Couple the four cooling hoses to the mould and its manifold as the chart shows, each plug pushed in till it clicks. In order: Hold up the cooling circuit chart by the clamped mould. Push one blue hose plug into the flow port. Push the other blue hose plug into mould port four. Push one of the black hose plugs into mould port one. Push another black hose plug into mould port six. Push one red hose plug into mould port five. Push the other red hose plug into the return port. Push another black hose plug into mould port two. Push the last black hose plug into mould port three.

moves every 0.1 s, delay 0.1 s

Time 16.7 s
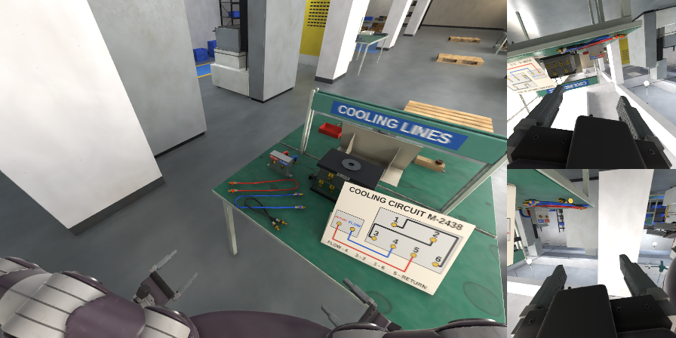C541 R565665299440507579422517439094e622596251 L446670323556512582427460556094e390599282

hold
R500498500 L500498500
R500494500e500495500 L500494500e500495500
R500489500e500489500 L500489500e500489500
R500484500e500484500 L500484500e500484500
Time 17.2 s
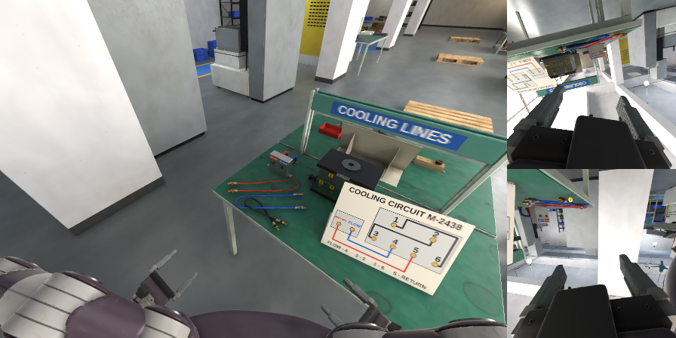C541 R565665299440507579422517439094e622596251 L446669323556512582427460556094e390599282

R500479500e500479500 L500479500e500479500
R501474500e499474500 L500474500e501474500
R501473500e499473500 L500473500e501473500
R500475500e500475500 L500475500e500475500
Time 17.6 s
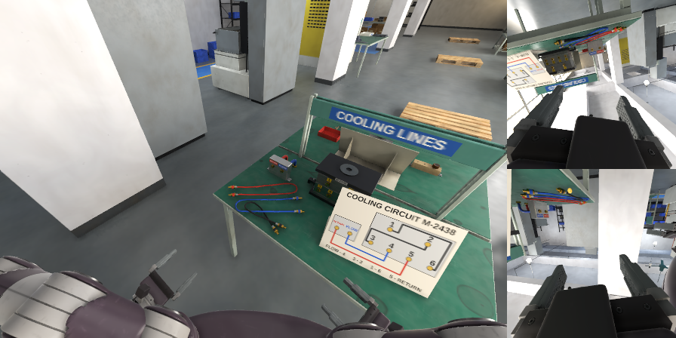C541 R565664299440507579422517439094e622596251 L446668323556512582427460556094e390599282

R500475500e500476500 L500475500e500476500
R500476500e500477500 L500476500e500477500
R500477500e500478500 L500477500e500478501
R500478500e500479500 L500478500e500478501
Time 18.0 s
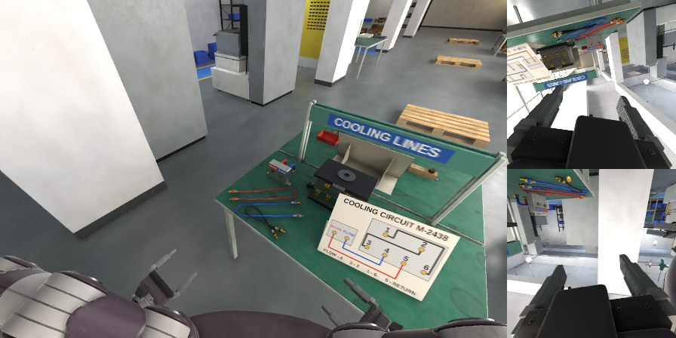C541 R565664299440507579422517439094e622595251 L446668323556512582427460556094e390598281

R500479501e501480500 L500479501e500479501
R500478501e500479501 L500478501e500479501
R500477500e500478500 L500477500e500478500
R500477500e500478500 L500477500e500478499
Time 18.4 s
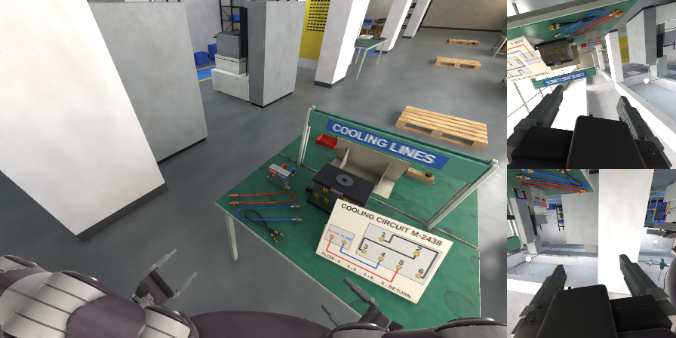C541 R565664299440507579422517439094e622595251 L446668323556512582427460556094e390599282

R500478500e500479500 L500478500e500479500
R500479500e500479500 L501479500e500479500
R500480500e500480500 L501479500e500480500
R500479500e500479500 L500479500e500479500
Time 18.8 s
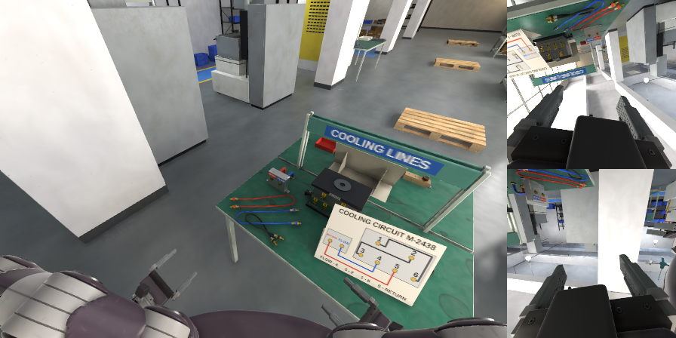C541 R565664299440507579422517439094e622595251 L446668323556512582427460556094e390598282

R500479500e500479500 L500479500e500480500
R500479500e500480500 L500479500e500480500
R500480500e500481500 L500480500e500481500
R500482500e500482500 L500482500e500482500
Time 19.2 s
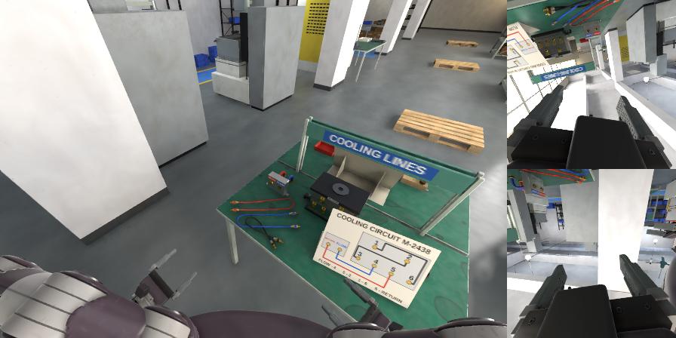C541 R565663299440507579422517439094e622595251 L446668323556512582427460556094e390598282

R500485500e501486500 L500485500e499486500
R500490500e502492500 L500490500e498492501
Le499496501
hold
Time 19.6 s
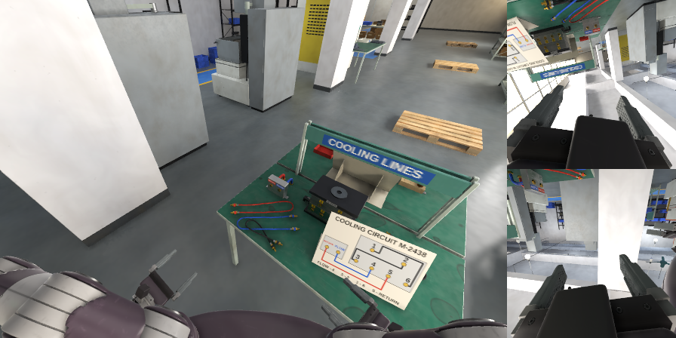C541 R565665299440507579422517439094e622595250 L446669323556512582427460556094e390599282

Re500500500 Le500500501
hold
hold
R503502502500500496467 L502502502504504506467
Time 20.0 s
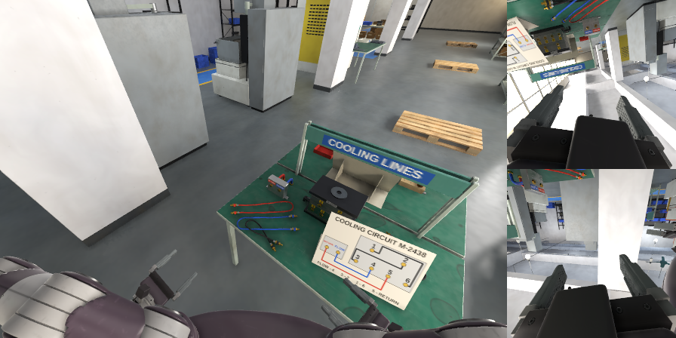C541 R565665299440507579422517439094e622595250 L446669323556512582427460556094e390599282

R505505503501500492500 L504504504508508512500
R507507504502500489500 L505506506510510516500
R508508504502500488500 L505507506511511517500
R509509505501500487500 L505508506513512518500
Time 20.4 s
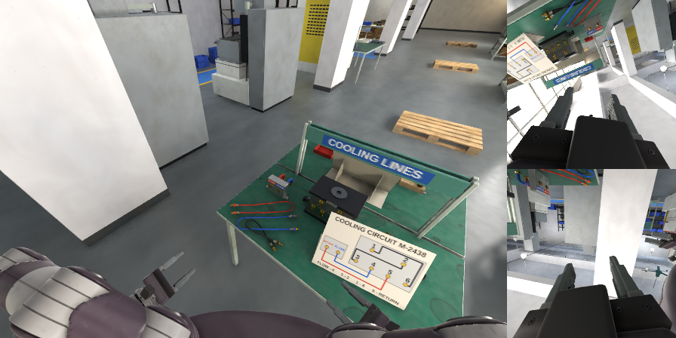C541 R567667300441512579425527440061e622594252 L448671325563513577442442558061e391598286

R509509504501499486500 L506508506515513519500
R511509504502499485500 L506509507516515520500
R512509504502499485500 L507509508517516521500
R512510505502499484500 L508509509519516521500
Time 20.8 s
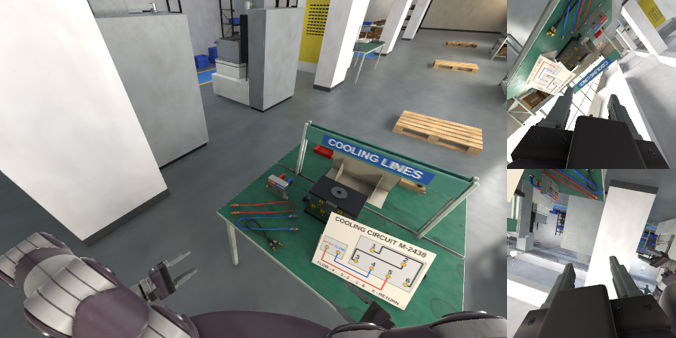C541 R571671301443522579433543440061e621591255 L450675328573517566473418551061e394599294

R513510505502498483500 L508509510521517521500
R514510505502497482500 L509509511523518520500
R515509505502497481500 L509509511524519520500
R515509505502497481500 L510509512526520520500
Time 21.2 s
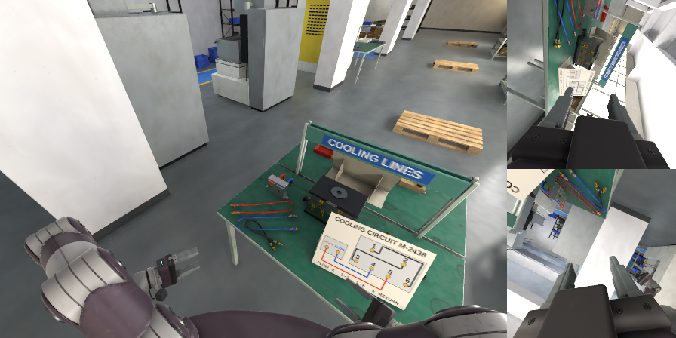C541 R577676303447534578448560439061e620588258 L454679332583522552510403524061e400598304

R516508505502497481500 L511508513527521519500
R517508505502496481500 L513508513528522518500
R518508505502496480500 L514508514530523518500
R518507505501495480500 L515508515531523517500
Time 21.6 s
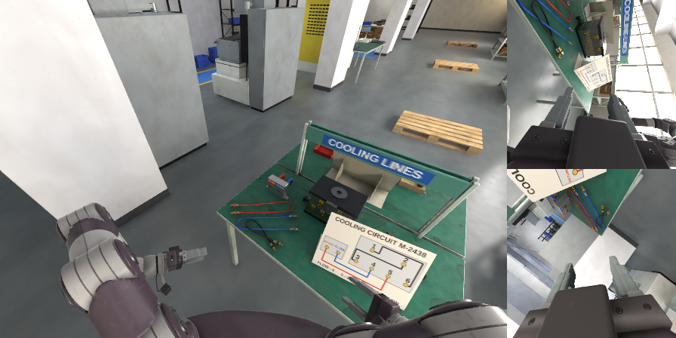C541 R583680305454545576470573439061e617585261 L459683338589528535537410477061e408598314

R518506505501495480500 L516507515532524515500
R519505506501494480500 L518506516533525513500
R519504506501494480500 L519506516534526512500
R519503506501494480500 L521505517535526511500
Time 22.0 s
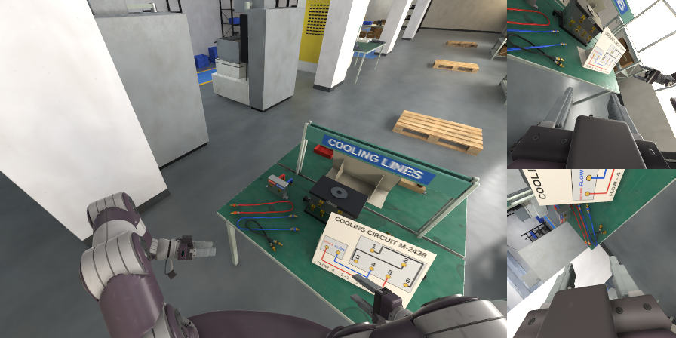C541 R591683308462556573498579438061e614581264 L466686345592535516535442427061e418599323

R519503505501493480500 L522504517535527510500
R520502505501493480500 L524503516535527508500
R520500506501493480500 L526503516535528506500
R518499506500493480500 L528502515535528504500
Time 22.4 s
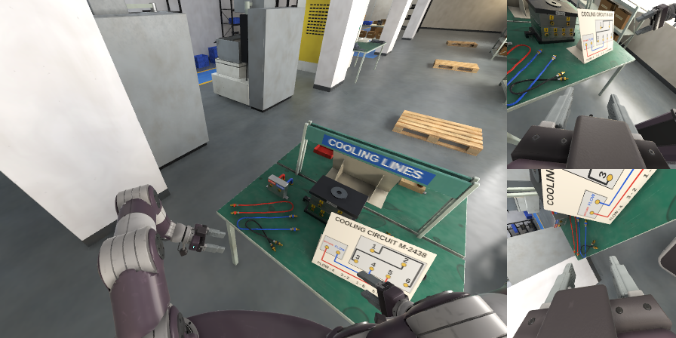C541 R599684310472565571527576441061e611578267 L476688352590544500504490401061e430599330

R518498506500492481500 L529501515534528503500
R518497506500492482500 L531500514534529502500
R518497505500492482500 L532499513534529501500
R517496506499492482500 L534498511533529499500
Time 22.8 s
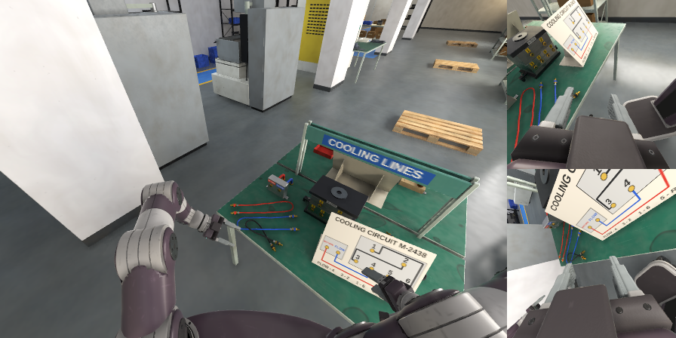C541 R607684313482571568553565446061e607575270 L488689358585551485463537415061e444599334

R516495506499492483500 L535497510532529498500
R515494506499493483500 L536496509531528497500
R515494506499493484500 L536496508530528496500
R514493506498493485500 L536495506529528496500
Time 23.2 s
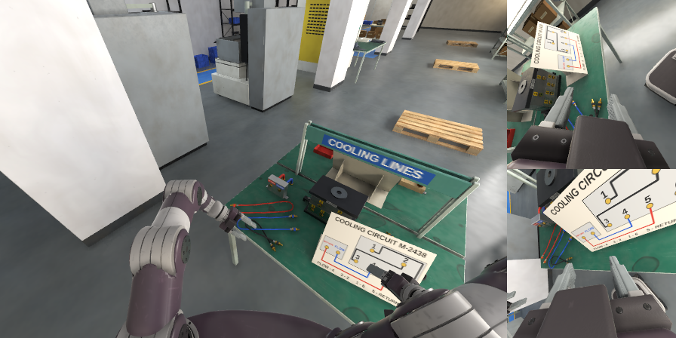C541 R614683316493575565573549452061e603572272 L503688363578558476437568462061e457599337

R513493506498492485500 L537494504528527495500
R512493506499493486500 L537494503527526494500
R511492505499493486500 L536494501525526494500
R510492505498494487500 L535493499524525494500
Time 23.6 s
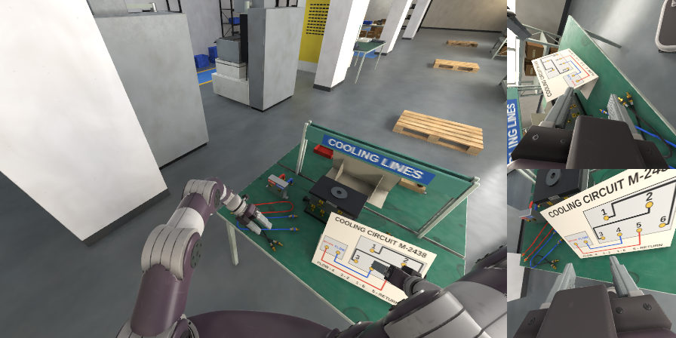C541 R620681319501578563586531460061e599570273 L519686365571564470438577518061e470599336

R510492505498494488500 L535492498523524493500
R508492505498494489500 L533492497521523493500
R507492505498494490500 L532493496519522493500
R507492505498495491500 L530493495518521493500
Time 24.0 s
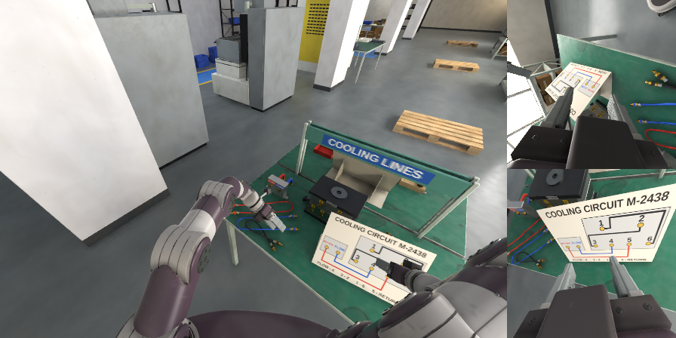C541 R624678321508579561594515468061e595568274 L534683365565568467459568561061e480599334

R506493504499495491500 L528492495517519494500
R504492503499496492500 L525492494515517494500
R503493501499497493500 L521493493513515495500
R501495500499498496500 L512495494508509497500
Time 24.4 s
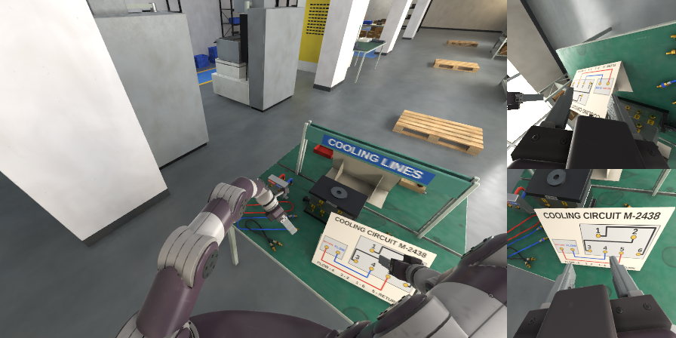C541 R627675323513579560597503475061e592567274 L546680363562570465485554583061e488599332

L504497497503503498500
hold
hold
R499498499 L498499499500500500500
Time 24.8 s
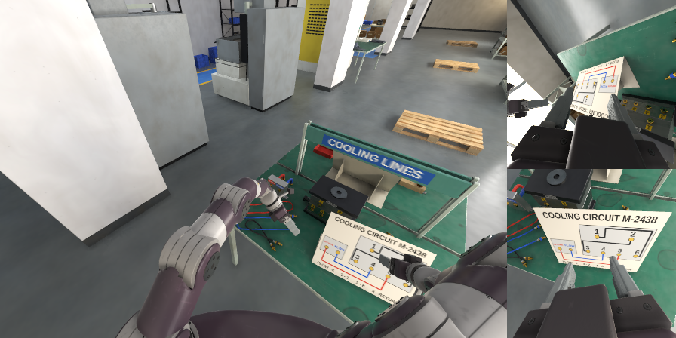C541 R628675323514579560597501476061e591566274 L548680362562571466490550586061e490599331

hold
L499499499 B502500497
B508498488
B516496475
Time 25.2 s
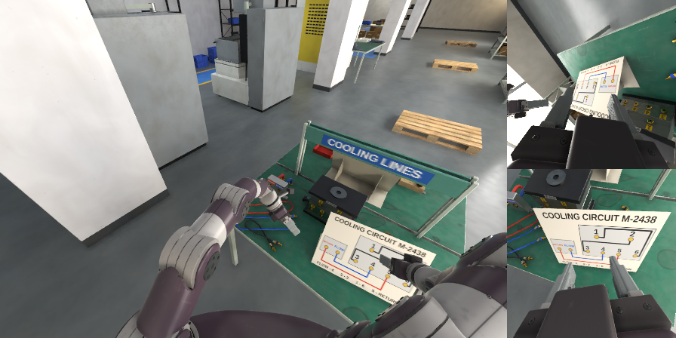C541 R628674323514579560597501476061e591566275 L549680362562571466491550586061e490599331

B525493462
B533491450
B540488440
B545486432
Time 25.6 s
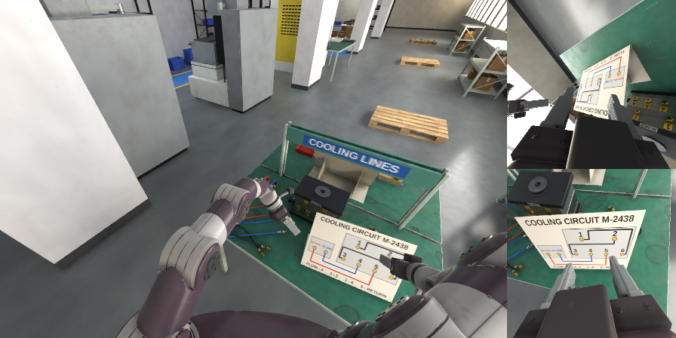C541 R628674324515579560597501476061e591566275 L549679363562571466491550586061e488599329

R500500500 B549485426
B551484422
B552484421
B551484422
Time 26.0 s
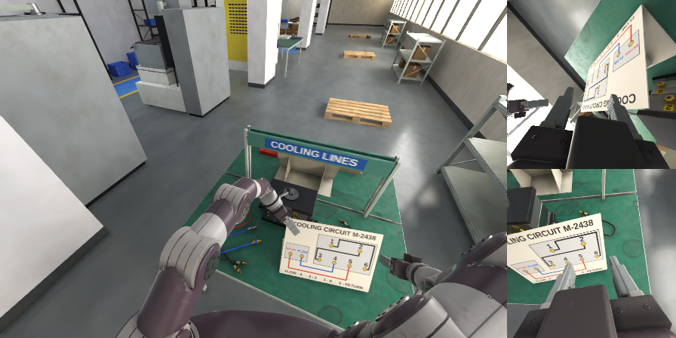C541 R628674323514579560597501476061e590566274 L549680362562571465491550586061e487599327

B548485427
B543487434
B538489442
B531491452
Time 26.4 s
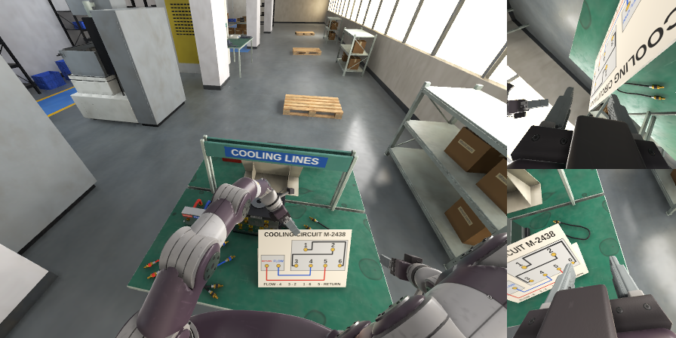C541 R628675322514579560597501476061e590566273 L548680361561571465490550586061e487599327

B523493465
B514496478
hold
hold
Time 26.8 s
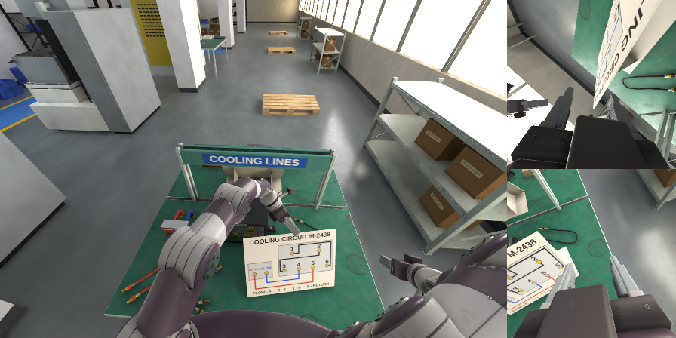C541 R627675322514579560597501476061e590566273 L548680361561571465490550586061e489599329

hold
hold
hold
hold
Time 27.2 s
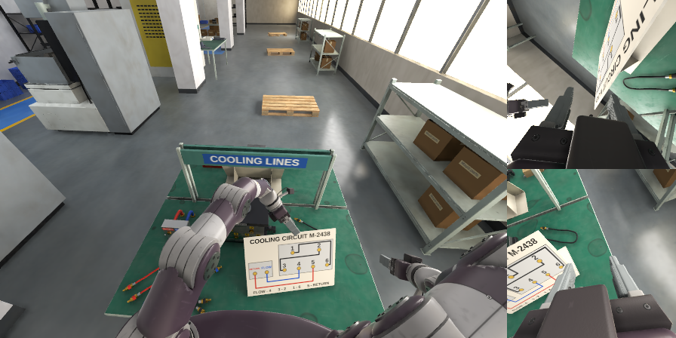C541 R628674323514579560597501476061e591566275 L549680363562571465490550586061e491599332

hold
hold
hold
L499510497
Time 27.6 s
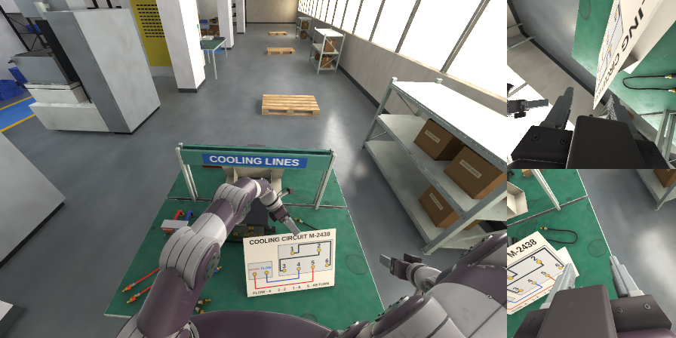C541 R628675323514579560597501476061e591566274 L548680362561571465490550586061e490599331

L500523498
L501530498500499500500
L501529498500499500479
L500527497
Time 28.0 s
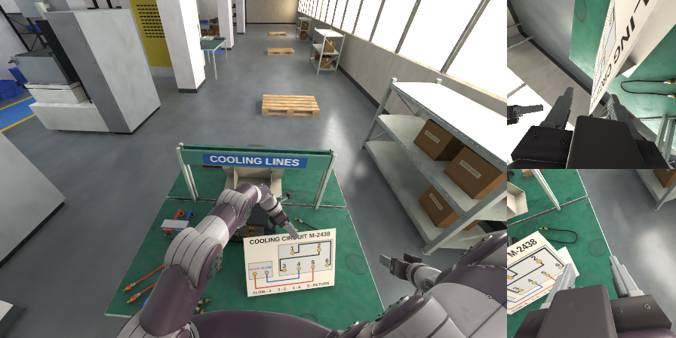C541 R628675323514579560597501476061e591566274 L549689362562571466490550586061e491606332

L500523497501499500460
L499517498501499500460
L499511498
L499509498
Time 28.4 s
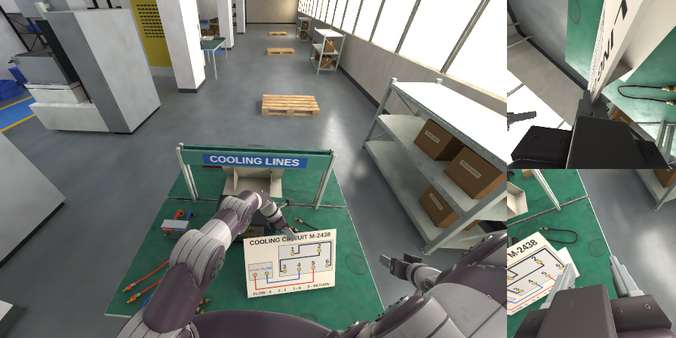C541 R628674323514579560597501476061e591566275 L550697362562571466490550586007e492613332

hold
hold
hold
hold
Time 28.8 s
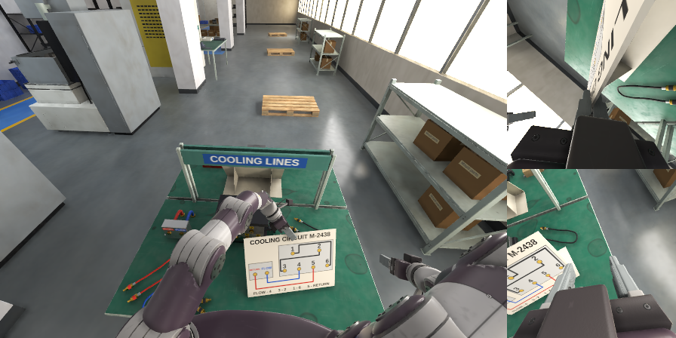C541 R628675324514579560597501476061e592566276 L550697363562571467489550586007e492614333

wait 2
L499497499
L498486499
L496472500
L491463499500501499500
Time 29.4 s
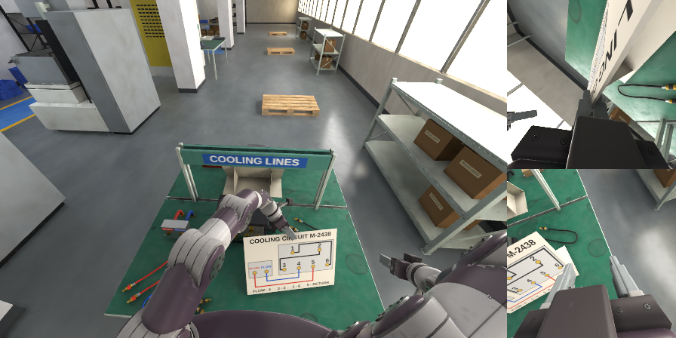C541 R628675323514579560597501476061e591566274 L549694361562571467489550586007e491611331

L486457498499502499500
L482455498499504500500
L481454500499504500500
L481455501499504500500
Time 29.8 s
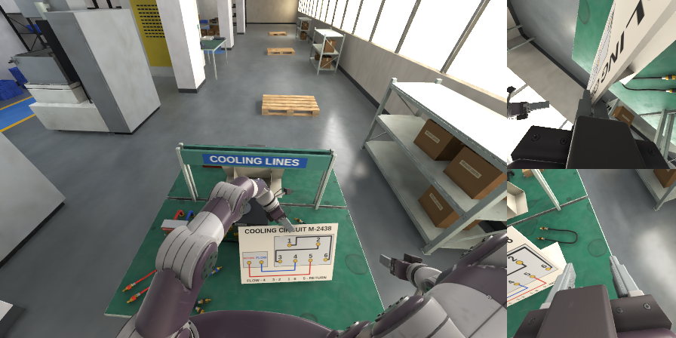C541 R628674323514579560597501476061e591566275 L543675362560571465492549587007e487594331

L480456501499504499500
L479456500499504499500
L476457500499504500500
L476457500500505500500
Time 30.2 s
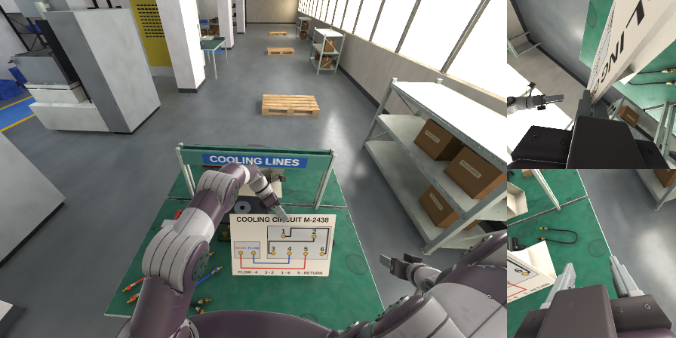C541 R628675323514579560597501476061e591566274 L536660362559571462496550587007e483585329

L475457500500505499500
L474459501499505499500
L470467506499505500500
L468477510499506500500
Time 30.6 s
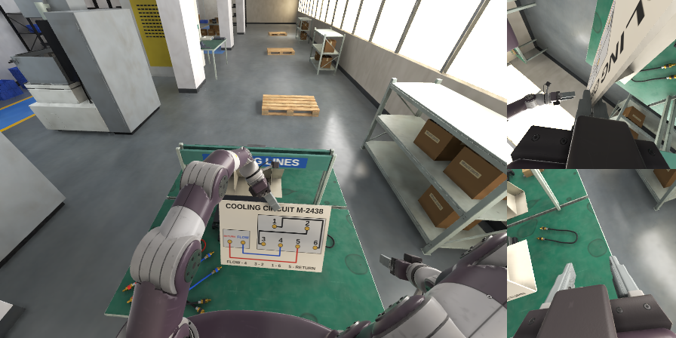C541 R628674323514579560597501476061e591566274 L526644363556571458502549587007e478576327

L477488508
hold
hold
hold
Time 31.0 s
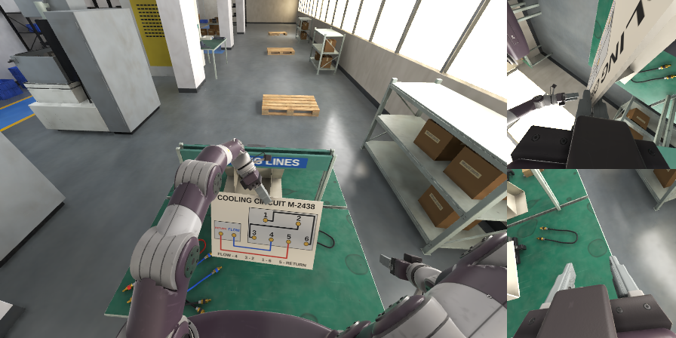C541 R628675323514579560597501476061e592566274 L519640366555571456506550587007e474576328

hold
hold
L497498499
L496497498
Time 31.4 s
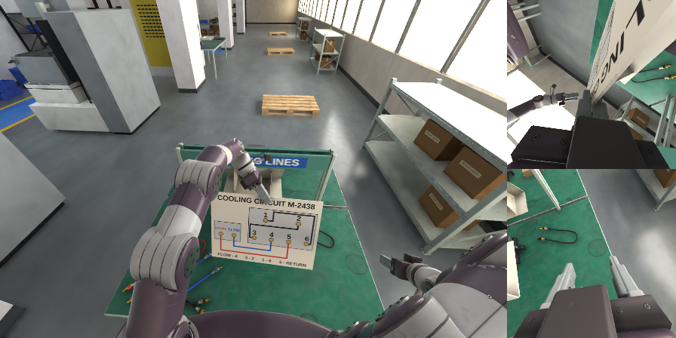C541 R628675323514579560597501476061e591566274 L519640366554571456506550587007e474576329

hold
hold
hold
R499499499 B502501500
B510506500
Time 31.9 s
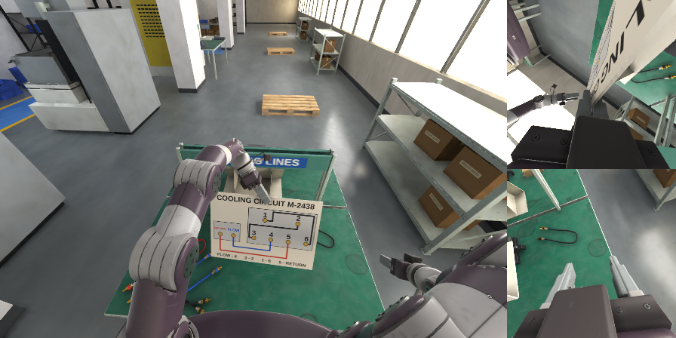C541 R628675323514579560597501476061e591566274 L518640366554571456506550587007e474575328

B521512500
B532519500
B542525500
B549529501
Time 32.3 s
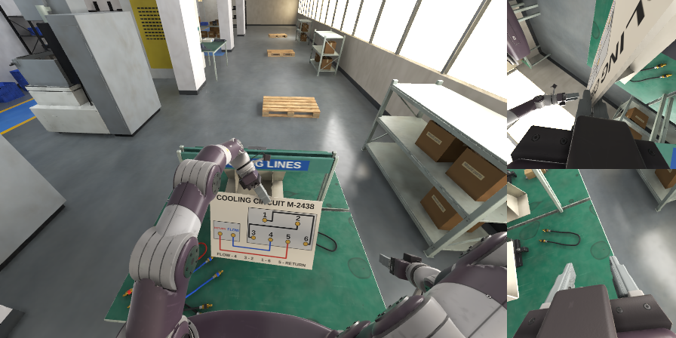C541 R627674324514579560597501476061e589566277 L517639367554572456505549587007e472576331

B554532501
B556533501
B555532500
B551530500
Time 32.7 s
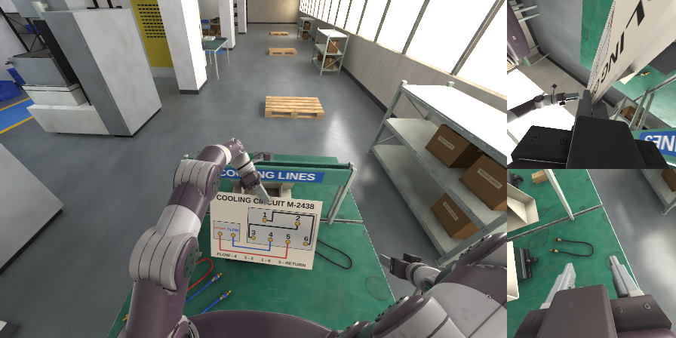C541 R628675323514579560597501476061e591566274 L518640366555571456506550587007e474576328

B544526500
B536521500
B525515501
B513508501
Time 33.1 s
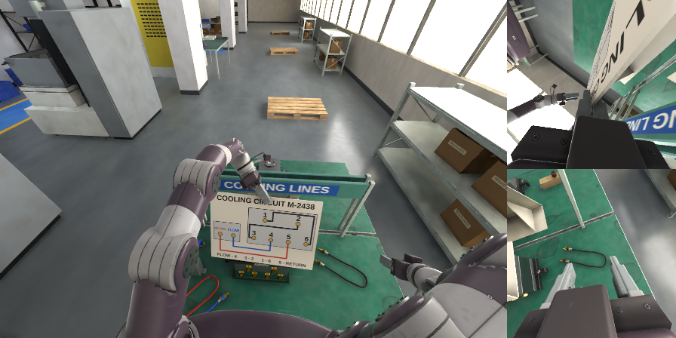C541 R628675322515579559597500476061e592566272 L519640365555571456506550587007e475575326

hold
hold
hold
hold
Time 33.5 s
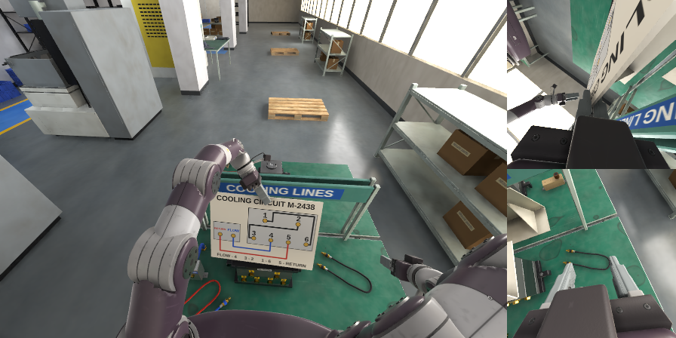C541 R628674322515579560597501476061e592566273 L518639365555571456506550587007e474575327

hold
hold
hold
hold
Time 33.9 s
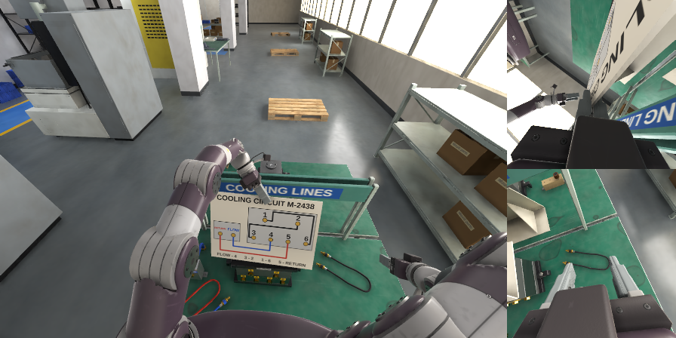C541 R628675323514579560597501476061e591566274 L518640366555571456506550587007e474576328

hold
hold
L502502503
L504506507499501500500
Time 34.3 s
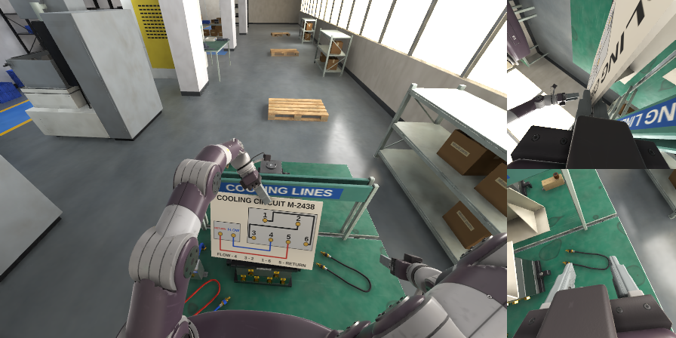C541 R628675323514579560597501476061e591566275 L518640366554571456506550587007e474575329

L505508508
L505507506
L503506503
L501507500
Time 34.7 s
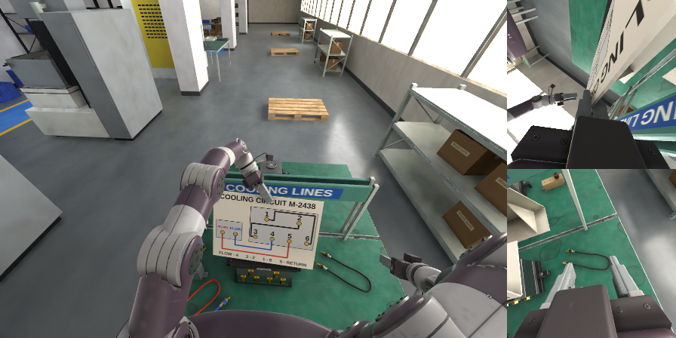C541 R628675323514579560597501476061e591566274 L521642369554571454506551586007e475581331

L500506499
L499506499501501500500
hold
L499507499500500500500
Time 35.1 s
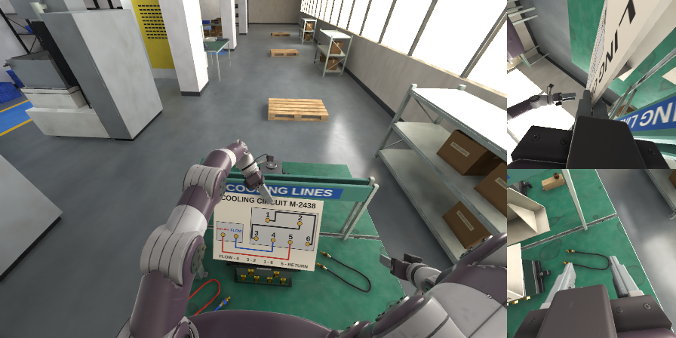C541 R628675323514579560597501476061e592566275 L521644370554571455507550586007e476583333

hold
hold
L500507498500500500538
hold
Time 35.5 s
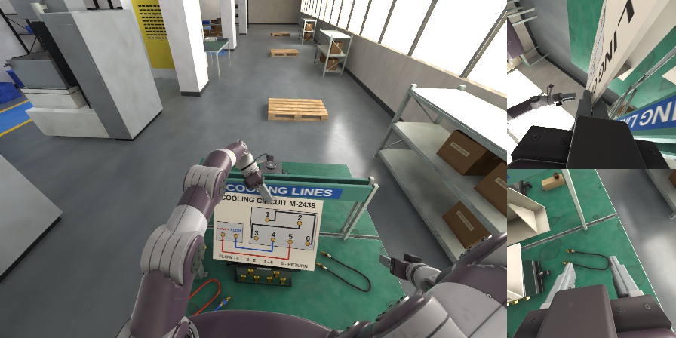C541 R628675324514579560597501476061e591567275 L521644370554571455507550586007e476584333

hold
hold
hold
hold
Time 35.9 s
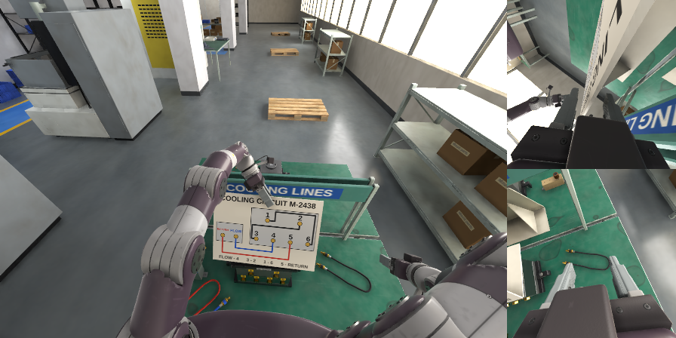C541 R628675323514579560597501476061e591566274 L522646369554571454507550586045e476584332

L498498498
L498494501
L499488504
L499480505
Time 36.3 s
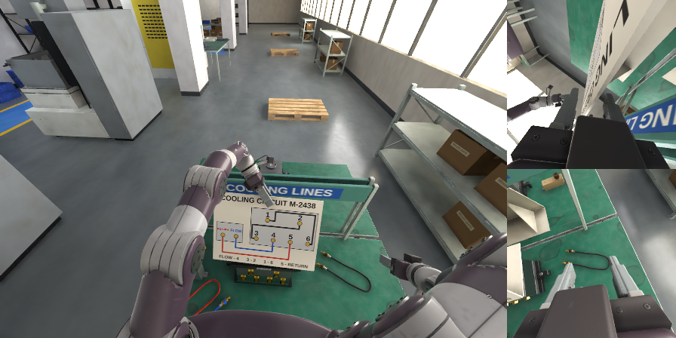C541 R628675323514579560597501476061e591566275 L521645370554571454507550586045e476584333

L499473503
L499467501
L499467498
L499478498
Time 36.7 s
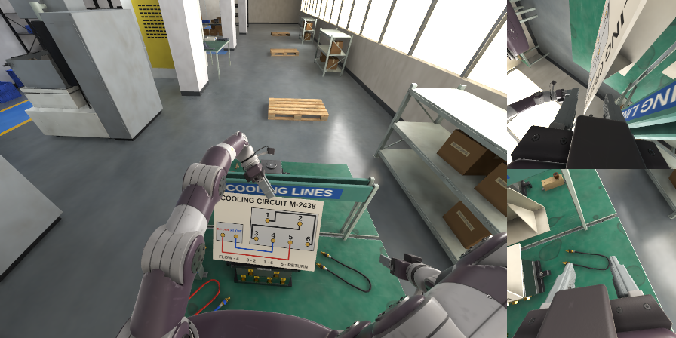C541 R628675323514579560597501476061e591566274 L521635372554571455507550586045e476581332

L499491498
hold
hold
hold
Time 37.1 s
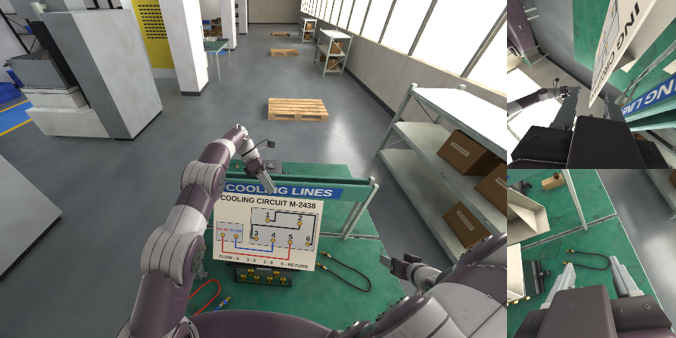C541 R628675323514579560597501476061e591566274 L522629372554571455507550586045e476580332

hold
B497500500
B488501500
B474503500
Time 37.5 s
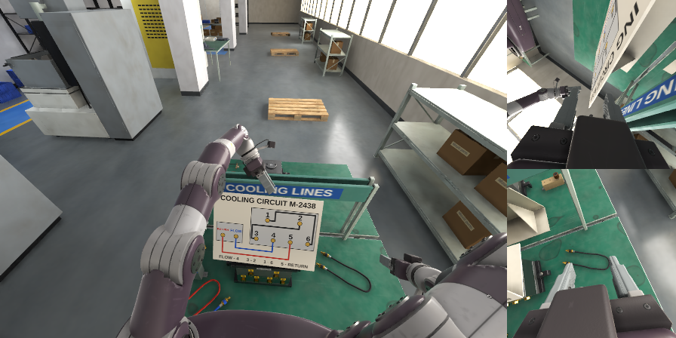C541 R628675323514579560597501476061e591566274 L522629371554571455507550586045e476580331

B460504500
B449504501
B441505501
B437506501
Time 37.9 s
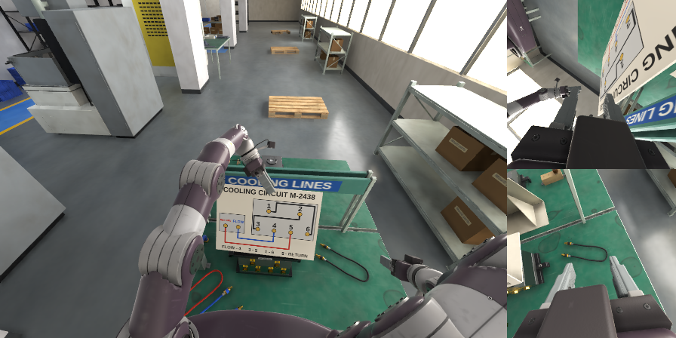C541 R628674322514579560597501476061e591566269 L521629370554571455507550586045e475578326

B436506500
B438506500
B444505500
B453504501
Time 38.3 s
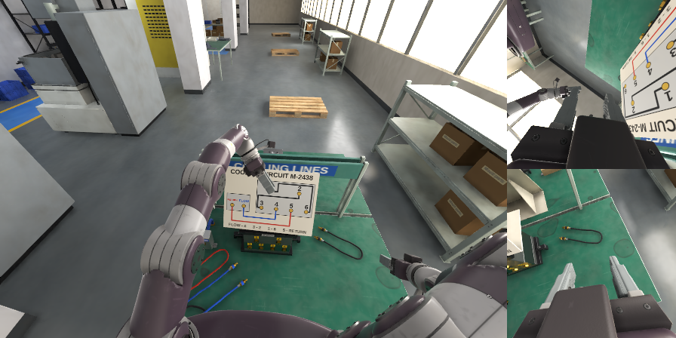C541 R628674324514579560597501476061e591566275 L522629372554571455507550586045e476580333

B465503501
B478502500
hold
hold
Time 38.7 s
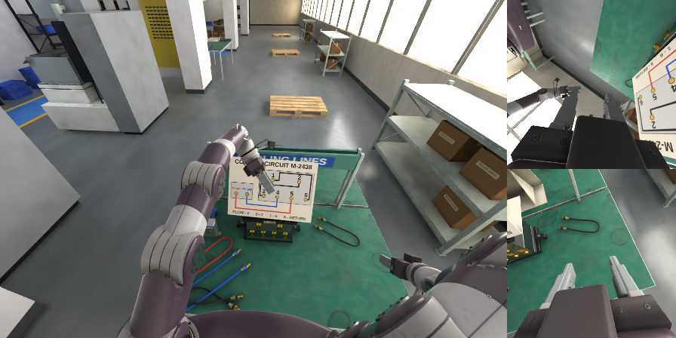C541 R628674324514579560597501476061e592566277 L522629372554571455507549587045e476580335

hold
hold
hold
hold
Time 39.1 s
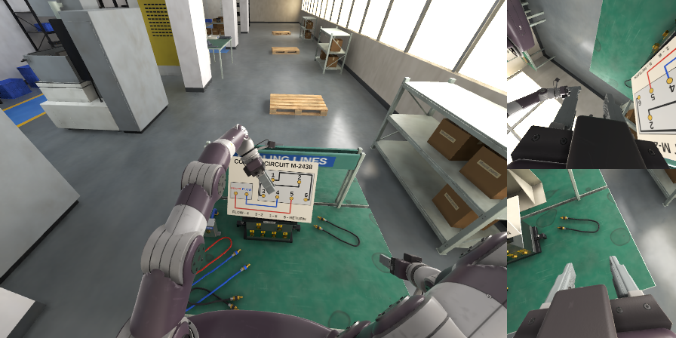C541 R628675323514579559597501476061e591566273 L522630371554571454507550586045e475580330

L498498496500499500500
R499499500 L497501502497494499500
L494503510492484497500
L487504518485469495500
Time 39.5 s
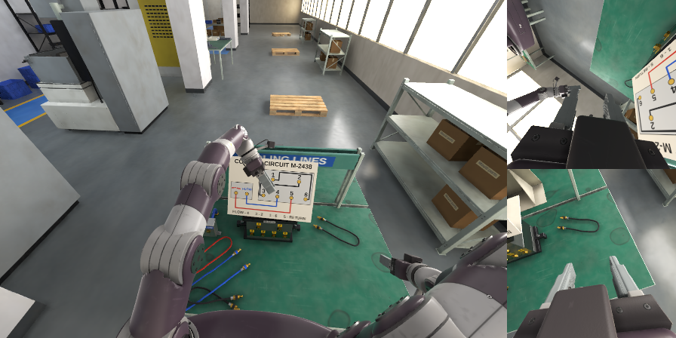C541 R628674324514579560597501476061e591566275 L521629372556570455504551586045e475580333

L476505525476454494500
L462507534466440491500
L443512542457428489500
L419522544449418486500
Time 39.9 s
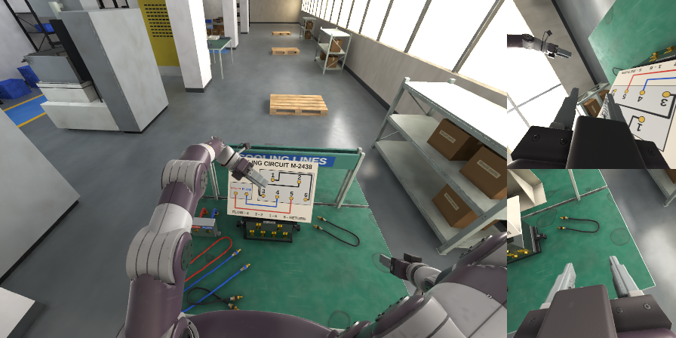C541 R628675323514579560597501476061e591566274 L513632382582552478466577554045e462577331

L394536536442412481500
L375550515438410476500
L369562484439411473500
L377567452443416472500
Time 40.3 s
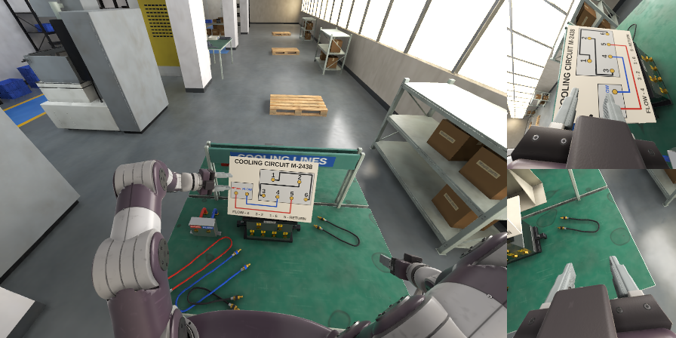C541 R628675323514579560597501476061e592566274 L473646396577540549494582444045e442573323

L398566428449424473500
L426556419458435476500
L454542426468449482500
L475527446479466489500
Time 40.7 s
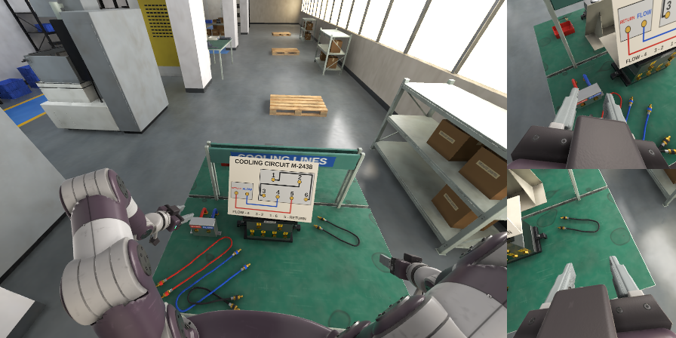C541 R628674324514579560597501476061e592566275 L431672372527566570585517451045e428570312

L490513472489484495500
L497504491
L499501498498499500500
hold
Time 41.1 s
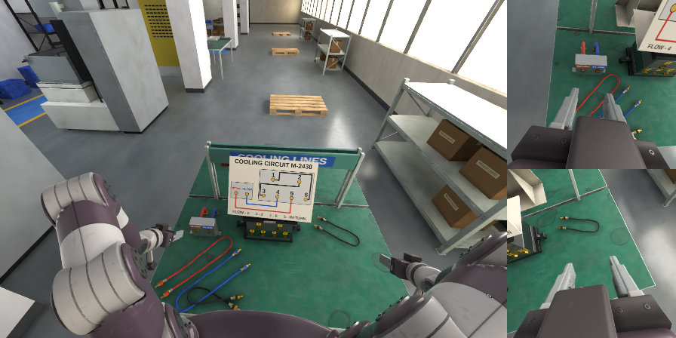C541 R628674324514579560597501476061e592566275 L424679358515576563597500477045e426569308

hold
R500501499 L500501498
R500507499e500508500 L500506499e501507499
R500514499e500515500 L500514499e501515499
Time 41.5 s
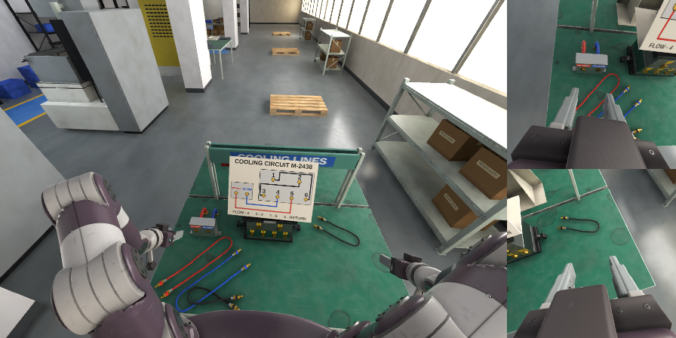C541 R628675324514579560597501476061e592567275 L424680358514577562598500478045e426569308

R499521499e500521500 L501521499e500522500
R500525499e501525501 L500525499e499526501
R500527499e502527501 L500527499e499527501
R500525499e501525500 L500525499e499526501
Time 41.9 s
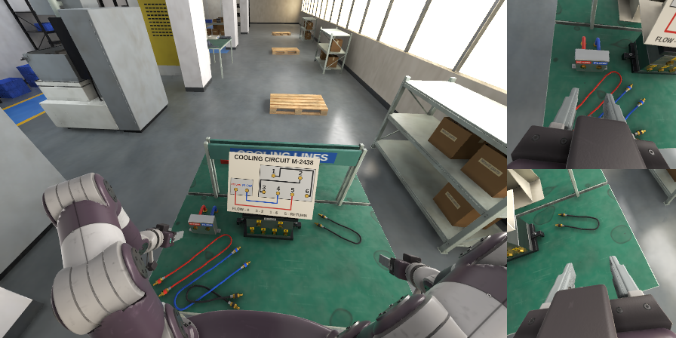C541 R628676324514579560597501476061e592567275 L424680358514577562597500478045e426569308

R500522499e499523500 L500522499e500523500
R499521499e499523500 L499521499e500522499
R499523499e500523500 L499522499e500523500
R500522499e500523500 L500522499e500523500
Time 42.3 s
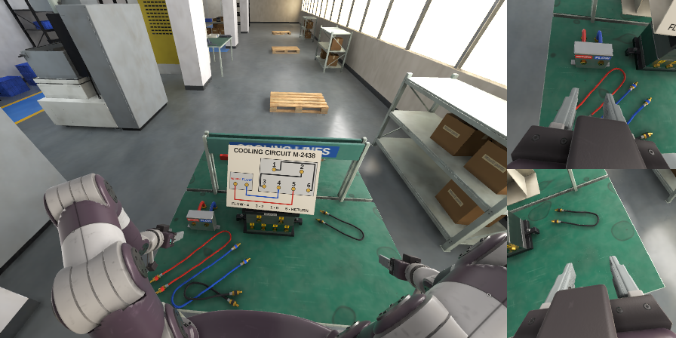C541 R628676324514579560597501476061e592567275 L424681358514577562597500478045e426570308

R500521499e500522500 L500521500e500522500
R500520499e499521500 L500520500e501521499
R500516499e498518499 L500516499e502517497
R500509499e497511499 L500509499e502510497
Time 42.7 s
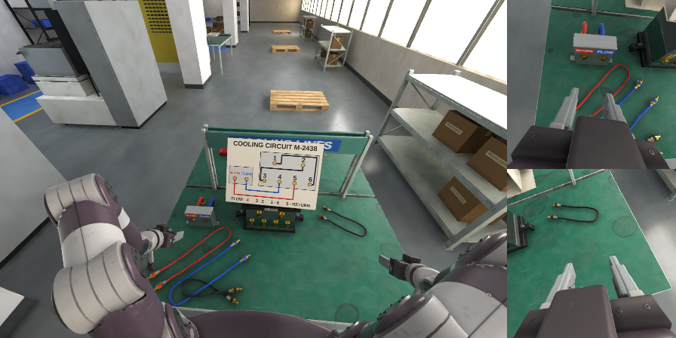C541 R628676324514579560597501476061e592568275 L424681358514577562597500478045e426570308

hold
hold
hold
hold
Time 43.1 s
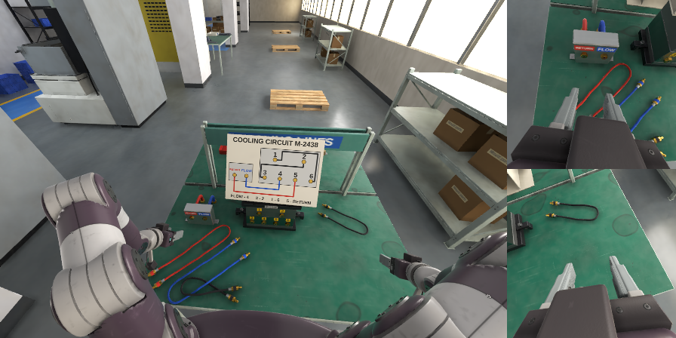C541 R628675324515579560597500476061e592567275 L424679358514577562598500478045e426569308

hold
L520500504499508500503
L541502510499516500500
L550508513499519501500
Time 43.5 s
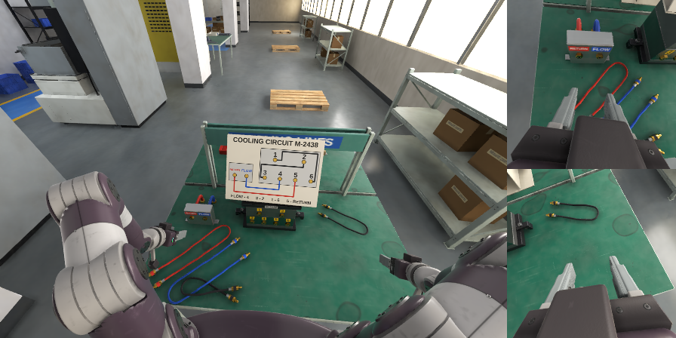C541 R628675324515579560597500476061e592567275 L430680360519577561596500471048e428569309

L549515512499517501500
L547520511499515500500
L546523511500514499500
L544525511501513499500
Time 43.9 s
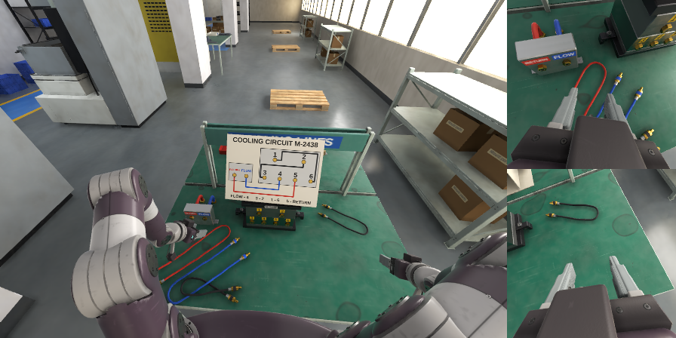C541 R628675324515579560597501476061e591567275 L449686365531578553586500449048e436573317

L543527510501513499500
L542529509501514499500
L541530509502514498500
L538533508502515498500
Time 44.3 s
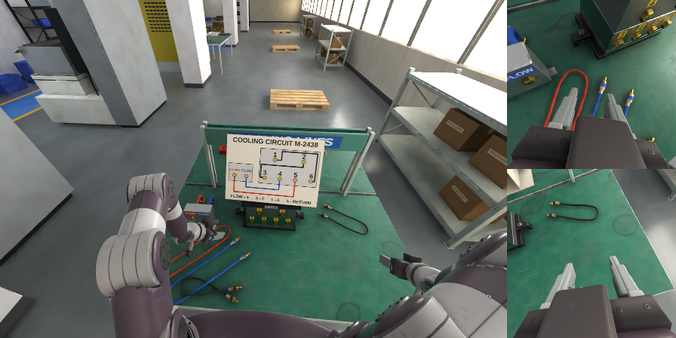C541 R628675324515579560597501476061e592567275 L467698370542578547575500434048e445585327

L534533507502516498500
L521521503502511498500
L507507500
L500500498
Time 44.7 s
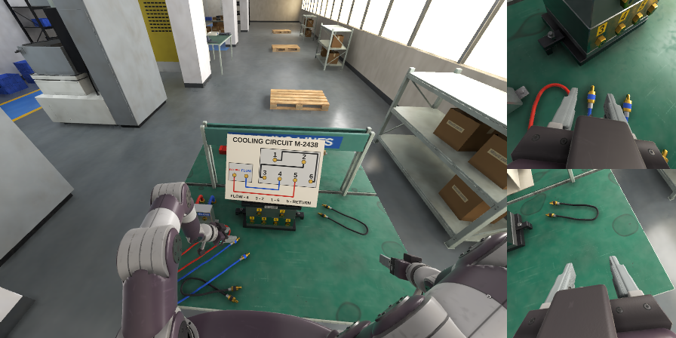C541 R628675323514579560597501476061e591567274 L479709373552575541562500421048e451598333

hold
hold
hold
L500500500
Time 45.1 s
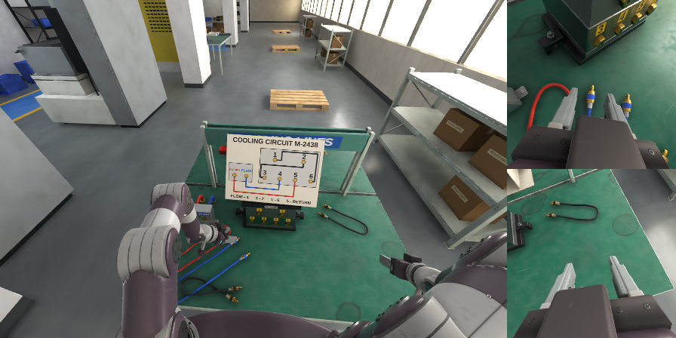C541 R628675323514579560597501476061e592567275 L479709373552575541562500421048e451599333

L500500501
hold
hold
hold
L503510498500500500488
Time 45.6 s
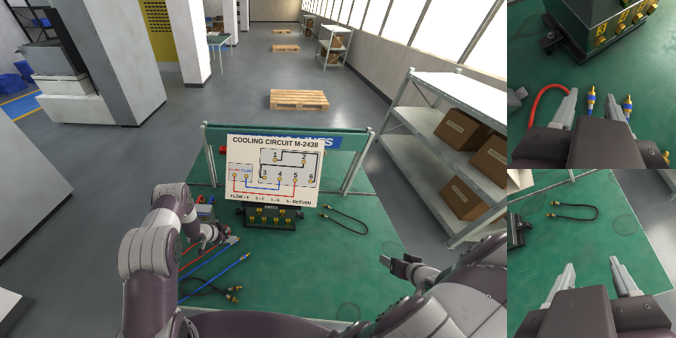C541 R628675323514579560597501476061e592567275 L479709373552575541562500421048e451599333

L506521498500499500500
L507526498
L506524499
L504521499500499500500
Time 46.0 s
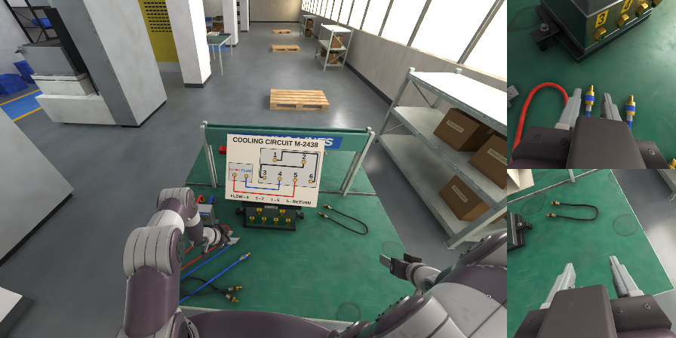C541 R628675323514579560597501476061e592567275 L481716373552575541562500422036e453606334

L502516499
L500511499
L499507499
L499506499
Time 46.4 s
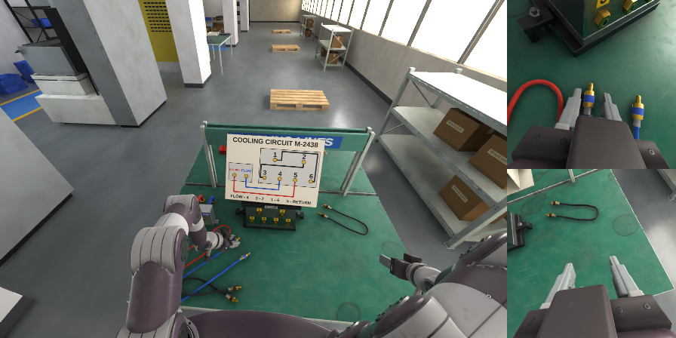C541 R628675323514579560597501476061e592567275 L482724373552575541563499422036e454613335

L499505499
hold
L500503499
hold
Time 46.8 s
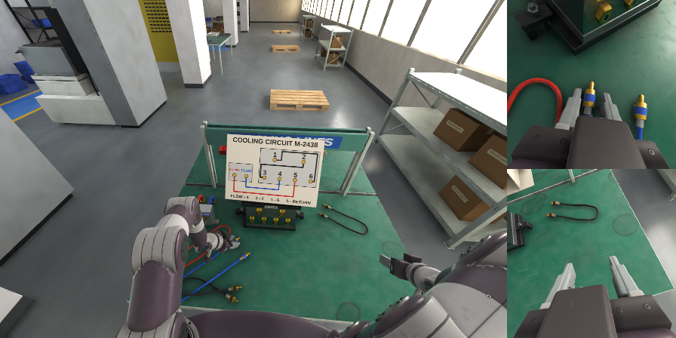C541 R628675324514579560597501476061e591567275 L482725374551575542563500422036e453615335

hold
L500500499
L500498499
L499498501
L499499502
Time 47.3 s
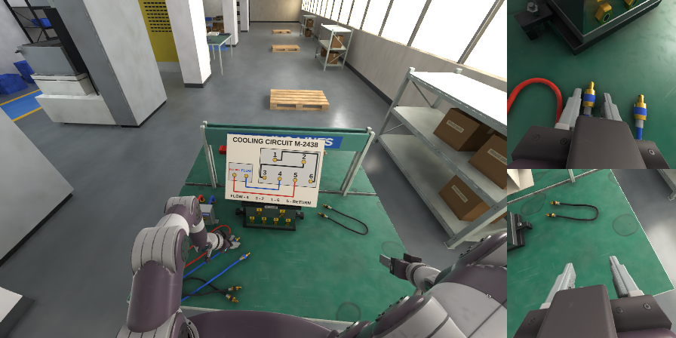C541 R628675323514579560597501476061e592567274 L482725373551575541563500422036e454614335

L499500501
L499500500500500500464
L499500499
hold
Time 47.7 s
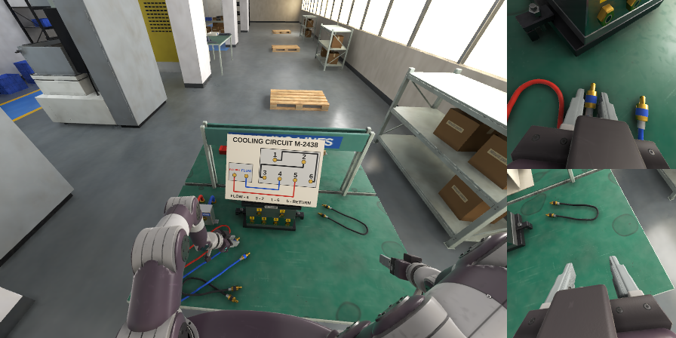C541 R628675323514579560597501476061e592567275 L482725374551575541563500422018e454615335

hold
L500500499500500500500
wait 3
L500499499
L500490499
L500480499
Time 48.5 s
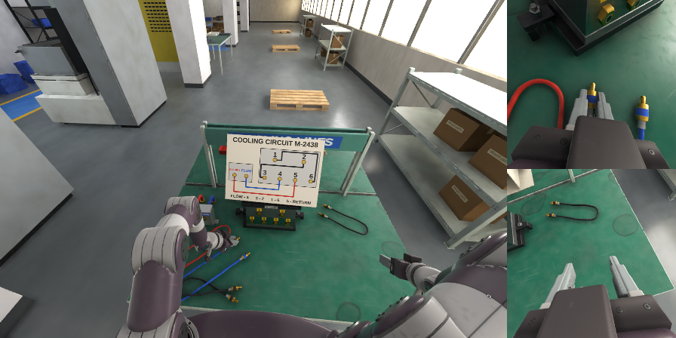C541 R628675323514579560597501476061e592567275 L482725374551575542563500422017e454615335

L499471499
L497467497500498500500
L486468489499492501500
L474471481498486501500
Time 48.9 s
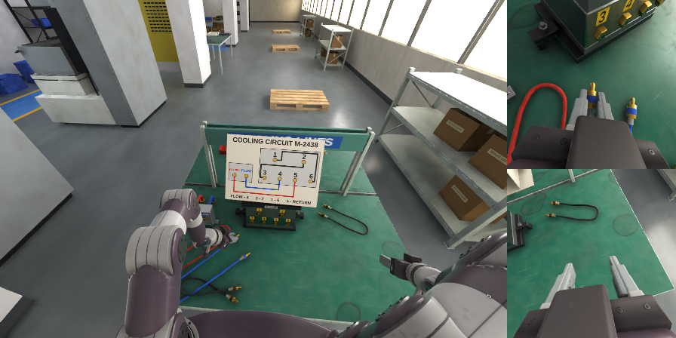C541 R628675323514579560597501476061e592567274 L482715373550575542564500423017e454604334

L462476479498482501500
L455482482498481501500
L451488488499480501500
L449494496499478501500
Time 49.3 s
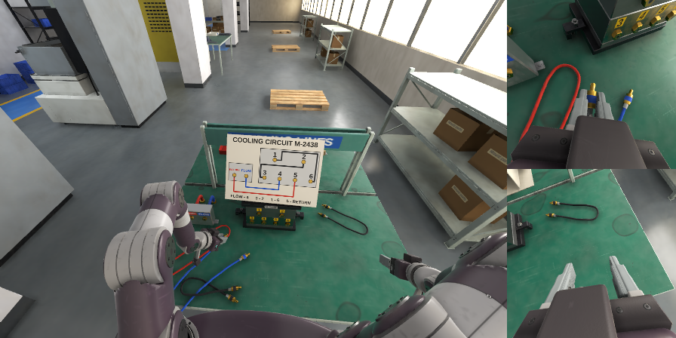C541 R628675323514579560597501476061e591567275 L468705366538577551580500440017e447592328

L449500507500477501500
L452507516501477501500
L461513527502478500500
L472516534502480500500
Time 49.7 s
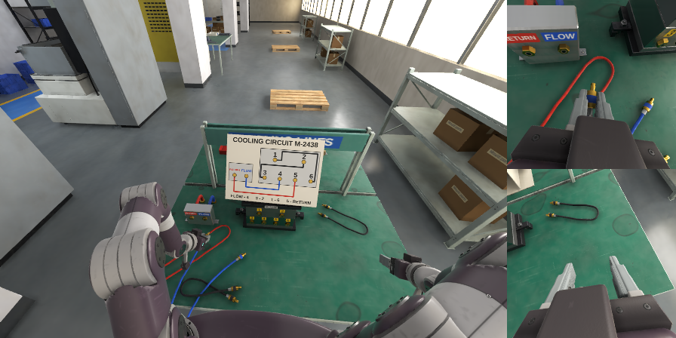C541 R628675324514579560597501476061e592567275 L448704368521577560595500467017e438592325

L484515533502484501500
L492512526502489501500
L497506514501494500500
L499501504
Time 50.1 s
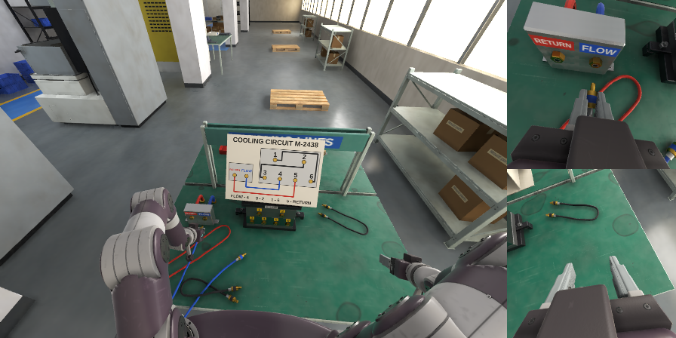C541 R628675323514579560597501476061e592567274 L440711381506575565600500490017e440601329

hold
hold
L502495506501499500500
L504492511
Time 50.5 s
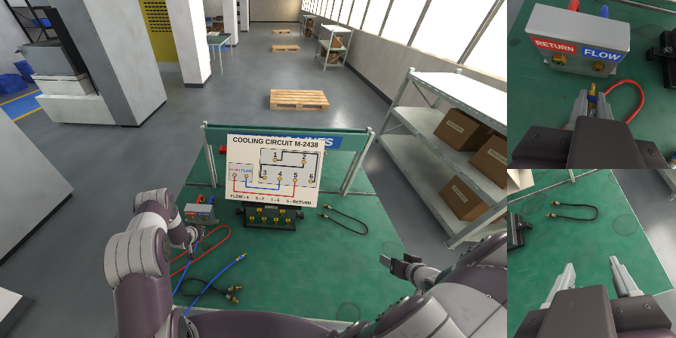C541 R628675323514579560597501476061e592567275 L440711382506575565600500491017e441601329

L504493510
L501497506
L500499505
L499500505
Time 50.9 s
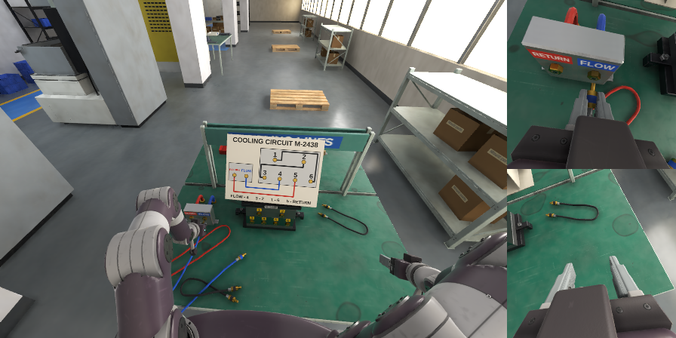C541 R628675323514579560597501476061e591567275 L441709386505575566600500492017e442600330

L500500505
L500500505
L500499506
L500499506
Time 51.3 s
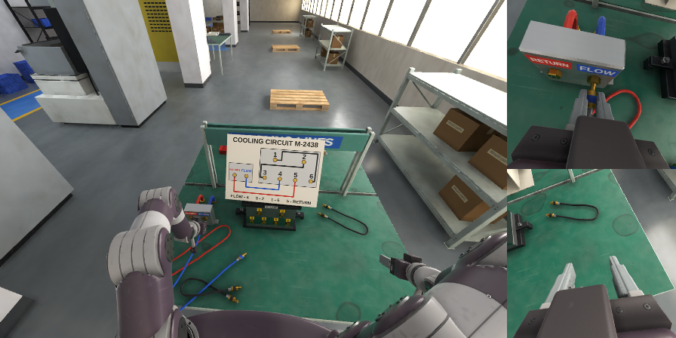C541 R628675323514579560597501476061e592567275 L441710388505575566600500492017e443601331

L500499507
L500499508
L500499507
hold
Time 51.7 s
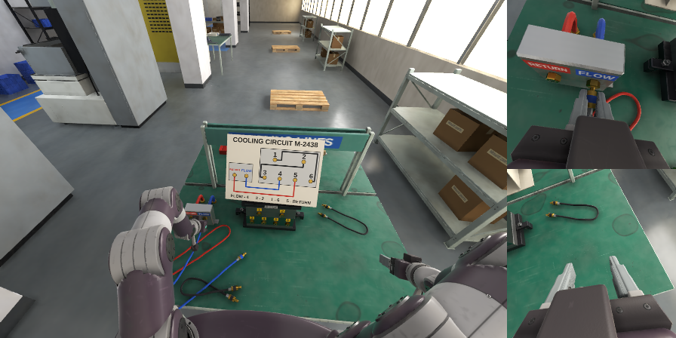C541 R628675324514579560597501476061e592567275 L441710391505575566600500492017e444601332

hold
L500499506
L500499509
L501499510
L501499512
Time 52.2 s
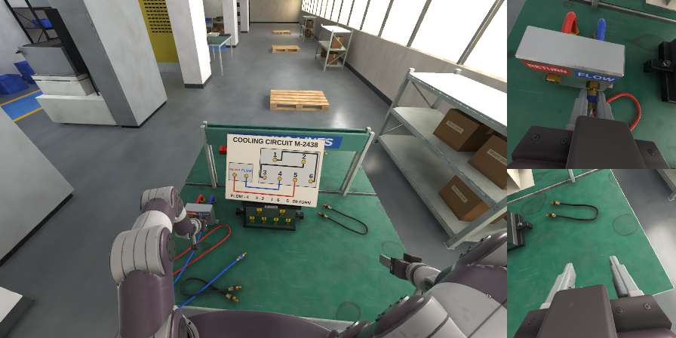C541 R628675324514579560597501476061e592567276 L441710392505576565600500492017e444601333

L501499514502501500500
L501499515
hold
L501499511
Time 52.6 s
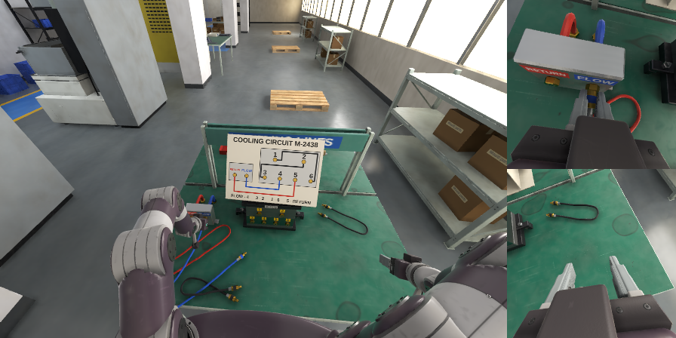C541 R628675324514579560597501476061e592567276 L442710393505576565600500492017e444602333

hold
hold
L501499504
L501499498
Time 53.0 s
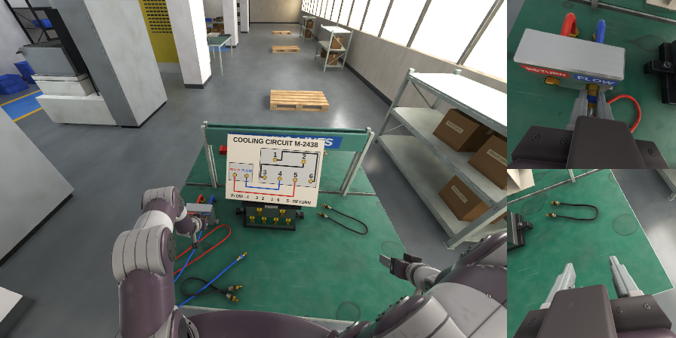C541 R628675324514579560597501476061e592567276 L442710393505576565600500492017e444602333

L501499497
hold
hold
L501499500
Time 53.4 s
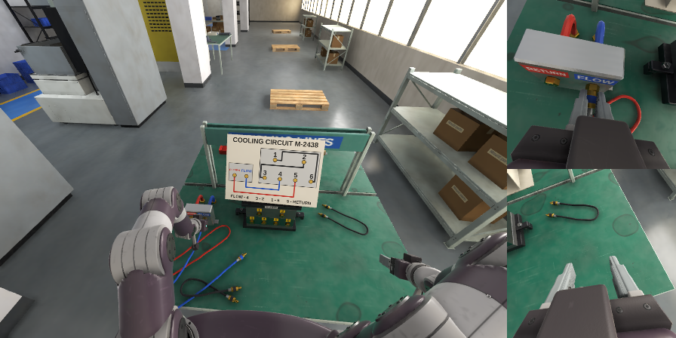C541 R628675323514579560597501476061e592567275 L441710392505575566600500492017e444602331

L502499502500501500523
L502499503
L501500502
hold
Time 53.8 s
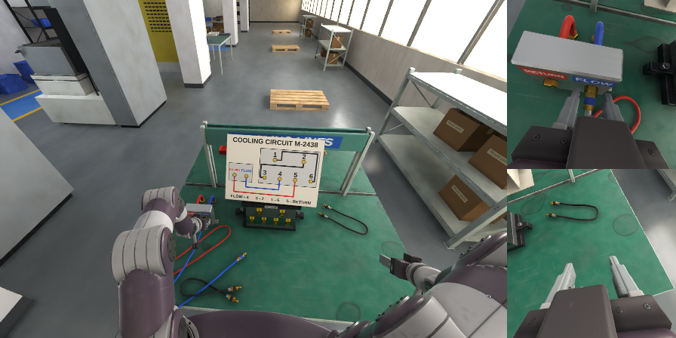C541 R628675324514579560597501476061e592567275 L442710393505575566600500492040e444602332

hold
hold
L499497498
L499486495
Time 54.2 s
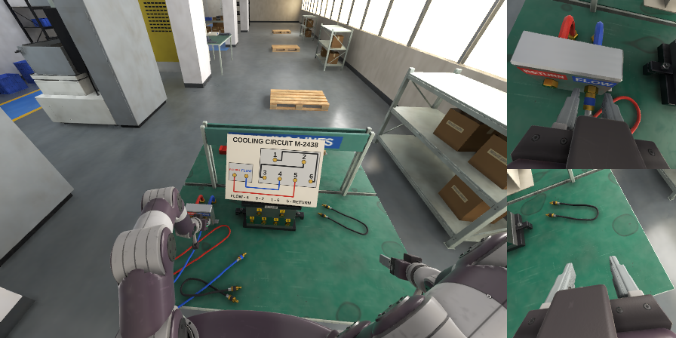C541 R628675323514579560597501476061e592567275 L442710393506575566600500492040e444602332

L500474491500501500507
L506466483500504500500
L513465473499507500500
L523469466498511500500
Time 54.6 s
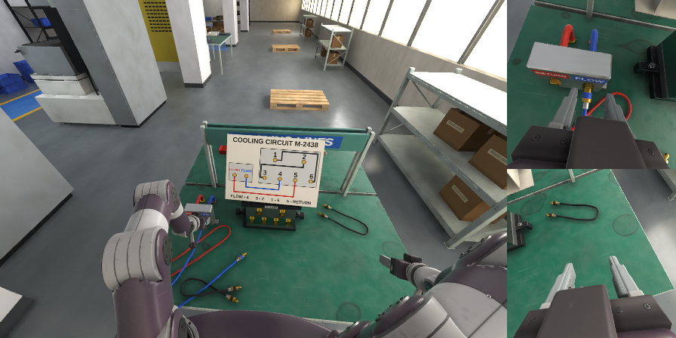C541 R628675323514579560597501476061e592567274 L443699387508575566599500488047e444593329

L532475463497515500500
L540485463497517500500
L545495463498518500500
L547504466499518500500
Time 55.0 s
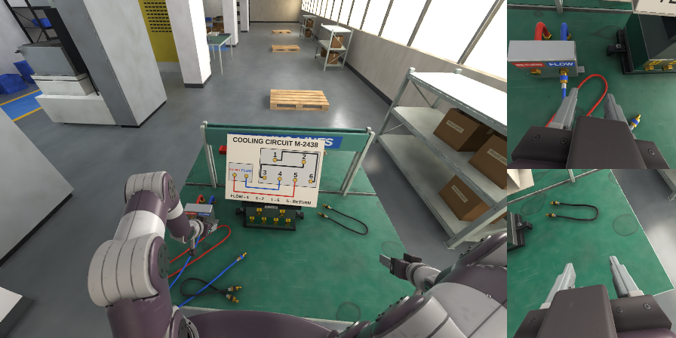C541 R628675324514579560597501476061e592567275 L457691373520577560595501468047e448580323

L548512468500519499500
L548520470500519499500
L546525472501519498500
L543531474501521498500
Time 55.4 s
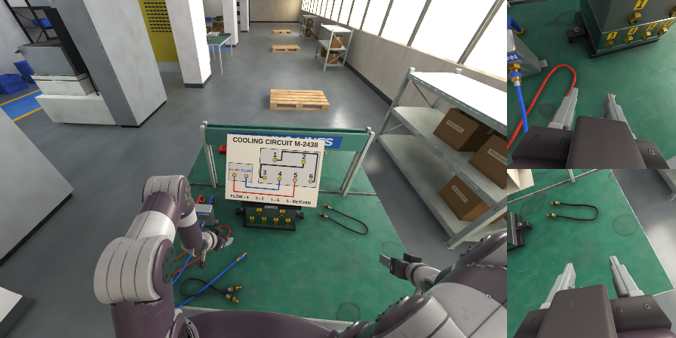C541 R628675324514579560597501476061e591567275 L477697361535577553583501445047e456582323

L537533476502521498500
L522523484501514498500
L508508493
hold
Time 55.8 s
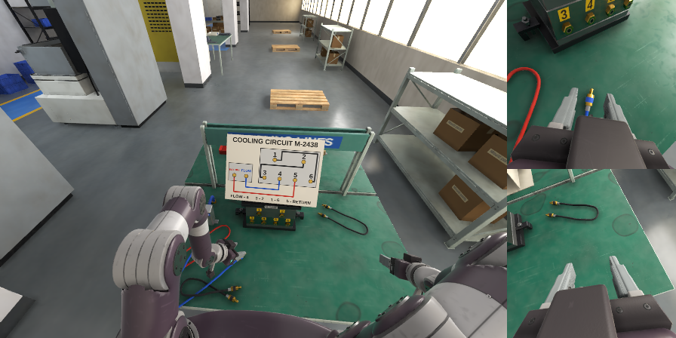C541 R628675323514579560597501476061e591567275 L490708353547576545569500427047e462595327

L499499498
L499502498500500500489
L500513498500502500500
L501523498500503500500
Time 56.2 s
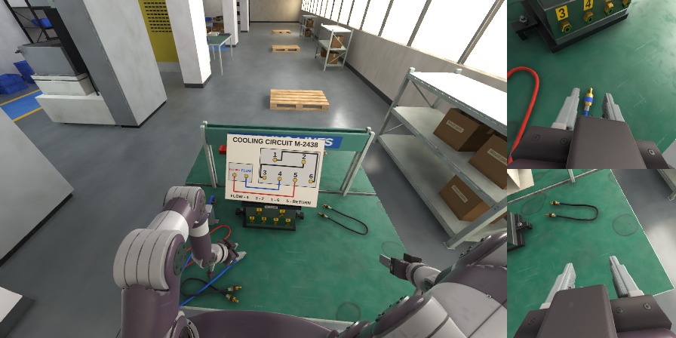C541 R628675324514579560597501476061e591567275 L490708353548576545568500427036e462596327

L501528498500504500500
L501526498500503500500
L500522498
L500517498
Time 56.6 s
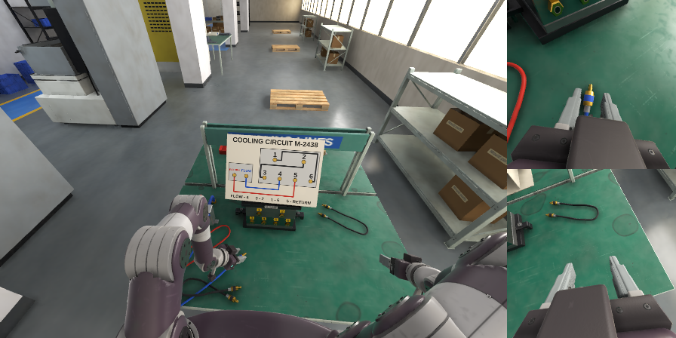C541 R628675323514579560597501476061e592567275 L491720353550576542565500424036e462606329

L500511499501500500500
L500507499
L499506499500500500500
L499505500
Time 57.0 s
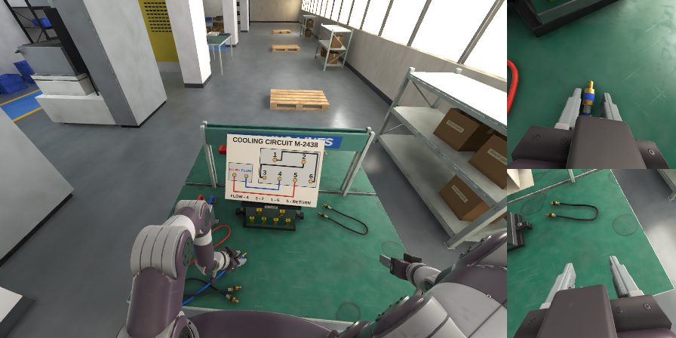C541 R628675323514579560597501476061e591567275 L491725353550575543565500424036e462612330

hold
hold
hold
L499499499
L499498499
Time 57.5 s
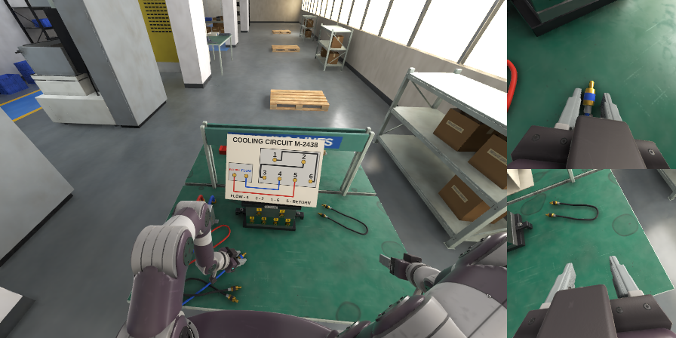C541 R628675324514579560597501476061e591567275 L491725353550575543565500424036e462613330

L500498501
L500499502
L500500502
L500501500500500500464
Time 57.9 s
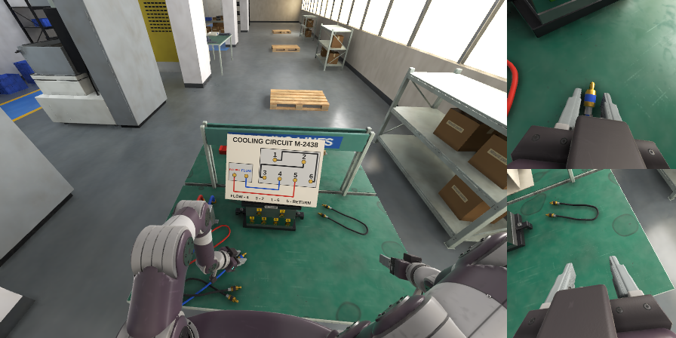C541 R628675324514579560597501476061e592567275 L491725354550575543565500424036e462613330

hold
hold
hold
hold
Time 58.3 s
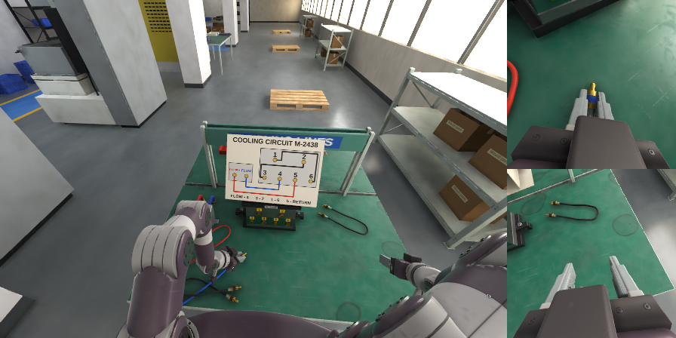C541 R628675324514579560597501476061e592567275 L491725354550575543565500424017e462613330

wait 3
L499498500
L499489500
L499478500
L500470500
L503466500500497500500
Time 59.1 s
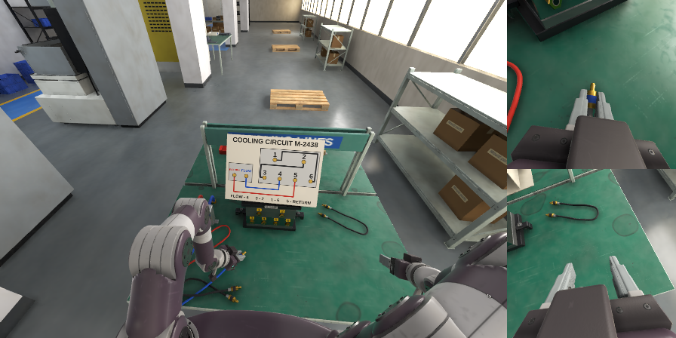C541 R628675323514579560597501476061e592567274 L491719354550576543565500424017e462605329

L512465504499489501500
L522467507498480502500
L532473507498475502500
L537481507499473502500
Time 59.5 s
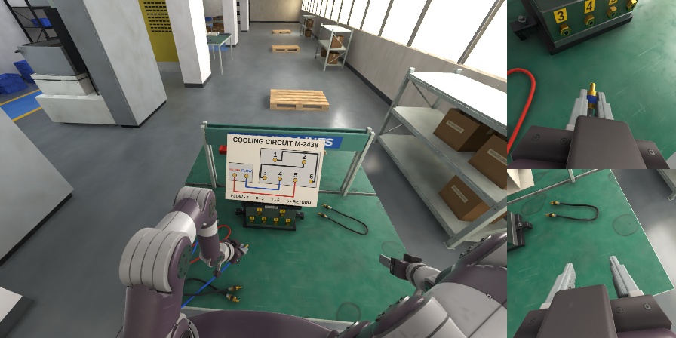C541 R628675323515579560597500476061e592567275 L496707356542577548575500434017e472594326

L537492513501473501500
L535501521502473500500
L528510529502476499500
L520515534502480499500
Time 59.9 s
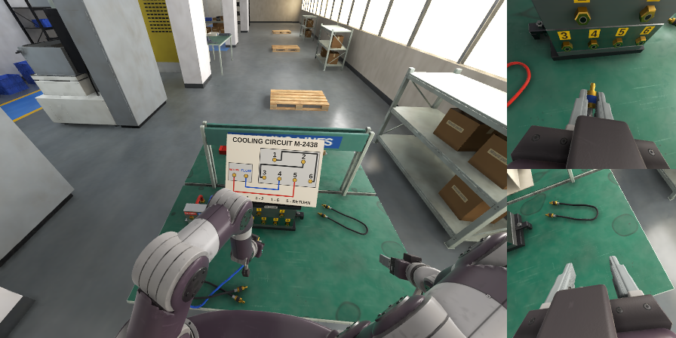C541 R628675324514579560597501476061e591567275 L510703362520577560595501468017e493591318

L511515532502485499500
L505512525502490499500
L502506514502495500500
L500501505501498500500
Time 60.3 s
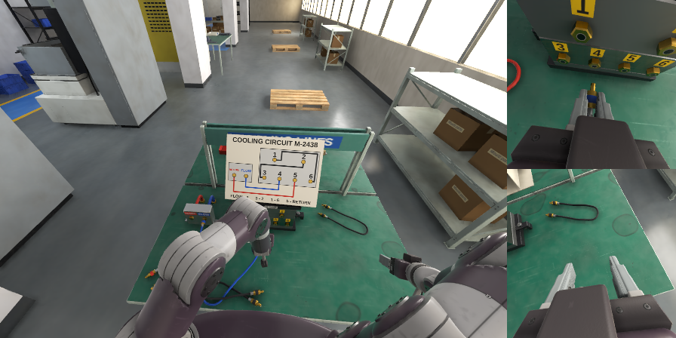C541 R628675323514579560597501476061e591567274 L517709375507576565599500490017e501600319

L499499500
hold
hold
hold
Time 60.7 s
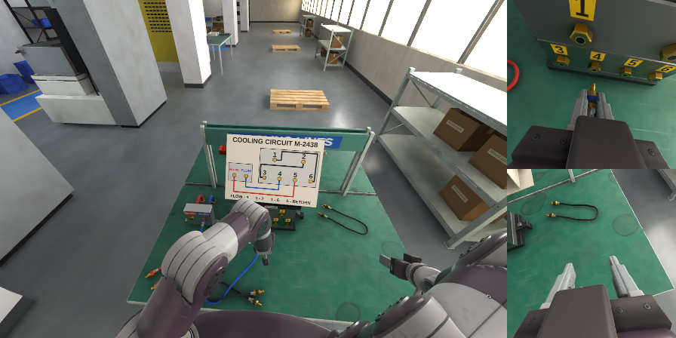C541 R628675323514579560597501476061e591567275 L517710376506575565600500492017e501601320

hold
L498499500
hold
hold
hold
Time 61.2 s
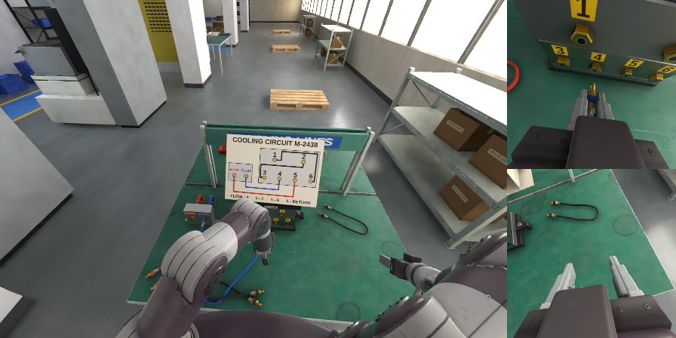C541 R628675323514579560597501476061e591567275 L517710376506575565600500492017e501601320

L500498503
L500497506499499500500
L500496508
L500497509499499500500
L499498508
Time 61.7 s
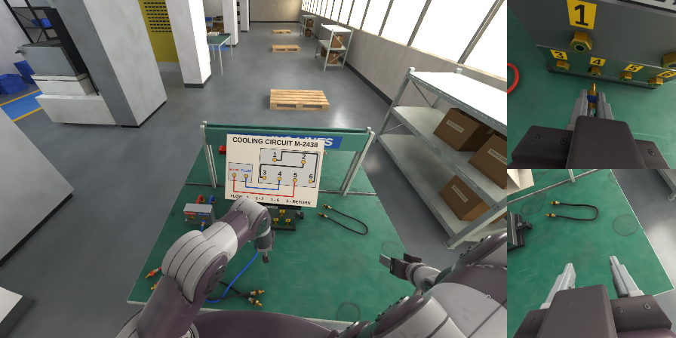C541 R628675323514579560597501476061e591567275 L517709379505576565600500492017e501601321

L499500506
L499500504
L500500505
L500499506
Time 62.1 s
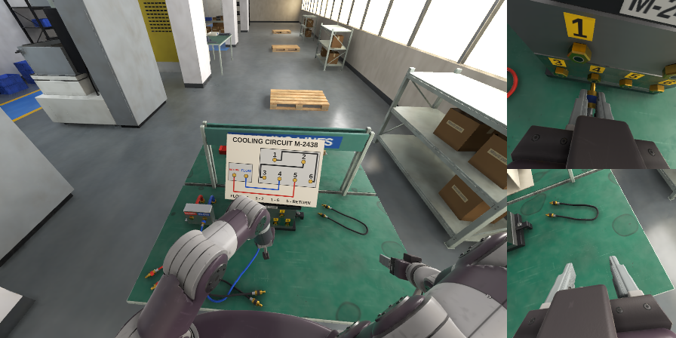C541 R628675323514579560597501476061e591567275 L517709382504576564600500493017e500602322

L500499506
L500499506
L500499507
L500499507
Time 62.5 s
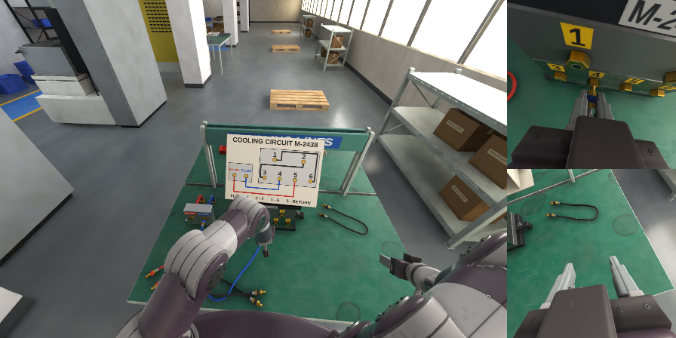C541 R628675324514579560597501476061e591567275 L517710384504577564600501493017e500603324

hold
hold
L500499505
L500499506
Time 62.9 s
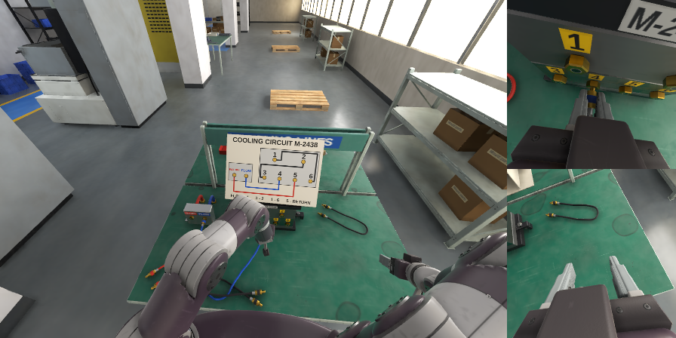C541 R628675324514579560597501476061e591567275 L517710385504577564600500493017e500603324

L500499506
L500499506
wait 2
L501499509
L501499511502500499500
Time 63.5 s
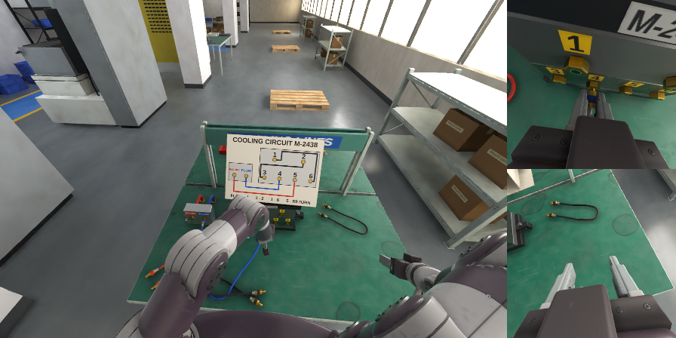C541 R628675324514579560597501476061e591567276 L517709386504577564600501493017e500603325

L501499513503500499500
L501499515
L501499514503500500500
hold
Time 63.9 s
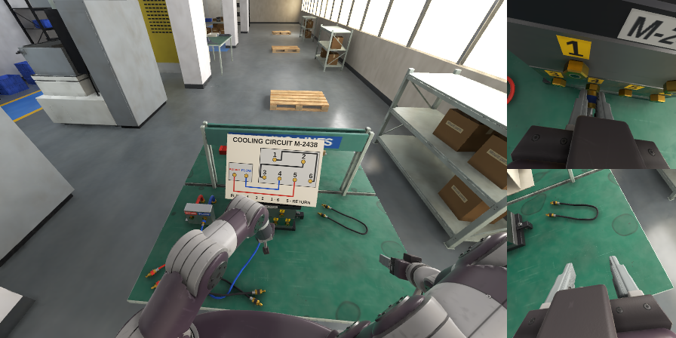C541 R628675324514579560597501476061e591567276 L517710388504577564600500492017e499604326

hold
hold
L501498504
L500498499
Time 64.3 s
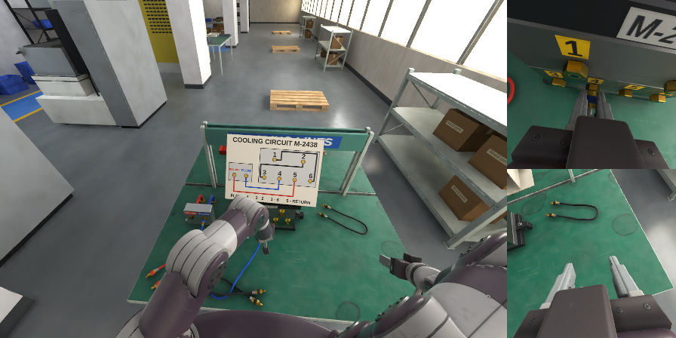C541 R628675324514579560597501476061e591567276 L517710388504576564600501492017e499604326

L500498497
hold
hold
L500499500
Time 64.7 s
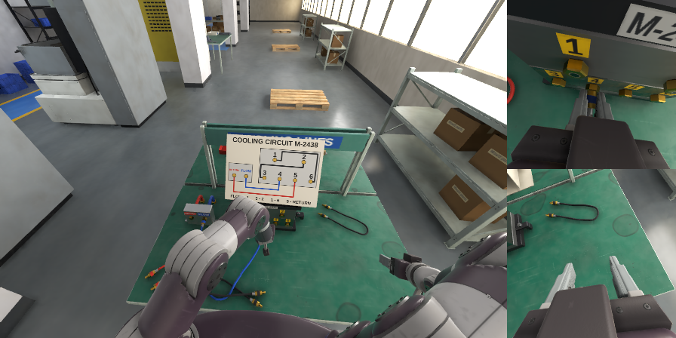C541 R628675323514579560597501476061e591567274 L517710386504575566600501493017e500603323

L501499502500501500523
L501499503
hold
hold
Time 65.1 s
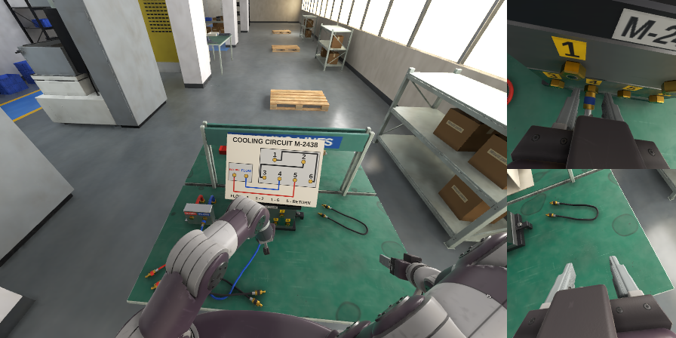C541 R628675324514579560597501476061e591567275 L518710387505575566600501492040e500604324

hold
hold
L499497498
L499488496
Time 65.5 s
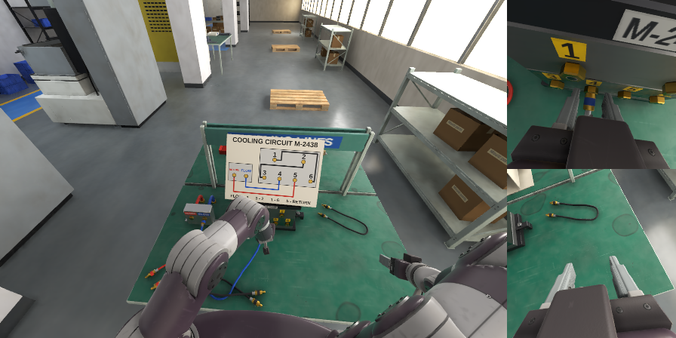C541 R628675323514579560597501476061e591567275 L518710387505575566600501492040e500604324

L498478492500501500507
L498471484500504500500
L497469475499509500500
L496470465497516500500
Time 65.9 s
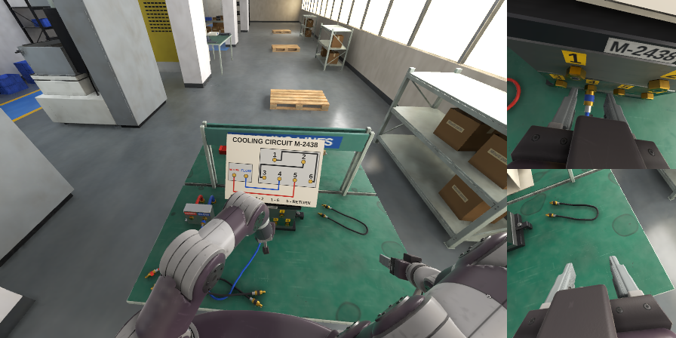C541 R628675323514579560597501476061e591567274 L518702384506575566599501489047e499596321

L495474456496522501500
L494481451496525501500
L493488449496526501500
L493495450497526501500
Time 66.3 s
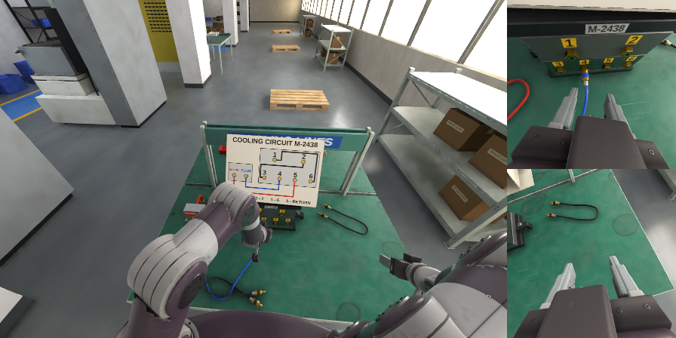C541 R628675324514579560597501476061e591567275 L516692367523578558592501462047e492581315

L493501450498526501500
L493507451498527500500
L493511452499527499500
L493515455499527498500
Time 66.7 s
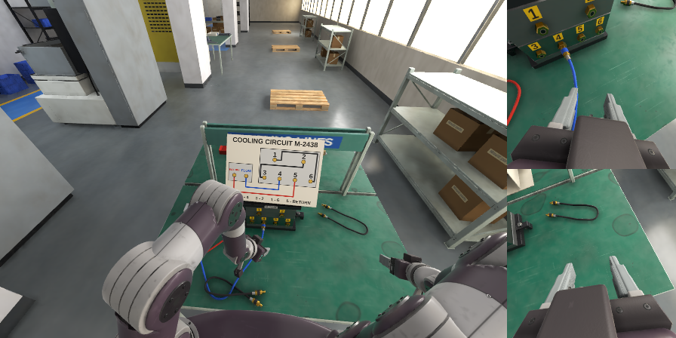C541 R628675324514579560597501476061e591567275 L514692347541580544572501431047e486578312

L493518457500527498500
L494521460500527497500
L495522463500527496500
L495523467500527495500
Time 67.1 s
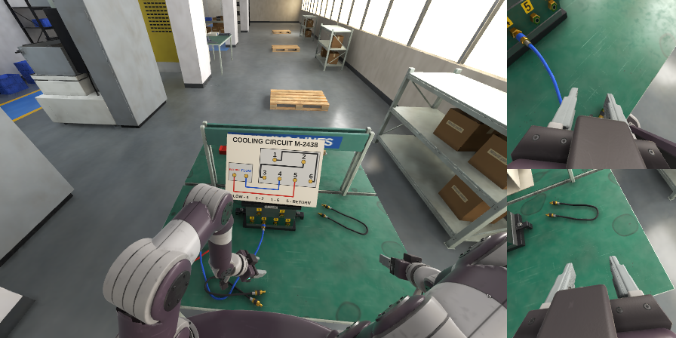C541 R628675324514579560597501476061e591567275 L512699330556579526541501409047e480585317

L495521472501525495500
L496514482500516497500
L498505492
hold
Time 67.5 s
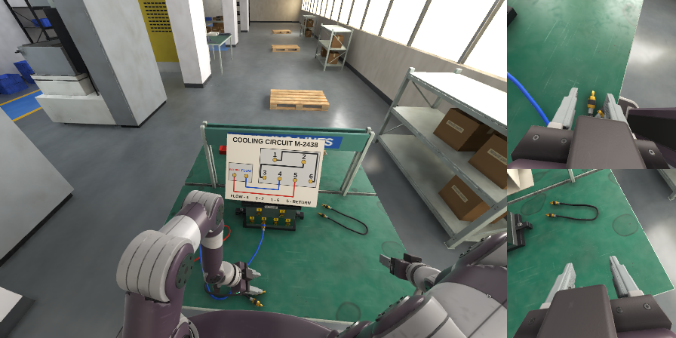C541 R628675323514579560597501476061e592567275 L511707319566575506510500400047e474596322

hold
hold
hold
L499512498500499500484
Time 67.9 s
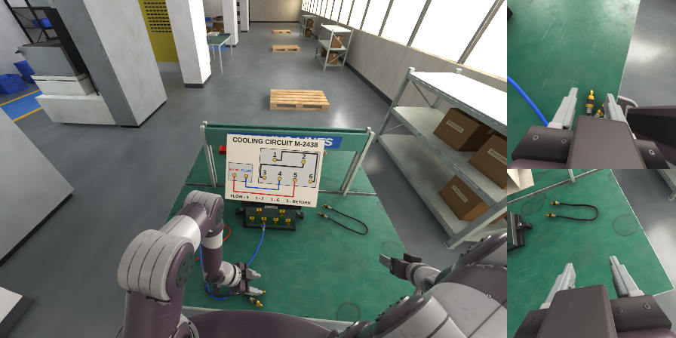C541 R628675324514579560597501476061e591567275 L511707319566575506509500400047e474596323

L499525497
L499530496500499500500
L499527497501498500500
L499522498
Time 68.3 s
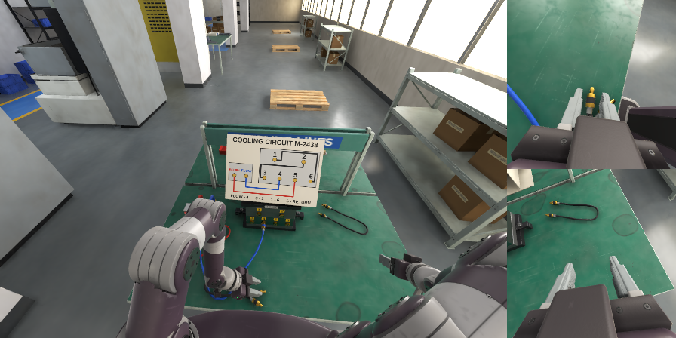C541 R628675324514579560597501476061e591567275 L511717318566575506510499401031e475605324

L499518498
L499512499500500500500
L499508499
L499505499
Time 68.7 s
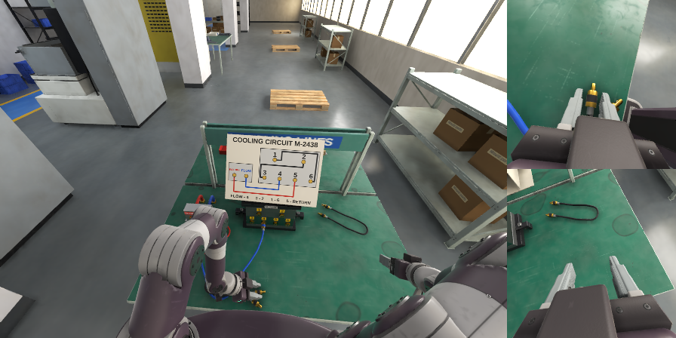C541 R628675324514579560597501476061e591567275 L511724318566575507511500401031e475613324

L500504499
L500502500
hold
hold
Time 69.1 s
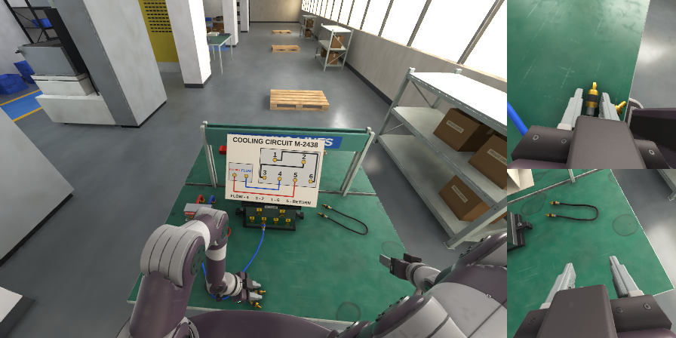C541 R628675324514579560597501476061e592567275 L511725318566575508511500401031e475615324

hold
hold
L500500500500500500469
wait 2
L499500499
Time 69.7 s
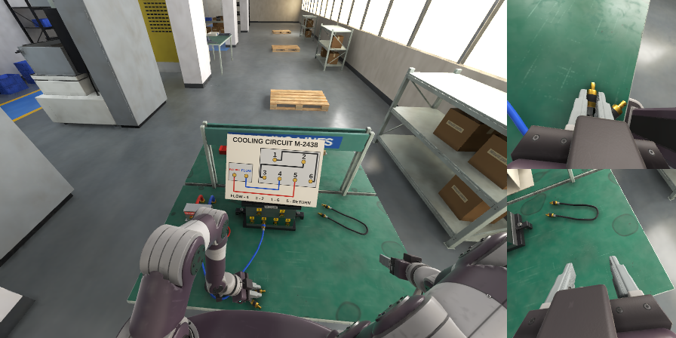C541 R628675324514579560597501476061e591567275 L511725318566575508511500401018e475614324

hold
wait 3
L499498499
L499490499
L500480499
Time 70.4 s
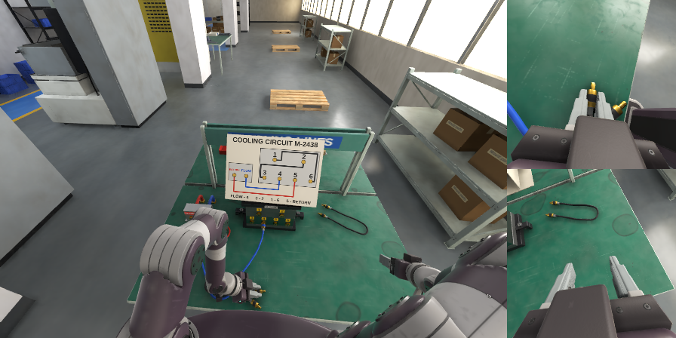C541 R628675324514579560597501476061e591567275 L511725318566575508511500401017e475614324

L500472500
L500469502500498500500
L500469510499490501500
L500472519499482502500
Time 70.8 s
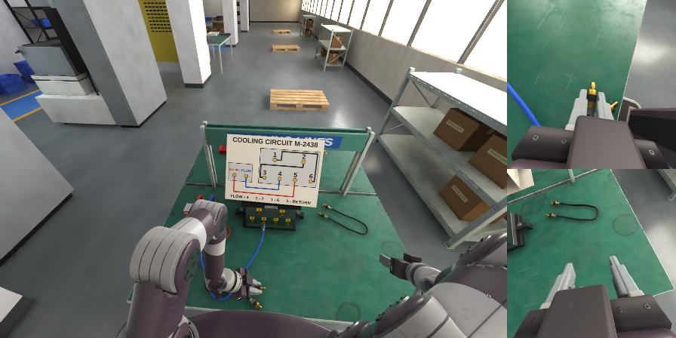C541 R628675324514579560597501476061e591567275 L511715318565575509513500401017e475604323

L500473526499477503500
L500473529499475503500
L500473532499474503500
L499474535500474503500
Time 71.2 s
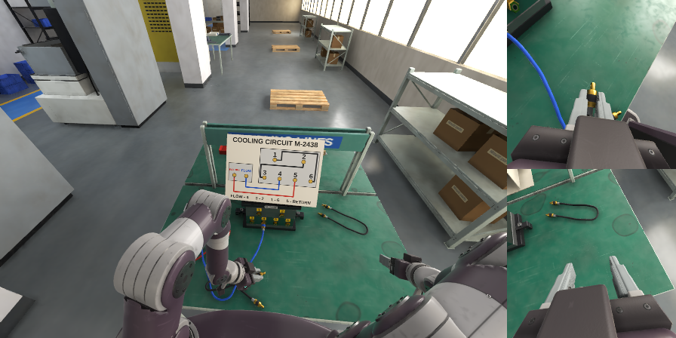C541 R628675324514579560597501476061e591567275 L511704328557578525541499409017e480590318

L499476536500474502500
L500478538500473501500
L500481541501473500500
L500484543502473500500
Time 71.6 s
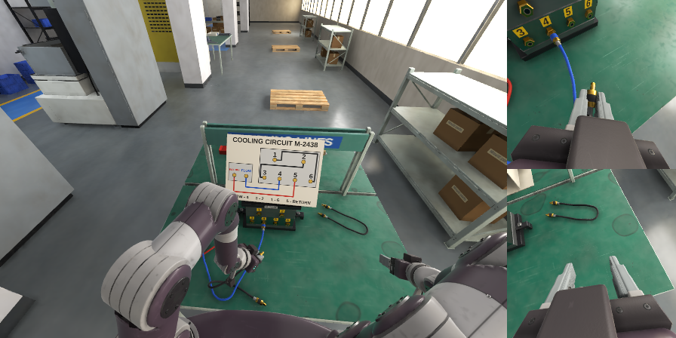C541 R628675324514579560597501476061e591567275 L511694343542580543572500431017e484579313

L500489544502473500500
L500493545502474500500
L500499545503475499500
L500504543504477499500
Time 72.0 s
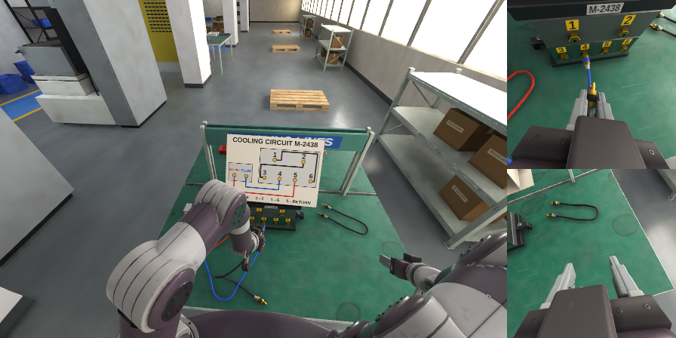C541 R628675324514579560597501476061e591567275 L511689361524578557592500462017e489577312

L500507536504481500500
L499508527503485500500
L499505514502492500500
L499501504501497500500
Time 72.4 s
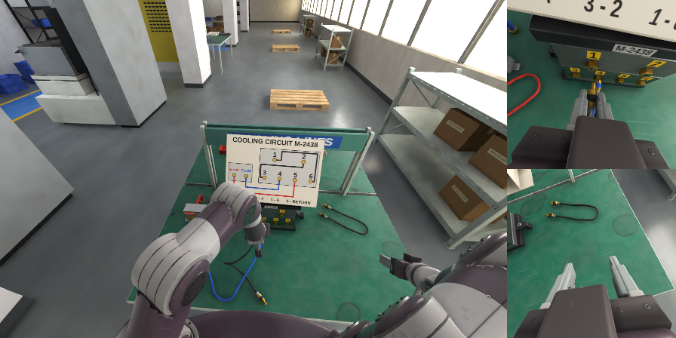C541 R628675323514579560597501476061e591567274 L511692377506576565600500491017e494585317

hold
hold
hold
hold
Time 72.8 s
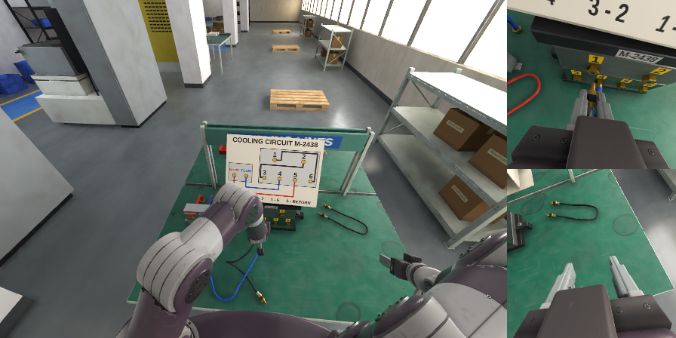C541 R628675323514579560597501476061e591567275 L511692378505575566600500492017e495585318

L498498502501500500500
L498498505502500500500
L497498506502499500500
L497498506502499500500
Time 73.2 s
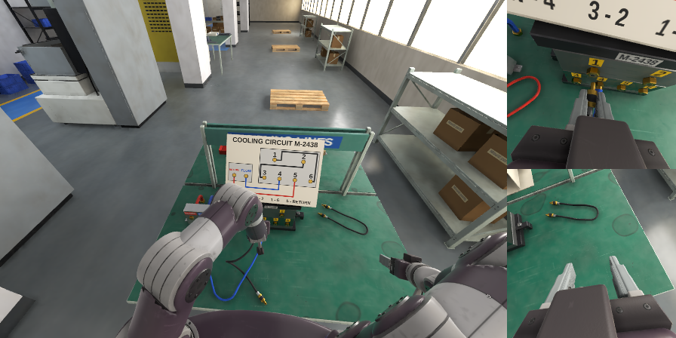C541 R628675323514579560597501476061e591567275 L511692379505574567600500492017e495586318

L498498506
L499499506
L499500505
L499500505
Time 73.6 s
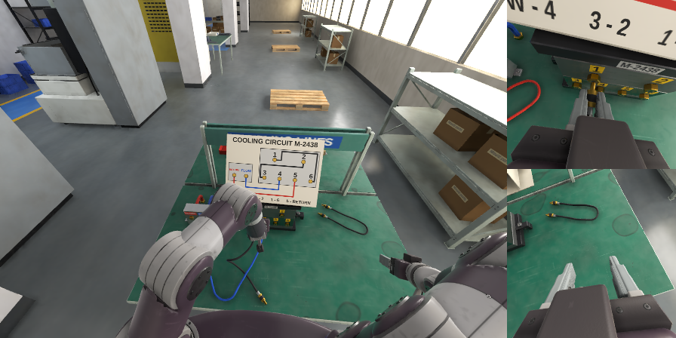C541 R628675323514579560597501476061e591567275 L511692382505573568600500492017e494586319

L499499505
L500499506
L500499508
L500499509
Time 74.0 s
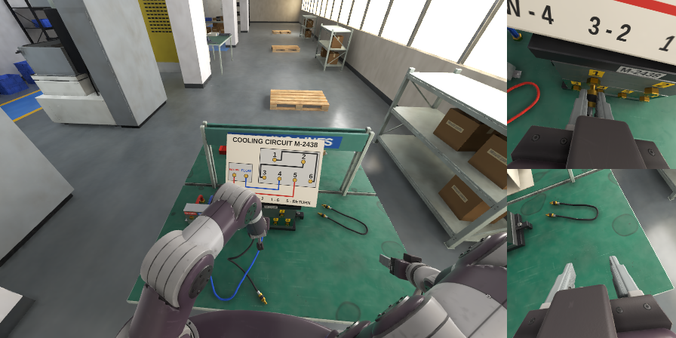C541 R628675324514579560597501476061e591567275 L511692385505574567600501492017e494587321

hold
hold
L500499508
L501499511
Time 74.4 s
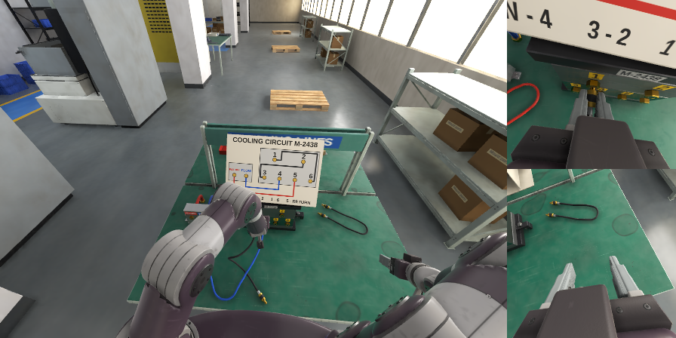C541 R628675324514579560597501476061e591567276 L511692386505574567600501492017e494588322

L501499513502500500500
L502499515
L502499515
hold
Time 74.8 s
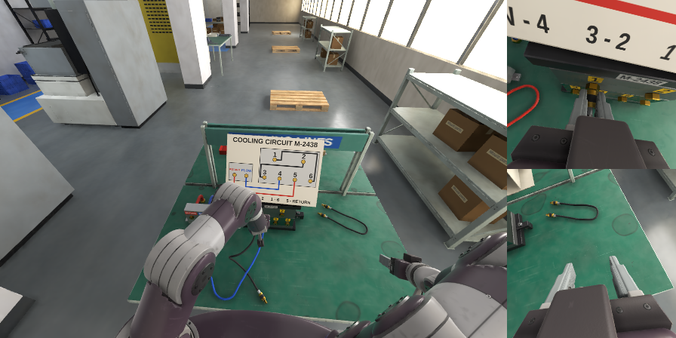C541 R628675324514579560597501476061e591567276 L511692388504574567600501493017e494588323

hold
L501498505
L500498499
L500498497
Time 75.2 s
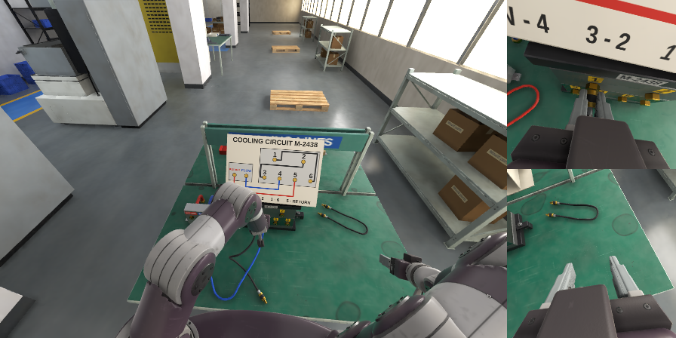C541 R628675324514579560597501476061e591567275 L511692387504574567600501493017e494588322

hold
hold
hold
L500498500
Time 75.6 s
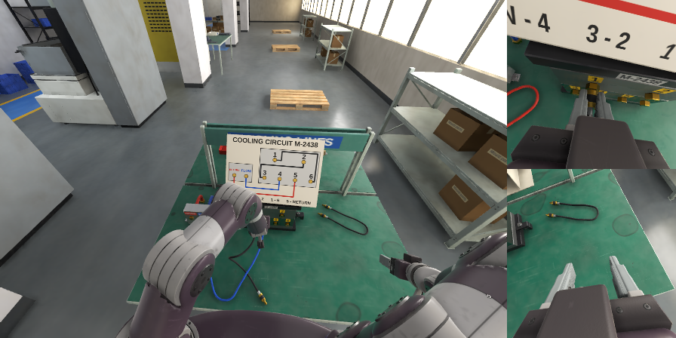C541 R628675323514579560597501476061e591567274 L511692386504573568600501493017e494588320

L501499502501500500523
L501499503
hold
hold
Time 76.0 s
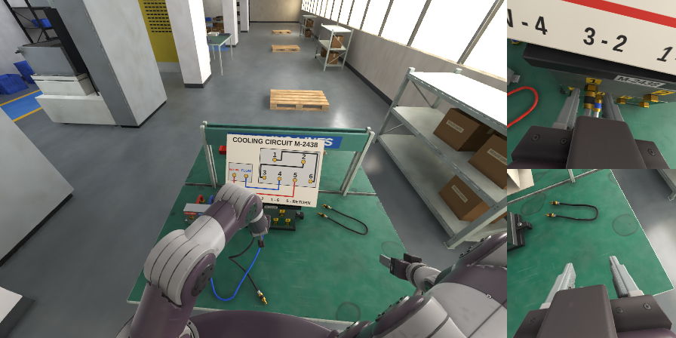C541 R628675324514579560597501476061e591567275 L512692387504573569600501493040e494588321

hold
hold
L499496498
L499485495
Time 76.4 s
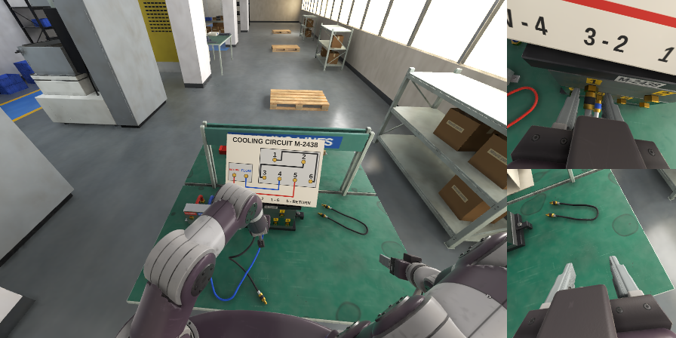C541 R628675323514579560597501476061e591567275 L511692387504573569600501493040e494588321

L499473491499501500507
L500470483498508500500
L501473476496517500500
L501479471495523501500
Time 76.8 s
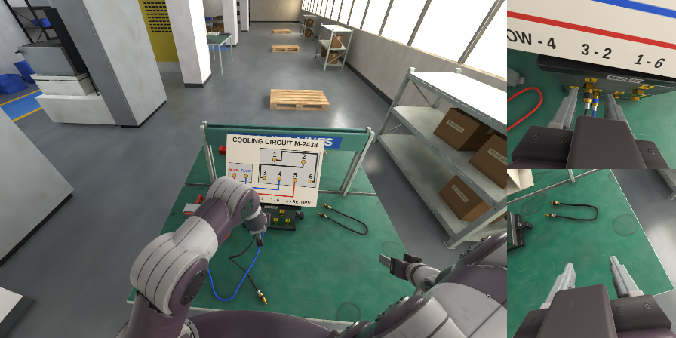C541 R628675323514579560597501476061e591567275 L512682382509574567599501485047e492580317

L501484469495526501500
L501490467495527502500
L501495466495528502500
L502499466495528502500
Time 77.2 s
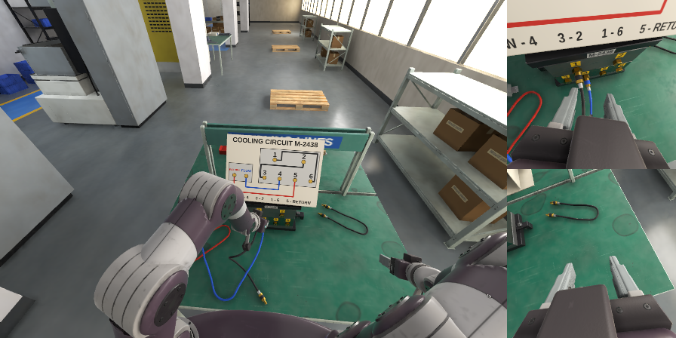C541 R628675324514579560597501476061e591567275 L513677370530578555587502450047e484570311

L502502466496528502500
L501505466497528502500
L501509466497528502500
L501512466497528502500
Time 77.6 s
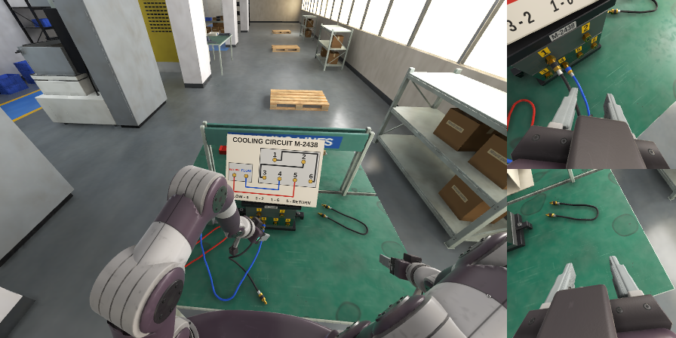C541 R628675324514579560597501476061e591567275 L514678356545582536560501420047e479567312

L501514467498529501500
L501516467499529500500
L500518468499528500500
L499519469499528500500
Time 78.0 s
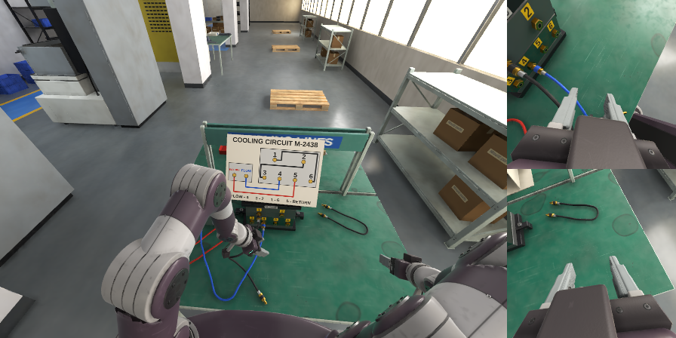C541 R628675324514579560597501476061e591567275 L515684342553583514524501403047e478569316

L500520470499528500500
L500520471499528499500
L499521472499528498500
L498521474500528498500
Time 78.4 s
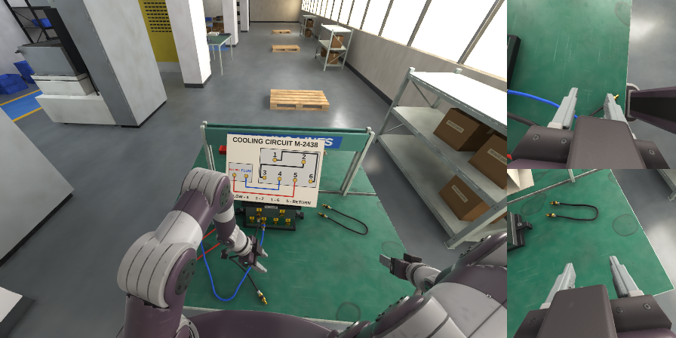C541 R628675324514579560597501476061e591567275 L516693331555583491484500401047e479577322

L499521476500528498500
L498520477499528498500
L498519479498527497500
L497517481498527497500
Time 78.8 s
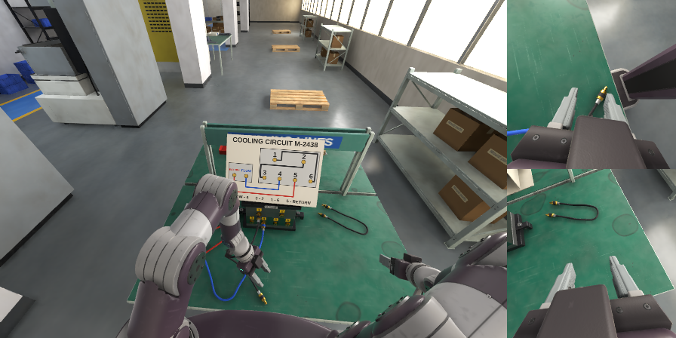C541 R628675324514579560597501476061e591567275 L515702321548582468445500416047e483586327

L497515483498525498500
L497509489499516499500
hold
hold
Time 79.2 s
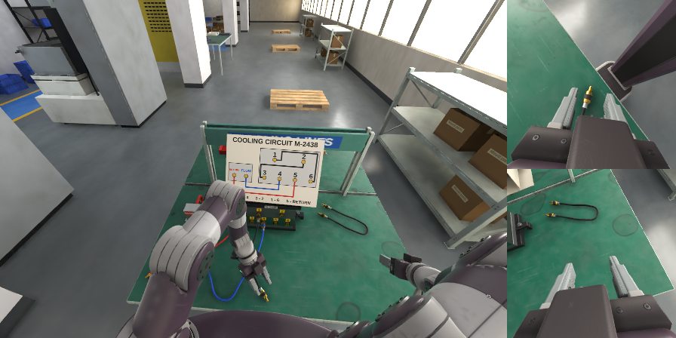C541 R628675323514579560597501476061e591567275 L515708315539580454424500435047e487594329

hold
hold
hold
L500499499
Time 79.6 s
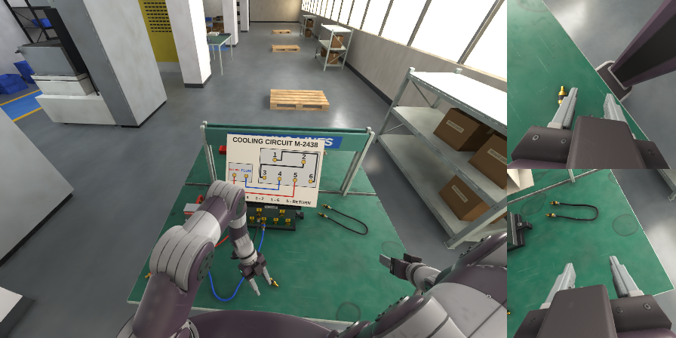C541 R628675324514579560597501476061e591567275 L515708316539580454424500435047e487594330

hold
hold
hold
hold
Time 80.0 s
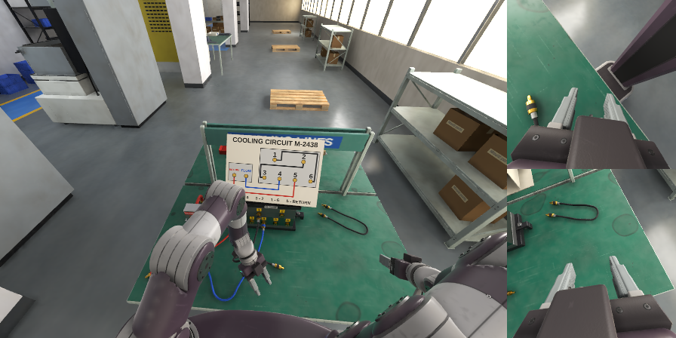C541 R628675323514579560597501476061e591567275 L515707315539580454424500435047e487594330

hold
hold
hold
hold
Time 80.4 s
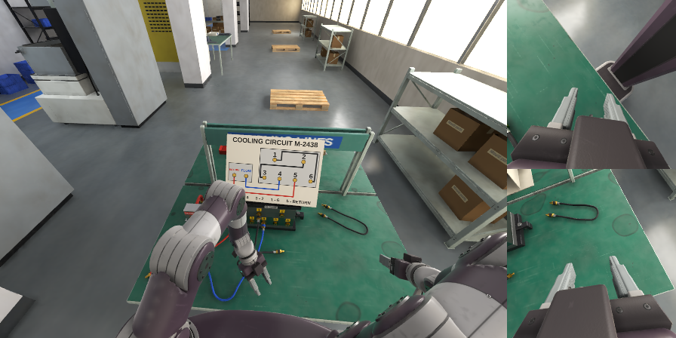C541 R628675324514579560597501476061e591567275 L515707315539580454424500435047e487594329

hold
hold
hold
hold
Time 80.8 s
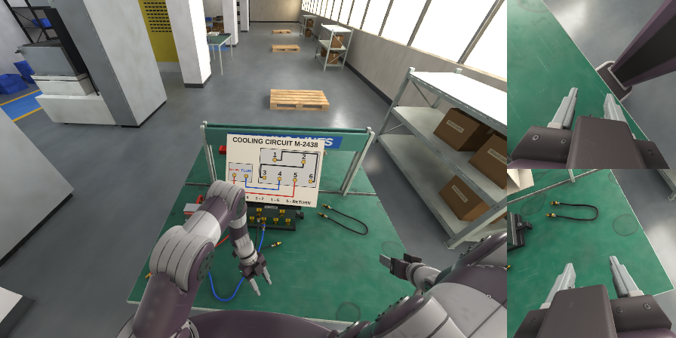C541 R628675324514579560597501476061e591567275 L515707315539580454424500435047e487594330

hold
hold
L506488502501490501503
L513478507502479502500
L518475512503474502500
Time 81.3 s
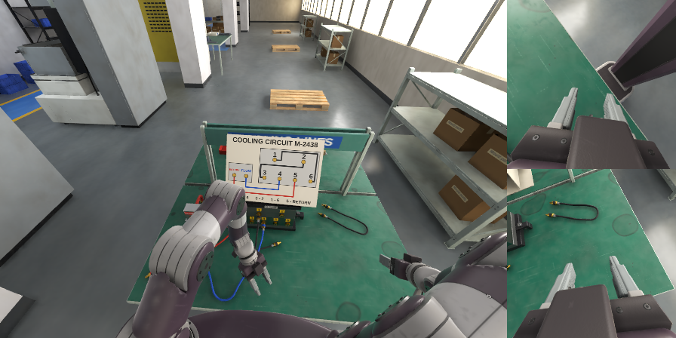C541 R628675323514579560597501476061e591567275 L516706316541580456427500431050e487592329

L519478516502473503500
L520482522501473503500
L520486525501474502500
L521491529501474502500
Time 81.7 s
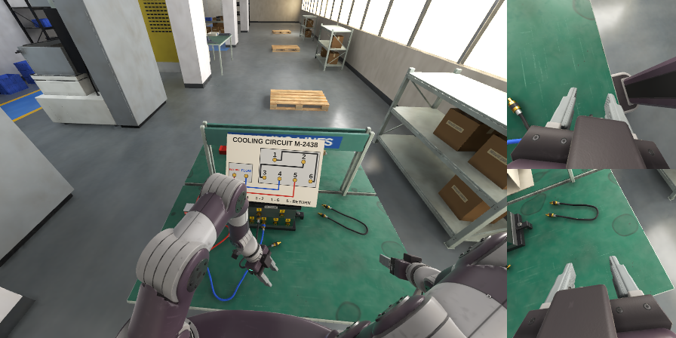C541 R628675324514579560597501476061e591567275 L524697323551583477459499409050e488582323

L521495531501474502500
L520498533501474501500
L518500534501473501500
L516504535501473501500
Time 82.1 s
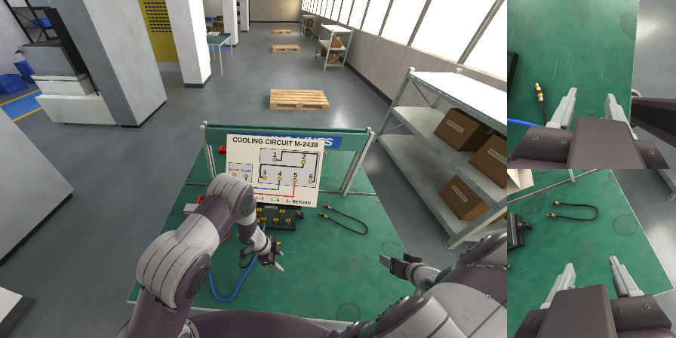C541 R628675324514579560597501476061e591567275 L533694336553585497495499400050e492580320

L514507535501473501500
L511510534501473501500
L508512533501473500500
L503515531501473500500
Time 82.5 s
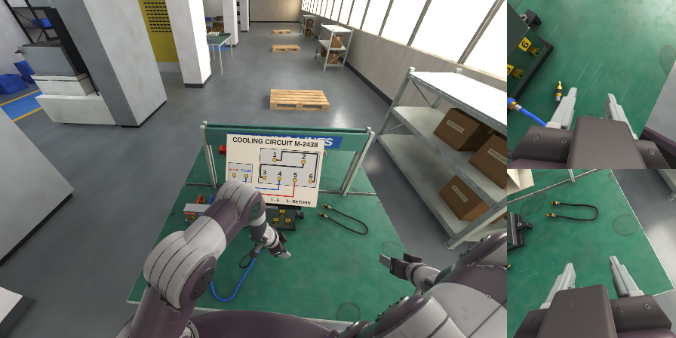C541 R628675324514579560597501476061e591567275 L539697351549585517534499406050e497584319

L499517529501473500500
L494518525502473500500
L490519520502475500500
L492512511501484500500
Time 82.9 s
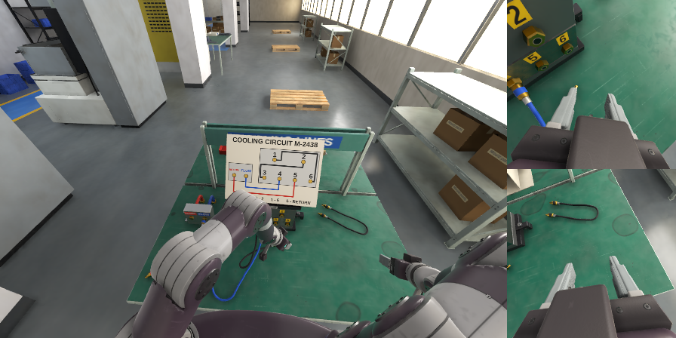C541 R628675323514579560597501476061e591567275 L539706364538585537571500429050e500596317

L496504504
hold
hold
hold
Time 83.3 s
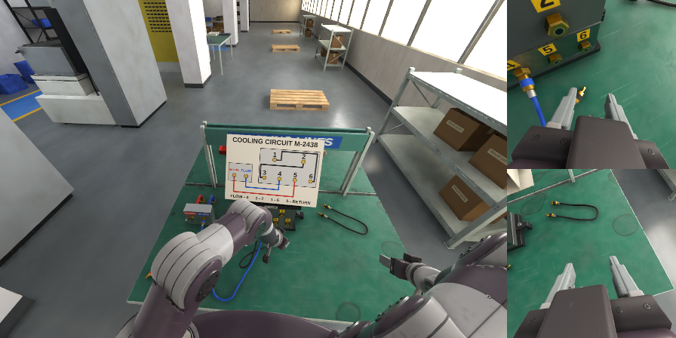C541 R628675323514579560597501476061e591567275 L538708366534585541577500436050e500598316

hold
L495512502500501500500
L491525504
L489530505499501501500
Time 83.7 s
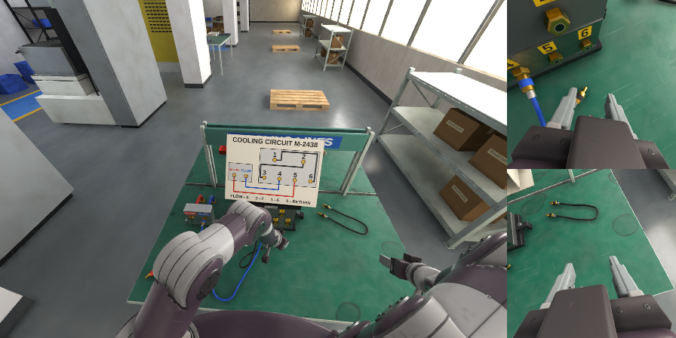C541 R628675324514579560597501476061e591567275 L537711367534585540576500436050e499599317

L490527505499501501500
L492522503
L495517502
L496512501
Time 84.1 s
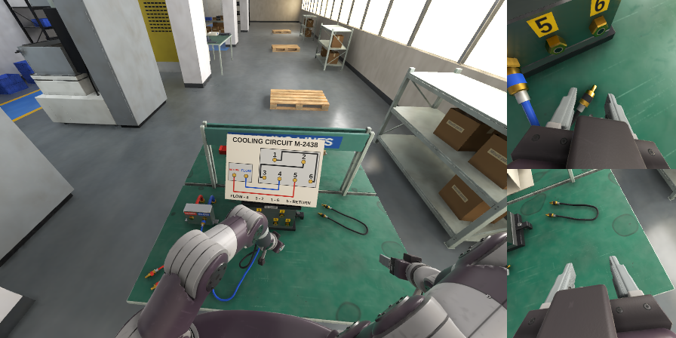C541 R628675323514579560597501476061e591567274 L534722369534586539576500435050e498610321

L497508501
L499506500
L499505500
L500500500
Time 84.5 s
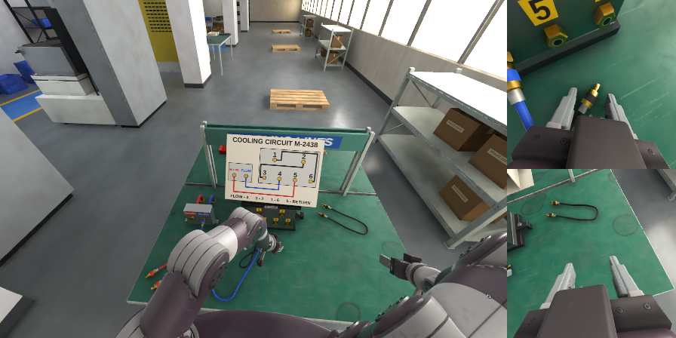C541 R628675323514579560597501476061e591567275 L533725369534586539576500435050e498614322

hold
hold
hold
hold
L499499500500500500478
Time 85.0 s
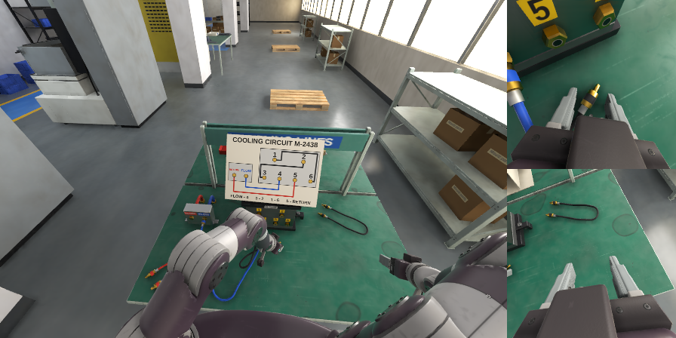C541 R628675323514579560597501476061e591567275 L534725369534586539576500435050e498614321

hold
hold
hold
L499498499500500500472
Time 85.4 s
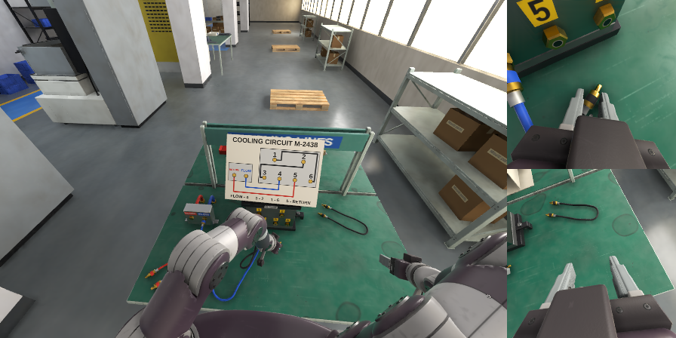C541 R628675323514579560597501476061e591567275 L533725370534586539576500435028e498614322

hold
L499499499
hold
hold
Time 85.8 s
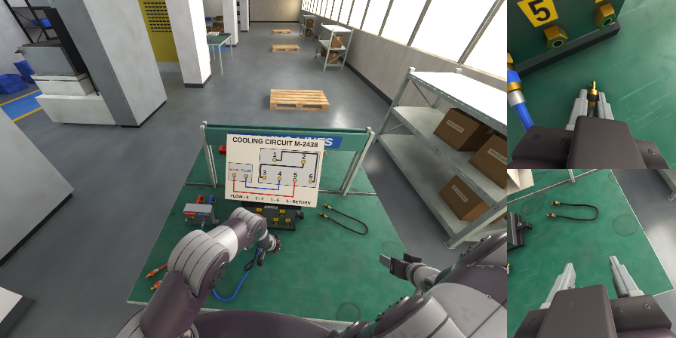C541 R628675323514579560597501476061e591567275 L533725369533586539576500435018e498614322

hold
L499498499
L500495499
L502490499500499500500
L506486499501494499500
L510484499501489499500
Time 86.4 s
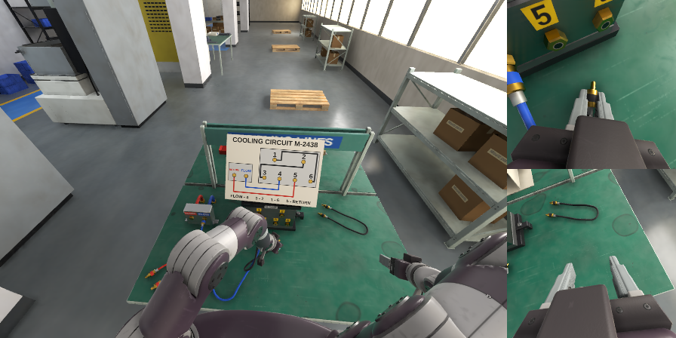C541 R628675323514579560597501476061e591567275 L534724369533586539576500435018e498612321

L513484498501485499500
L513485497501484500500
L508490498500488500500
hold
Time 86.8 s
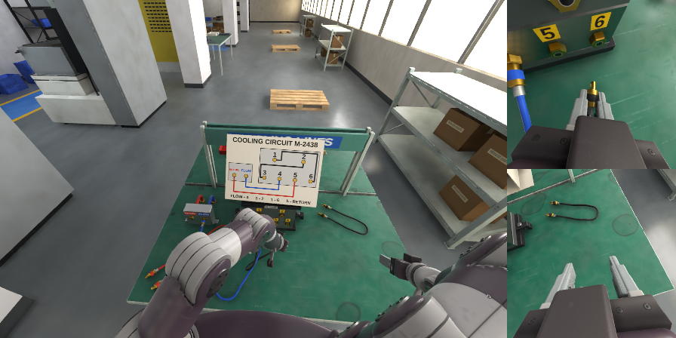C541 R628675323514579560597501476061e591567275 L539717369526585546587500450017e504608317

hold
hold
hold
hold
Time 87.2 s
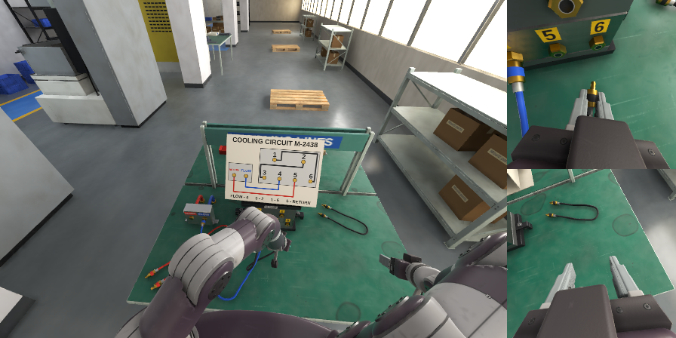C541 R628675323514579560597501476061e591567275 L540717369524585547589500455017e505607317

L499499498
hold
hold
hold
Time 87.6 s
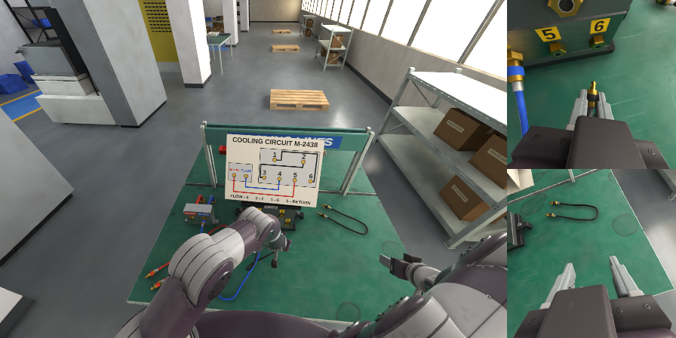C541 R628675323514579560597501476061e591567275 L540717369524585547589500455017e505607317

L503495500500492500500
L507491501501484500500
L509489503501481500500
L510489505500481500500
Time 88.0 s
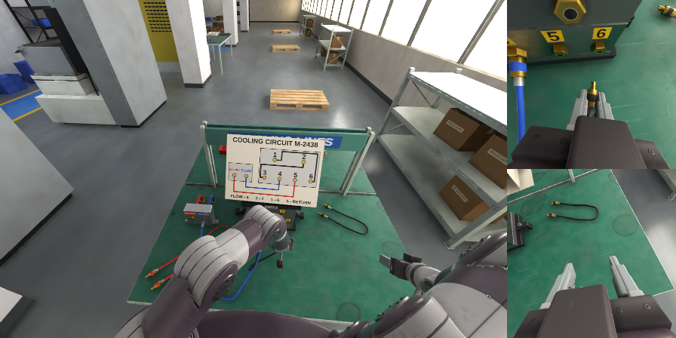C541 R628675323514579560597501476061e591567275 L542715370518585550595500468017e509605317

L511488509500483500500
L510489511500485501500
L506493507500490500500
L502497501
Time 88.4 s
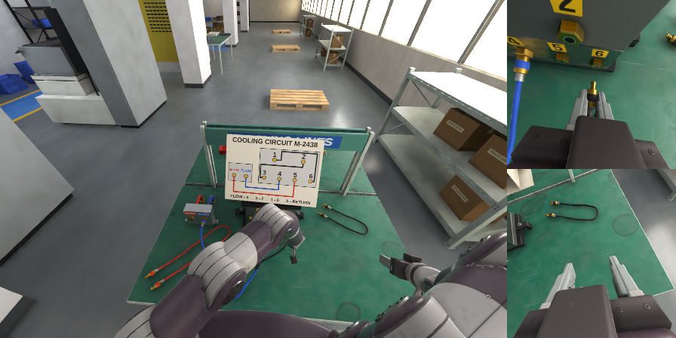C541 R627675323514579560597501476061e591567275 L546711374505585552599500490017e516604317

hold
hold
L498498500506499500500
L498498501511498500500
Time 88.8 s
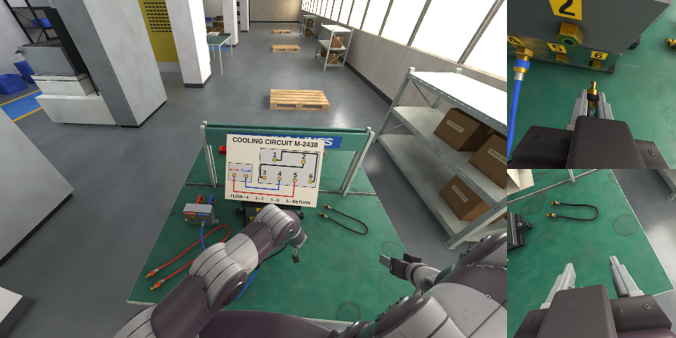C541 R628675323514579560597501476061e591567275 L546710374504583555600500492017e517604316

L499498501510498499500
hold
hold
hold
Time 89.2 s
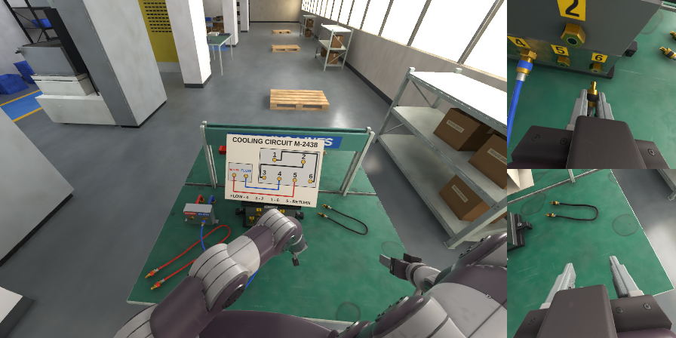C541 R628675324514579560597501476061e591567275 L546710375504578562600500493017e518606314

L499499501
L499498503500501500500
L500498505
L500498505
L499499505
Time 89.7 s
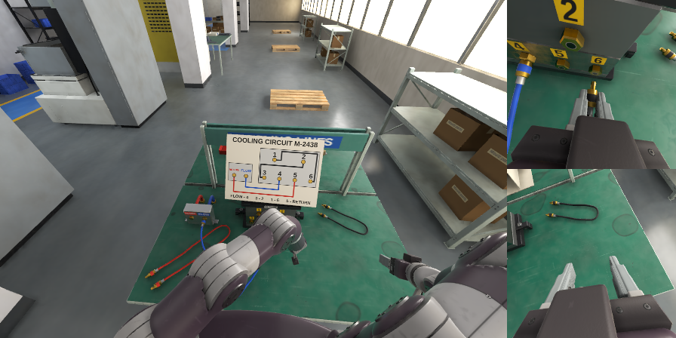C541 R628675323514579560597501476061e591567275 L547710376505578562600500492017e517606315

L499500505
L499501505
L499500505
L499499505
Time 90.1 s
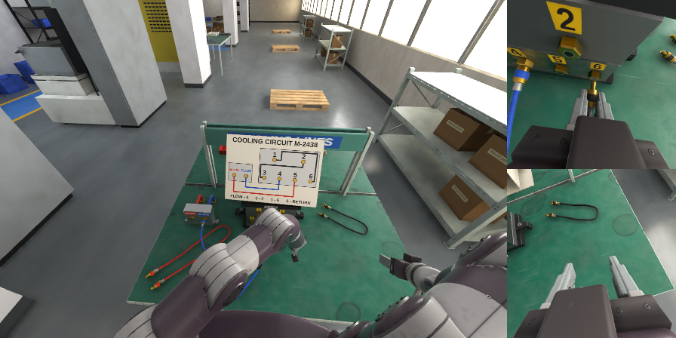C541 R628675323514579560597501476061e591567275 L547710379505578562600500492017e517608316

L500499505
L500499506
L499499506
L499499505
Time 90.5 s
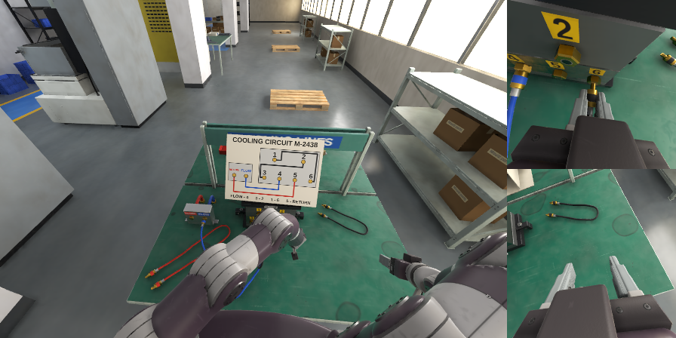C541 R628675324514579560597501476061e591567275 L547710381505578562600500492017e516609318

hold
hold
hold
L499499504
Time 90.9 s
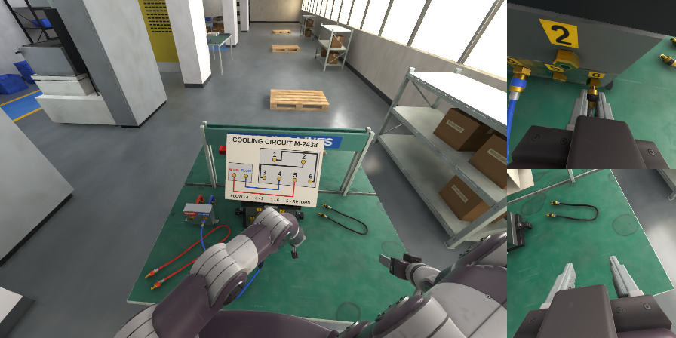C541 R628675324514579560597501476061e591567275 L547710382505578562600500492017e516609318

L499499506
hold
hold
hold
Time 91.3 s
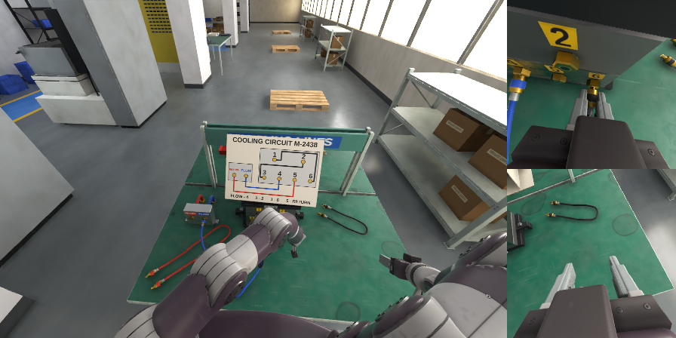C541 R628675324514579560597501476061e591567276 L547710383505579561600500492017e516609319

L500499507
L500499510
L500499512
L500499514502500499500
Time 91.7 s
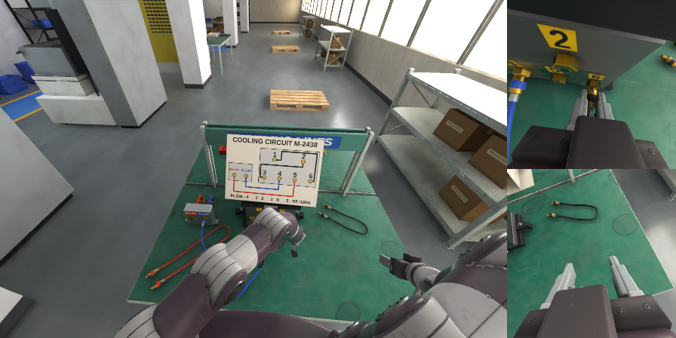C541 R628675324514579560597501476061e591567276 L547710384505579561600500492017e516610320

hold
hold
L499498503
L498498497
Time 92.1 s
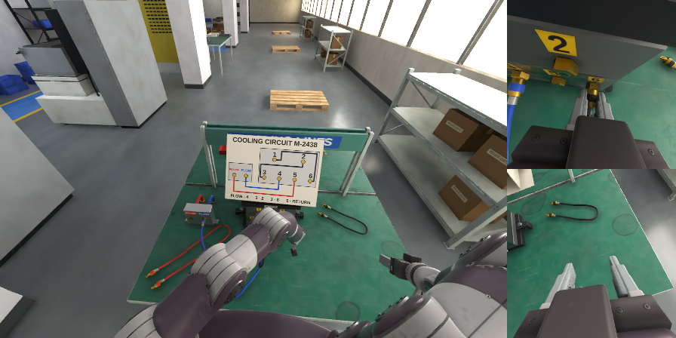C541 R628675324514579560597501476061e591567276 L547710385505579561600500491017e515610320

L498498496502499500500
L498498496
L498498496
hold
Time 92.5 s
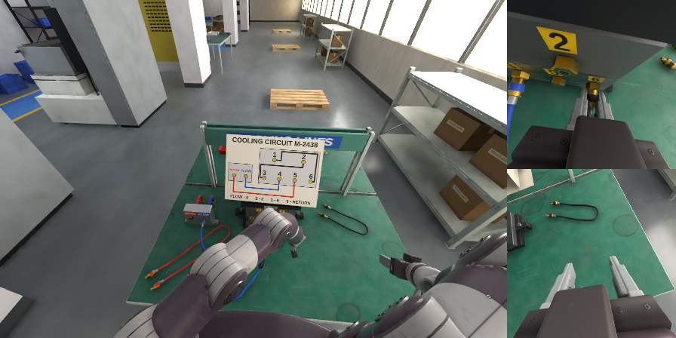C541 R627675323514579560597501476061e591567274 L547711383505578563600500492017e516609317

hold
L498498498
L499499500500500500523
L499499501
hold
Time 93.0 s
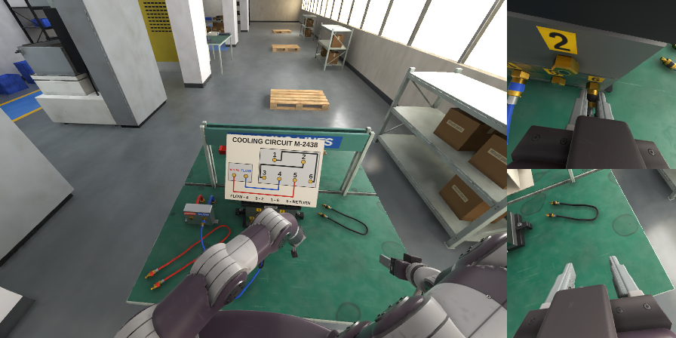C541 R627675323514579560597501476061e591567274 L547711384505578563600500492029e516610318

hold
hold
hold
L498497498
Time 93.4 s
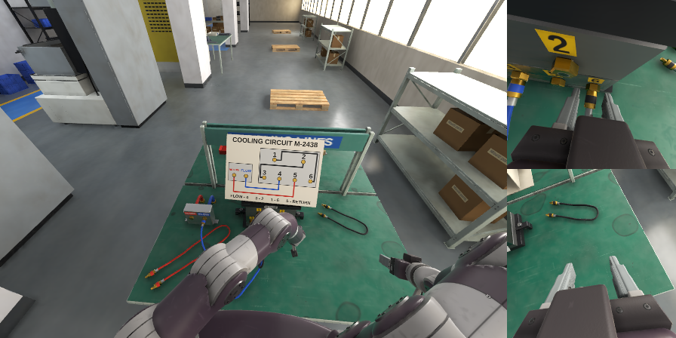C541 R628675323514579560597501476061e591567275 L547711384505578563600500492040e516610318

L498488496
L497477493
L493468490
L486463487
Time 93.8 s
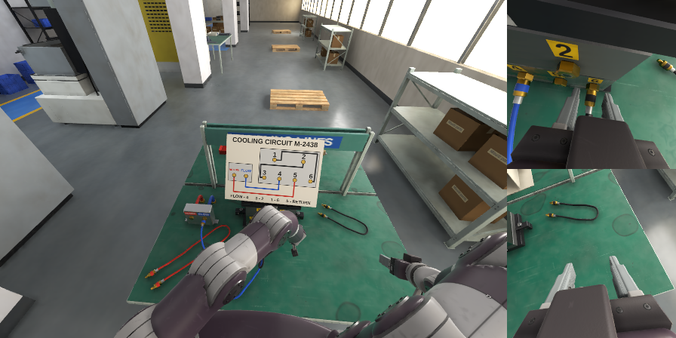C541 R627675323514579560597501476061e591567275 L546705382505578563600500492040e515601317

L477460486500501500500
L469458485
L464460485
L461462486499501501500
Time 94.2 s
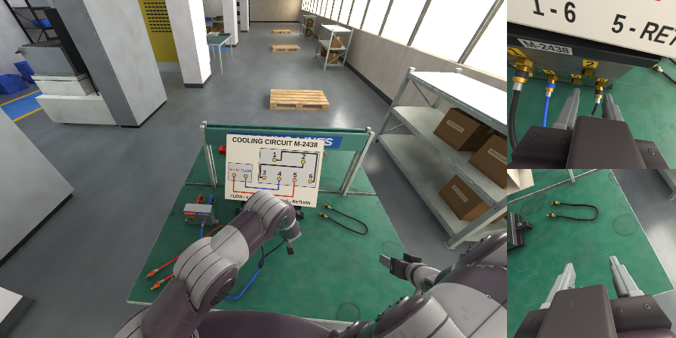C541 R627675323514579560597501476061e591567275 L539690377507577563600499490040e510587315

L458466487
L456469487500501501500
L453472488
L451474489500501500500
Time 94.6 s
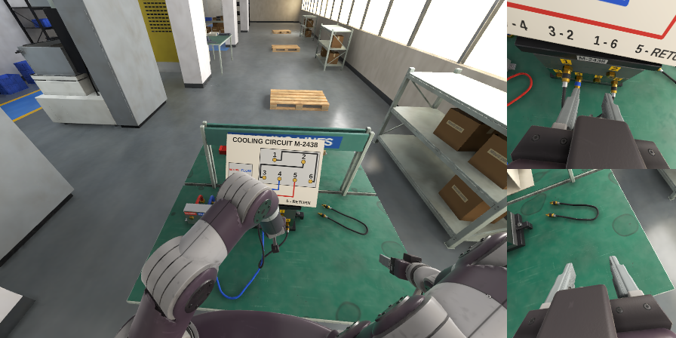C541 R628675324514579560597501476061e591567275 L523676372508578563599500488040e499570311

L450477489
L448480490
L447482491499501501500
L447484491
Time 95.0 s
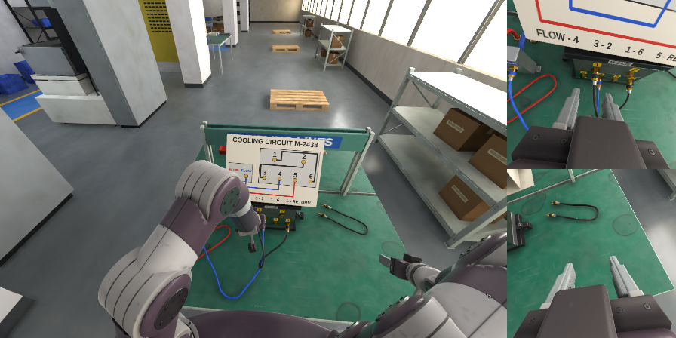C541 R628675324514579560597501476061e591567275 L500665367509577563599499486040e480557305

L446487491500501500500
L445489492
L444491492500501501500
L444493493500501501500
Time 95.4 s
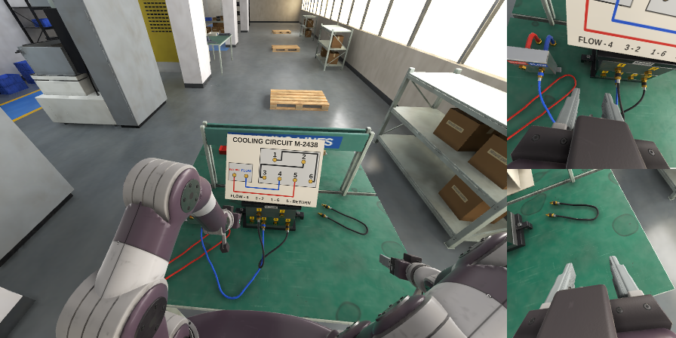C541 R628675324514579560597501476061e592567275 L482661364511577562599499484040e469553301

L444496493
L444497494500501500500
L445500494
L445503494501501500500
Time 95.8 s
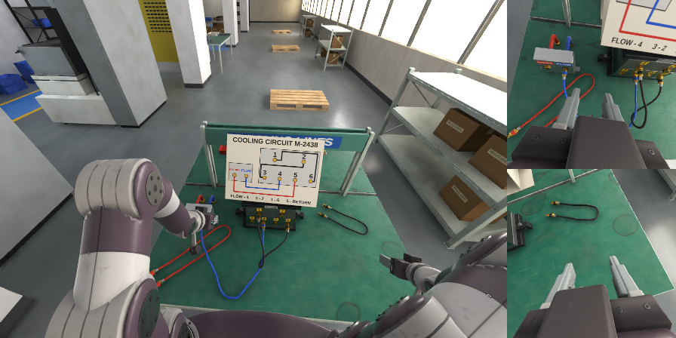C541 R628675324514579560597501476061e592567275 L459659361512577562598499482040e456551299

L444506494
L445508494501501501500
L447513494501502501500
L451516493
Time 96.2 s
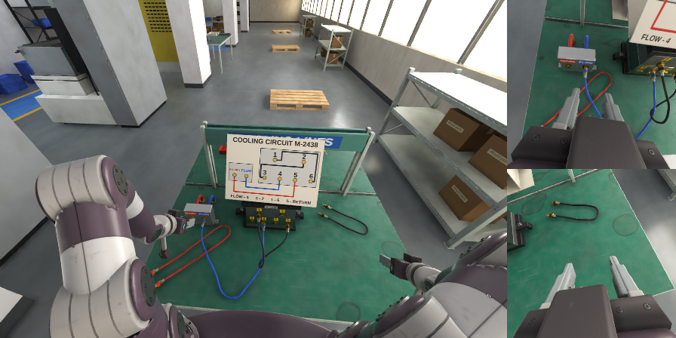C541 R628675324514579560597501476061e592567275 L437661359514577563598499480040e441553300

L468511495500501500500
L487504497
hold
hold
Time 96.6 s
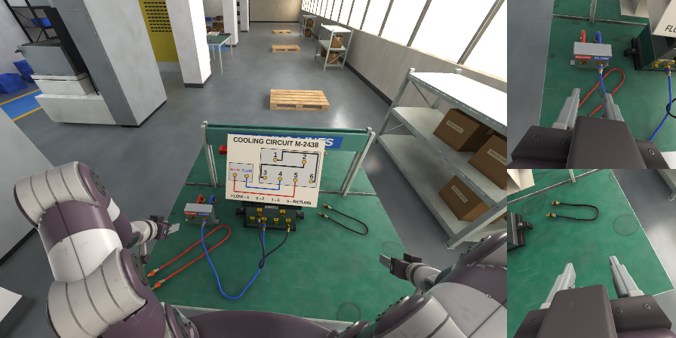C541 R628675324514579560597500476061e592567275 L425666357515576563597499477040e431557302

hold
hold
L499500500
hold
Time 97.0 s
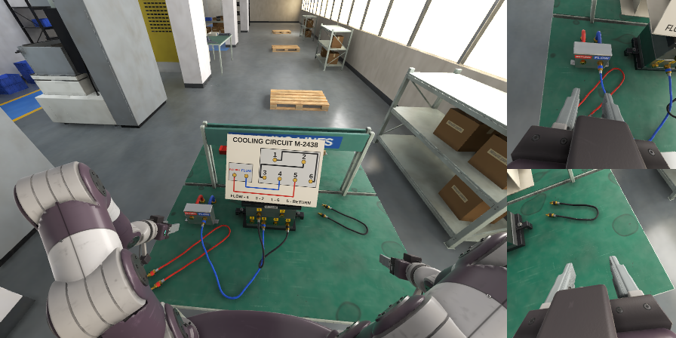C541 R628675324514579560597501476061e592567275 L424665357515577563597500477040e430557302

L500499500
hold
hold
hold
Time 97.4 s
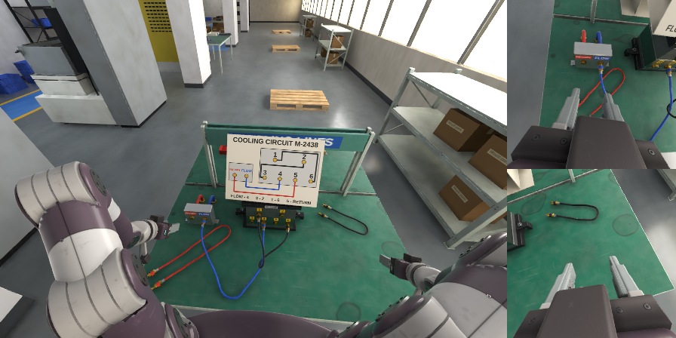C541 R628675324514579560597501476061e592567275 L424665357515577563597500477040e430557302

B500502500
B499510500
B498521500
B497532500
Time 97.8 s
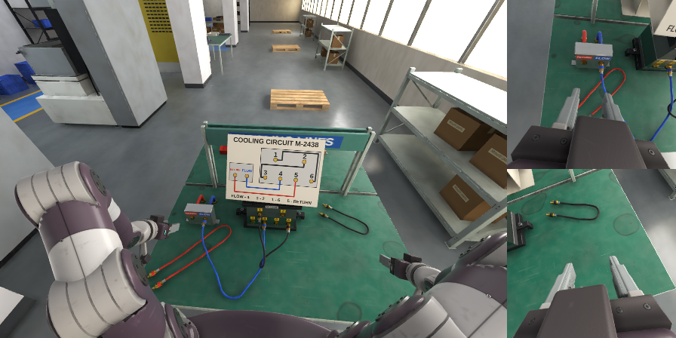C541 R627676324514579560597501476061e589567275 L423665357514577563597500477040e428557302

B496541501
B495550501
B494558501
B494564501
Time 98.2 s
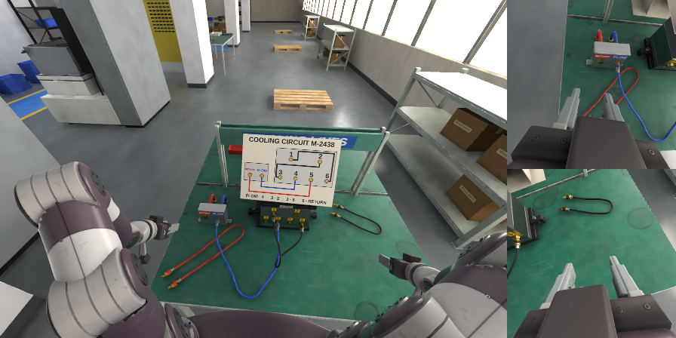C541 R627675324514579560597501476061e594567275 L424665357515577563597500478040e432557302

B494567501
B493569501
B493570501
B494568501
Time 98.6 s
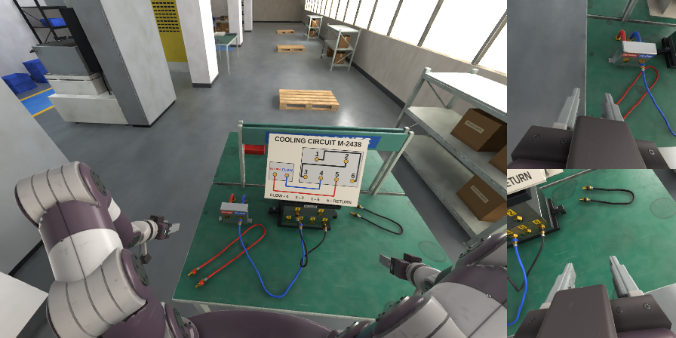C541 R628675323514579560597501476061e595567275 L424665357515577563597500477040e434557302

B494564501
B494558501
B495551501
B496543500
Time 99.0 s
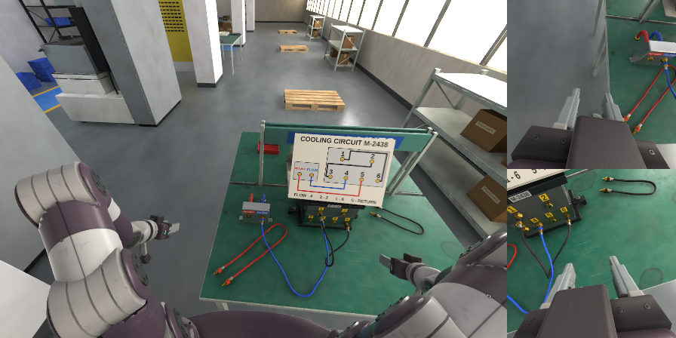C541 R629674324515579560597500476061e596567275 L425666357515577563597499477040e434557302

B497533500
B498523500
B499511500
hold
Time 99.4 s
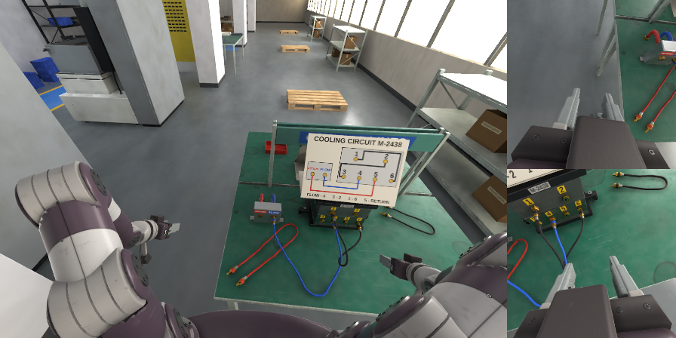C541 R629674324515579560597500476061e594567275 L425666357515577563597499477040e433557302

hold
R485500502499490500486 B500500500
R465498504497479500500
R453498506497474500500
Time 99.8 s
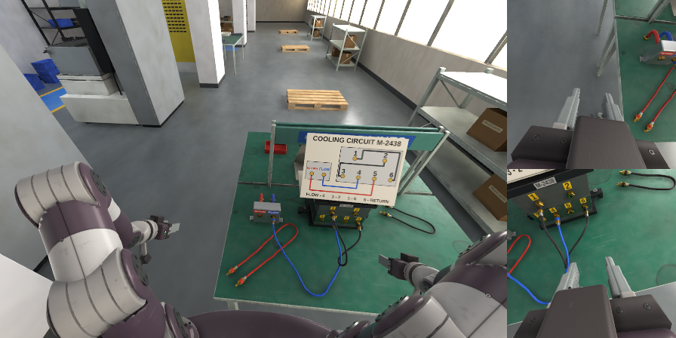C541 R621675325506580560599500489047e590565276 L424665357515577563597500477040e429557302

R449501506497473500500
R447504507497473500500
R446506507497474500500
R444507507498474500500
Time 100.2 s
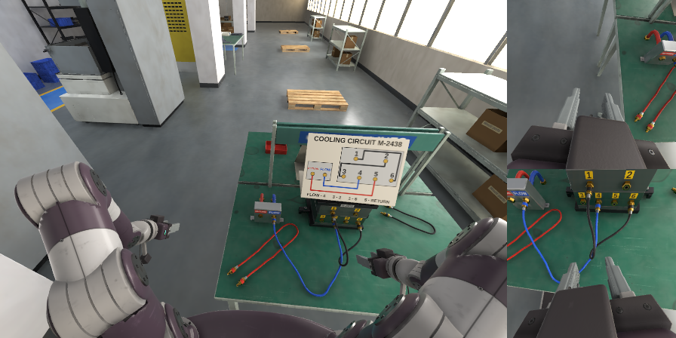C541 R603675327487582555597500522047e589564279 L424666357515577563597500478040e431557302

R442508507498475500500
R442509507499476500500e483506517
R443509506499477500500e481507516 Le501501499
R444510506500477500500
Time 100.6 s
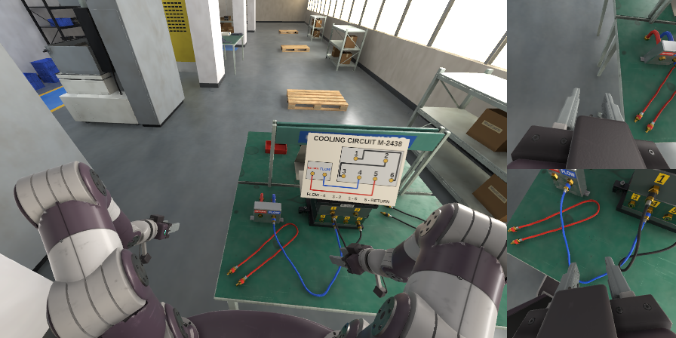C541 R580679331470584546584500554047e583564286 L424665357515577563597500478040e431556301

R445510506500477500500
R445512506500478500500
R444512506500478501500
R445512506501479501500
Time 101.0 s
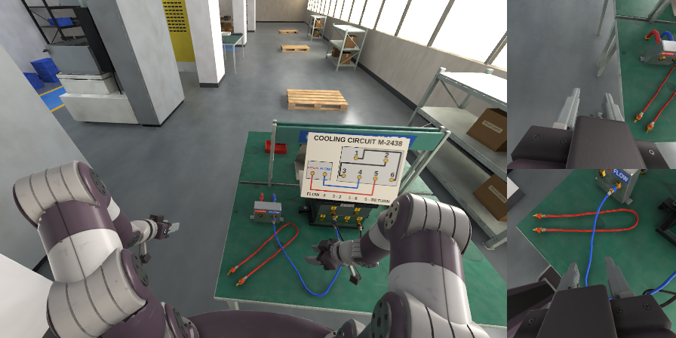C541 R555684334456584531559501580047e572569297 L424665357515577563597500478040e431556301

R445512505501479501500
R446512505501478502500
R446513504501478502500
R446514504501477502500
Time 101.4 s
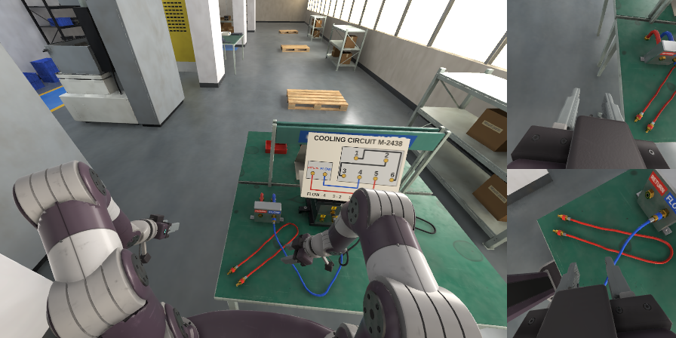C541 R535689336449584519536501593047e564573304 L424665357515577563597500478040e431556301

R447514504501477503500
R448514504501476504500
R448515504501476504500
R450515503500475503500
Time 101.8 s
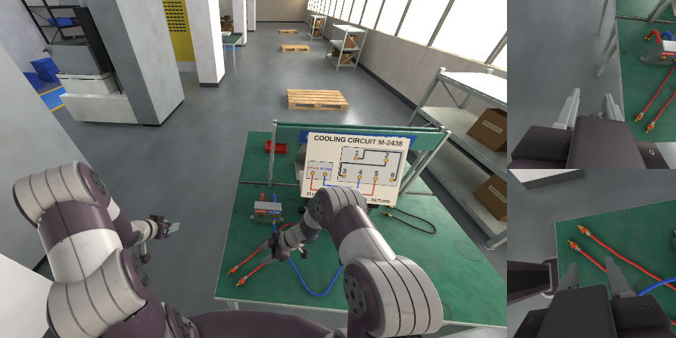C541 R514695339442582501502501600047e551581313 L424665357515577563597500478040e431556301

R452515502500474504500
R456515502500474504500
R460515502499474504500
R466514501499474504500
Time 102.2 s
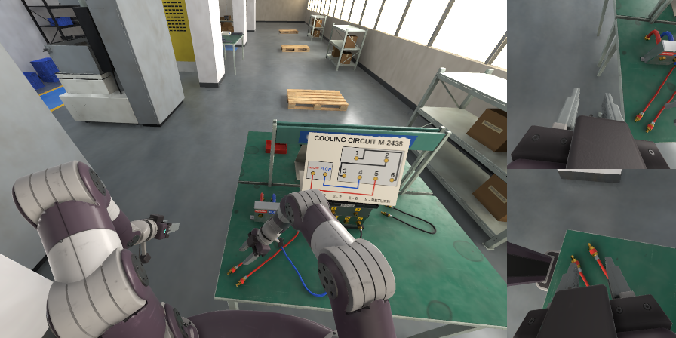C541 R494702340442579478466501594047e538593321 L424665357515577563597500478040e431556301

R473513500499476504500
R485508499499485503500e489527501 Le500500502
hold
R500499499
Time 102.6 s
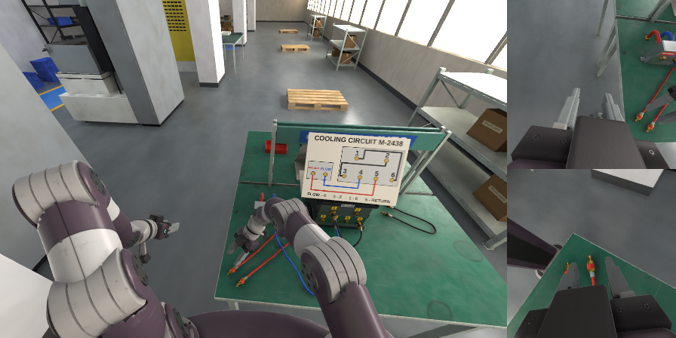C541 R485707340448576461441502581047e530607324 L425665357515577563597500478040e431556301

hold
hold
hold
hold
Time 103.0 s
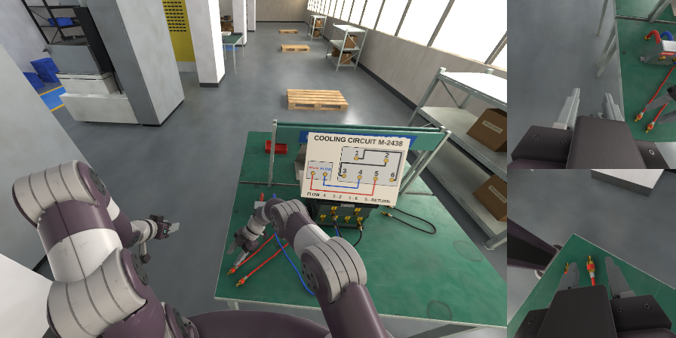C541 R485707341447575461442501581047e530607324 L425665357515577563597500477040e431556301

hold
hold
R503513495501499500489
R503527492
R503532491500499500500
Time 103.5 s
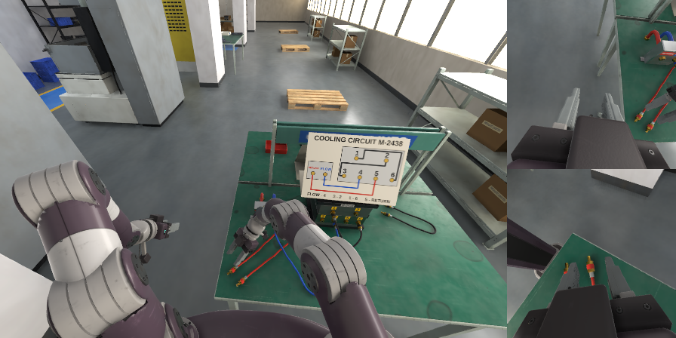C541 R485709340447576461441501581041e530609324 L425665357515577563597500477040e431556301

R502529492500499500500
R501524494
R501519496
R501513498
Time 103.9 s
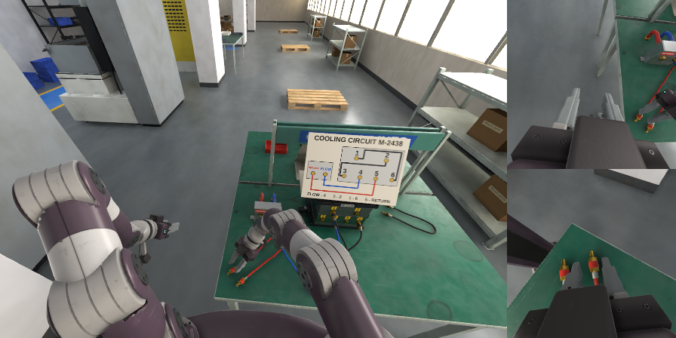C541 R486721337448576460440501580036e529619324 L425665357515577563597500477040e431556301

R500508500
R500506500
R501505499
hold
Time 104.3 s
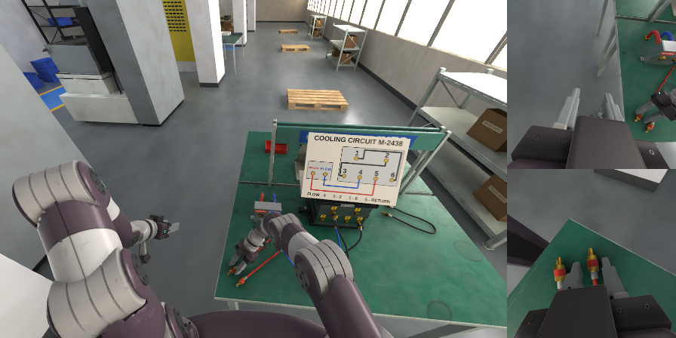C541 R486726337448576460440501580036e529624324 L425665357515577563597500477040e431556301

R501500499
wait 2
R501501499
R501502499
R501503499
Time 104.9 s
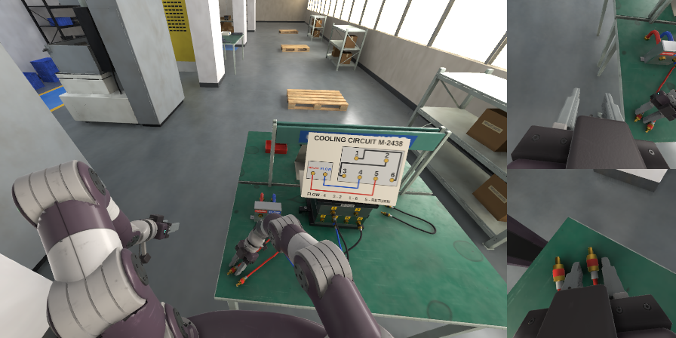C541 R486727337448576460440501580036e529625324 L425665357515577563597500477040e431556301

hold
R501503499500500500500
hold
R501502499
R501500499
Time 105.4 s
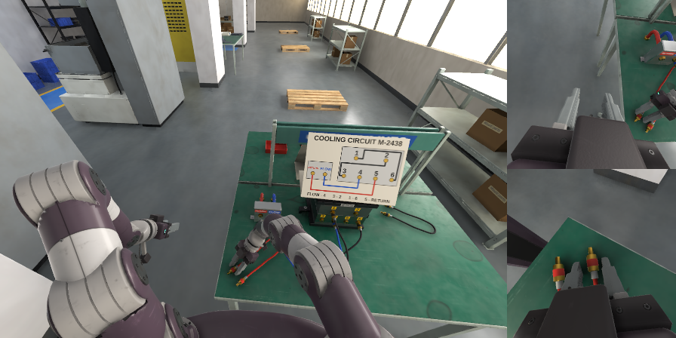C541 R486727338447575460440500580036e529625325 L424665357515577563597500477040e431556302

R500499499
R497499497
R494499496
R496500496
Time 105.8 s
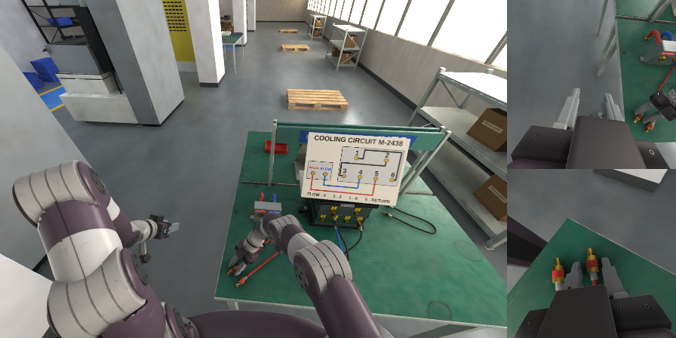C541 R484727336448576460440501580036e528625324 L425665357515577563597500477040e431556301

R498501498
hold
R500501498500500500464
hold
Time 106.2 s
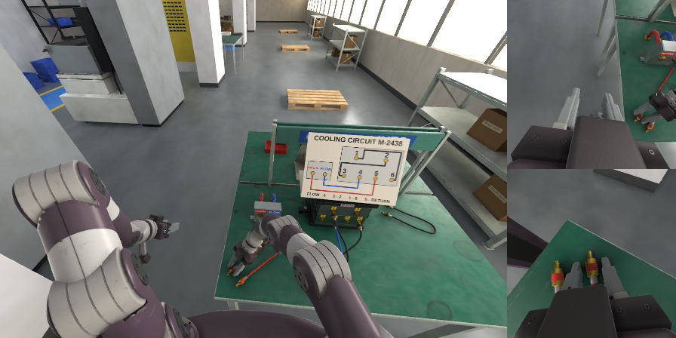C541 R484727337448576461440500580034e528625324 L424665357515577563597500477040e431556301

hold
hold
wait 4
R501495498
R501484498
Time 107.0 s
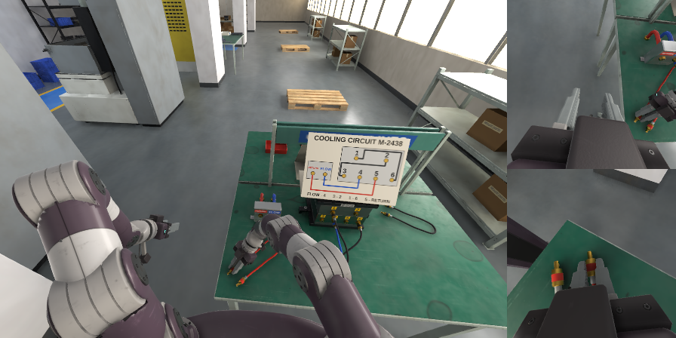C541 R484727337448576461440500580017e528625324 L424665357515577563597500477040e431556301

R501472500500500501500
R503464500499501501500
R505459501498502503500
R508454503497504505500
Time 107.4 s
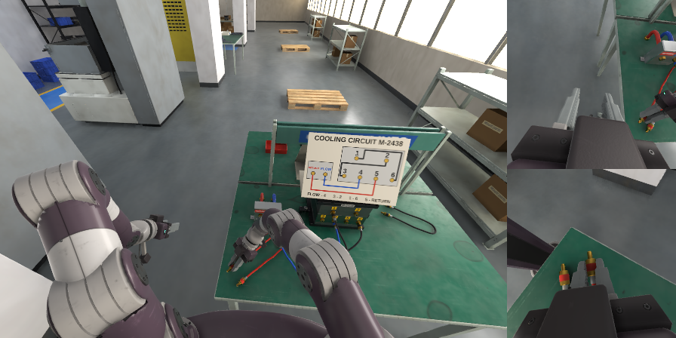C541 R484718336447575461441500581017e528615324 L425665357515577563597500477040e431556301

R511451505496506506500
R512449507495508507500
R513449506495508508500
R514449506495508509500
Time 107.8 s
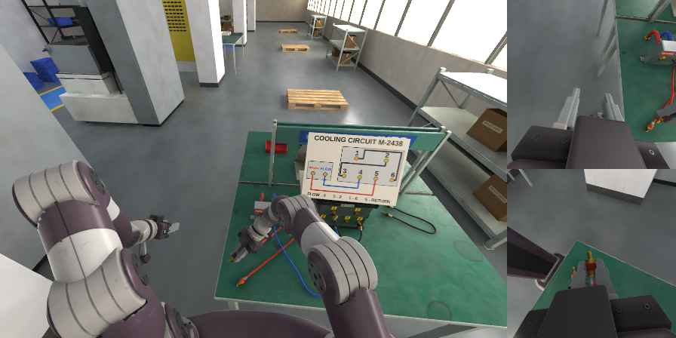C541 R488698339438569463449499586017e535600323 L425665357515577563597500477040e431556301

R515449506496509509500
R517449506496510508500
R518450506497511508500
R520451506497512508500
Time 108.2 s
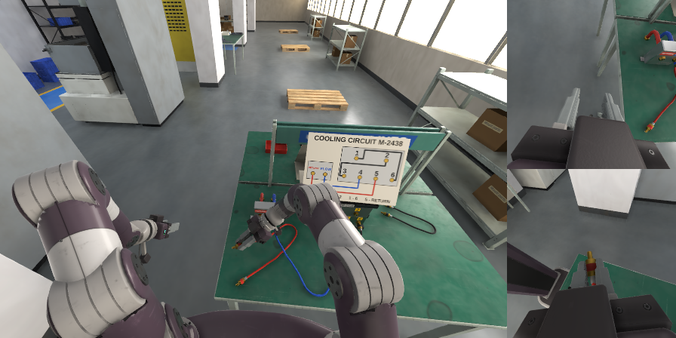C541 R493678342426560469461499592017e543586321 L424665357515577563597499477040e431556301

R522452506498513508500
R524453505498514508500
R526455504499515507500
R528455504499517507500
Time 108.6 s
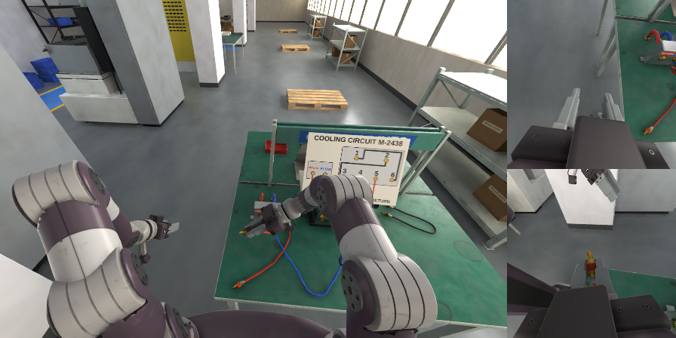C541 R502658345415550484480498598017e553572314 L424665357515577563597499477040e431556301

R530456504499518507500
R531457504500518507500
R532457504500518507500
R532456504500518507500
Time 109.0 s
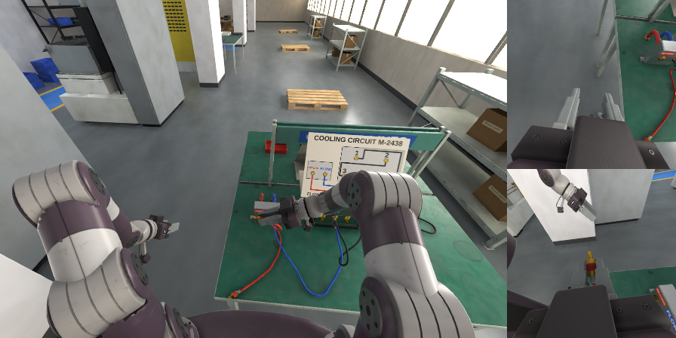C541 R513641347410542506506498600017e561560302 L424665357515577563597500477040e431556301

R533456504500519507500
R533457504500519507500
R526466503500515506500
R513482501
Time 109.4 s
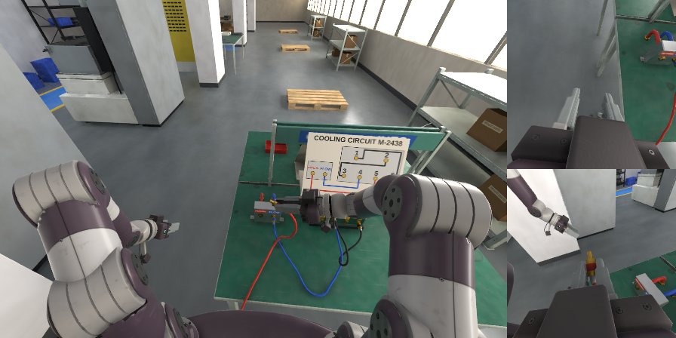C541 R527623349411533531533500594017e565551288 L424665357515577563597500477040e431556301

hold
hold
R501499500
hold
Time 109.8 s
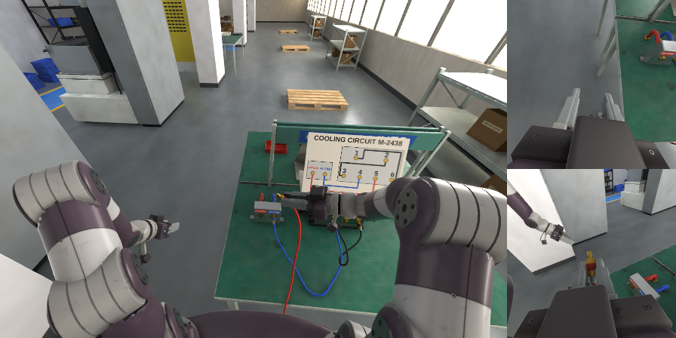C541 R530619350412531537539501592017e565549285 L424665357515577563597500477040e431556301

hold
hold
hold
hold
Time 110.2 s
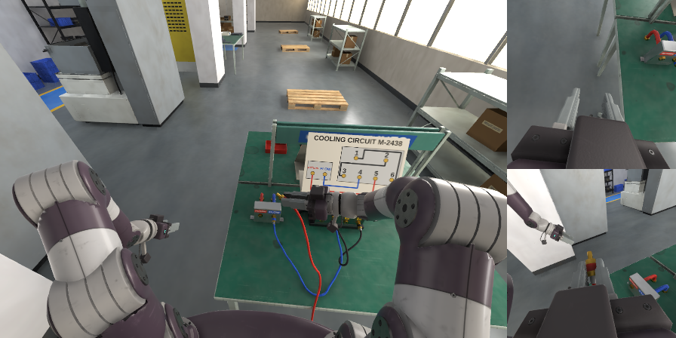C541 R530619350412531537539501592017e565549285 L424665357515577563597500477040e431556302

hold
hold
hold
hold
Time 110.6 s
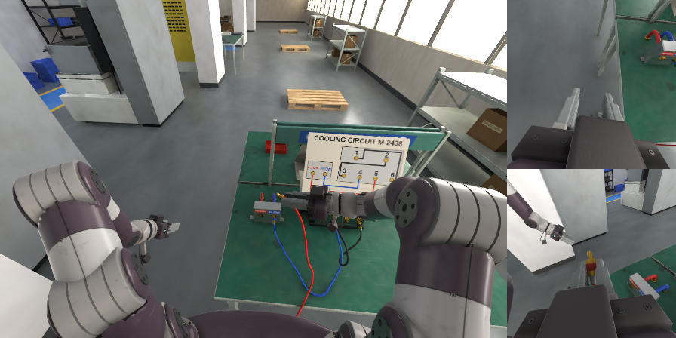C541 R530619350412531537539501592017e565549285 L424665357515577563597500477040e431556301

hold
hold
hold
hold
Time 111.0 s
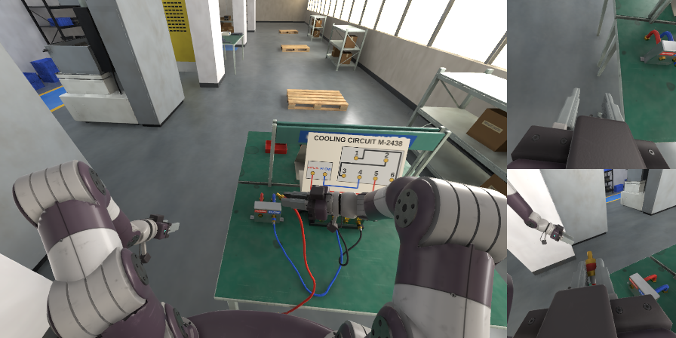C541 R530619350412531537539501592017e565549285 L424665357515577563597500477040e431556301

hold
hold
hold
hold
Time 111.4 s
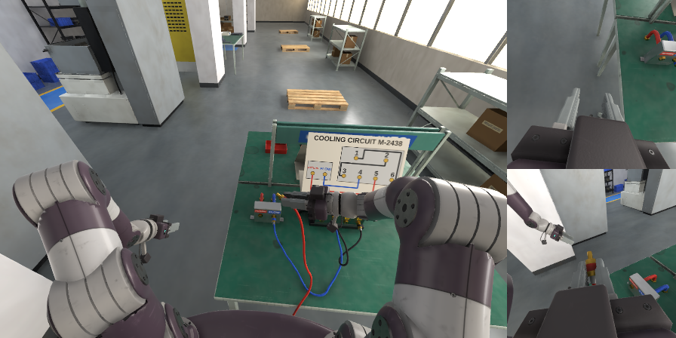C541 R530619350412531537539501592017e565549285 L424665357515577563597500477040e431556301

hold
hold
hold
hold
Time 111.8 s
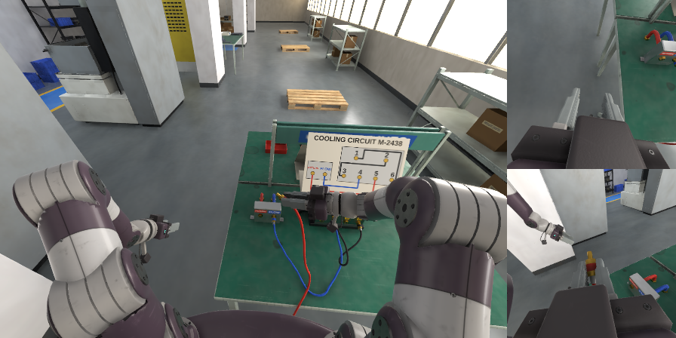C541 R530619350412531537539501592017e565549285 L424665357515577563597500477040e431556301

hold
hold
hold
hold
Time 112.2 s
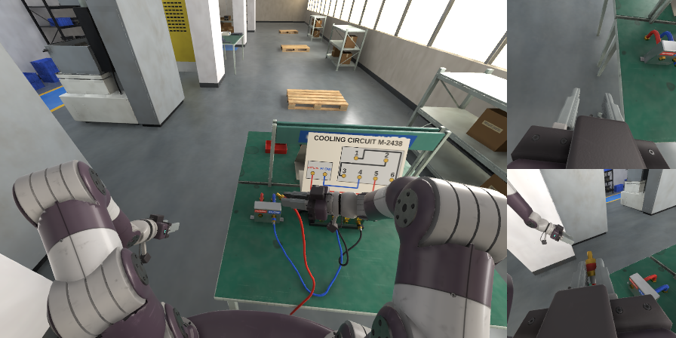C541 R530619350412531537539501592017e565549285 L424665357515577563597500477040e431556301

hold
hold
hold
hold
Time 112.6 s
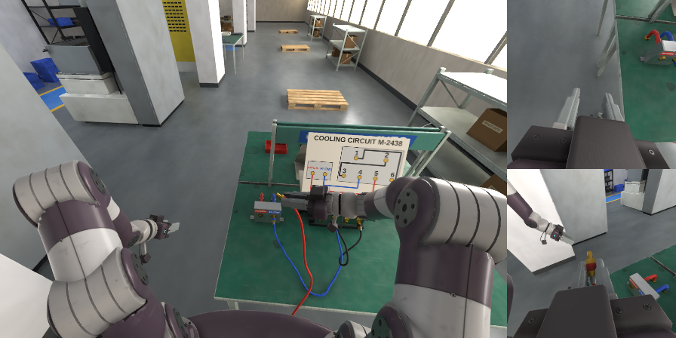C541 R530619350412531537539501592017e565549285 L424665357515577563597500477040e431556301

hold
hold
hold
hold
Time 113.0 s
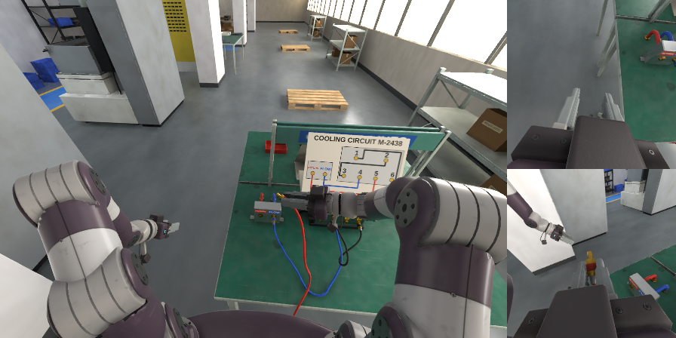C541 R530619350412531537539501592017e565549285 L424665357515577563597500477040e431556301

hold
hold
hold
hold
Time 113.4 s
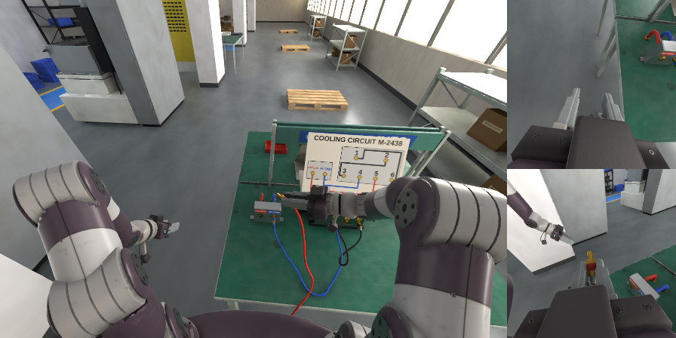C541 R530619350412531537539501592017e565549285 L424665357515577563597500477040e431556301

hold
hold
hold
hold
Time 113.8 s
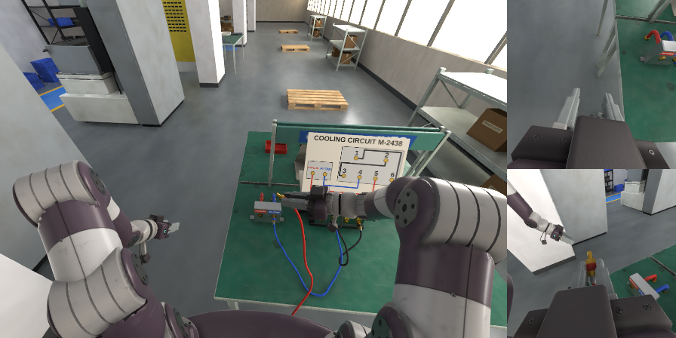C541 R530619350412531537539501592017e565549285 L424665357515577563597500477040e431556301

hold
hold
hold
hold
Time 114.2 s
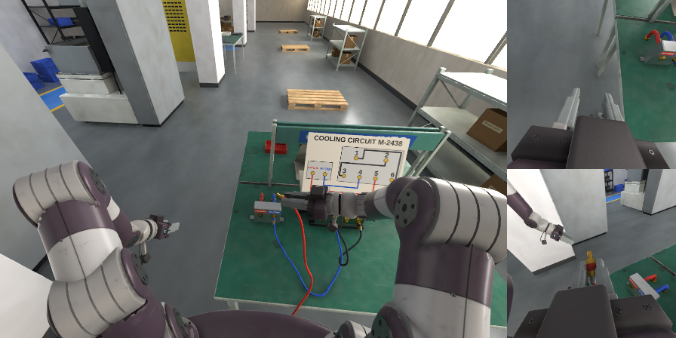C541 R530619350412531537539501592017e565549285 L424665357515577563597500477040e431556301

hold
hold
hold
hold
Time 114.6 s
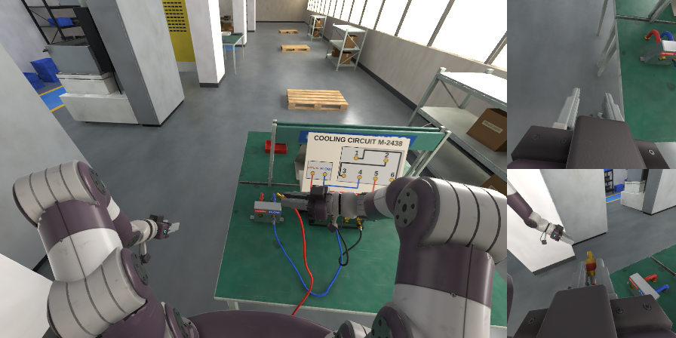C541 R530619350412531537539501592017e565549285 L424665357515577563597500477040e431556301

R494482505502502501500
R487466512502503503500
R483458514503503504500
R483457514503504505500
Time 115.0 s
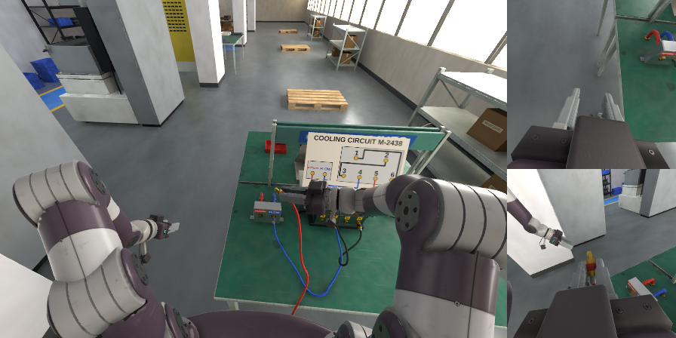C541 R527613353413529539541500591017e563547283 L424665357515577563597500477040e430556301

R484457514503504505500
R485458514503504505500
R485458514503504505500e493490493
R485458515503504505500e494489494
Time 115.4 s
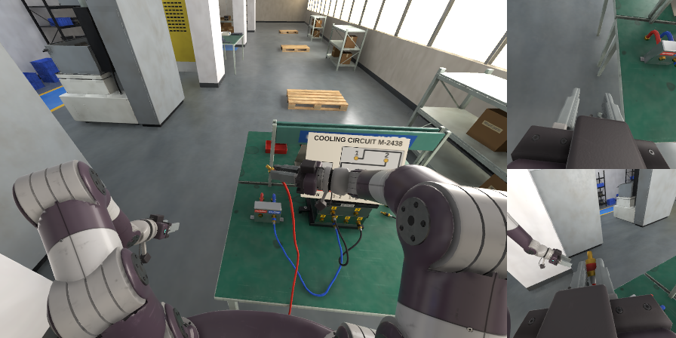C541 R520596360414522545546499589017e559543278 L424665357515577563597500477040e431556302

R485458515503504505500e494490496 Le498499501
R485459515503504505500
R486460515503504505500
R488462515503504505500
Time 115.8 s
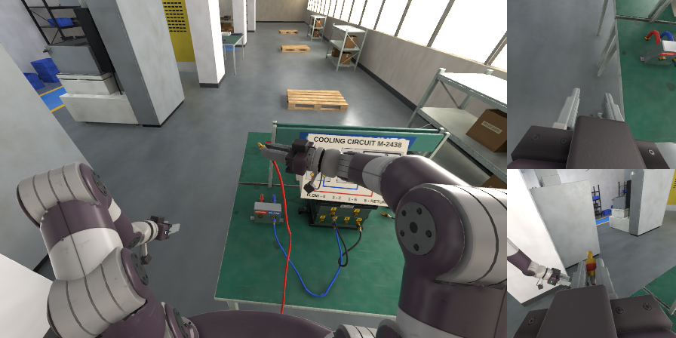C541 R514581367415515551551500586017e557541275 L424667357515577563597500478040e430558302

R490464516503504505500
R492466518503504505500
R494470519503504505500
R495472520503505505500
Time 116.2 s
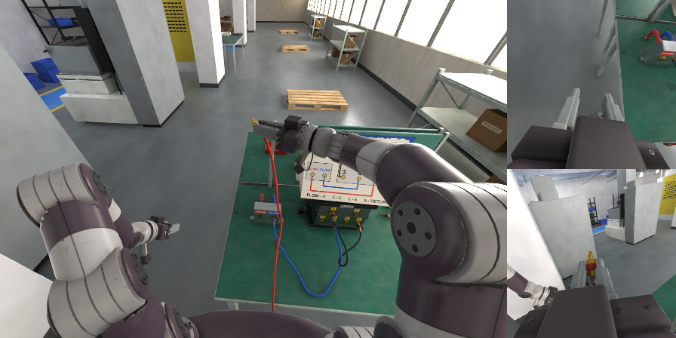C541 R509566375417507556556500583017e555540276 L424666357515577563597500478040e430558302

R497475520504505505500
R499476521504505504500
R500478522504504504500
R500479522504504504500
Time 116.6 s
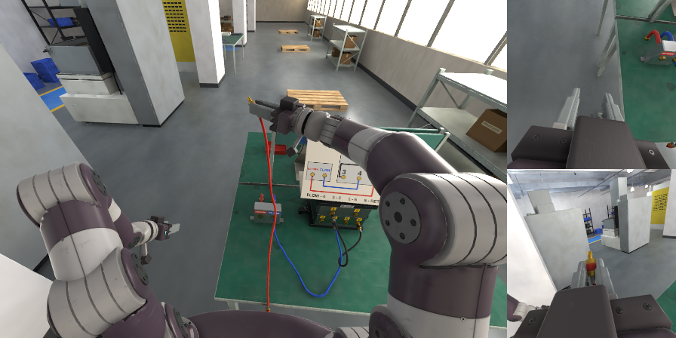C541 R507556384421500561561500579017e554541280 L424666357515577563597500478040e430558302

R501480522504505505500
R501480522504505505500
R501480522504505505500
R501480522503505505500
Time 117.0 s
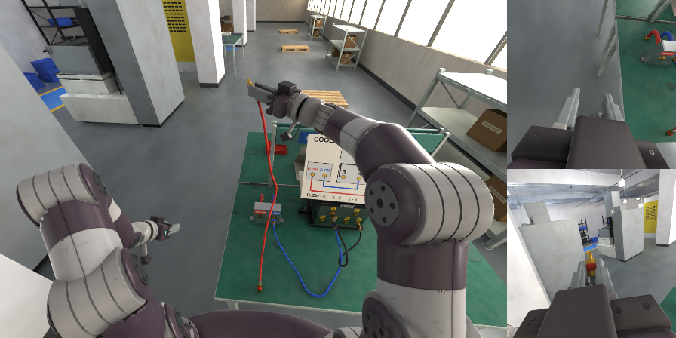C541 R506547394424492565565499576017e553542287 L424666357515577563597500478040e430558302

R501480522503505504500
R502481521504505504500
R502487513
hold
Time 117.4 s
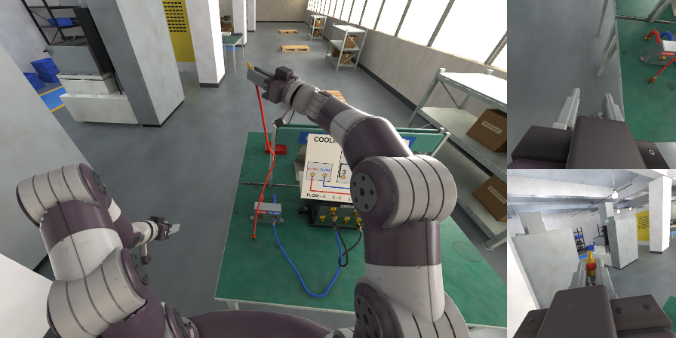C541 R506539403429484569570500572017e552545293 L424666357515577563597500478040e430558302

hold
hold
hold
hold
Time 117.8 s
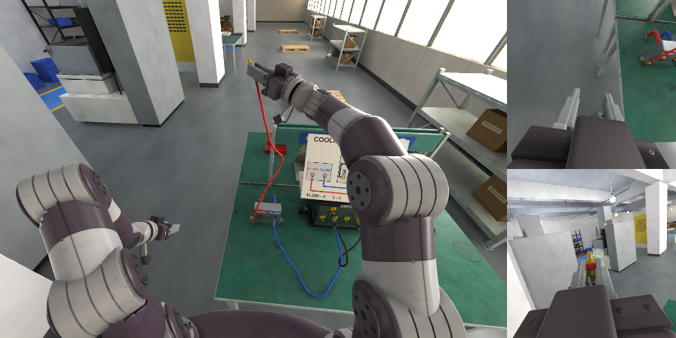C541 R506538405430483570571500571017e552546295 L424666357515577563597500478040e430558302

R502500499
hold
R502499498
hold
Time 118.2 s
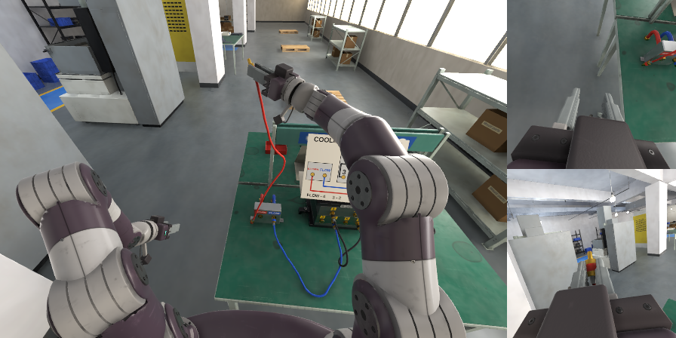C541 R506539405430483570571500571017e552546294 L424666357515577563597500477040e430558302

hold
hold
hold
hold
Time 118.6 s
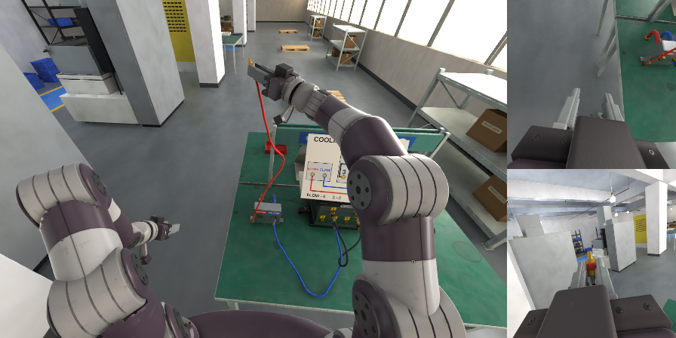C541 R506539405430483570571500571017e552546294 L424666357515577563597500477040e430558302

hold
hold
hold
hold
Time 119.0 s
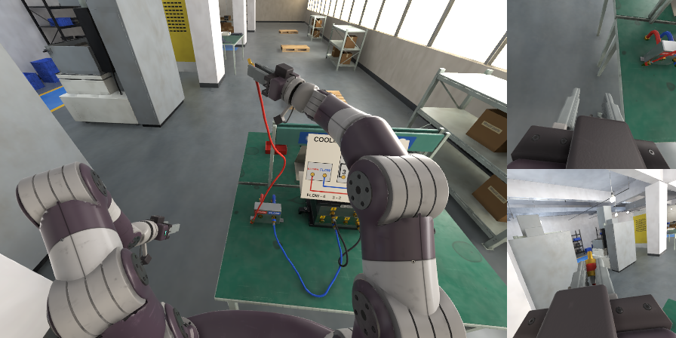C541 R506539405430483570571500571017e552546294 L424666357515577563597500477040e430558302

hold
hold
hold
R501499488
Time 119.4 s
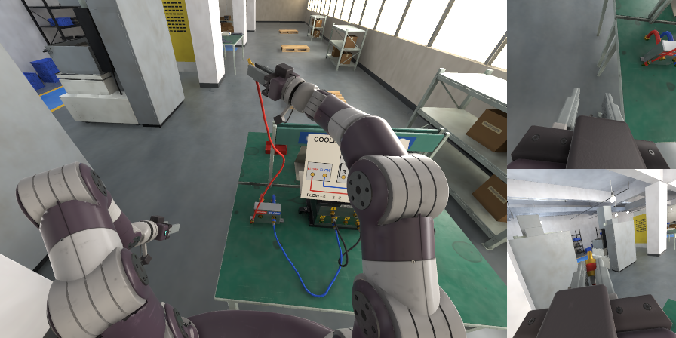C541 R506539405430483570571500571017e552546294 L424666357515577563597500477040e430558302

R500499477
R499498471
R499498471
R499499473499500500500
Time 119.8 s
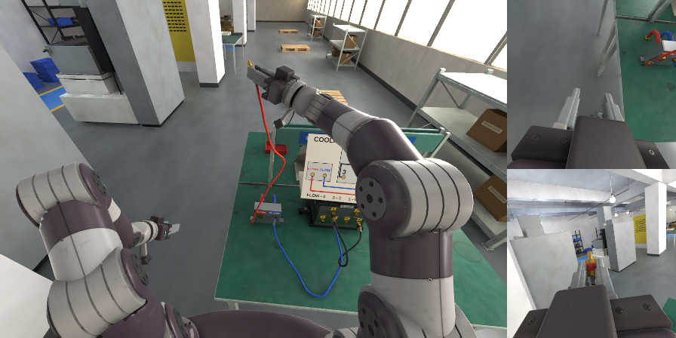C541 R506539398431483570571500570017e552543287 L424666357515577563597500477040e430558302

R499500474
R500499473499499499500
R500498473
R500498472
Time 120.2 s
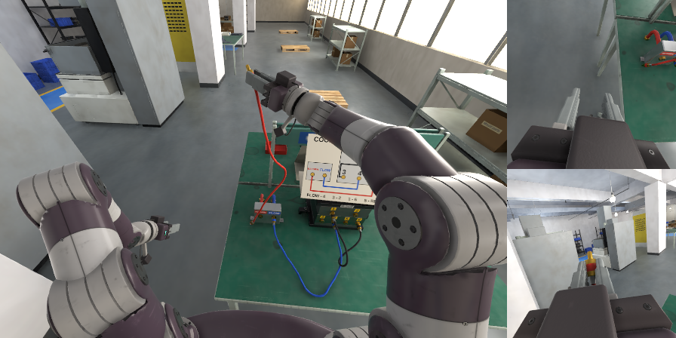C541 R505539387431484570571500570017e553539277 L424666357515577562597500477040e430558302

R499499472
R499499472500500499500
R499499473
R499499473499500499500
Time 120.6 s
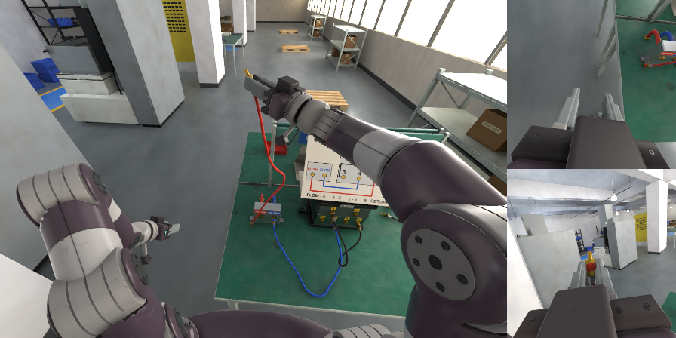C541 R504539376430484570571500571017e554538267 L424666357515577563597500477040e430558302

R500499474
R502501475
R503504476499500499500
R506508477
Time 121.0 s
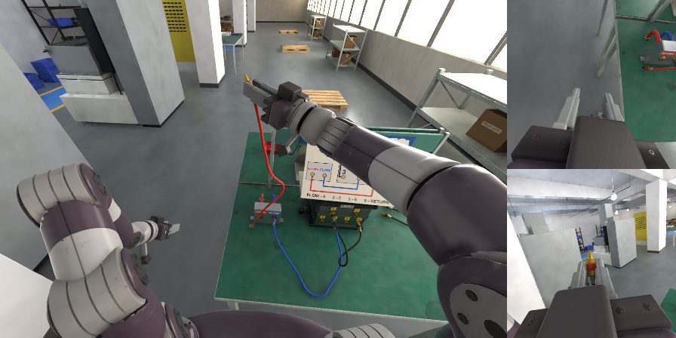C541 R504539366430486570571500570017e555537257 L424666357515577563597500477040e430558302

R510511480498500498500
R514516483498500498500
R517521486497500497500
R521525488497501497500
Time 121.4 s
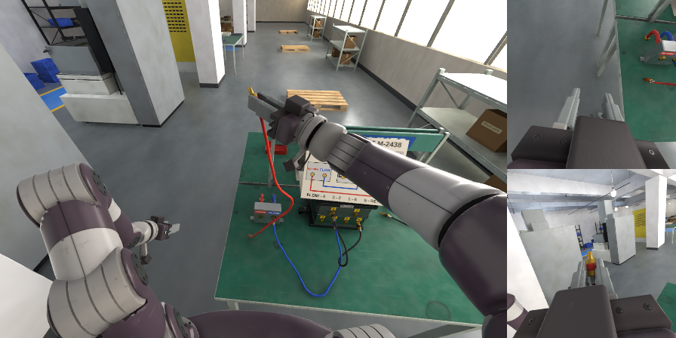C541 R508544358431489571572500570017e556536248 L424666357515577563597500477040e430558302

R523527490497501497500
R525529491496501497500
R527530492496502496500
R529532493496503496500
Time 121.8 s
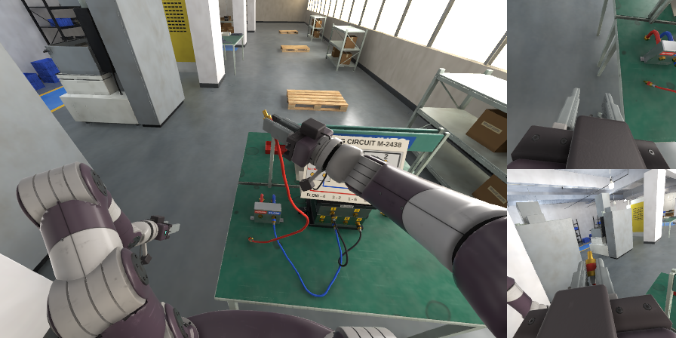C541 R518556352431496572573501569017e554535245 L424666357515577563597500477040e430558302

R531533494495503496500
R533534496495504496500
R535535497495504495500
R537536498494505495500
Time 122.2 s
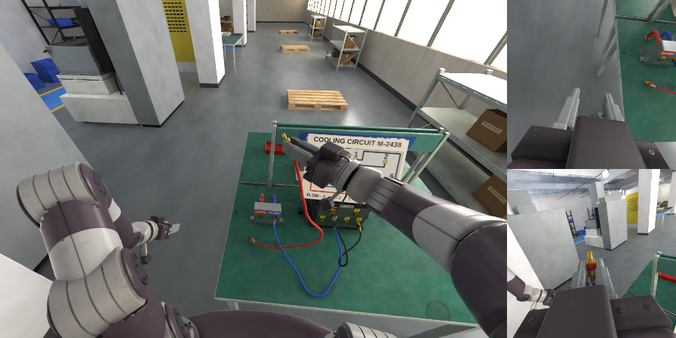C541 R529568350434503575575501566017e552535246 L424666357515577563597500477040e430558302

R539537499494505496500
R540538500494506496500
R541538500494506495500
R541538501493507495500
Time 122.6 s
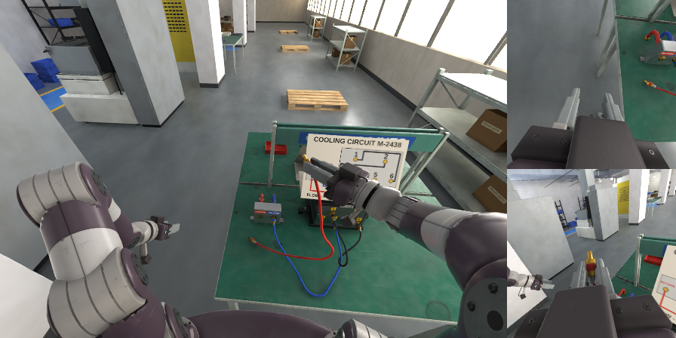C541 R544583348439512579579501561017e553535253 L424666357515577563597500477040e430558302

R541538501493507495500
R541539501493507496500
R541540502493508496500
R541540503492509496500
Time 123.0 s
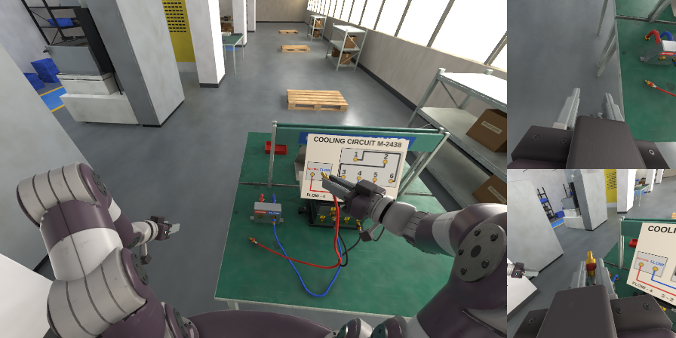C541 R561599348447523582584501554017e561536263 L424666357515577563597500477040e430558302

R541539503492509496500
R540539504492510496500
R540540504492510496500
R540541505491511497500
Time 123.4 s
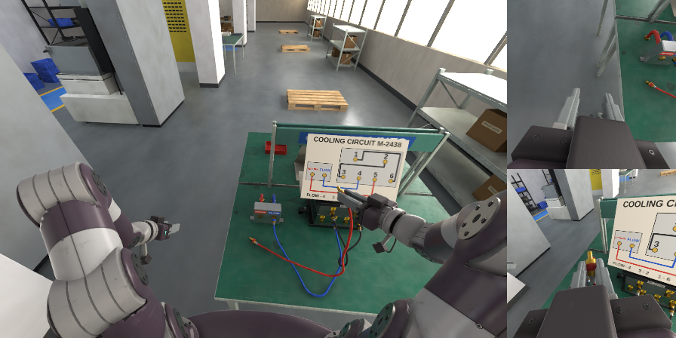C541 R576616349458534584590502544017e571540271 L424666357515577563597500477040e430558302

R540541505491512497500
R540540505491512496500
R540540505491512496500
R540540505491512497500
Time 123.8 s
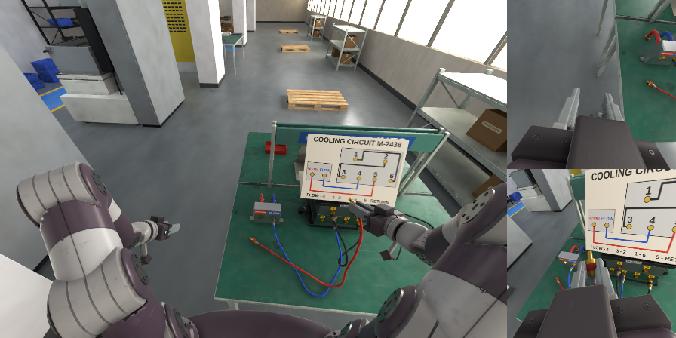C541 R592632351472546584595503530017e581546279 L424666357515577563597500477040e430558302

R540541505491511497500
R540541505491511497500
R537538504491511497500
R524524501494508498500
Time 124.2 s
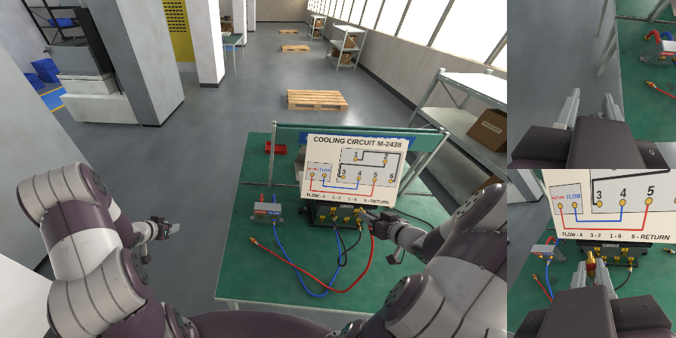C541 R608649354486557581599502516017e591555286 L424666357515577563597500477040e430558302

R510509499
hold
hold
hold
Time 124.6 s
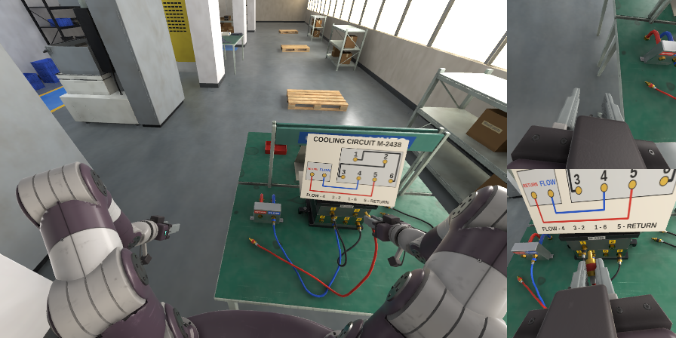C541 R614656354493562578600501509017e594558288 L424666357515577563597500477040e430558302

hold
R500499500
R499499499
hold
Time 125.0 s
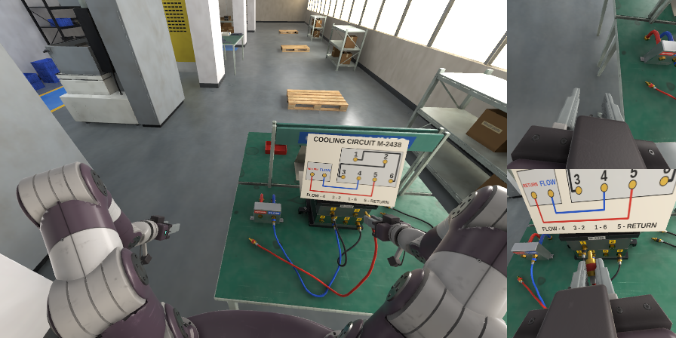C541 R614656354493562578600501509017e594558289 L424666357515577563597500477040e430558302

hold
hold
hold
R506515505498503499500
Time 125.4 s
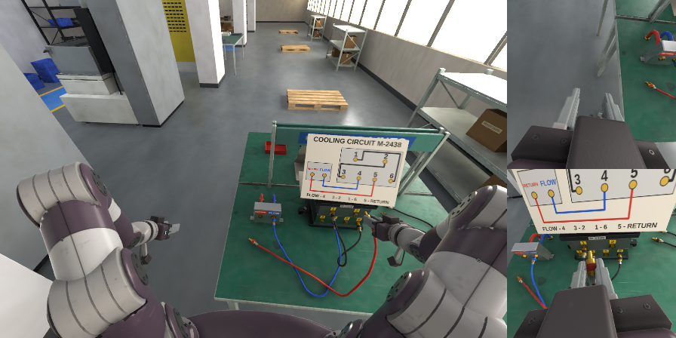C541 R614656354493562578600501509017e594558289 L424666357515577563597500478040e430558302

R512531511496505500500
R516539513495506500500
R517539513495507500500
R516538513495507499500
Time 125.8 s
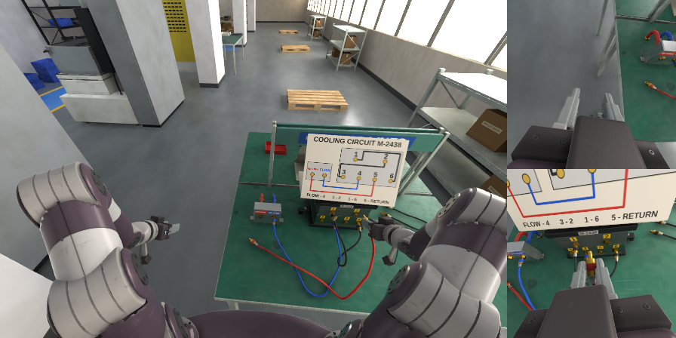C541 R619668359497566575600501502017e598565294 L424666357515577563597500477040e430558302

R514538512495507499500
R511536512496506499500
R508536513497505500500
R504534514497503500500
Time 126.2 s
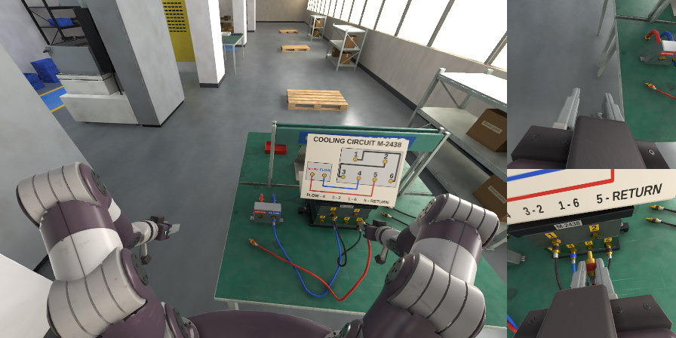C541 R624685365504571571600501494017e601578302 L424666357515577563597500478040e430558302

R501533514497502500500
R498531514
R496529514499501499500
R495527514
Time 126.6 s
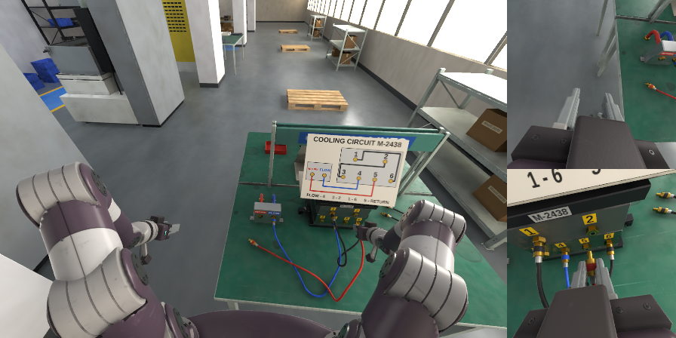C541 R624699370505573568600501492017e602591309 L424666357515577563597500477040e430558302

R495525514
R495522513500500500500
R496518511
R497510506
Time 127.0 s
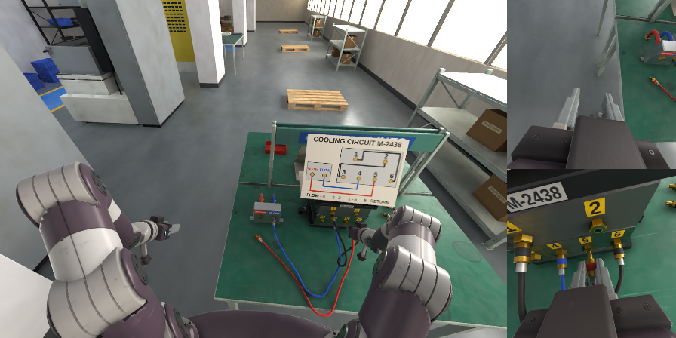C541 R622710377505574567600501491017e601604315 L424666357515577563597500477040e430558302

hold
hold
hold
R500499499
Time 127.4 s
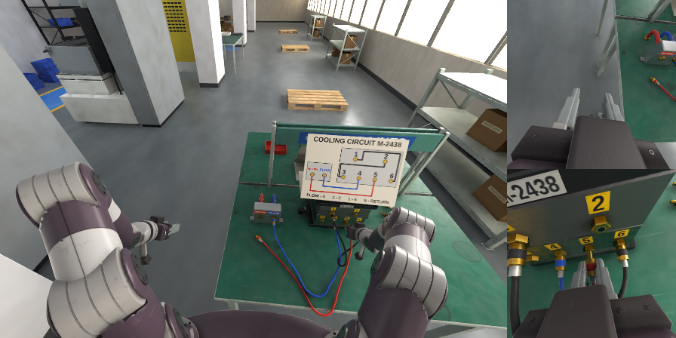C541 R622711378506574568600500491017e600605315 L424666357515577563597500477040e430558302

hold
R499502497
R498507494499500500500
R498508494
R499504498
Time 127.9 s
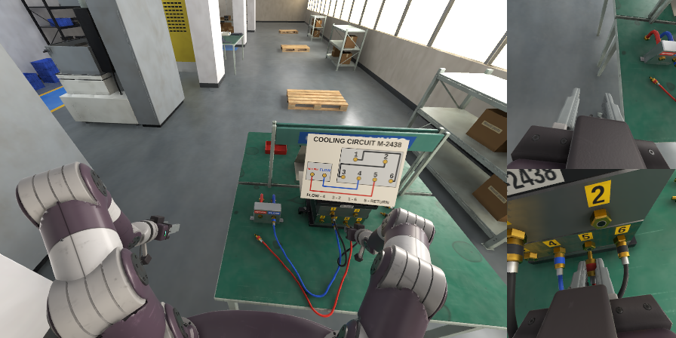C541 R622713376506574567600501491017e601606315 L424666357515577563597500477040e430558302

R500501502
R500500505
R500500506
R501500505
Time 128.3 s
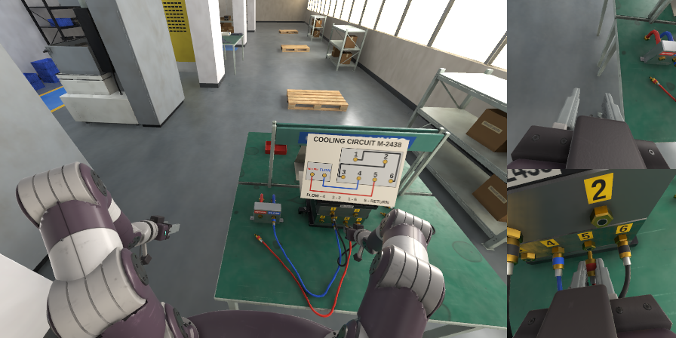C541 R622714378506574567600501491017e600608316 L424666357515577563597500477040e430558302

R501499505
R500499505
R500498506
R500498508
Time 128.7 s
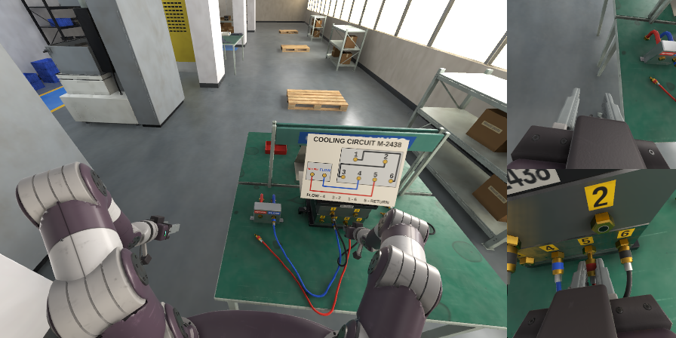C541 R622715380506574567600500491017e600609317 L424666357515577563597500477040e430558302

R500498508
hold
hold
R501499506
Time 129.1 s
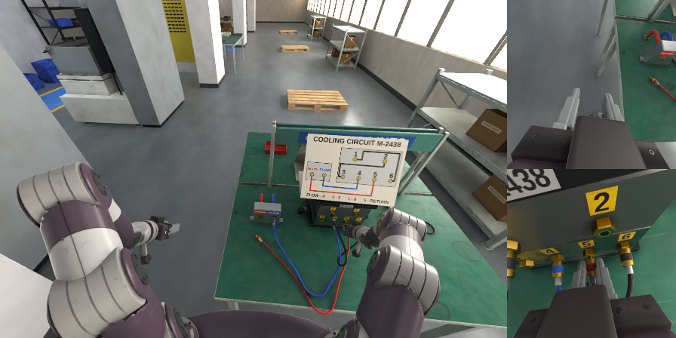C541 R622715382506575566600500491017e599609318 L424666358515577563597500477040e430558303

R501499508501500500500
R502499510
R502500512500500500500
R503500513500500500500
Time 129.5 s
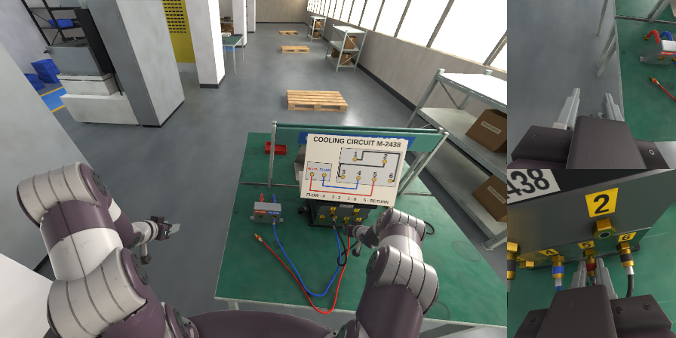C541 R623715383506576565600501491017e600610319 L424666358515576563597500477040e430558303

R503500514
R503500514
hold
hold
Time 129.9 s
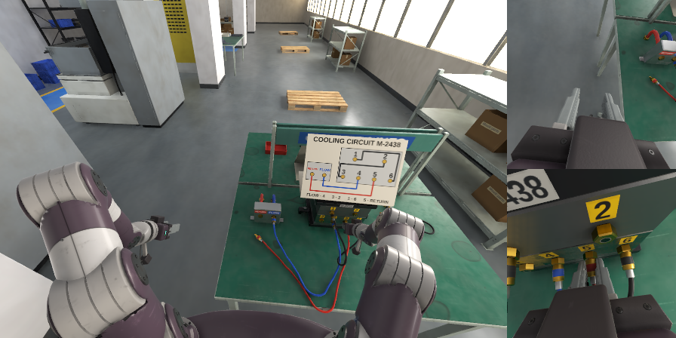C541 R623715384505577564600501490017e600610320 L424666358515576563597500477040e430558303

hold
R503500503
R503501498
R503501497
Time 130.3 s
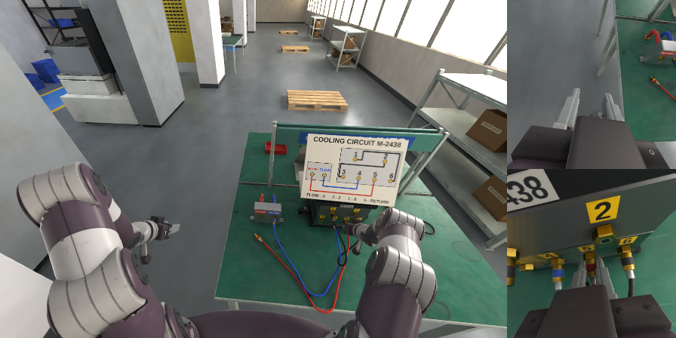C541 R623715383505576565600501491017e600610319 L424666358515577563597500477040e430558303

R502501497
R502501497500501500500
hold
hold
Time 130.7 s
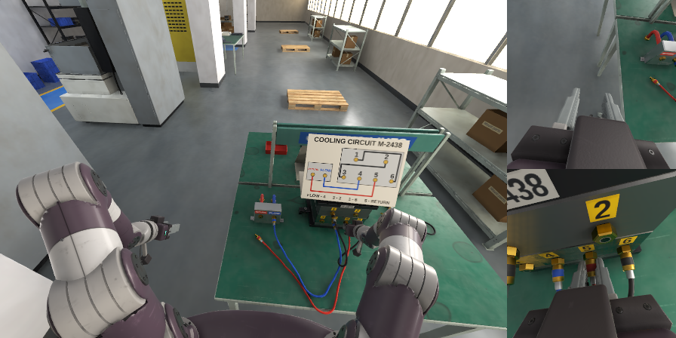C541 R623715382505575566600501491017e600610318 L424666357515577563597500477040e430558302

R502501499
R503501501500501500523
R503501502
hold
hold
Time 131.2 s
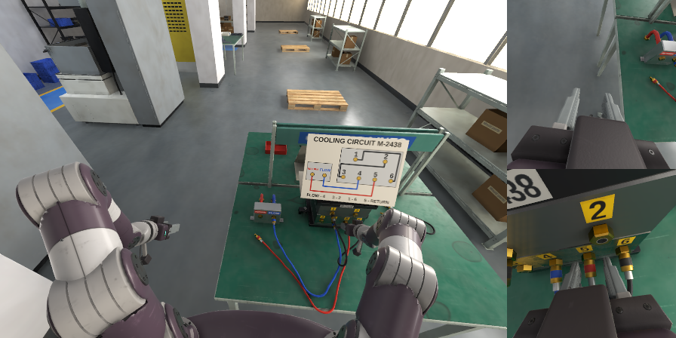C541 R624715383505575566600501490040e600610318 L424666357515577563597500478040e430558302

hold
hold
R499497498
R500487495
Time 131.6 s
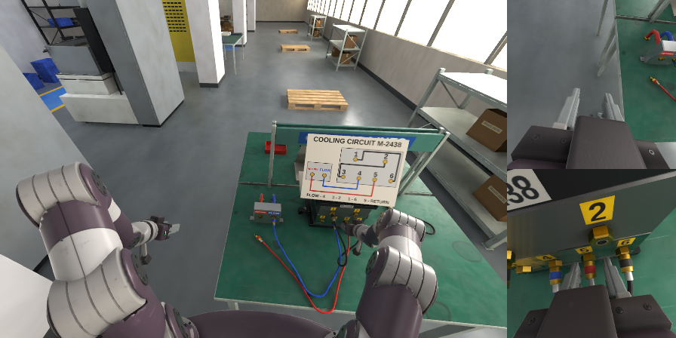C541 R623715383506575566600501490040e600610318 L424666357515577563597500477040e430558302

R498475491500500500507
R492464487500498500500
R482460483499495500500
R474458481499493500500
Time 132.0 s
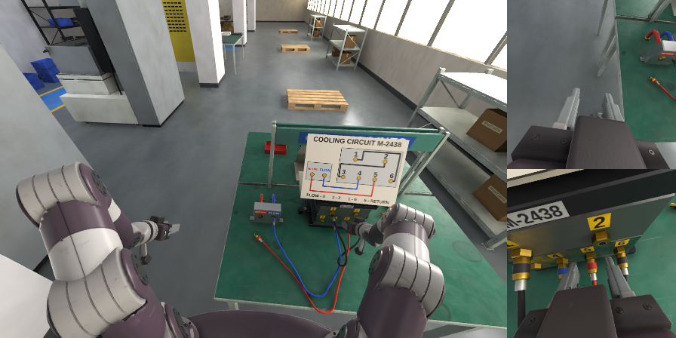C541 R621704379505575566600501492047e598596315 L424666357515577563597500477040e430558302

R467460480499492500500
R461462481499491501500
R457464483498491501500
R454468485498491500500
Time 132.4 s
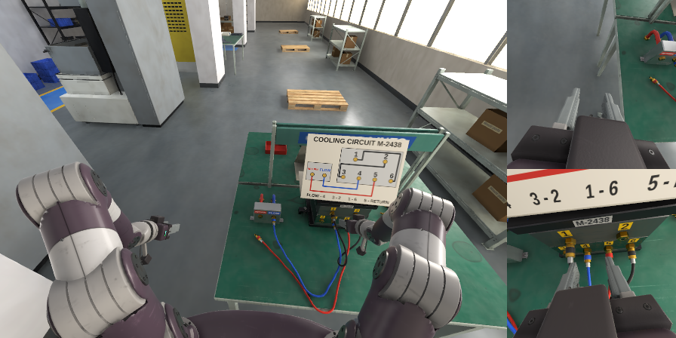C541 R610690373499576565600501501047e594582312 L424666357515577563597500477040e430558302

R451472487499490500500
R447476489499490501500
R445480491499490501500
R443485494500490500500
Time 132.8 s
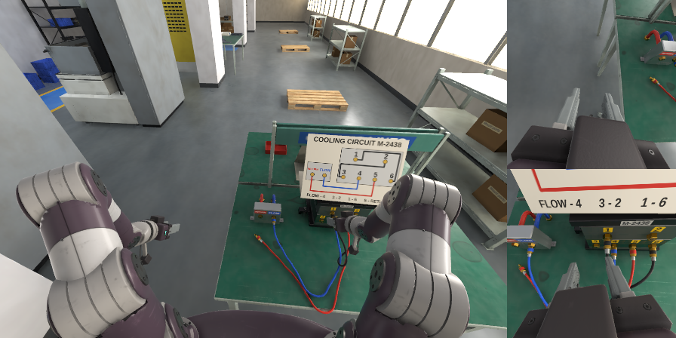C541 R590678368491577563599501513047e583568308 L424666357515577563597500478040e430558302

R442490496500490500500
R441495498500490501500
R441500500500490501500
R442506502500490501500
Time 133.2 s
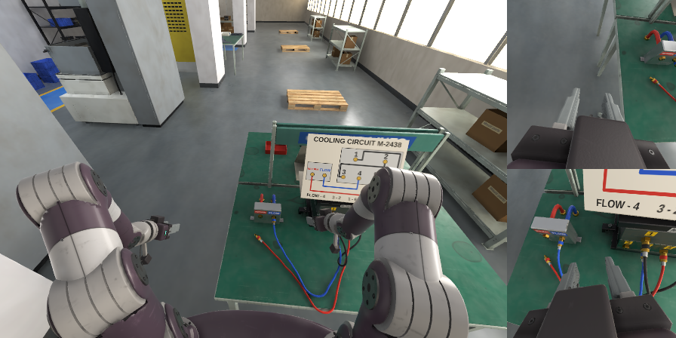C541 R567674366483578560596500526047e570563307 L424666357515577563597500478040e430558302

R443511503501490501500
R444517505501490501500
R447521506501490501500
R450527507501490501500
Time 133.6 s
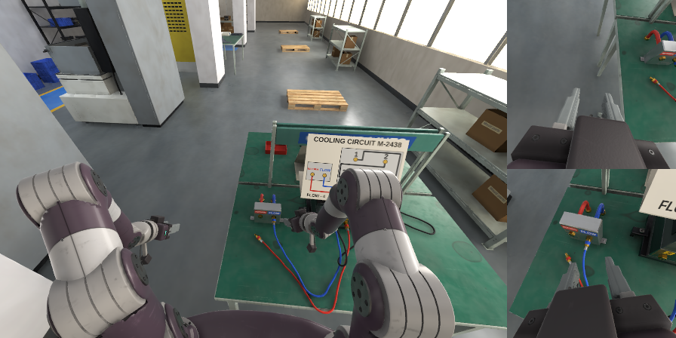C541 R544678368475578558592500539047e557567312 L424666357515577563597500478040e430558302

R454532508501490501500
R459538508501491501500
R464541508502491501500
R470545508502491501500
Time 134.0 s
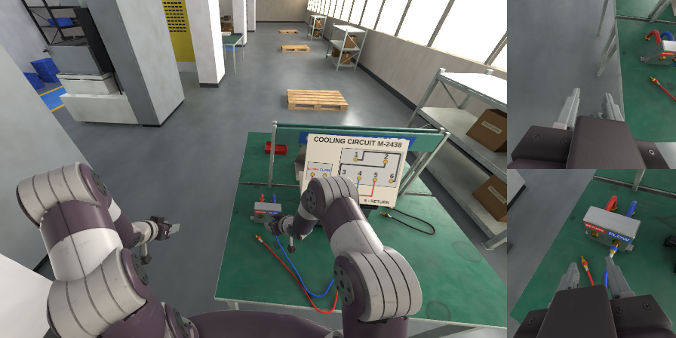C541 R525692372467577555586501551047e547581319 L424666357515577563597500478040e430558302

R475544508502492501500
R486529504501495501500
hold
hold
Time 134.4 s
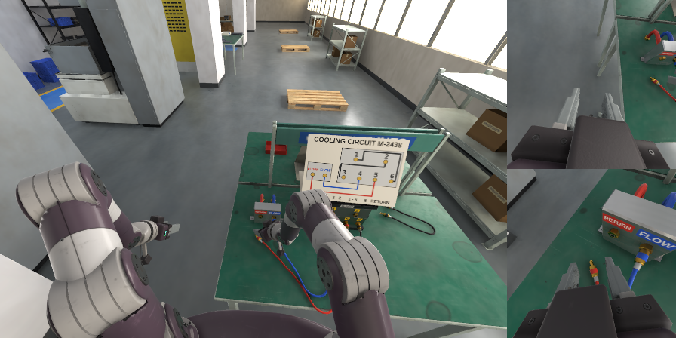C541 R515709375461576552580501559047e541598325 L424667357515577563597500478040e431558301

hold
hold
hold
R500514499500496500489
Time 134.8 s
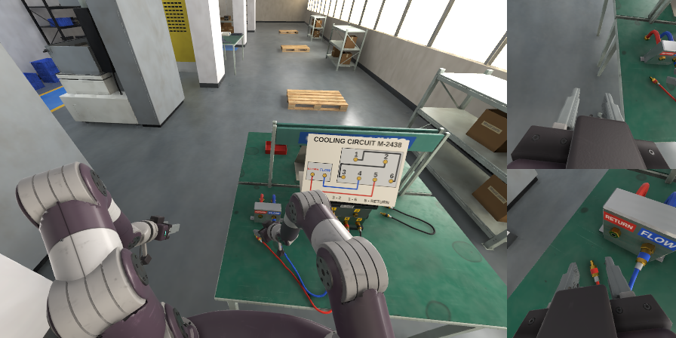C541 R515709375461576552580501560047e541598325 L424666357515577563597500478040e430558302

R501529497500493500500
R501535496500492500500
R501532497501493500500
R501526497
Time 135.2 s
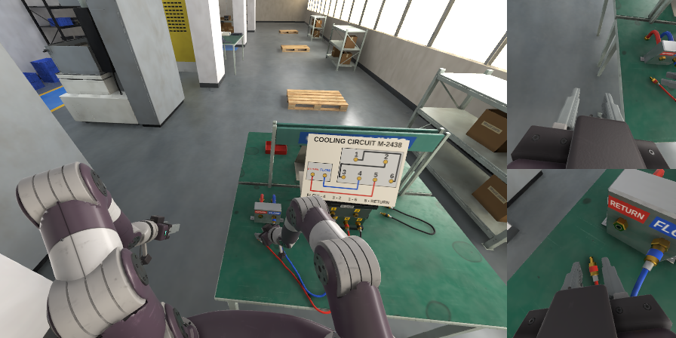C541 R515720375456576548574501567036e543611328 L424666357515577563597500478040e430558302

R501520498500498500500
R500513499
R500508499
R500506499
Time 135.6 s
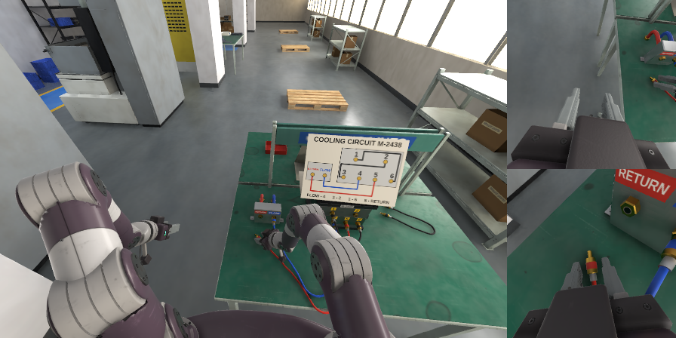C541 R515728374454576547572501569036e544617328 L424666357515577563597500478040e430558302

R501505499
R501503499
hold
hold
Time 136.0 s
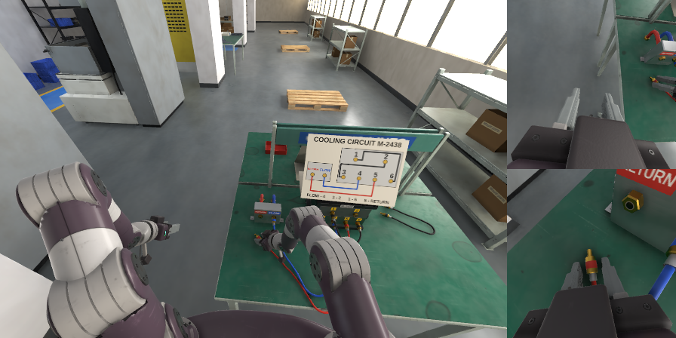C541 R515729375455575547572500569036e544618329 L424666357515577563597500478040e430558302

hold
R501501499
R500499499
R499499501
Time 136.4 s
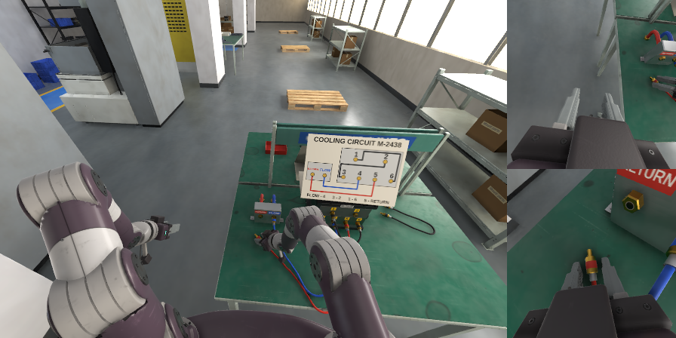C541 R515729375455576547572500569036e544618329 L424667357515577563597500477040e430558302

R498500502
hold
R499501501500500500464
hold
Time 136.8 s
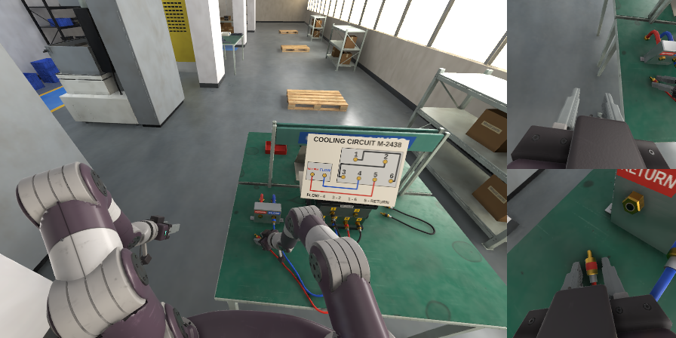C541 R514729375455576547573501569036e543618329 L424666357515577563597500477040e430558302

R499502500
hold
hold
hold
hold
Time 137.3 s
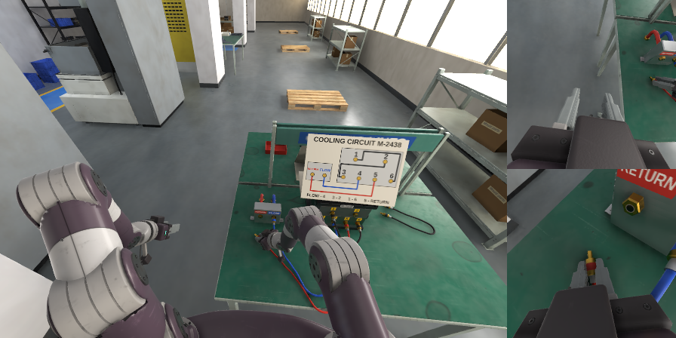C541 R514729376455576547573500569017e543618329 L424666357515577563597500477040e430558302

hold
R500500499
R500490499
R500478499500500500500
R500468498500501500500
R500465495500504500500
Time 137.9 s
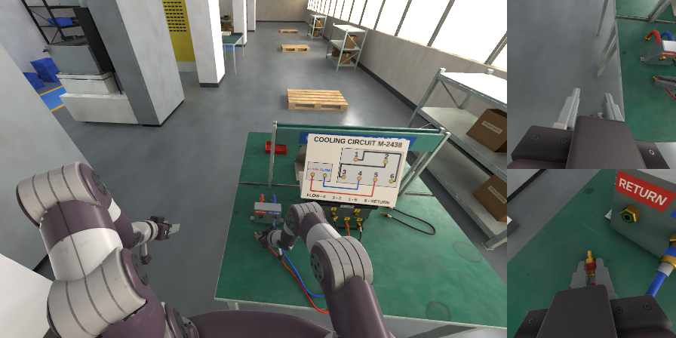C541 R514722375456576548573500568017e543611328 L424666357515577562597500477040e430558301

R499465489499512500500
R498468483498521499500
R498475482497526499500
R497482485498527499500
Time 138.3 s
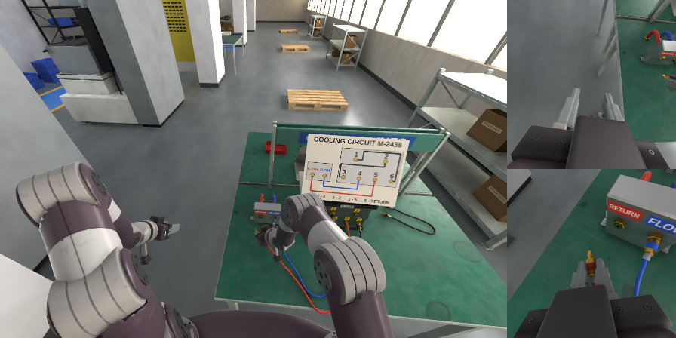C541 R513710370467577554586500552017e538599324 L424666357515577563597500477040e430558302

R498492495499528500500
R501501506500528500500
R503509520502526501500
R505515530503524500500
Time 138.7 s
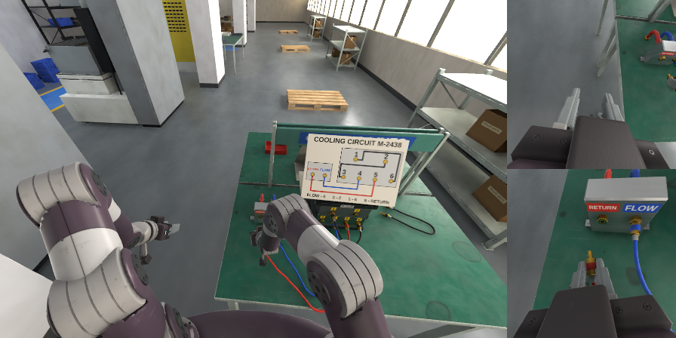C541 R513708371490578562599500515017e527595318 L425666357515577563597500478040e431558302

R505515531502519500500
R504512524502513500500
R503506513
R502501504501502500500
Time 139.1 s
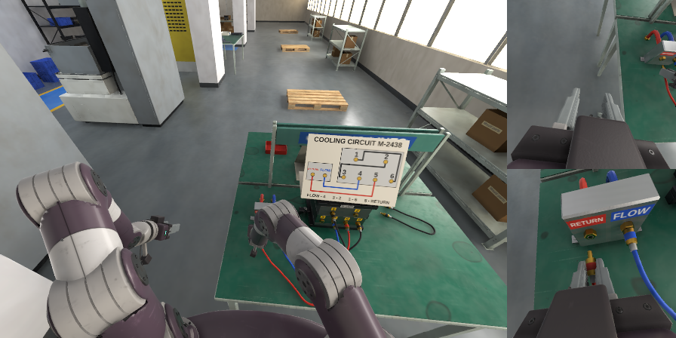C541 R514715382505576565600500492017e522605321 L425667357515577562597500478040e431558301

hold
hold
hold
hold
hold
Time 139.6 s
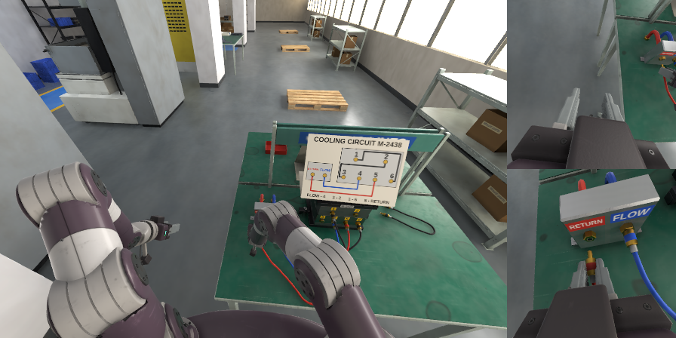C541 R514715383505576565600500492017e522606321 L425666357515577563597500477040e431558302

R501498499
hold
R501499499500501500500
hold
R501499499
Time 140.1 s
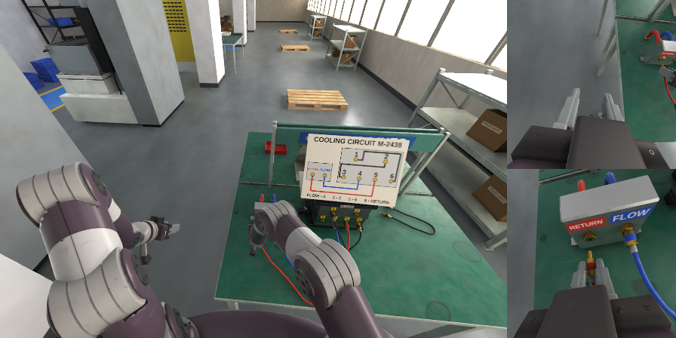C541 R514714383506576565600500491017e522606321 L425666357515577563597500477040e431558302

hold
R502498501501500500500
R503498505502500500500
R503498508503500500500
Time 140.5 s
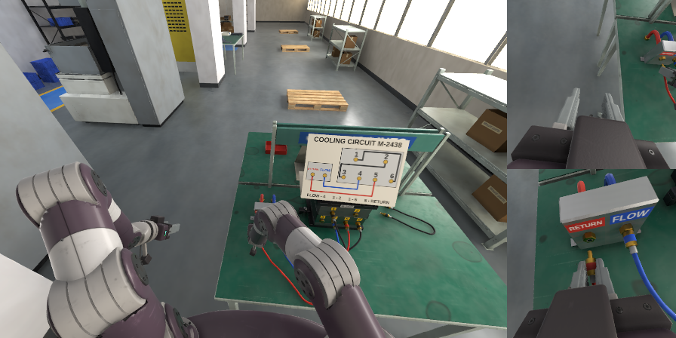C541 R515714384506575566600500491017e522606322 L425666357515577563597500477040e431558302

R503497509504500500500
R503498507
R503499505
R502499505
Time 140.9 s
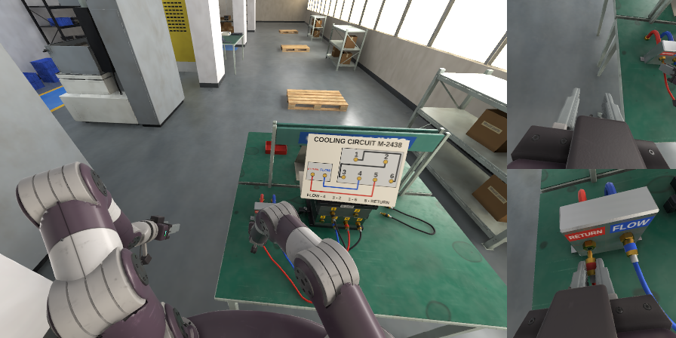C541 R516714387506573568600500491017e523607322 L425666357515577563597500477040e431558302

R502500506
R502500506
R501499506
R501498507
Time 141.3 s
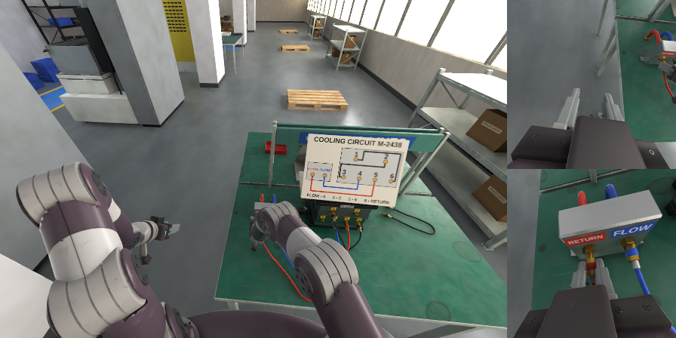C541 R516715390506573568600500491017e524609323 L425666357515577563597500477040e431558302

R502498509
R502498509
hold
hold
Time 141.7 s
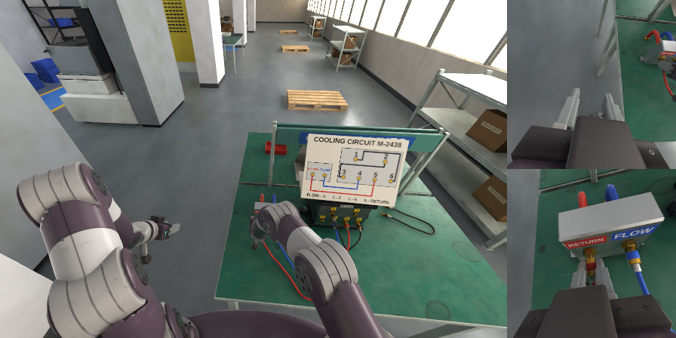C541 R516715392506574567600500491017e525609325 L425666358515577563597500477040e431558303

hold
R502499506500501500500
R503500506497502501500
R504500508
R504500510499501500500
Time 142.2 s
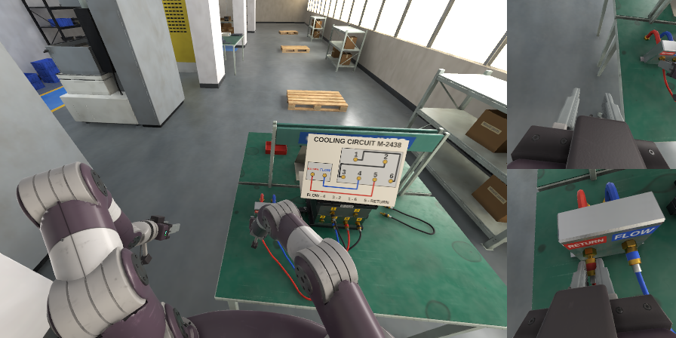C541 R516715392506576565600501491017e525609326 L425666358515576563597500477040e431558303

R504500513
R504500515
hold
R504499514
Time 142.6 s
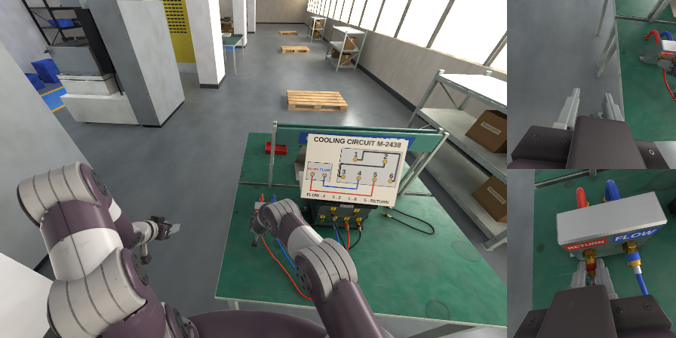C541 R517715394505578562600500491017e526608327 L425666358515576563597500477040e431558304

hold
hold
R504500510
R504500506
R504500505
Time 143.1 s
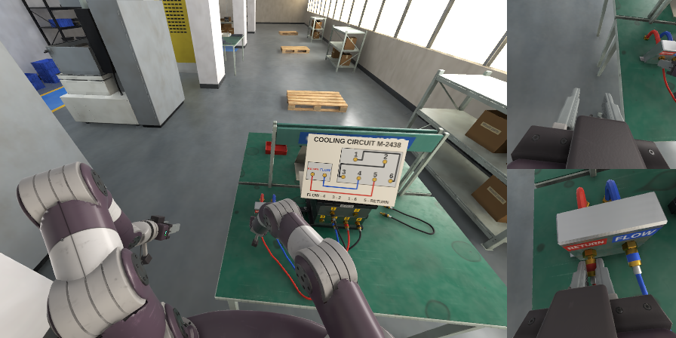C541 R517715393505578563600500491017e526608327 L425666358515576563597500477040e431558304

hold
hold
R504500505500502500500
R504500505497503501500
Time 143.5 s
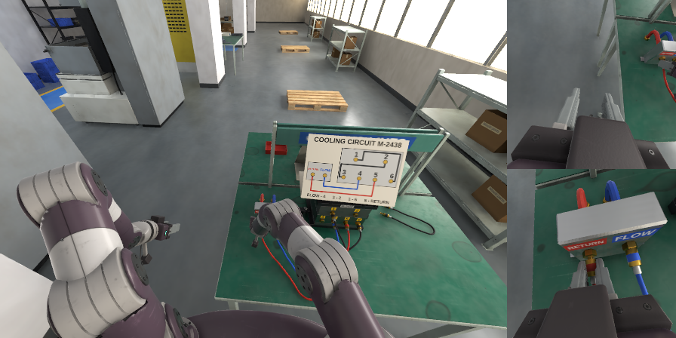C541 R517715392505577563600500491017e526608326 L425666358515576563597500477040e431558303

R504500507497503501500
R504501509
R504500512
R505500514
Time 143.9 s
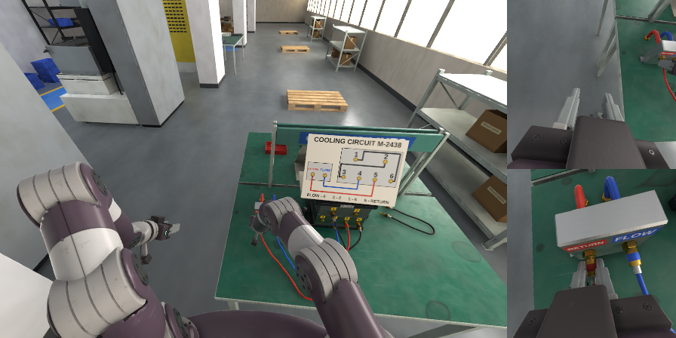C541 R516715393505580560599501490017e526607327 L425666358515576563597500477040e431558303

R505500514
hold
R504500510502502499500
hold
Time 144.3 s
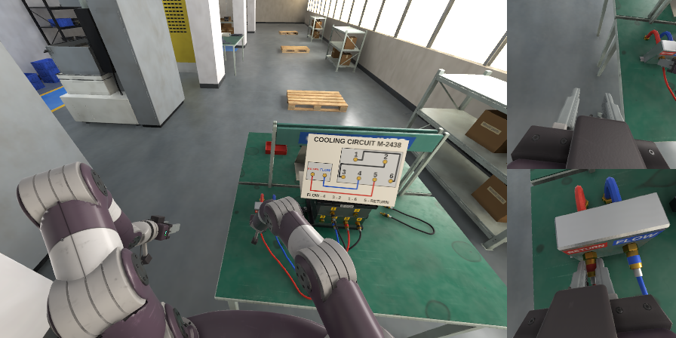C541 R517715394505581559599501490017e526608328 L425666358515576563597500477040e431558303

hold
R504500504
R503500498
R503500497
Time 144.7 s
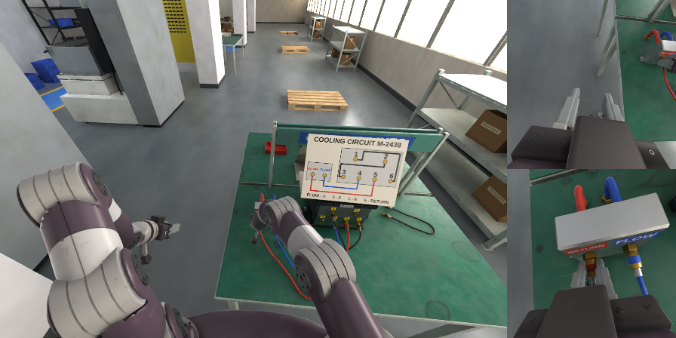C541 R516715394506581559599501490017e526607328 L425666358515576563597500477040e431558303

R503500497
hold
hold
R504500500
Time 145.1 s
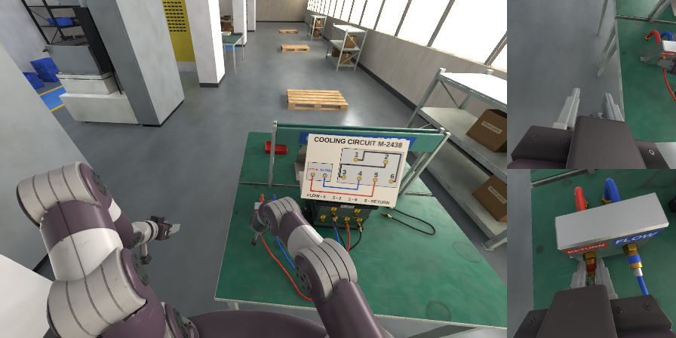C541 R516715393506580560599501489017e525607326 L425666357515577563597500477040e431557302

R504501502500501500523
hold
hold
hold
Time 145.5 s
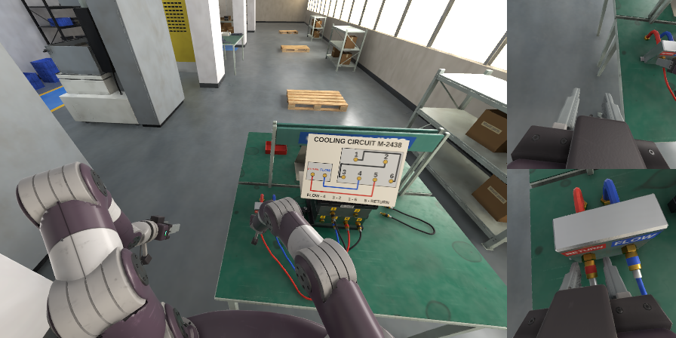C541 R517715394506580560599501489040e526608327 L425666357515577563597500478040e431558302

hold
hold
R501496498
R501486495
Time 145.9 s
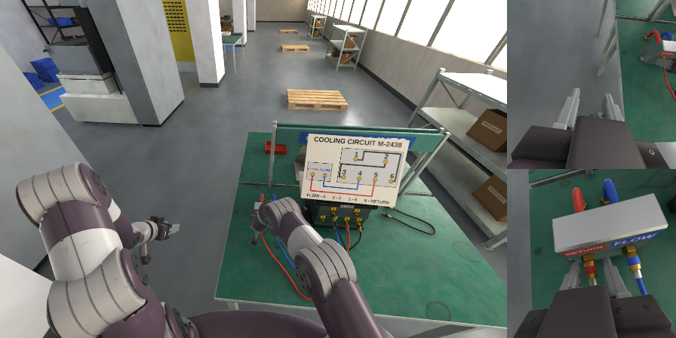C541 R517715393507580560599501488040e526607326 L425666357515577563597500478040e431558302

R502474491
R509468483500499500500
R518467476500498500500
R529468471500498500500
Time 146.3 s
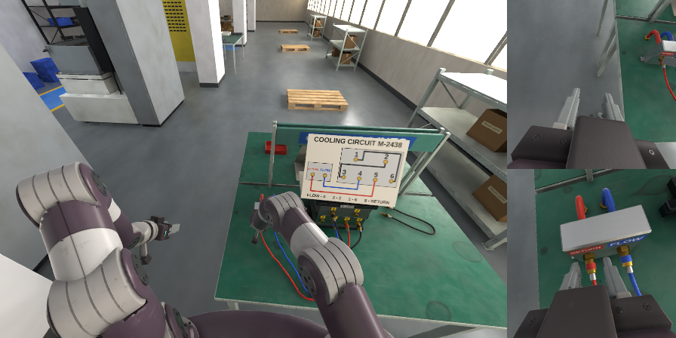C541 R519705388506580560599501490040e528594322 L425667357515577562597499477040e431558301

R536470470500498500500
R541473470500498500500
R544474471500498500500
R545476473500498500500
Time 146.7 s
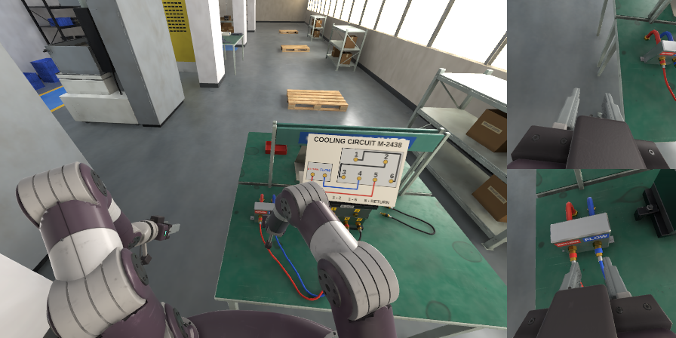C541 R531694378504579561600501492040e536583318 L425666357515577563597499477040e430558302

R546477474500498499500
R548479474500499499500
R550480475501499499500
R551481476
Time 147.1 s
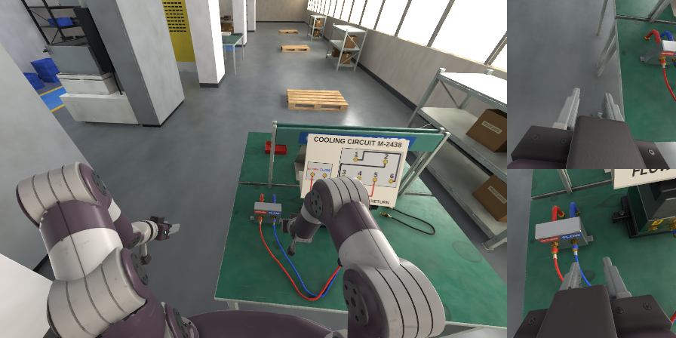C541 R549684367502579561600501496040e549571311 L424666357515577563597499477040e430558302

R551481476500499499500
R552482476500498499500
R552484477500498499500
R552485477500498499500
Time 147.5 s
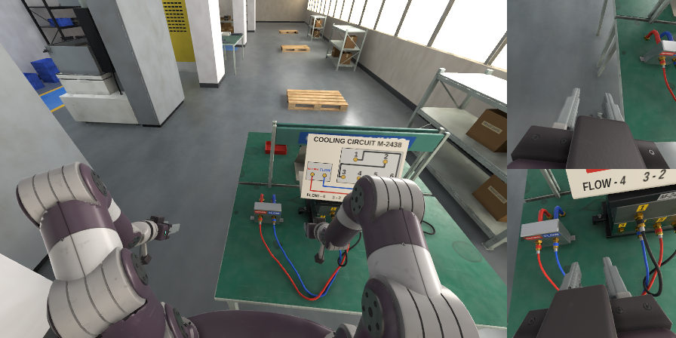C541 R569676358500578562600501498040e564564302 L424666357515577563597500477040e430558302

R552486477
R553486477501499499500
R553487477501498499500
R553490476501497500500
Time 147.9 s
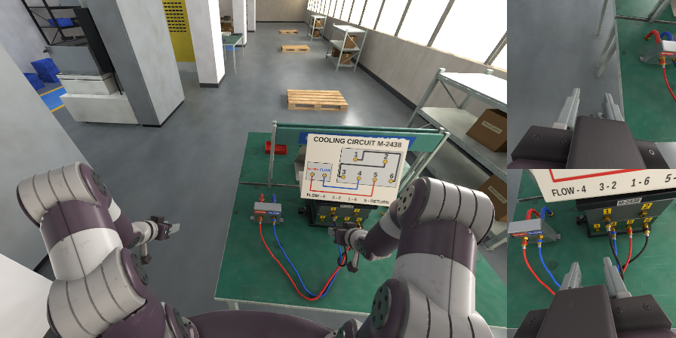C541 R589670349499578563600501501040e579559294 L424666357515577563597500477040e430558302

R550493477500497500500
R532496484
R513498493500500499500
hold
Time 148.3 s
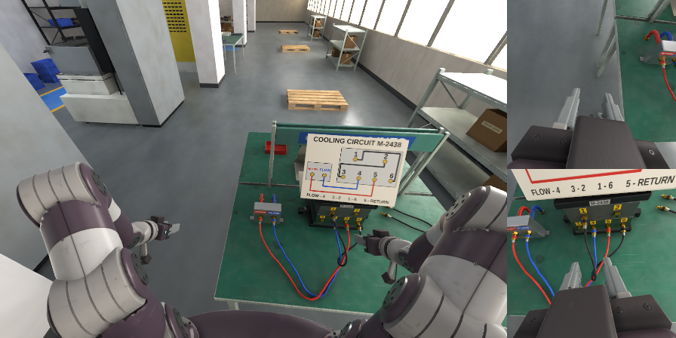C541 R607667341496577564600501505040e590557288 L424666357515577563597500477040e430558302

hold
hold
hold
B500498500
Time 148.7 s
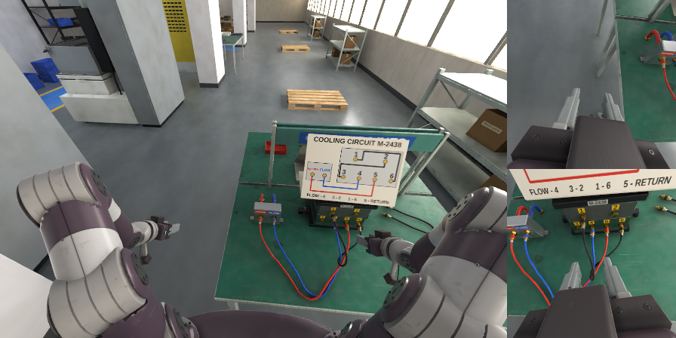C541 R608667341497577564600500505040e591557287 L424666357515577563597500477040e430558302

B502493500
B503486500
B505478501
B507470501
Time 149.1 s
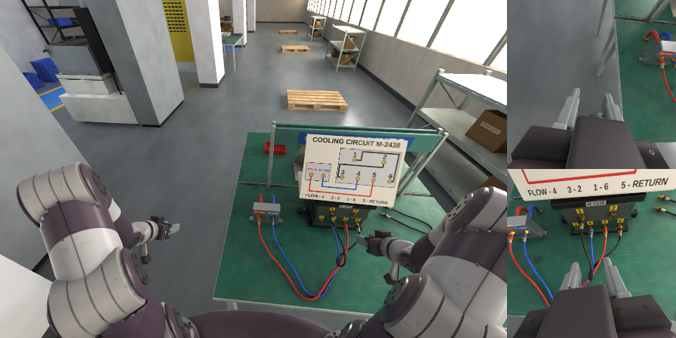C541 R609666341497577564600500505040e594557288 L425667357515577563597499477040e433558302

B509463501
B510456501
B511450501
B513444501
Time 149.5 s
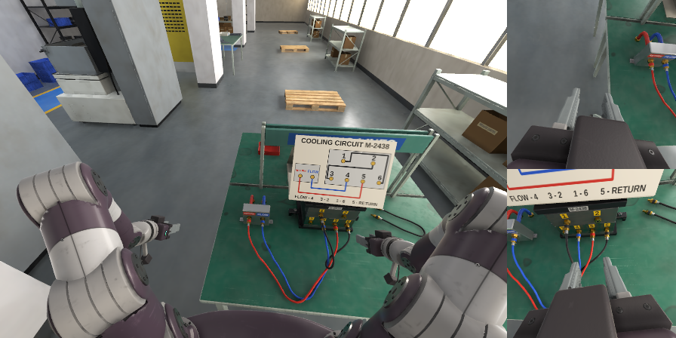C541 R608667341497577564600500505040e592557287 L425666357515577563597500477040e431558302

B514439501
B515435501
B515432501
B516430501
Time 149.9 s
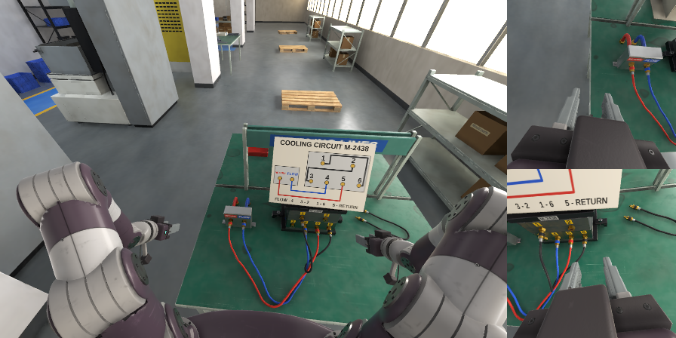C541 R608667341497577564600500505040e591557287 L425666357515577563597500477040e431558302

B516428501
B517427501
B517427502
B516429502
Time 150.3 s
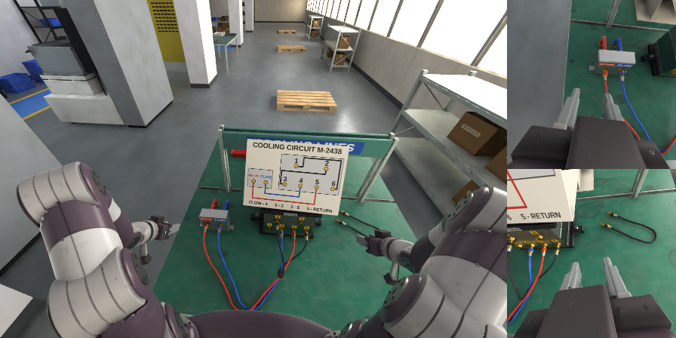C541 R608667341497577564600500505040e591557287 L424666357515577563597500477040e430558302

B515430501
B515432501
B515436501
B514441501
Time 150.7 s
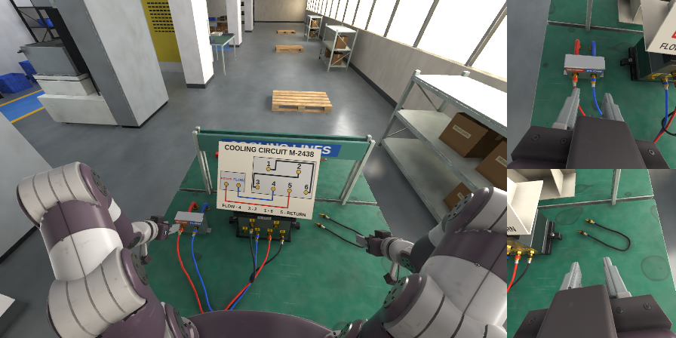C541 R608667341496577564600501505040e594557288 L424666357515577563597500478040e433558303

B512446501
B511452501
B510458501
B508465501
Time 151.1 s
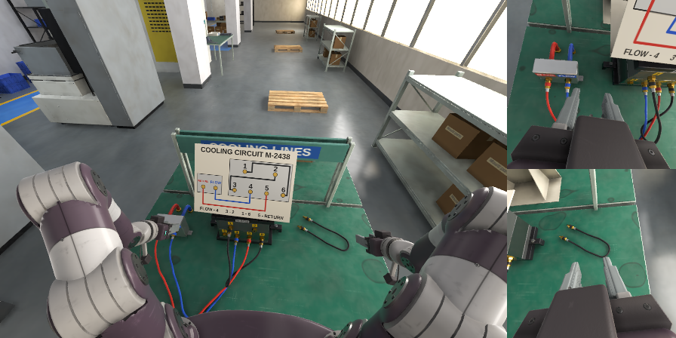C541 R607667341496577564600501505040e592557287 L424666357514577563597500478040e431558302

B506472501
B505480500
B503487500
hold
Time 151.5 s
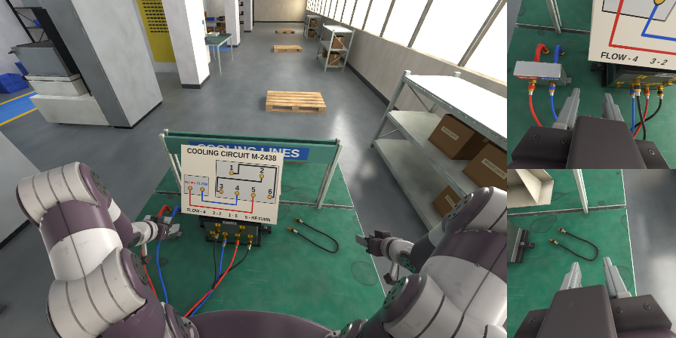C541 R607667341496577564600501505040e589557287 L424666357514577563597500478040e429558302

hold
hold
hold
hold
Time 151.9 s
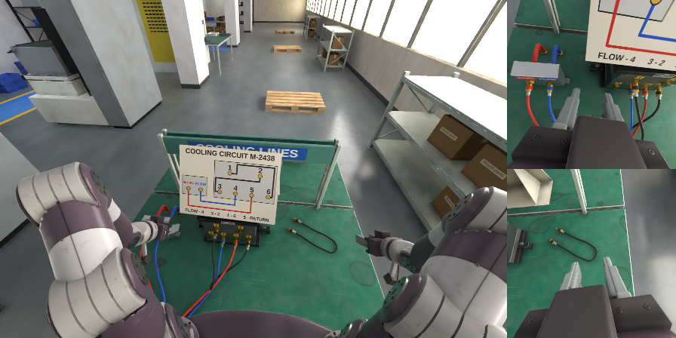C541 R608667341497577564600500505040e591557287 L424666357515577563597500478040e430558302

R499500502500498500507
R484502514499490500500
R468505527498482500500
R460512534498479499500
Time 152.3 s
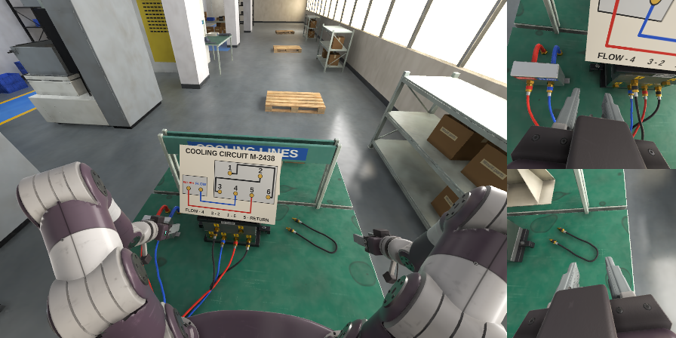C541 R603668345491577563599500514047e589558292 L424666357515577563597500478040e430558302

R460519535498480499500
R461524534499482500500
R463526533500484500500
R464529531501485500500
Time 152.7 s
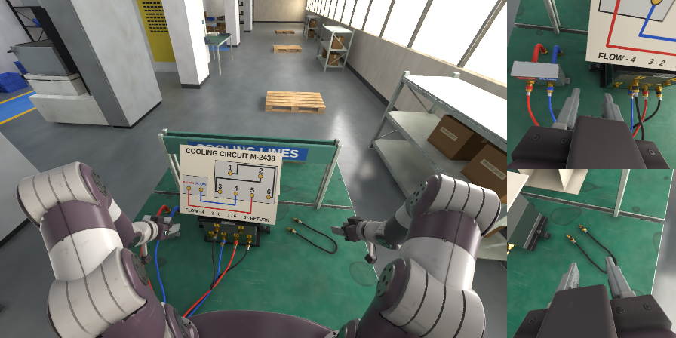C541 R590675358477579556593500538047e588565302 L424666357515577563597500478040e430558302

R465530531501485500500
R466531530501485500500
R466532530501485501500
R467533529502484501500
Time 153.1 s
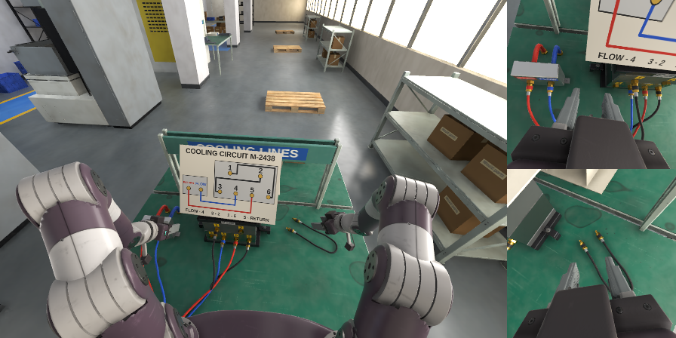C541 R574689373463579549581500559047e582582319 L424666357515577563597500478040e430558302

R467534528503483501500
R468536526503481502500
R471535523503481502500
R483523513502487502500
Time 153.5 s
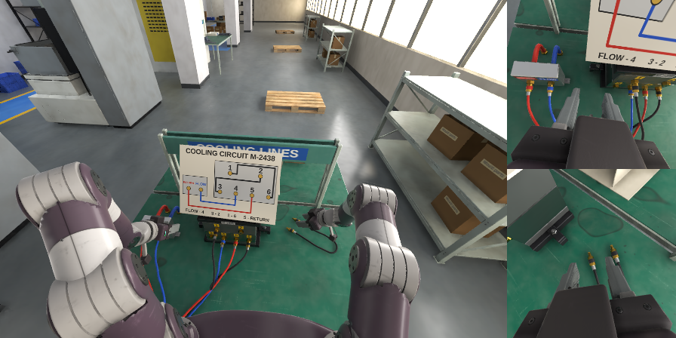C541 R562703384452577541565501576047e579597327 L424666357515577563597500478040e430558302

hold
R500499500
hold
R500501499500500500489
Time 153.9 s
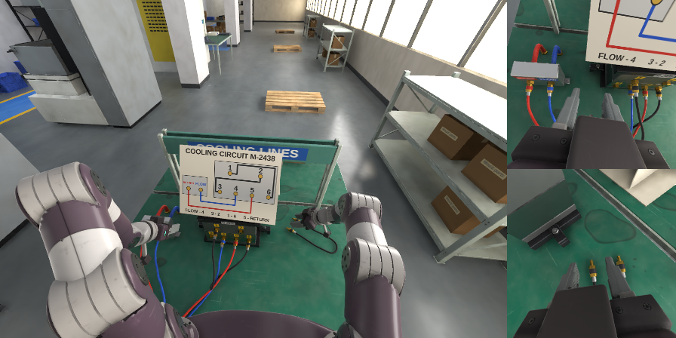C541 R558709387446575537556500583047e578606330 L424666357515577563597500478040e430558302

R500514498
R499528496500501500500
R499535495
R499532495
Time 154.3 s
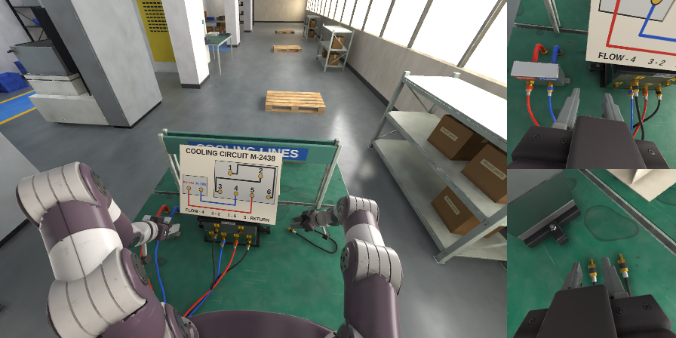C541 R557714387446576537557501582036e578611330 L424666357515577563597500478040e430558302

R499526497501501499500
R499520498
R499514499
R500509499
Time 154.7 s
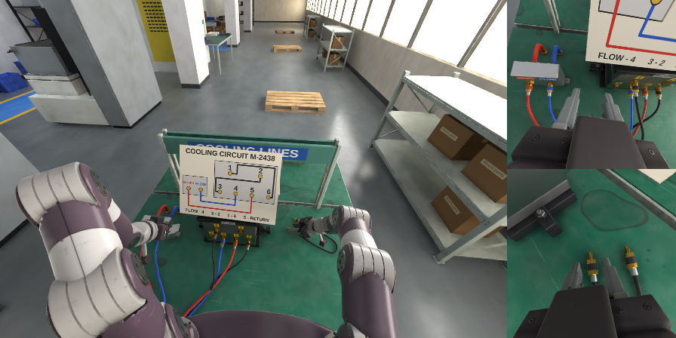C541 R557726386446576537557500582036e577622330 L424666357515577563597500478040e430558302

R500506499
R500505499
R500503499
R500503499500500500500
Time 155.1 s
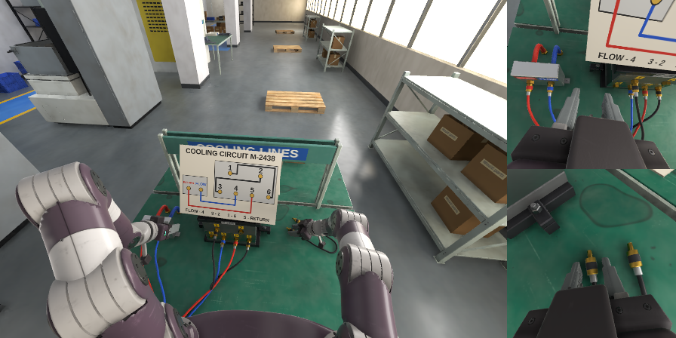C541 R557729386446576538557500582037e577626330 L424666357515577563597500477040e430558302

hold
hold
R500501499
R500499500
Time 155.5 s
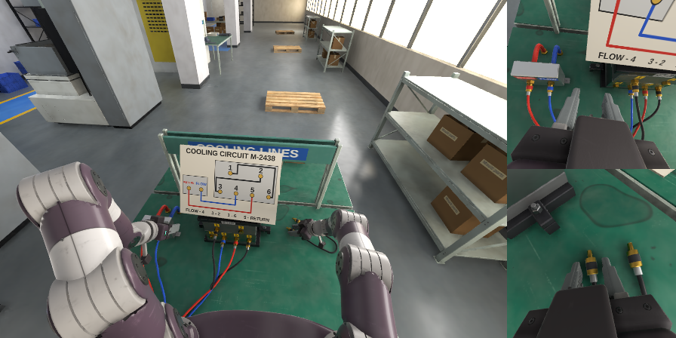C541 R557729386446575538557500582036e577626330 L424666357515577563597500477040e430558302

R498498501
R497499502
R497500501
hold
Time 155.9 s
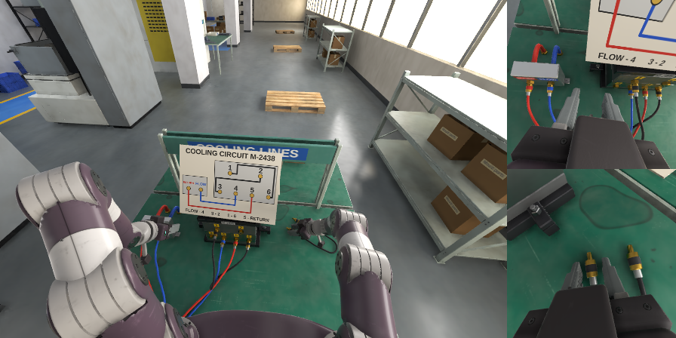C541 R556729387446576537557500582036e576626330 L424666357515577563597500477040e430558302

R499500500500500500464
hold
R500501499
hold
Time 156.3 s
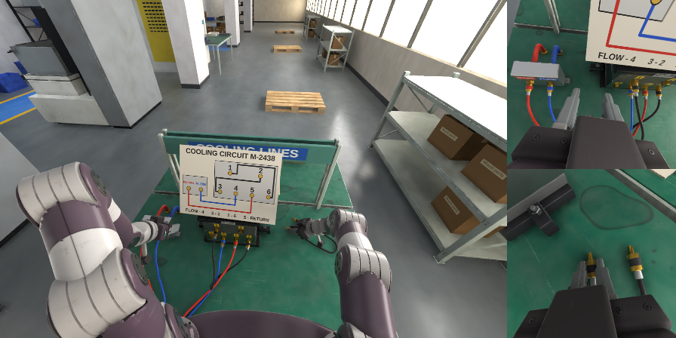C541 R556729387446576537557500582017e576626330 L424666357515577563597500478040e430558302

hold
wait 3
R500496499
R500487499
R500476498
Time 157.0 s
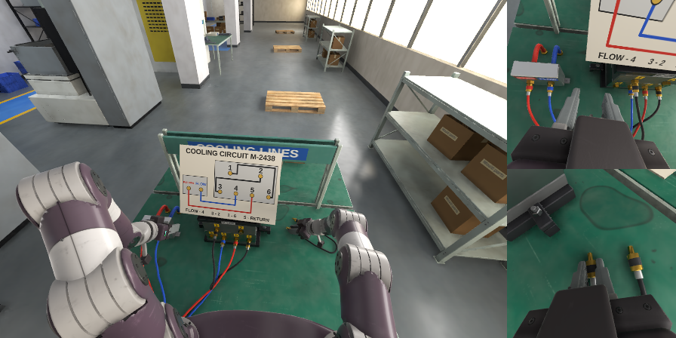C541 R556728387446576537557500582017e576626330 L424666357515577563597500477040e430558302

R499470494500501500500
R497468487500503501500
R494469479500506501500
R492471470500509501500
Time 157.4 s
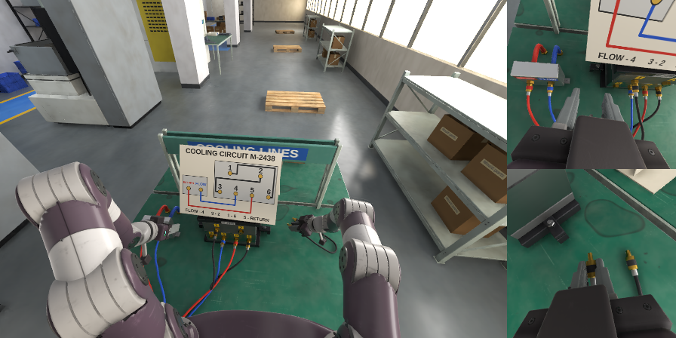C541 R555717383448576540560500580017e576613330 L424666357515577563597500477040e430558301

R491473464500511500500
R488475461500512500500
R485477462500513501500
R480479464500514501500
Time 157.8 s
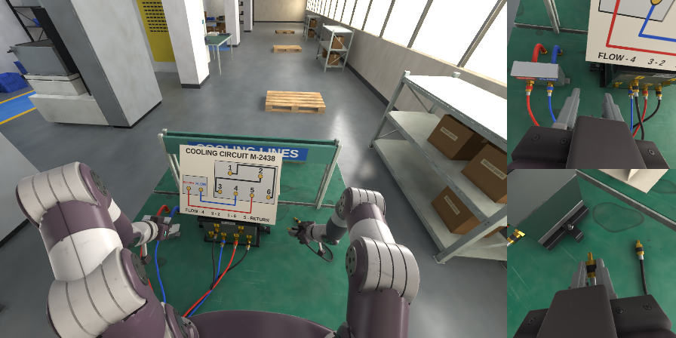C541 R550706369455576548573499569017e573596325 L424666357515577563597500477040e430558302

R476481467500515501500
R471484470500515501500
R466486473500516501500
R463487475500517501500
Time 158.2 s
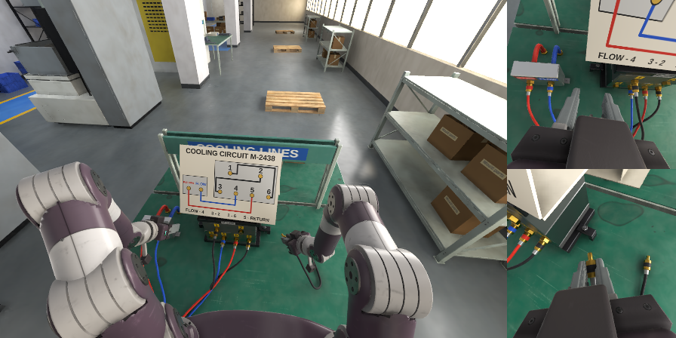C541 R540698356466575556586500551017e561586319 L424666357515577563597500477040e430558302

R461488476499517501500
R459490478499517501500
R459492481500517500500
R459495485500516500500
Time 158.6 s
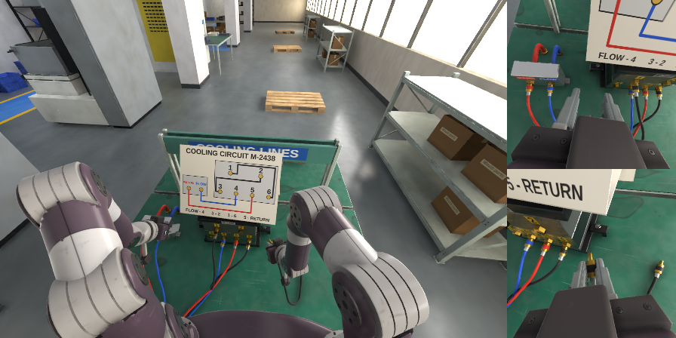C541 R524694347481576563596500528017e538581312 L424666357515577563597500478040e430558302

R459497490500515501500
R459500495500515501500
R459503498499514501500
R460505501499513501500
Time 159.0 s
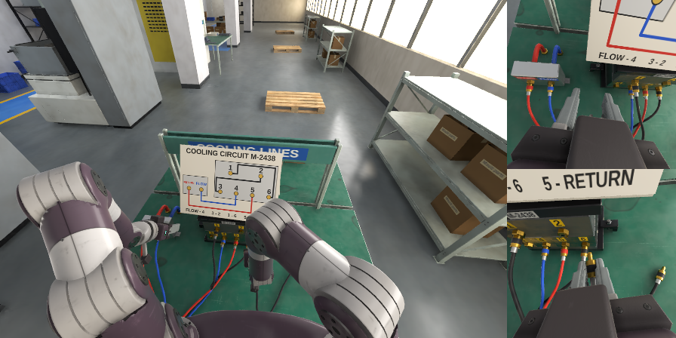C541 R505694345498575566600500504017e512581300 L425666357515577563597500478040e431558302

R460505503499512501500
R468505507499510500500
R481505511500506500500
R493504512500503501500
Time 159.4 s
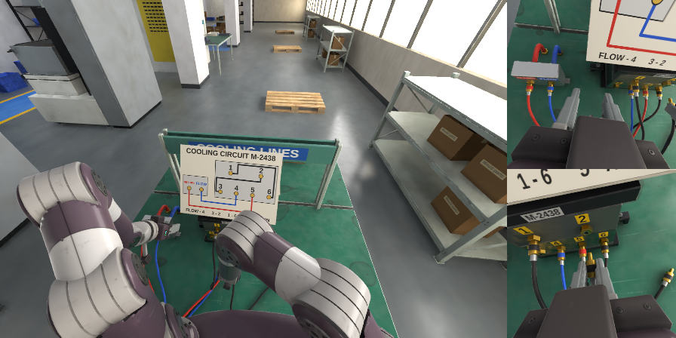C541 R492696348507576565600499491017e503585297 L425666357515577563597500478040e431558302

hold
R502499501500500500500
hold
hold
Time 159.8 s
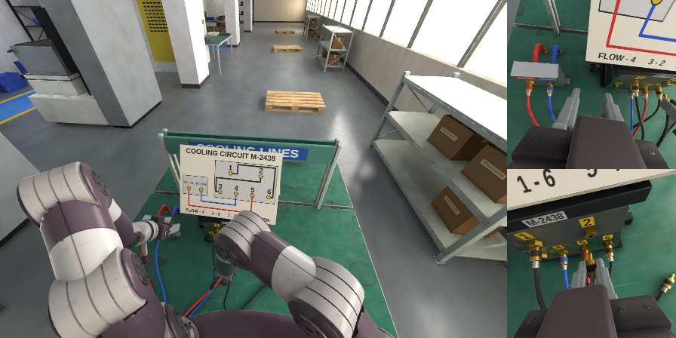C541 R490697350507576565599500489017e502587299 L425666357515577563597500477040e431558302

hold
hold
R501499499
R502499500
R505496506
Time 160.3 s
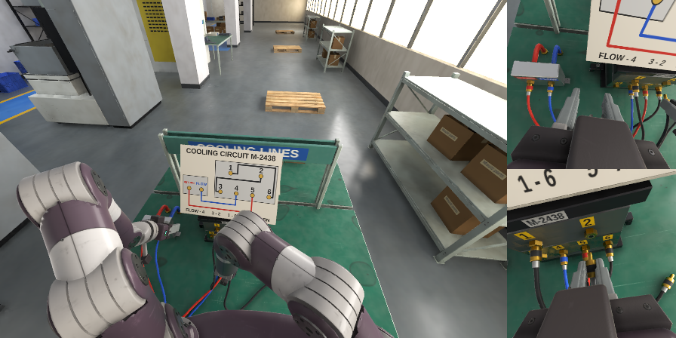C541 R491697350507576565599500489017e502587299 L425666357515577563597500477040e431558302

R508494511
R507495511
R504498507
R502499504
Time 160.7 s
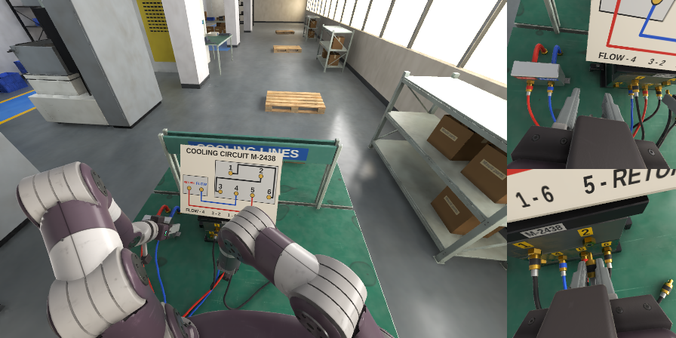C541 R493696354507576565599500489017e504586301 L425666357515577563597500477040e431558302

R501500504
R502500505
R502500505
R502499505
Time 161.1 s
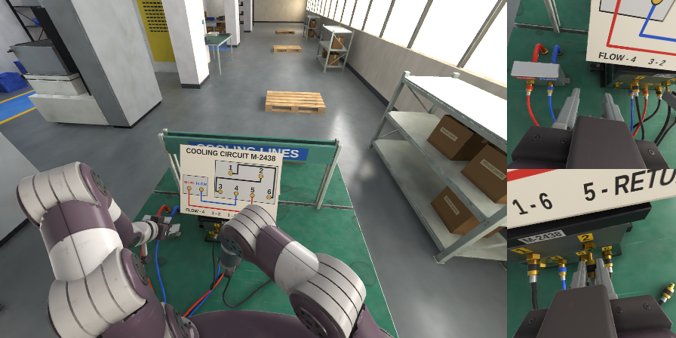C541 R493696357507576565599500489017e505586303 L425666357515577563597500478040e431558302

R502499506
R502499506
R502498506
R502498505501500500500
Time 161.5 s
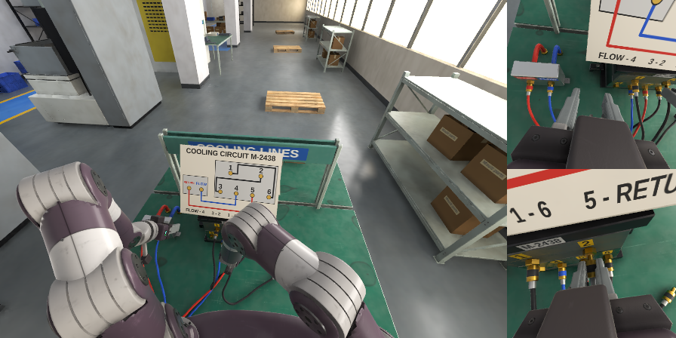C541 R493696359507576565599500489017e506587304 L425666357515577563597500477040e431558302

hold
R501498502
hold
hold
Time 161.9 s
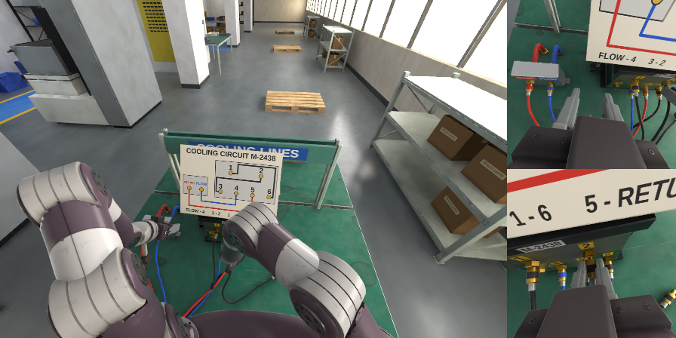C541 R493696360507576565599500490017e506587305 L425666357515577563597500477040e431558302

R501498504
R502498505
R502498505
hold
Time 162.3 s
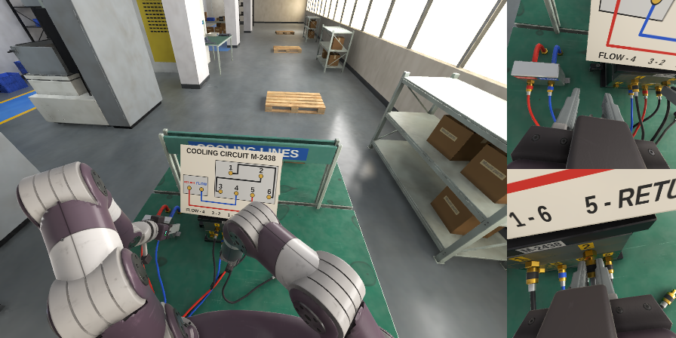C541 R494696361507576564599500490017e507587306 L425666358515577563597500477040e431558303

hold
R502499507
R502499510502500500500
R503499512
R503500514
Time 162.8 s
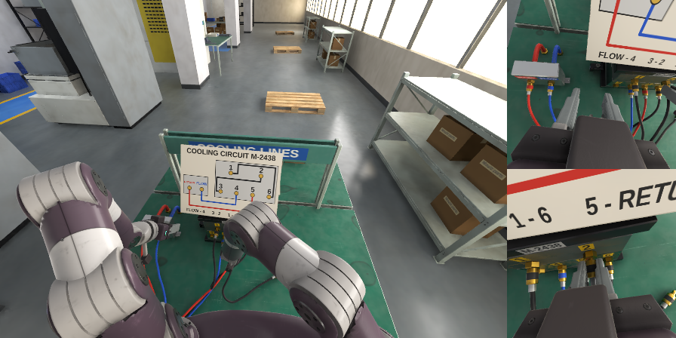C541 R494697362506576564600500490017e507587307 L425666358515576563597500477040e431558303

hold
hold
hold
R502500503
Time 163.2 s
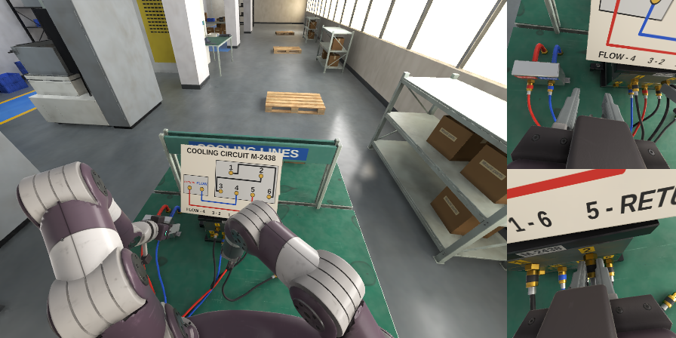C541 R494697363506576564600500490017e507587307 L425666358515576563597500477040e431558304

R501499497
R501499496
hold
hold
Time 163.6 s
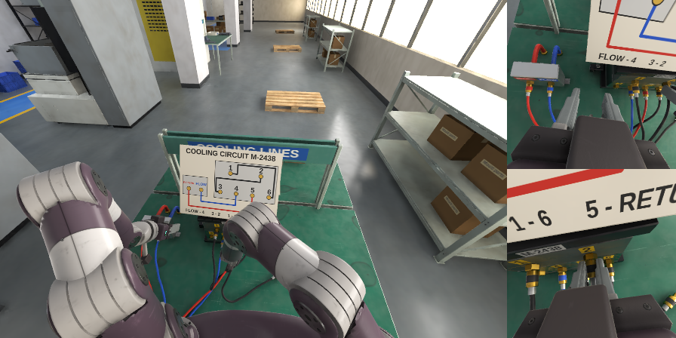C541 R493697360507575565599500490017e506587304 L425667357515577562597500477040e431558301

hold
R502499499
R502500501500500500523
hold
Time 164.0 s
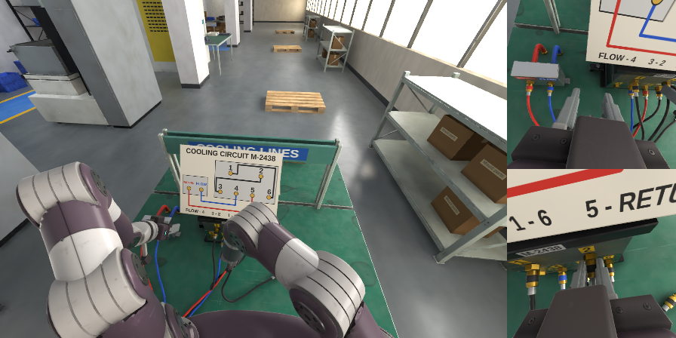C541 R494697361507575566599500490023e506588305 L425666357515577563597500478040e431558302

hold
R501499500
hold
hold
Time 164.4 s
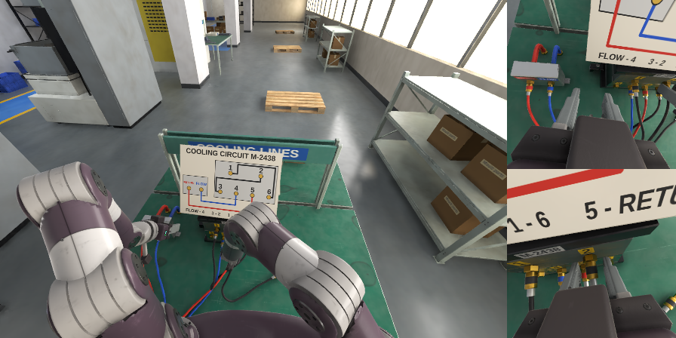C541 R494697362507575566599500490040e506588305 L425666357515577563597500477040e431558302

R500497498
R500486495
R502474491
R512468484
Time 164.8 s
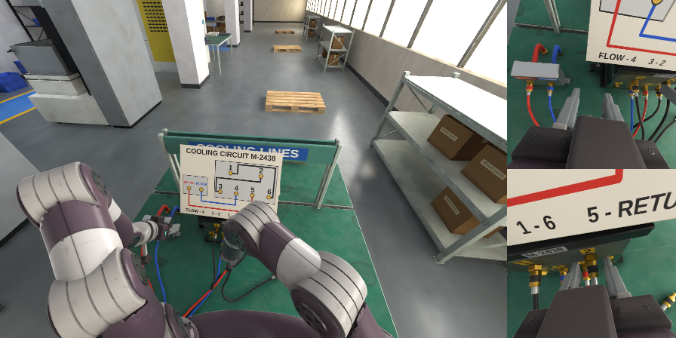C541 R493693361506575566600500490040e507586304 L425667357515577563597500477040e431558302

R523469478499499500500
R535472474
R543475473499499500500
R547479474500499500500
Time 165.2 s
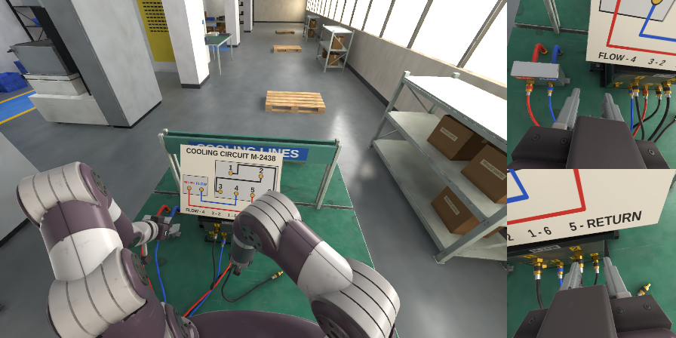C541 R504681352505576565600501492040e513572299 L425666357515577563597499477040e431558302

R550482476500499499500
R552485478500499499500
R553487479500499499500
R554489479500499499500
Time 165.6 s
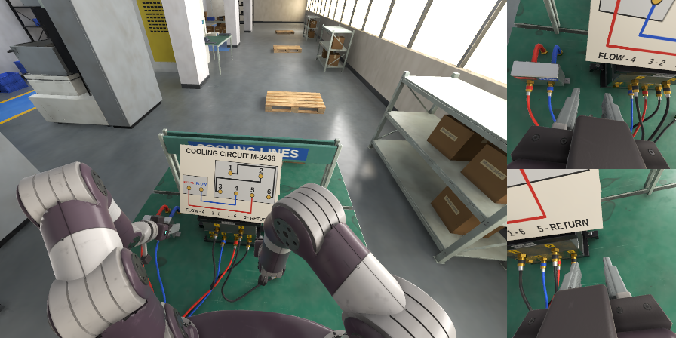C541 R523674342503576565600501494040e526562294 L425666357515577563597499477040e431558302

R556491480
R557492481500499499500
R557493482
R557494482499500499500
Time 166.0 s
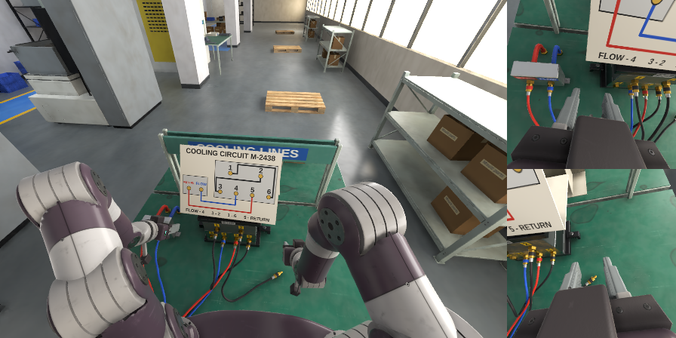C541 R545670334502576565600501497040e543557291 L424666357515577563597499477040e430558302

R558494482500500498500
R558495482500499498500
R558497482
R558498482499499499500
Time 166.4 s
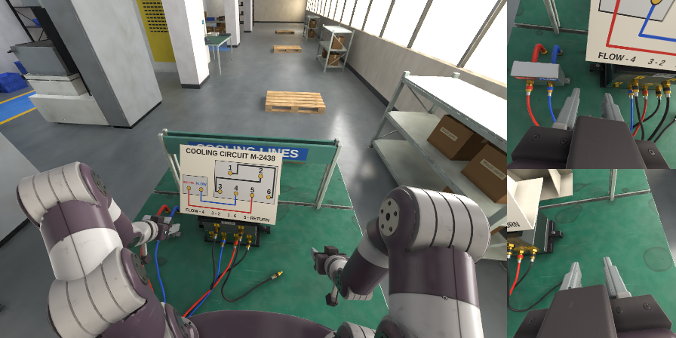C541 R567667327500576565600501499040e563554286 L424666357515577563597500477040e430558302

R558498482
R558498482499499499500
R558499483499499499500
R557499482499499499500
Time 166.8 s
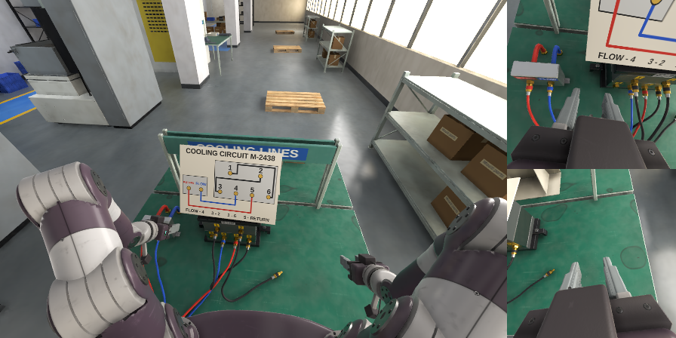C541 R592667320498576564600501501040e586553277 L424666357515577563597500477040e430558302

R552500482499499499500
R534500487
R514500494500500499500
hold
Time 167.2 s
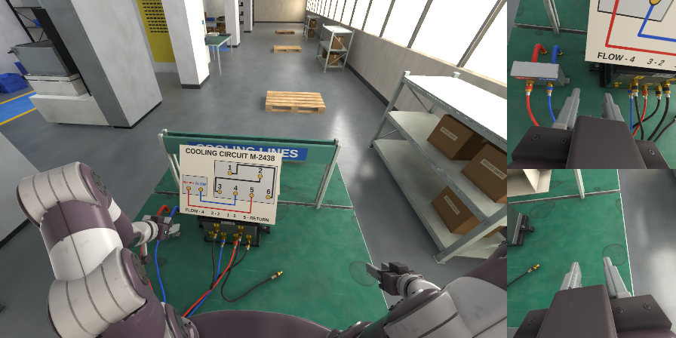C541 R606667315498577564600501503040e594554273 L424666357515577563597500477040e429558302

hold
hold
hold
hold
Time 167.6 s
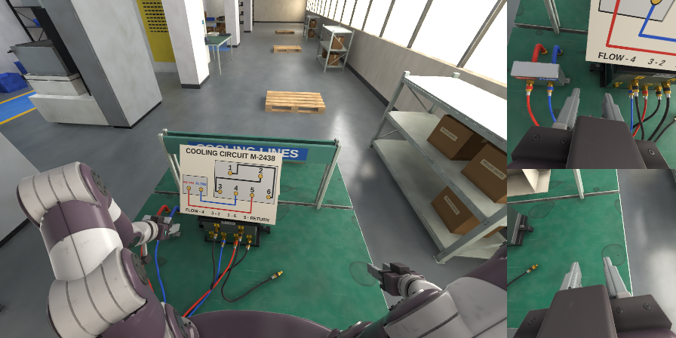C541 R607667315498577564600500503040e594554272 L424666357515577563597500477040e430558302

hold
hold
R499499499 L522499492499504500507
L544499485499508500500
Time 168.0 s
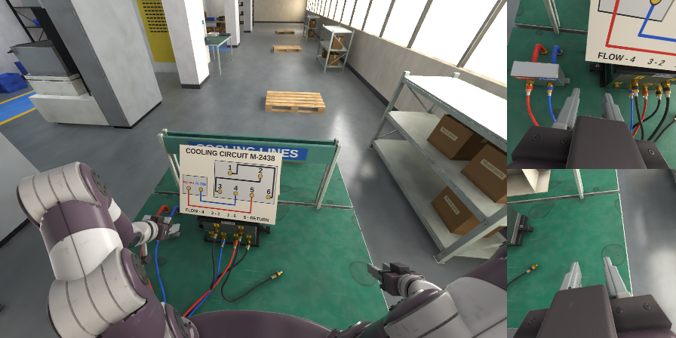C541 R606667315498577564600500503040e594554272 L425666357515577562597500477040e430558302

L556498483499509501500
L557499483499510501500
R501500499 L557499484498510500500
L555500485498511500500
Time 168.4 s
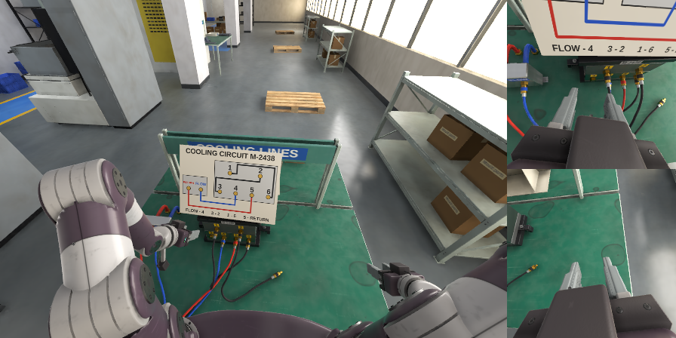C541 R606667315498577564600500503040e594554272 L450666350523578558593500463047e443554302

L555500486499511500500
L556501486499511500500
L557502486499511500500
L557503486499511499500
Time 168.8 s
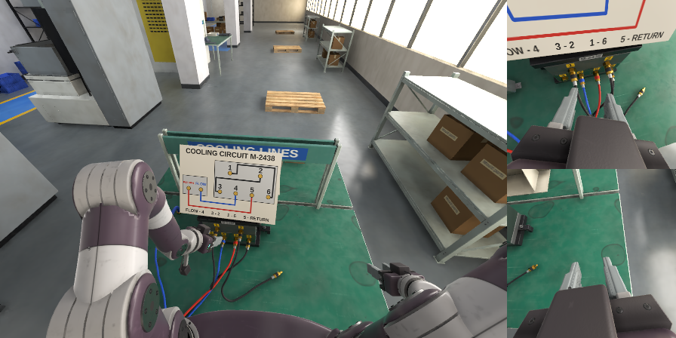C541 R606667315498577564600500503040e594554272 L471667345529580553587501451047e454553301

L556505487499511499500
L555508488500512500500
L555511489500513500500
L555514489500513499500
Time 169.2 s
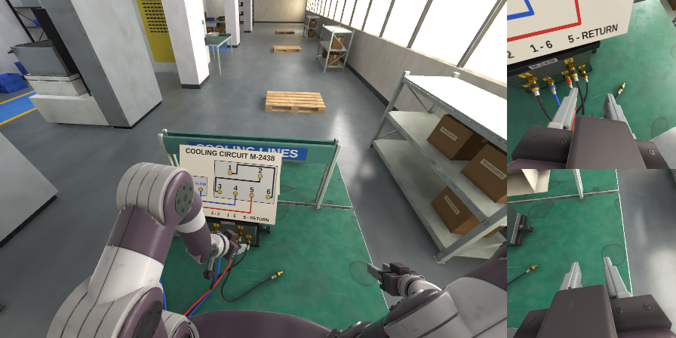C541 R606667315498577564600500503040e594554272 L494670341536580547579501438047e468555301

L553518490500514499500
L550524490500514499500
L545531491500514498500
L541537492500515498500
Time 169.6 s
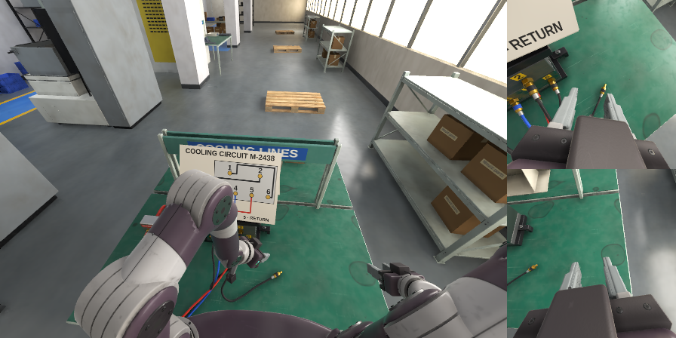C541 R606667315498577564600500503040e594554272 L516679337544580540566501425047e483563304

L533542493500515498500
L525547494500514498500
L516551495501513498500
L509550496501511498500
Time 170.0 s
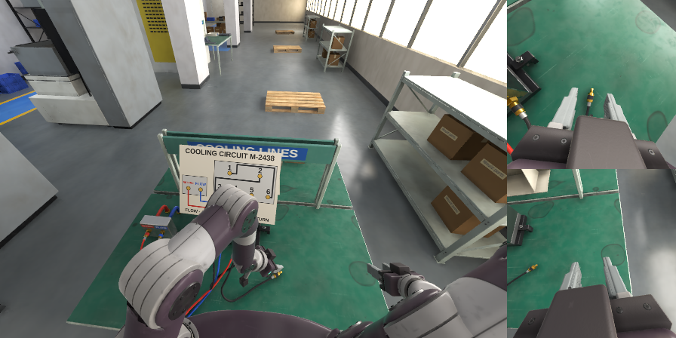C541 R606667315498577564600500503040e594554272 L529697335553580530549500413047e494580311

L503532497500507499500
L499512499
hold
L499499499
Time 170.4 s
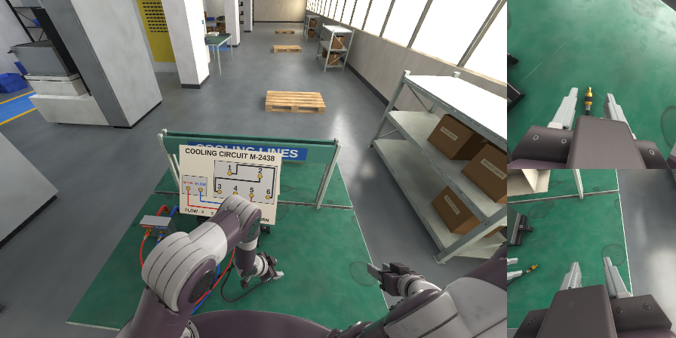C541 R606667315498577564600500503040e594554272 L530709334556579525542500409047e496594316

L500501499501500500489
L500512499501498500500
L500524498500496500500
L500529498500496500500
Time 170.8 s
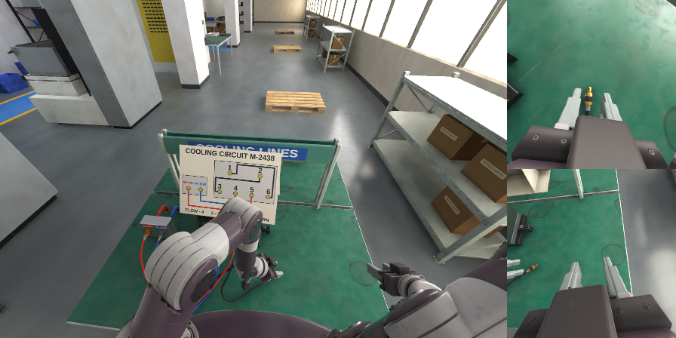C541 R606667315498577564600500503040e594554272 L531714334555579527544500410036e498600317

L500527498500496500500
L500522498
L500517499
L499512499
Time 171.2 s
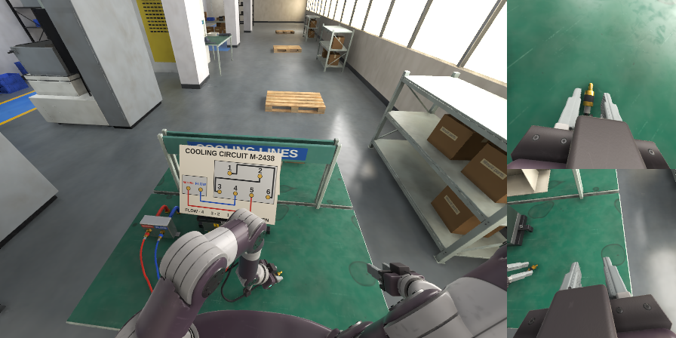C541 R606667315498577564600500503040e594554272 L532724334554579529547500412036e500610317

L499508499
L499505500
L499505499
hold
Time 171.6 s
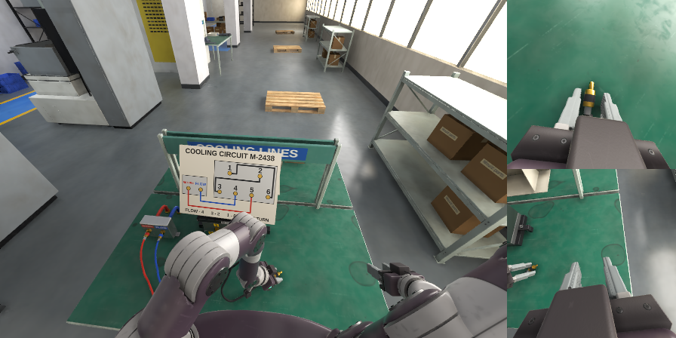C541 R606667315498577564600500503040e594554272 L532726334554579529547500412037e500612317

L499503499500500500500
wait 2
L499500499
L499498499
L498497500
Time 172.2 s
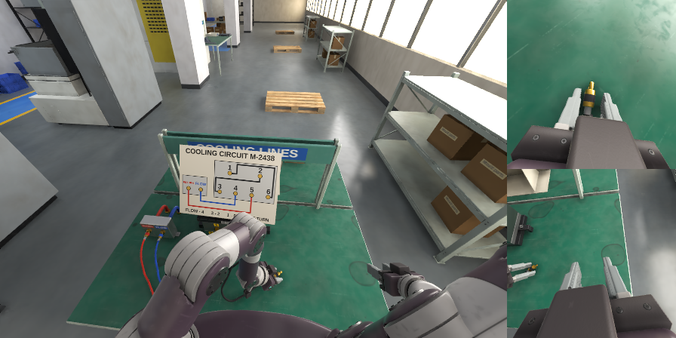C541 R606667315498577564600500503040e594554272 L532726334554579529547500412036e500612317

L497498502
L497500501
L499501500
hold
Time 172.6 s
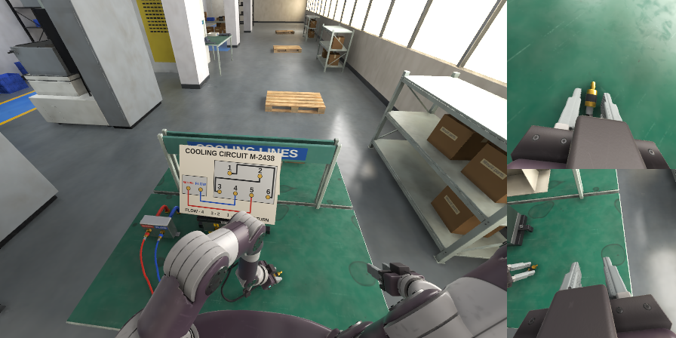C541 R606667315498577564600500503040e594554272 L531726334554579529547500412036e499612317

L499500499
L499500499
L499500499500500500464
hold
hold
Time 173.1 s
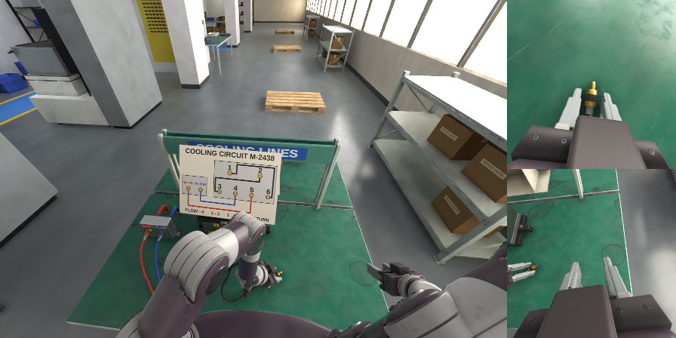C541 R606667315498577564600500503040e594554272 L531726334554579529547500412022e499612317

hold
hold
hold
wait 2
L499492500
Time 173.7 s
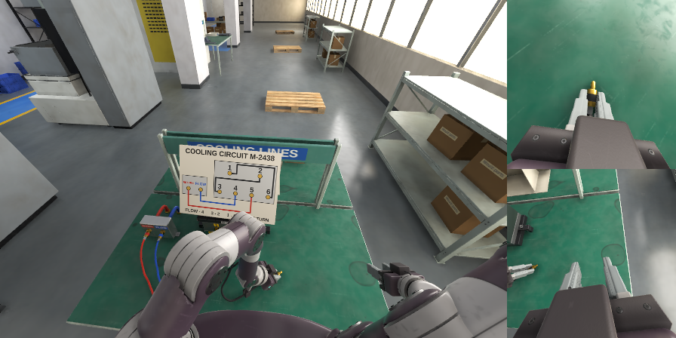C541 R606667315498577564600500503040e594554272 L531726334554579529547500412017e499612317

L499479500
L499466500500499500500
L498460501500496500500
L496456503500493500500
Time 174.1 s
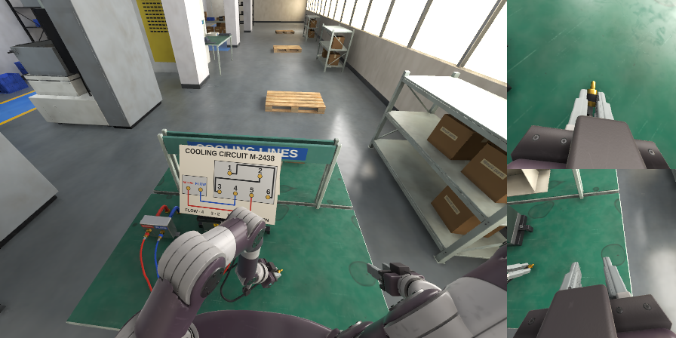C541 R606667315498577564600500503040e594554272 L531719334554579529548500412017e499604316

L494452505500489500500
L492450506500486499500
L489451507501484500500
L484455507501484500500
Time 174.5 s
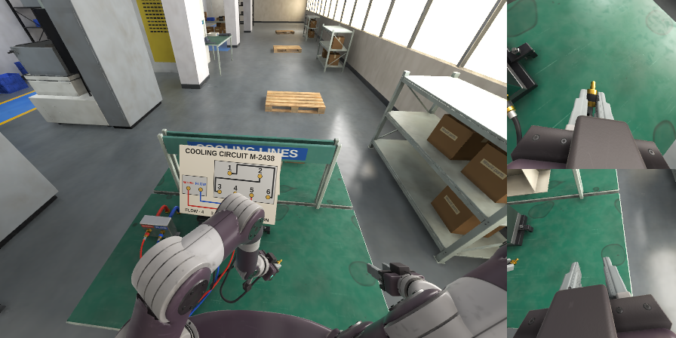C541 R606667315498577564600500503040e594554272 L528699336549579537560500420017e497585311

L478460507500483500500
L471467508500483500500
L464473509500483500500
L456480510500483500500
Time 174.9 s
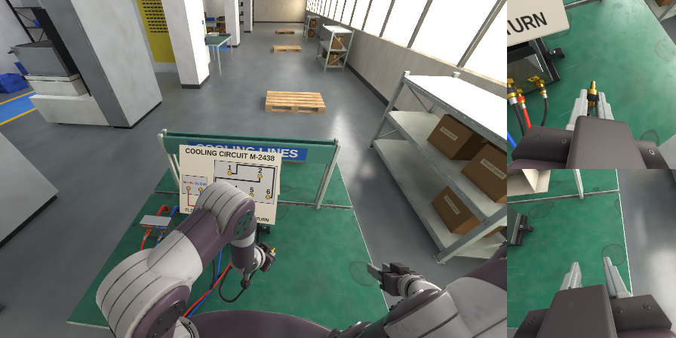C541 R606667315498577564600500503040e594554272 L520683339540579547577500436017e491569304

L450486509500482501500
L447491509500482501500
L446493509500483500500
L445495509500485499500
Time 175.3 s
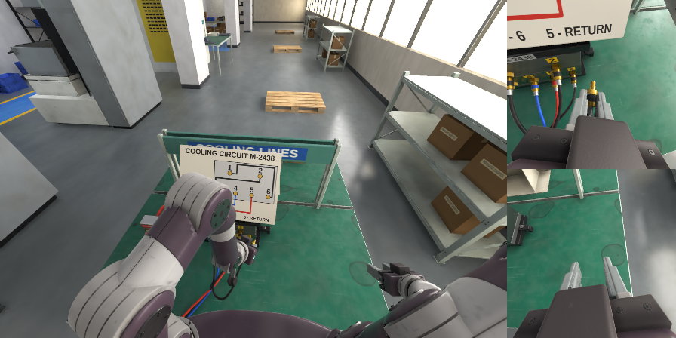C541 R606667315498577564600500503040e594554272 L501677343528579555590499456017e481563303

L445497508500486498500
L445499507499488497500
L446501507499489496500
L447503507499491494500
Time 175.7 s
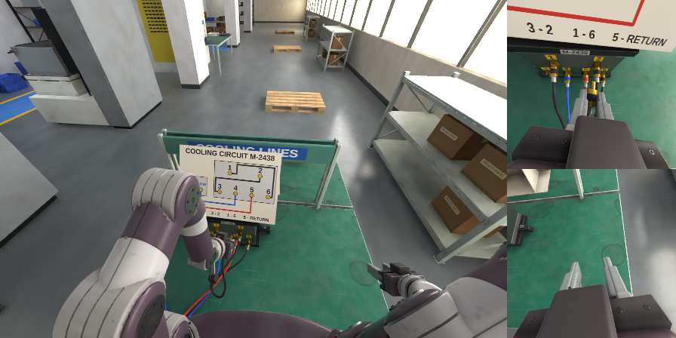C541 R606667315498577564600500503040e594554272 L479675346520578559596495474017e466562306

L447505506499492493500
L450508506498494493500
L456511506498495492500
L465517506498496492500
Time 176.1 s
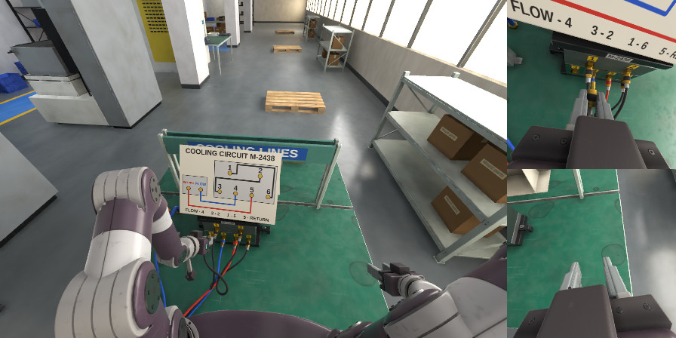C541 R606667315498577564600500503040e594554272 L458678349521578559598485484017e447565309

L475523505499497492500
L485529504499498491500
L494534504499498490500
L501537504499499491500
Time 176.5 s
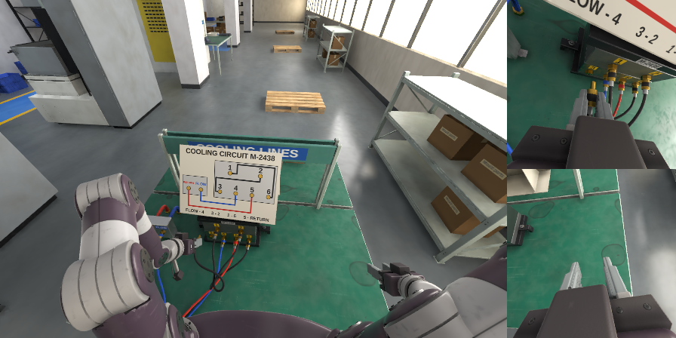C541 R606667315498577564600500503040e594554272 L447687351529576559595472489017e432575314

L505535505499500492500
L509531506499500493500
L512526507499500495500
L514522507500500497500
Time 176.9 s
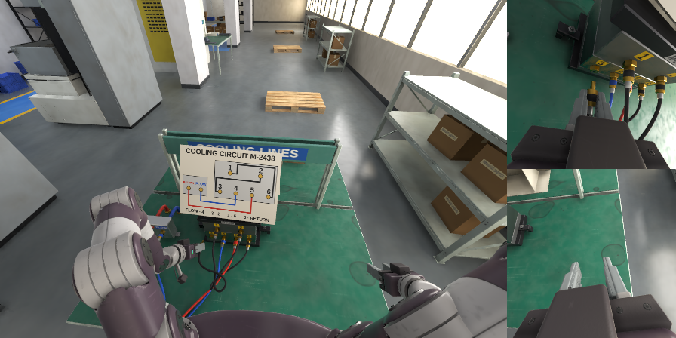C541 R606667315498577564600500503040e594554272 L448702354538572558591460490017e427592320

L514519508500500498500
L512514507
hold
hold
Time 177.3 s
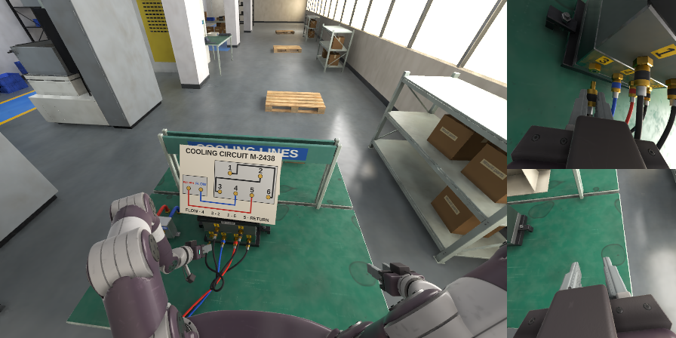C541 R606667315498577564600500503040e594554272 L454711358541571557589456491017e430601324

L500499499
hold
L500499501
L499499504500501500500
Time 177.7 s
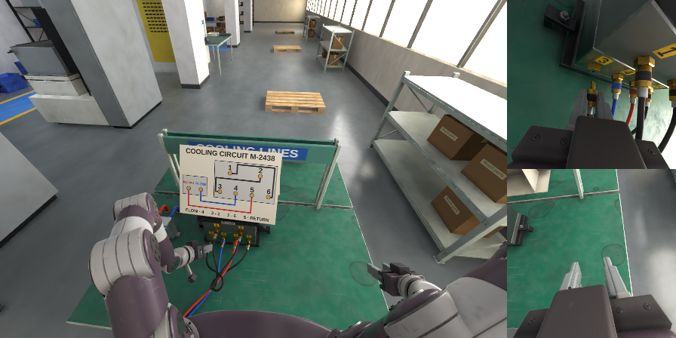C541 R606667315498577564600500503040e594554272 L454711358541571557590456491017e430601325

L498499507
L498498508500501500500
L499499507
L500500505
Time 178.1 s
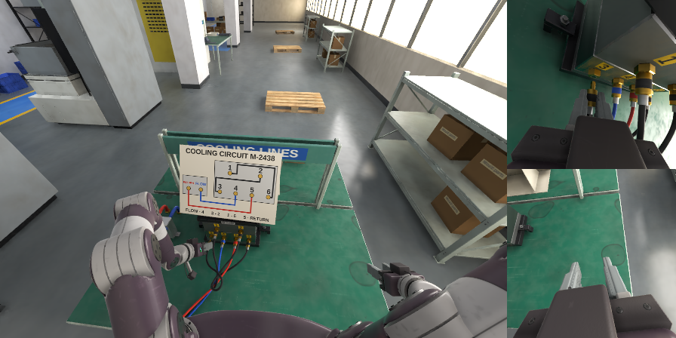C541 R606667315498577564600500503040e594554272 L454711361541571557589456490017e431601326

L500501505
L500501505
L500500505
L500500507
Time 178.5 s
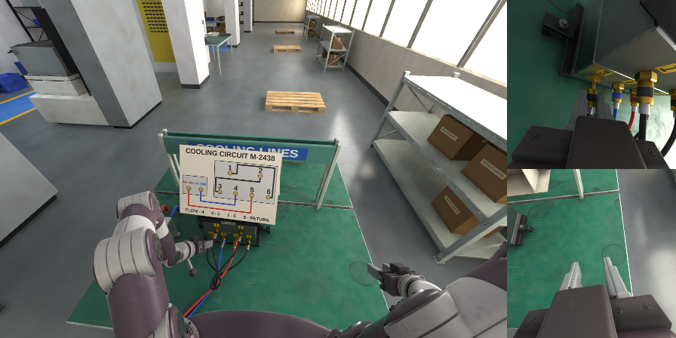C541 R606667315498577564600500503040e594554272 L454711363541571557589456490017e431602327

L501500508
L501500509500500500500
L501500509
hold
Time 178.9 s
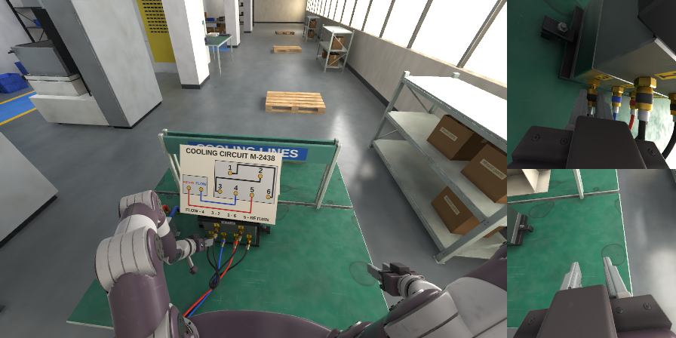C541 R606667315498576564600500503040e594554273 L454711366541572556589456490017e432601328

hold
hold
L500500508
L501500511
L501500513502500500500
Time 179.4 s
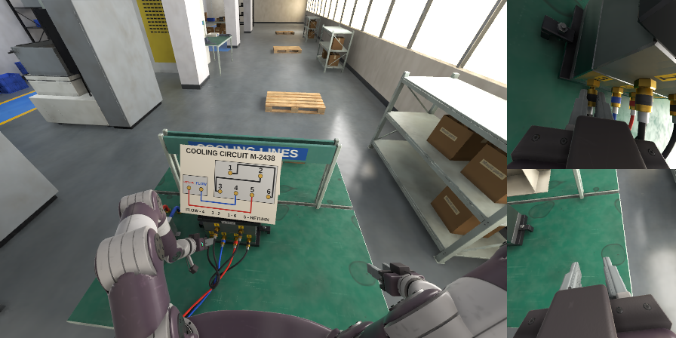C541 R606667316498576564600500503040e594554273 L454711366542572555589456490017e433601329

L501500515
L501500514
hold
hold
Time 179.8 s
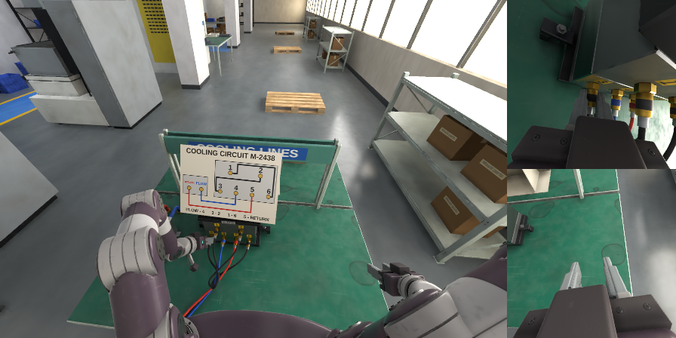C541 R606666316498576565600500503040e594554274 L455711368542572555589456490017e433602329

L500499504
L499499498
L499499496
hold
L500498497501500500500
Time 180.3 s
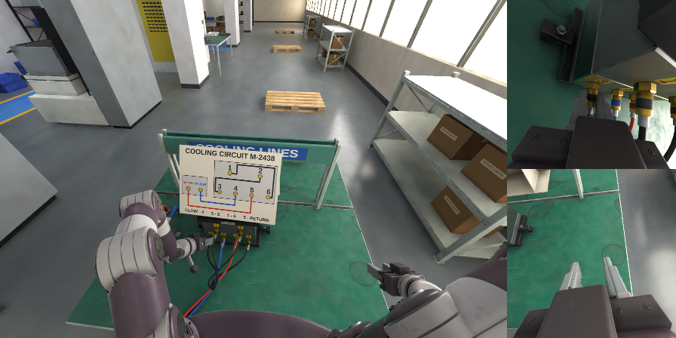C541 R606667315498577564600500503040e594554271 L454711365542571557589456490017e432602326

hold
hold
L500499499
L500499501500501500515
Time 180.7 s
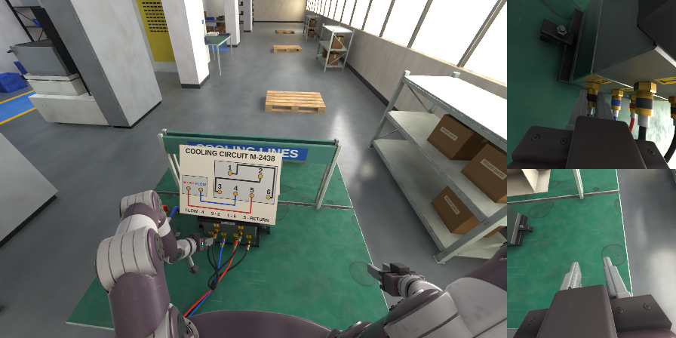C541 R606667315498577564600500503040e594554272 L454711366541571557589456490017e433602327

hold
L500499501
hold
hold
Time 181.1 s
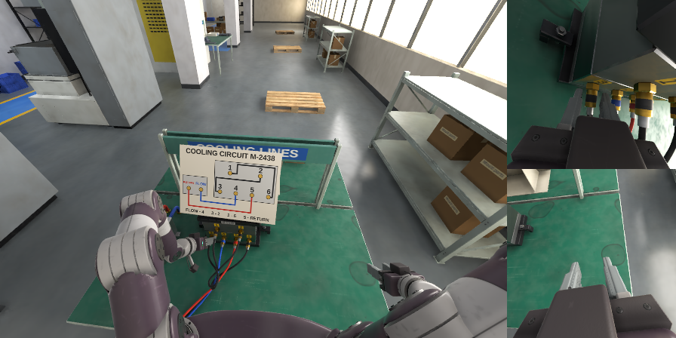C541 R606667315498577564600500503040e594554272 L454711367542571557589456489032e433602328

hold
L499498498
L496492496
L492483494
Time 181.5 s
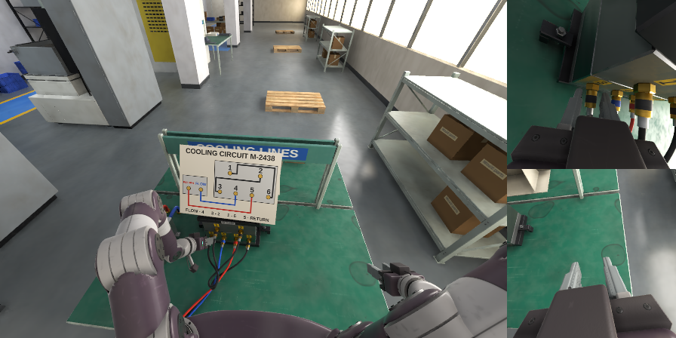C541 R606667315498577564600500503040e594554272 L454711367542571557589456489032e433602328

L487474491
L482467488
L480463485
L480460483501500501500
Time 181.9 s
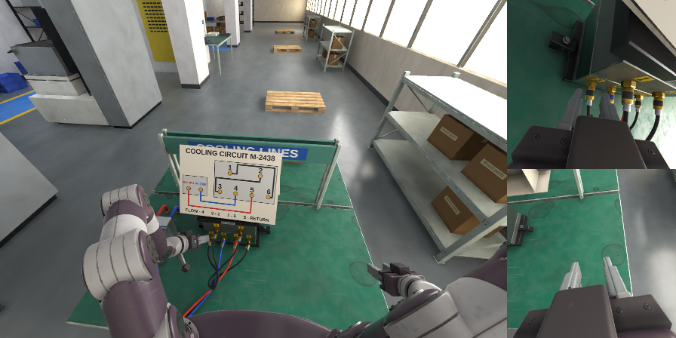C541 R606667315498577564600500503040e594554272 L448699363541571557589457489032e429592323

L483459478501501503500
L485460473502502506500
L484461470502503509500
L481462469503503511500
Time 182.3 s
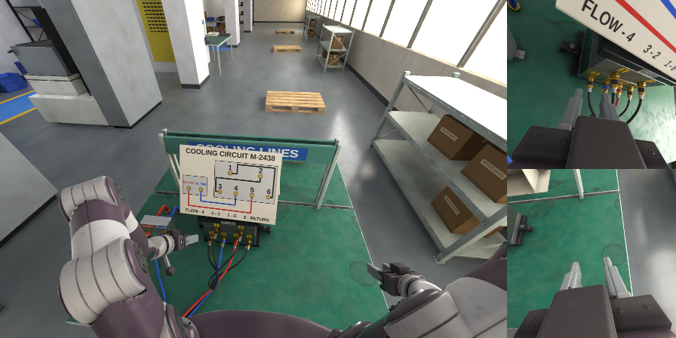C541 R606667315498577564600500503040e594554272 L441683353537572558592463487032e425575313

L476465469504504513500
L472469470504505516500
L469477473505507519500
L471485477505507520500
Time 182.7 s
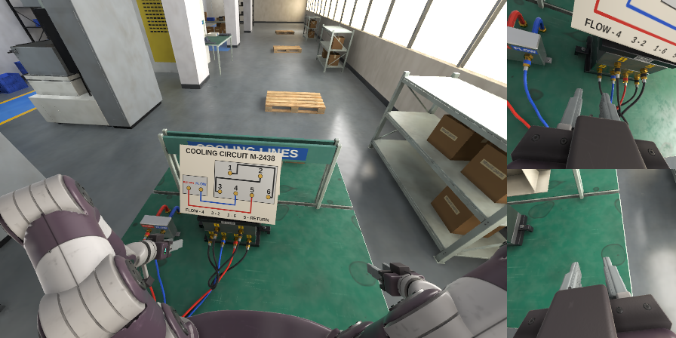C541 R606667315498577564600500503040e594554273 L431669340525576561597484481032e426560297

L481493486503504513500
L492497494
hold
L500500500499500501500
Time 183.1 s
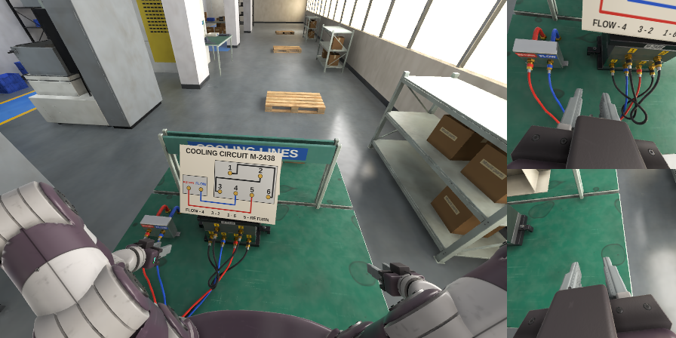C541 R606667315498577564600500503040e594554273 L424666335516576563597499476032e428556289

hold
hold
hold
hold
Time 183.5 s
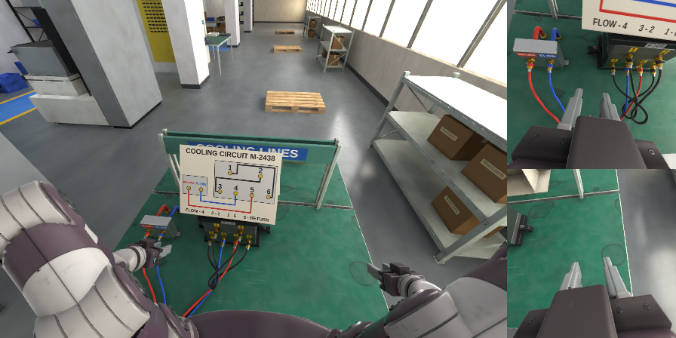C541 R606667315498577564600500503040e594554272 L424666335516577562597500476032e428556289

hold
hold
hold
hold
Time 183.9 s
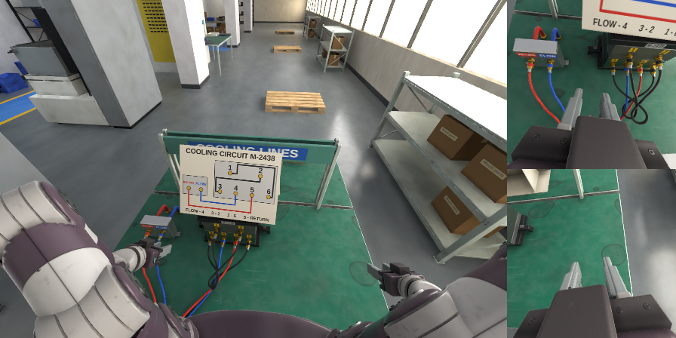C541 R606667315498577564600500503040e594554272 L424666335516577562597500476032e428556289

hold
hold
hold
hold
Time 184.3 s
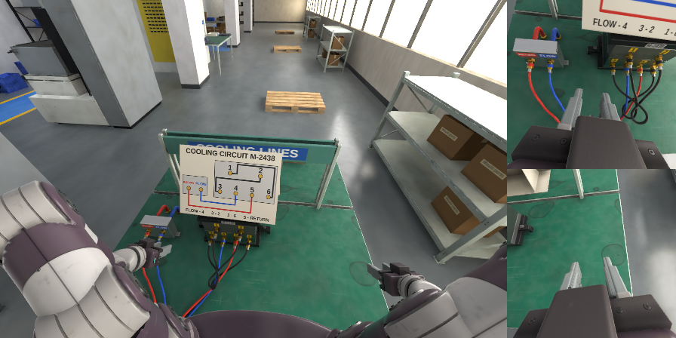C541 R606667315498577564600500503040e594554272 L424666335516577562597500476032e428556289

done
